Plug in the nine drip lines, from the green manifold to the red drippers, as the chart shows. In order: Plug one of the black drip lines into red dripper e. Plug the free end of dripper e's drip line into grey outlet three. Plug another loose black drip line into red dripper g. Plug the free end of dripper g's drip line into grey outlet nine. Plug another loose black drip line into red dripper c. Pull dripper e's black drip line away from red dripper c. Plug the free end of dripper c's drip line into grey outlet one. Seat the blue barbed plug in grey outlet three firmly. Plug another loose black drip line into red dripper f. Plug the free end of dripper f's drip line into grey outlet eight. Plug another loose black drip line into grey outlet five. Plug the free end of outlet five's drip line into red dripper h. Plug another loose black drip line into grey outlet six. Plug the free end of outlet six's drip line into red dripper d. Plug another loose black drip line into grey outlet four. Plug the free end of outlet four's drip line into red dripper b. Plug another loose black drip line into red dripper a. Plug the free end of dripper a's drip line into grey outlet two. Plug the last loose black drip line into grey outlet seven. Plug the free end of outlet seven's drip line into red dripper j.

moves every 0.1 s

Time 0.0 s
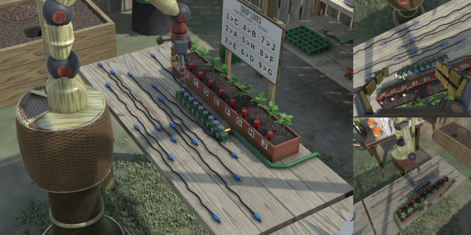C536 R500802742499600500483500599132e419669722

R499498499
B495500500
B482499500
R497498498 B465498500
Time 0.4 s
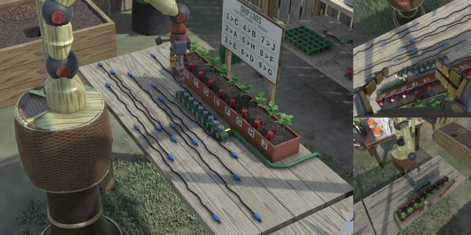C536 R497803741499600499483500599132e417669721

B453497500
B449496500
B453496500
B465498500
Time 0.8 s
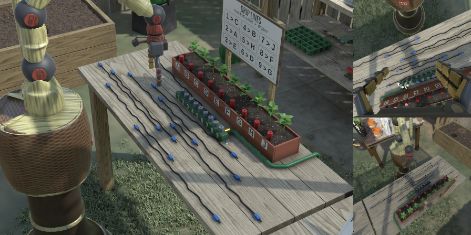C536 R475801735500600500483500599132e397669716

B483499500
hold
hold
hold
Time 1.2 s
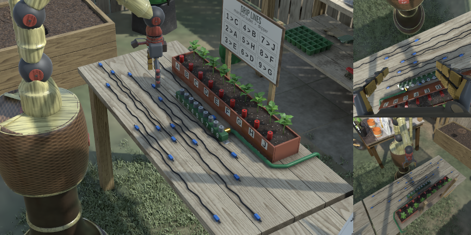C536 R476803736499600499483500599132e395670716

hold
hold
R499500500500499500460
R506505502499497500460
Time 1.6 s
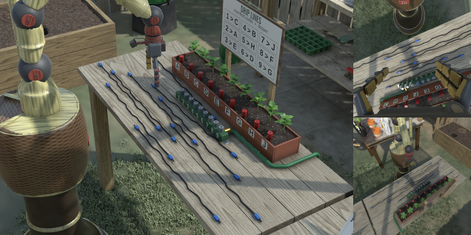C536 R474802735499600500483500599132e394669716

R512511505498492500460
R515513508498487499500
R516516510497483499500
R517517511497482499460
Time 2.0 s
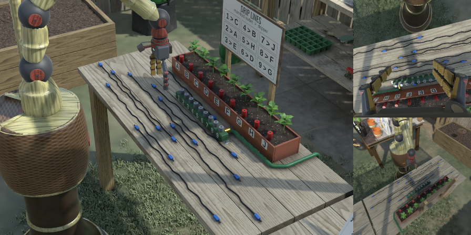C536 R482809740500600495464504593115e402673719

R518519511496481499460
R520519511496481499460
R520520511496481499460
R520519511497482499460
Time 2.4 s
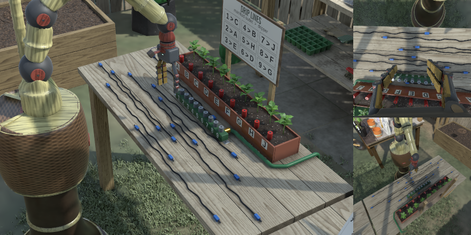C536 R489816744502600490443509582091e412679725

R519519512496482500460
R520519511496482500460
R520519512496481500460
R520518512496481500460
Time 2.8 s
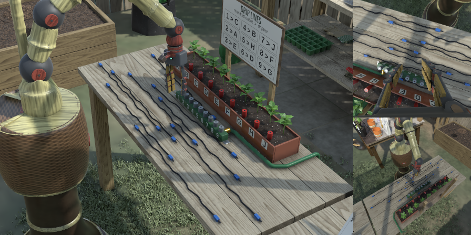C536 R498825749504599485424512563059e422686731

R520514512496481500466
R522511512496482500500
R524505514496482500500
R525502514495482501500
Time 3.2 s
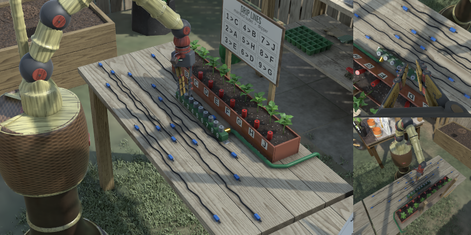C536 R508831756508598480408515537025e429693737

R526499515495482501500
R526498516495482501500
R526497515495481501500
R527497515495481501500
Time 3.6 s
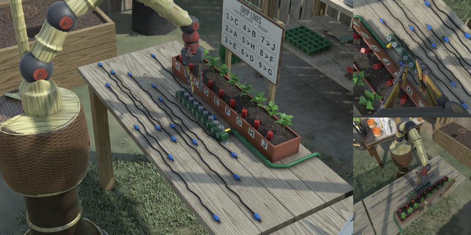C536 R518831762510596476402514514025e435700742

R525499514494482502500
R523501514494482502500
R520507512494482502500
R516514508494482502500
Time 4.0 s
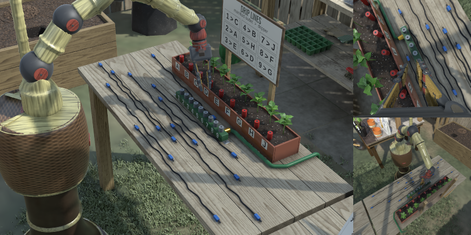C536 R528832768514595470401510487025e440708748

R511521505494482502500
R507525503494482502500
R504525502494483502500
R503523501494486502500
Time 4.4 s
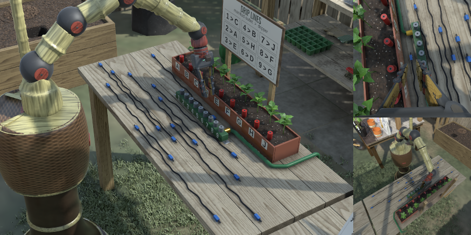C536 R532842770518592466407504463025e444716752

R503515501496490502500
R501509500498495501500
R500503499
hold
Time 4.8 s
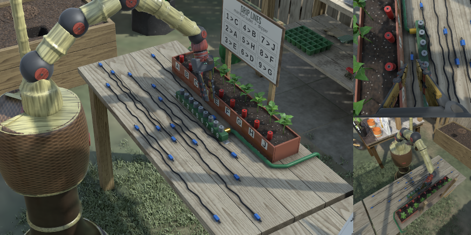C536 R533848770519591464411500454025e446720754

hold
hold
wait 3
R499497498
R498496498
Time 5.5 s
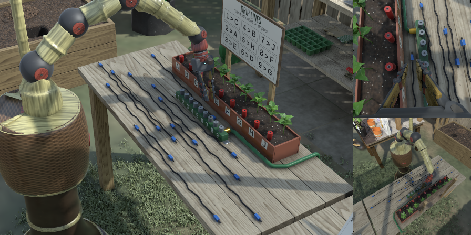C536 R534848770519591464411501454025e446720754

R498496498
hold
hold
R503505493500499500496
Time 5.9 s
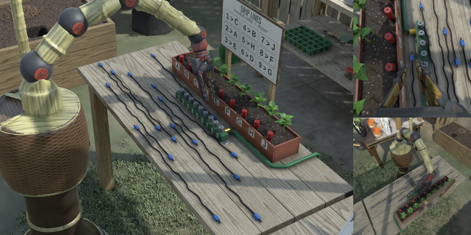C536 R533847770519591464411501454025e446720754

R507512487
R509520482500499501500
R510522483
R506522488501499500500
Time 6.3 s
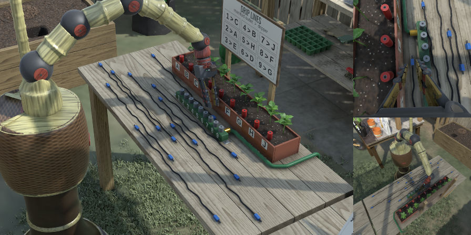C536 R537855765518592464412499453023e450725752

R502520493
R499518497
R499517498
R500514498
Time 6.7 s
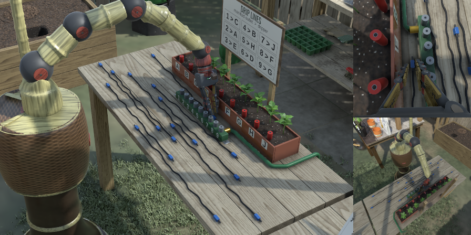C536 R538862763519592465412500453021e452730752

R499512498
R499508498
R498507499
hold
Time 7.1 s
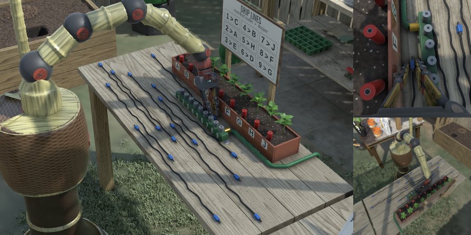C536 R538866763519592465412500453021e453733752

hold
R499505499
R499503499500500500479
R498502499
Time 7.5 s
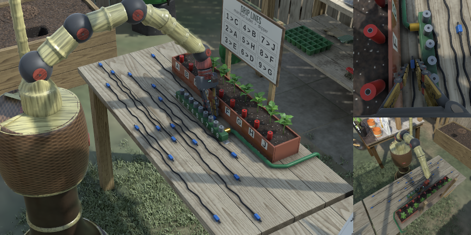C536 R538866763518592464412499452021e454734752

hold
hold
hold
hold
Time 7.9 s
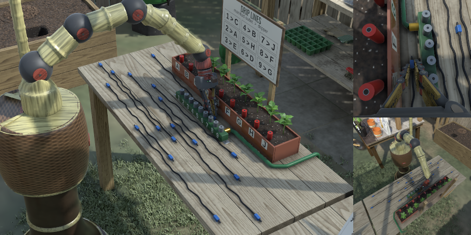C536 R538866763518592464412499452013e454733752

hold
hold
hold
hold
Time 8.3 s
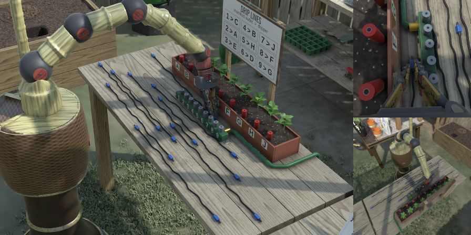C536 R538866763518592464412499452012e453733752

hold
hold
R500496499
R500489499
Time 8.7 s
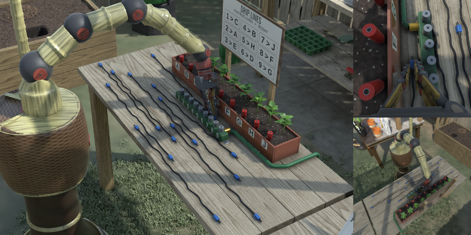C536 R538866763518592464412499452012e453733752

R499476499501500499500
R498466499502501499500
R498461499504504498500
R498464498507508497500
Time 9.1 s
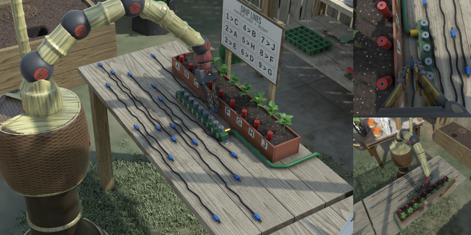C536 R538855763520592467411503454012e450724750

R500468499510511495500
R500472499512513494500
R499475498513513494500
R496478497513513495500
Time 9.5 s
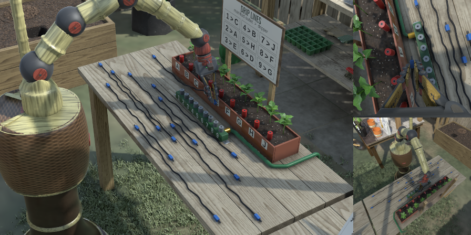C536 R538844763523595478406516471012e445713744

R490482495513513495500
R486486492512513495500
R482490490513512495500
R479493489513512496500
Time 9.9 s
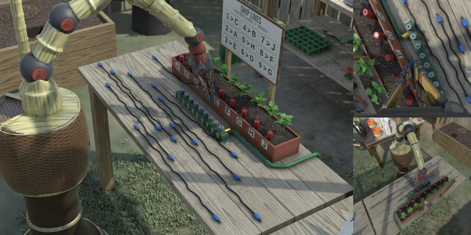C536 R533838761527596491404526492012e439703738

R478495487513513496500
R478495487513513496500
R478495488513512496500
R478495488513512497500
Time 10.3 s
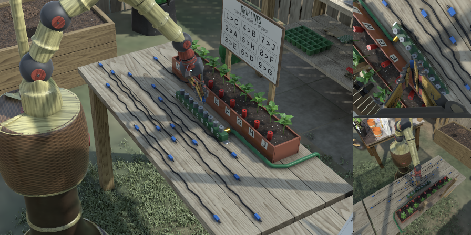C536 R524837756532595503406532515012e432695731

R479494488513512496500
R479495488512513494500
R479494488510513492500
R479494488509513491500
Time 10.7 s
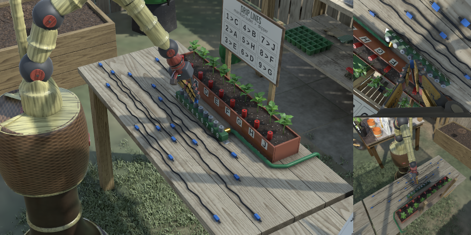C536 R516835752542590512414535537012e425689726

R482492490509512491500
R486489493510512491500
R493485498512511491500
R498481503513510492500
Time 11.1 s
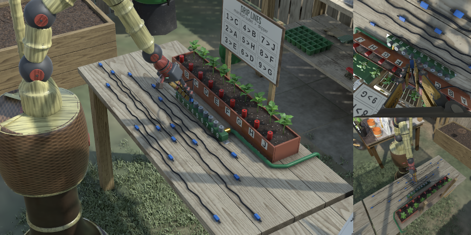C536 R510831749556582516427539556012e418686723

R503478507515508493500
R505477509515507493500
R506481509516507493500
R507485509516507493500
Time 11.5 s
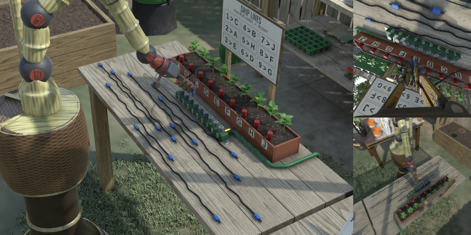C536 R512823753566571525438532572012e415684721

R510491508517506494500
R513495508517506494500e520512501
R515499508517505494500e524517502
R515500508517505494500e525520503
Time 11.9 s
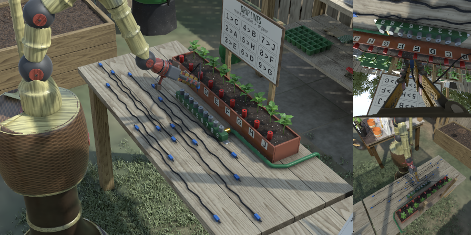C536 R518821757574558534447519583012e420688722

R515502508518504494500e526523501
R515500509518504494500e527524503
R518502510514502495500
R522502512509501497500
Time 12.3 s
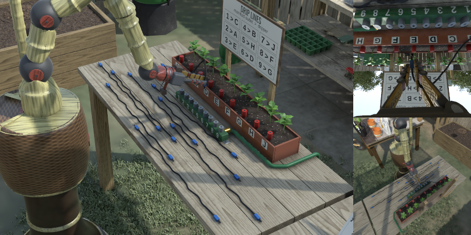C536 R525823761579544542452502588012e429696723

R526504514505499498500
R528505516
R528506517500498500500
R527505516
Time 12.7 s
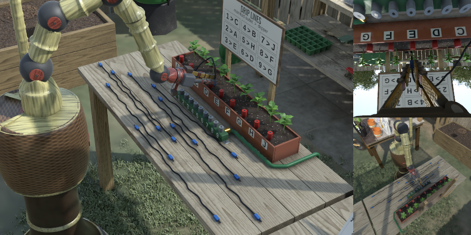C536 R535825767580541545451499587012e437703726

R523505513500499500500
R517505509
R510503505
R505501502
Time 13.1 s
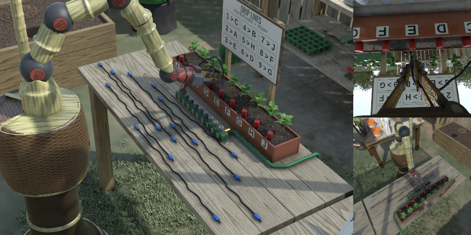C536 R545828773579541546450499587012e441708728

hold
hold
hold
R499499499
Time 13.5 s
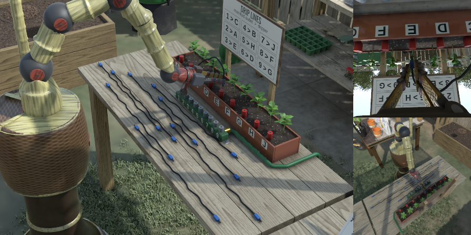C536 R545829773579541546450500587012e441708728

hold
hold
hold
hold
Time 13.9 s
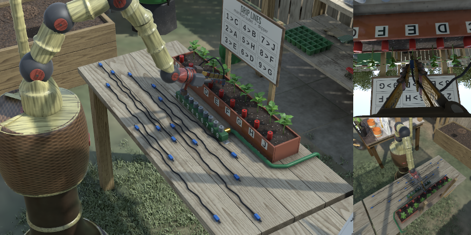C536 R545829773579541546450500587012e441708728

R496502500502499500500
R494507500503500501500
R495509500
R498506500501500500500
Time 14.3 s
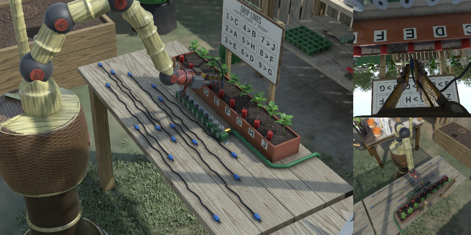C536 R544832773579541547450497587012e443710728

R499504499
R498505498
R499506499
R499507499
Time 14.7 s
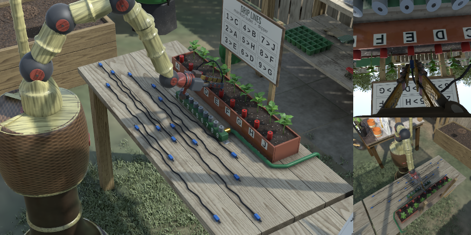C536 R544835773579540547450497586012e444712729

R499506499
R499507500
hold
R499504500
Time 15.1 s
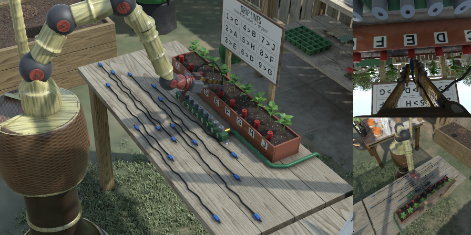C536 R544836773579540547450497587012e445714729

hold
hold
R499506500
R499510500
R499513500
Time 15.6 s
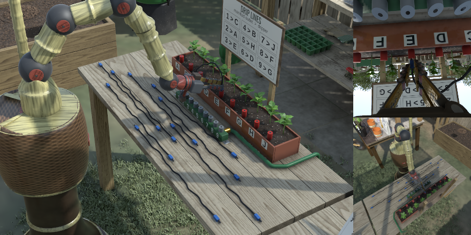C536 R544837773579539547450497587012e446715729

R499516500500499502500
R500518500499495502500
R500517499499492502500
R500518499499498503500
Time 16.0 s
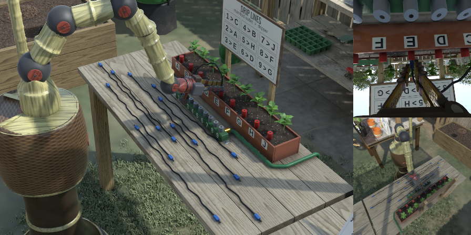C536 R544838773577537552445497583012e448718727

R499519501498507504500
R498519502498512504500
R498519502499511505500
R499518501499503506500
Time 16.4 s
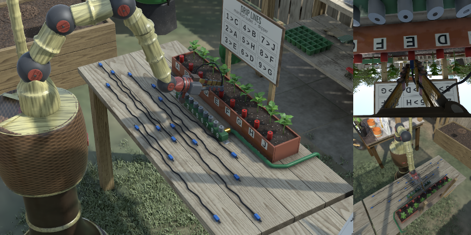C536 R544838773582536544453499588012e446718732

R500516499499495506500
R500510498499493505500
R499502498
R499498499
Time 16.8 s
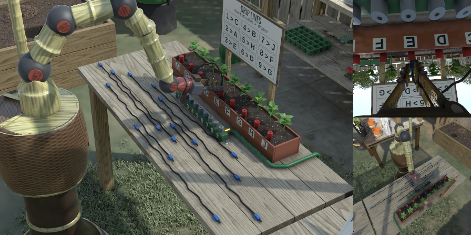C536 R544838773579538548449497586012e447717729

R499496500499501503500
R498495499
hold
hold
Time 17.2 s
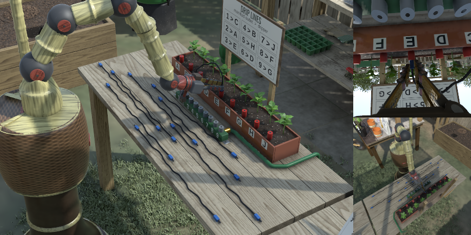C536 R544838773579541547450497587012e445715729

hold
hold
R498496499500500500513
hold
hold
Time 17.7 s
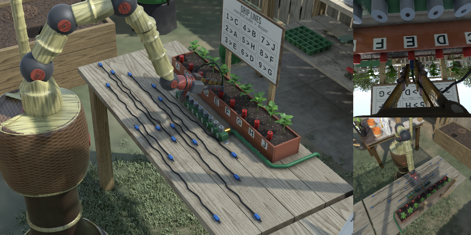C536 R544838773579541546450498587012e445715729

hold
hold
hold
R498498497
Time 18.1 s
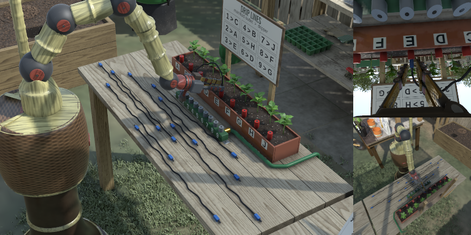C536 R544837773579541547450497587025e445714729

R493496495
R484492490501501500500
R475488485
R467486480501503502500
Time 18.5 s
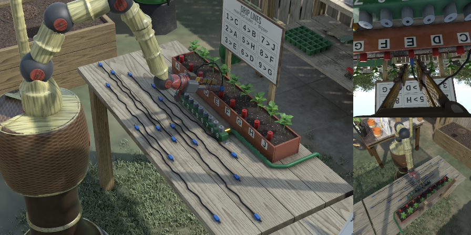C536 R536834769579541546451496587025e442711727

R463484477502504504500
R462484477504506508500
R462486479505509512500
R464489486506510515500
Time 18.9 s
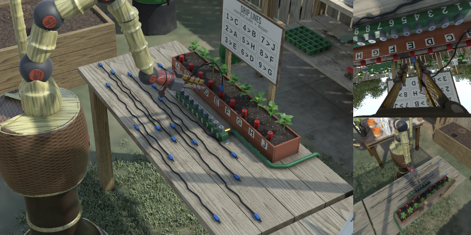C536 R521829760578548540462486591025e432699724

R466493497507509515500
R468499510506507516500
R469504522506506517500
R471507530505506517500
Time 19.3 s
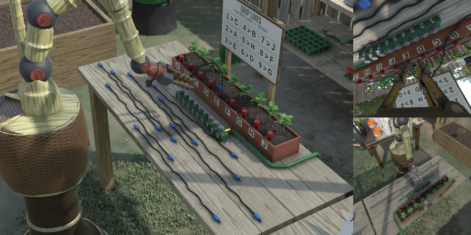C536 R508829766569562537476471593025e422690726

R471508533504506517500
R471508534503506517500
R470508533502507517500
R471508533502507517500
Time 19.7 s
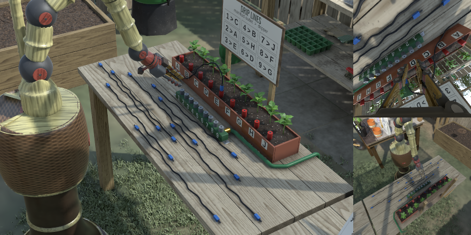C536 R497833780557575533493464593025e417687734

R471508534501507517500
R472508534500507516500
R471508534500507517500
R471509534500508517500
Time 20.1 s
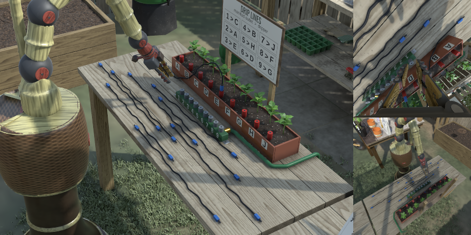C536 R486837792543586529509464593025e413687743

R472508534500508517500
R474508535499508516500
R478507538498509515500
R487506540500510514500
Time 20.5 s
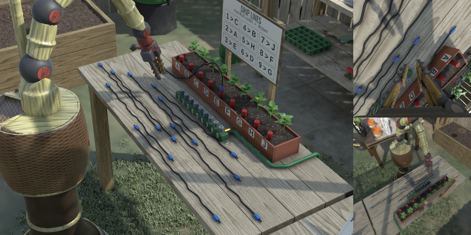C536 R476841809524595522531471591025e413689752

R496506541503510514500
R502505541505510515500
R506504542506510515500
R508504542506511514500
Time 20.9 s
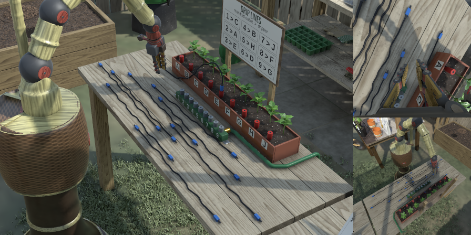C536 R477844827507597524550475583025e419697761

R508505542505511514500
R508505542504511514500
R509505542504511514500
R509505542504512514500
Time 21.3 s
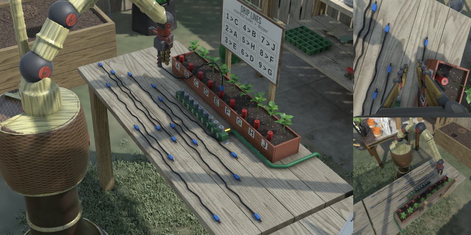C536 R479847842494596528565483574025e427709769

R509505542503512514500
R508505540502511513500
R507504536502510512500
R506503527502509510500
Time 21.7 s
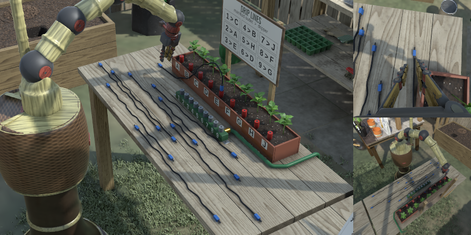C536 R483850861479592532579497562025e433725777

R505501518501506506500
R504500508
R502499503
hold
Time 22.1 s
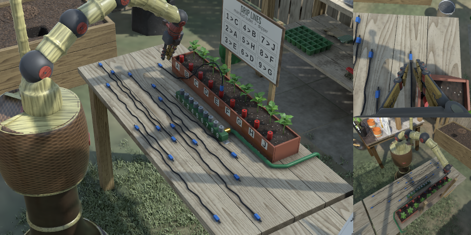C536 R484850865476592532581500559023e435731779

R500498499501500500500
hold
hold
R494501503500501500500
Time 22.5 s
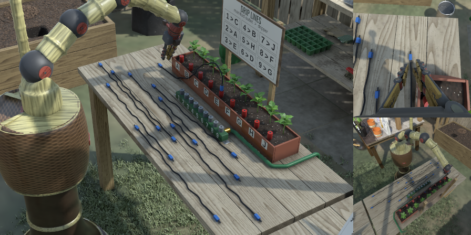C536 R484850865476591533581500559023e436731779

R488505507500502500500
R483510511500503500500
R483513511500503500500
R488515507500502500500
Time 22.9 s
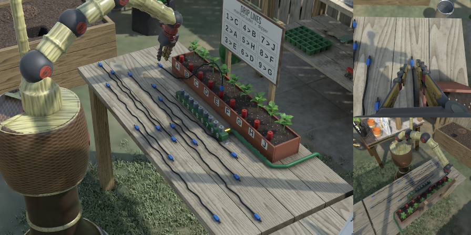C536 R479854870477591534583500556025e433732782

R494516502
R498516500
R498516500
R498515500
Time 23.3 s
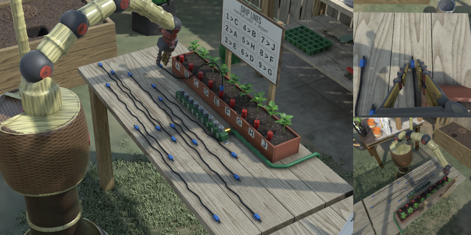C536 R477863871477591534583500555025e434737784

R498512500
R499507500
R499504499
R498502498
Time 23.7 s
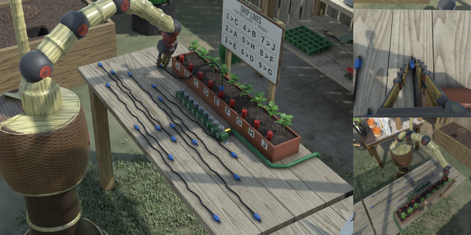C536 R477866871478591534583500555025e434740785

hold
hold
R498502498500500500475
hold
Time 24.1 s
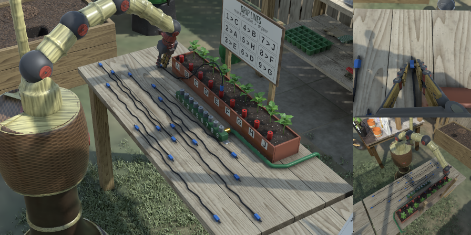C536 R477866871478591534583499555025e434740785

hold
hold
hold
hold
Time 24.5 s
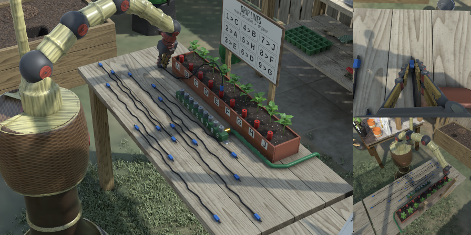C536 R478866871479591535583499555016e434740785

hold
hold
hold
hold
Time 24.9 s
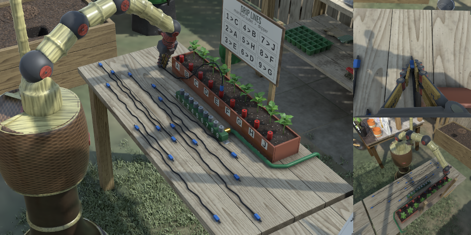C536 R477866871478591535583499555012e434740785

hold
hold
hold
hold
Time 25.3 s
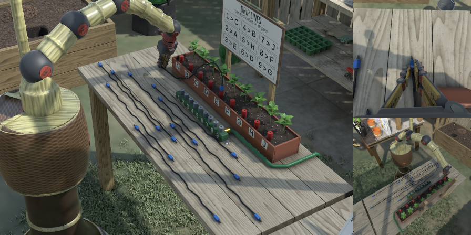C536 R477866871478591535583499555012e434740785

R497495497
R497488497
R498473498
R499461498500498498500
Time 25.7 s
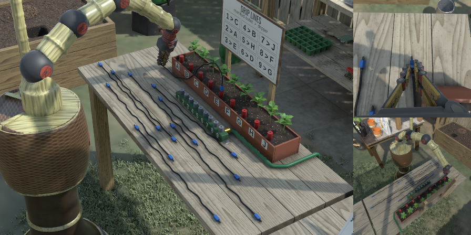C536 R477862871478591534583499555012e433736784

R499453498500495495500
R498453497500491492500
R496458492500488489500
R493467485500486486500
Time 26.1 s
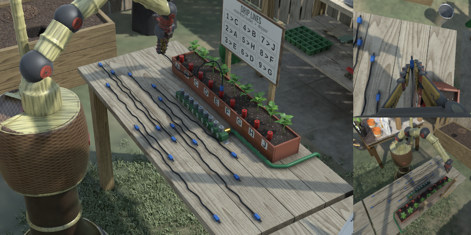C536 R476843869486593532574489566012e428722781

R488477474499486486500
R484484466499486486500
R482489461498487486500
R481492459498487486500
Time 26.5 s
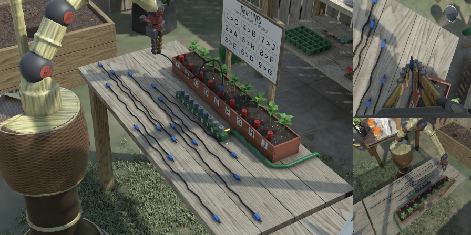C536 R471838858497595531559477577012e419706773

R481493459497487486500
R481494458497487486500
R483494458496487486500
R486494458496487486500
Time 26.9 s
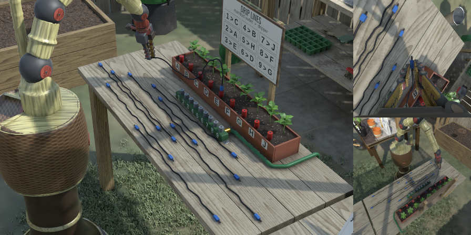C536 R464836841511595528538469587012e409693764

R495495459497488486500
R504497459498488485500
R513499459500489485500
R517499460502490485500
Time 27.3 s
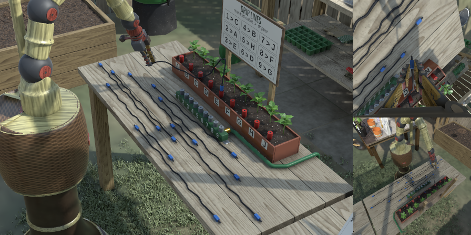C536 R465835824526592530515466593012e405687756

R516499467502493488500
R513498475502495490500
R512498480501496491500
R510498480501496491500
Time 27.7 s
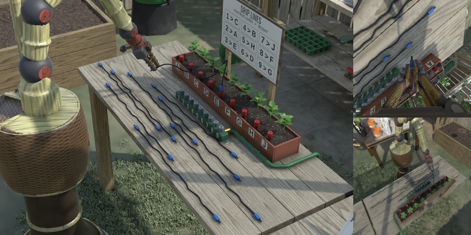C536 R470835813537585536500461592012e404688749

R511498478500496491500
R512499474501496490500
R514499473501495489500
R514499471501495488500
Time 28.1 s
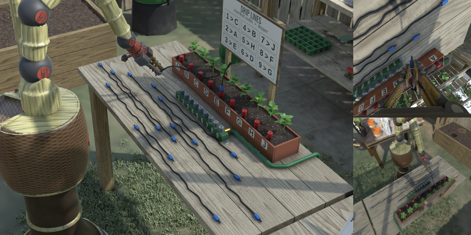C536 R475835805545580540490461591012e405688744

R516499470500495487500
R516500468500495486500
R518499465499495484500
R520499461497495482500
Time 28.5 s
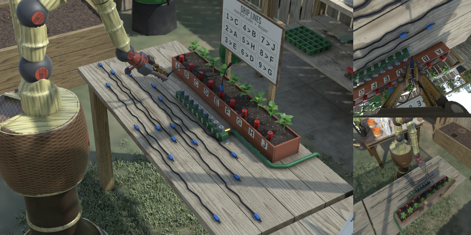C536 R483836790558569544473465590012e408691739

R521500458496496481500
R521500458495497481500
R521500463494498481500
R522501470494497481500
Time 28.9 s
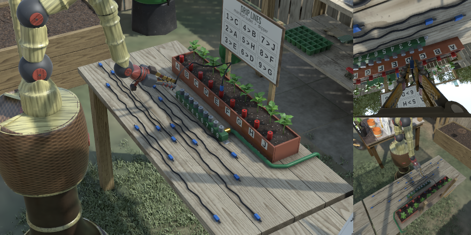C536 R492836775572554543461481590012e415697733

R523505482493496482500
R524508493493494483500
R525510505494495487500
R525512511497496491500
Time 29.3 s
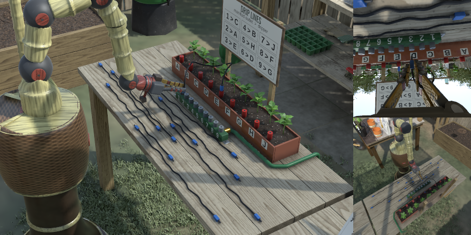C536 R501840772578543544452496588012e424708733

R522511513498498495500
R517510510499498498500
R511506507
R505503503
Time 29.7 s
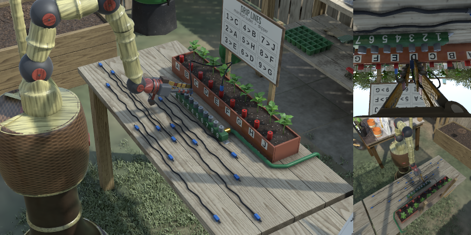C536 R510845777579540546450500586012e430715735

R501500501
hold
hold
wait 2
R500502499501501501500
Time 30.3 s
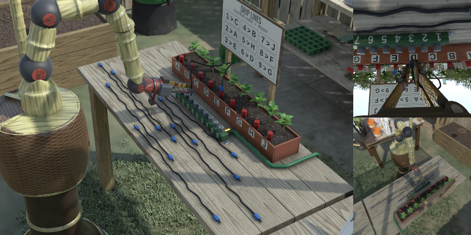C536 R510845778579541546450500587012e430715736

R500505500502501502500
R499506500
R499506499
R499506499
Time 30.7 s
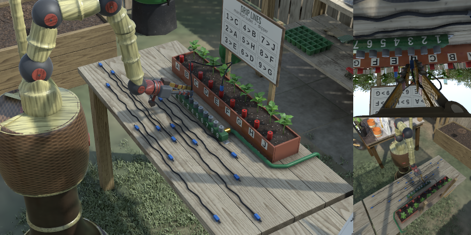C536 R510848778579541546451498587012e431718736

R499506499
R499506499
R498506499
R498507499
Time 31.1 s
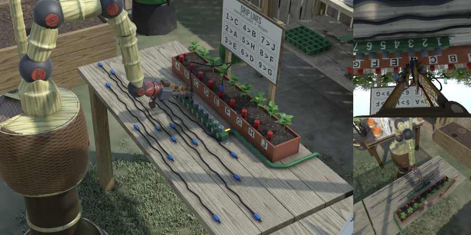C536 R510849778579540546451498587012e433720737

hold
hold
hold
hold
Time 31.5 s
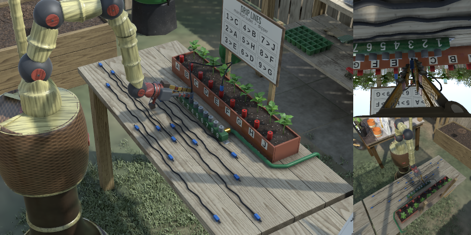C536 R510850778579540546451498587012e433721737

R498507499
R498511499
R499515499
R499517499499499502500
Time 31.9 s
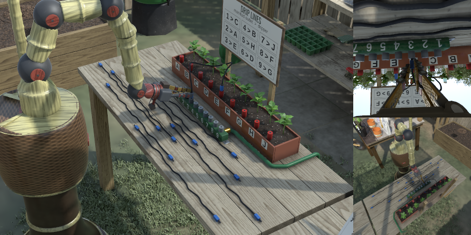C536 R510850778580539546451498587012e434723737

R500520499499495503500
R500521498498492504500
R500522499497498505500
R499523500497507505500
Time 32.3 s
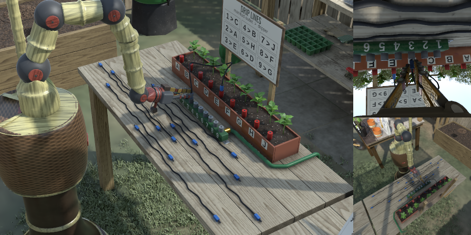C536 R510851778577536552445498583012e437725734

R498522502497513505500
R497520502497511506500
R498518500498502506500
R499516498498494505500
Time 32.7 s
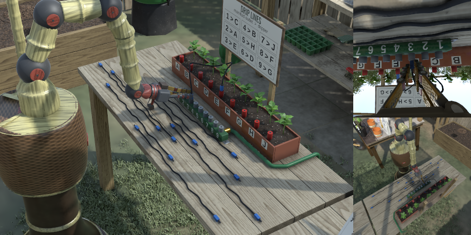C536 R510852778583537541456499590012e434725741

R500510498498493505500
R500502498
R500498499
R499495499
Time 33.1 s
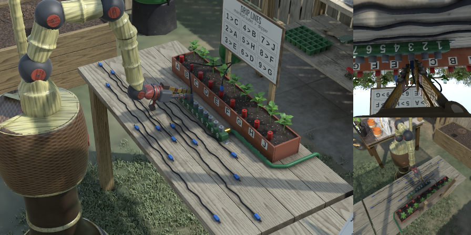C536 R510852778580539546450498587012e434723737

hold
hold
hold
hold
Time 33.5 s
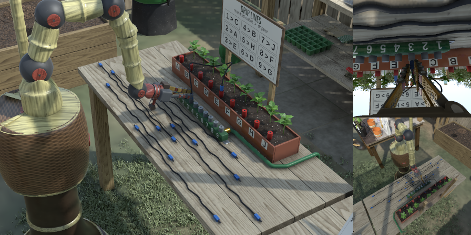C536 R510852778579541546451499587012e433722737

hold
R499495498501500501513
hold
hold
R499495499500500500500
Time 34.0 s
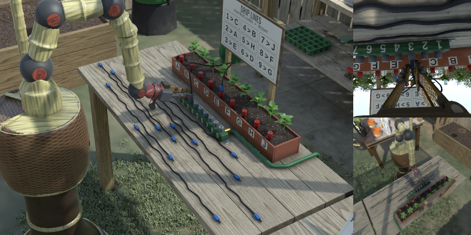C536 R510852778579541546451498587014e433721737

R498499499
hold
R497499498
R493497496
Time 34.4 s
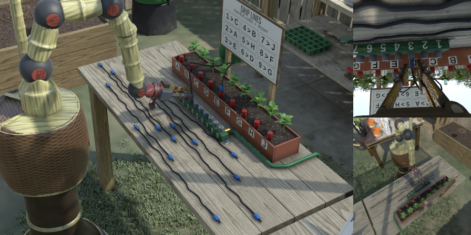C536 R510851778579541546451498587025e433721737

R487493492498500500500
R482490488495499500500
R478489486490497500500
R478489484485495501500
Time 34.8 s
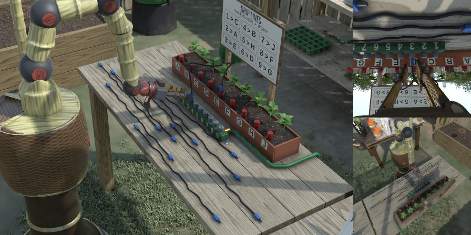C536 R503848774578544544449504586025e429715735

R484490483482494501500
R492491480482495502500
R500495478482496502500
R508496475482496503500
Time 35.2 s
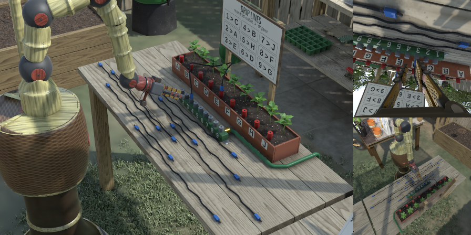C536 R499845766574556537442524578025e423705731

R513497474482495503500
R514497473482495503500
R513498473483495504500
R513497474483494505500
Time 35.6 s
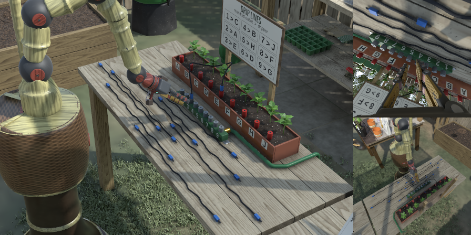C536 R505845756568568527435539565025e422700726

R514496473483494505500
R514497473483493505500
R513497473484493506500
R513498474485492507500
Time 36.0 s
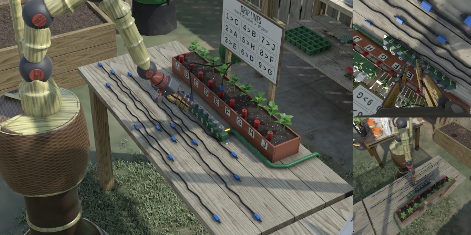C536 R510845746560578517426547548025e423697723

R514497474486491507500
R513497473487490508500
R513497472488490508500
R514496473489489509500
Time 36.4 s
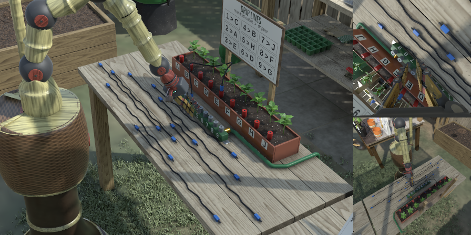C536 R516844735549586509415546528025e426696719

R514498474489488509500
R516498475489488508500
R517501475488488506500
R519502478487488505500
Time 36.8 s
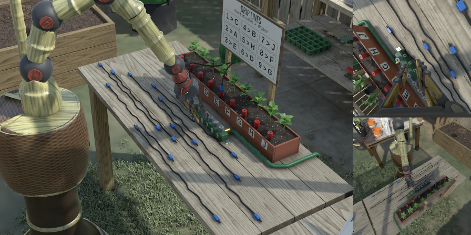C536 R523844726538593502408538506025e432698716

R521503480486488504500
R522503482486488504500
R522504482486488504500
R522504482486488504500
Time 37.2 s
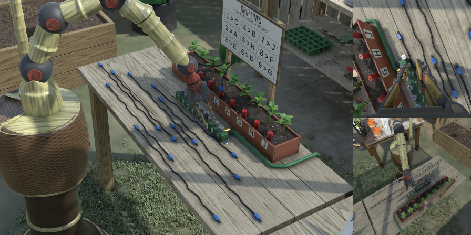C536 R531846719533594492406531486025e439704716

R522504482487488505500
R521504483487488505500
R522504483487488506500
R521504483487487506500
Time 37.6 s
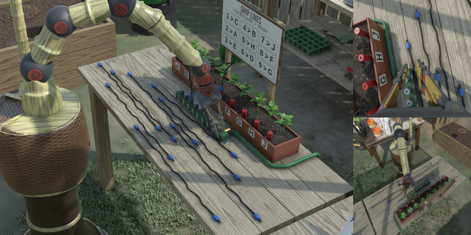C536 R540848712528594480409519465025e447711717

R521504483488487506500
R518504485489489506500
R515502488491492505500
R509501492495495503500
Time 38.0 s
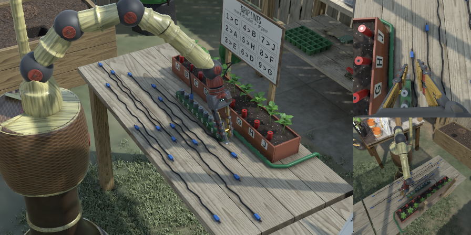C536 R550851705522592468415502447025e453719718

R504500496498497501500
R501499498
hold
hold
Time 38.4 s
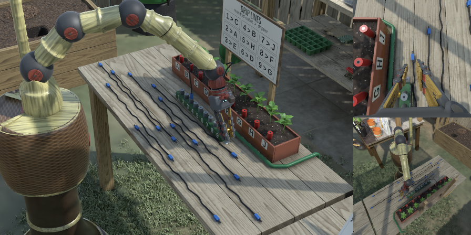C536 R551851704522592467417500445025e454720718

hold
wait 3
R498498500
hold
hold
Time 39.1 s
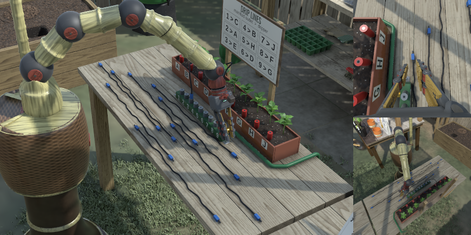C536 R551851704522592467417500445025e454720718

hold
R502505494
R506513488
R508523484499499500500
R509526484
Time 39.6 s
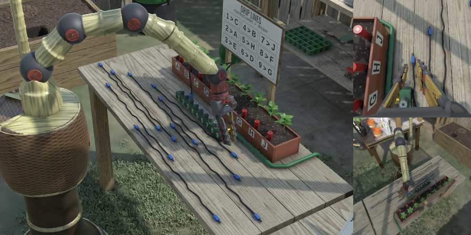C536 R553857700522592467417500444025e457725716

R505525488
R502519493500499499500
R500512498
R499506500
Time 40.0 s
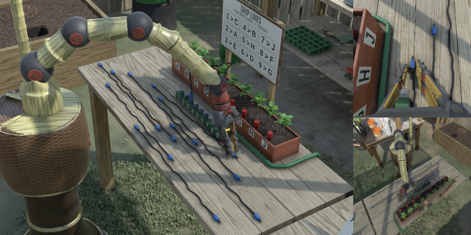C536 R555866697523592467418500443025e460732714

R499503500
hold
hold
R499503500500500500475
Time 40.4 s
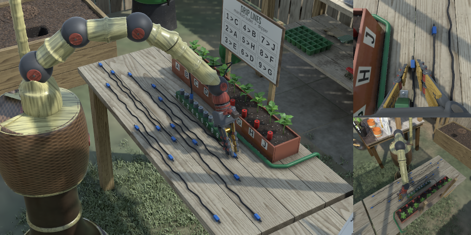C536 R555866697523591466418500443025e461733714

hold
hold
hold
hold
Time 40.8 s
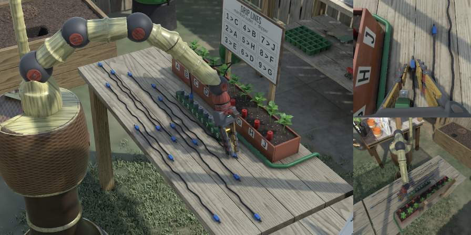C536 R555866697522591466418499443024e461733715

hold
hold
hold
hold
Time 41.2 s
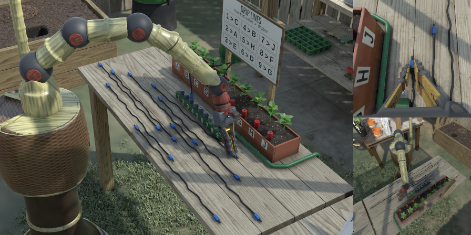C536 R555866697522591466418499443013e461733715

hold
hold
hold
hold
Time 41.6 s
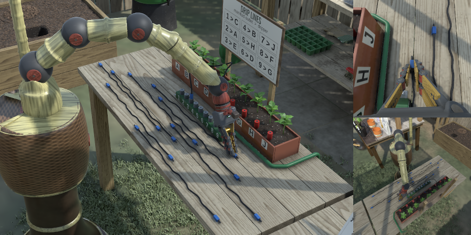C536 R555866697522591466418499443012e461733714

hold
R499497501
R499491501501501498500
R499483500502503497500
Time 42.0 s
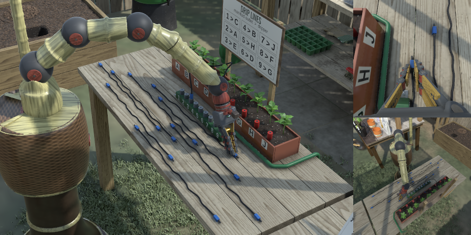C536 R556865697523591467417500444012e460732714

R498475500504505496500
R498472500508508494500
R498473500510511493500
R499476499511513492500
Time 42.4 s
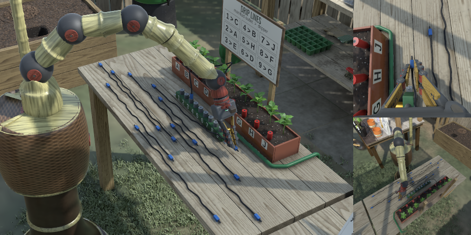C536 R555856698527592472412512453012e456723712

R500476499511513492500
R500476500511512492500
R499475501511512492500
R498477500512512492500
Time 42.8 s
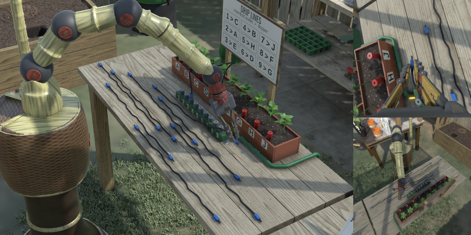C536 R555847698534592481408528473012e451715709

R497478499512512493500
R493481499512511493500
R489484499512511493500
R484488498512512493500
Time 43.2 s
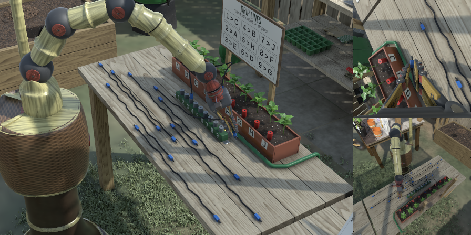C536 R554840698540591489409539491012e445707705

R481489498512512493500
R479491497511512493500
R478492497509512492500
R480492499509512491500
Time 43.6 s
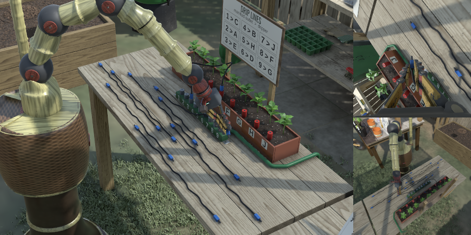C536 R547836696549587496414549514012e437700703

R481492501508512490500
R484490503508512489500
R486489508509512489500
R489488512511510490500
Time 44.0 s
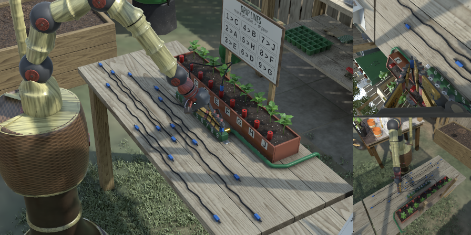C536 R540833697560580496426558534012e430696704

R492488516512508491500
R494487519514506492500
R494487520516506493500
R494487519517505494500
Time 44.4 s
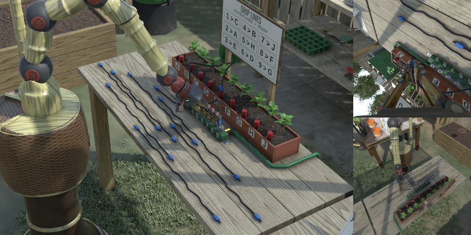C536 R536828705571571503440558555012e426694705

R493488519517504495500
R494488518518503495500
R496488517518503496500
R499492515518504496500
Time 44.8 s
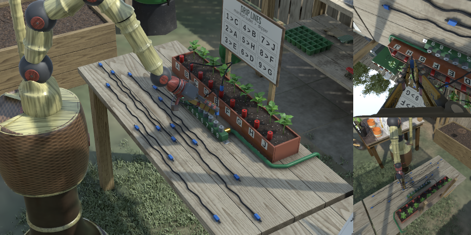C536 R534823713576563515447546571012e425691704

R503495513518504497500
R508498511518503497500
R512499509518503497500
R513501508518503497500
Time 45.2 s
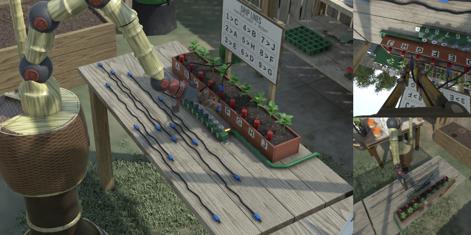C536 R538823718579555526453528583012e429694703

R513501507518503497500
R513501508519502498500
R514501509518501498500
R517502511514500499500
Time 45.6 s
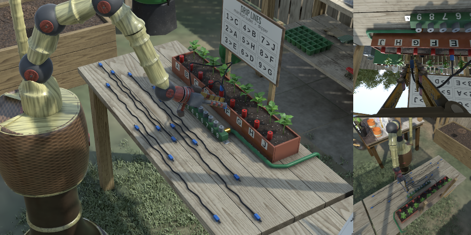C536 R544824721582545536456507590012e437701700

R521502513509499499500
R525503516505498499500
R527505518502497500500
R528506518500497500500
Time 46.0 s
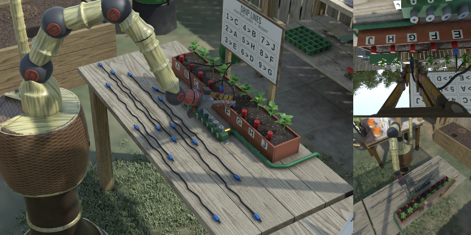C536 R554826727581541543454499589012e444708701

R528505516500497500500
R523505513500498500500
R517504510500498499500
R509503507
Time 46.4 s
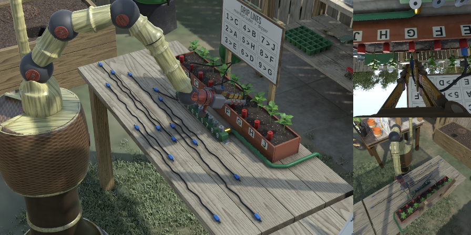C536 R565829733579541545450499587012e450714704

R504502503
hold
hold
hold
R499499500
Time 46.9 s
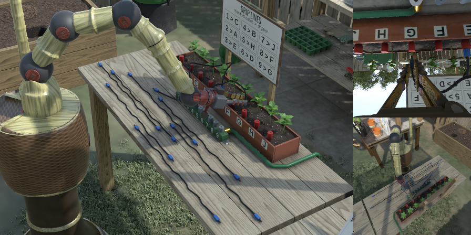C536 R566830734579540546450500587012e451716704

hold
hold
hold
R499502500
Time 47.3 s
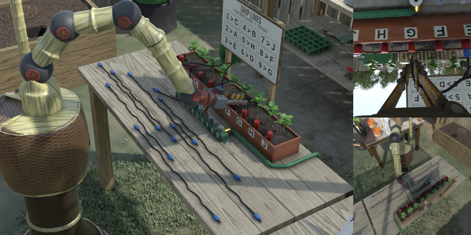C536 R566830734579540546450500587012e451716704

R500507500
R500509501
R499507500
R498505500
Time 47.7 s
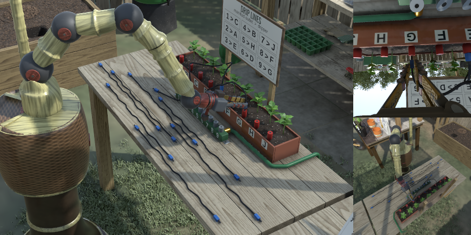C536 R566834734579541546450500587012e452719704

R498505500
R499506500
R499508500
hold
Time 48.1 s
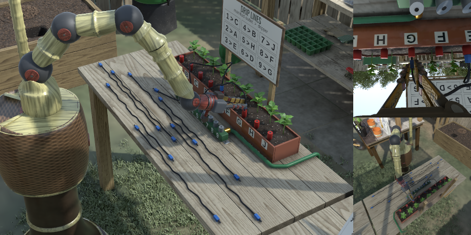C536 R566835734580539546450500587012e453720704

hold
hold
R500509500
R500512500
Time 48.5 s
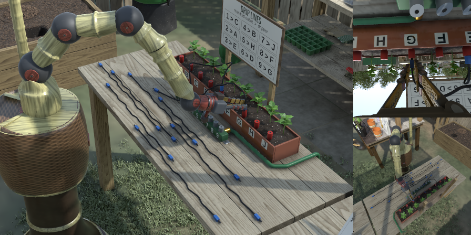C536 R566836734579539546450500587012e454721704

R499513500
R500517500499500502500
R500519499499496502500
R501521499499493503500
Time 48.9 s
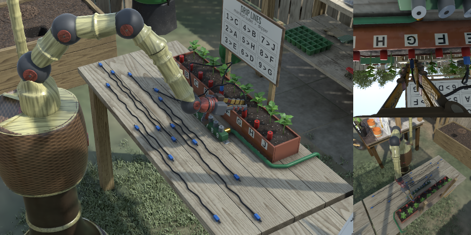C536 R566837734578537550446499584012e455724703

R500522500498498503500
R499523502498507504500
R498522503497513504500
R498518503498512504500
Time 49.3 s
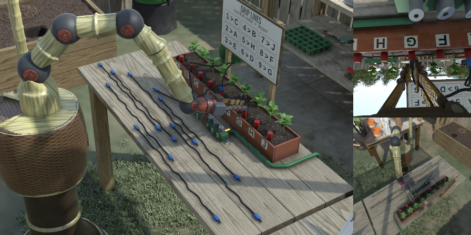C536 R566838734581537545452500588012e455725705

R499518501498503505500
R500516499499494505500
R500510498
R499503499498498504500
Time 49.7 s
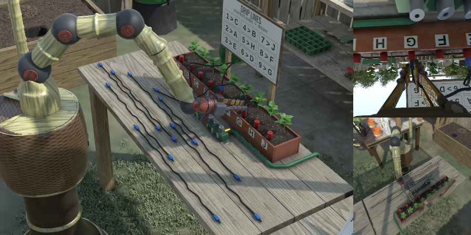C536 R566838734580538547450499587012e455724704

R499499500
R499496500
hold
hold
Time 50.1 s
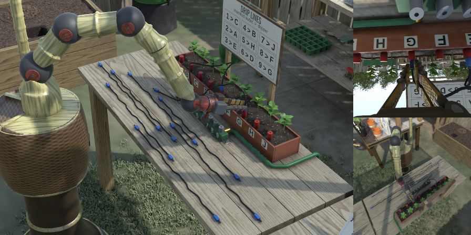C536 R566838735579541546450499587012e454722704

hold
hold
hold
R498496499500500500513
hold
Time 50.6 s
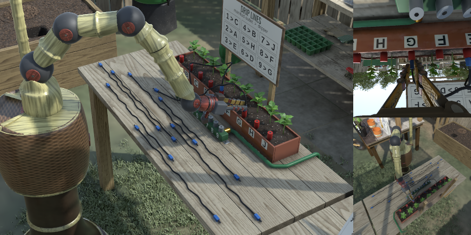C536 R566838735579541546450499587012e454721704

hold
hold
hold
hold
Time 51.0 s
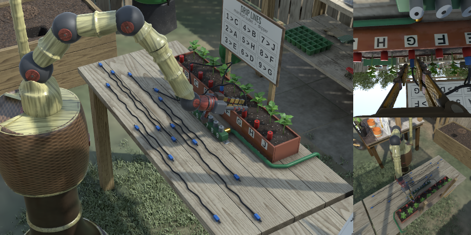C536 R566837734579541546450499587025e453721704

R500500500
hold
hold
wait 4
R497497499
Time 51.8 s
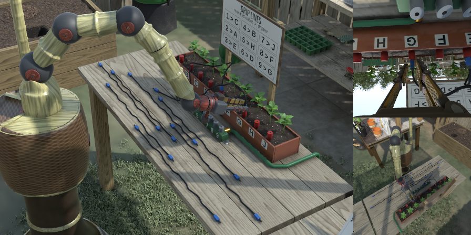C536 R566837734579541546450499587025e454721704

R492495497
R485492492500501500500
R476489486500503500500
R469486481501505501500
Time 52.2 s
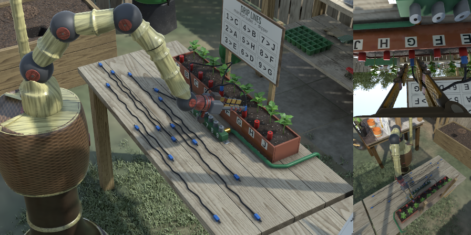C536 R561835731580541544452499588025e450717703

R464485479501506504500
R463484479502508507500
R463485480504511510500
R465489485505513512500
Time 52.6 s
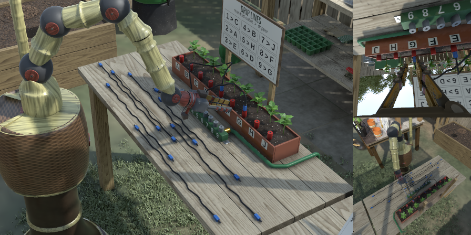C536 R546829723581546536463493592025e440705701

R467492494505513514500
R469497506504512515500
R471501518503511515500
R472506527503510515500
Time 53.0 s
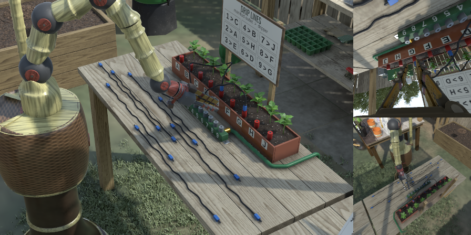C536 R535828722577558527479483596025e431695706

R473508532502510516500
R473509532501510516500
R474508532499510515500
R473508532499509515500
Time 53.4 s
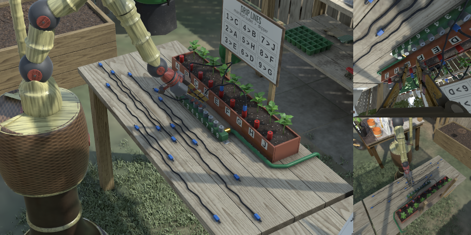C536 R523832736564575516500479598025e425690717

R472507533501507516500
R471508532503506517500
R473508532503506518500
R473509532502506518500
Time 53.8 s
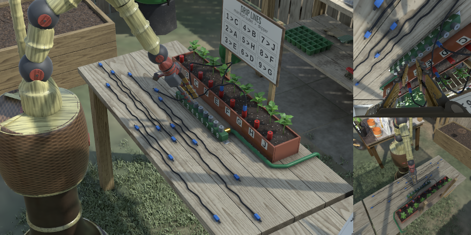C536 R511836750547588513515478597025e423688725

R473509533501506518500
R473508533502506517500
R474508534505506517500
R477508534506506516500
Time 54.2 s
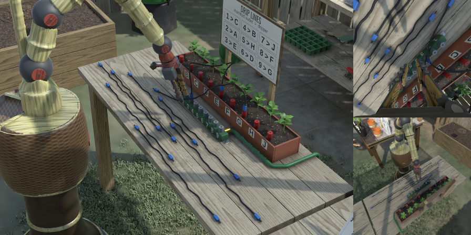C536 R501840764525596512528481594025e424690732

R480507535507506516500
R483508536507507516500
R486508537506507516500
R487508538505508517500
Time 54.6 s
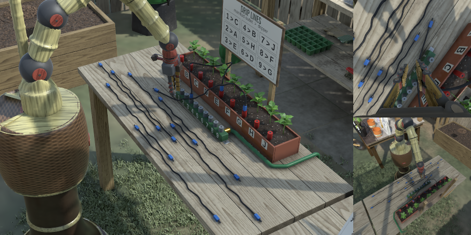C536 R493844779504598518541481589025e429695738

R487508539504508517500
R487508538504508517500
R487508538503508517500
R488507535502509516500
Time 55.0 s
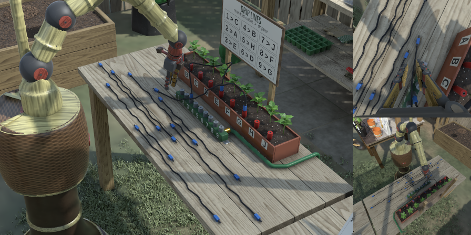C536 R488848796483596523554490583025e436704746

R489506532501509515500
R491505525501507512500
R494504517501504507500
R496502509501501503500
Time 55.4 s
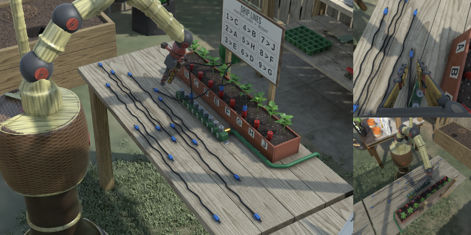C536 R484850807470592525563499578025e440712752

hold
hold
R500498498500501500500
hold
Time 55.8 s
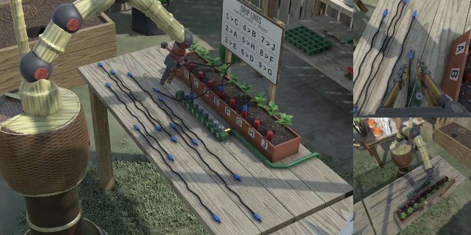C536 R484850808468591526563500578025e440713753

hold
hold
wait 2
R500498498
hold
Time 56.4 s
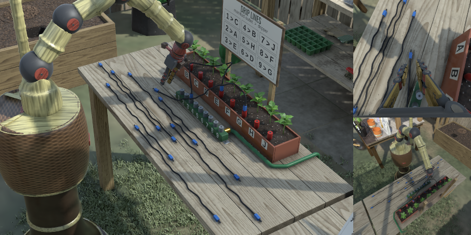C536 R484850808468591526563500577025e441713753

hold
hold
R492502501500503500500
R485506504500506500500
R478513507500508500500
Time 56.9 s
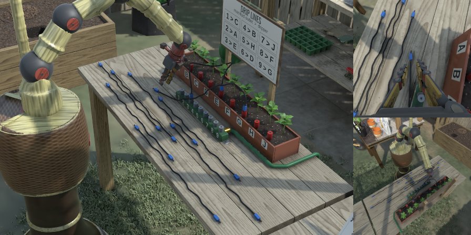C536 R481852809469591527566500575025e440712753

R477517508500509500500
R482521506500506500500
R491522503501503500500
R496520501
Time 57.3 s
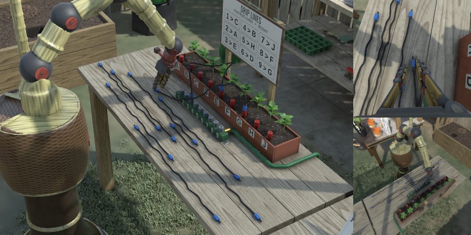C536 R475861812472591529573500569025e439715756

R498517500
R498511500
R498506499500500499500
R498503498500500499475
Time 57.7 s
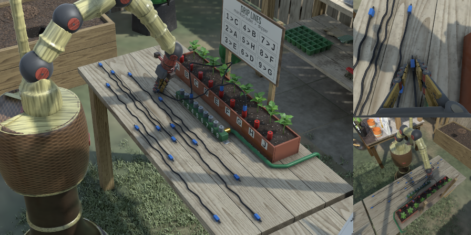C536 R475866812472591530573500569025e440718757

hold
hold
hold
hold
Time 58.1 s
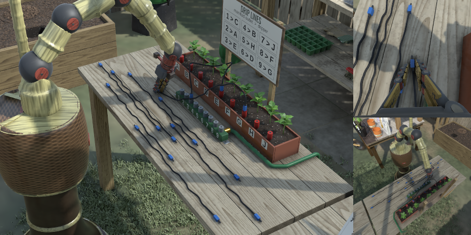C536 R475866813473591530573498569019e440718757

hold
R495502496
hold
hold
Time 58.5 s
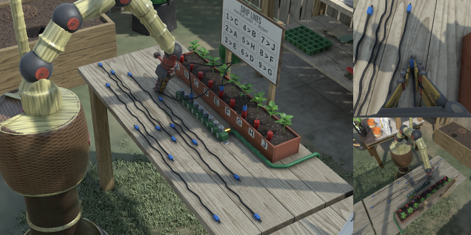C536 R475866813473591531573498569012e440718757

hold
hold
hold
hold
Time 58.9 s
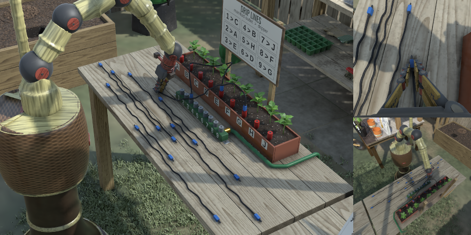C536 R475866813473591530573499569012e440718757

hold
R496496497
R496490497
R498477499500498498500
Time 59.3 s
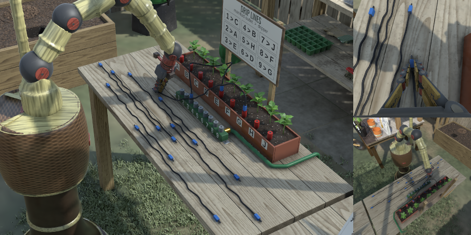C536 R474865812472591530573500568011e439717757

R500466499500495495500
R500457499500491491500
R500455498500488489500
R502458494499487487500
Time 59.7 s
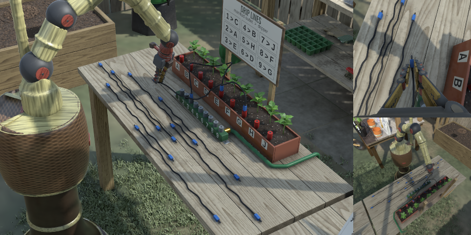C536 R475850812480594528564491576011e431705754

R504464487499488487500
R508472478499490486500
R513479470498491486500
R515486463497491485500
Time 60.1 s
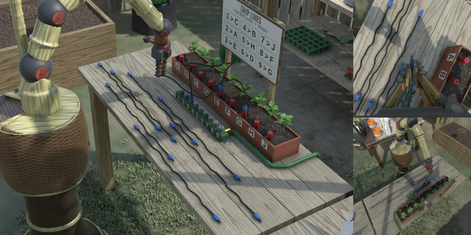C536 R477839806493597525551482584011e422693748

R517489460496492484500
R517492459496493484500
R518493458495493484500
R520495458494493484500
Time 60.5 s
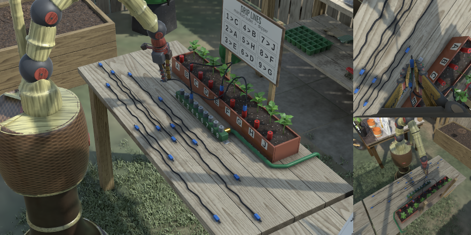C536 R485835788514597520535476591012e417687740

R521497458494494484500
R521498459495494484500
R521499460497494484500
R518499465498495486500
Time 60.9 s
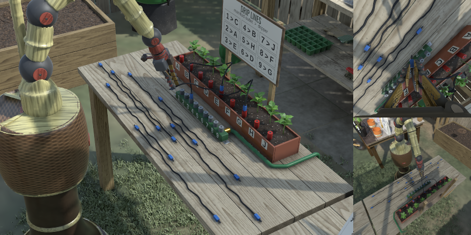C536 R494835772533593517521476595012e416685734

R515499470499497488500
R513498474499497489500
R514498472500496488500
R516498467499496486500
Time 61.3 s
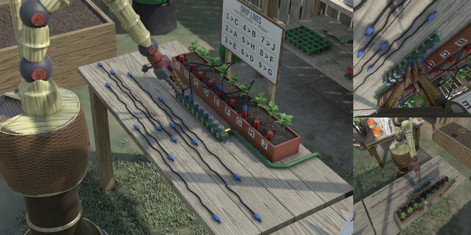C536 R500835762547587519511474596012e413688727

R519499462500495486500
R522499459501493486500
R522499459502491486500
R521499459501491485500
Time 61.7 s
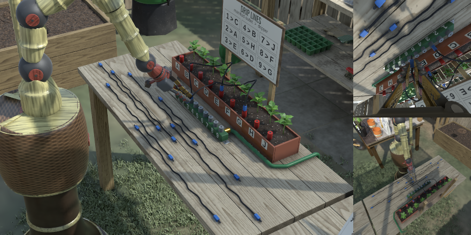C536 R508835746560576525496471596011e417691719

R520498459499491485500
R519499459498492484500
R520498460497492484500
R520499460496493484500
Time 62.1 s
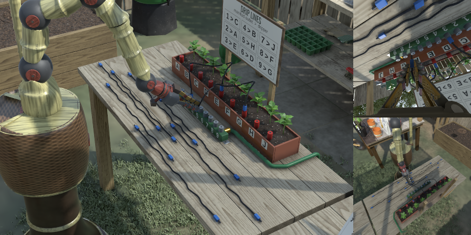C536 R516835732570564532480475595011e423697707

R522499462495493484500
R521502468494493485500
R522503478494492486500
R523506491494490486500
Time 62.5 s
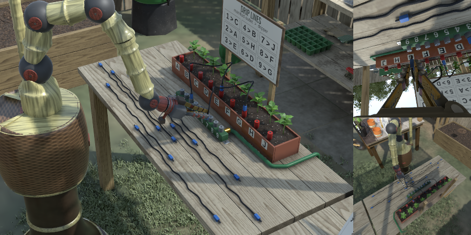C536 R526836718579549537463489592011e430706698

R524508502495490488500
R523511511496492492500
R522511514498495496500
R518510513499497498500
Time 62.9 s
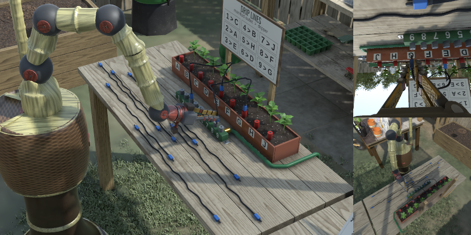C536 R537841720580541544452500588011e438717696

R513508510500498499500
R507504506
R503501502
R501499500500500500500
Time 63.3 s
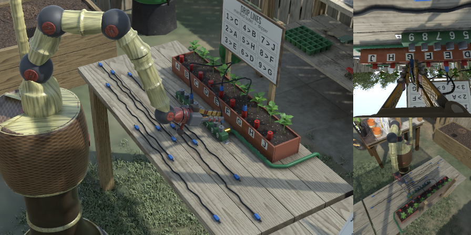C536 R541844723579540546450500587011e441721697

hold
hold
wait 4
R498498501
R498498502
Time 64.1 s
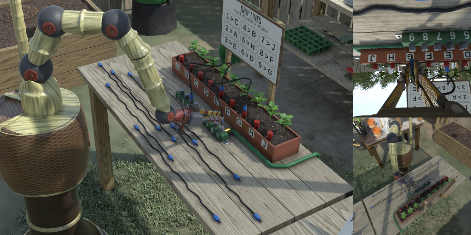C536 R541844723579541546450500587011e442721697

hold
hold
hold
R499502501501500501500
R499506501
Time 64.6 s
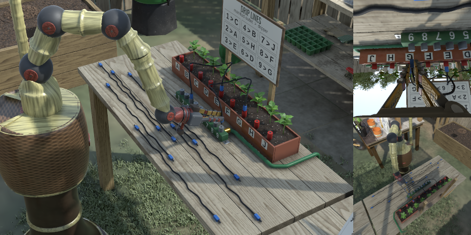C536 R541844723579541546450500587011e442721697

R499507501
R499507501
R498506500
R498506500
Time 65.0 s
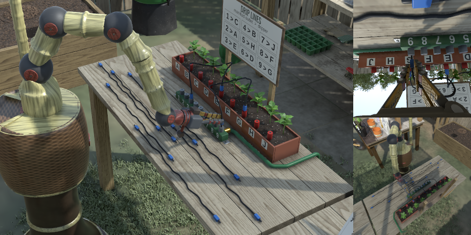C536 R541848724579541546450499587011e443724697

R499506500
R499507501
hold
R499506501
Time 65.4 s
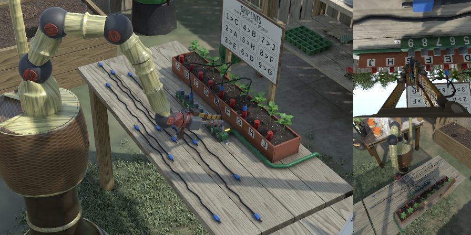C536 R541849724579540546450499587011e444726697

hold
hold
R499507501
R499510501
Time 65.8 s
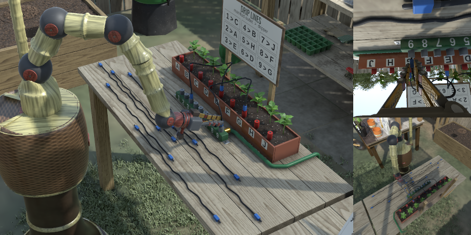C536 R541850724579540546450499587011e445726697

R499514501
R500517501
R500519500499496503500
R501521500498492503500
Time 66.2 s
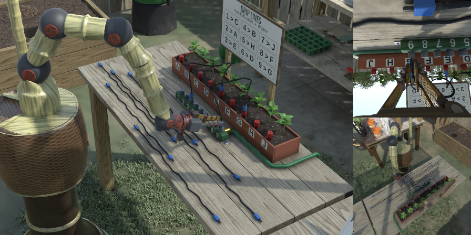C536 R541850723579538549448499585011e446729695

R500522501498498503500
R499520502498508503500
R498519504497513504500
R499519504497511505500
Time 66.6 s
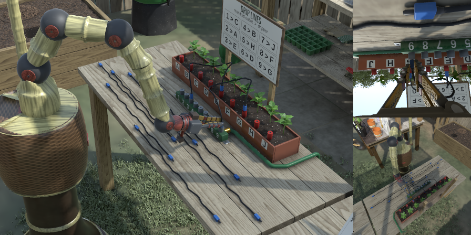C536 R541852723581537545452499587011e446730697

R499518503498503505500
R500517501498495505500
R500510501
R500502501497497504500
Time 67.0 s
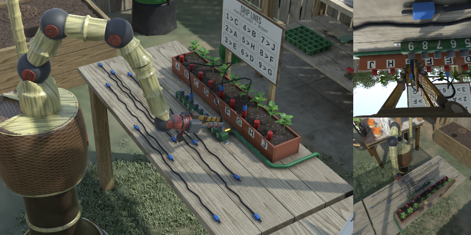C536 R541852723580538547450498587011e446729696

R499498502
R499496502
R499495502
hold
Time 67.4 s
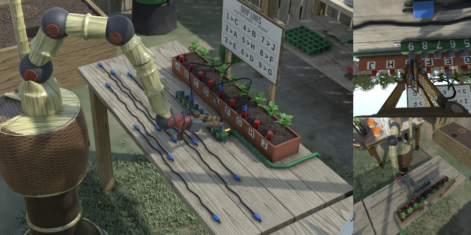C536 R541851723579541546450498587011e445727697

hold
hold
hold
R499496501500500499514
hold
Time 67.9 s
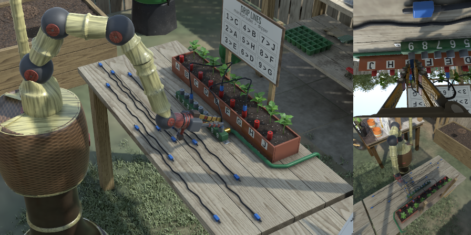C536 R541851723579541546450498587011e445726697

hold
hold
hold
hold
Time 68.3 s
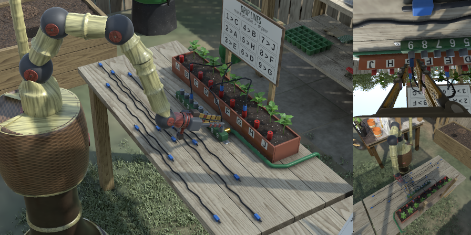C536 R541851724579541546450499587026e444726697

hold
hold
R497497499
R493495497500501501500
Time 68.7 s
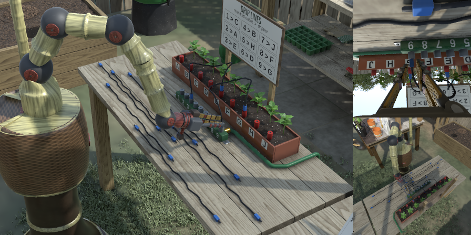C536 R541851724579541546450499587025e444726697

R487492493501503502500
R482490490502505503500
R477489488503508506500
R477489489504511510500
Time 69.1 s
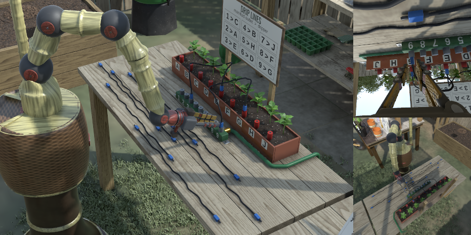C536 R534848720580544542456494590025e440720696

R478490494506512513500
R480492502506512514500
R482495510506512515500
R484496519505511515500
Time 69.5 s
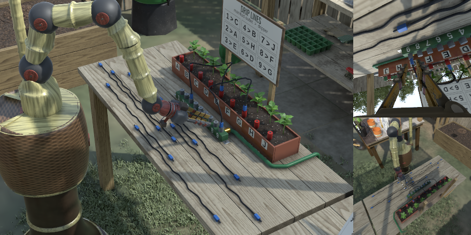C536 R526845720577556532475480595025e433709701

R484497523505511515500
R484498525504512515500
R484497524503512514500
R485497524501512514500
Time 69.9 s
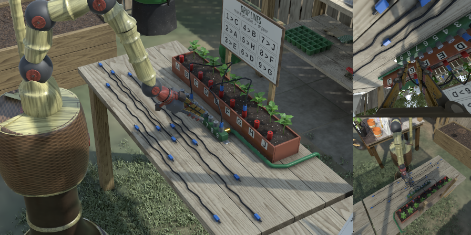C536 R520844729568569523496472596025e428701711

R484497524501512514500
R485497524501513513500
R484498524501512514500
R484497525503510515500
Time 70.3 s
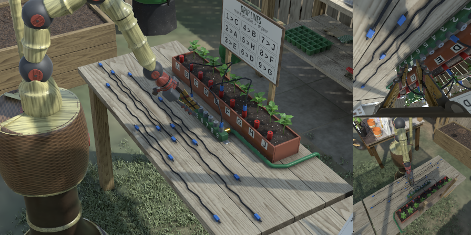C536 R514844739557581513519472594025e423697720

R484498525504509517500
R484498523504509517500
R485498523504509516500
R484498524504509515500
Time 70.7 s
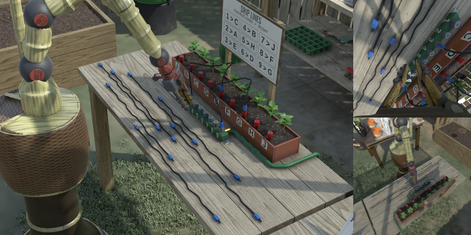C536 R508843749539592511537474589025e423694725

R483499524506509515500
R484499524508509515500
R485501524509510514500
R485503523509510514500
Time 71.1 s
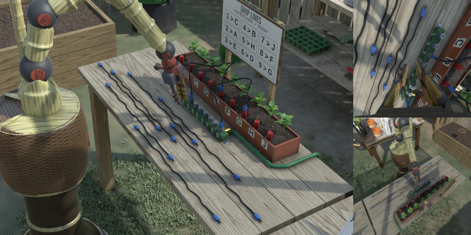C536 R501844760521597516554475580025e424695728

R485505523509510514500
R485505523508510514500
R485505523507510514500
R486505522507510515500
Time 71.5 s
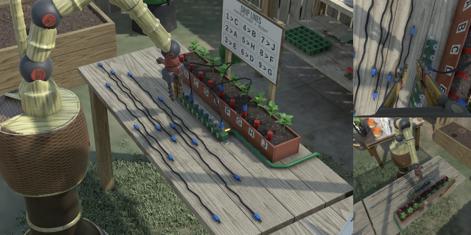C536 R495846770504597524569480569025e428698731

R485506522506511515500
R485506522506511515500
R485505521505511515500
R487504519504510514500
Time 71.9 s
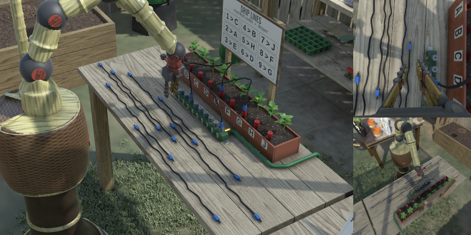C536 R489849780488594532582492556025e434703734

R490503514503508511500
R492502509502504507500
R496500504501502503500
R498499501
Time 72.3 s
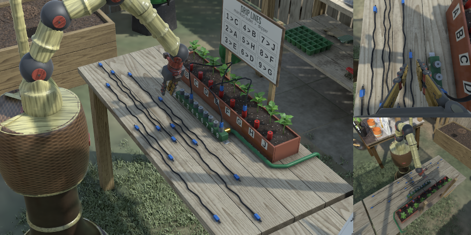C536 R486851785479591535587500550025e436707736

hold
R499498499
hold
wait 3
R500498498
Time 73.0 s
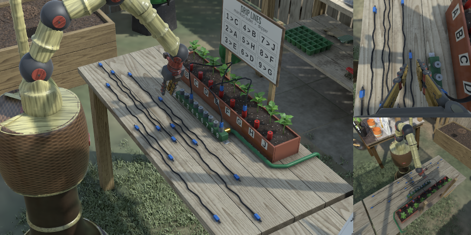C536 R486851785480591535587500550025e436707736

R500498497
hold
hold
hold
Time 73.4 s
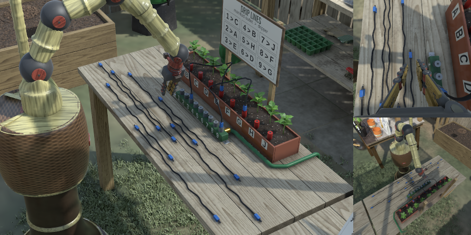C536 R486851785480591535587500550025e436707736

R494502504
R489507508500501500500
R484515513500502500500
R482519516500502500500
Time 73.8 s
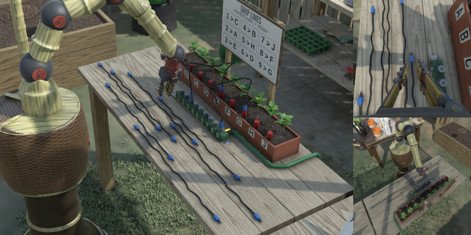C536 R482855789480591535588500548025e436708738

R485522513500502500500
R492521508
R496519503
R498515500
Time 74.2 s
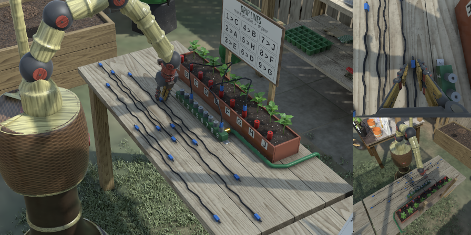C536 R479863793481592535588501547025e438713742

R499509499
R499505499
hold
hold
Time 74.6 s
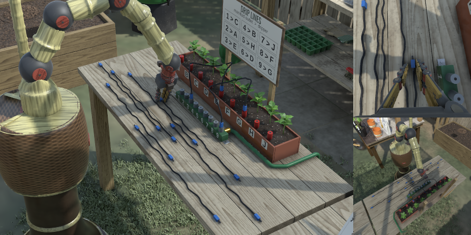C536 R479866793481591536588500547025e438715743

R498502499500500501475
hold
hold
hold
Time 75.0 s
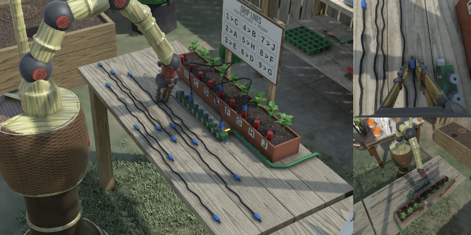C536 R479866793481591536588500547022e439715743

hold
hold
hold
hold
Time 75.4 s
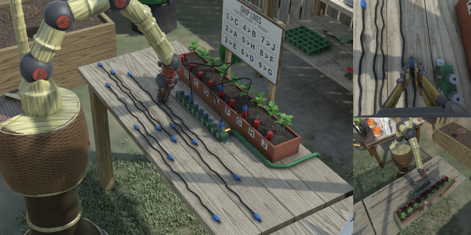C536 R479866793481591536588499547012e439715743

hold
hold
hold
hold
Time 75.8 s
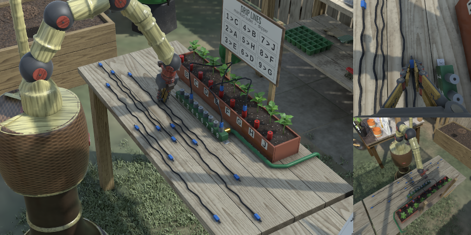C536 R479866793481591536588499547012e439715743

hold
hold
R496497498
R496492498499499500500
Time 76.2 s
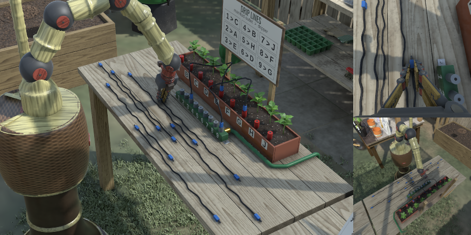C536 R478866793481591536588500547012e438715743

R498484498499497497500
R500478499499495494500
R500476499499491491500
R500478499498487488500
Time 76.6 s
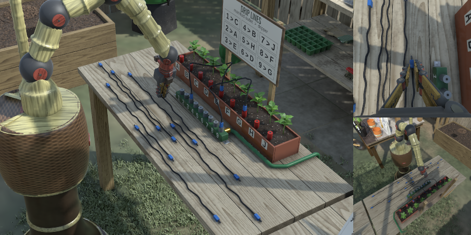C536 R479858793487593533583492555012e434709742

R500479499497486487500
R500480499497486487500
R501480499497486487500
R501481499497486487500
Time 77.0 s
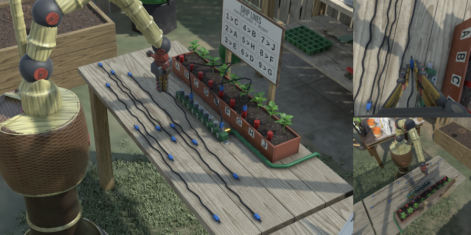C536 R479850793499596528568481571012e425701742

R502481499496487487500
R503481499496487487500
R504481499496487487500
R504481499496487487500
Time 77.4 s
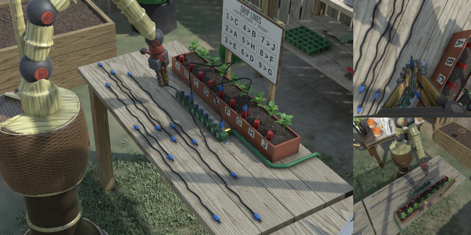C536 R481844793510597524551474582012e418695742

R505481499495487487500
R505480499495488487500
R505481500496488486500
R505480500497488486500
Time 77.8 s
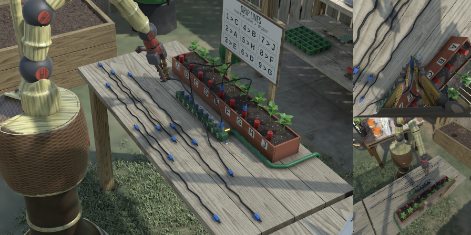C536 R483837793524595521531472591012e412689741

R504481500499488486500
R505480500501488486500
R504481500502488486500
R505481500502488485500
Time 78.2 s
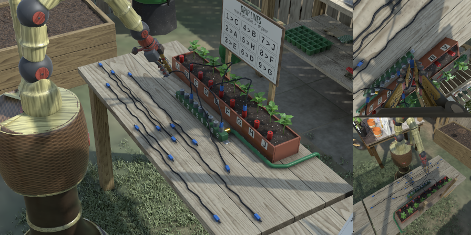C536 R485829793540587528506467594012e406685738

R505482500501488485500e493496494
R506483500501489485500e495497496
R508486501500490484500e498501499
R508492502499490484500e501506502
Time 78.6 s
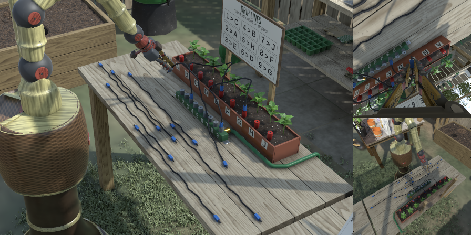C536 R488823794553577536484468593012e402684735

R509495503499490483500e506508505
R511497505498491483500
R510500505497492483500
R510500505497492483500
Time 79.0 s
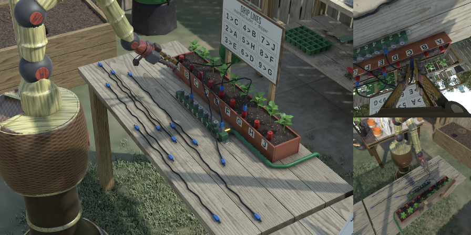C536 R493823796563566540467476591012e405687738

R510499505497492483500
R511500505497493483500
R511500505497494482500
R512500506497494482500
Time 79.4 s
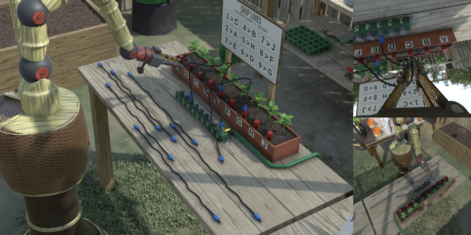C536 R498824799574549545452492588012e409694741

R516501508497496485500
R520502511498498490500
R525504514499499495500
R528505516500500498500
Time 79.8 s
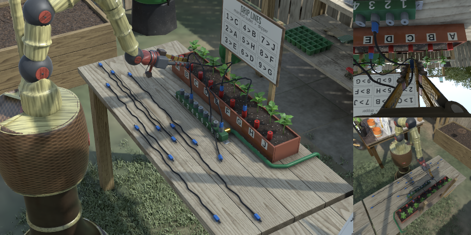C536 R507826805579541546449500586012e416702746

R529505516
R527506515
R523505512
R518504509
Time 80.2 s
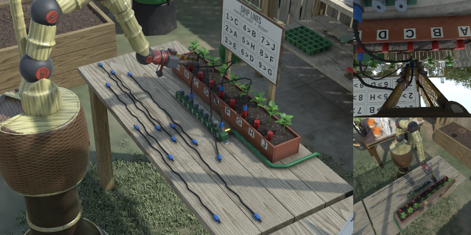C536 R518829811579541546450500586012e422708750

R510503505
R505501502
hold
R500498499
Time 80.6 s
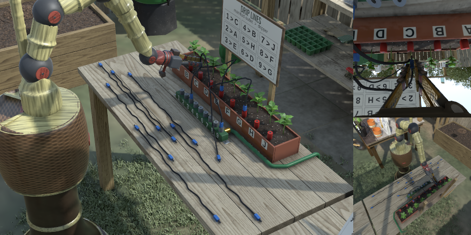C536 R521830813579541546450500586012e424710751

hold
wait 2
R499502498500501500500
R500506497
R500508497
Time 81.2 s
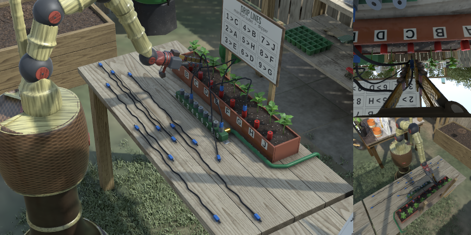C536 R521832812579541545450500587012e425711752

R500506498
R499506498
R498506499
R498506499
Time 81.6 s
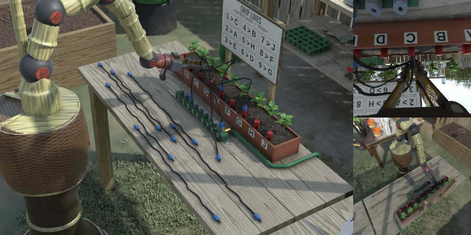C536 R521835812579541546450500587012e426714752

R498506499500501500500
R499506499
R499506499
hold
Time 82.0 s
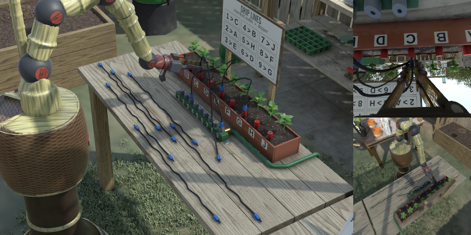C536 R521836812580540545451500587012e427715753

hold
hold
hold
R499507498
R499511499
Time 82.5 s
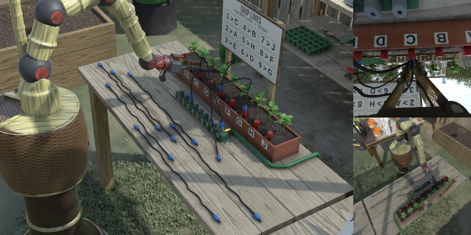C536 R521836812580540545451500587012e427715753

R499514499
R499517499499499502500
R500519498499494502500
R501521498499492503500
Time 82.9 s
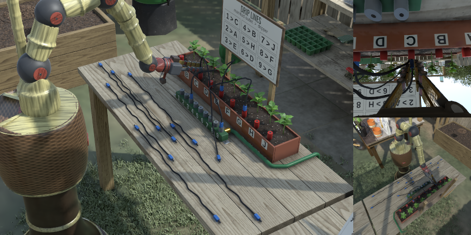C536 R521838812578538549447500585012e429718753

R500520498498498503500
R499519500498507503500
R498519501497512503500
R497519501498510504500
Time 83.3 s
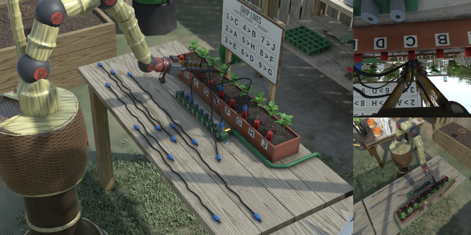C536 R521838812583537542455500589012e428719755

R498519500498502504500
R499517498498494504500
R500510497498493504500
R499503498497496504500
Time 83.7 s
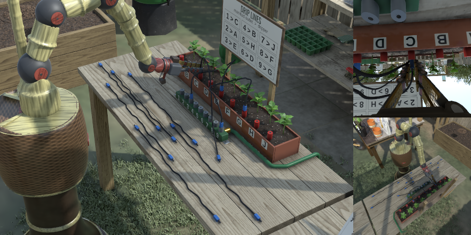C536 R521838812581537546451499587012e428719754

R499499499
R498496499
hold
hold
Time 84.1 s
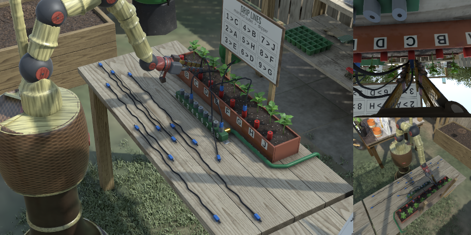C536 R521838812580540545451499587012e427716753

hold
hold
hold
R498496498499500500513
hold
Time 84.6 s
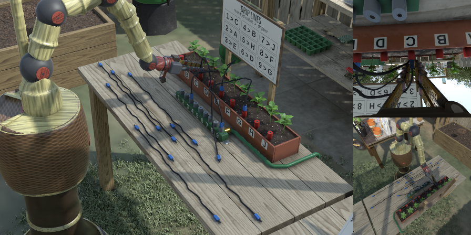C536 R521838812580540545451500587012e427716753

hold
hold
hold
hold
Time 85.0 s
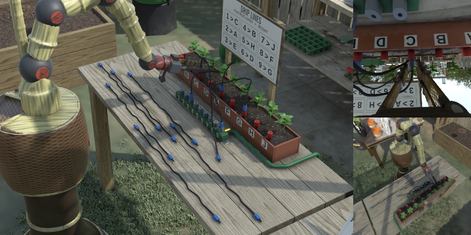C536 R521837812580540545451500587025e426715753

R498498498
R492496495
R484492490
R475488485500499500500
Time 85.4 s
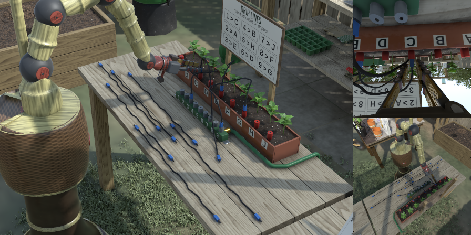C536 R519837811580541545451500587025e425714752

R468485481498498501500
R463485478495497502500
R463484478491496502500
R465486478486494503500
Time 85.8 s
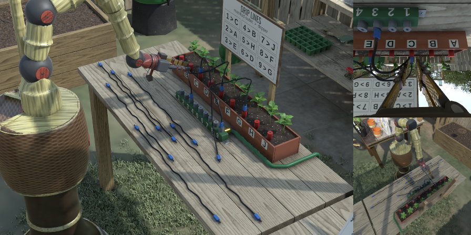C536 R504830802577545545447505585025e416703746

R471489477484493504500
R479492474483493504500
R490498469483494505500
R502502465483495506500
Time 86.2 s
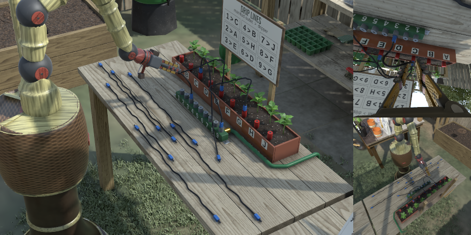C536 R495828794571557541440519578025e409692739

R510506462483495507500
R513508461483495507500
R513509460484495508500
R514508460484495508500
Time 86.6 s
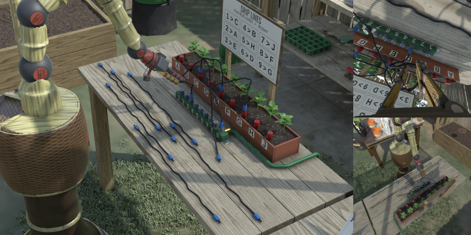C536 R500832777560574530431530566025e411689733

R514507459485495509500
R514508459485495510500
R514508460486494510500
R514509460487493510500
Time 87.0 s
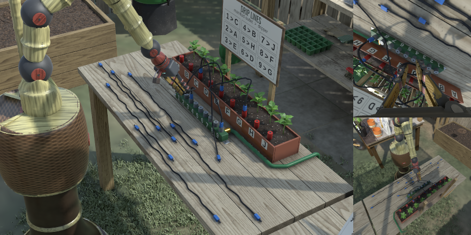C536 R505835763549585519423533554025e417689728

R515508458487493510500
R515508455487493509500
R515508456486493508500
R515507457485493507500
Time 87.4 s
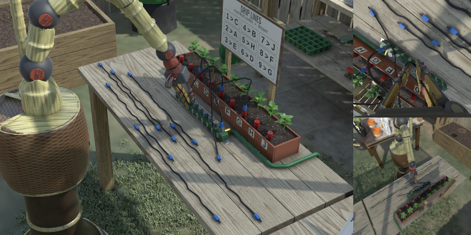C536 R512840746533594506412529537023e425692724

R518506458484492506500
R520506454484493506500
R523506448484494506500
R526505442484495507500
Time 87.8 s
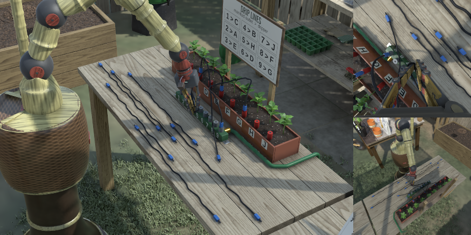C536 R518843739526596494406526520023e433697724

R498497493501501500500 B500500500
hold
hold
hold
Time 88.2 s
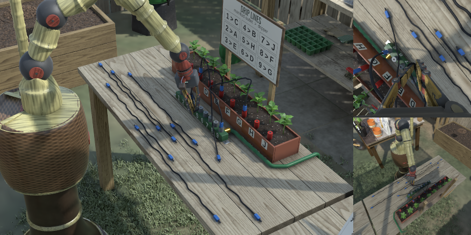C536 R517843740524597497404524516023e433697724

R502498487
hold
R501497487
hold
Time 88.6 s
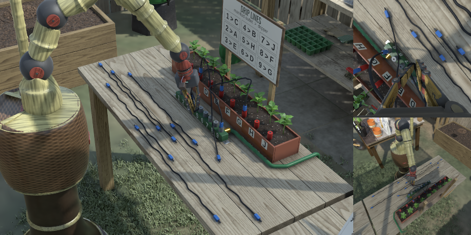C536 R517844741524597497404524516023e433697724

R502497489
hold
R501498490
hold
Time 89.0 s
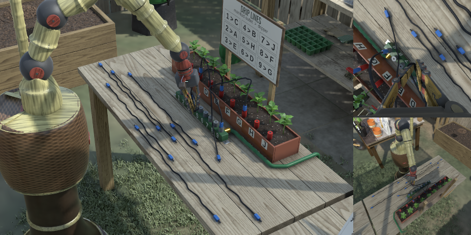C536 R517843741524597496404524517023e433697725

R501497491
R501497491
R501497491
hold
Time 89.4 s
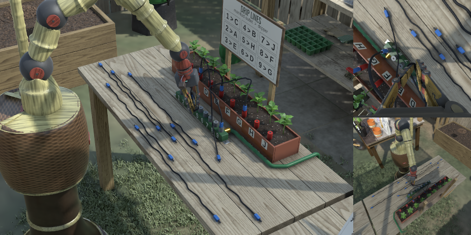C536 R517843742524597496405524517023e433697725

hold
R500496491
R500494493
R499491495
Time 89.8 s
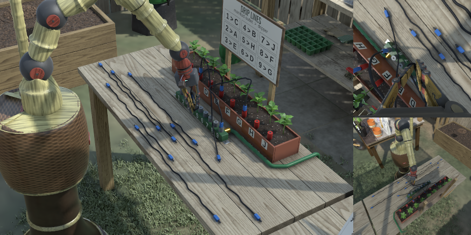C536 R517843742524597496405525517023e432697726

R498488497
R496483498
R496478498
R495474496
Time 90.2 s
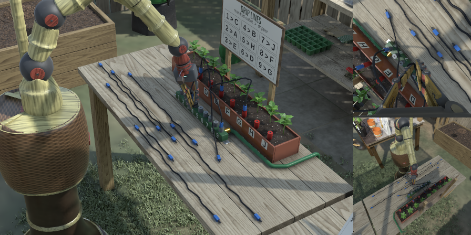C536 R516838744524597495405525518023e429694726

R494473494499502499500
R495473492
R497474491
R498478489
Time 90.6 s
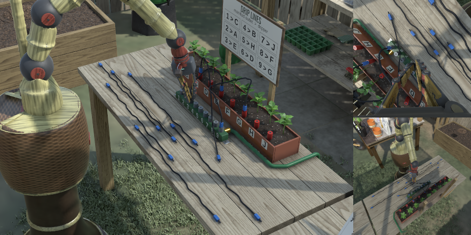C536 R514831745524597495405524517022e424689725

R499482488
hold
hold
hold
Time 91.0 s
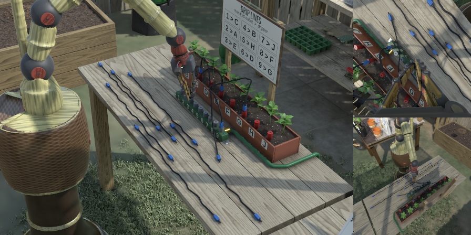C536 R513829745523597496404523517022e423688725

hold
hold
R502487490499503498535
R501486491501503499500
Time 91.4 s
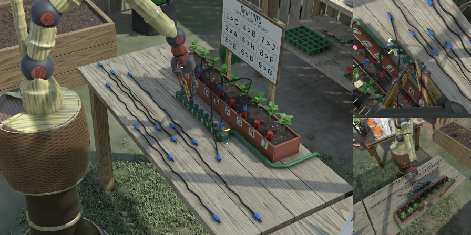C536 R513828745522597497404523517022e423687724

R501484494503503500500
R500482496506502502500
R499481499508502503500
R499481501509502504500
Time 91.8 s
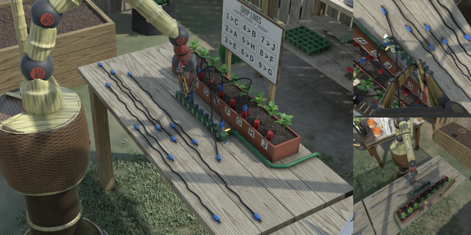C536 R512825747517598508403515520037e423687722

R499481503509502504500
R498483506510502505500
R499484507509502504500
R500485506508501503500
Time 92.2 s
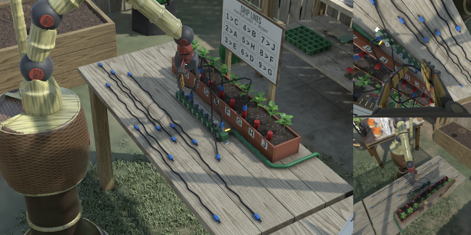C536 R511821751508597522402503522057e424687719

R499488503506501502500
R499491501503501501500
hold
hold
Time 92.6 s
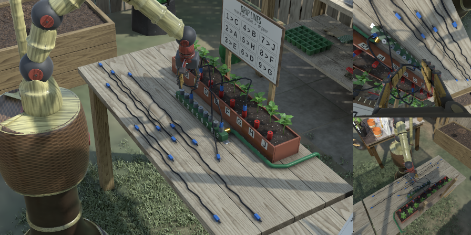C536 R510819752505596527402499522058e425687718

hold
hold
hold
R500493497
R500490497
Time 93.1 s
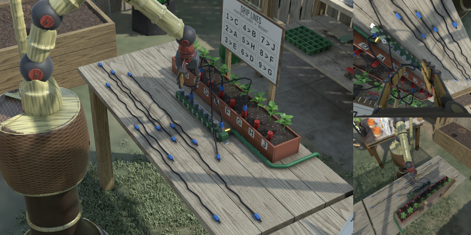C536 R510819752506596527402499522058e425687718

R500485496
R500480496
R500477494
R500476493
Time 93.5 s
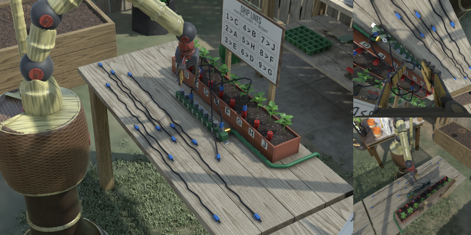C536 R510816752505596527402499521059e422685718

R497483495500501499500
R498491500
hold
hold
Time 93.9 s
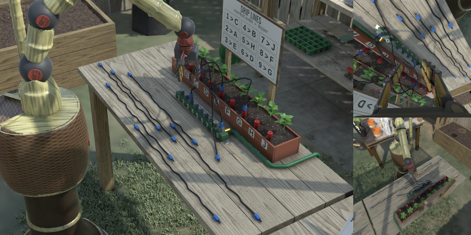C536 R510809750507596527403501523060e420683717

hold
hold
hold
hold
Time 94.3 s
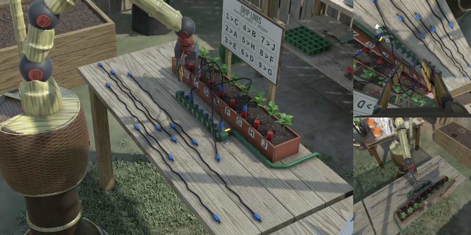C536 R510810751507596527403501523060e420683717

R500501495499500500465
R501505489497500499500
R503512480494499499500
R504518471490497499500
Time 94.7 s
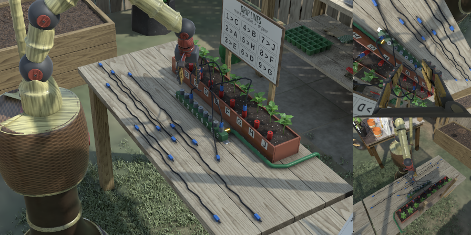C536 R511812747507597523402502522060e421684717

R506523463487495499500
R507526459485495499500
R506528457485495500500
R507528458484494500500
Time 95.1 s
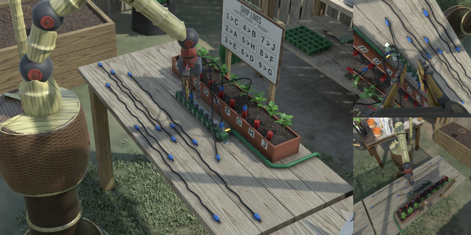C536 R513822734507599507401506515033e427688717

R511527460484494500500
R516527463485494500500
R522527467485494501500
R528527470485493501500
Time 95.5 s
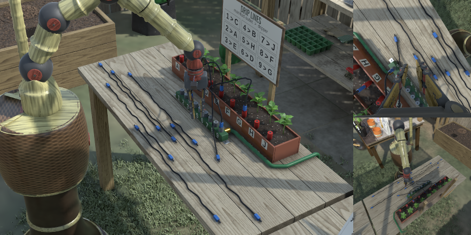C536 R519833718506599488400506505025e437697717

R532527474485492502500
R533526475486492502500
R531523478487493501500
R527519481488494501500
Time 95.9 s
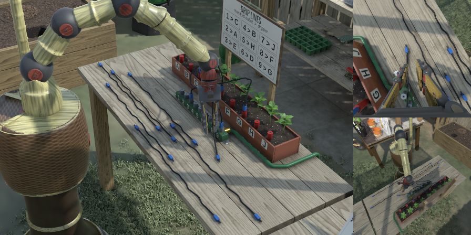C536 R534846707504594468400502493025e450713719

R519513486491496501500
R512507491495498500500
R505502495498499499500
hold
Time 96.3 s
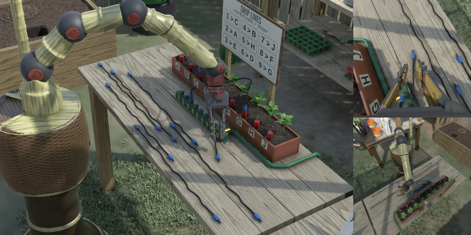C536 R540851703504592460401500489025e455720720

hold
hold
hold
hold
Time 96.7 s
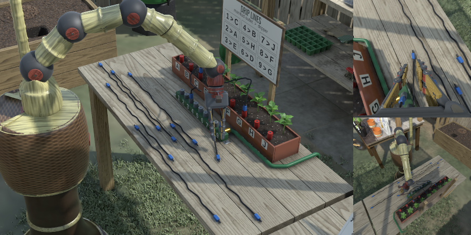C536 R540851702505591460401500488025e455720720

R500506493500499500500
R500514485
R500523478500499500500
R501526478500498500500
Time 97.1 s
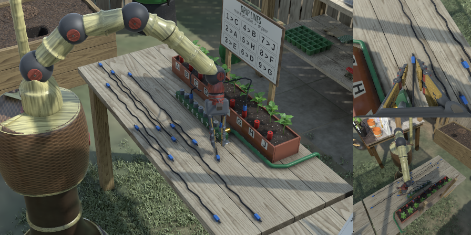C536 R540858696505591460401500487025e457724717

R501525484
R500521491
R499513497
R498508500
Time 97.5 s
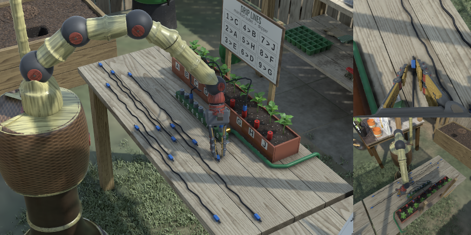C536 R541866693505591460401499486025e460730715

hold
R498504500500500500475
hold
hold
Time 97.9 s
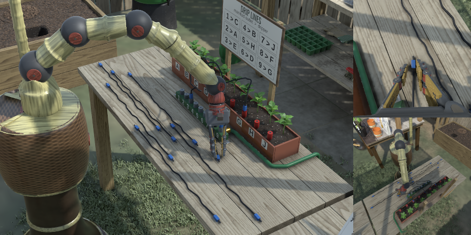C536 R541866693505591460401499486025e460731715

hold
R499503500
hold
hold
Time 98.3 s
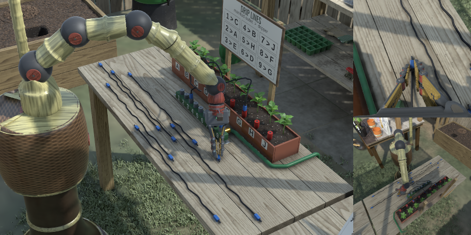C536 R540866693504591460401498486013e460731715

hold
hold
hold
hold
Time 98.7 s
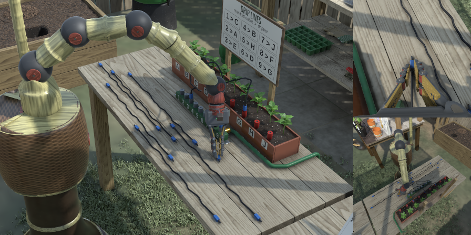C536 R540866693504591460401498486012e460731715

hold
R501497501501501498500
R501490501
R499478500502502497500
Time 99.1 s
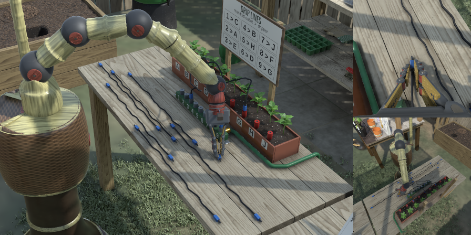C536 R541865693505592460401500487012e460730715

R497466500503505496500
R494462505507509493500
R491466511509512491500
R487475520511512491500
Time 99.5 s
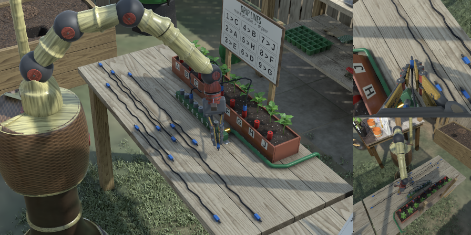C536 R538851696511594468401512500012e453717713

R483483528512511491500
R479490534512510491500
R477492537513510491500
R476493538514510492500
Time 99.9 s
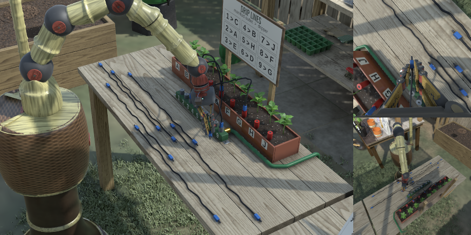C536 R530847711520596482404524518012e444706715

R476493538515509492500
R476494537515509493500
R476493538515509494500
R476493538515509493500
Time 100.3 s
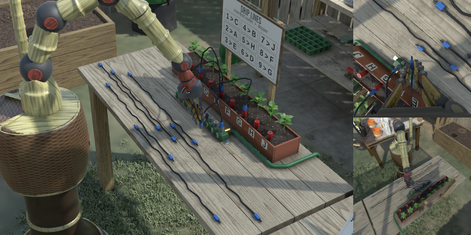C536 R521845726529596498411528535012e435699717

R476494538514509492500
R476494538513508490500
R478493537511508489500
R481494530509506491500
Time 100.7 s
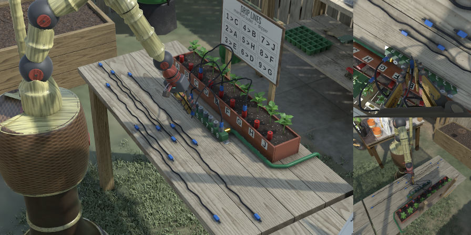C536 R512843741543590510420533551012e426693721

R485495523507505493500
R489495519506504494500
R489495519507503494500
R487495520507503494500
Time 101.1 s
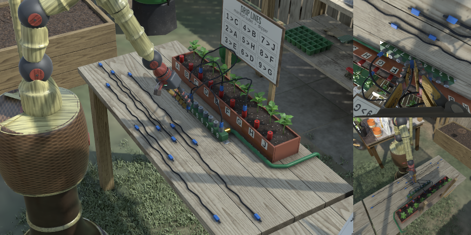C536 R508842748550585513426535557012e418694723

R486495522508503494500
R485495522508503494500
R484495525509503493500
R482494527511504492500
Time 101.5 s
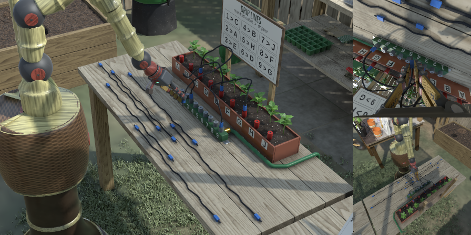C536 R502840758559578520432534565012e413694726

R479494530513504492500
R477493534515503492500
R476493536516503493500
R477492537517502493500
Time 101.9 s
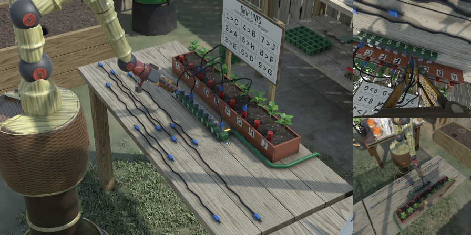C536 R493838771568567530440528575012e408696731

R478493537517502494500
R483496534518502494500
R491499530518502495500
R503503524518503496500
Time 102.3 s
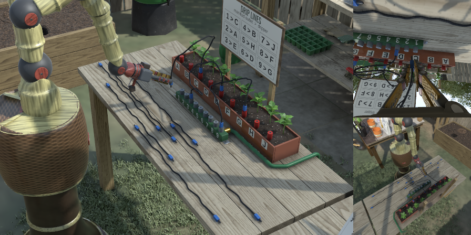C536 R487837787575550543445511583012e407702738

R513506520516504496500
R520509516512504497500
R522511513507503499500
R520510511
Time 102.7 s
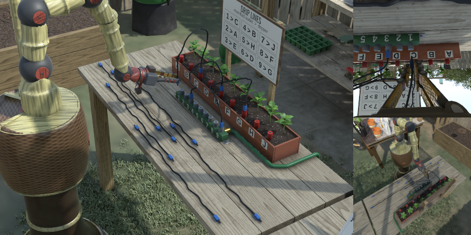C536 R494841794579541546450500586012e414713744

R515508508501500500500
R509505504
R505502501
Re477518483
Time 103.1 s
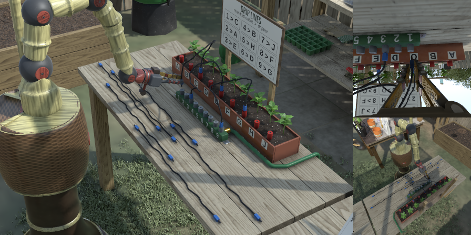C536 R499844796579541546450500586012e417716746

hold
Re475516483
Re474516484
Re474516484
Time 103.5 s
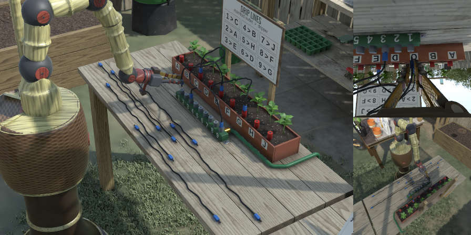C536 R499844796579541546450500586012e417716746

Re474516484
Re474516484
Re474516484
Re474516484
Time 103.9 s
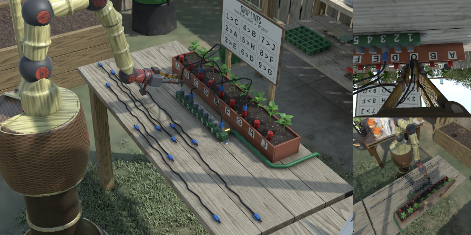C536 R499844796579541546450500586012e417716746

Re474516484
Re474516484
hold
hold
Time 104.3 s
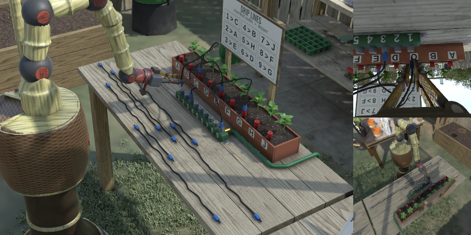C536 R499844796579541546450500586012e417716746

R500503498501501500500
R501507497
R500509498
R500507499
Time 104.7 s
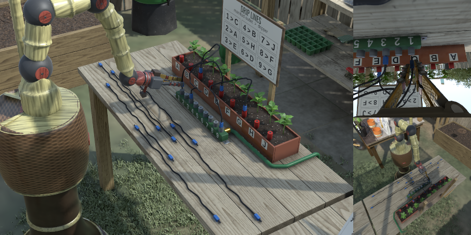C536 R499848796579541546450499587012e419719746

R499505499
R499505498
R498506498
R499509498
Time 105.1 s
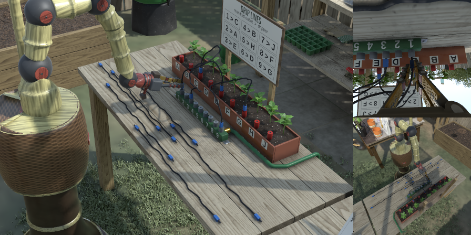C536 R499850796579540546450499587012e420721747

hold
hold
R500502499
hold
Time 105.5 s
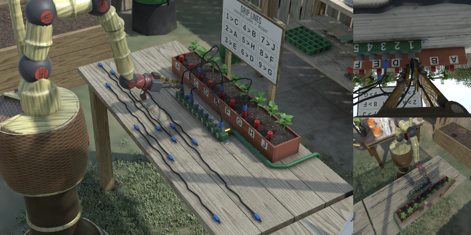C536 R499850796579540546450499587012e420722747

hold
hold
R500506499
R500510499
R500513499
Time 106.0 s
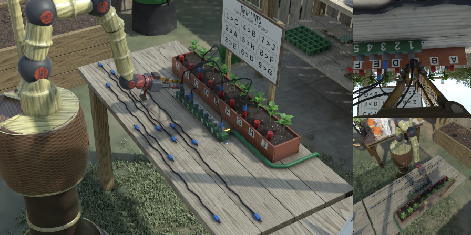C536 R499851796580539546450499587012e421723748

R500516499
R501518499498496502500
R501517498498492502500
R501518498498497503500
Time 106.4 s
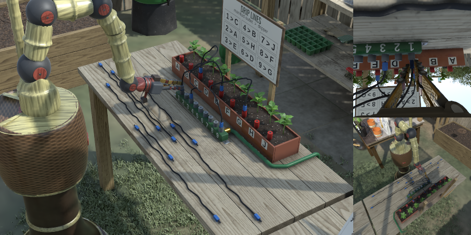C536 R499852796578537551446499584012e423726746

R500519499498506504500
R499519501498512505500
R498518501498511505500
R499518500498503506500
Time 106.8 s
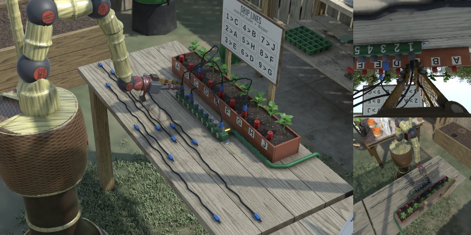C536 R499852796584536541456500590012e420727752

R500516498498494506500
R500509497498493506500
R500502497
R499498498
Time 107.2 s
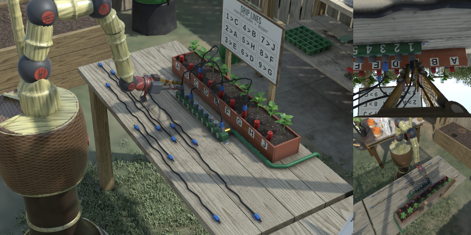C536 R499852796580538546450499587012e421725748

R499495498
hold
R498495498
hold
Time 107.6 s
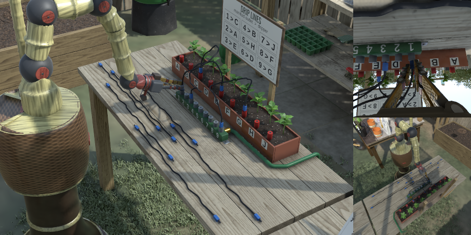C536 R500852796579541545451499587012e420723748

hold
hold
R498495498500500500513
hold
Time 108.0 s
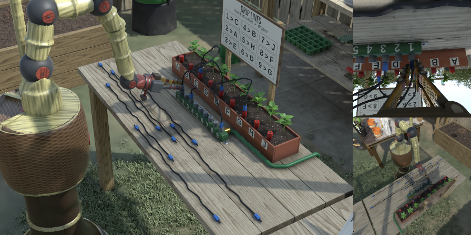C536 R500852796579541545451499587012e420723748

hold
hold
hold
hold
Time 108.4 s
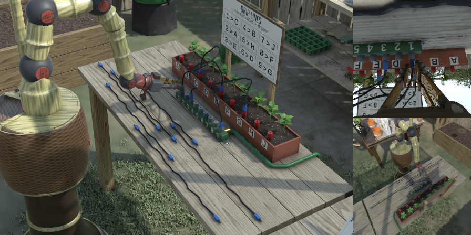C536 R499851796579541545451499587019e420722748

hold
hold
R497498498
R492495494
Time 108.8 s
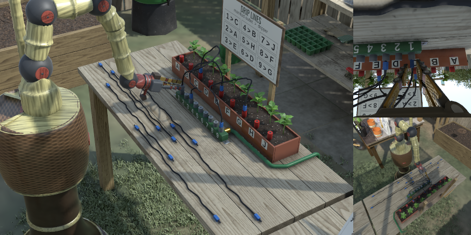C536 R499851796579541545451499587025e420722748

R483491489501499499500
R474487483500498499500
R473486476
R479485469500500500500
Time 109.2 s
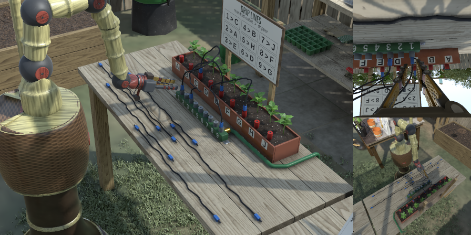C536 R490847790579541547449500586025e416717744

R492487463500503500500
R507488460500506500500
R519492463500506500500
R523497472500505500500
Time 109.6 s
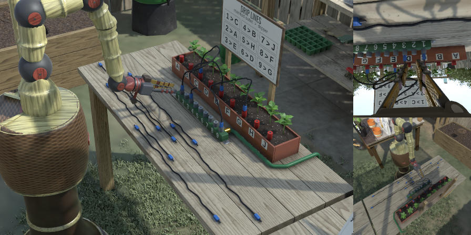C536 R492843775581541542454499589025e416713735

R524501485
R523505499500499499500
R522507507500497499500
R519508510500496499500
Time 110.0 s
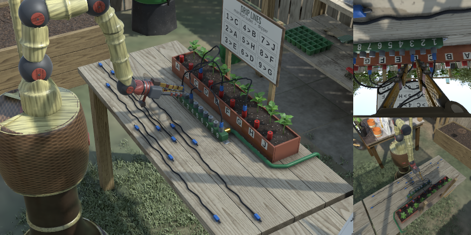C536 R500845773581540542454499589025e421716733

R515506508500496500500
R510503505
R505501502500499500500
hold
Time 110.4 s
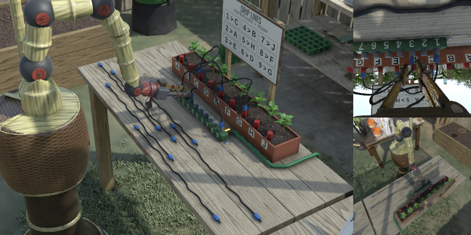C536 R507848776580540545451500587025e425719733

hold
hold
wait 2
R503499502500499500500
R506500504
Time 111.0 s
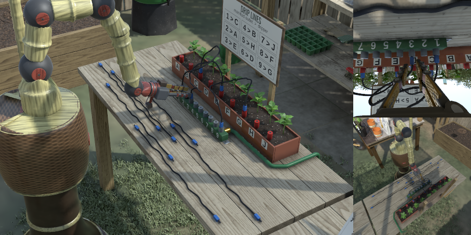C536 R507848776579540546450500587025e425720734

R508500505
R508499504
R506498503
R503498501
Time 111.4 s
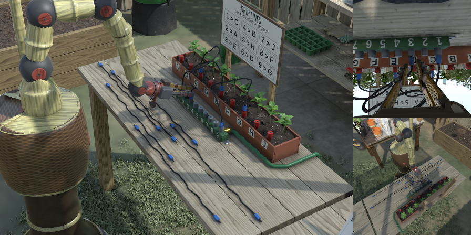C536 R511849779579540546450500587025e427721734

R501498500
hold
hold
R500497499500500500475
hold
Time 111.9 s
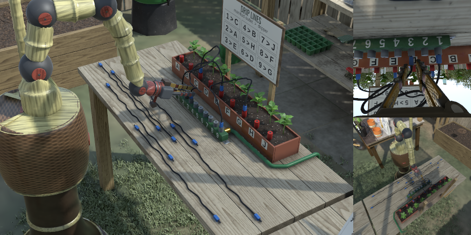C536 R511849779579541546450500587025e427721735

hold
hold
hold
hold
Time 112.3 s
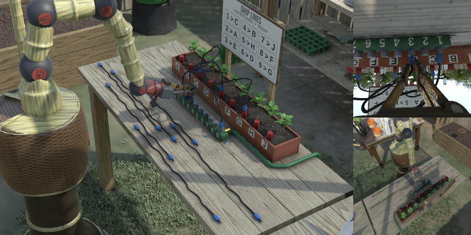C536 R511849779579541546450500587015e427721735

hold
hold
hold
hold
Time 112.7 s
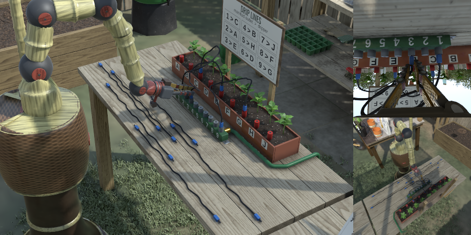C536 R511848779579541546450500586012e427721734

hold
hold
hold
hold
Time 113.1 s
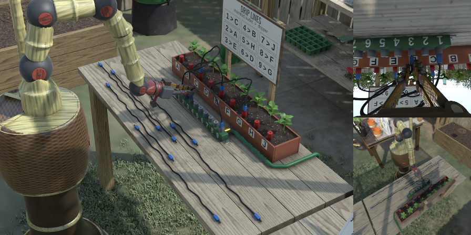C536 R511849779579541546450500587012e427721735

R498503499
R498507499
R499510499
R499514499500499501500
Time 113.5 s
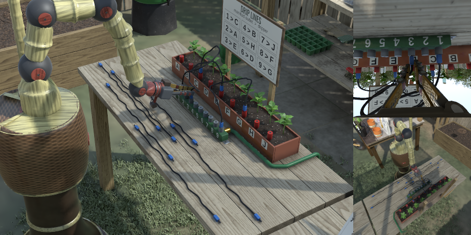C536 R511849779580539546450500587012e427722735

R499517499499495502500
R499519498499493502500
R498520498499498503500
R497520498498507503500
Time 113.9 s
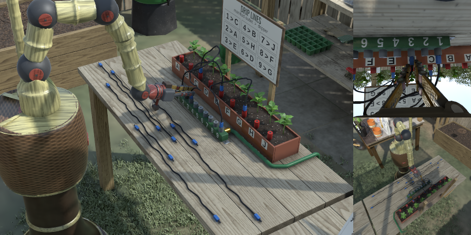C536 R512849779577537552444499583011e430725733

R496519499497512504500
R496519500497511504500
R497518499498503505500
R498517498498495505500
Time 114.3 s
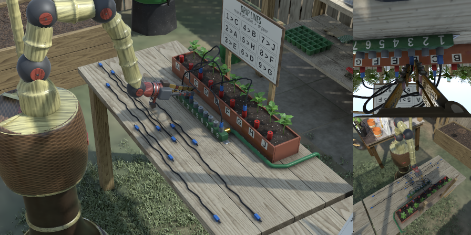C536 R512849779583536542455500589011e428725738

R498510497498493505500
R497503498
R497499498
R496496498497500502500
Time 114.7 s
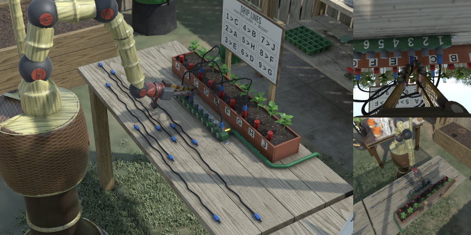C536 R512849779580538547450499586011e428723735

R496495498
hold
hold
hold
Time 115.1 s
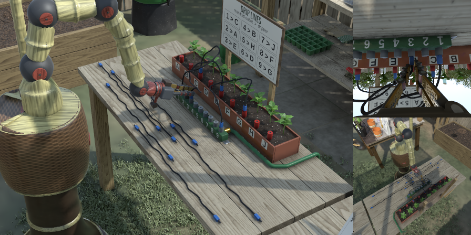C536 R512849779579540546450500587011e427722735

hold
R496495498500500501514
hold
hold
hold
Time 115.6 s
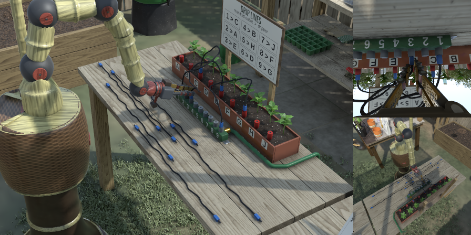C536 R512849779579540546450499587012e427721735

hold
hold
hold
R502500499
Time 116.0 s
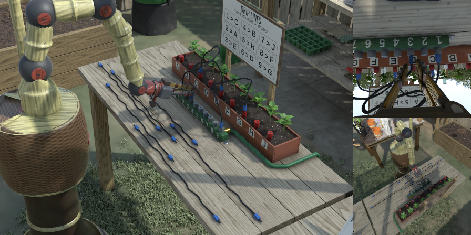C536 R511848779579540546450499587026e426721735

R499498498
R493496495499500499500
R488494492497499500500
R483492490495499501500
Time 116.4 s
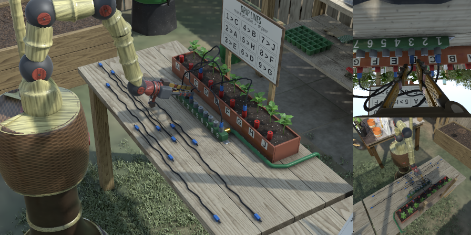C536 R510848778579541546450501587026e425719734

R482491489491497502500
R482493489485495502500
R484493490482494503500
R484493490482493504500
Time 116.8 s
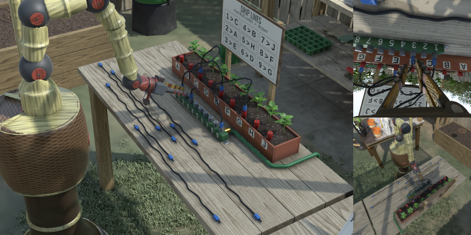C536 R502845773575552542444515582026e419710732

R485493490482493504500
R487493488482493504500
R491495486483493504500
R496496484483492504500
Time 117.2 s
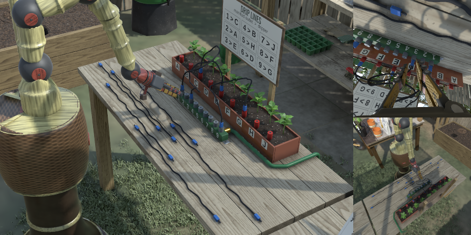C536 R497843770569564535436529571026e413701730

R500498482483492505500
R503498481483493506500
R504499481484493506500
R504499481484491507500
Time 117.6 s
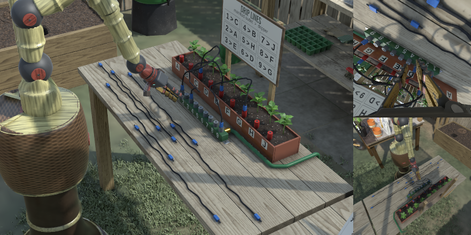C536 R498843762559577525425540553026e412697727

R504499480485490507500
R504498480486490508500
R505498479487490509500
R505498481489490509500
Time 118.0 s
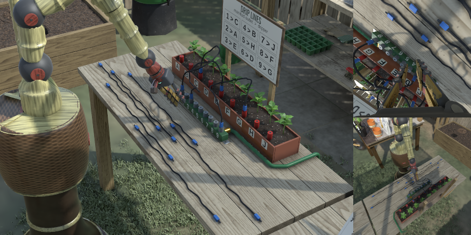C536 R500843754547587516414540533026e414694725

R503499481489489509500
R504499480489488508500
R505499480488488507500
R504501480486488505500
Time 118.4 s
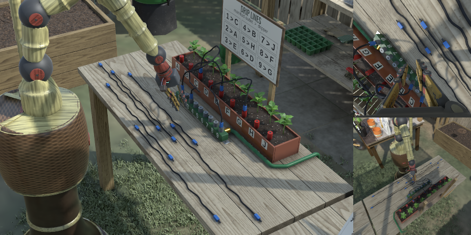C536 R501844747534594508406533512026e419694724

R507501481485488503500
R507503482485488503500
R508504483485488503500
R508505483486489503500
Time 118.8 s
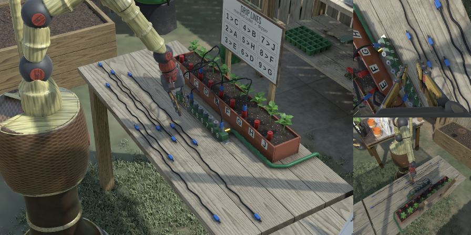C536 R504845740529596494405528489026e422697725

R508505483486488504500
R507505483486488505500
R507505484486488505500
R507505484486488505500
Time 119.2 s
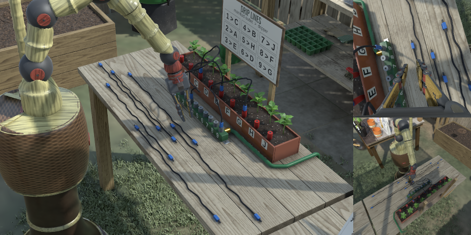C536 R508848733524595480407517469026e427701728

R507505484487488505500
R506504485488488506500
R506503488490490505500
R504501491493494503500
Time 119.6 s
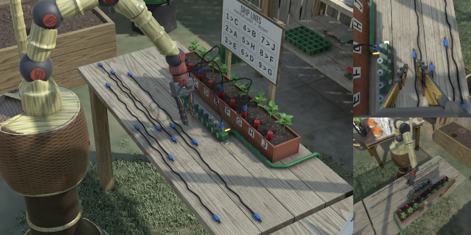C536 R511850728521592468412503452026e432706730

R501500494
hold
R498499498500500500500
hold
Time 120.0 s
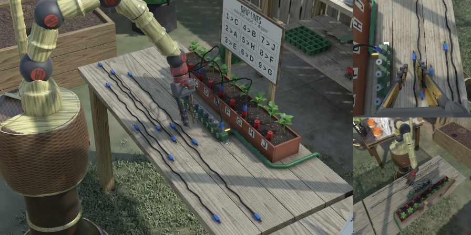C536 R512851726521591465413500450026e433706730

hold
hold
hold
R502506493
R505514486
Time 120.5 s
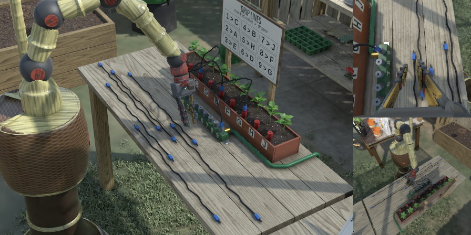C536 R512851726520591465413500450026e434707730

R507523481500501500500
R508526482
R505525486
R502520493
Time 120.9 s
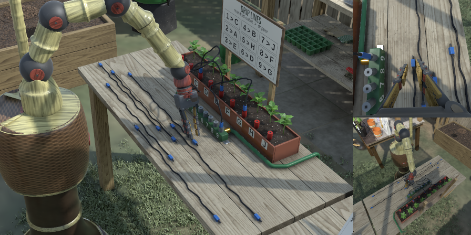C536 R515861720520592465413500451026e440715728

R500512497
R499508498
hold
Re497514500
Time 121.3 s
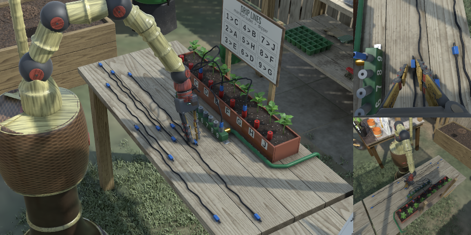C536 R515866719520591465413500451026e441718728

R499503499500500500475
hold
hold
hold
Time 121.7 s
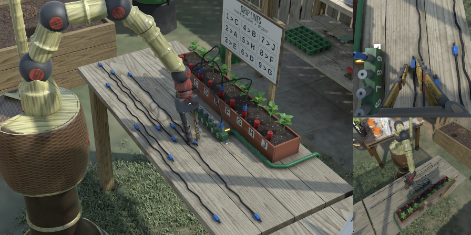C536 R515866719519591465413499451026e441719728

hold
R500503499
hold
hold
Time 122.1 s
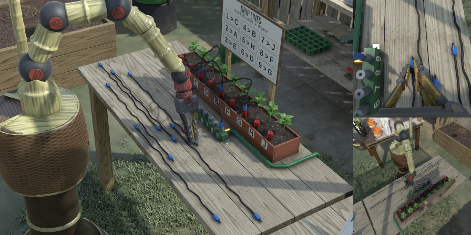C536 R515866718519591464413499451013e441719728

hold
hold
hold
hold
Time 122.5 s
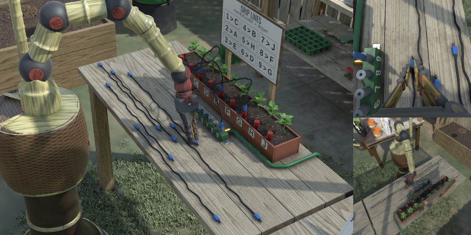C536 R515866719519591464413499451012e441719728

hold
hold
R501497500
R501492500502501498500
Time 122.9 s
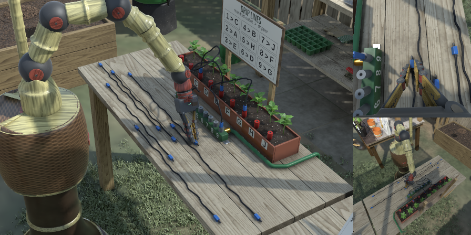C536 R515866719519591464413499451012e441719728

R500485499503503498500
R498478498505505498500
R498475499508509496500
R498477499511512495500
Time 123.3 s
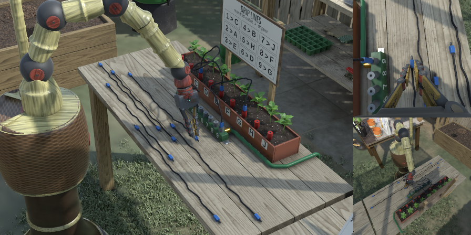C536 R515859719521593469410506457012e437712725

R499480500513514494500
R500481499513514494500
R500481500512513495500
R501481502512512495500
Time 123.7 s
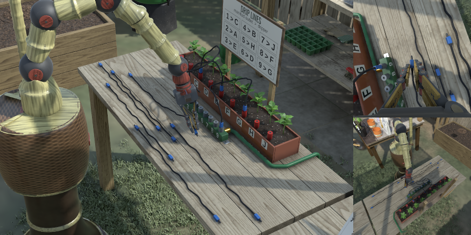C536 R515851719524595481405520478012e432705720

R501482504513512496500
R502482506513512496500
R502483507514513496500
R502483508514513495500
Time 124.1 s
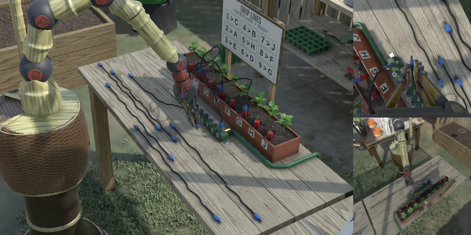C536 R516846721527596493404527496012e428699716

R503483508513512494500
R503483507511512493500
R503483507509512491500
R503482508508512489500
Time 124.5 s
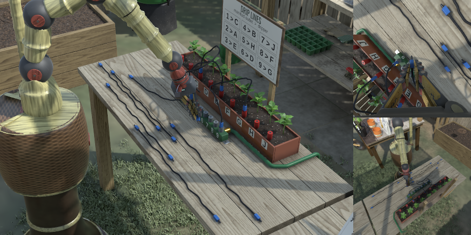C536 R518838725537593504409536521012e424695715

R502482509508511488500
R503482509509511488500
R503483508509511488500
R503483507510511489500
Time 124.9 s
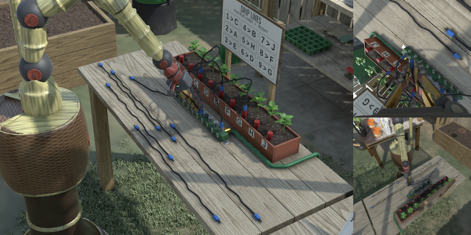C536 R519833728551586507419545538012e417692715

R503483508511511489500
R503482508511510489500
R503483508512509489500
R503485508513509490500
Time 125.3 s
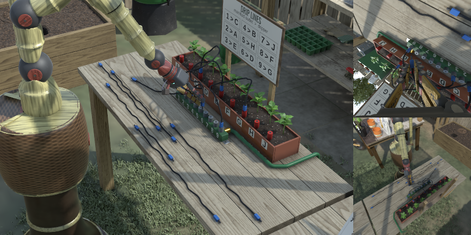C536 R521826732565575509434550556012e411691715

R505489508515508492500
R507492507516506494500
R510495506517505495500
R510499505518504495500
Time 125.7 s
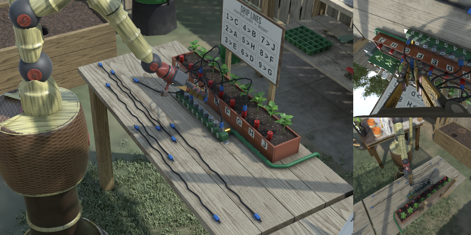C536 R524822735574565517446543572012e412693715

R510501506518504496500
R510500506518503496500
R510499506519503496500
R509500506519502497500
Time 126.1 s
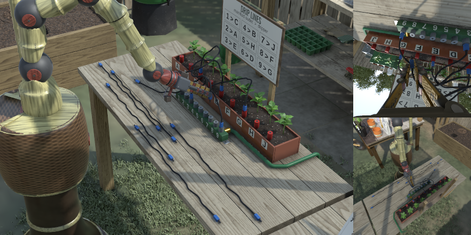C536 R529823738579555528452526584012e419697713

R510500505519502497500
R512501506518501497500
R515502509515500498500
R520503511510499499500
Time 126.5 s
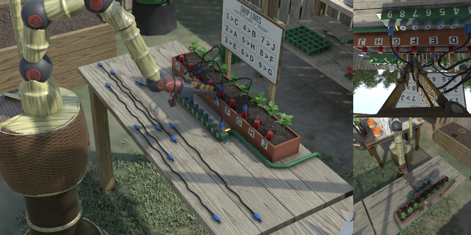C536 R534824742581543540455503589012e427703711

R525503514505498500500
R527505517502498500500
R529505517500498500500
R527506516500498499500
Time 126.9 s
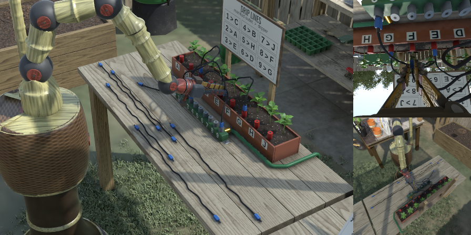C536 R546827748580541544452499588012e435710713

R523505514500498499500
R517505511
R510503506500499500500
R505502502
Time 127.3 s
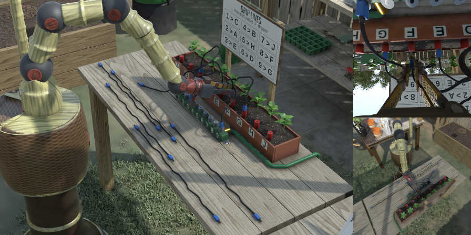C536 R554830753579541545450500587012e440715716

hold
hold
R499498500
hold
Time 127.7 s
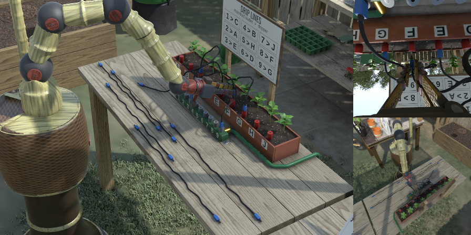C536 R555830753579540546450500587012e440715716

hold
hold
hold
R499503500
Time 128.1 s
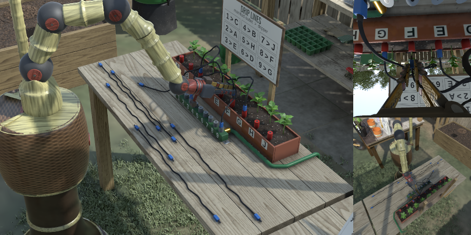C536 R555830753579541546450500587012e440715716

R499507501501500501500
R499509501
R500507500
R500505499
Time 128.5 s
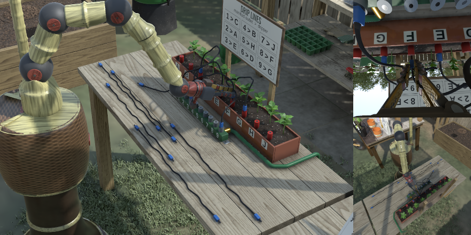C536 R555834754579541546450499587012e442718716

R499505499
R499506500
R499507500
R499506500
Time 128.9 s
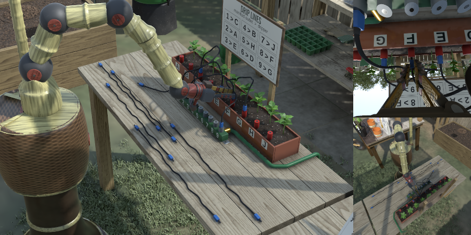C536 R555836754579540546450499587012e443720716

hold
hold
R499507500
R499511500
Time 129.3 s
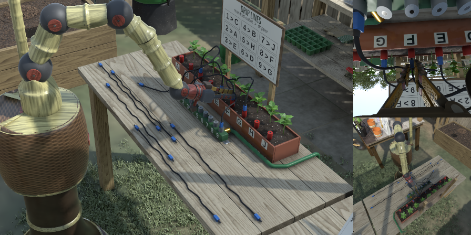C536 R555836754579540546450499587012e444720716

R499514500
R500517500499499501500
R500518499499495502500
R500517499499492502500
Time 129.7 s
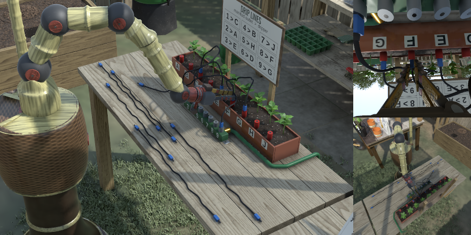C536 R555838754578538550446498584012e446723715

R499519499498498503500
R498520501498507503500
R498520502498513504500
R498520503498512505500
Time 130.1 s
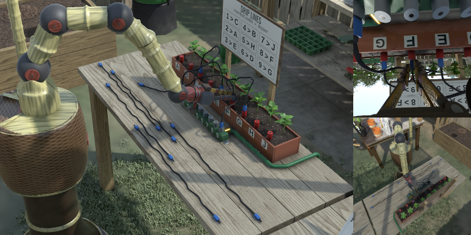C536 R555838754581536545452499587012e445724717

R499519501498503505500
R499517499498494505500
R500511498498493505500
R499503499
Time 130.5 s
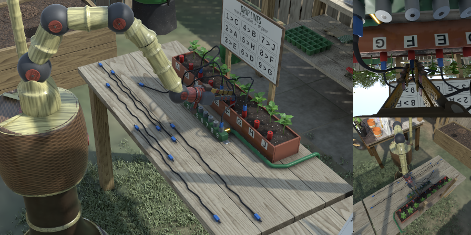C536 R555838754580538547450498586012e445724716

R499499500
R498497500
R498497500
R498497499
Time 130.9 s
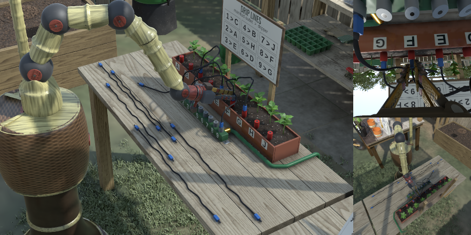C536 R555838754579540546450498587012e444721716

hold
hold
hold
R498497499499500500513
hold
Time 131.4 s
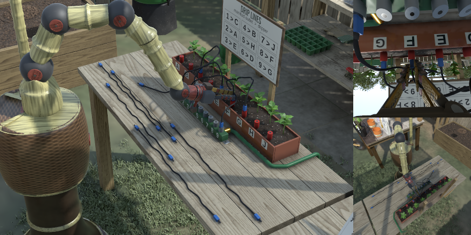C536 R555838754579540546450498587012e444721716

hold
hold
hold
hold
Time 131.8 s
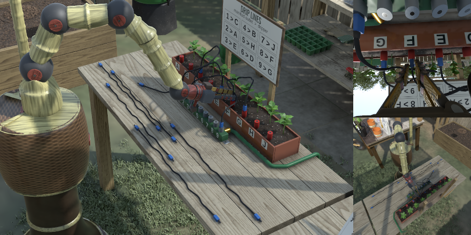C536 R555837754579540546450499587022e443720716

hold
hold
R497498498
R491496495501501500500
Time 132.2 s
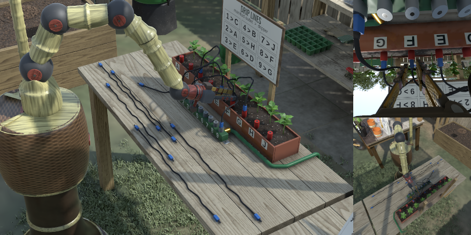C536 R555837754579541546450499587025e443720716

R482493490
R472490483500502500500
R465487478500503500500
R460486475501504501500
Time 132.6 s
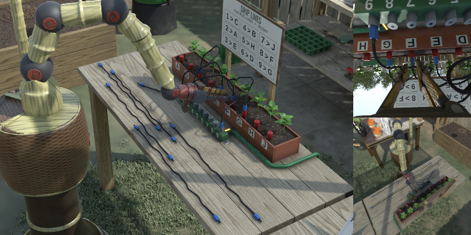C536 R545834748580541544453499588025e437714713

R457487475502506504500
R458487475503509508500
R459488477504511512500
R461489482504512515500
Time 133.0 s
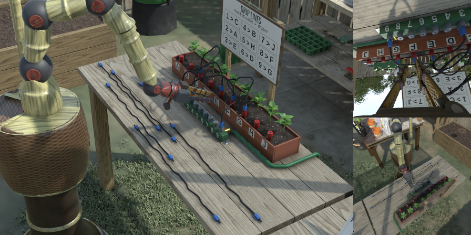C536 R530830739581545538461493592025e425703711

R463493492504512516500
R466498504504511517500
R467504517504510518500
R470506529503509518500
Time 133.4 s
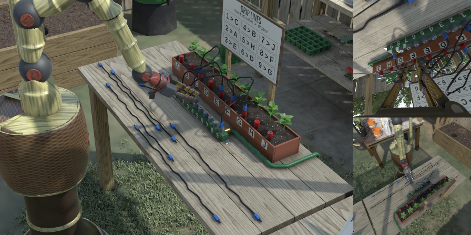C536 R513828739573563527482480596025e415692714

R470510536501509518500
R471510537500508518500
R470510537500507519500
R471509537501506519500
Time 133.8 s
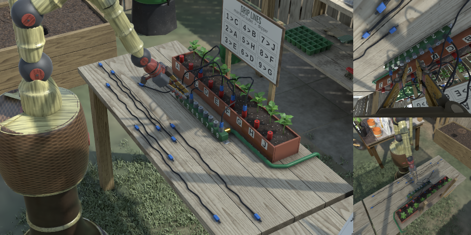C536 R502833753557579520499477597025e410688723

R470510537501505520500
R470510537501505520500
R471509538500505520500
R471509540501506519500
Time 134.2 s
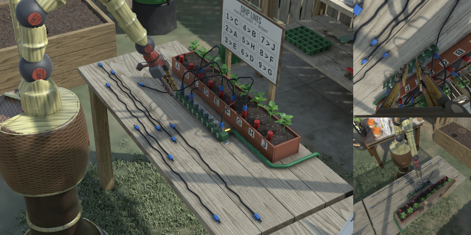C536 R490838768535592516513478597025e411688731

R473509540503506519500
R476509540505506519500
R479509541505507519500
R482509542505508518500
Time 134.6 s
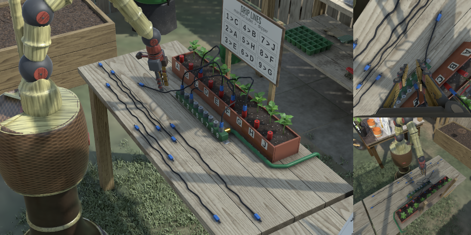C536 R480842785511598518528480594025e415692739

R483509542505508518500
R483509542504508518500
R483509542502508518500
R483509542501508519500
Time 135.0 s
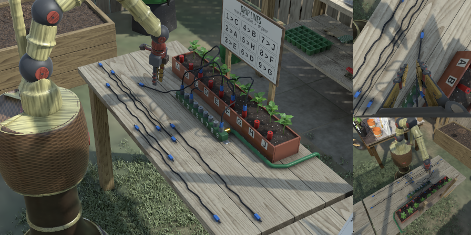C536 R472846803489597521543485589025e422700749

R484508540501509518500
R486508536500510517500
R489506528499508513500
R492504519500504508500
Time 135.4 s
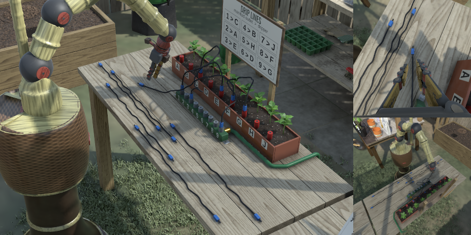C536 R467849817471593523555497584025e429710758

R496501510
R498499503501500501500
hold
R500499498
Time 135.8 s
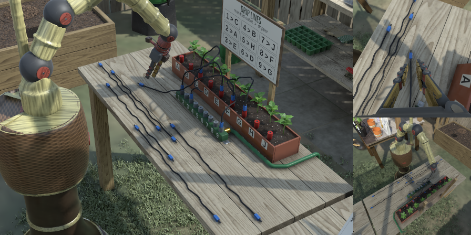C536 R465850822466591523556500583025e430712760

hold
hold
hold
hold
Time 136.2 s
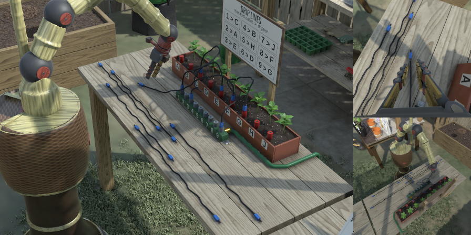C536 R466850821466591523556500583025e430712760

R493502501500502500500
R486507503500504500500
R479514505499506500500
R477518507499507500500
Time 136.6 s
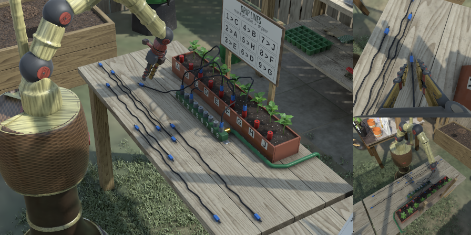C536 R460855823468591525561501579025e428712761

R482521506500505500500
R490522503
R495520501
R497516500
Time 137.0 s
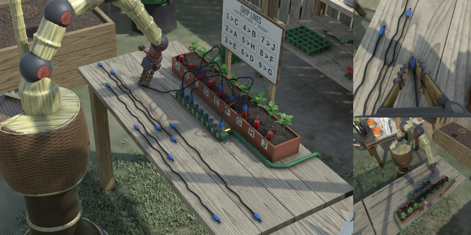C536 R456864825468591525564501577025e428717765

R499509500
R499505499500501499500
hold
R498503498500500500475
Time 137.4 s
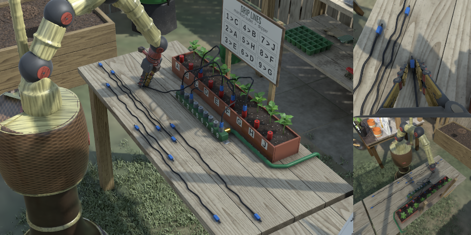C536 R456866825470592526564500576025e429719765

hold
hold
hold
hold
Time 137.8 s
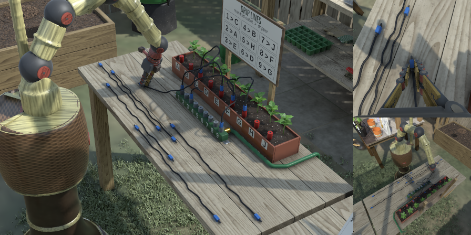C536 R457866826470591527564499577013e429719765

hold
hold
hold
hold
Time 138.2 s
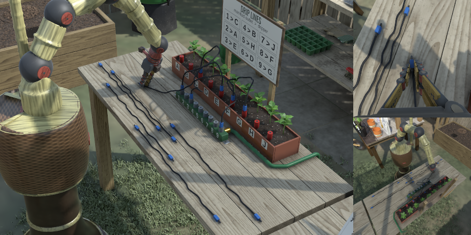C536 R457866826470591527564499577012e429719765

hold
hold
hold
R497496496
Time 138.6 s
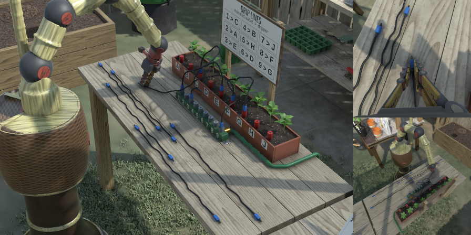C536 R456866826470591527564499577012e429719765

R497489496499499500500
R499476497500498498500
R500466497500495495500
R503463492501492491500
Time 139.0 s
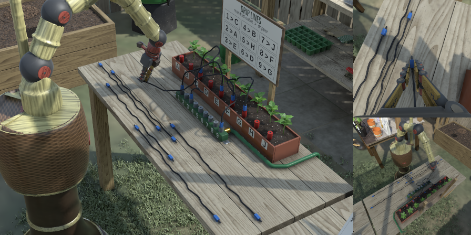C536 R456857825473593525560496580012e426712763

R508467485501489487500
R515475475500489485500
R520483468499490484500
R523490462498491484500
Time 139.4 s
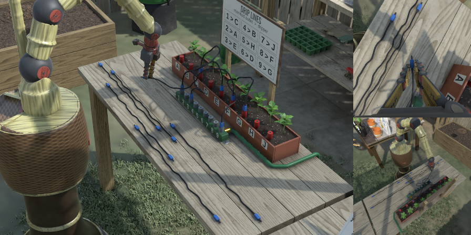C536 R463848814489597523546484587012e419701756

R524493459498492484500
R525493458497492484500
R525494458496492483500
R525493458495492483500
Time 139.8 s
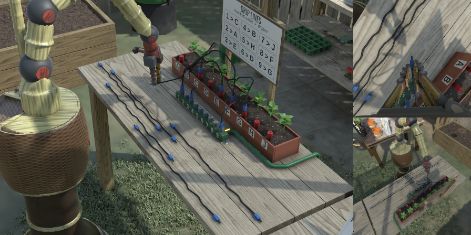C536 R473846798509598519531479593012e416695747

R524494458494493483500
R525493457496493483500
R525494458498494483500
R525493458500494483500
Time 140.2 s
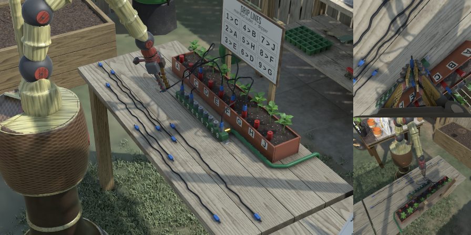C536 R484844781530594517517477596012e413691740

R524493460501495484500
R522493464501495485500
R520494466500496486500
R518493467500496486500
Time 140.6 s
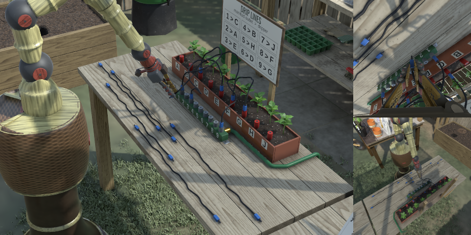C536 R492842768546586521505474596012e405696728

R520493463502494486500e484520475
R525493460503492485500e500511478
R527494458502492485500
R527493457501493484500
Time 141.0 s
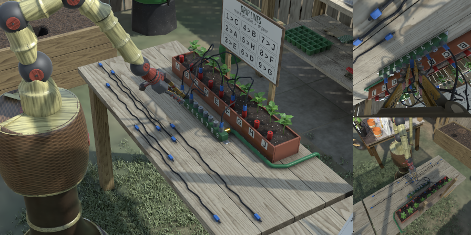C536 R502840752560574530489471595012e403702719

R524492457499493483500
R524491457498493482500
R524491457497494482500
R524493459496494483500
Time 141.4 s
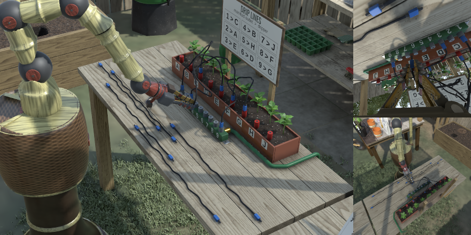C536 R512837735573559535472478594012e405707710

R525495464495494484500e518517483
R525497471494494484500e525516485
R525502484493492485500
R526506496494491486500
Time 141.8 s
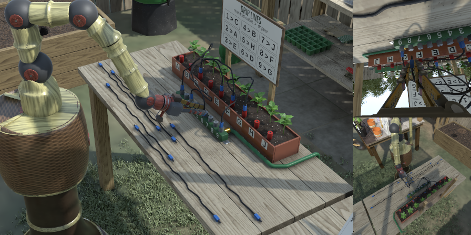C536 R523837726580546539459494591012e413714704

R525509507496492490500
R524511512497494494500
R520511513498496497500
R515509511
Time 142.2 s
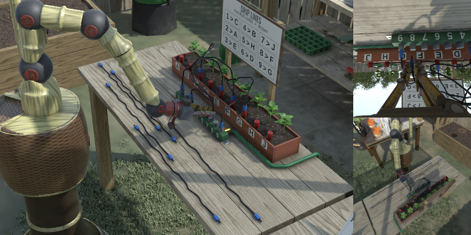C536 R533842730580541544451501587012e422724703

R509505508500499500500
R505502504
R501500501
hold
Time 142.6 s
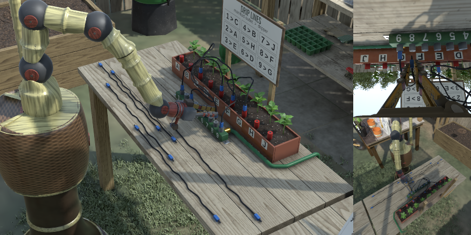C536 R535844732579541545451501587012e425727704

hold
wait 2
R500503501502500501500
R501507503
R500509502502500501500
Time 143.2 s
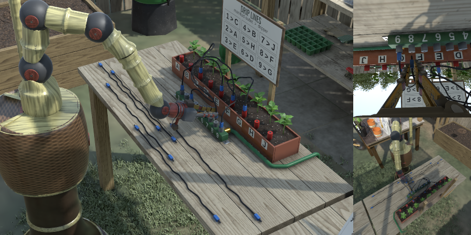C536 R536846732579541546451499587012e426728704

R500507501
R498506500
R498506500
R499505499
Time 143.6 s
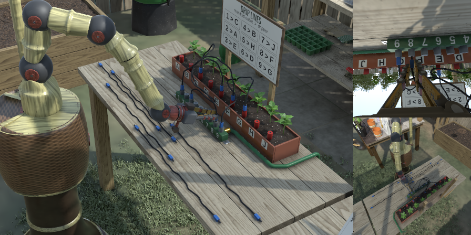C536 R536849732579541546451498587012e428730704

R499507500
hold
hold
hold
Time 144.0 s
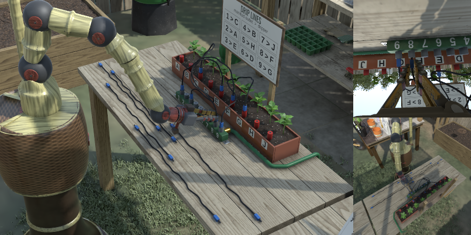C536 R536850732579540546450498587012e428732704

hold
hold
hold
R499507500
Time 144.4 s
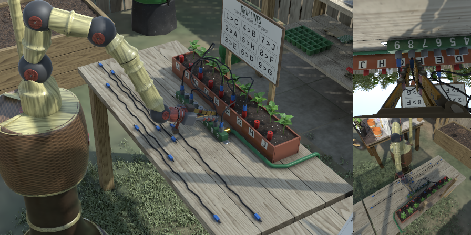C536 R536850732579540546450498587012e428732704

R499511500
R499514500
R499516500499499501500
R500518500499495502500
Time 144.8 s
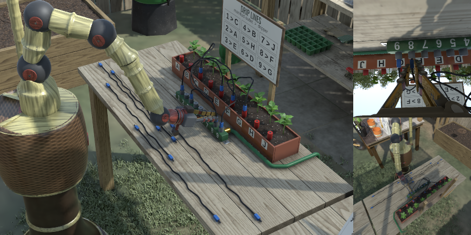C536 R536851732579538548449498586012e430734703

R501520500498493503500
R500518500498499503500
R499519501498507503500
R498519502498513504500
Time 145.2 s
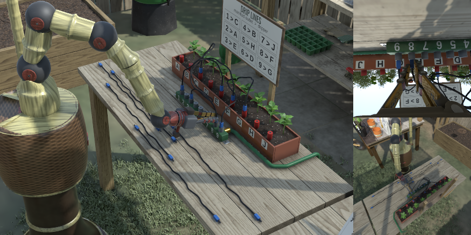C536 R536852732580536548449499586012e431736702

R498519502498512505500
R499518501499504506500
R500517499499495506500
R500510498498494506500e504499494
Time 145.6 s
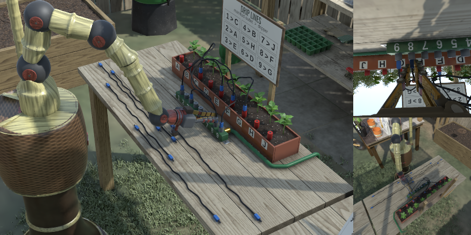C536 R536852733581537545452498588012e430736704

R499503499e496496499
R499499499e494494502
R499496500e497495502
R498496499
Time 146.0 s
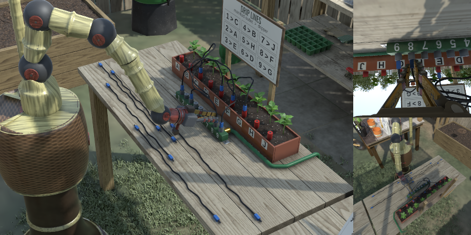C536 R536852733579541546450498587012e428733704

R498496499
hold
hold
hold
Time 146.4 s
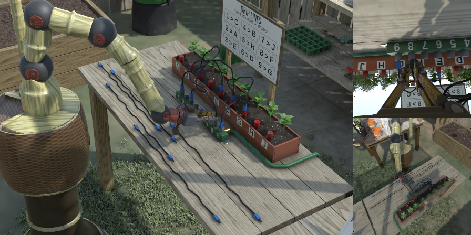C536 R536852733579541546450498587012e428733704

hold
R498496499500500500500
hold
hold
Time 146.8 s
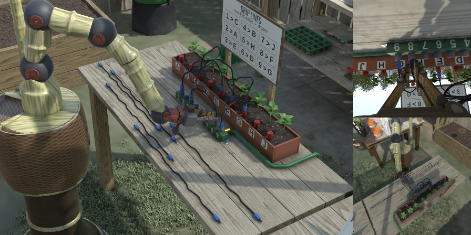C536 R536852733579541546450498587012e427733704

hold
hold
hold
hold
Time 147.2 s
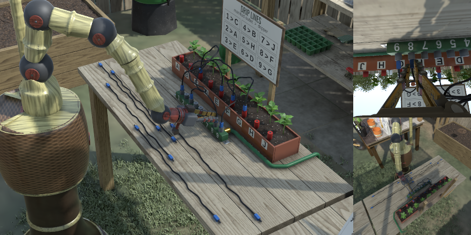C536 R536852733579541546450498587012e427733704

hold
R498496499500500500513
hold
hold
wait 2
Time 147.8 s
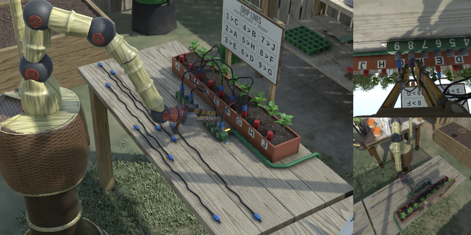C536 R536851732579541546450498587024e427732704

hold
hold
R497498498
R492496496500501500500
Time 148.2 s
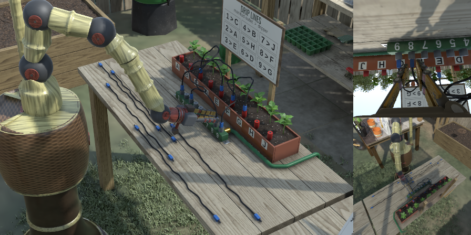C536 R535851732579541546450498587025e427732704

R488494493501503502500
R486493492501506504500
R487493492502510508500
R488494493502513512500
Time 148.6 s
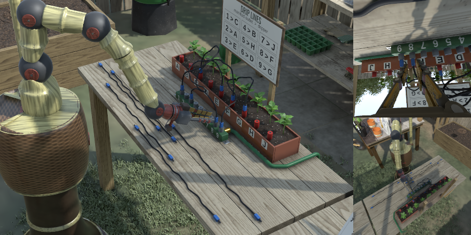C536 R530849729580547538460492591025e423727704

R490495494502515513500
R491495494501515513500
R491496494501515512500
R491495494500515511500
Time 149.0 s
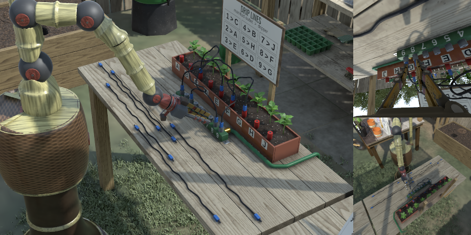C536 R527848726577560523483485597025e417718709

R490496494500516511500
R490495493499516511500
R489496494501514513500
R489496495503511515500
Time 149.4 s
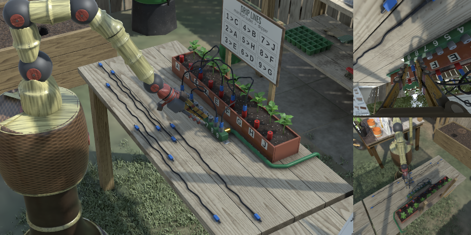C536 R522847724569572508506484599025e412714712

R491496495504510516500
R491498496505509516500
R490499499505509516500
R489500501505509516500
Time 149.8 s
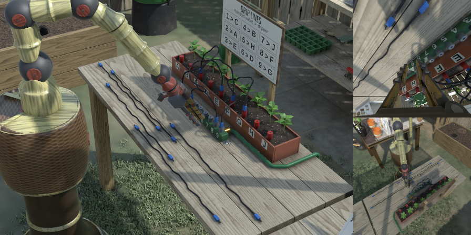C536 R519846724551586505522481596025e413709713

R490500502504509516500
R490501503504509516500
R490501503506510516500
R489502503508510515500
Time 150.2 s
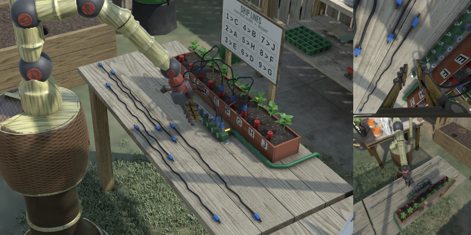C536 R514848725531595506540481590025e418708714

R489501503509510514500
R488501504509510513500
R489500504508510513500
R489501504508511514500
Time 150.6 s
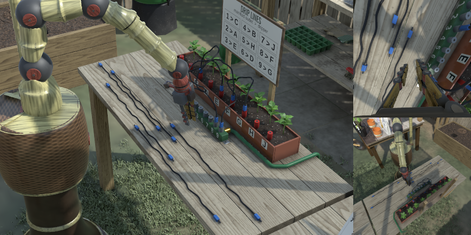C536 R510848727514598514556480581025e422709712

R490501504508511514500
R490501504508511514500
R489501504507511513500
R489501504507512513500
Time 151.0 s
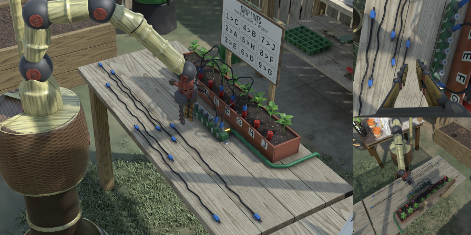C536 R506849729498597523571485568025e428711710

R488501504506512514500
R489501504506512514500
R491501503506511513500
R491501503505510513500
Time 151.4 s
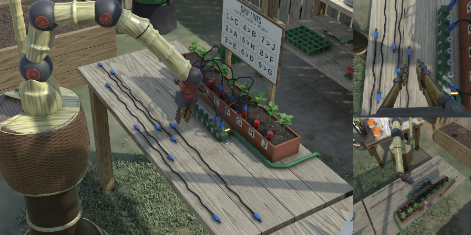C536 R503850731486594531583493556025e434715708

R492500503504508509500
R495500502502505505500
R496498500
R498498500
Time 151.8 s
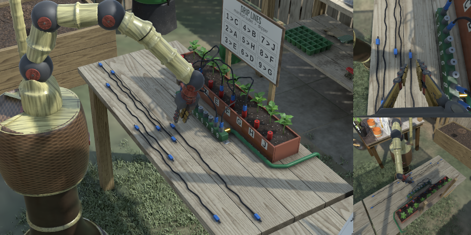C536 R501851732480591536587500549025e436717707

Re513497500
hold
Re511499500
hold
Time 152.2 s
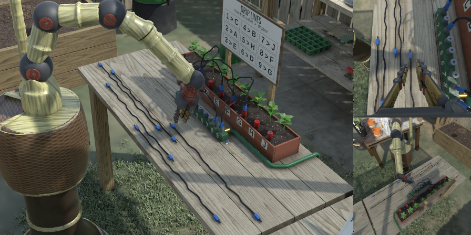C536 R501851732480591536587500549025e438716707

hold
hold
R495503503
R490508508500499500500
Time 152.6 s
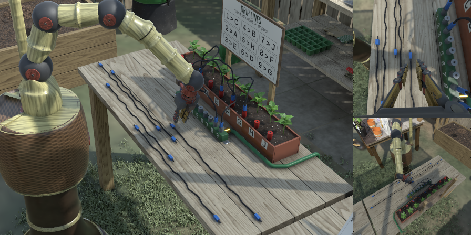C536 R500852733480591536587499549025e437716707

R484515514
R483519517499499500500
R486522515
R491521510500499500500
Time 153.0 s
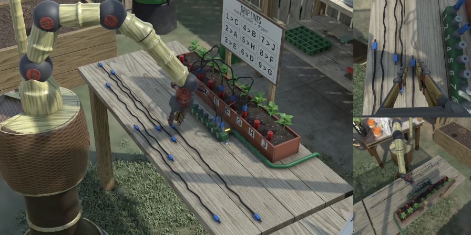C536 R494860739479592535586500551025e438718711

R495518504
R498514501
R499509500
R498505500
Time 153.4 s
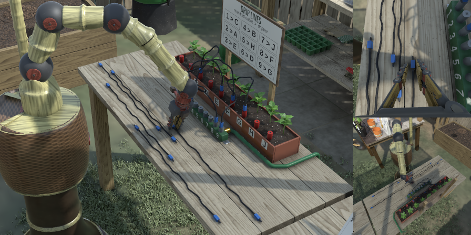C536 R494866740479591535586500551025e440722712

R498503499500500500476
hold
hold
hold
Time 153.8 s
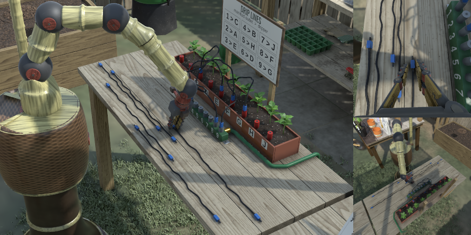C536 R494866740480591535586499551021e440723712

hold
hold
hold
hold
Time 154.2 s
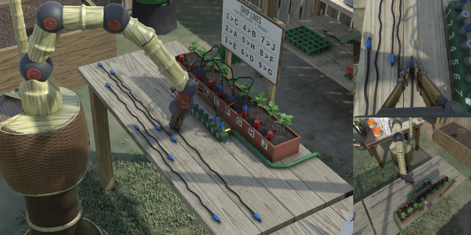C536 R494866740480591535586499551012e440723712

hold
hold
hold
hold
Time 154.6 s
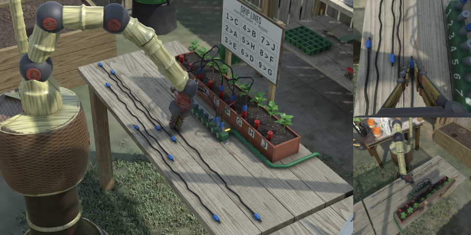C536 R494866740480591535586499551012e440723712

R496498498
R496493498499500500500
R497486499499498498500
R499480499498495495500
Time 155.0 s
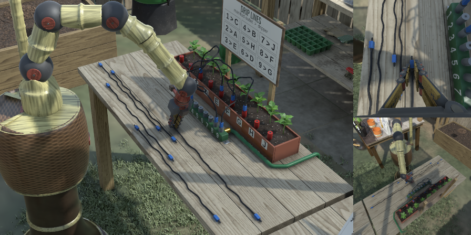C536 R493864740480592534585499552012e438720712

R500479499496491492500
R499482499495488489500
R500484500494486487500
R500485500494486487500
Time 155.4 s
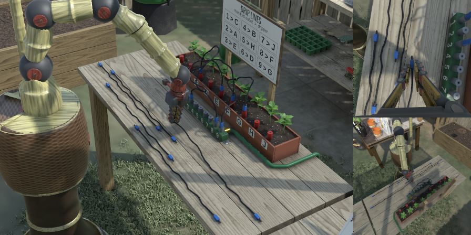C536 R494856740491596525574490567012e431712715

R501484499494487488500
R500485499494488489500
R500485499494487488500
R501486501494487488500
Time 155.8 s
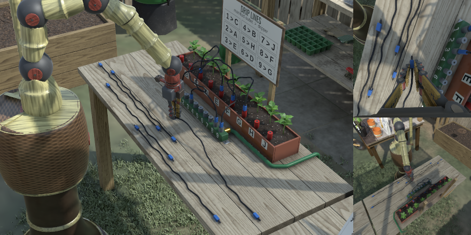C536 R494851740502599517560485578012e422706717

R503487503494487488500
R504488504493488488500
R506489505493487488500
R506488506494487488500
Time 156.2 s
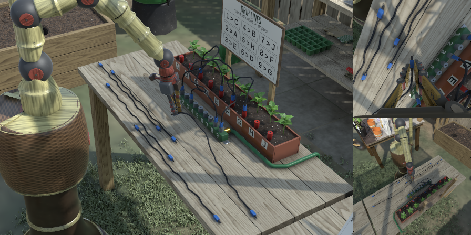C536 R496847741517598509542484589012e415701720

R506489507495488488500
R506489507497489486500
R506489507498489486500
R507488507499488485500
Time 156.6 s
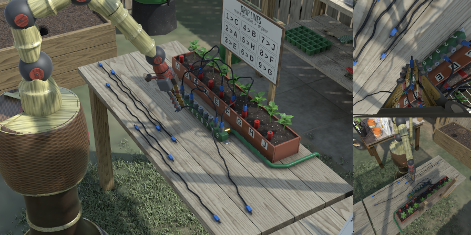C536 R499843745533594508524483596012e409699721

R507489507499489485500
R507489506500489485500
R506489506499490485500
R506489506499490485500
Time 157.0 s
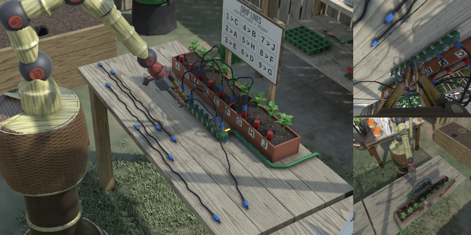C536 R503839748552584515502481598012e404699720

R505491507499490485500
R505493506499490485500
R507497505500490485500
R508500504501489485500
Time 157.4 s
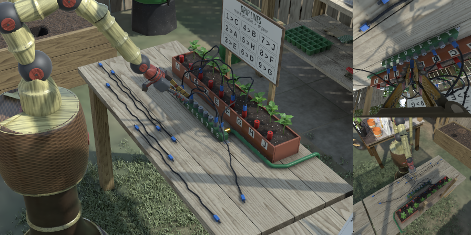C536 R506837751566572523484484597012e399703718

R508502504501488486500
R507502504501488485500
R507500504500489485500
R505502503500489485500
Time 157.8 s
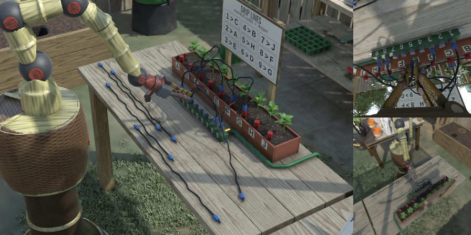C536 R509838753574557534466488593012e403709717

R507501504499489484500
R509503504498490484500
R512505506498492487500
R515507508499494491500
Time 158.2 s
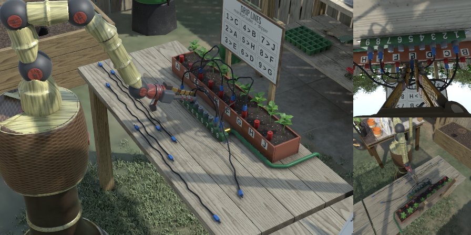C536 R513840756579544543453498588012e408718716

R515508509
R515508508500498498500
R511505506
R506503502
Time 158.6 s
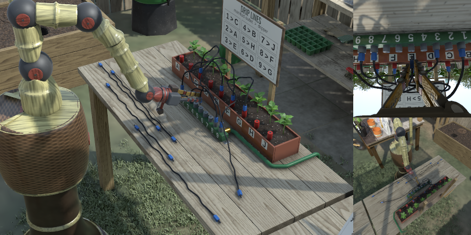C536 R520844760579541546450500586012e414724718

R501500500
R499499499
hold
hold
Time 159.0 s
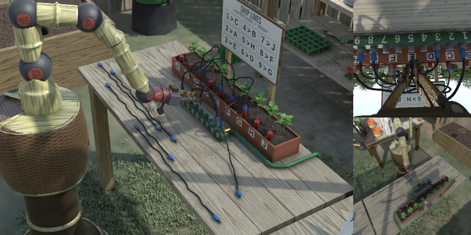C536 R520845760579541546450500587012e415725718

hold
hold
hold
hold
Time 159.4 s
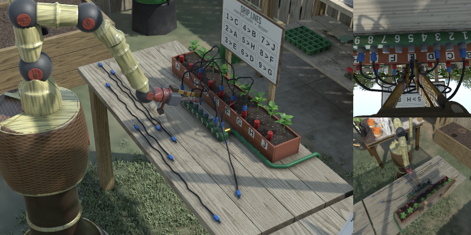C536 R520845760579541546450500587012e415725718

hold
hold
R500502499
R500506498e510505503
R500507498500501500500
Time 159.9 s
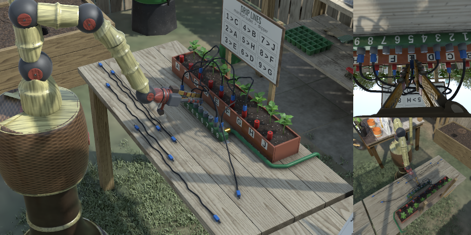C536 R520846760579541546450500587012e416726718

R499506499
R498507499
R498506499
R499505499
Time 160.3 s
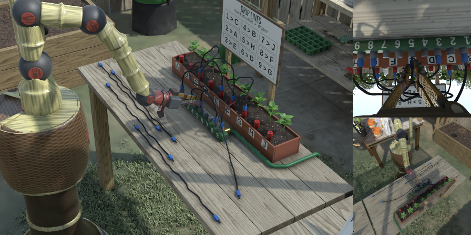C536 R520849760579541545451500587012e418728719

R499507499
hold
hold
hold
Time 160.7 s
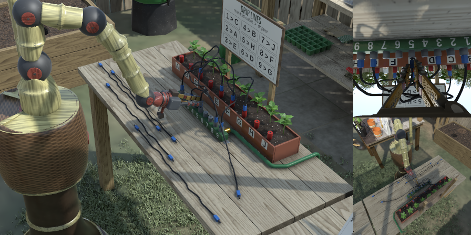C536 R520850760580540545451500587012e419729719

R499509499499500501500
R499512499
R499514499
R500517499499499502500
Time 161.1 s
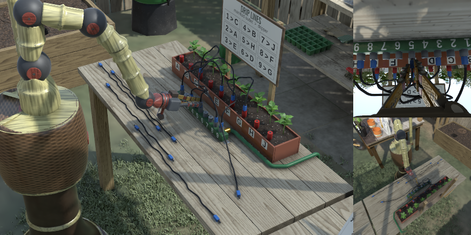C536 R520850759580539546450500587012e420731719

R501519498498496503500
R501521498498493503500
R500522499497499503500
R500523500497508504500
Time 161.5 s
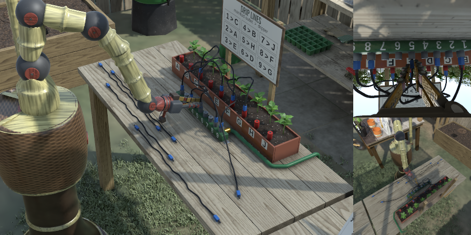C536 R520851759577536553444500583012e422733717

R499522502497513505500
R498519501498511504500
R499519500498503504500
R500517498498495505500
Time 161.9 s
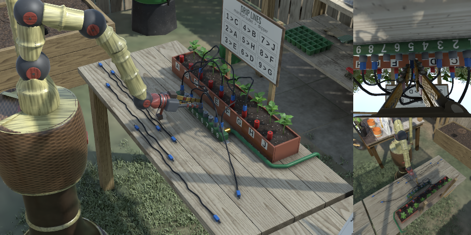C536 R520852760584536541455501589012e420733721

R500510497498494505500
R499503497497497505500
R499498498
R499496498
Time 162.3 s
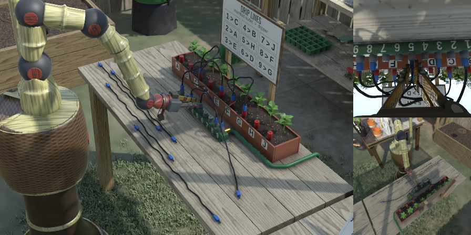C536 R520852760580539546450500587012e420731719

R499496498
hold
hold
hold
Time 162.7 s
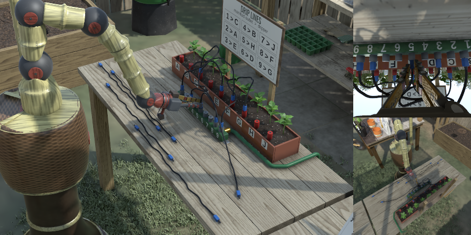C536 R520852760579541545450500587012e419730719

hold
R499496498500500500513
hold
hold
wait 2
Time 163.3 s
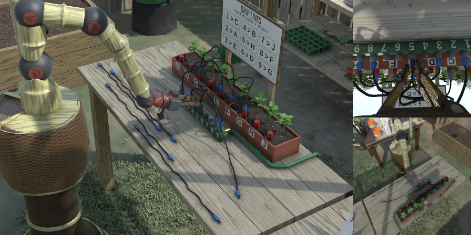C536 R520851759579541545450500587021e419729719

hold
R497498498
R493496495
R486493491498501500500
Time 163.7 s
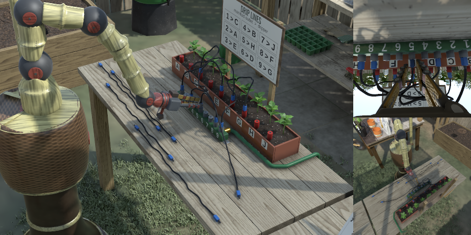C536 R519851759579541545450500587025e418728719

R479490487495501500500
R475488483490500500500
R475487479485499500500
R482489475482498501500
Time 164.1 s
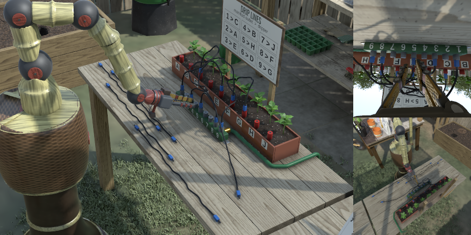C536 R510847753579547539450511586025e410720717

R492492472481499502500
R503494468481500503500
R511496465481500503500
R515497462481499504500
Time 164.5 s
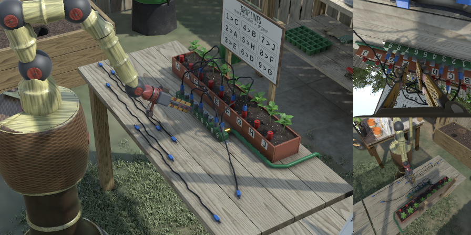C536 R509845742577557528449529581025e406714714

R518496462481499505500
R518496462481499505500
R517496462481499505500
R516497462482497507500
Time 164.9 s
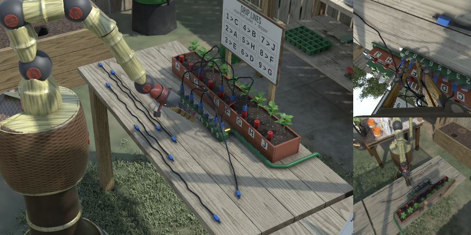C536 R517845725572568512444548568025e407711712

R517497462483496508500
R517497462485495510500
R516497462487493511500
R516496461488492511500
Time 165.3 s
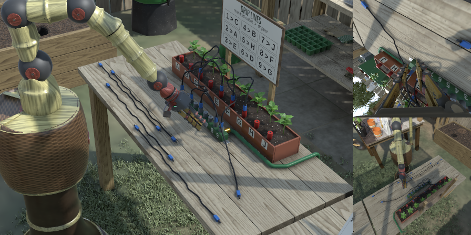C536 R523844711562579501432552552025e412711709

R516497460489491512500
R517498460489491512500
R517498461488491511500
R516500462486491510500
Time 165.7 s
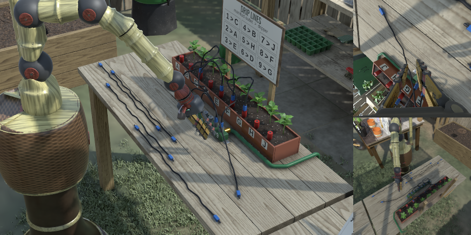C536 R530844696548588495418546534025e422710704

R516501463486491509500
R517502464486491509500
R517504464486491509500
R518504465486491510500
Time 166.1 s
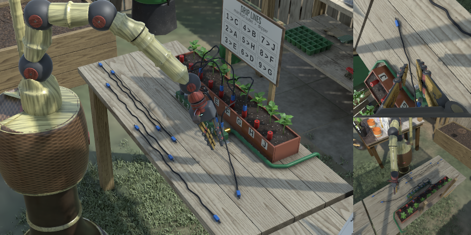C536 R538845681537592484409539515025e432715700

R517504465487491510500
R517503465488490511500
R517504465488490511500
R517504465488490511500
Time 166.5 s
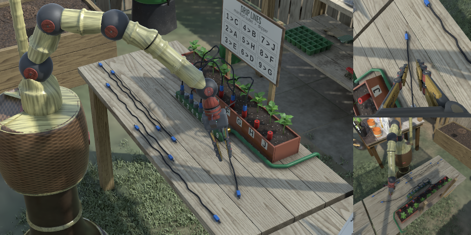C536 R544848668526593475404527498025e442723697

R517504466489489512500
R516503468490489512500
R514503471491490511500
R511502478493493508500
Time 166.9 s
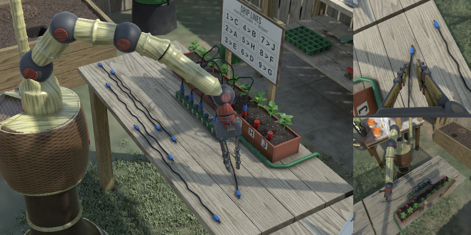C536 R552850653513592464402506480025e453733693

R507500485496496505500
R503499492498498502500
hold
hold
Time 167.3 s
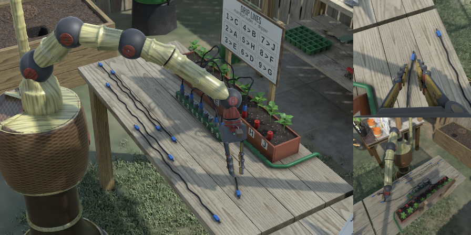C536 R554851648510592461403500476025e456737691

hold
hold
hold
hold
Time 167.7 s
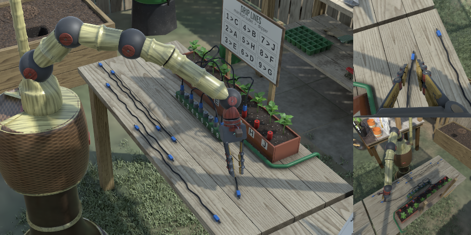C536 R555851648510591461403500475025e456737691

hold
R498497502
hold
R499497502
hold
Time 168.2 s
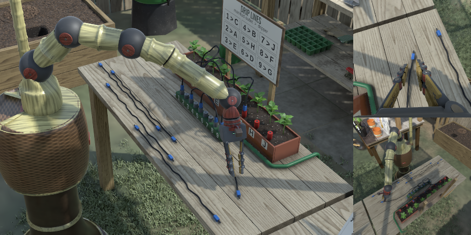C536 R554851649510591461403500475025e456737691

hold
R501505493500505500500
R503512485500510500500
R505522481500512500500
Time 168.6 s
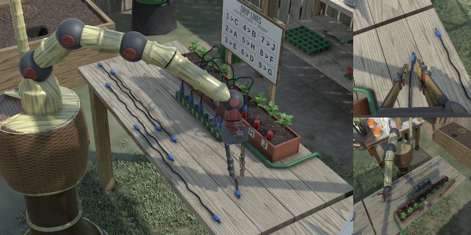C536 R555853646507592460402500482025e458741690

R505525482500510500500
R501525488500506500500
R499521494
R498514500499500499500
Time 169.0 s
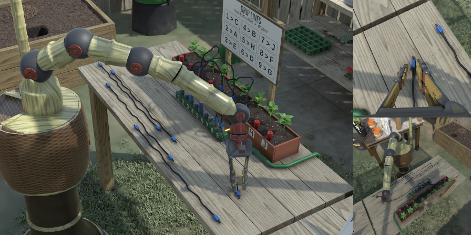C536 R557864640503592460400499492025e462753687

R498507501
R499502501
R498503501
hold
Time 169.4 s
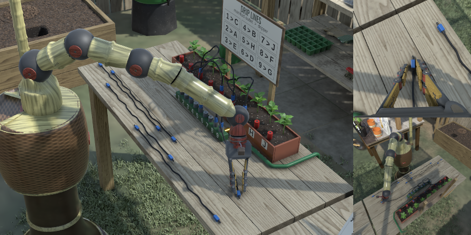C536 R557866640503591460400500492025e463755687

R498503501500500500475
hold
hold
hold
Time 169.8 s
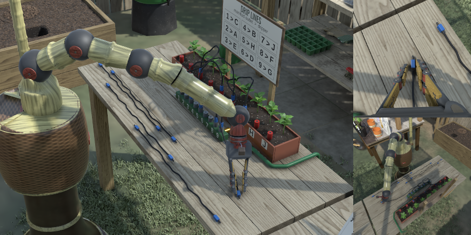C536 R557866640503591460400499492025e463755687

hold
hold
hold
hold
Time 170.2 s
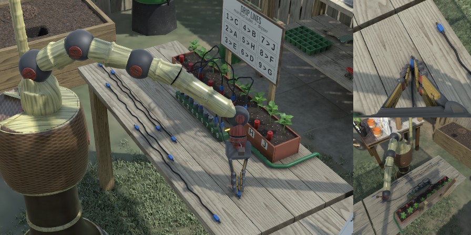C536 R557866640502591460400499492013e463756687

hold
hold
hold
hold
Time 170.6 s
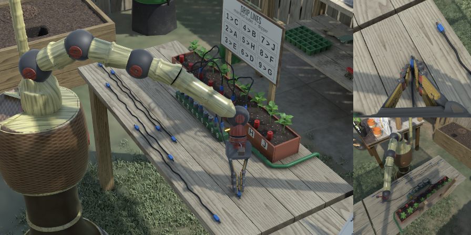C536 R557866640502591460400499492012e463755687

hold
hold
R499497501
R499491501501500498500
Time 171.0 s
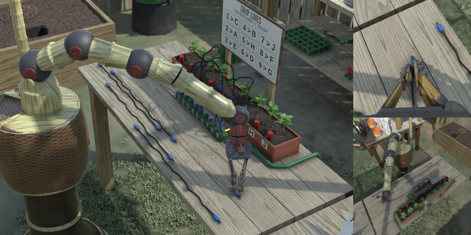C536 R557866640502591460400499492012e463755687

R499482501502502496500
R498472501503504495500
R498468502505508492500
R498469502508511489500e488482495
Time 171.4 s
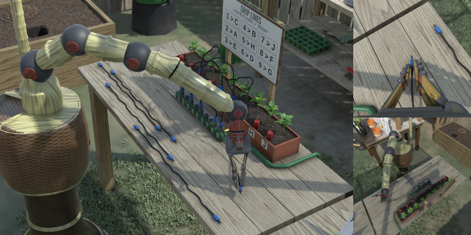C536 R557858641507593463400507498012e459746686

R498473505509511488500
R497477508509510488500
R497478515509510488500
R495482520510510488500
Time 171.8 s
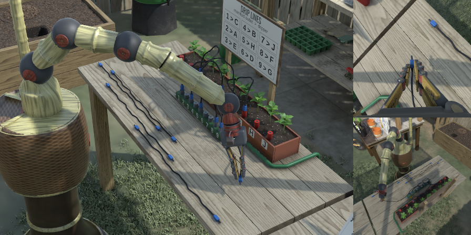C536 R557849643518594472403522512012e452735685

R493485523511509488500
R493486524511508489500
R493486524512508489500
R494487524511508488500
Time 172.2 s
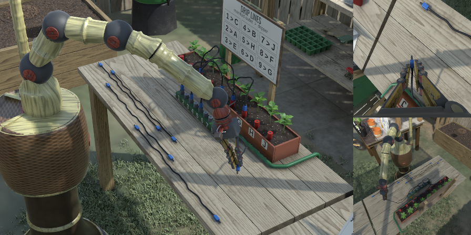C536 R554843653532593484412535531012e444725687

R494487524509508487500
R493486524507508486500
R493485524506508486500
R493486524505508485500
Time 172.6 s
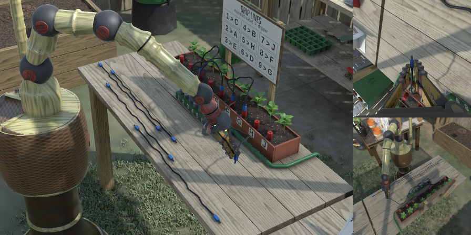C536 R552838663548587489425548545012e435717690

R494486525504508485500
R494487525505508485500
R494485524506507484500
R493486523507507484500
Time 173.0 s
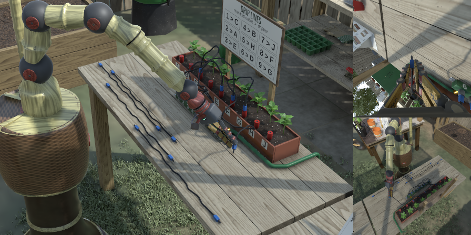C536 R550833672565575488442559557012e426713695

R493486523508506485500
R493486525509505486500
R494486525512503488500e489500506
R494487525515501491500
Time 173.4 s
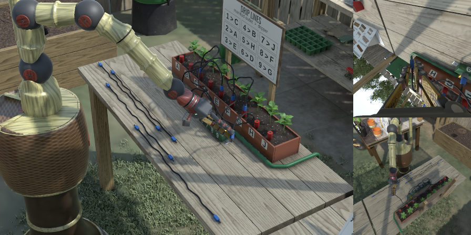C536 R548828682577563491459561568012e418713699

R494487525517499494500
R494487525518498495500
R495489523518497496500
R498491521518497497500
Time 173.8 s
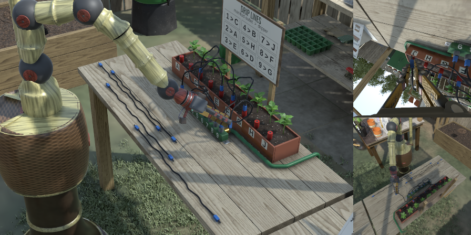C536 R546824692582557506463545581012e419707698

R503493517518498497500
R508497514518498497500
R512500512518497498500
R515502511518497499500
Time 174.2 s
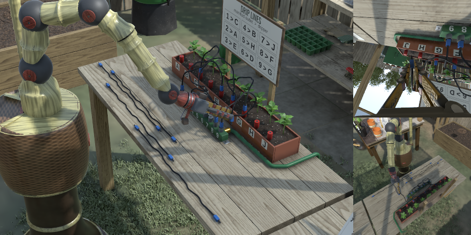C536 R548822698584551520462528588012e425707695

R516502510519497499500
R516502511518497499500
R518502512514496499500
R522503514509496499500
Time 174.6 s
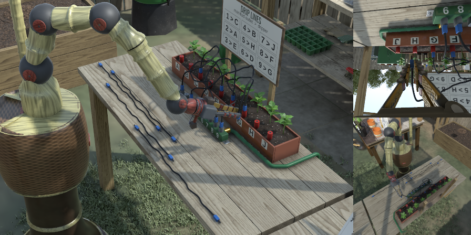C536 R555824702583543536458505591012e435713691

R526503516504496499500
R529504519501496500500
R529505519500497500500
R527505518500497500500
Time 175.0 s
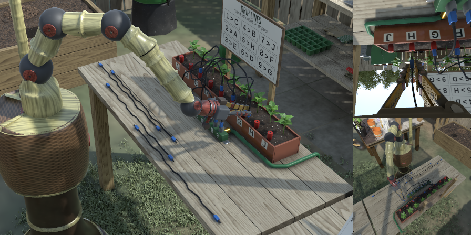C536 R569827710580541544452500588012e443720692

R522505514
R517505511500499499500
R509504507500499499500
R504501504
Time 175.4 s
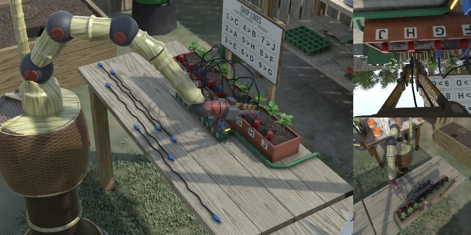C536 R576830714579541546450499587012e449726694

R501498502
hold
hold
hold
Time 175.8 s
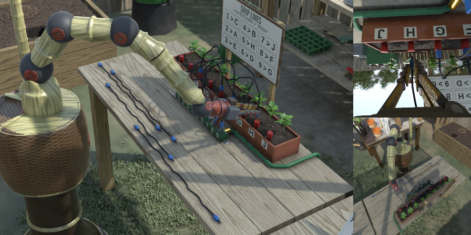C536 R577830715579540546450500587012e449726694

hold
hold
hold
R499503500
R500507500
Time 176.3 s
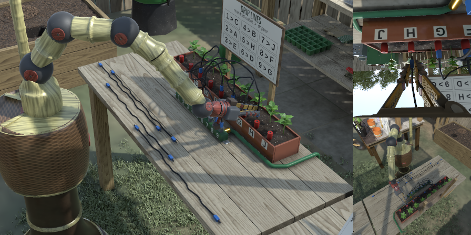C536 R577831715579541546450500587012e449727694

R500509500
R499507500500501500500
R498505501
R498505501
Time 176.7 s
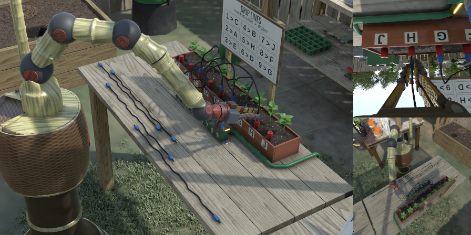C536 R577835715579540545451500587012e451730694

R499506501
R499507500
R499506500
hold
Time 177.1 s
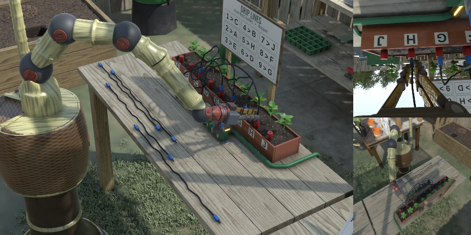C536 R577836715580540546450499587012e451732694

hold
R499507500
R499511500
R499514500
R499517500499499502500
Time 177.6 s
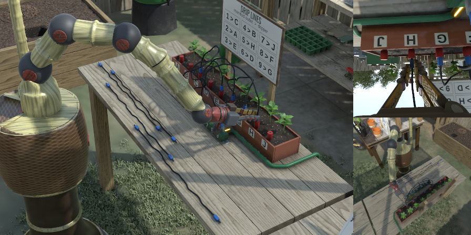C536 R577837715580539546450500587012e452733694

R500519500499496502500
R500518499499493502500
R499519500499498502500
R498520501498507503500
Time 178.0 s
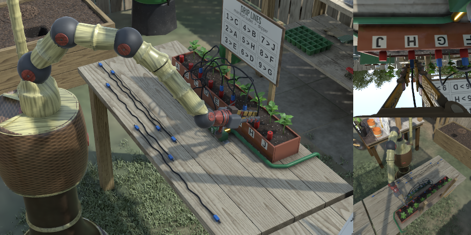C536 R578838715577537552444499583012e454736691

R498520503498513503500
R498520503498512505500
R499519502498503505500
R499517500498495505500
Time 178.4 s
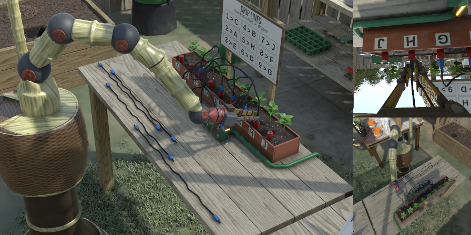C536 R577838715583536542455500589012e452735695

R499511499498494505500
R499504499
R499500500
R498497500
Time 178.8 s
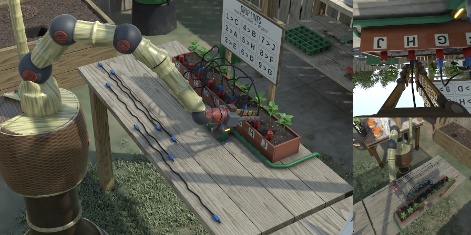C536 R578838715580539546450499587012e452733694

R498497500
R498497500
hold
hold
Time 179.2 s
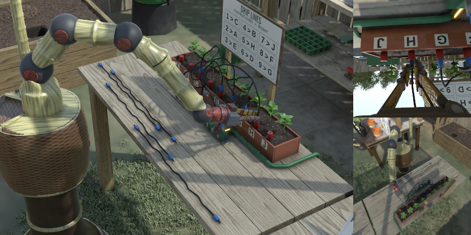C536 R578838715579540546450499587012e452732694

hold
hold
R498497500500500500513
hold
hold
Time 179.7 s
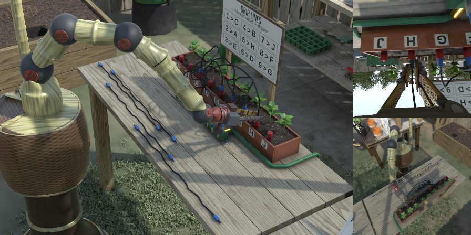C536 R578838715579540546450499587012e452732694

hold
hold
hold
R496498499
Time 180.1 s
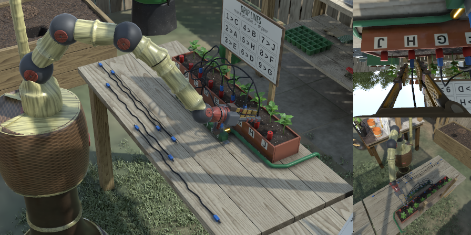C536 R577837715579540546450499587025e452732694

R491496496500501500500
R482493491500502500500
R472489485500503500500
R464488480499503500500
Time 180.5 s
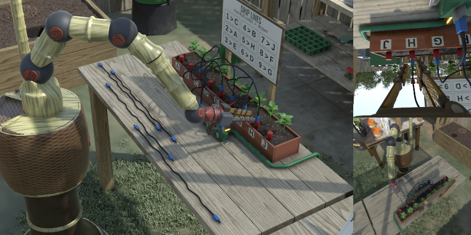C536 R571835711580541544453499588025e448727692

R462486478498504500500
R463488480494505501500
R468490482489505502500
R473492486484505503500
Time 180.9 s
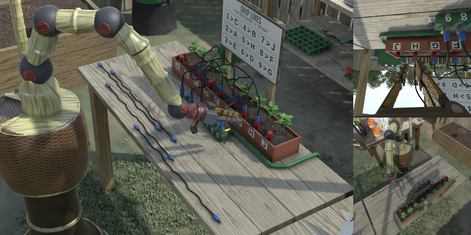C536 R555830701583546533459508591025e437716691

R476493487482504504500
R477492488481503505500
R478492488480502505500
R478493489480502506500
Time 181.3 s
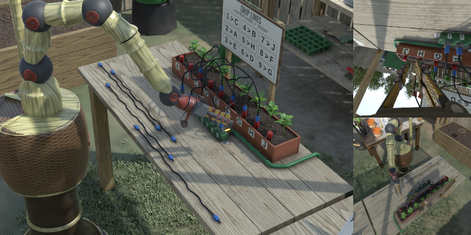C536 R547828697581556518462527588025e427707696

R478495491481501506500
R478497496481499506500
R479500502481497507500
R479504509482495508500
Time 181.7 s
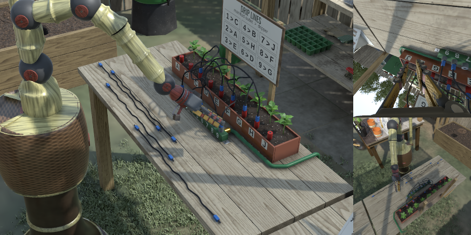C536 R538828695575566501456548576025e417704701

R480506513484494509500
R479508515487492511500
R480507516490490513500
R481508513492489513500
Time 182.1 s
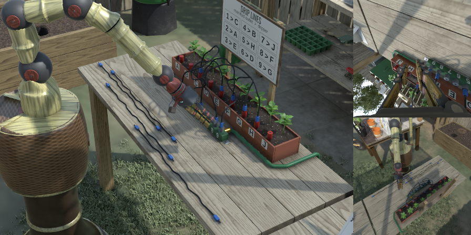C536 R530831700565576497442553562025e409706706

R485507512494490512500
R486507511495491511500
R488504509497493509500
R489502507498494506500
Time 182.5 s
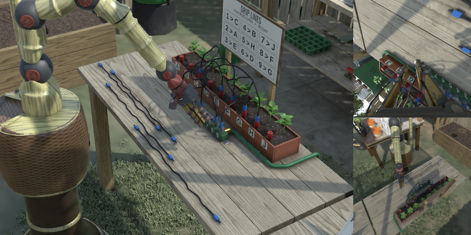C536 R525834705554584498427547550025e418697707

R492501505499496504500
R494501504499496504500
R495501503499497504500
R496500503499497504500
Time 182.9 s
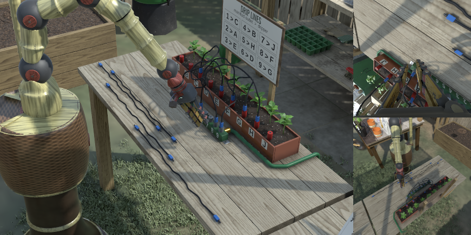C536 R522835707548588500422543545025e420695707

R495501503499497504500
R493501503498496503500
R492502503498496504500
R492502504498496504500
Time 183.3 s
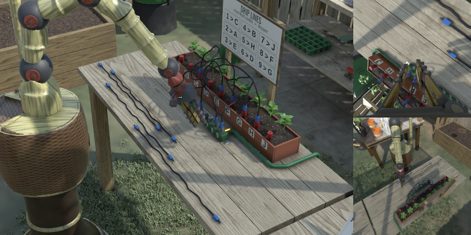C536 R520836708543590500417539539025e420695708

R493501505499496504500
R492502505499495505500
R492501505499495505500
R492502505498495505500
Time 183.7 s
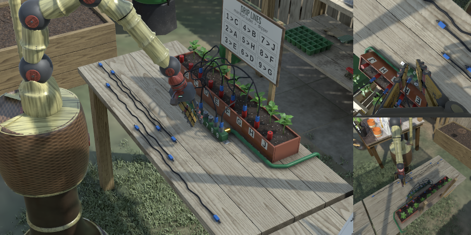C536 R517838711537593501412535533025e421695709

R488504509496492507500
R482506512494489509500
R479507514492486509500
R479508515489486508500
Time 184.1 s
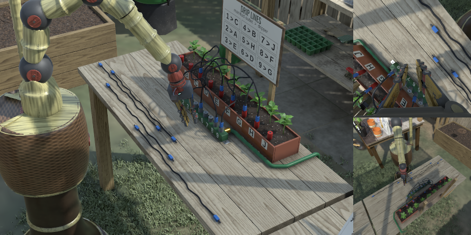C536 R511840715527596498405527518025e422695712

R480508514488486506500
R480507514488485505500
R480507514488485505500
R480507514488485505500
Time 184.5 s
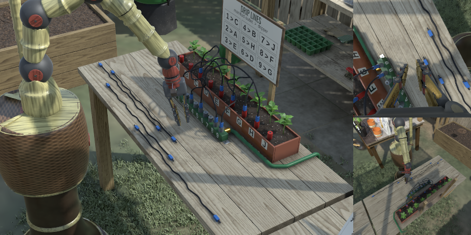C536 R502844721521597484402519490025e422697718

R480508514488485505500
R480507514489485505500
R479508513489485505500
R480507513489484505500
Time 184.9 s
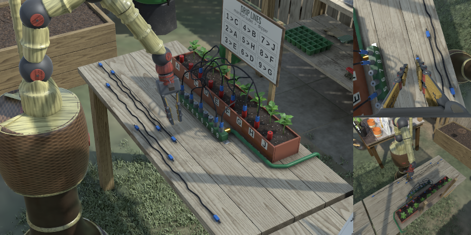C536 R495848727519594473406509467025e420699726

R482506512489485504500
R484506510491487503500
R488504507494491502500
R492502504497495502500
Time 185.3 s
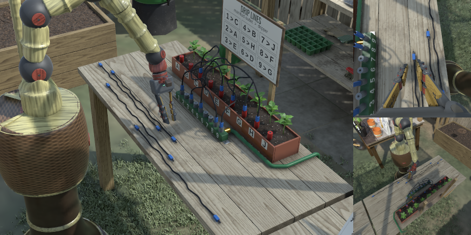C536 R489850732520591465413501451025e419701732

R496500501499498501500
hold
hold
hold
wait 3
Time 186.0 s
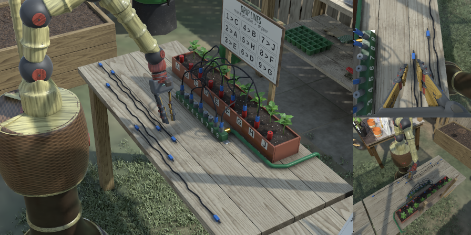C536 R489850732520591465413500451025e419701732

R499499498
R499499497
hold
hold
hold
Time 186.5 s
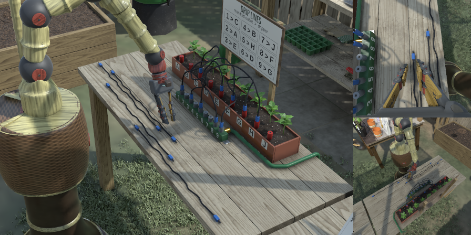C536 R489851731520592465413500451025e419701732

R502506493
R505514486500499500500
R508523480
R509525480500498500500
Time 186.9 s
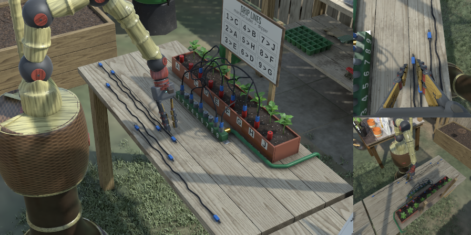C536 R491858726520592465413499450025e423705731

R505525484
R502521492
R500514497
R499508499500500499500
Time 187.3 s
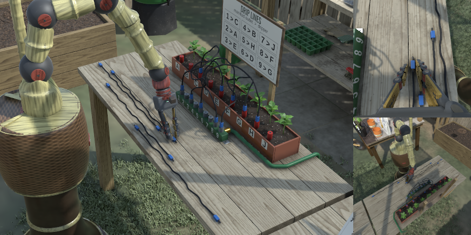C536 R493866723520591465414499449025e428712730

R499503499
R499503499500500499475
hold
hold
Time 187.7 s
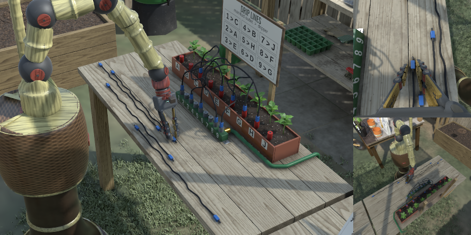C536 R493866723521591465414499449025e428712730

R499503499501500500500
hold
hold
hold
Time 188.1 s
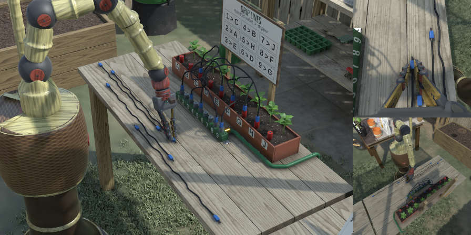C536 R492866723520592465414499449013e429712730

hold
hold
hold
hold
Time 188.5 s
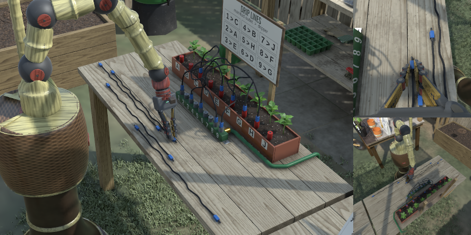C536 R492866723520591465414499449012e429712730

hold
hold
hold
R501498500
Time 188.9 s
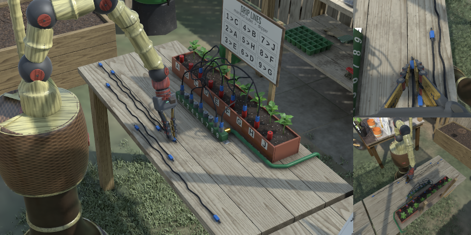C536 R492866723520591465414499449012e429712730

R501493500501501498500
R500485500503503498500
R498479499505505498500
R498478499508509497500
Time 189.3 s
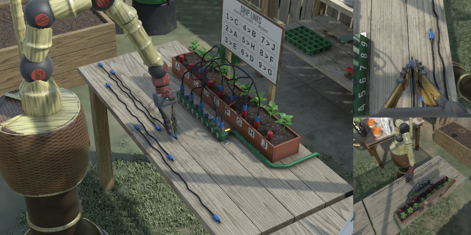C536 R493861723521593468412504453012e426708729

R498480498511513496500
R500482499512514495500
R500483500512513495500
R500484500512513496500
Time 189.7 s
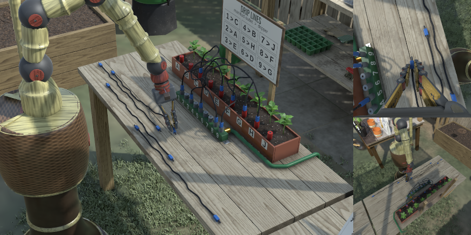C536 R493855723522595478406515470012e421701723

R500484500512513496500
R502486501512513496500
R503488504512513496500
R506489506513513497500
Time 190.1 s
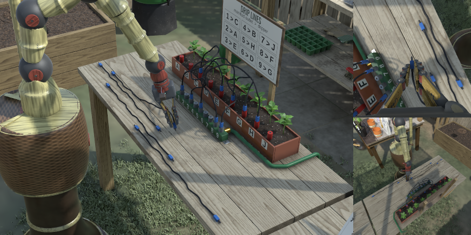C536 R494849725525596492403525494012e418696719

R507491508513513497500
R509492509513512495500
R508492509513512494500
R509490509511512492500
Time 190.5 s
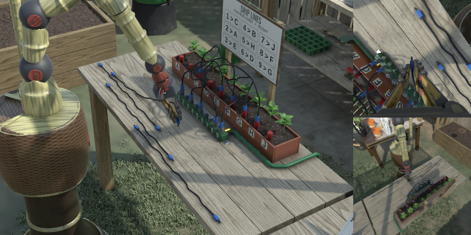C536 R497846729530595503405530514012e419693717

R509491508509512490500
R508492509508512489500
R508491510509512489500
R509491510509511489500
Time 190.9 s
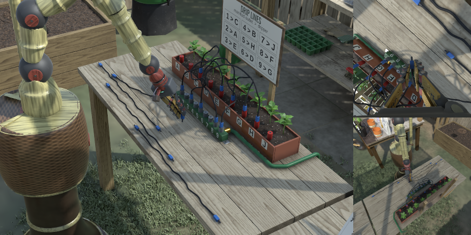C536 R502843733546588508416541536012e417692717

R509491510510510489500
R509492510511510490500
R509491509513510490500
R509491509515509492500
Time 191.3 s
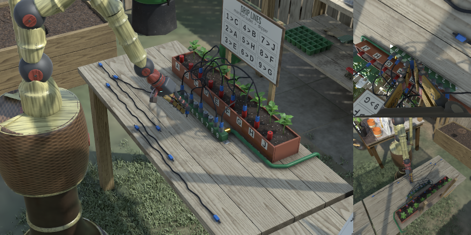C536 R506840737560579514429545554012e415693718

R508491509516507493500
R508492509516507494500
R508494508516507494500
R508496507517506495500
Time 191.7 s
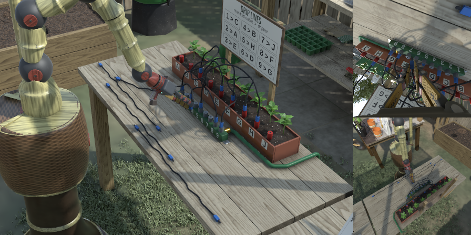C536 R509838741567571522438538569012e417695717

R508498506517506495500
R508501505517505495500
R508502504517505495500
R507502504517505495500
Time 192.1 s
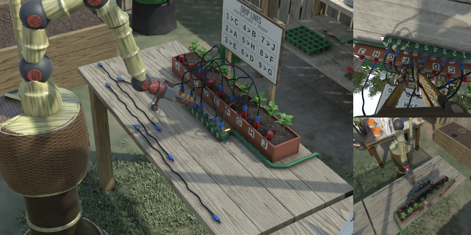C536 R513838743574559533445523581012e423700716

R508501504518504495500
R509503505518503496500
R510504505517503496500
R513505507513501497500
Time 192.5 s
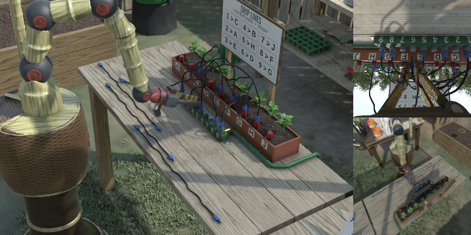C536 R517840746579546541451506587012e430709714

R515507509508500498500
R516508509504499499500
R514508508
R509505505
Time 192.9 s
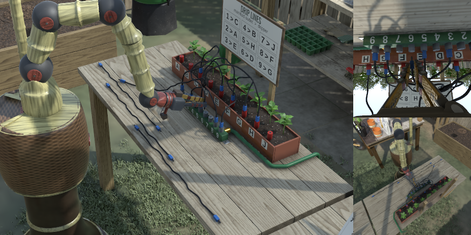C536 R524844750579541545451500587012e436716715

R504502503500499500500
R501500500
R500499499
hold
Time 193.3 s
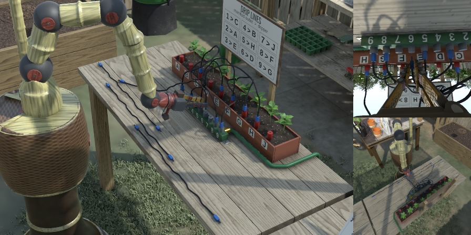C536 R525845750579541546450500586012e437717715

hold
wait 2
R498502499
R498505499500501500500
R498507499
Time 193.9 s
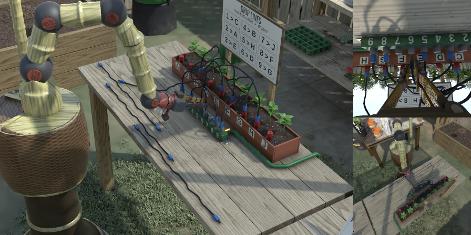C536 R525846751579541546450500586012e438718715

R499506500
R499506499
R499506499
R499506499
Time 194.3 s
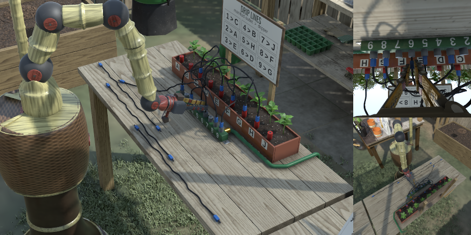C536 R525849751579541545450500587012e440721716

R498507499
hold
R499506499500500501500
R499505499
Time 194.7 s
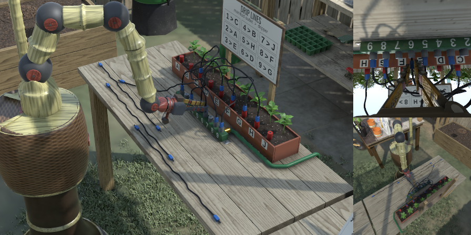C536 R525850751580539546450500587012e440723716

hold
hold
R499506499
R499510499
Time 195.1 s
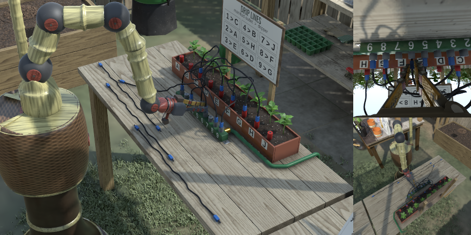C536 R525851751580540546450500587012e441723716

R499514499
R499517499499500502500
R500519499498496503500
R500520499498493504500
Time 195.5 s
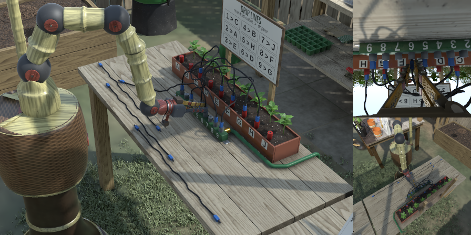C536 R525851750580537547449500586012e442726715

R500521499498498504500
R499519501498507504500
R498518502498513505500
R497518502498512505500
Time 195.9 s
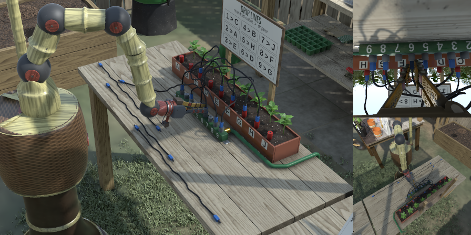C536 R525853751582536544452500588012e442727717

R498517500498503506500
R499516498498494506500
R499509498
R498502498
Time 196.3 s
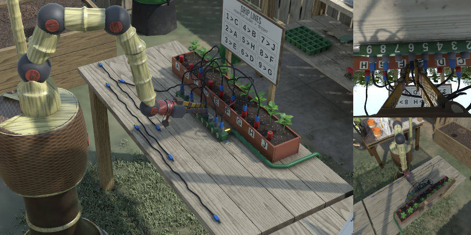C536 R525853751581537546451500587012e442727716

R498498499498500504500
R498495499
hold
hold
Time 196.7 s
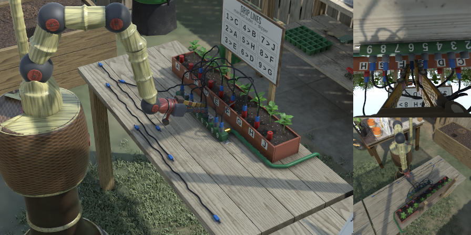C536 R525852751579541545450500587012e441724716

R497495498
hold
hold
R497495498500500500513
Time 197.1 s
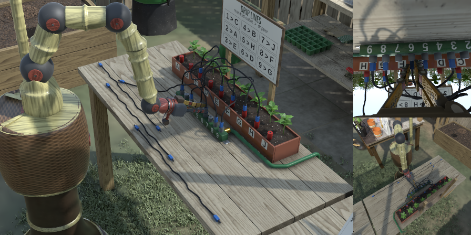C536 R525852751579541545450500587012e441723716

hold
hold
hold
hold
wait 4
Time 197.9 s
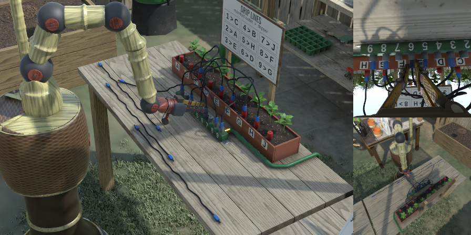C536 R525851750579541545450500587020e440723716

hold
hold
hold
R498498498
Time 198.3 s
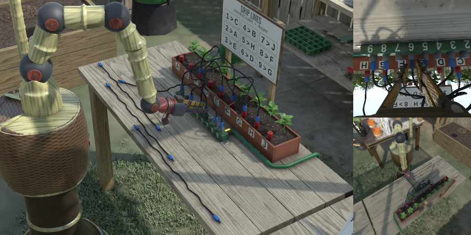C536 R525852751579541545450500587025e440723716

R493495496500501500500
R485492492501502501500
R478490487502504503500
R472489485503507507500
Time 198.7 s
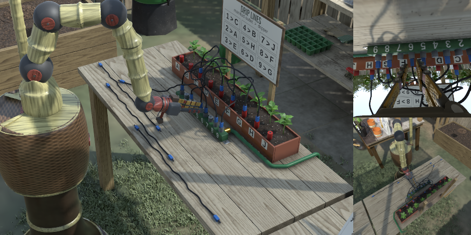C536 R520849748580542544453498588025e437719715

R469488487505509512500
R469489496506510515500
R470492507506509516500
R472494519505508516500
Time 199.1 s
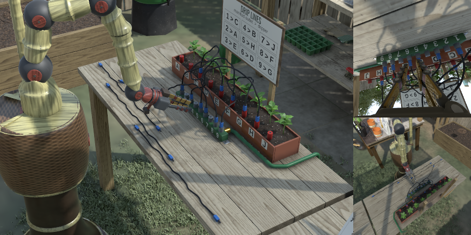C536 R506845747575555536468482593025e429707717

R473496527504507517500
R474497531503507517500
R474497532502507517500
R474497532501508517500
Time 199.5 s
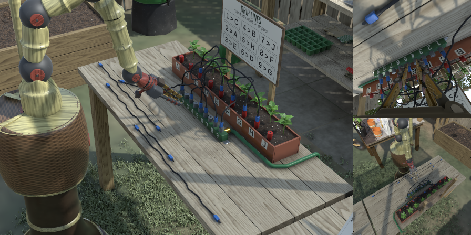C536 R496845759564571531484473595025e420698726

R474497532500508516500
R473497532500507517500
R473496532501506517500
R473496531501506518500
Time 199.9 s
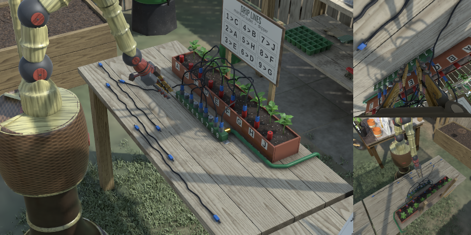C536 R485844773548584525501471596025e413692734

R473497531500507518500
R473497532499506518500
R473498532498507517500
R474499532498507517500
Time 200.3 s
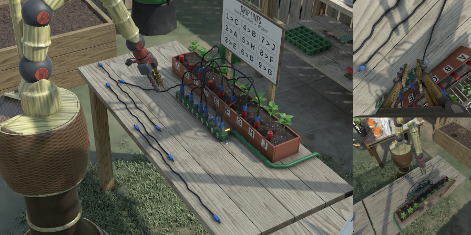C536 R474844785528594519517475595025e411688740

R474500533498508516500
R473502533500508516500
R473504532503508516500
R474505531505509516500
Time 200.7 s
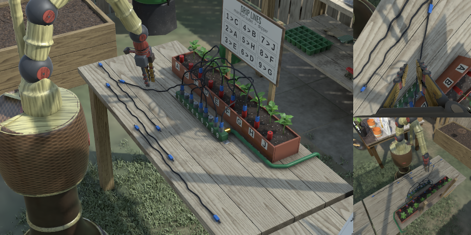C536 R463845799509598517533481592025e411690748

R475504531505509516500
R475504532505509516500
R475505532504509516500
R475506531503510516500
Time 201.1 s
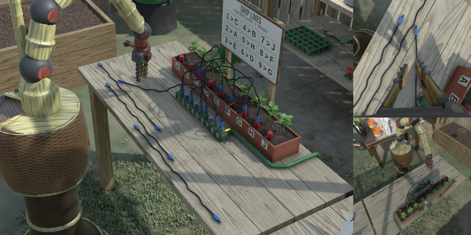C536 R453848813490597522549486586025e413695754

R475505531502510516500
R476505528502510516500
R479504525501509515500
R484503519501507511500
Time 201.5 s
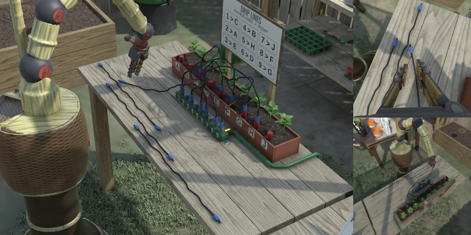C536 R443850825472593525562497578025e416701762

R490502513501504507500
R494501506
Re500512501
R499499499500500500500
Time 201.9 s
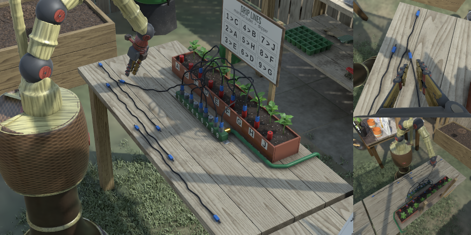C536 R441851828469591526564499577025e417703764

hold
hold
hold
hold
hold
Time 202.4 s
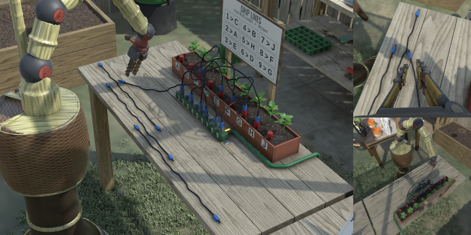C536 R441851828469591526564500577025e417704764

hold
R492505503500496500500
R484512507500491500500
R478521511500489500500
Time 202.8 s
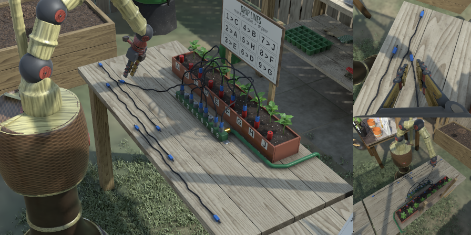C536 R438853829467591524559500580025e417706766

R479525511500489500500
R484526507500493500500
R492522502
R497514499
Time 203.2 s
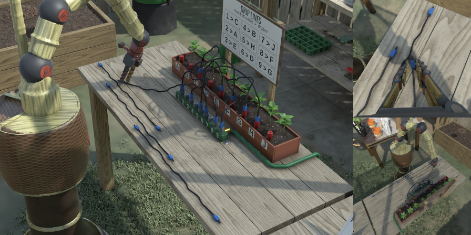C536 R432865833465591520551500586025e417714773

R499508498
Re501511502
R499502499500500500500
R499502499500500500475
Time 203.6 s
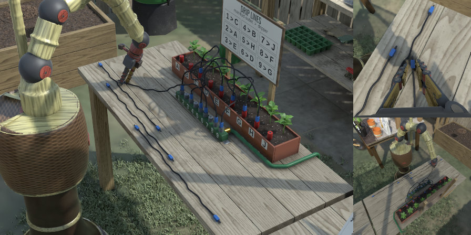C536 R432866833465591521551499586025e417716773

hold
hold
hold
hold
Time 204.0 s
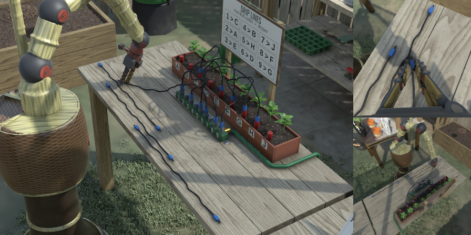C536 R432866833466591521551499586022e417716773

R498502497
hold
hold
hold
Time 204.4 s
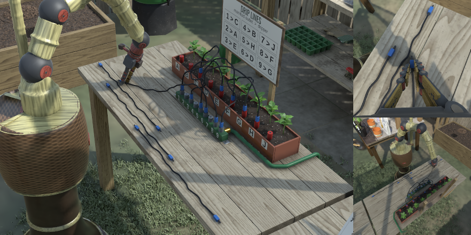C536 R432866834466591522551499586012e417716773

hold
hold
hold
hold
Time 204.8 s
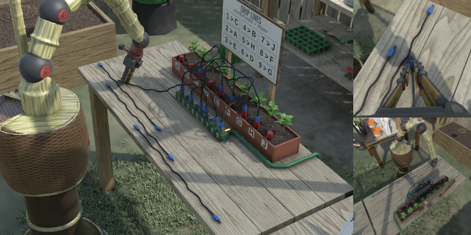C536 R432866834466591522551499586012e417716773

hold
R497496496
R497489496499499500500
R499476498500497498500
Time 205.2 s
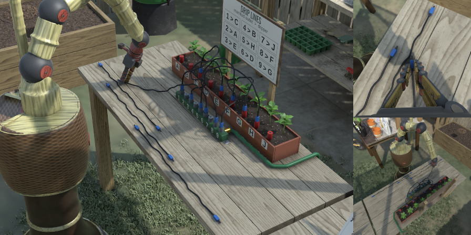C536 R432864833466592521550499587012e417714772

R501467499501495495500
R504463495503492491500
R509464490503489487500
R517469483503488485500
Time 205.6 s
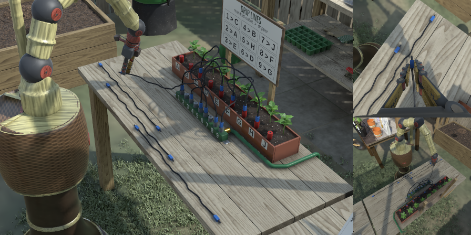C536 R435850830476595521538489592012e410703766

R523476477503489484500
R528482472502491484500
R530484470501492483500
R531484470500492482500
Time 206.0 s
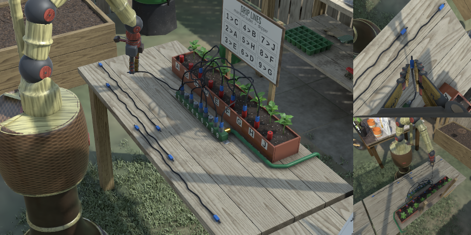C536 R446843820495597522522479595012e406694757

R531484470500492482500
R531484470499492482500
R532484469498493482500
R532484469499493482500
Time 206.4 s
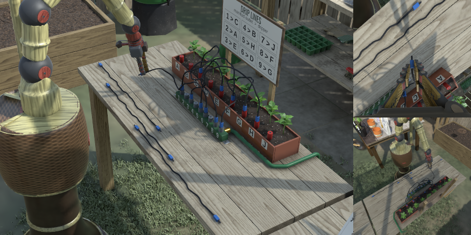C536 R459837808517596522506476597012e402688748

R532484469501493482500
R531484469503494482500
R530484470504495483500
R525486474503496486500
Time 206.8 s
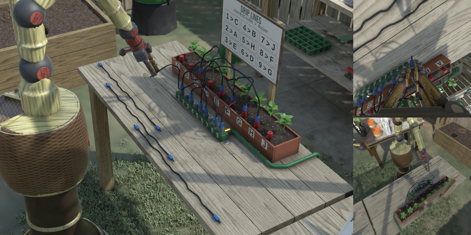C536 R470832798535589528492473596012e400684739

R521489479502497489500
R518490482501498490500
R516490482501498490500
R518488480501497488500
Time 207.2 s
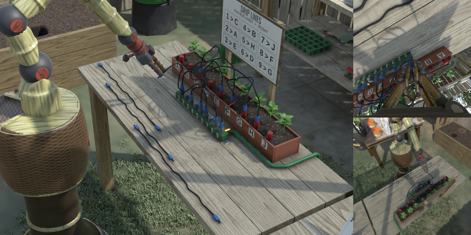C536 R479828790547582532483472595012e390692728

R521487478501497487500
R524487476501497486500
R526486473501497485500
R528486473500497483500
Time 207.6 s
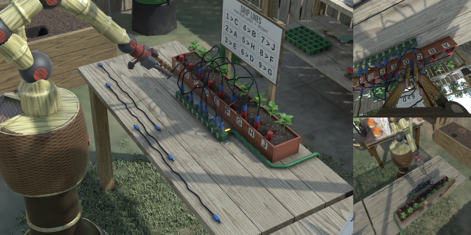C536 R489823780561571537473475593012e381702719

R530486477499496482500
R531488483498496482500
R533491493497495482500
R533495503496494482500
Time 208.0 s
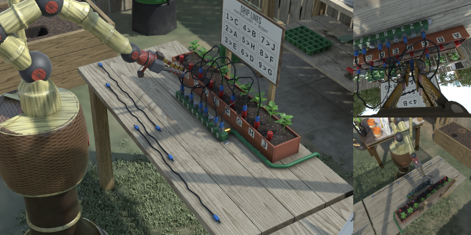C536 R502820776573555540461486591012e381709717

R532498511496493482500
R531500515497493483500
R530501517498494488500
R530503518499496493500
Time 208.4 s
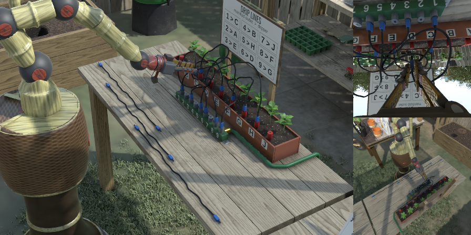C536 R516820783579542544451499587012e393715722

R529507517
R527511516
R524513515
R522514513
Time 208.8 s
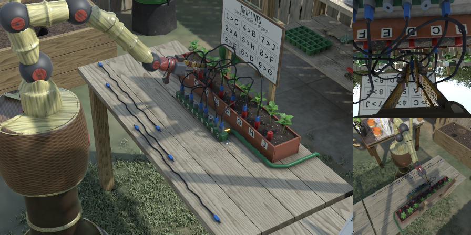C536 R527825789579541545451500587012e403721727

R517513511500499500500
R513511508
R508506504
R503504502
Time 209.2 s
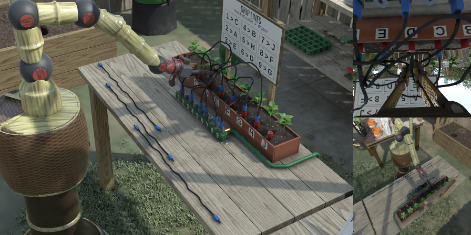C536 R532830792579541546450500586012e410726730

hold
hold
R500498499
hold
hold
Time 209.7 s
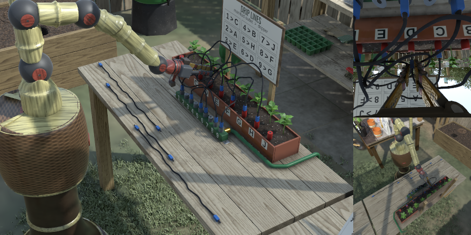C536 R532830793579541546450500586012e411727730

hold
hold
R500502499501501499500
R501507499
R501509499
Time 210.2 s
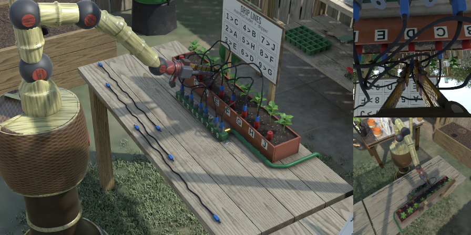C536 R533832793580540545450500587012e411728731

R500507499
R499506499
R499506499
R499506499
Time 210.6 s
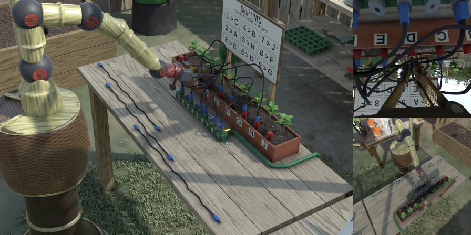C536 R533835793580540546450500587012e413730731

R499507498
hold
hold
hold
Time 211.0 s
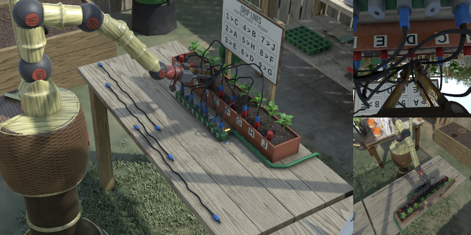C536 R533836793580539546450500587012e414732731

hold
hold
R500506498
R500510499
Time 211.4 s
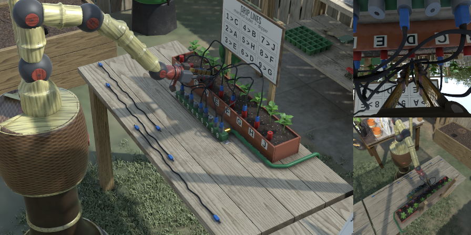C536 R533837793580539546450499587012e414732732

R500514499
R500516499
R501518498499496502500
R500518497499492502500
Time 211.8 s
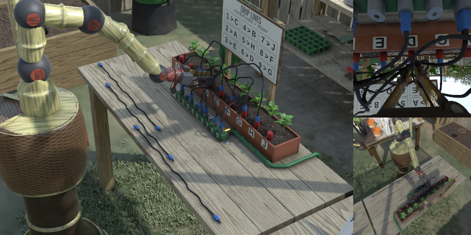C536 R533838793579537548449499586012e416734732

R500518498498498503500
R500519499497507503500
R499519501498513504500
R499519501499511505500
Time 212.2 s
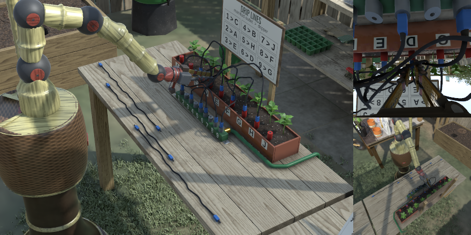C536 R533838793582536544453501588012e415735733

R500518499499502505500
R501516498499494505500
R501510497498494505500
R500502497
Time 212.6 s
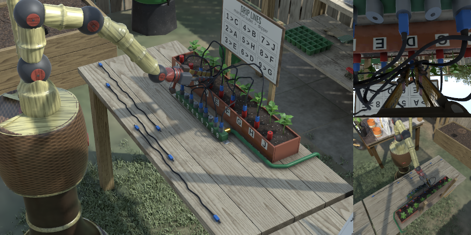C536 R533838793581537546451499587012e415735732

R500498498
R499496498499500502500
R499496498
hold
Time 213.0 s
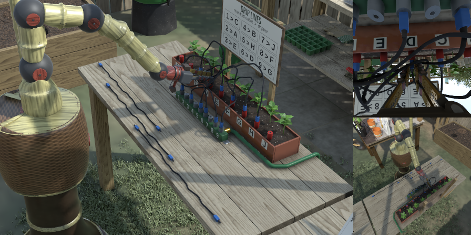C536 R533838793580540546451499587012e414732732

hold
hold
hold
R499496498500500500513
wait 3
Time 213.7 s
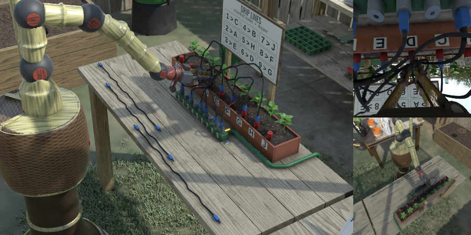C536 R533838793579540546450499587012e414732732

hold
hold
R499500499
hold
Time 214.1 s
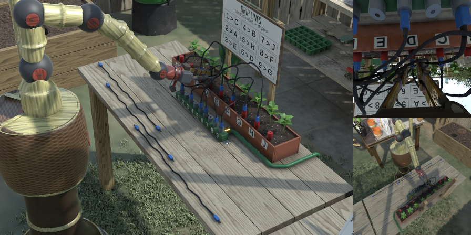C536 R533837793580540546451499587025e414732732

R496498497
R491496495
R483493490
R474489484500501500500
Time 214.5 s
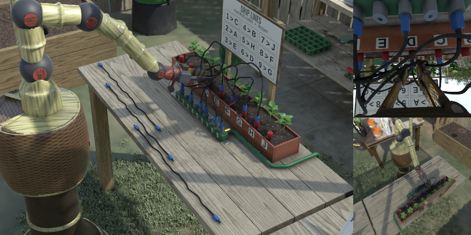C536 R530837791579540545451499587025e411730730

R465486479
R458485476
R458485475499501500500
R461486476498501500500
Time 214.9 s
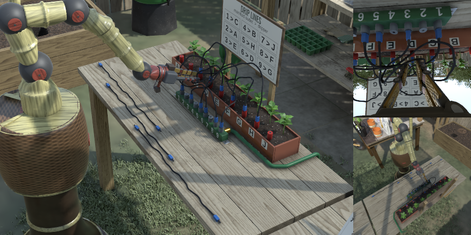C536 R514831782580540544452500588025e400721725

R467488481494499501500
R474491484489497503500
R480492488485496505500
R483494489482495506500
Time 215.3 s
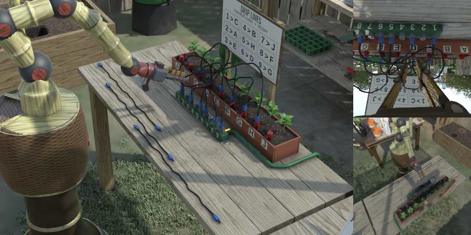C536 R504828776578547541450508586025e391711721

R484494491481494506500
R485494491482493506500
R485494491483492507500
R485494490483491507500
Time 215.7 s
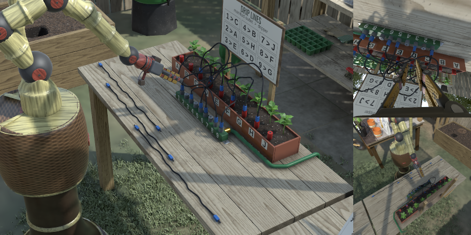C536 R496827772569565533440525576025e385704719

R486495491484491508500
R486498491485490508500
R487501492485489509500
R489505491486489509500
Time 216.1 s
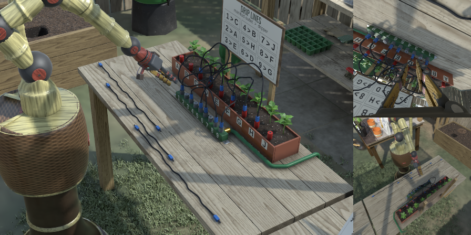C536 R491826768557578526427533560025e383699718

R490508491487489509500
R490511491487489508500
R490510491486488507500
R489511491485488506500
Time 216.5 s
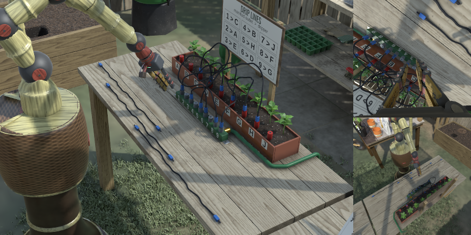C536 R487831765543588519415534540025e388697720

R489511491484488504500
R490511491484488504500
R490510491485488504500
R490511490486488505500
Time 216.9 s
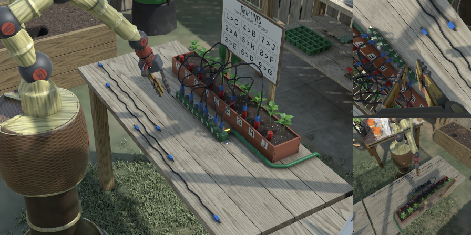C536 R483836762536593505408534517025e391699723

R489511491486488505500
R490511491486488505500
R490511491486487505500
R490511491486487505500
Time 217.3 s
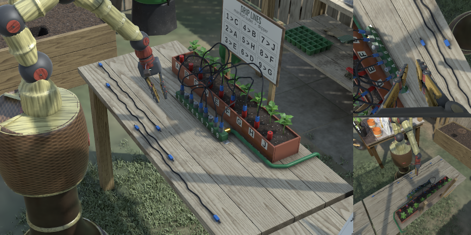C536 R479841758529595492404528494025e395701727

R489510491486487505500
R489511491486487506500
R489511491487486506500
R490511491487486506500
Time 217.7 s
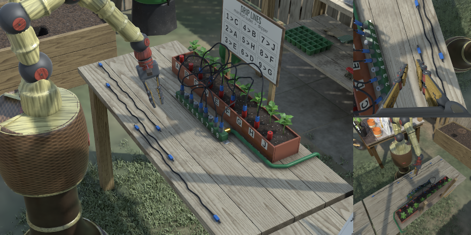C536 R475846755524595478406517471025e399703732

R491510491487487506500
R491508492488487506500
R492507493491490505500
R494504495494494503500
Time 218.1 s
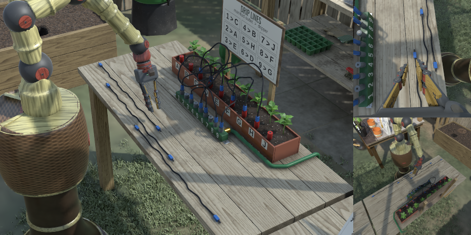C536 R472850752521592468411504454025e402706736

R496502496497497502500
hold
hold
hold
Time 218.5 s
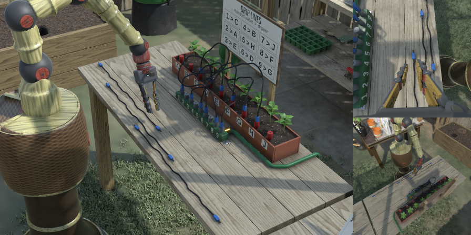C536 R471851752520591465413500450025e403707737

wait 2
R502506492
R506514485
R508522480
R510525480
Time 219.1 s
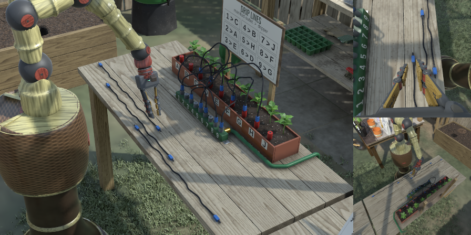C536 R473856747520592465413500451025e406710736

R506525485
R502522491
R500514497
R499508499
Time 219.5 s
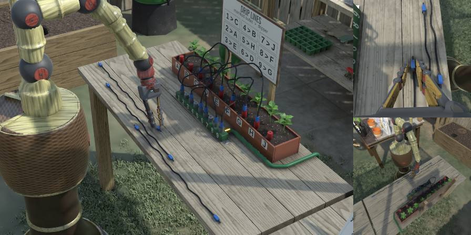C536 R475866743520591465413500451025e411715737

R500503499501499499500
R500504499501499499475
hold
hold
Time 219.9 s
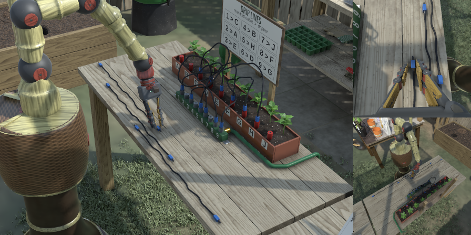C536 R475866743520592465414500450025e411716737

hold
R501503500
hold
hold
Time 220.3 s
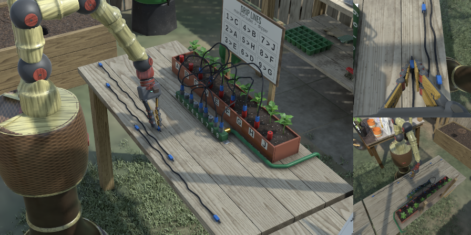C536 R475866743519592465414499450013e411716737

hold
hold
hold
hold
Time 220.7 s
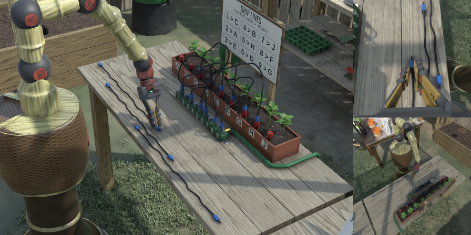C536 R475866743520592465414499450012e411716737

hold
R502498501
R502493501502501498500
R500486499503503499500
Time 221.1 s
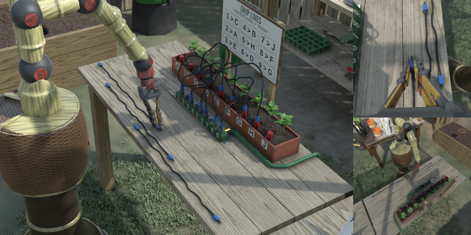C536 R476865743521592466413501450012e411715737

R498479498505506499500
R497477498508510498500
R498478499511513498500
R500481499512514498500
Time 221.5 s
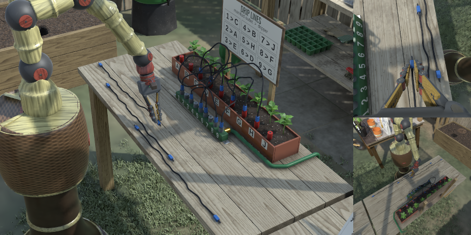C536 R475857743519594473408508462012e406708732

R501483499512514498500
R501484500512514498500
R501484501512514498500
R502486502512513499500e496492489
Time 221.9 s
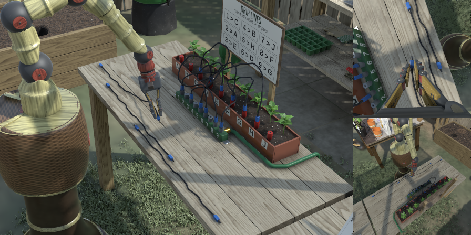C536 R476851744518597486403516483012e403702726

R506487504512513499500e498495491
R509490506512514499500
R511491507513514498500
R511492507513513497500
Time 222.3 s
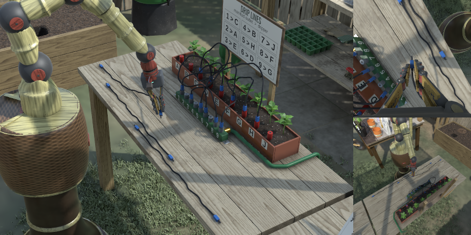C536 R479848746518598497402518502012e402700723

R512491507512513496500
R512490507510512493500
R512491507509512491500
R511492508509512489500
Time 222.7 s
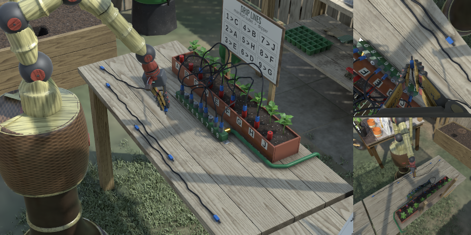C536 R484845750528596510406525525012e400699721

R512492508509512489500
R512491507510511489500
R512491507510511489500
R512492506510511489500
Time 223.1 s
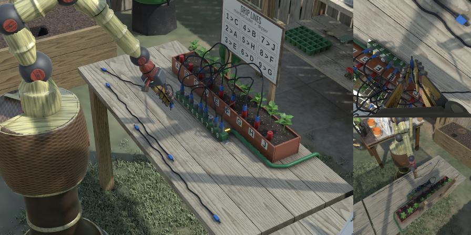C536 R489842753542589515415533542012e397699720

R512491508511510489500
R512491508512510490500
R511491508513510490500
R511491508513509490500
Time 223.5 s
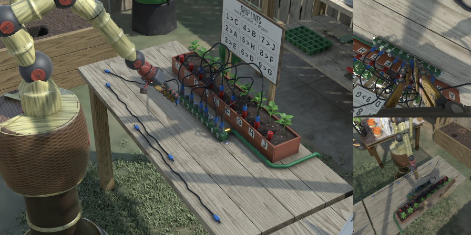C536 R495839756557579521428537559012e394702720

R511492507513508491500
R511495506514508492500
R511497506516507493500
R509500505517506494500
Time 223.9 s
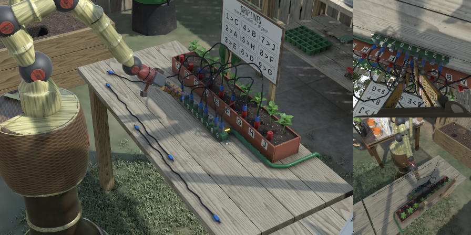C536 R500837760570566528442530575012e395706720

R509501505517505495500
R508502505517504495500
R508503505518504495500
R509503505518503495500
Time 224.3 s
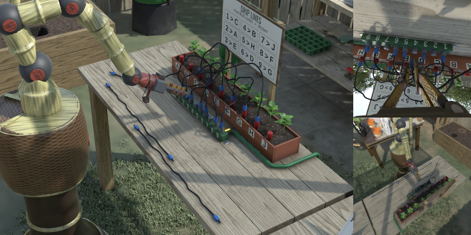C536 R504839762576552538448514584012e401712720

R511503505517502496500
R513505507513501497500
R515507508508501498500
R516509509504500499500
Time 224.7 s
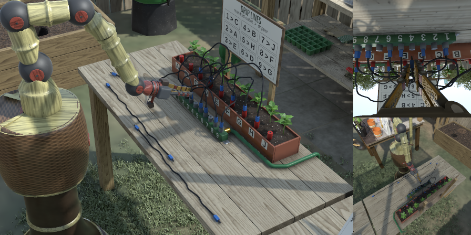C536 R510841766579541545451501587012e408720721

R514508508
R509505505
R504502501
R501499500
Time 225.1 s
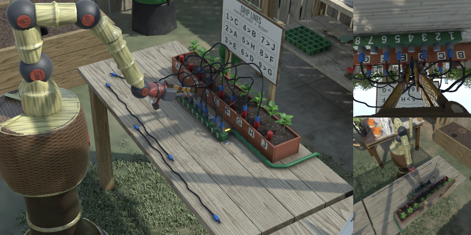C536 R515845769579541545451499587012e412724723

R500498499
hold
Re519495504
hold
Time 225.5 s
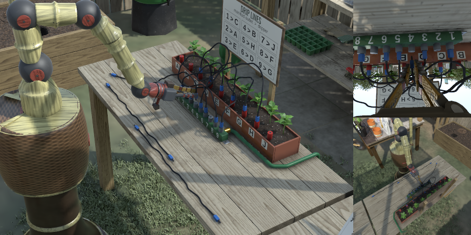C536 R515845769579541545451500587012e413724723

Re515497503
Re511499502
hold
hold
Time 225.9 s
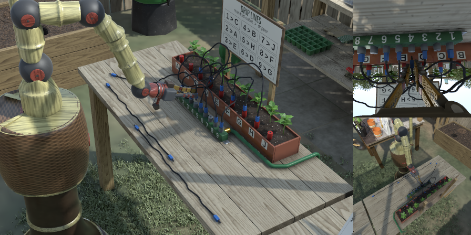C536 R515845769579541545450500587012e416722724

R499501499
R499504500501499500500
R499507500
R499507499
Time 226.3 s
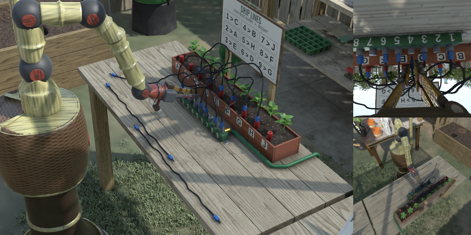C536 R515846769579540546450499586012e417724724

R498506498
R499505498
R499506499
R499507499
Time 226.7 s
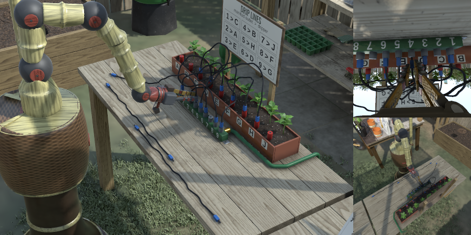C536 R515849769579540547450499586012e419726724

R499505499
hold
hold
R499505499e507504503
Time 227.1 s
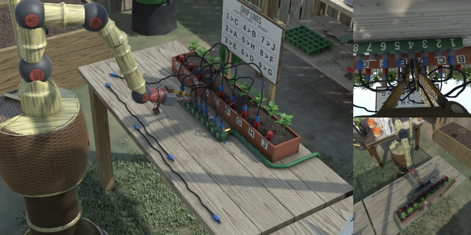C536 R515850769579540547450499586012e419727724

R499509499
R499513499
R499515499
R500517499498496502500
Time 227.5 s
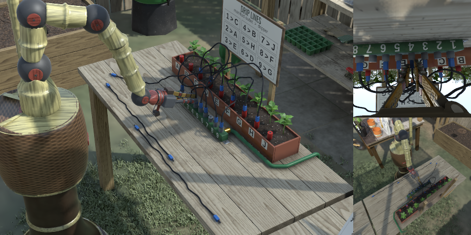C536 R515852769580538547449499586012e421730725

R500516498498492502500
R499517499498498503500
R498518500498507503500
R498518502498512504500
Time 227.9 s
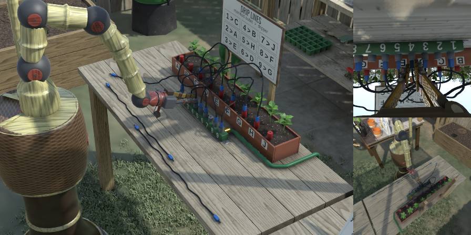C536 R515852769580536549448500585012e422731725

R498518502498511505500
R498517500498503506500
R499515498499495506500
R499508498499493506500
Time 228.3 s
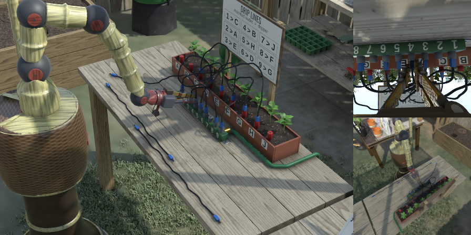C536 R515852769581536546451499587012e421731726

R499501498
R498497499
R498494499
hold
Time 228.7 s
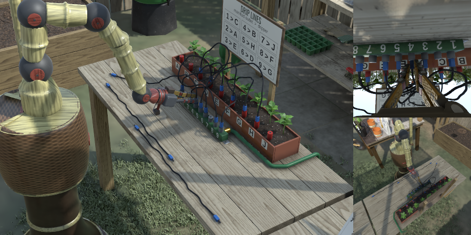C536 R515852769579541546450499587012e421728725

hold
hold
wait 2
R497494498500500499513
hold
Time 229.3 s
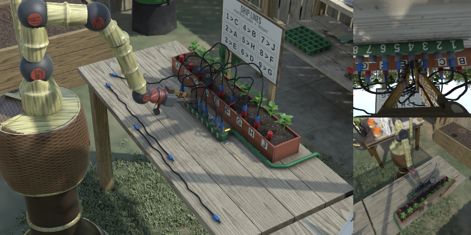C536 R515852769579541546450499587012e420727725

hold
hold
hold
R499499499
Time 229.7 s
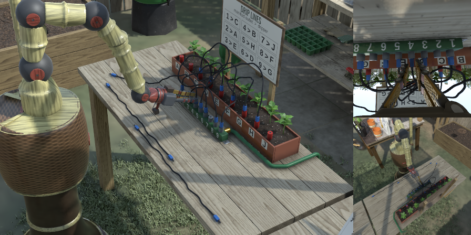C536 R514851769579540546450499587024e420727725

hold
hold
R497498498
R492495495
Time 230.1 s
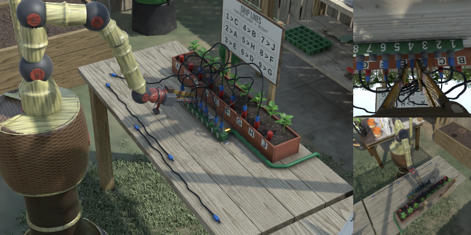C536 R515851769579540546450499587025e420727725

R485492491501501502500
R479490486502503504500
R473488485503506508500
R470488487505508512500
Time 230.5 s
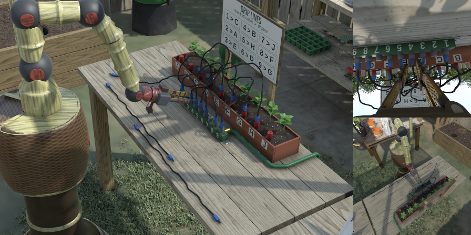C536 R507848764579544544454494589025e414721723

R469489496506508515500
R470492506506507517500
R472494517505506517500
R473496525504505518500
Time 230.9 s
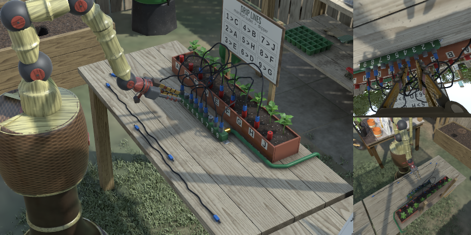C536 R494845766572557539467479592025e406709724

R473497530503505518500
R473497532502505518500
R472497532502506518500
R472497531501506517500
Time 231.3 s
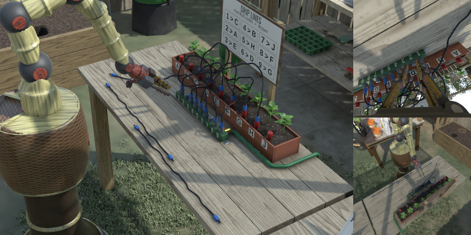C536 R485845777560571537479470593025e400702729

R473496531501506517500
R473496531500506518500
R473496531500506518500
R472497532499506518500
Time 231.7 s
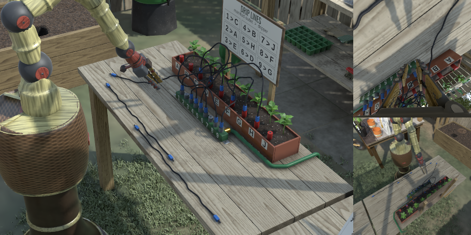C536 R473844791543585531497467594025e398697735

R472498532499507517500
R471498533499507517500
R471498533501507517500
R472499533503507517500
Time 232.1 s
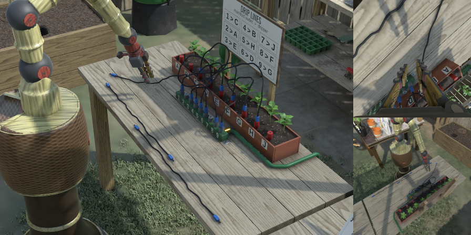C536 R462844804524593526515470594025e398696741

R472501532503508517500
R473503532503508517500
R473505531503508517500
R473505531502508517500
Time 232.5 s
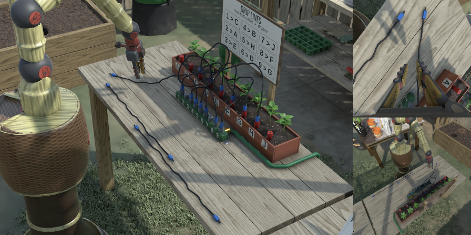C536 R452845815508596527530472591025e400699748

R473504531501508517500
R473504531500509517500
R473505530499509517500
R473505530498509517500
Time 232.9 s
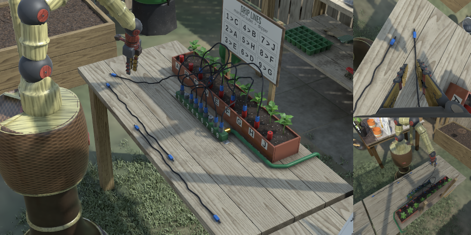C536 R440848830486595527549483586025e403704757

R475504529498509516500
R477504526498509514500
R482502520498507511500
R487501513499504507500
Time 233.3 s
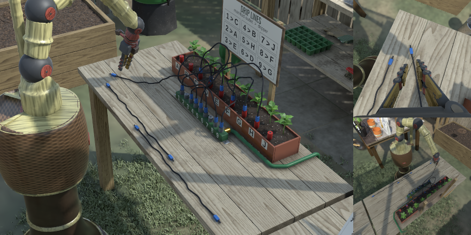C536 R430850841471592525561497579025e406710765

R493500507
hold
R499498500500500501500
R500498499
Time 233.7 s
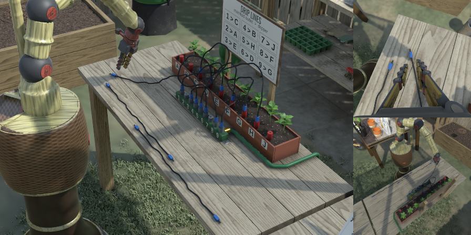C536 R429850843469591525562499579025e406711767

hold
hold
hold
R494503501501498500500
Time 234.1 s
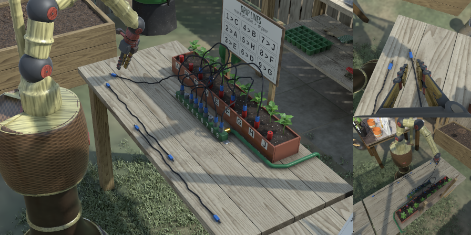C536 R429850843468591525562500579025e407711767

R489508505500495500500
R482515509500492500500
R480519512500491499500
R482522509500493499500
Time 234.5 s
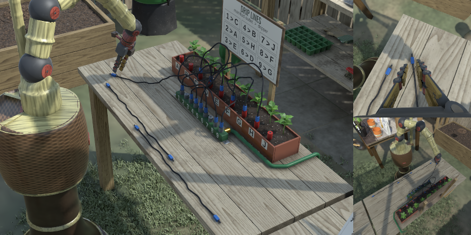C536 R422858847466592521553500585025e406716772

R488521505500496500500
R494518502501498500500
R497514500
R499509499
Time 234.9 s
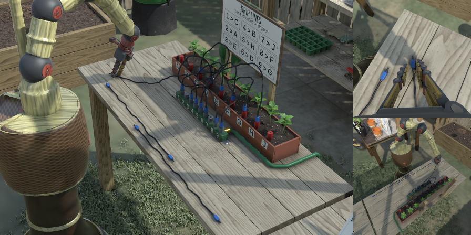C536 R420865848465591521550500587025e406722776

R499505499
hold
hold
R499502498499500501475
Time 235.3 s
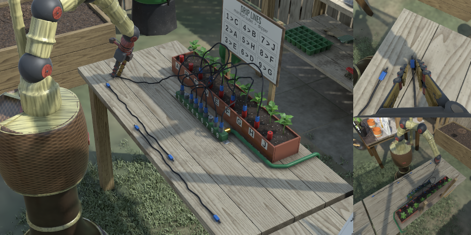C536 R420866848466591521550499586025e406722776

hold
hold
R498502497
hold
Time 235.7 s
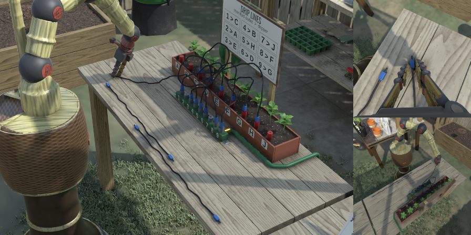C536 R420866849465591521550499587020e407723777

hold
hold
hold
hold
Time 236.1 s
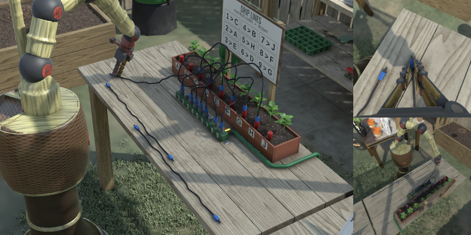C536 R420866849465591521550499587012e407723777

hold
hold
hold
hold
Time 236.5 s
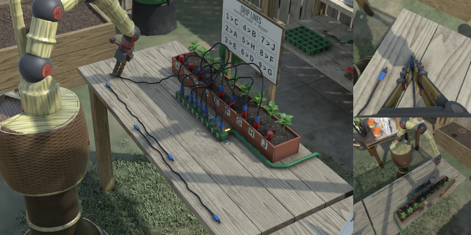C536 R420866849465591521550499587012e407723776

hold
R497497496500500500500
R497491496
R498480498500498498500
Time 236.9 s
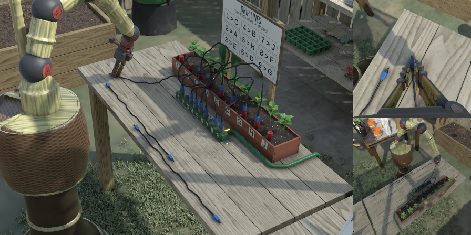C536 R420864848465591521550499587012e406722776

R500471499501495495500
R501467498502491491500
R503467496502488488500
R508470493502488486500
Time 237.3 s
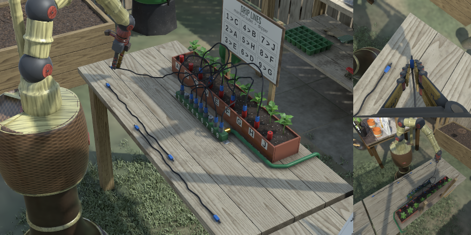C536 R421852847476595520537490592012e401712771

R514475490502488486500
R520481487502489485500
R524484484502490485500
R525486482501491484500
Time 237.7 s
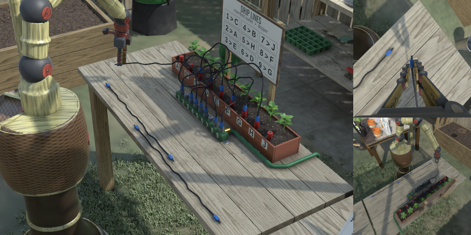C536 R430845842492598521520481596012e396703765

R526486481500491484500
R526486482500490484500
R526486482501490484500
R526485482504491484500
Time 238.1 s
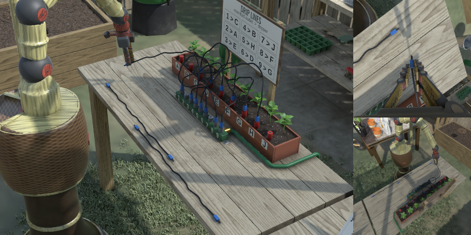C536 R441840835511597523502477597012e394698758

R526485482506492485500
R526485482508493486500
R526485483509493486500
R526485483508493485500
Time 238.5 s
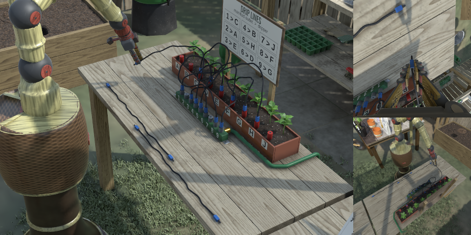C536 R451834829526590536486467593012e392694749

R526485482507494485500
R523487484506495486500
R521487485505495487500
R518489486504496489500
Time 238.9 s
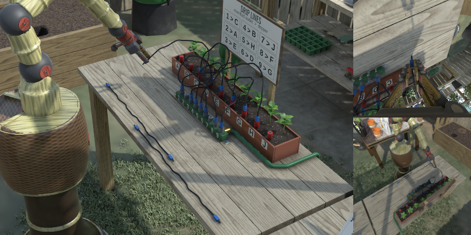C536 R461830823539580545472464589012e387697738

R513490489503498491500
R509494493502499494500
R507495495501499495500
R507495495501499496500
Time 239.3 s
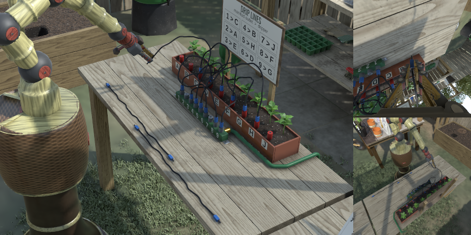C536 R465828821545575548467464587012e381705730

R506496495501499496500
R504495496501498496500
R503495496502498496500
R508492493501499494500
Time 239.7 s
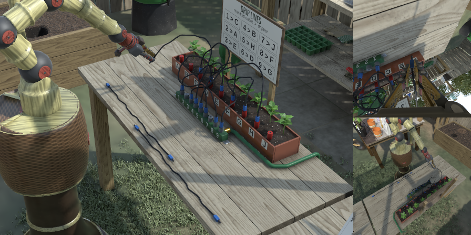C536 R466827820547572550463464586012e379708727

R517491487500500489500
R523487485500499484500e519476515
R524490487498500481500
R531490490496501478500
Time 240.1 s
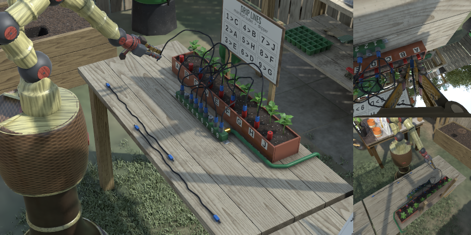C536 R476822815560561551454474585012e383703729

R526503495494500481500
R521499504496498481500
R520499509496498481500
R520502511496499482500
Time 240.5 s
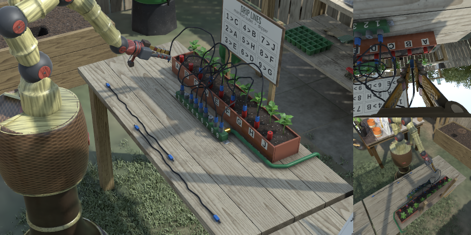C536 R486823817573547549448492585012e389707736

R522504513496500487500
R524505515498500492500
R528505516499501496500
R529505516
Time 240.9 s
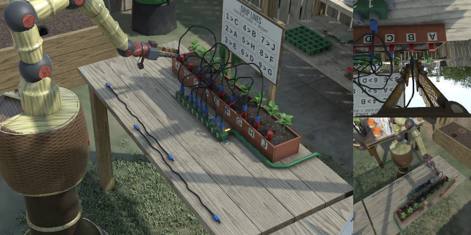C536 R497826824579540547449500586012e396714744

R528505517500501500500
R526506516
R522506514501501500500
R516506510
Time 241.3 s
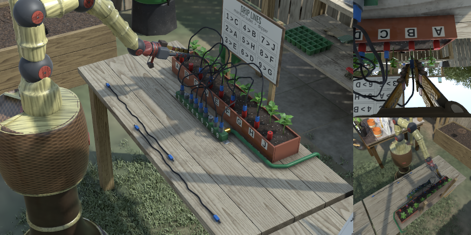C536 R507828829579540546450500587012e404720750

R509503506
R503501502
R500499500
hold
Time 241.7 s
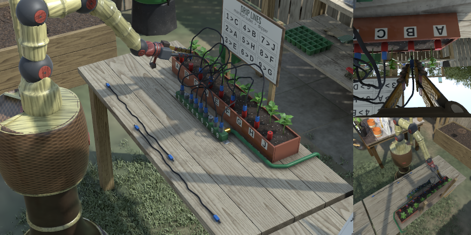C536 R510830831579540546450500587012e406722751

hold
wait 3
R499498498
R500499498
R501504499
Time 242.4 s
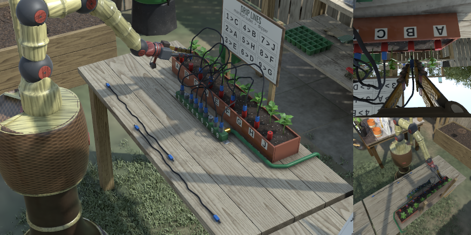C536 R510830831579540546450500587012e406722751

R502508499
R501509499
R500506499500500500500
R498505499
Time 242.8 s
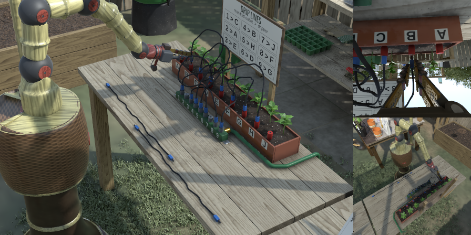C536 R511834832579540546450500587012e408725753

R498506498
R499506498
R499507498
R499507498
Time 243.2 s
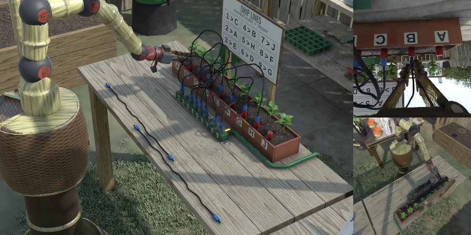C536 R510835832580539546450500587012e408727753

hold
hold
R499504498
R499507498
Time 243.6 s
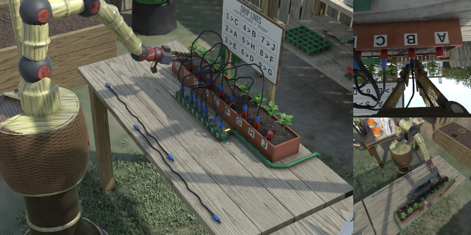C536 R510836832580539546450500587012e408727754

R499511498
R499515498
R500517498499499502500
R501519498499495503500
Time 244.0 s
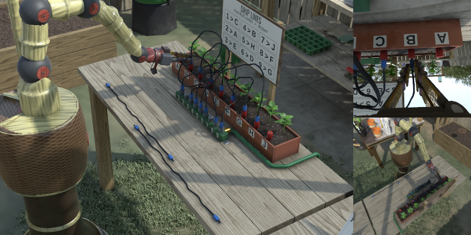C536 R510837832580538546450499587012e409729754

R501521497498492503500
R500523498498498503500e503513500
R499521499497507503500
R498520500497512503500
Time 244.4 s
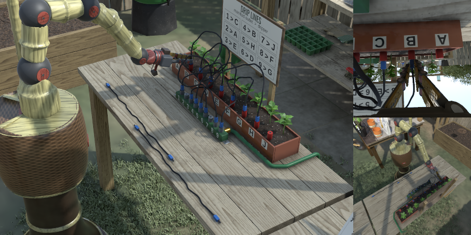C536 R510838832581536546451500587012e409731754

R498520500498510505500
R499519499498501505500
R500518497498493505500
R501511497497493505500
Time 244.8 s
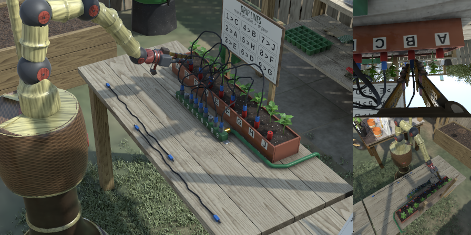C536 R510838832581536546451498587012e409731755

R500504497
R500500498
R499497498
hold
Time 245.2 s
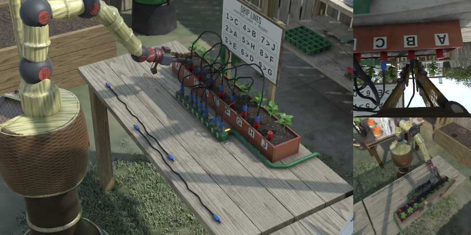C536 R511838832580540546450499587012e408729754

hold
hold
hold
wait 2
R499497498499500501513
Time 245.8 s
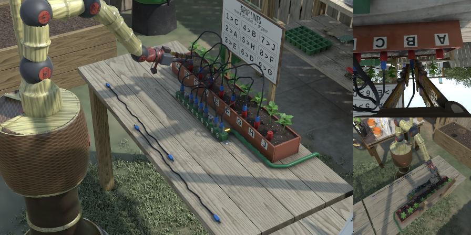C536 R511838832579540546450499587012e408728753

hold
hold
R499497498500500500500
R499498498
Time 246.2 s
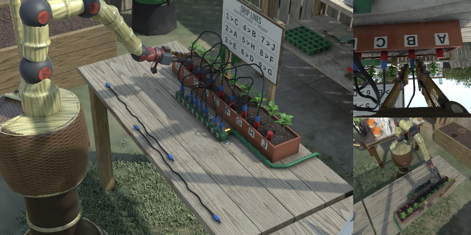C536 R510837832579540546450499587025e408728753

hold
R498498499
R494497496
R489495493
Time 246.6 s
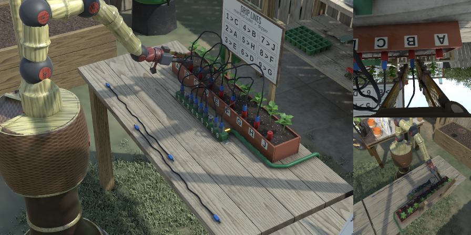C536 R509837831579541546450499587025e408727753

R479492487500499500500
R471488483500498500500
R465487479
R463487478501499502500
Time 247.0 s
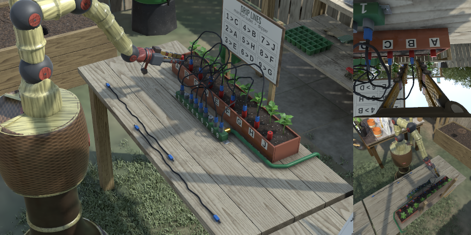C536 R499834825578541547449499586025e401721748

R465489480503500506500
R470490483505500511500
R475492486507502515500
R478493487508503517500
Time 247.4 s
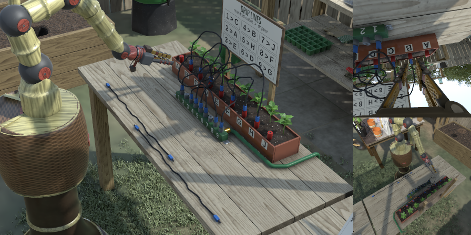C536 R487830818573548549450487586025e393712740

R479493488508504518500
R479493487507504518500
R479493488507505518500
R479494489506506518500
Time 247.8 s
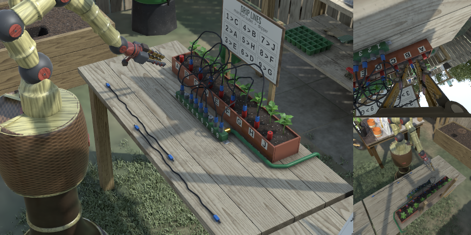C536 R477828813561560551463465586025e387706732

R479497491505507518500
R478500493504507518500
R478504497502508518500
R477507499501509518500
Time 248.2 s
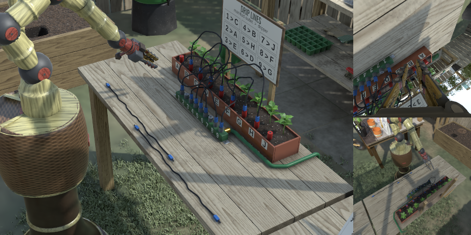C536 R469829811550572548483454587025e383702728

R477508501500510517500
R477508501499510517500
R478508502498510516500
R479509502497509515500
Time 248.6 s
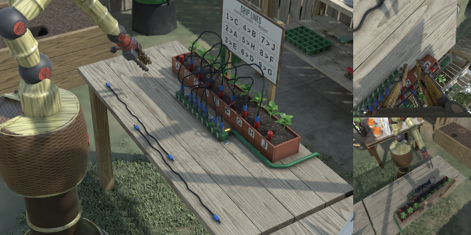C536 R460833811539583540507454588025e386696733

R480508501497509513500
R481507501497509512500
R482505501497509510500
R486503500497507508500
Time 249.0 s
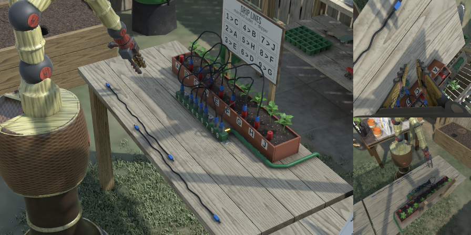C536 R453836812529590533524460588025e392689742

R489502500498506506500
R491502500499505505500
R492501501499504505500
R492502500498504505500
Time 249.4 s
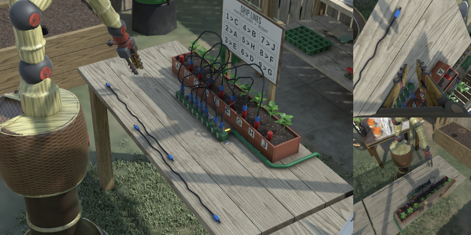C536 R450838812525592529532464587025e393689744

R488505499499506507500
R482508499500509510500
R478508500501511513500
R476508501503512514500
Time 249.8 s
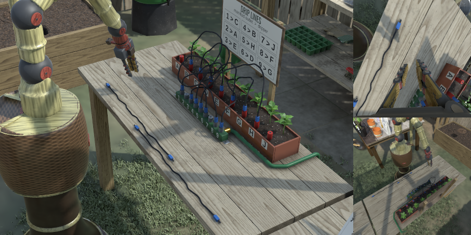C536 R442841813514596526549471582025e393690747

R476508501504513515500
R477508501504513515500
R478508502504513515500
R477509501503512515500
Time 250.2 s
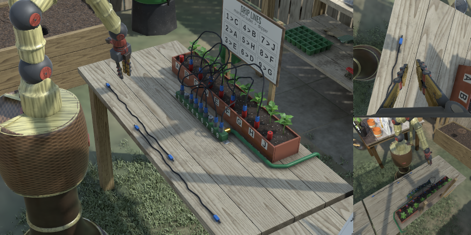C536 R433845814499596530569479569025e394693746

R477508501503512514500
R477508501503513515500
R478507501502513515500
R481506501501512514500
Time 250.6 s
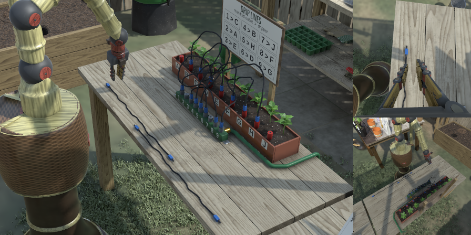C536 R425849815487593533582491557025e396697747

R485505501501509510500
R489503500501505506500
R493501499
R497499499500500501500
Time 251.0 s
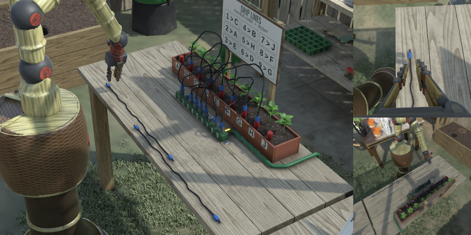C536 R420851815480592535587500549025e397699748

hold
R500498499
hold
hold
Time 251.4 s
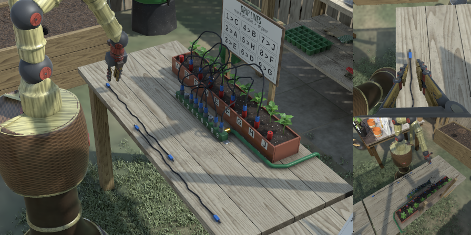C536 R421851815480592535587500550025e397699748

R492505505
R486512511501499500500
R482521516
R484524516501499500500
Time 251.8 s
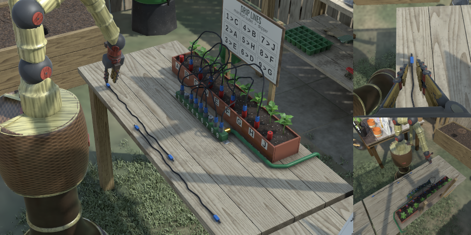C536 R415857821479591535586500551025e397703752

R488525511
R494522505
R498515500
R499509498500500500500
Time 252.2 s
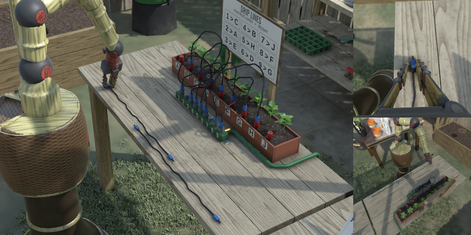C536 R413866823479591535586500551025e398710757

hold
hold
R498502498500500500475
hold
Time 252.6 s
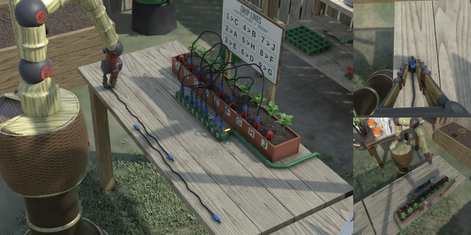C536 R413866823480591535586499551024e398711758

R498502498
hold
hold
hold
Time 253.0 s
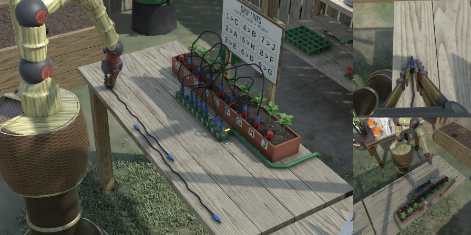C536 R414866824480591535586499551013e398711758

hold
hold
hold
hold
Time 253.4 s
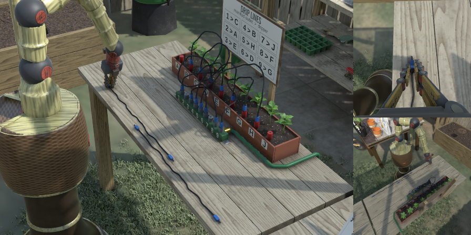C536 R414866824480591536586499551012e398711757

hold
hold
R497497497
R497491497
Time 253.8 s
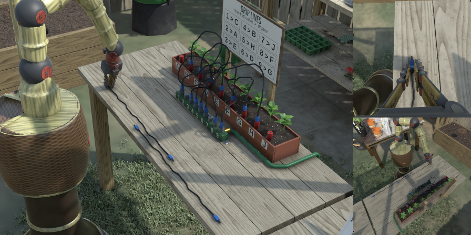C536 R413866823480591535586499551012e398711757

R498481498500497498500
R500474498500494495500
R500472499499490491500
R500473499499487489500
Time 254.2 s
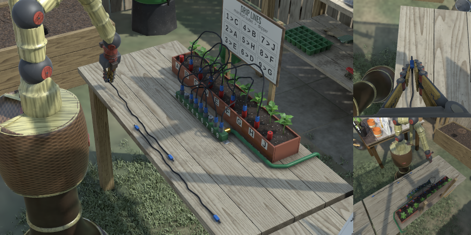C536 R413856823484593533580492560012e394703755

R503474500499486487500
R507477500499487487500
R511481501498487487500
R516484502497487486500
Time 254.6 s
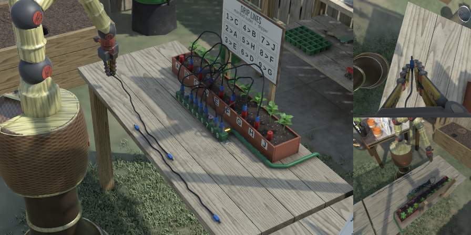C536 R416849823494595530567481572012e390695753

R520486503497488486500
R522487503497488486500
R522487502498488486500
R522486502499488486500
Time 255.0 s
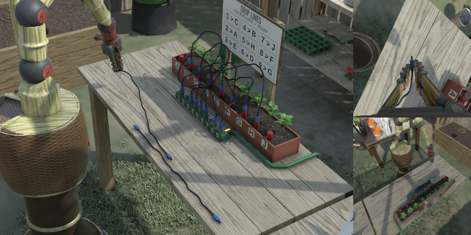C536 R426843825510596527546472584012e390690755

R522486502502488486500
R522487503504488487500
R522487503506488487500
R523486503507488487500
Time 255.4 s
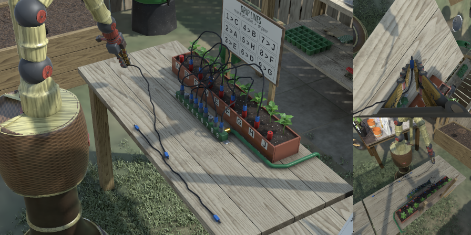C536 R436838827522591535525460588012e390688753

R522486503507489487500
R523487502506489486500
R524486502506490485500
R524485502505490485500
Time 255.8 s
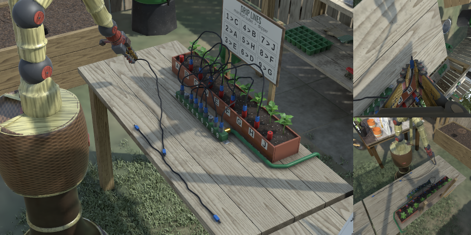C536 R445833829532582547502450586012e390688750

R524486502504491485500
R523487502504491484500
R522486503503491483500
R522485502501492483500
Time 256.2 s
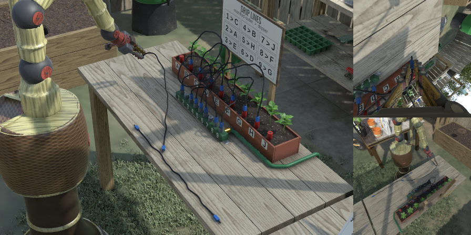C536 R455828831543572555479448583012e392689748

R522486502499494483500
R522487503497495482500
R521488504496496482500
R520490504495496482500
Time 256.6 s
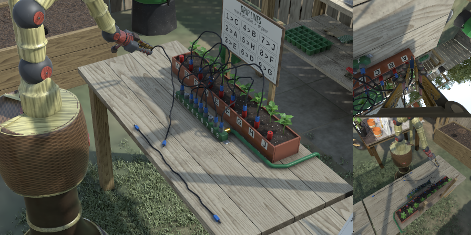C536 R464824832555562556462459583012e393691750

R518494505494497483500
R517497505493497483500
R516499506493497482500
R515501507493497482500
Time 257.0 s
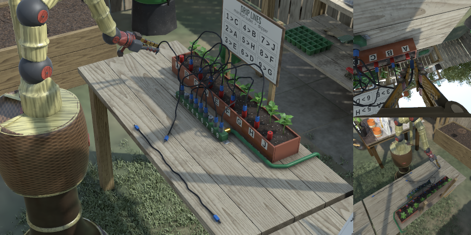C536 R471824835566553553450478584012e396694755

R515501508493498482500
R516501508493499483500
R519502509494500486500
R522503511496501491500
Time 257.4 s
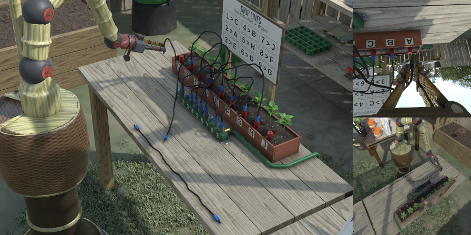C536 R478825839575543550446496584012e399702764

R526504514498501495500
R529504516499502498500
R530504516500502499500
R529505515500502500500
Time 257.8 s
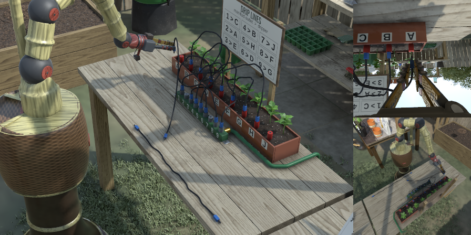C536 R490827846578541547448500586012e405708769

R523506513500502500500
R518504510
R510503505
R505501502501500500500
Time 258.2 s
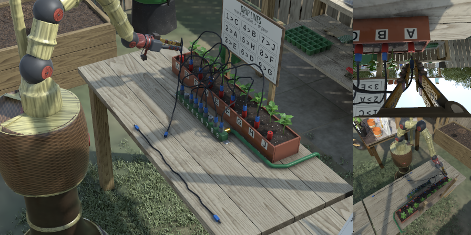C536 R498830851579541546450500586012e409713773

hold
R500498499
hold
hold
hold
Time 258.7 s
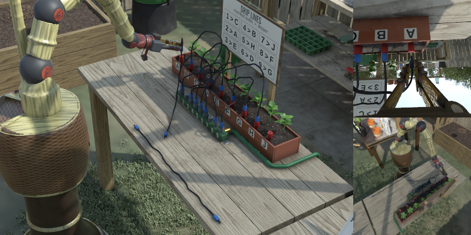C536 R499831851579541546450500587012e410714773

R500501499
R501504499
R501506499
R500506498
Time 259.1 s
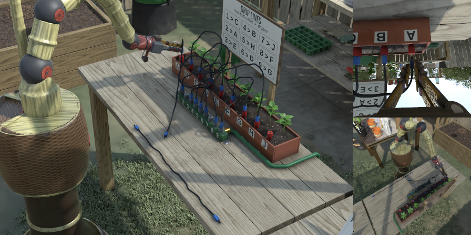C536 R499833851579541546450500587012e411716774

R499506498
R498506498
R498505499
R499506499499501500500
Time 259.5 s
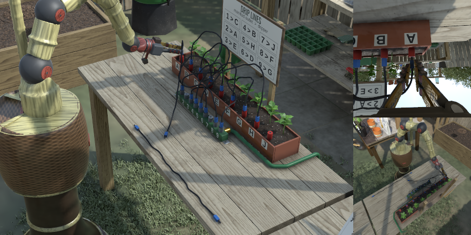C536 R499835851579540546450500587012e411718775

R499506499
hold
hold
R500509498
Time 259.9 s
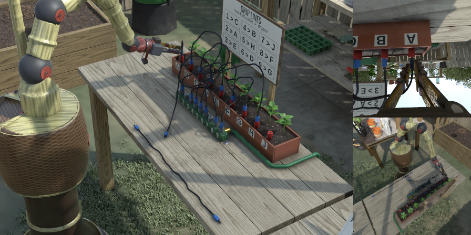C536 R499836851580540545451500587012e411719776

R500512498
R500515498
R500516498499499501500
R501519498499495502500
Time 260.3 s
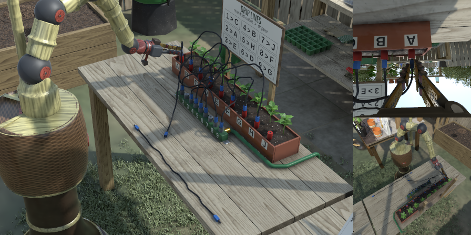C536 R499837851580538546450500587012e412721776

R501521497498492503500
R501521498498497503500
R500522499497506503500
R500522500497512504500
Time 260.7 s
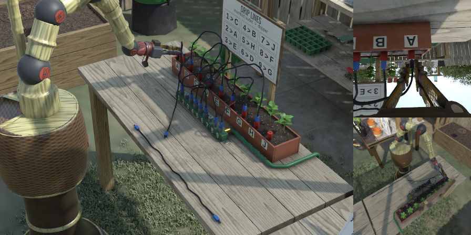C536 R499838851581537546451500587012e413722777

R500520500497510504500
R500518499498502504500
R501516497498493504500
R501509496
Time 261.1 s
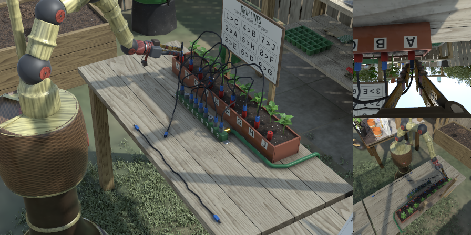C536 R499838851581538545451500587012e412723778

R501502496
R500498497498500502500
R500495498
hold
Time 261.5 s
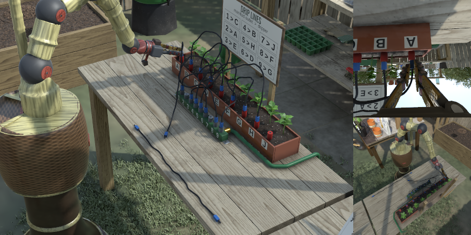C536 R499838851580540545451500587012e412720776

Re503495504
R499495498
hold
hold
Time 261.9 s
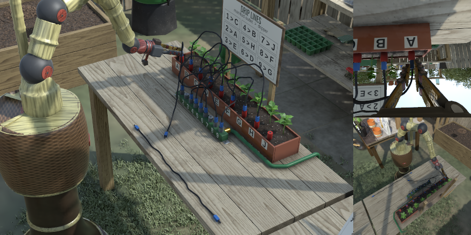C536 R499838851579541545450500587012e412719776

R499495498500500500513
hold
hold
hold
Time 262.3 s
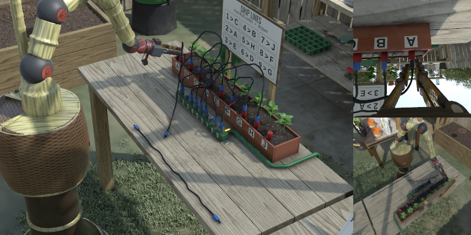C536 R499837851579541545450500587017e412718776

R500496498
hold
R497499498
R492497495
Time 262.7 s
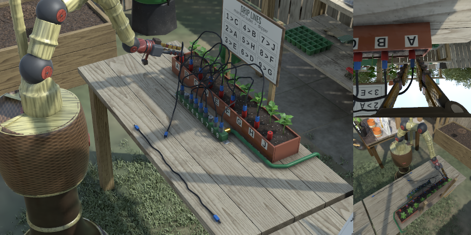C536 R499837851579541545450500587025e412718776

R483493490500499500500
R474490484500498500500
R466488480500497500500
R461487477499496500500
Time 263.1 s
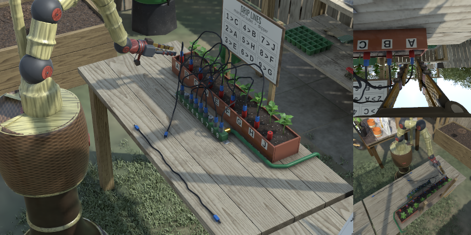C536 R490834845578541547448500586025e407712772

R459487476496495501500
R459487477493493502500
R462488478489490504500
R464489478487488505500
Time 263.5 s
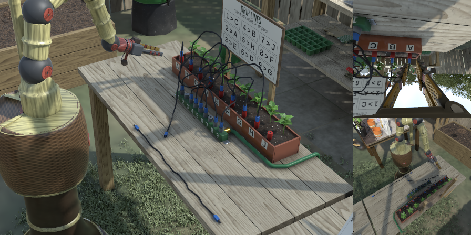C536 R473830836572547551440506580025e399701764

R471491475486488506500
R478496472485489506500
R490501468484490508500
R501506464484491509500
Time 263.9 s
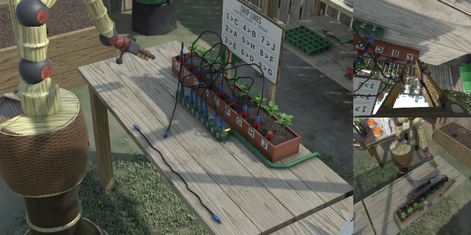C536 R464828823557566549426516565025e395690753

R508508461485493510500
R511510459486494511500
R512510458486495512500
R513510457484496511500
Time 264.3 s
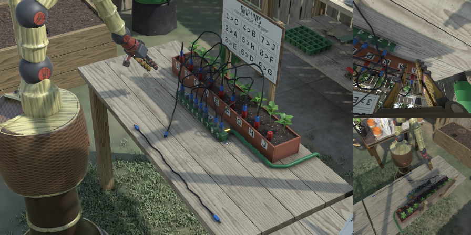C536 R468833809544580540419516556025e399687744

R513509457483496510500
R512510458483496510500
R513510457484496510500
R514511456484497510500
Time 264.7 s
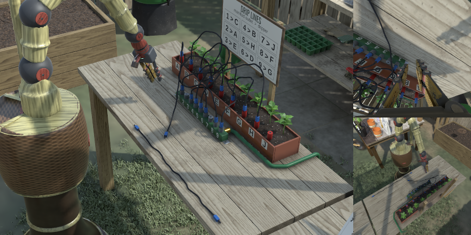C536 R474838791527594520413516546025e405686741

R513510456483496509500
R513510458482495507500
R512510458482495506500
R512510458482495506500
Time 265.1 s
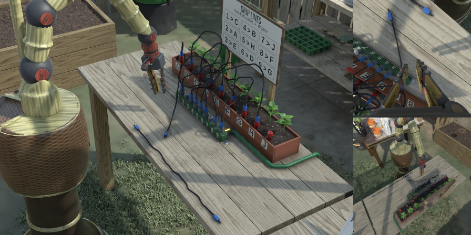C536 R479842773516599498408516536025e413689741

R512509459483494507500
R512509459483493508500
R512510459484493509500
R512510459484493510500
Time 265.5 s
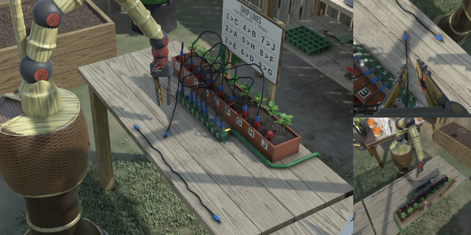C536 R484847757505597477404511524025e423695742

R511510461485493511500
R510509464487493510500
R507507472490494508500
R505504481494497505500
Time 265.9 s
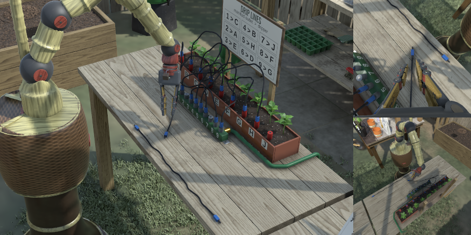C536 R488850744495592461401501514025e432703742

R502501490497499502500
hold
hold
hold
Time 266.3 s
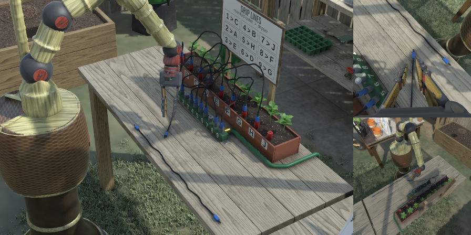C536 R489850742494591460401500514025e434704742

hold
hold
R499499499
hold
R499499499
R499499499
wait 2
R497505491500501500500
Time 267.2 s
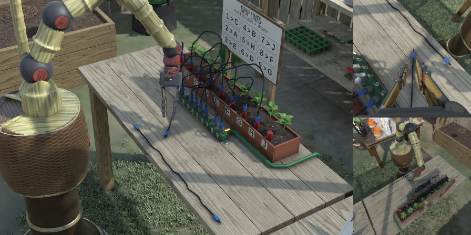C536 R489851742494591460401500514025e434704742

R496513482500503500500
R494522475500504500500
R495525476501504500500
R495526482
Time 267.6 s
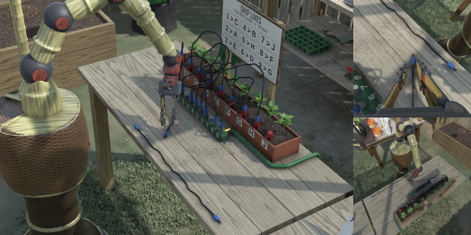C536 R487859734492591460402500519025e438709739

R498522490
R499515496
R499508499
R499504499
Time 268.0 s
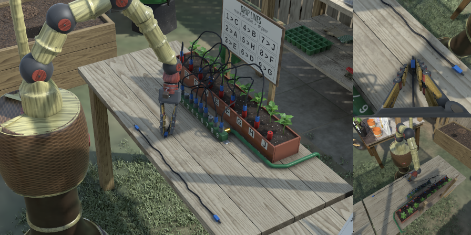C536 R487865732492592461402499519025e441713739

R499504499500500499475
hold
hold
hold
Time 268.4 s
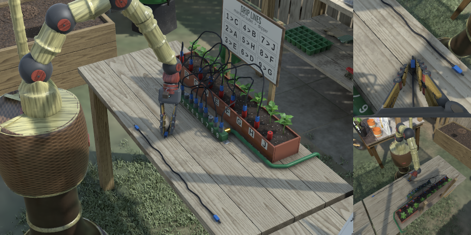C536 R487866732492592461402499519024e441713739

hold
hold
hold
hold
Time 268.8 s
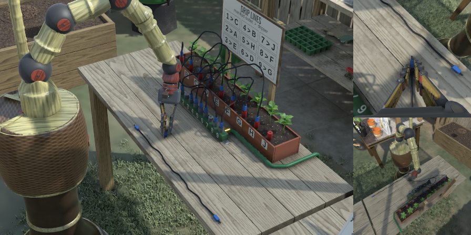C536 R486866732491592461402499519013e441713739

hold
hold
hold
hold
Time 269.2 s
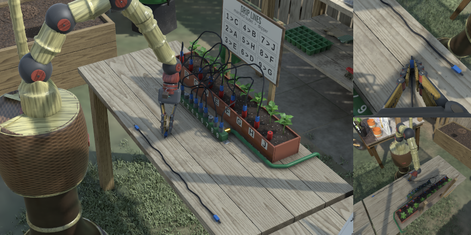C536 R486866732491592461402499519012e441713739

hold
hold
hold
Re510501505
hold
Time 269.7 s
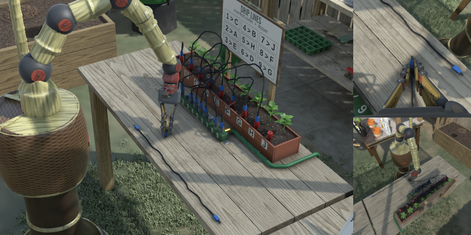C536 R486866732491592461402499519012e442713739

hold
hold
R501498498
R501493498500501498500
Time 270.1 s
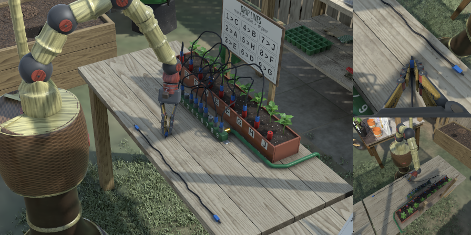C536 R487866732492592461402500519012e442712739

R499484498502503498500
R498475499504505496500
R498470499507508493500
R498471500509511492500
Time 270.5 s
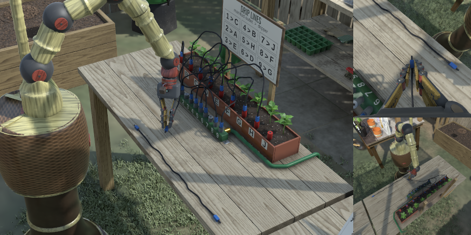C536 R487857732496595468404505528012e437704735

R500475503510512491500
R501479506511512491500
R501483512511510491500
R501486518512509491500
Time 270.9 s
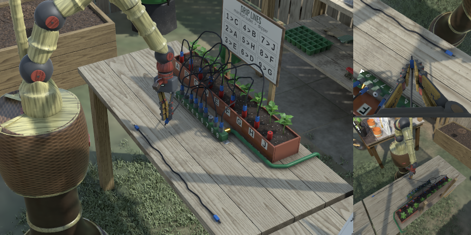C536 R487849736504598482411512544012e428695730

R500489522513509491500
R500491523514509491500
R499492524514508491500
R500492524514507490500
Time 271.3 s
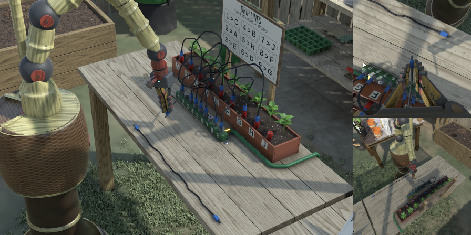C536 R487846746516599499419514557012e422690728

R500491524513506489500
R501491523512506488500
R501492521510505488500
R500492520509505489500
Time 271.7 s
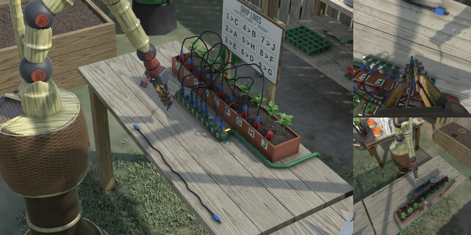C536 R488843755533594512427517566012e417687728

R500492521509504488500
R499492523510504487500
R499491525512504487500
R499490526513504487500
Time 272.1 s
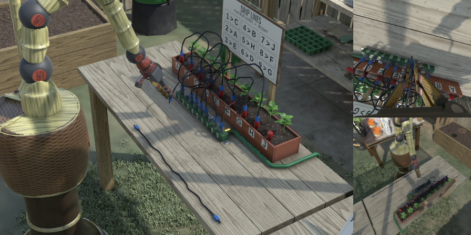C536 R489840765550584522435520573012e412688730

R500491525513503488500
R500491524514503488500
R502492523515503489500
R503494521515503489500
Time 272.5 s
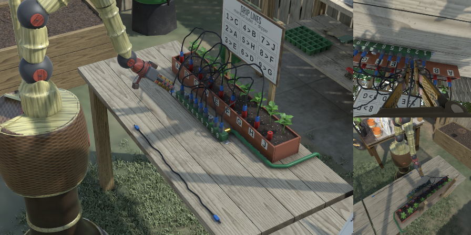C536 R490837775564569534441515580012e411691733

R506498517515503490500
R509501513515504490500
R512503510515504490500
R514505509515504490500
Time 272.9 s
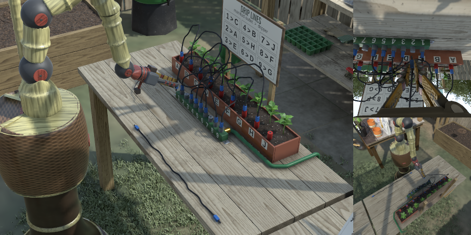C536 R494838781575551543448506585012e417700737

R516507508513503492500
R518508509509502494500
R518509509505501497500
R515509509
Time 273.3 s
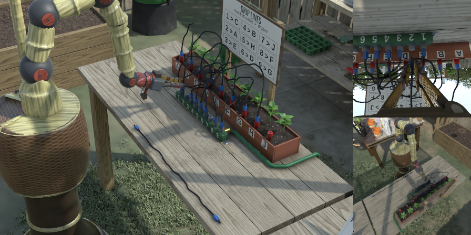C536 R502842785579541546450499587012e425711741

R511507506
R507504504
Re527501514
R500499499
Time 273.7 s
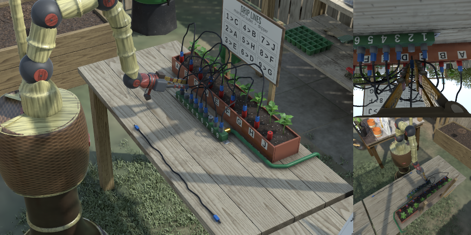C536 R504844787579541546450499587012e427714743

Re524498514
Re524498514
Re523498514
Re523498514
R499498499500500499500
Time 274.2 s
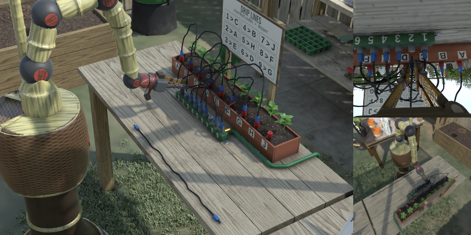C536 R504844787579541546450499587012e427714743

hold
hold
hold
hold
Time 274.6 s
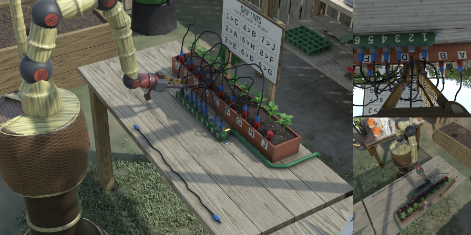C536 R504844787579540546450500587012e427715743

hold
hold
R499502499501500501500
R500506500
R500508500501500501500
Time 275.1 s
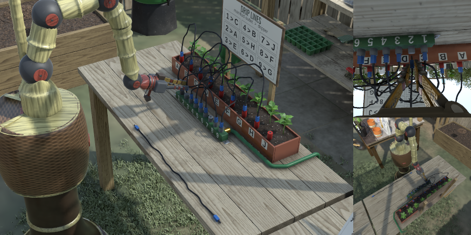C536 R504846787579541546450499587012e428716743

R500506499
R499505499
R498506499
R498506499
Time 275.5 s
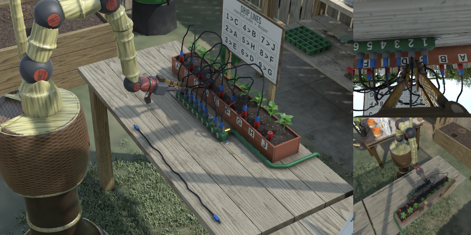C536 R505849787579540546450498587012e430719744

R499507499
hold
R499505499
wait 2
R499507499
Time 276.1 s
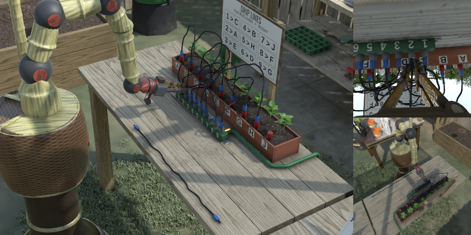C536 R505850787579540546450498587012e431720744

R499511499
R499514499
R500517499
R500519499498496503500
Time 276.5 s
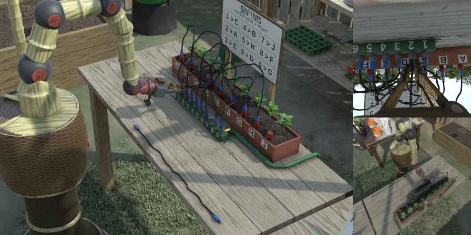C536 R504851787580538547450498587012e432723745

R501520498498492503500
R500518498498497503500
R499519499498506504500
R498519501497512505500
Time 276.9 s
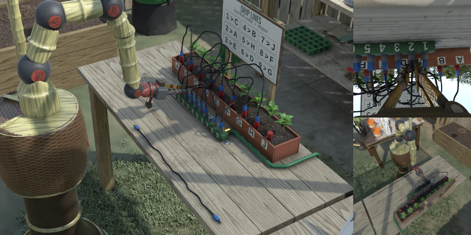C536 R504852787579536549447499585012e433725744

R498519501498512506500
R499518500498503506500
R500516498498495506500
R500509497499493506500
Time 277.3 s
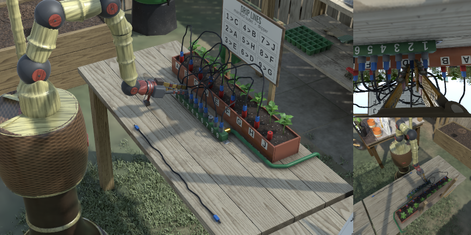C536 R504852787582537544453499588012e432725747

R500502497
R499498498
R499495498
hold
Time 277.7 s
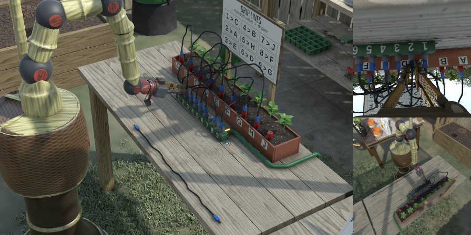C536 R505852787579540546450498587012e431722745

R499495498
hold
hold
hold
hold
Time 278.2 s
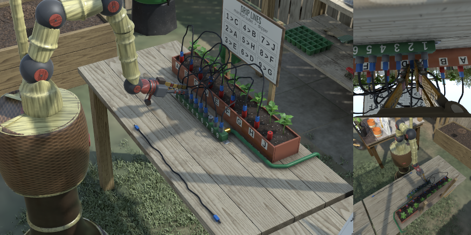C536 R505852787579541546450498587012e431721744

R498495498500500500513
hold
hold
hold
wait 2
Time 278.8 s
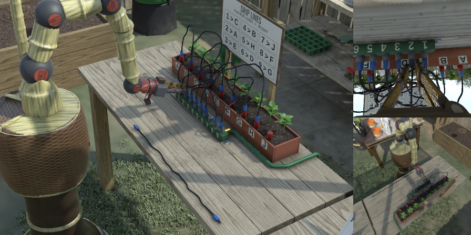C536 R504851787579541546450498587019e430720744

hold
hold
R498498498
R493496496
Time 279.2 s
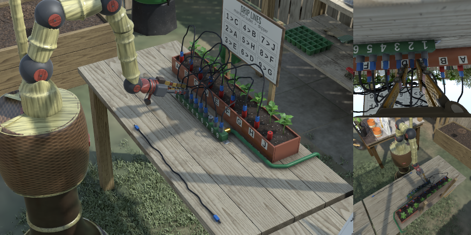C536 R504851787579541546450498587025e430720744

R488494492500501502500
R483492490500502506500
R481491488500503511500
R480491488500505515500
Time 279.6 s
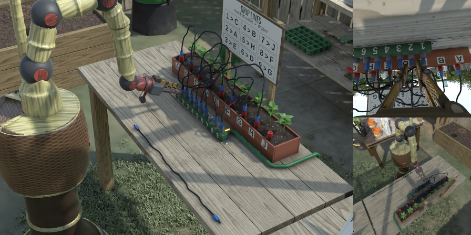C536 R498849783576547544453494588025e426714742

R481491488500506518500
R481493488499507519500
R483493486499508519500
R484494485499508518500
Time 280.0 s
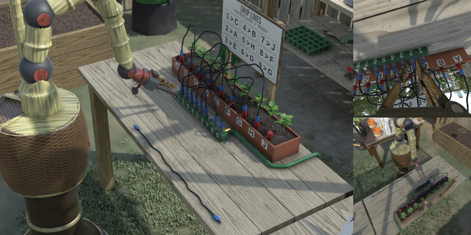C536 R491846779566566537464484592025e419701738

R486495483498509517500
R487496481498510517500
R488497480498511517500
R489496479498511517500
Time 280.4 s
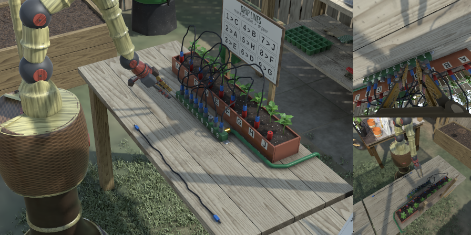C536 R486845773555579529479480596025e414692734

R489497479497511516500
R489497478497511516500
R488497479498512516500
R489497479497512516500
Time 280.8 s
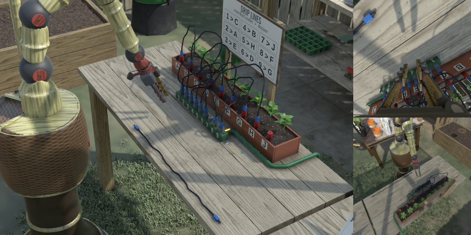C536 R481845765539590518498481598025e412688731

R489497478498512515500
R490497478499512515500
R489497478501513514500
R489498479503514514500
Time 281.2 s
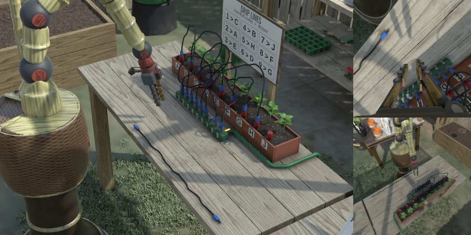C536 R477844757521597511519485597025e413686728

R488499479504514513500
R488501480505514513500
R488502481504514512500
R488504481504515512500
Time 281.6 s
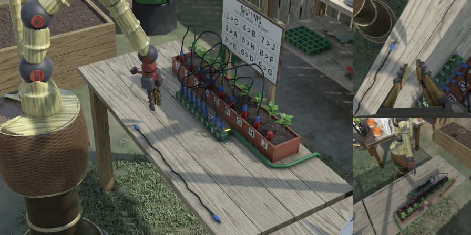C536 R472844749506599515540484590025e416687722

R489504481504515512500
R489505480504515512500
R489505480504515511500
R489505481504515511500
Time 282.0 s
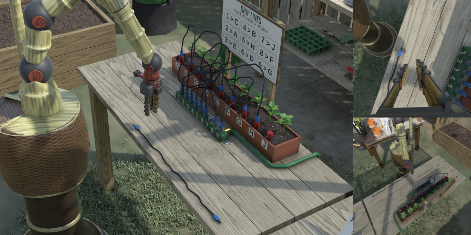C536 R468847740491597521563489577025e420689717

R489505481505515511500
R489506481505515511500
R489505482504515510500
R490504483503514509500
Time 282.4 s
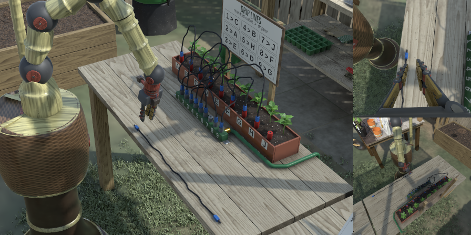C536 R463849733482594531579495561025e426693710

R492503487503511507500
R494502491502507505500
R496501495501504502500
hold
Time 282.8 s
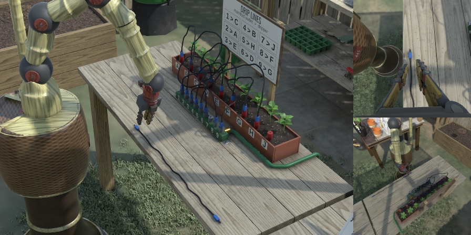C536 R461851729479591536586500551025e428694706

hold
hold
hold
hold
R495503503
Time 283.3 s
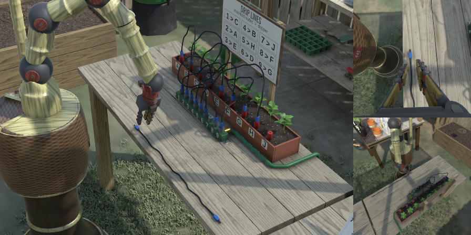C536 R461851729480591536586500550025e428694706

R490508508499499500500
R484515514
R483518517
R485521514
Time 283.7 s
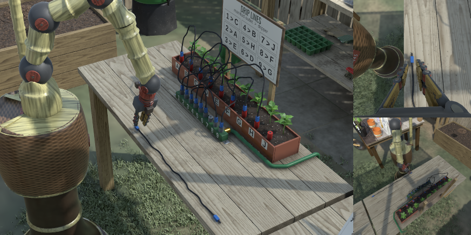C536 R456857734479591535586500551025e429697709

R491521509500500500500
R495519504
R497515502
R499510500
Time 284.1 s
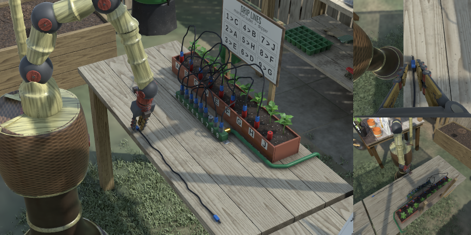C536 R454865737479591534586501551025e433703711

R499505499
R498504499500500500475
hold
hold
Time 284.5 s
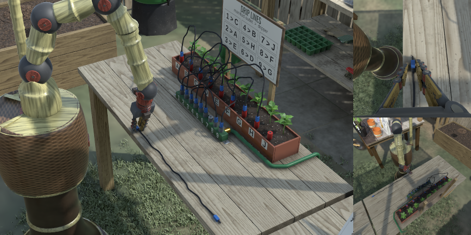C536 R454866737480591535586500551025e434704711

hold
hold
hold
hold
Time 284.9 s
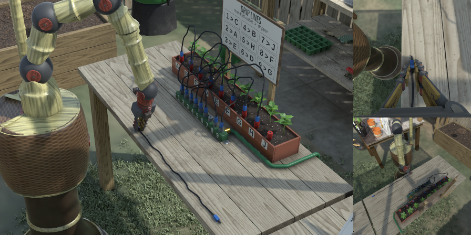C536 R455866738480591535586499552013e434704711

hold
hold
hold
hold
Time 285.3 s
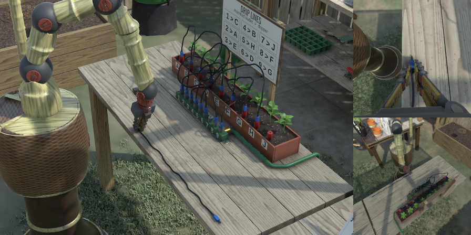C536 R455866737480591535586499551012e434704711

hold
R495498498499500501500
R495492498
R497483499499497499500
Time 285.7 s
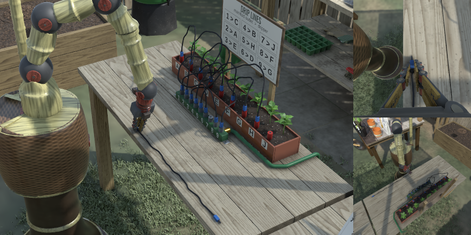C536 R454865737479592534586500551012e433703711

R500475499498494496500
R500471499496490492500
R500472499495487490500
R504475500495486489500
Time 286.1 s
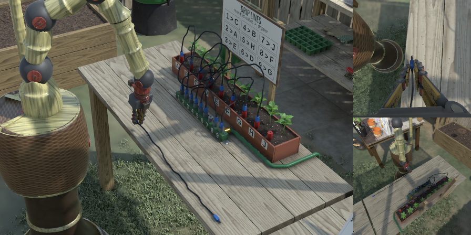C536 R454855737485595528578495562012e423693713

R509479499494486489500
R516484498494486489500
R521489497494486488500
R524492496494487488500
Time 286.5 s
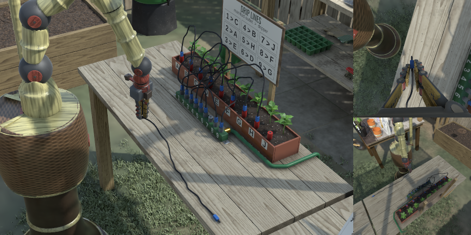C536 R459849736494598519565490575012e416687716

R525493496493487488500
R526492496493487488500
R526493497493488487500
R525493497493488487500
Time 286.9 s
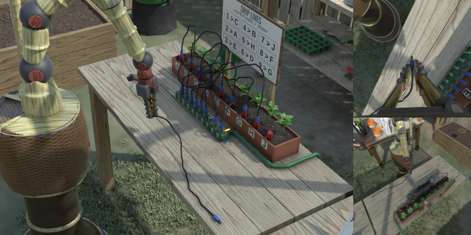C536 R471846735510599509546488588012e415685719

R525493497494489486500
R526493497496489485500e503500502
R526493496498490485500e502502499
R523493496499491486500
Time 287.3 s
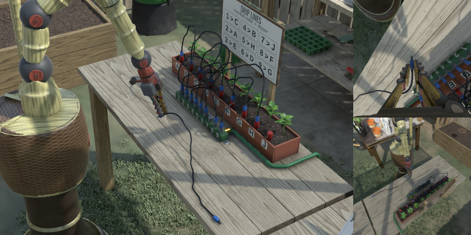C536 R482844735528596505529486595012e414685720

R521493497500492486500
R520492497500493486500
R520492497499492486500
R522493497498492486500
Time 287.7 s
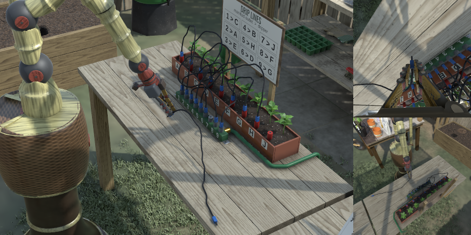C536 R490842734543590509517482597012e405691716

R525493497500491485500
R526493496501490485500
R526494496502489485500
R526493496502489485500
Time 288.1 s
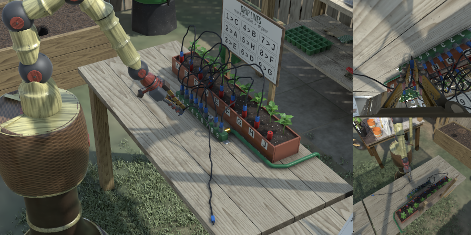C536 R502840733560578517497480598012e407696714

R525492497501489485500
R524492497500489484500
R523493498499489484500
R522496500499489484500
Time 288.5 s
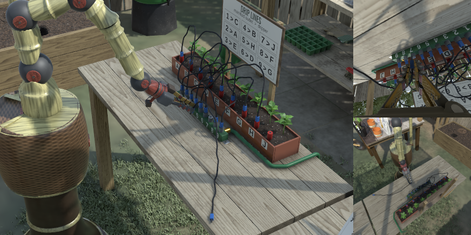C536 R512837733572564529477483596012e412701710

R520499503498489485500
R518503505497489485500
R516504507496489484500
R515506509496489485500
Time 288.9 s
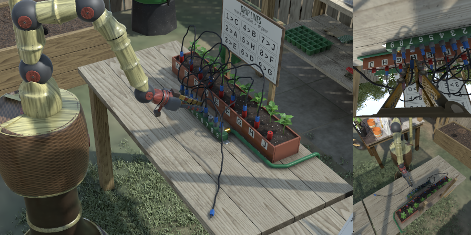C536 R520839735578549539460493591012e420711708

R517508510497492489500
R518510510499494494500
R517510510499496497500
R514508508
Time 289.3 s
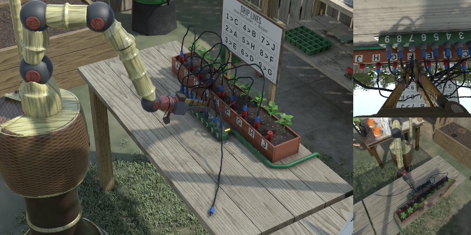C536 R528843740579541545450500587012e427720708

R509504506
R504502503500500500500
Re481519500
hold
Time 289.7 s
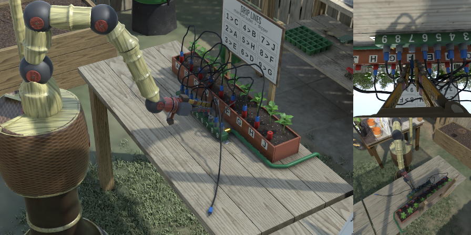C536 R530845741579541545450501587012e429722709

R500498499
Re479517499
Re479517499
hold
hold
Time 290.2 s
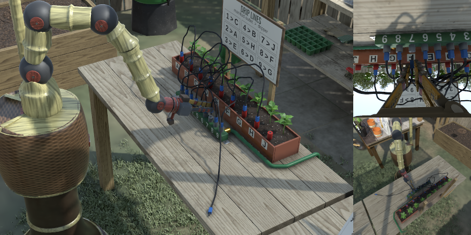C536 R531845741579541545450501587012e429722709

R498502500499500499500
R498505500498500498500
R498507500
R499506499499500499500
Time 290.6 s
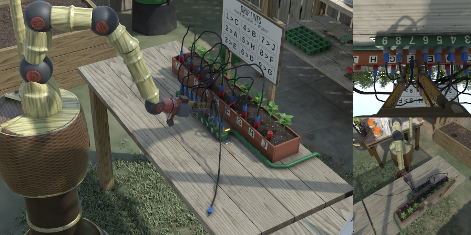C536 R531847742580541545450503587012e430724709

R499506499
R499505499
R499506499
R499507498
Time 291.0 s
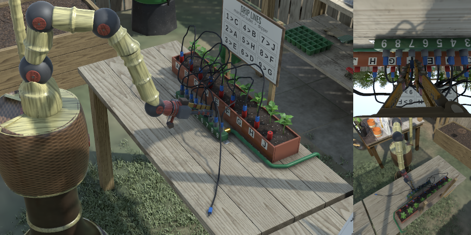C536 R530849742580540545450503586012e431726709

R499506498
hold
hold
hold
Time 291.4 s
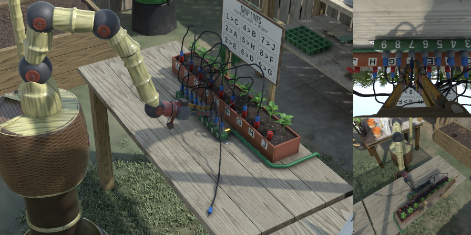C536 R530850742580540545450503586012e432727709

hold
hold
R499507498
R499510498
R499514498
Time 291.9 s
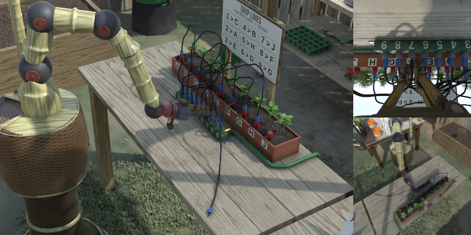C536 R530850742580539545450503586012e433728709

R500517498
R501519498498496503500
R501521498498493503500
R501522498497499504500
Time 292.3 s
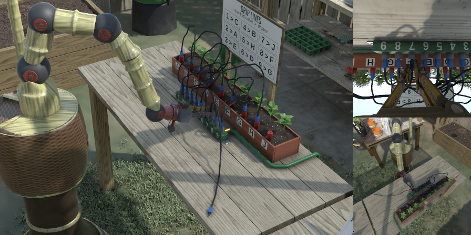C536 R530852741578538551444503583012e435731707

R499519500497508503500
R498518501497513504500
R498518501498512504500
R499517500498503505500
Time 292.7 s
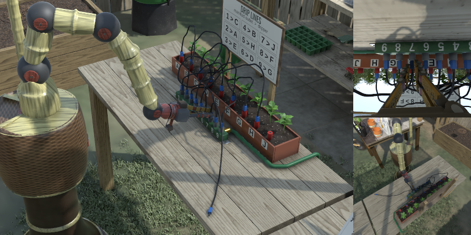C536 R530852742584537541455504589012e433731711

R499516498498495505500
R499509497497494505500
R499501498
R498497499
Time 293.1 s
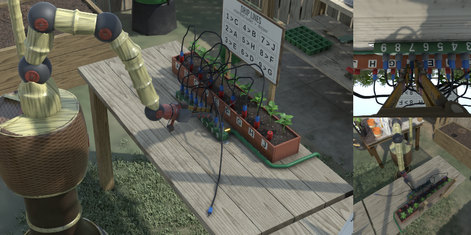C536 R531852742580539545450503587012e433730709

R498495499
R498494498
hold
hold
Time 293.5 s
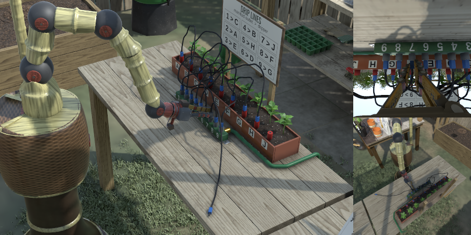C536 R531852742580541544450503587012e432728710

hold
hold
R498495498500500499513
hold
hold
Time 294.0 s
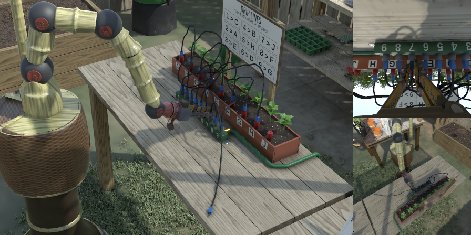C536 R531852742580541544450503587012e432728710

hold
hold
hold
hold
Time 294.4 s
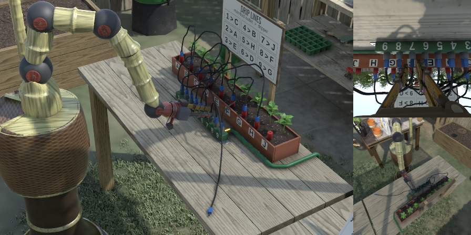C536 R530851741580541544450503587025e432727709

hold
R497498498
R492495496499500500500
R485492492497501500500
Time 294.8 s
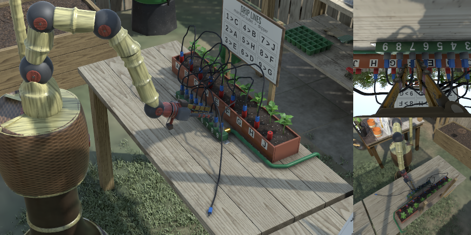C536 R529851741580541544450504587025e431727709

R479489487495502501500
R474489482490502502500
R474488479485501502500
R479490475482501503500
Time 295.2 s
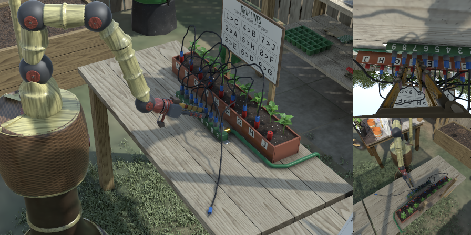C536 R520847734580548536452514587025e423718708

R487492470481501504500
R495494465481502505500
R502496461482502506500
R505497459482502507500
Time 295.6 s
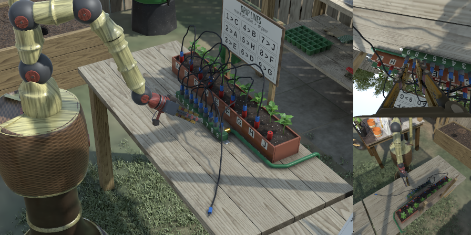C536 R517845723577559523452531582025e416710707

R507497458482501507500
R506497458482500507500
R506496457482500508500
R506496458483499509500
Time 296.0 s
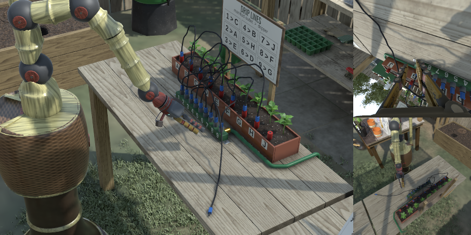C536 R519845706571570507448545573025e414707704

R506496459484498511500
R505497462487497511500
R505496468491496511500
R504497470494496511500
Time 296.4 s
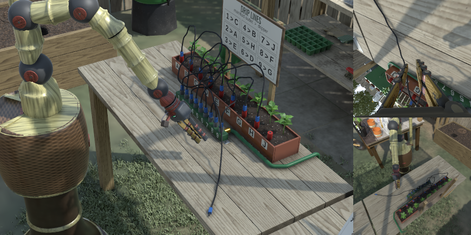C536 R521844691560580495439551561025e416706701

R504497473495496510500
R502499476496496508500
R501498481497497506500
R501497483498497505500
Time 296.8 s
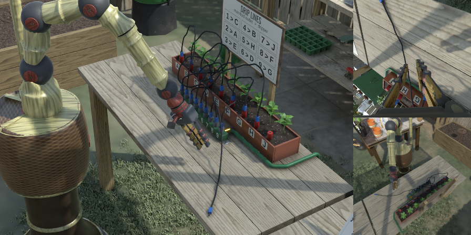C536 R523844681549587492428545553025e424702697

R501497483498497505500
R501499481496496506500
R502501473493495509500
R504502464490494511500
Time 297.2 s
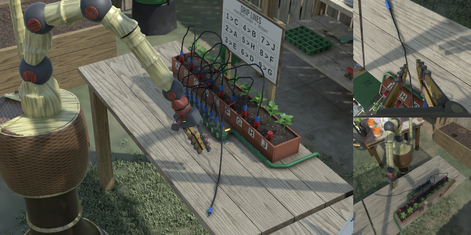C536 R524844673541591489421541546025e428703694

R505503460488493512500
R505504460487492512500
R505505460488492513500
R504505461489492513500
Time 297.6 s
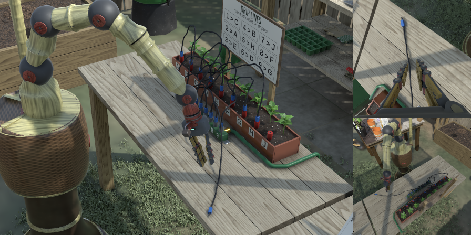C536 R527847656526594478411532531025e435709689

R505504461489492513500
R504504461490491514500
R504504462490491514500
R504505463491491514500
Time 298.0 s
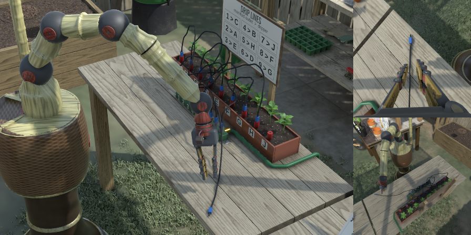C536 R529849640511594468403517516025e443717684

R504504467492491514500
R503503472494492512500
R502501481496495507500
R501500489497498503500
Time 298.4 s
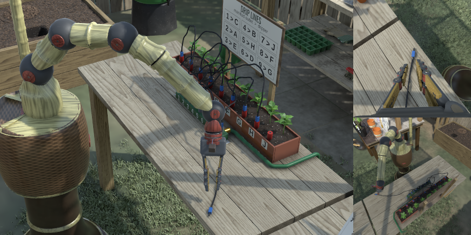C536 R531852628499592461400501505025e450725680

R499498496
Re517492495
R499498501500500500500
hold
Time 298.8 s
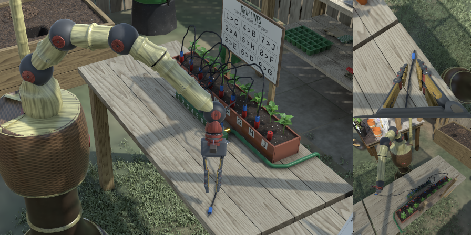C536 R531851627498592460400500504025e450726680

hold
hold
hold
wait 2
R499497501
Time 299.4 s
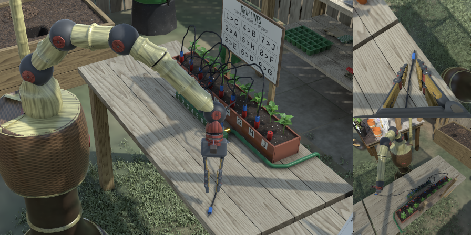C536 R531852626498592460400500505025e450726680

R499497502
hold
R498497502
hold
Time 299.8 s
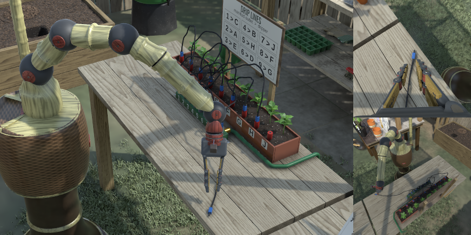C536 R531851627498592460400500505025e450726680

hold
R498503495500504500500
R498507489500508500500
R497513482499511500500
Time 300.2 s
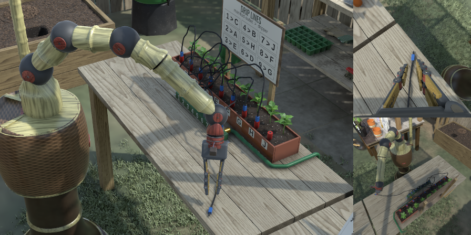C536 R531853625496592460400500510025e451728679

R497517479499512500500
R496521484499510500500
R497520491
R498518497500501499500
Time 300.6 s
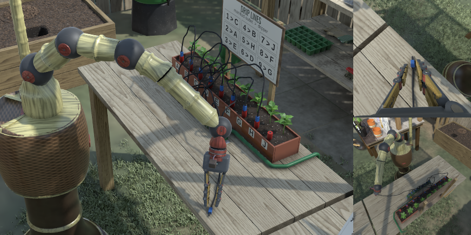C536 R530863618490591461403499523025e455738674

R498514499500500499500
R498510500
R499505500
R499503500
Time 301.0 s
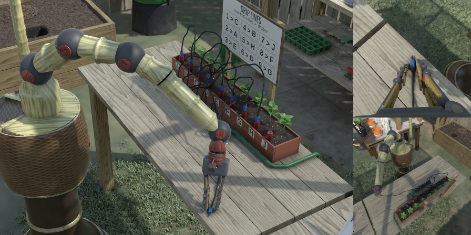C536 R530866618491591461403500523025e456741674

hold
R499503500500500500475
hold
hold
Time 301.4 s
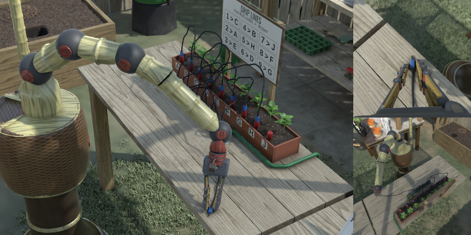C536 R530866618490592461403499523025e456741673

R499503500499500499500
hold
hold
hold
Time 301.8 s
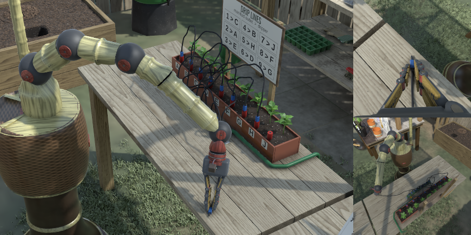C536 R530866618489591461403499523013e456742673

R500502500
hold
hold
hold
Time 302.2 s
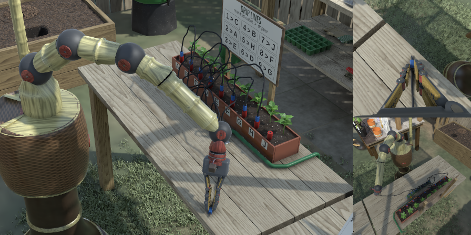C536 R530866618490591461403499523012e456742674

hold
hold
hold
R499497500
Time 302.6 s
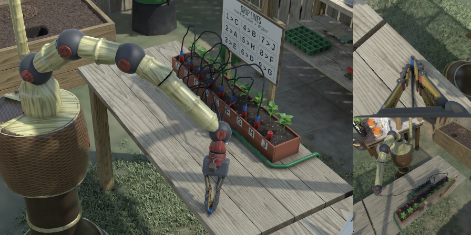C536 R530866617490591461403499523012e456742674

R499491500500501498500
R499480501501503496500
R498471502502504494500
R499466502504507490500
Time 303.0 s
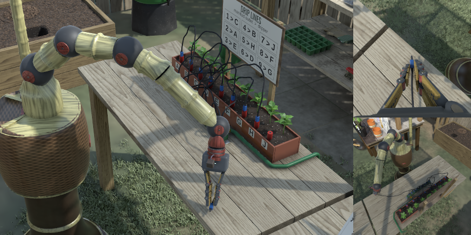C536 R530859618494593463404505527012e453735674

R499468503507510487500
R503471507508511485500
R505476513508510485500
R508482519508509485500
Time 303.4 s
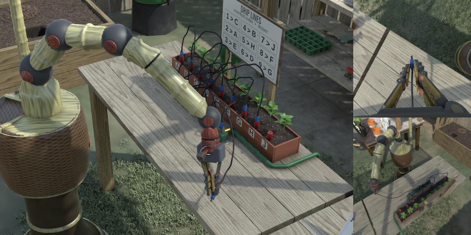C536 R532848621509596472412521542012e446723673

R510484524508508485500
R510486526509507485500
R510485527509506485500
R510485526509506484500
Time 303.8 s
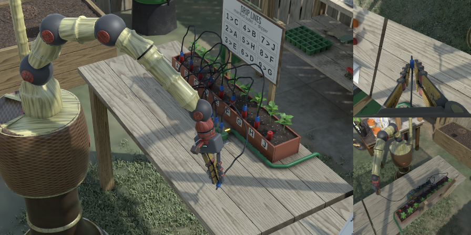C536 R536843631527594481422533554012e440715675

R510486526507506484500
R511486526504506483500
R511486527502507483500
R511486527501506482500
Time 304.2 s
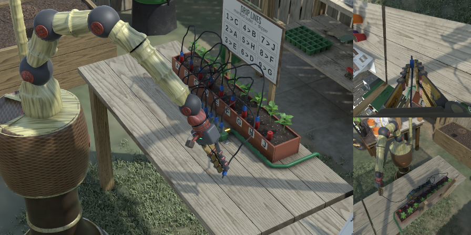C536 R541838642547586483438547563012e434709680

R511485526501506482500
R510485525501505482500
R510485526502505482500
R510486527503504482500
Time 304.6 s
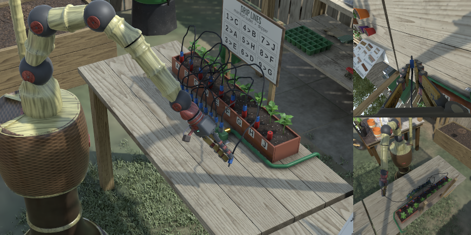C536 R546833652566572480456559568012e430707686

R511486527505504482500
R510485526508502484500
R510486527511500486500
R510486527514497490500
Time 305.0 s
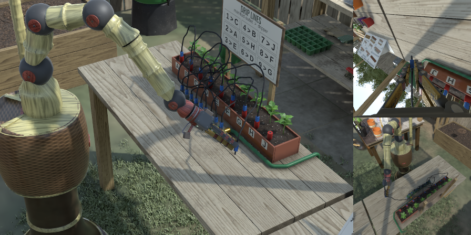C536 R551828663580559485471558576012e429708690

R510486527517496493500
R510486526518495495500
R510488526518494496500
R511491523518494496500
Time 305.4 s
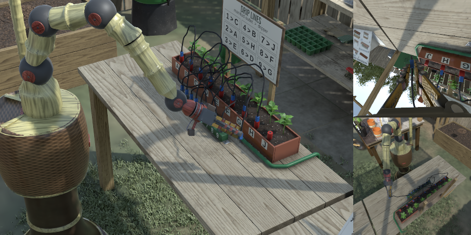C536 R555823673584554505469540587012e431706688

R513494520518494497500
R515498516518494497500
R516500513518494498500
R517502512519494498500
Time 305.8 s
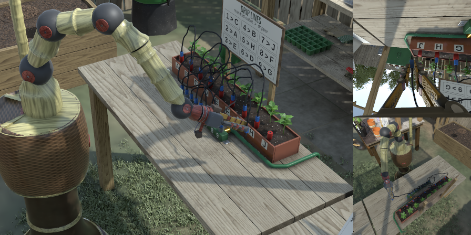C536 R561823679585549522464520591012e438709684

R518502512518494499500
R520503513514494499500
R522503514509495499500
R526504517505496499500
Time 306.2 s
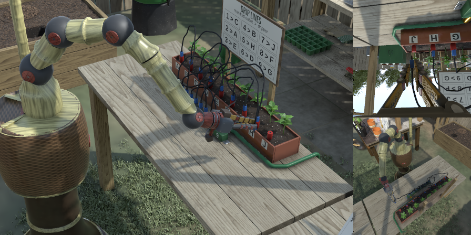C536 R571825685582541539456501590012e446717680

R529504518502496500500
R530505519501496500500
R529505518500497499500
R523506515500498499500
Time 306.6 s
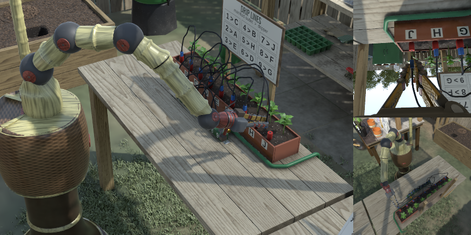C536 R584828693580540545451499587012e454726682

R518505511499498500500
R511503507
R505501504
hold
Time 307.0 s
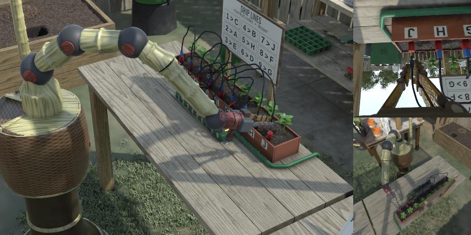C536 R589830695579541545450500587012e457731683

R499498501500500499500
hold
hold
hold
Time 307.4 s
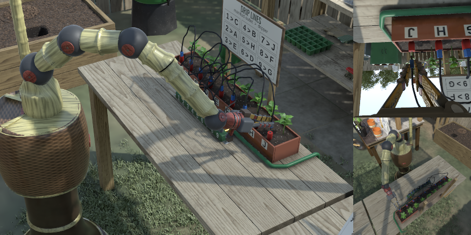C536 R589830695579540546450500587012e457732683

hold
hold
hold
R499502502501500501500
R500506502502500501500
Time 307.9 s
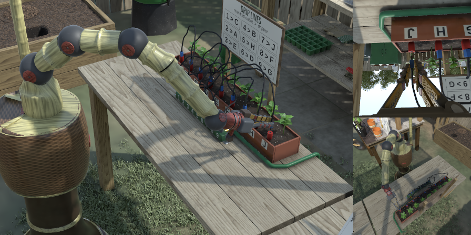C536 R589831695579541546450499587012e457732683

R499508502502500501500
R499507501
R498505501
R498505501
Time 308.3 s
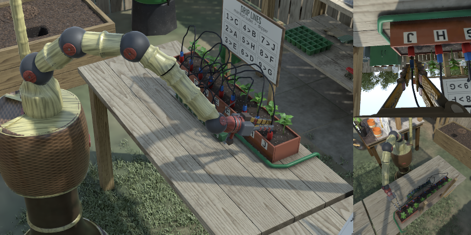C536 R589835696579541547450497587012e459735683

R498506501
R499507501
R499507501
hold
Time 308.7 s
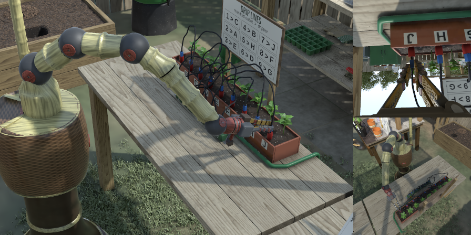C536 R589835695579539547450498586012e459737682

hold
R499509502
R499510502
R498513502
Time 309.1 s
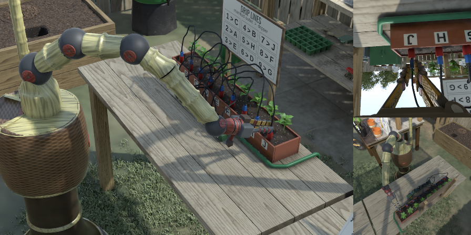C536 R589836695579539547450498586012e460738682

R499516501499499501500
R500519501499495502500
R500520501499493502500
R499522502499499502500
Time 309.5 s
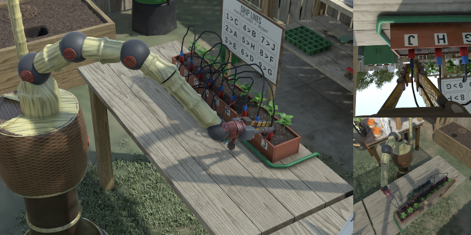C536 R589837695576537553443497582012e461742680

R498522503498508503500
R498522505498513504500
R498518505498511504500
R499517503499503504500
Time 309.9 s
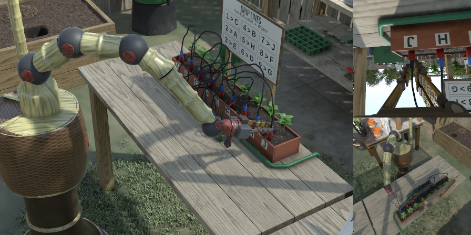C536 R589838696583537542455499590012e460740684

R499516501499495505500
R499510500499494504500
R499503501
R499499502
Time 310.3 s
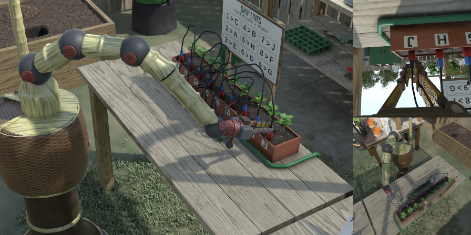C536 R589838695580538547450498587012e460740682

R499496502
hold
hold
hold
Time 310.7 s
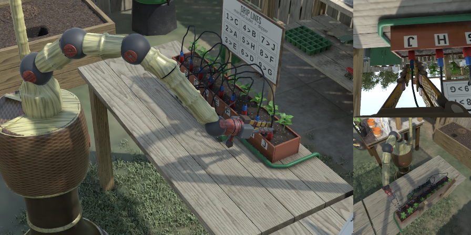C536 R589838695579540546450498587012e459737682

hold
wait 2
R498496501500499500513
hold
hold
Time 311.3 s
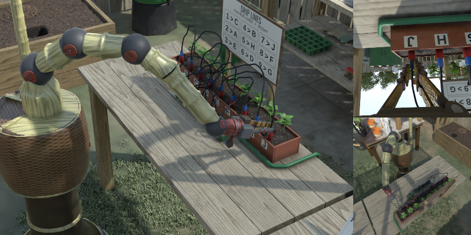C536 R589838695579540547450498586012e459737682

hold
hold
R498498501
hold
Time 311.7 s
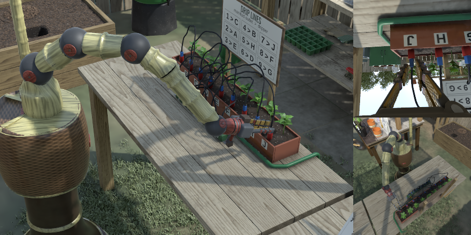C536 R589837696579540547450498586024e459737682

hold
R496498499
R492496497
R484493493
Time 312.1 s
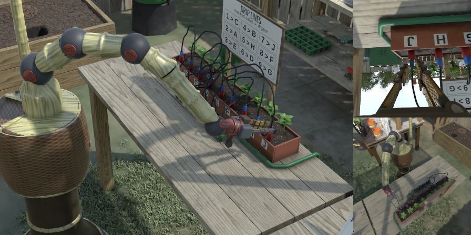C536 R588837695579540547450498586025e459736682

R476491488
R467489483
R461487479
R458485477
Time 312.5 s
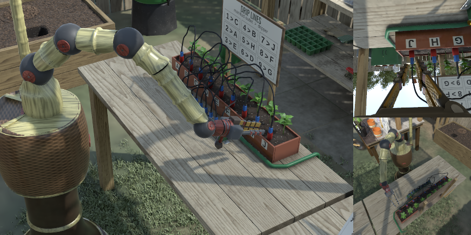C536 R578834689579540547450498587025e453728678

R457486477500500501500
R458486478
R458486477
R458484477
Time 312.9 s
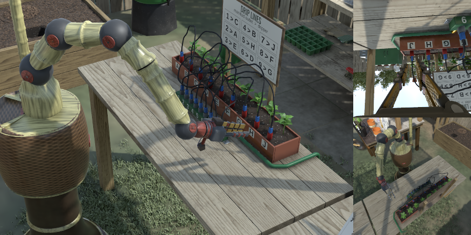C536 R559828678579541546450498587025e443718672

R459482477
R460479478
R460478479
R462478480
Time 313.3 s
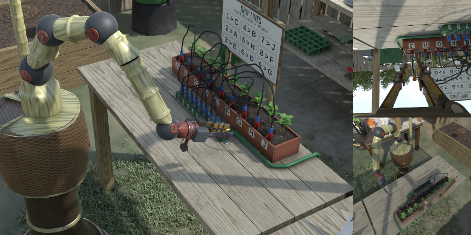C536 R543820669579540546450498587025e433708668

R466480482
R474484486
R482489491
R490493496
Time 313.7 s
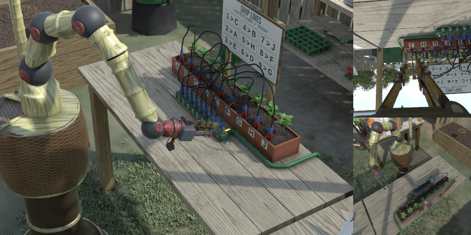C536 R531814662579541546450498587025e425702665

hold
hold
hold
R498498500
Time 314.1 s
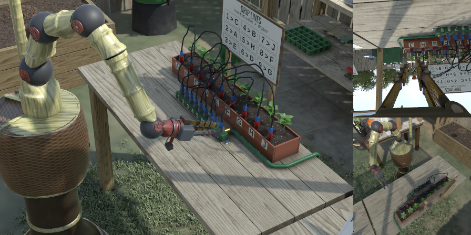C536 R531814662579541547450497587025e424701665

hold
hold
hold
hold
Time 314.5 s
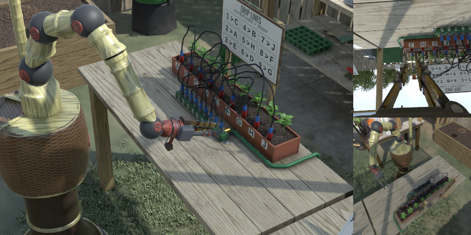C536 R531814662579541547450497587025e424701665

hold
hold
hold
hold
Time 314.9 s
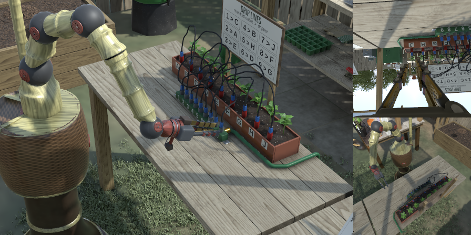C536 R531814662578541547450497586025e424701665

hold
hold
hold
hold
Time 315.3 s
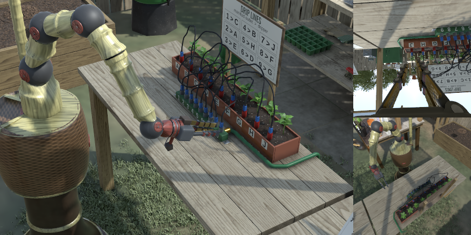C536 R531814662578541547450497586025e424701665

done
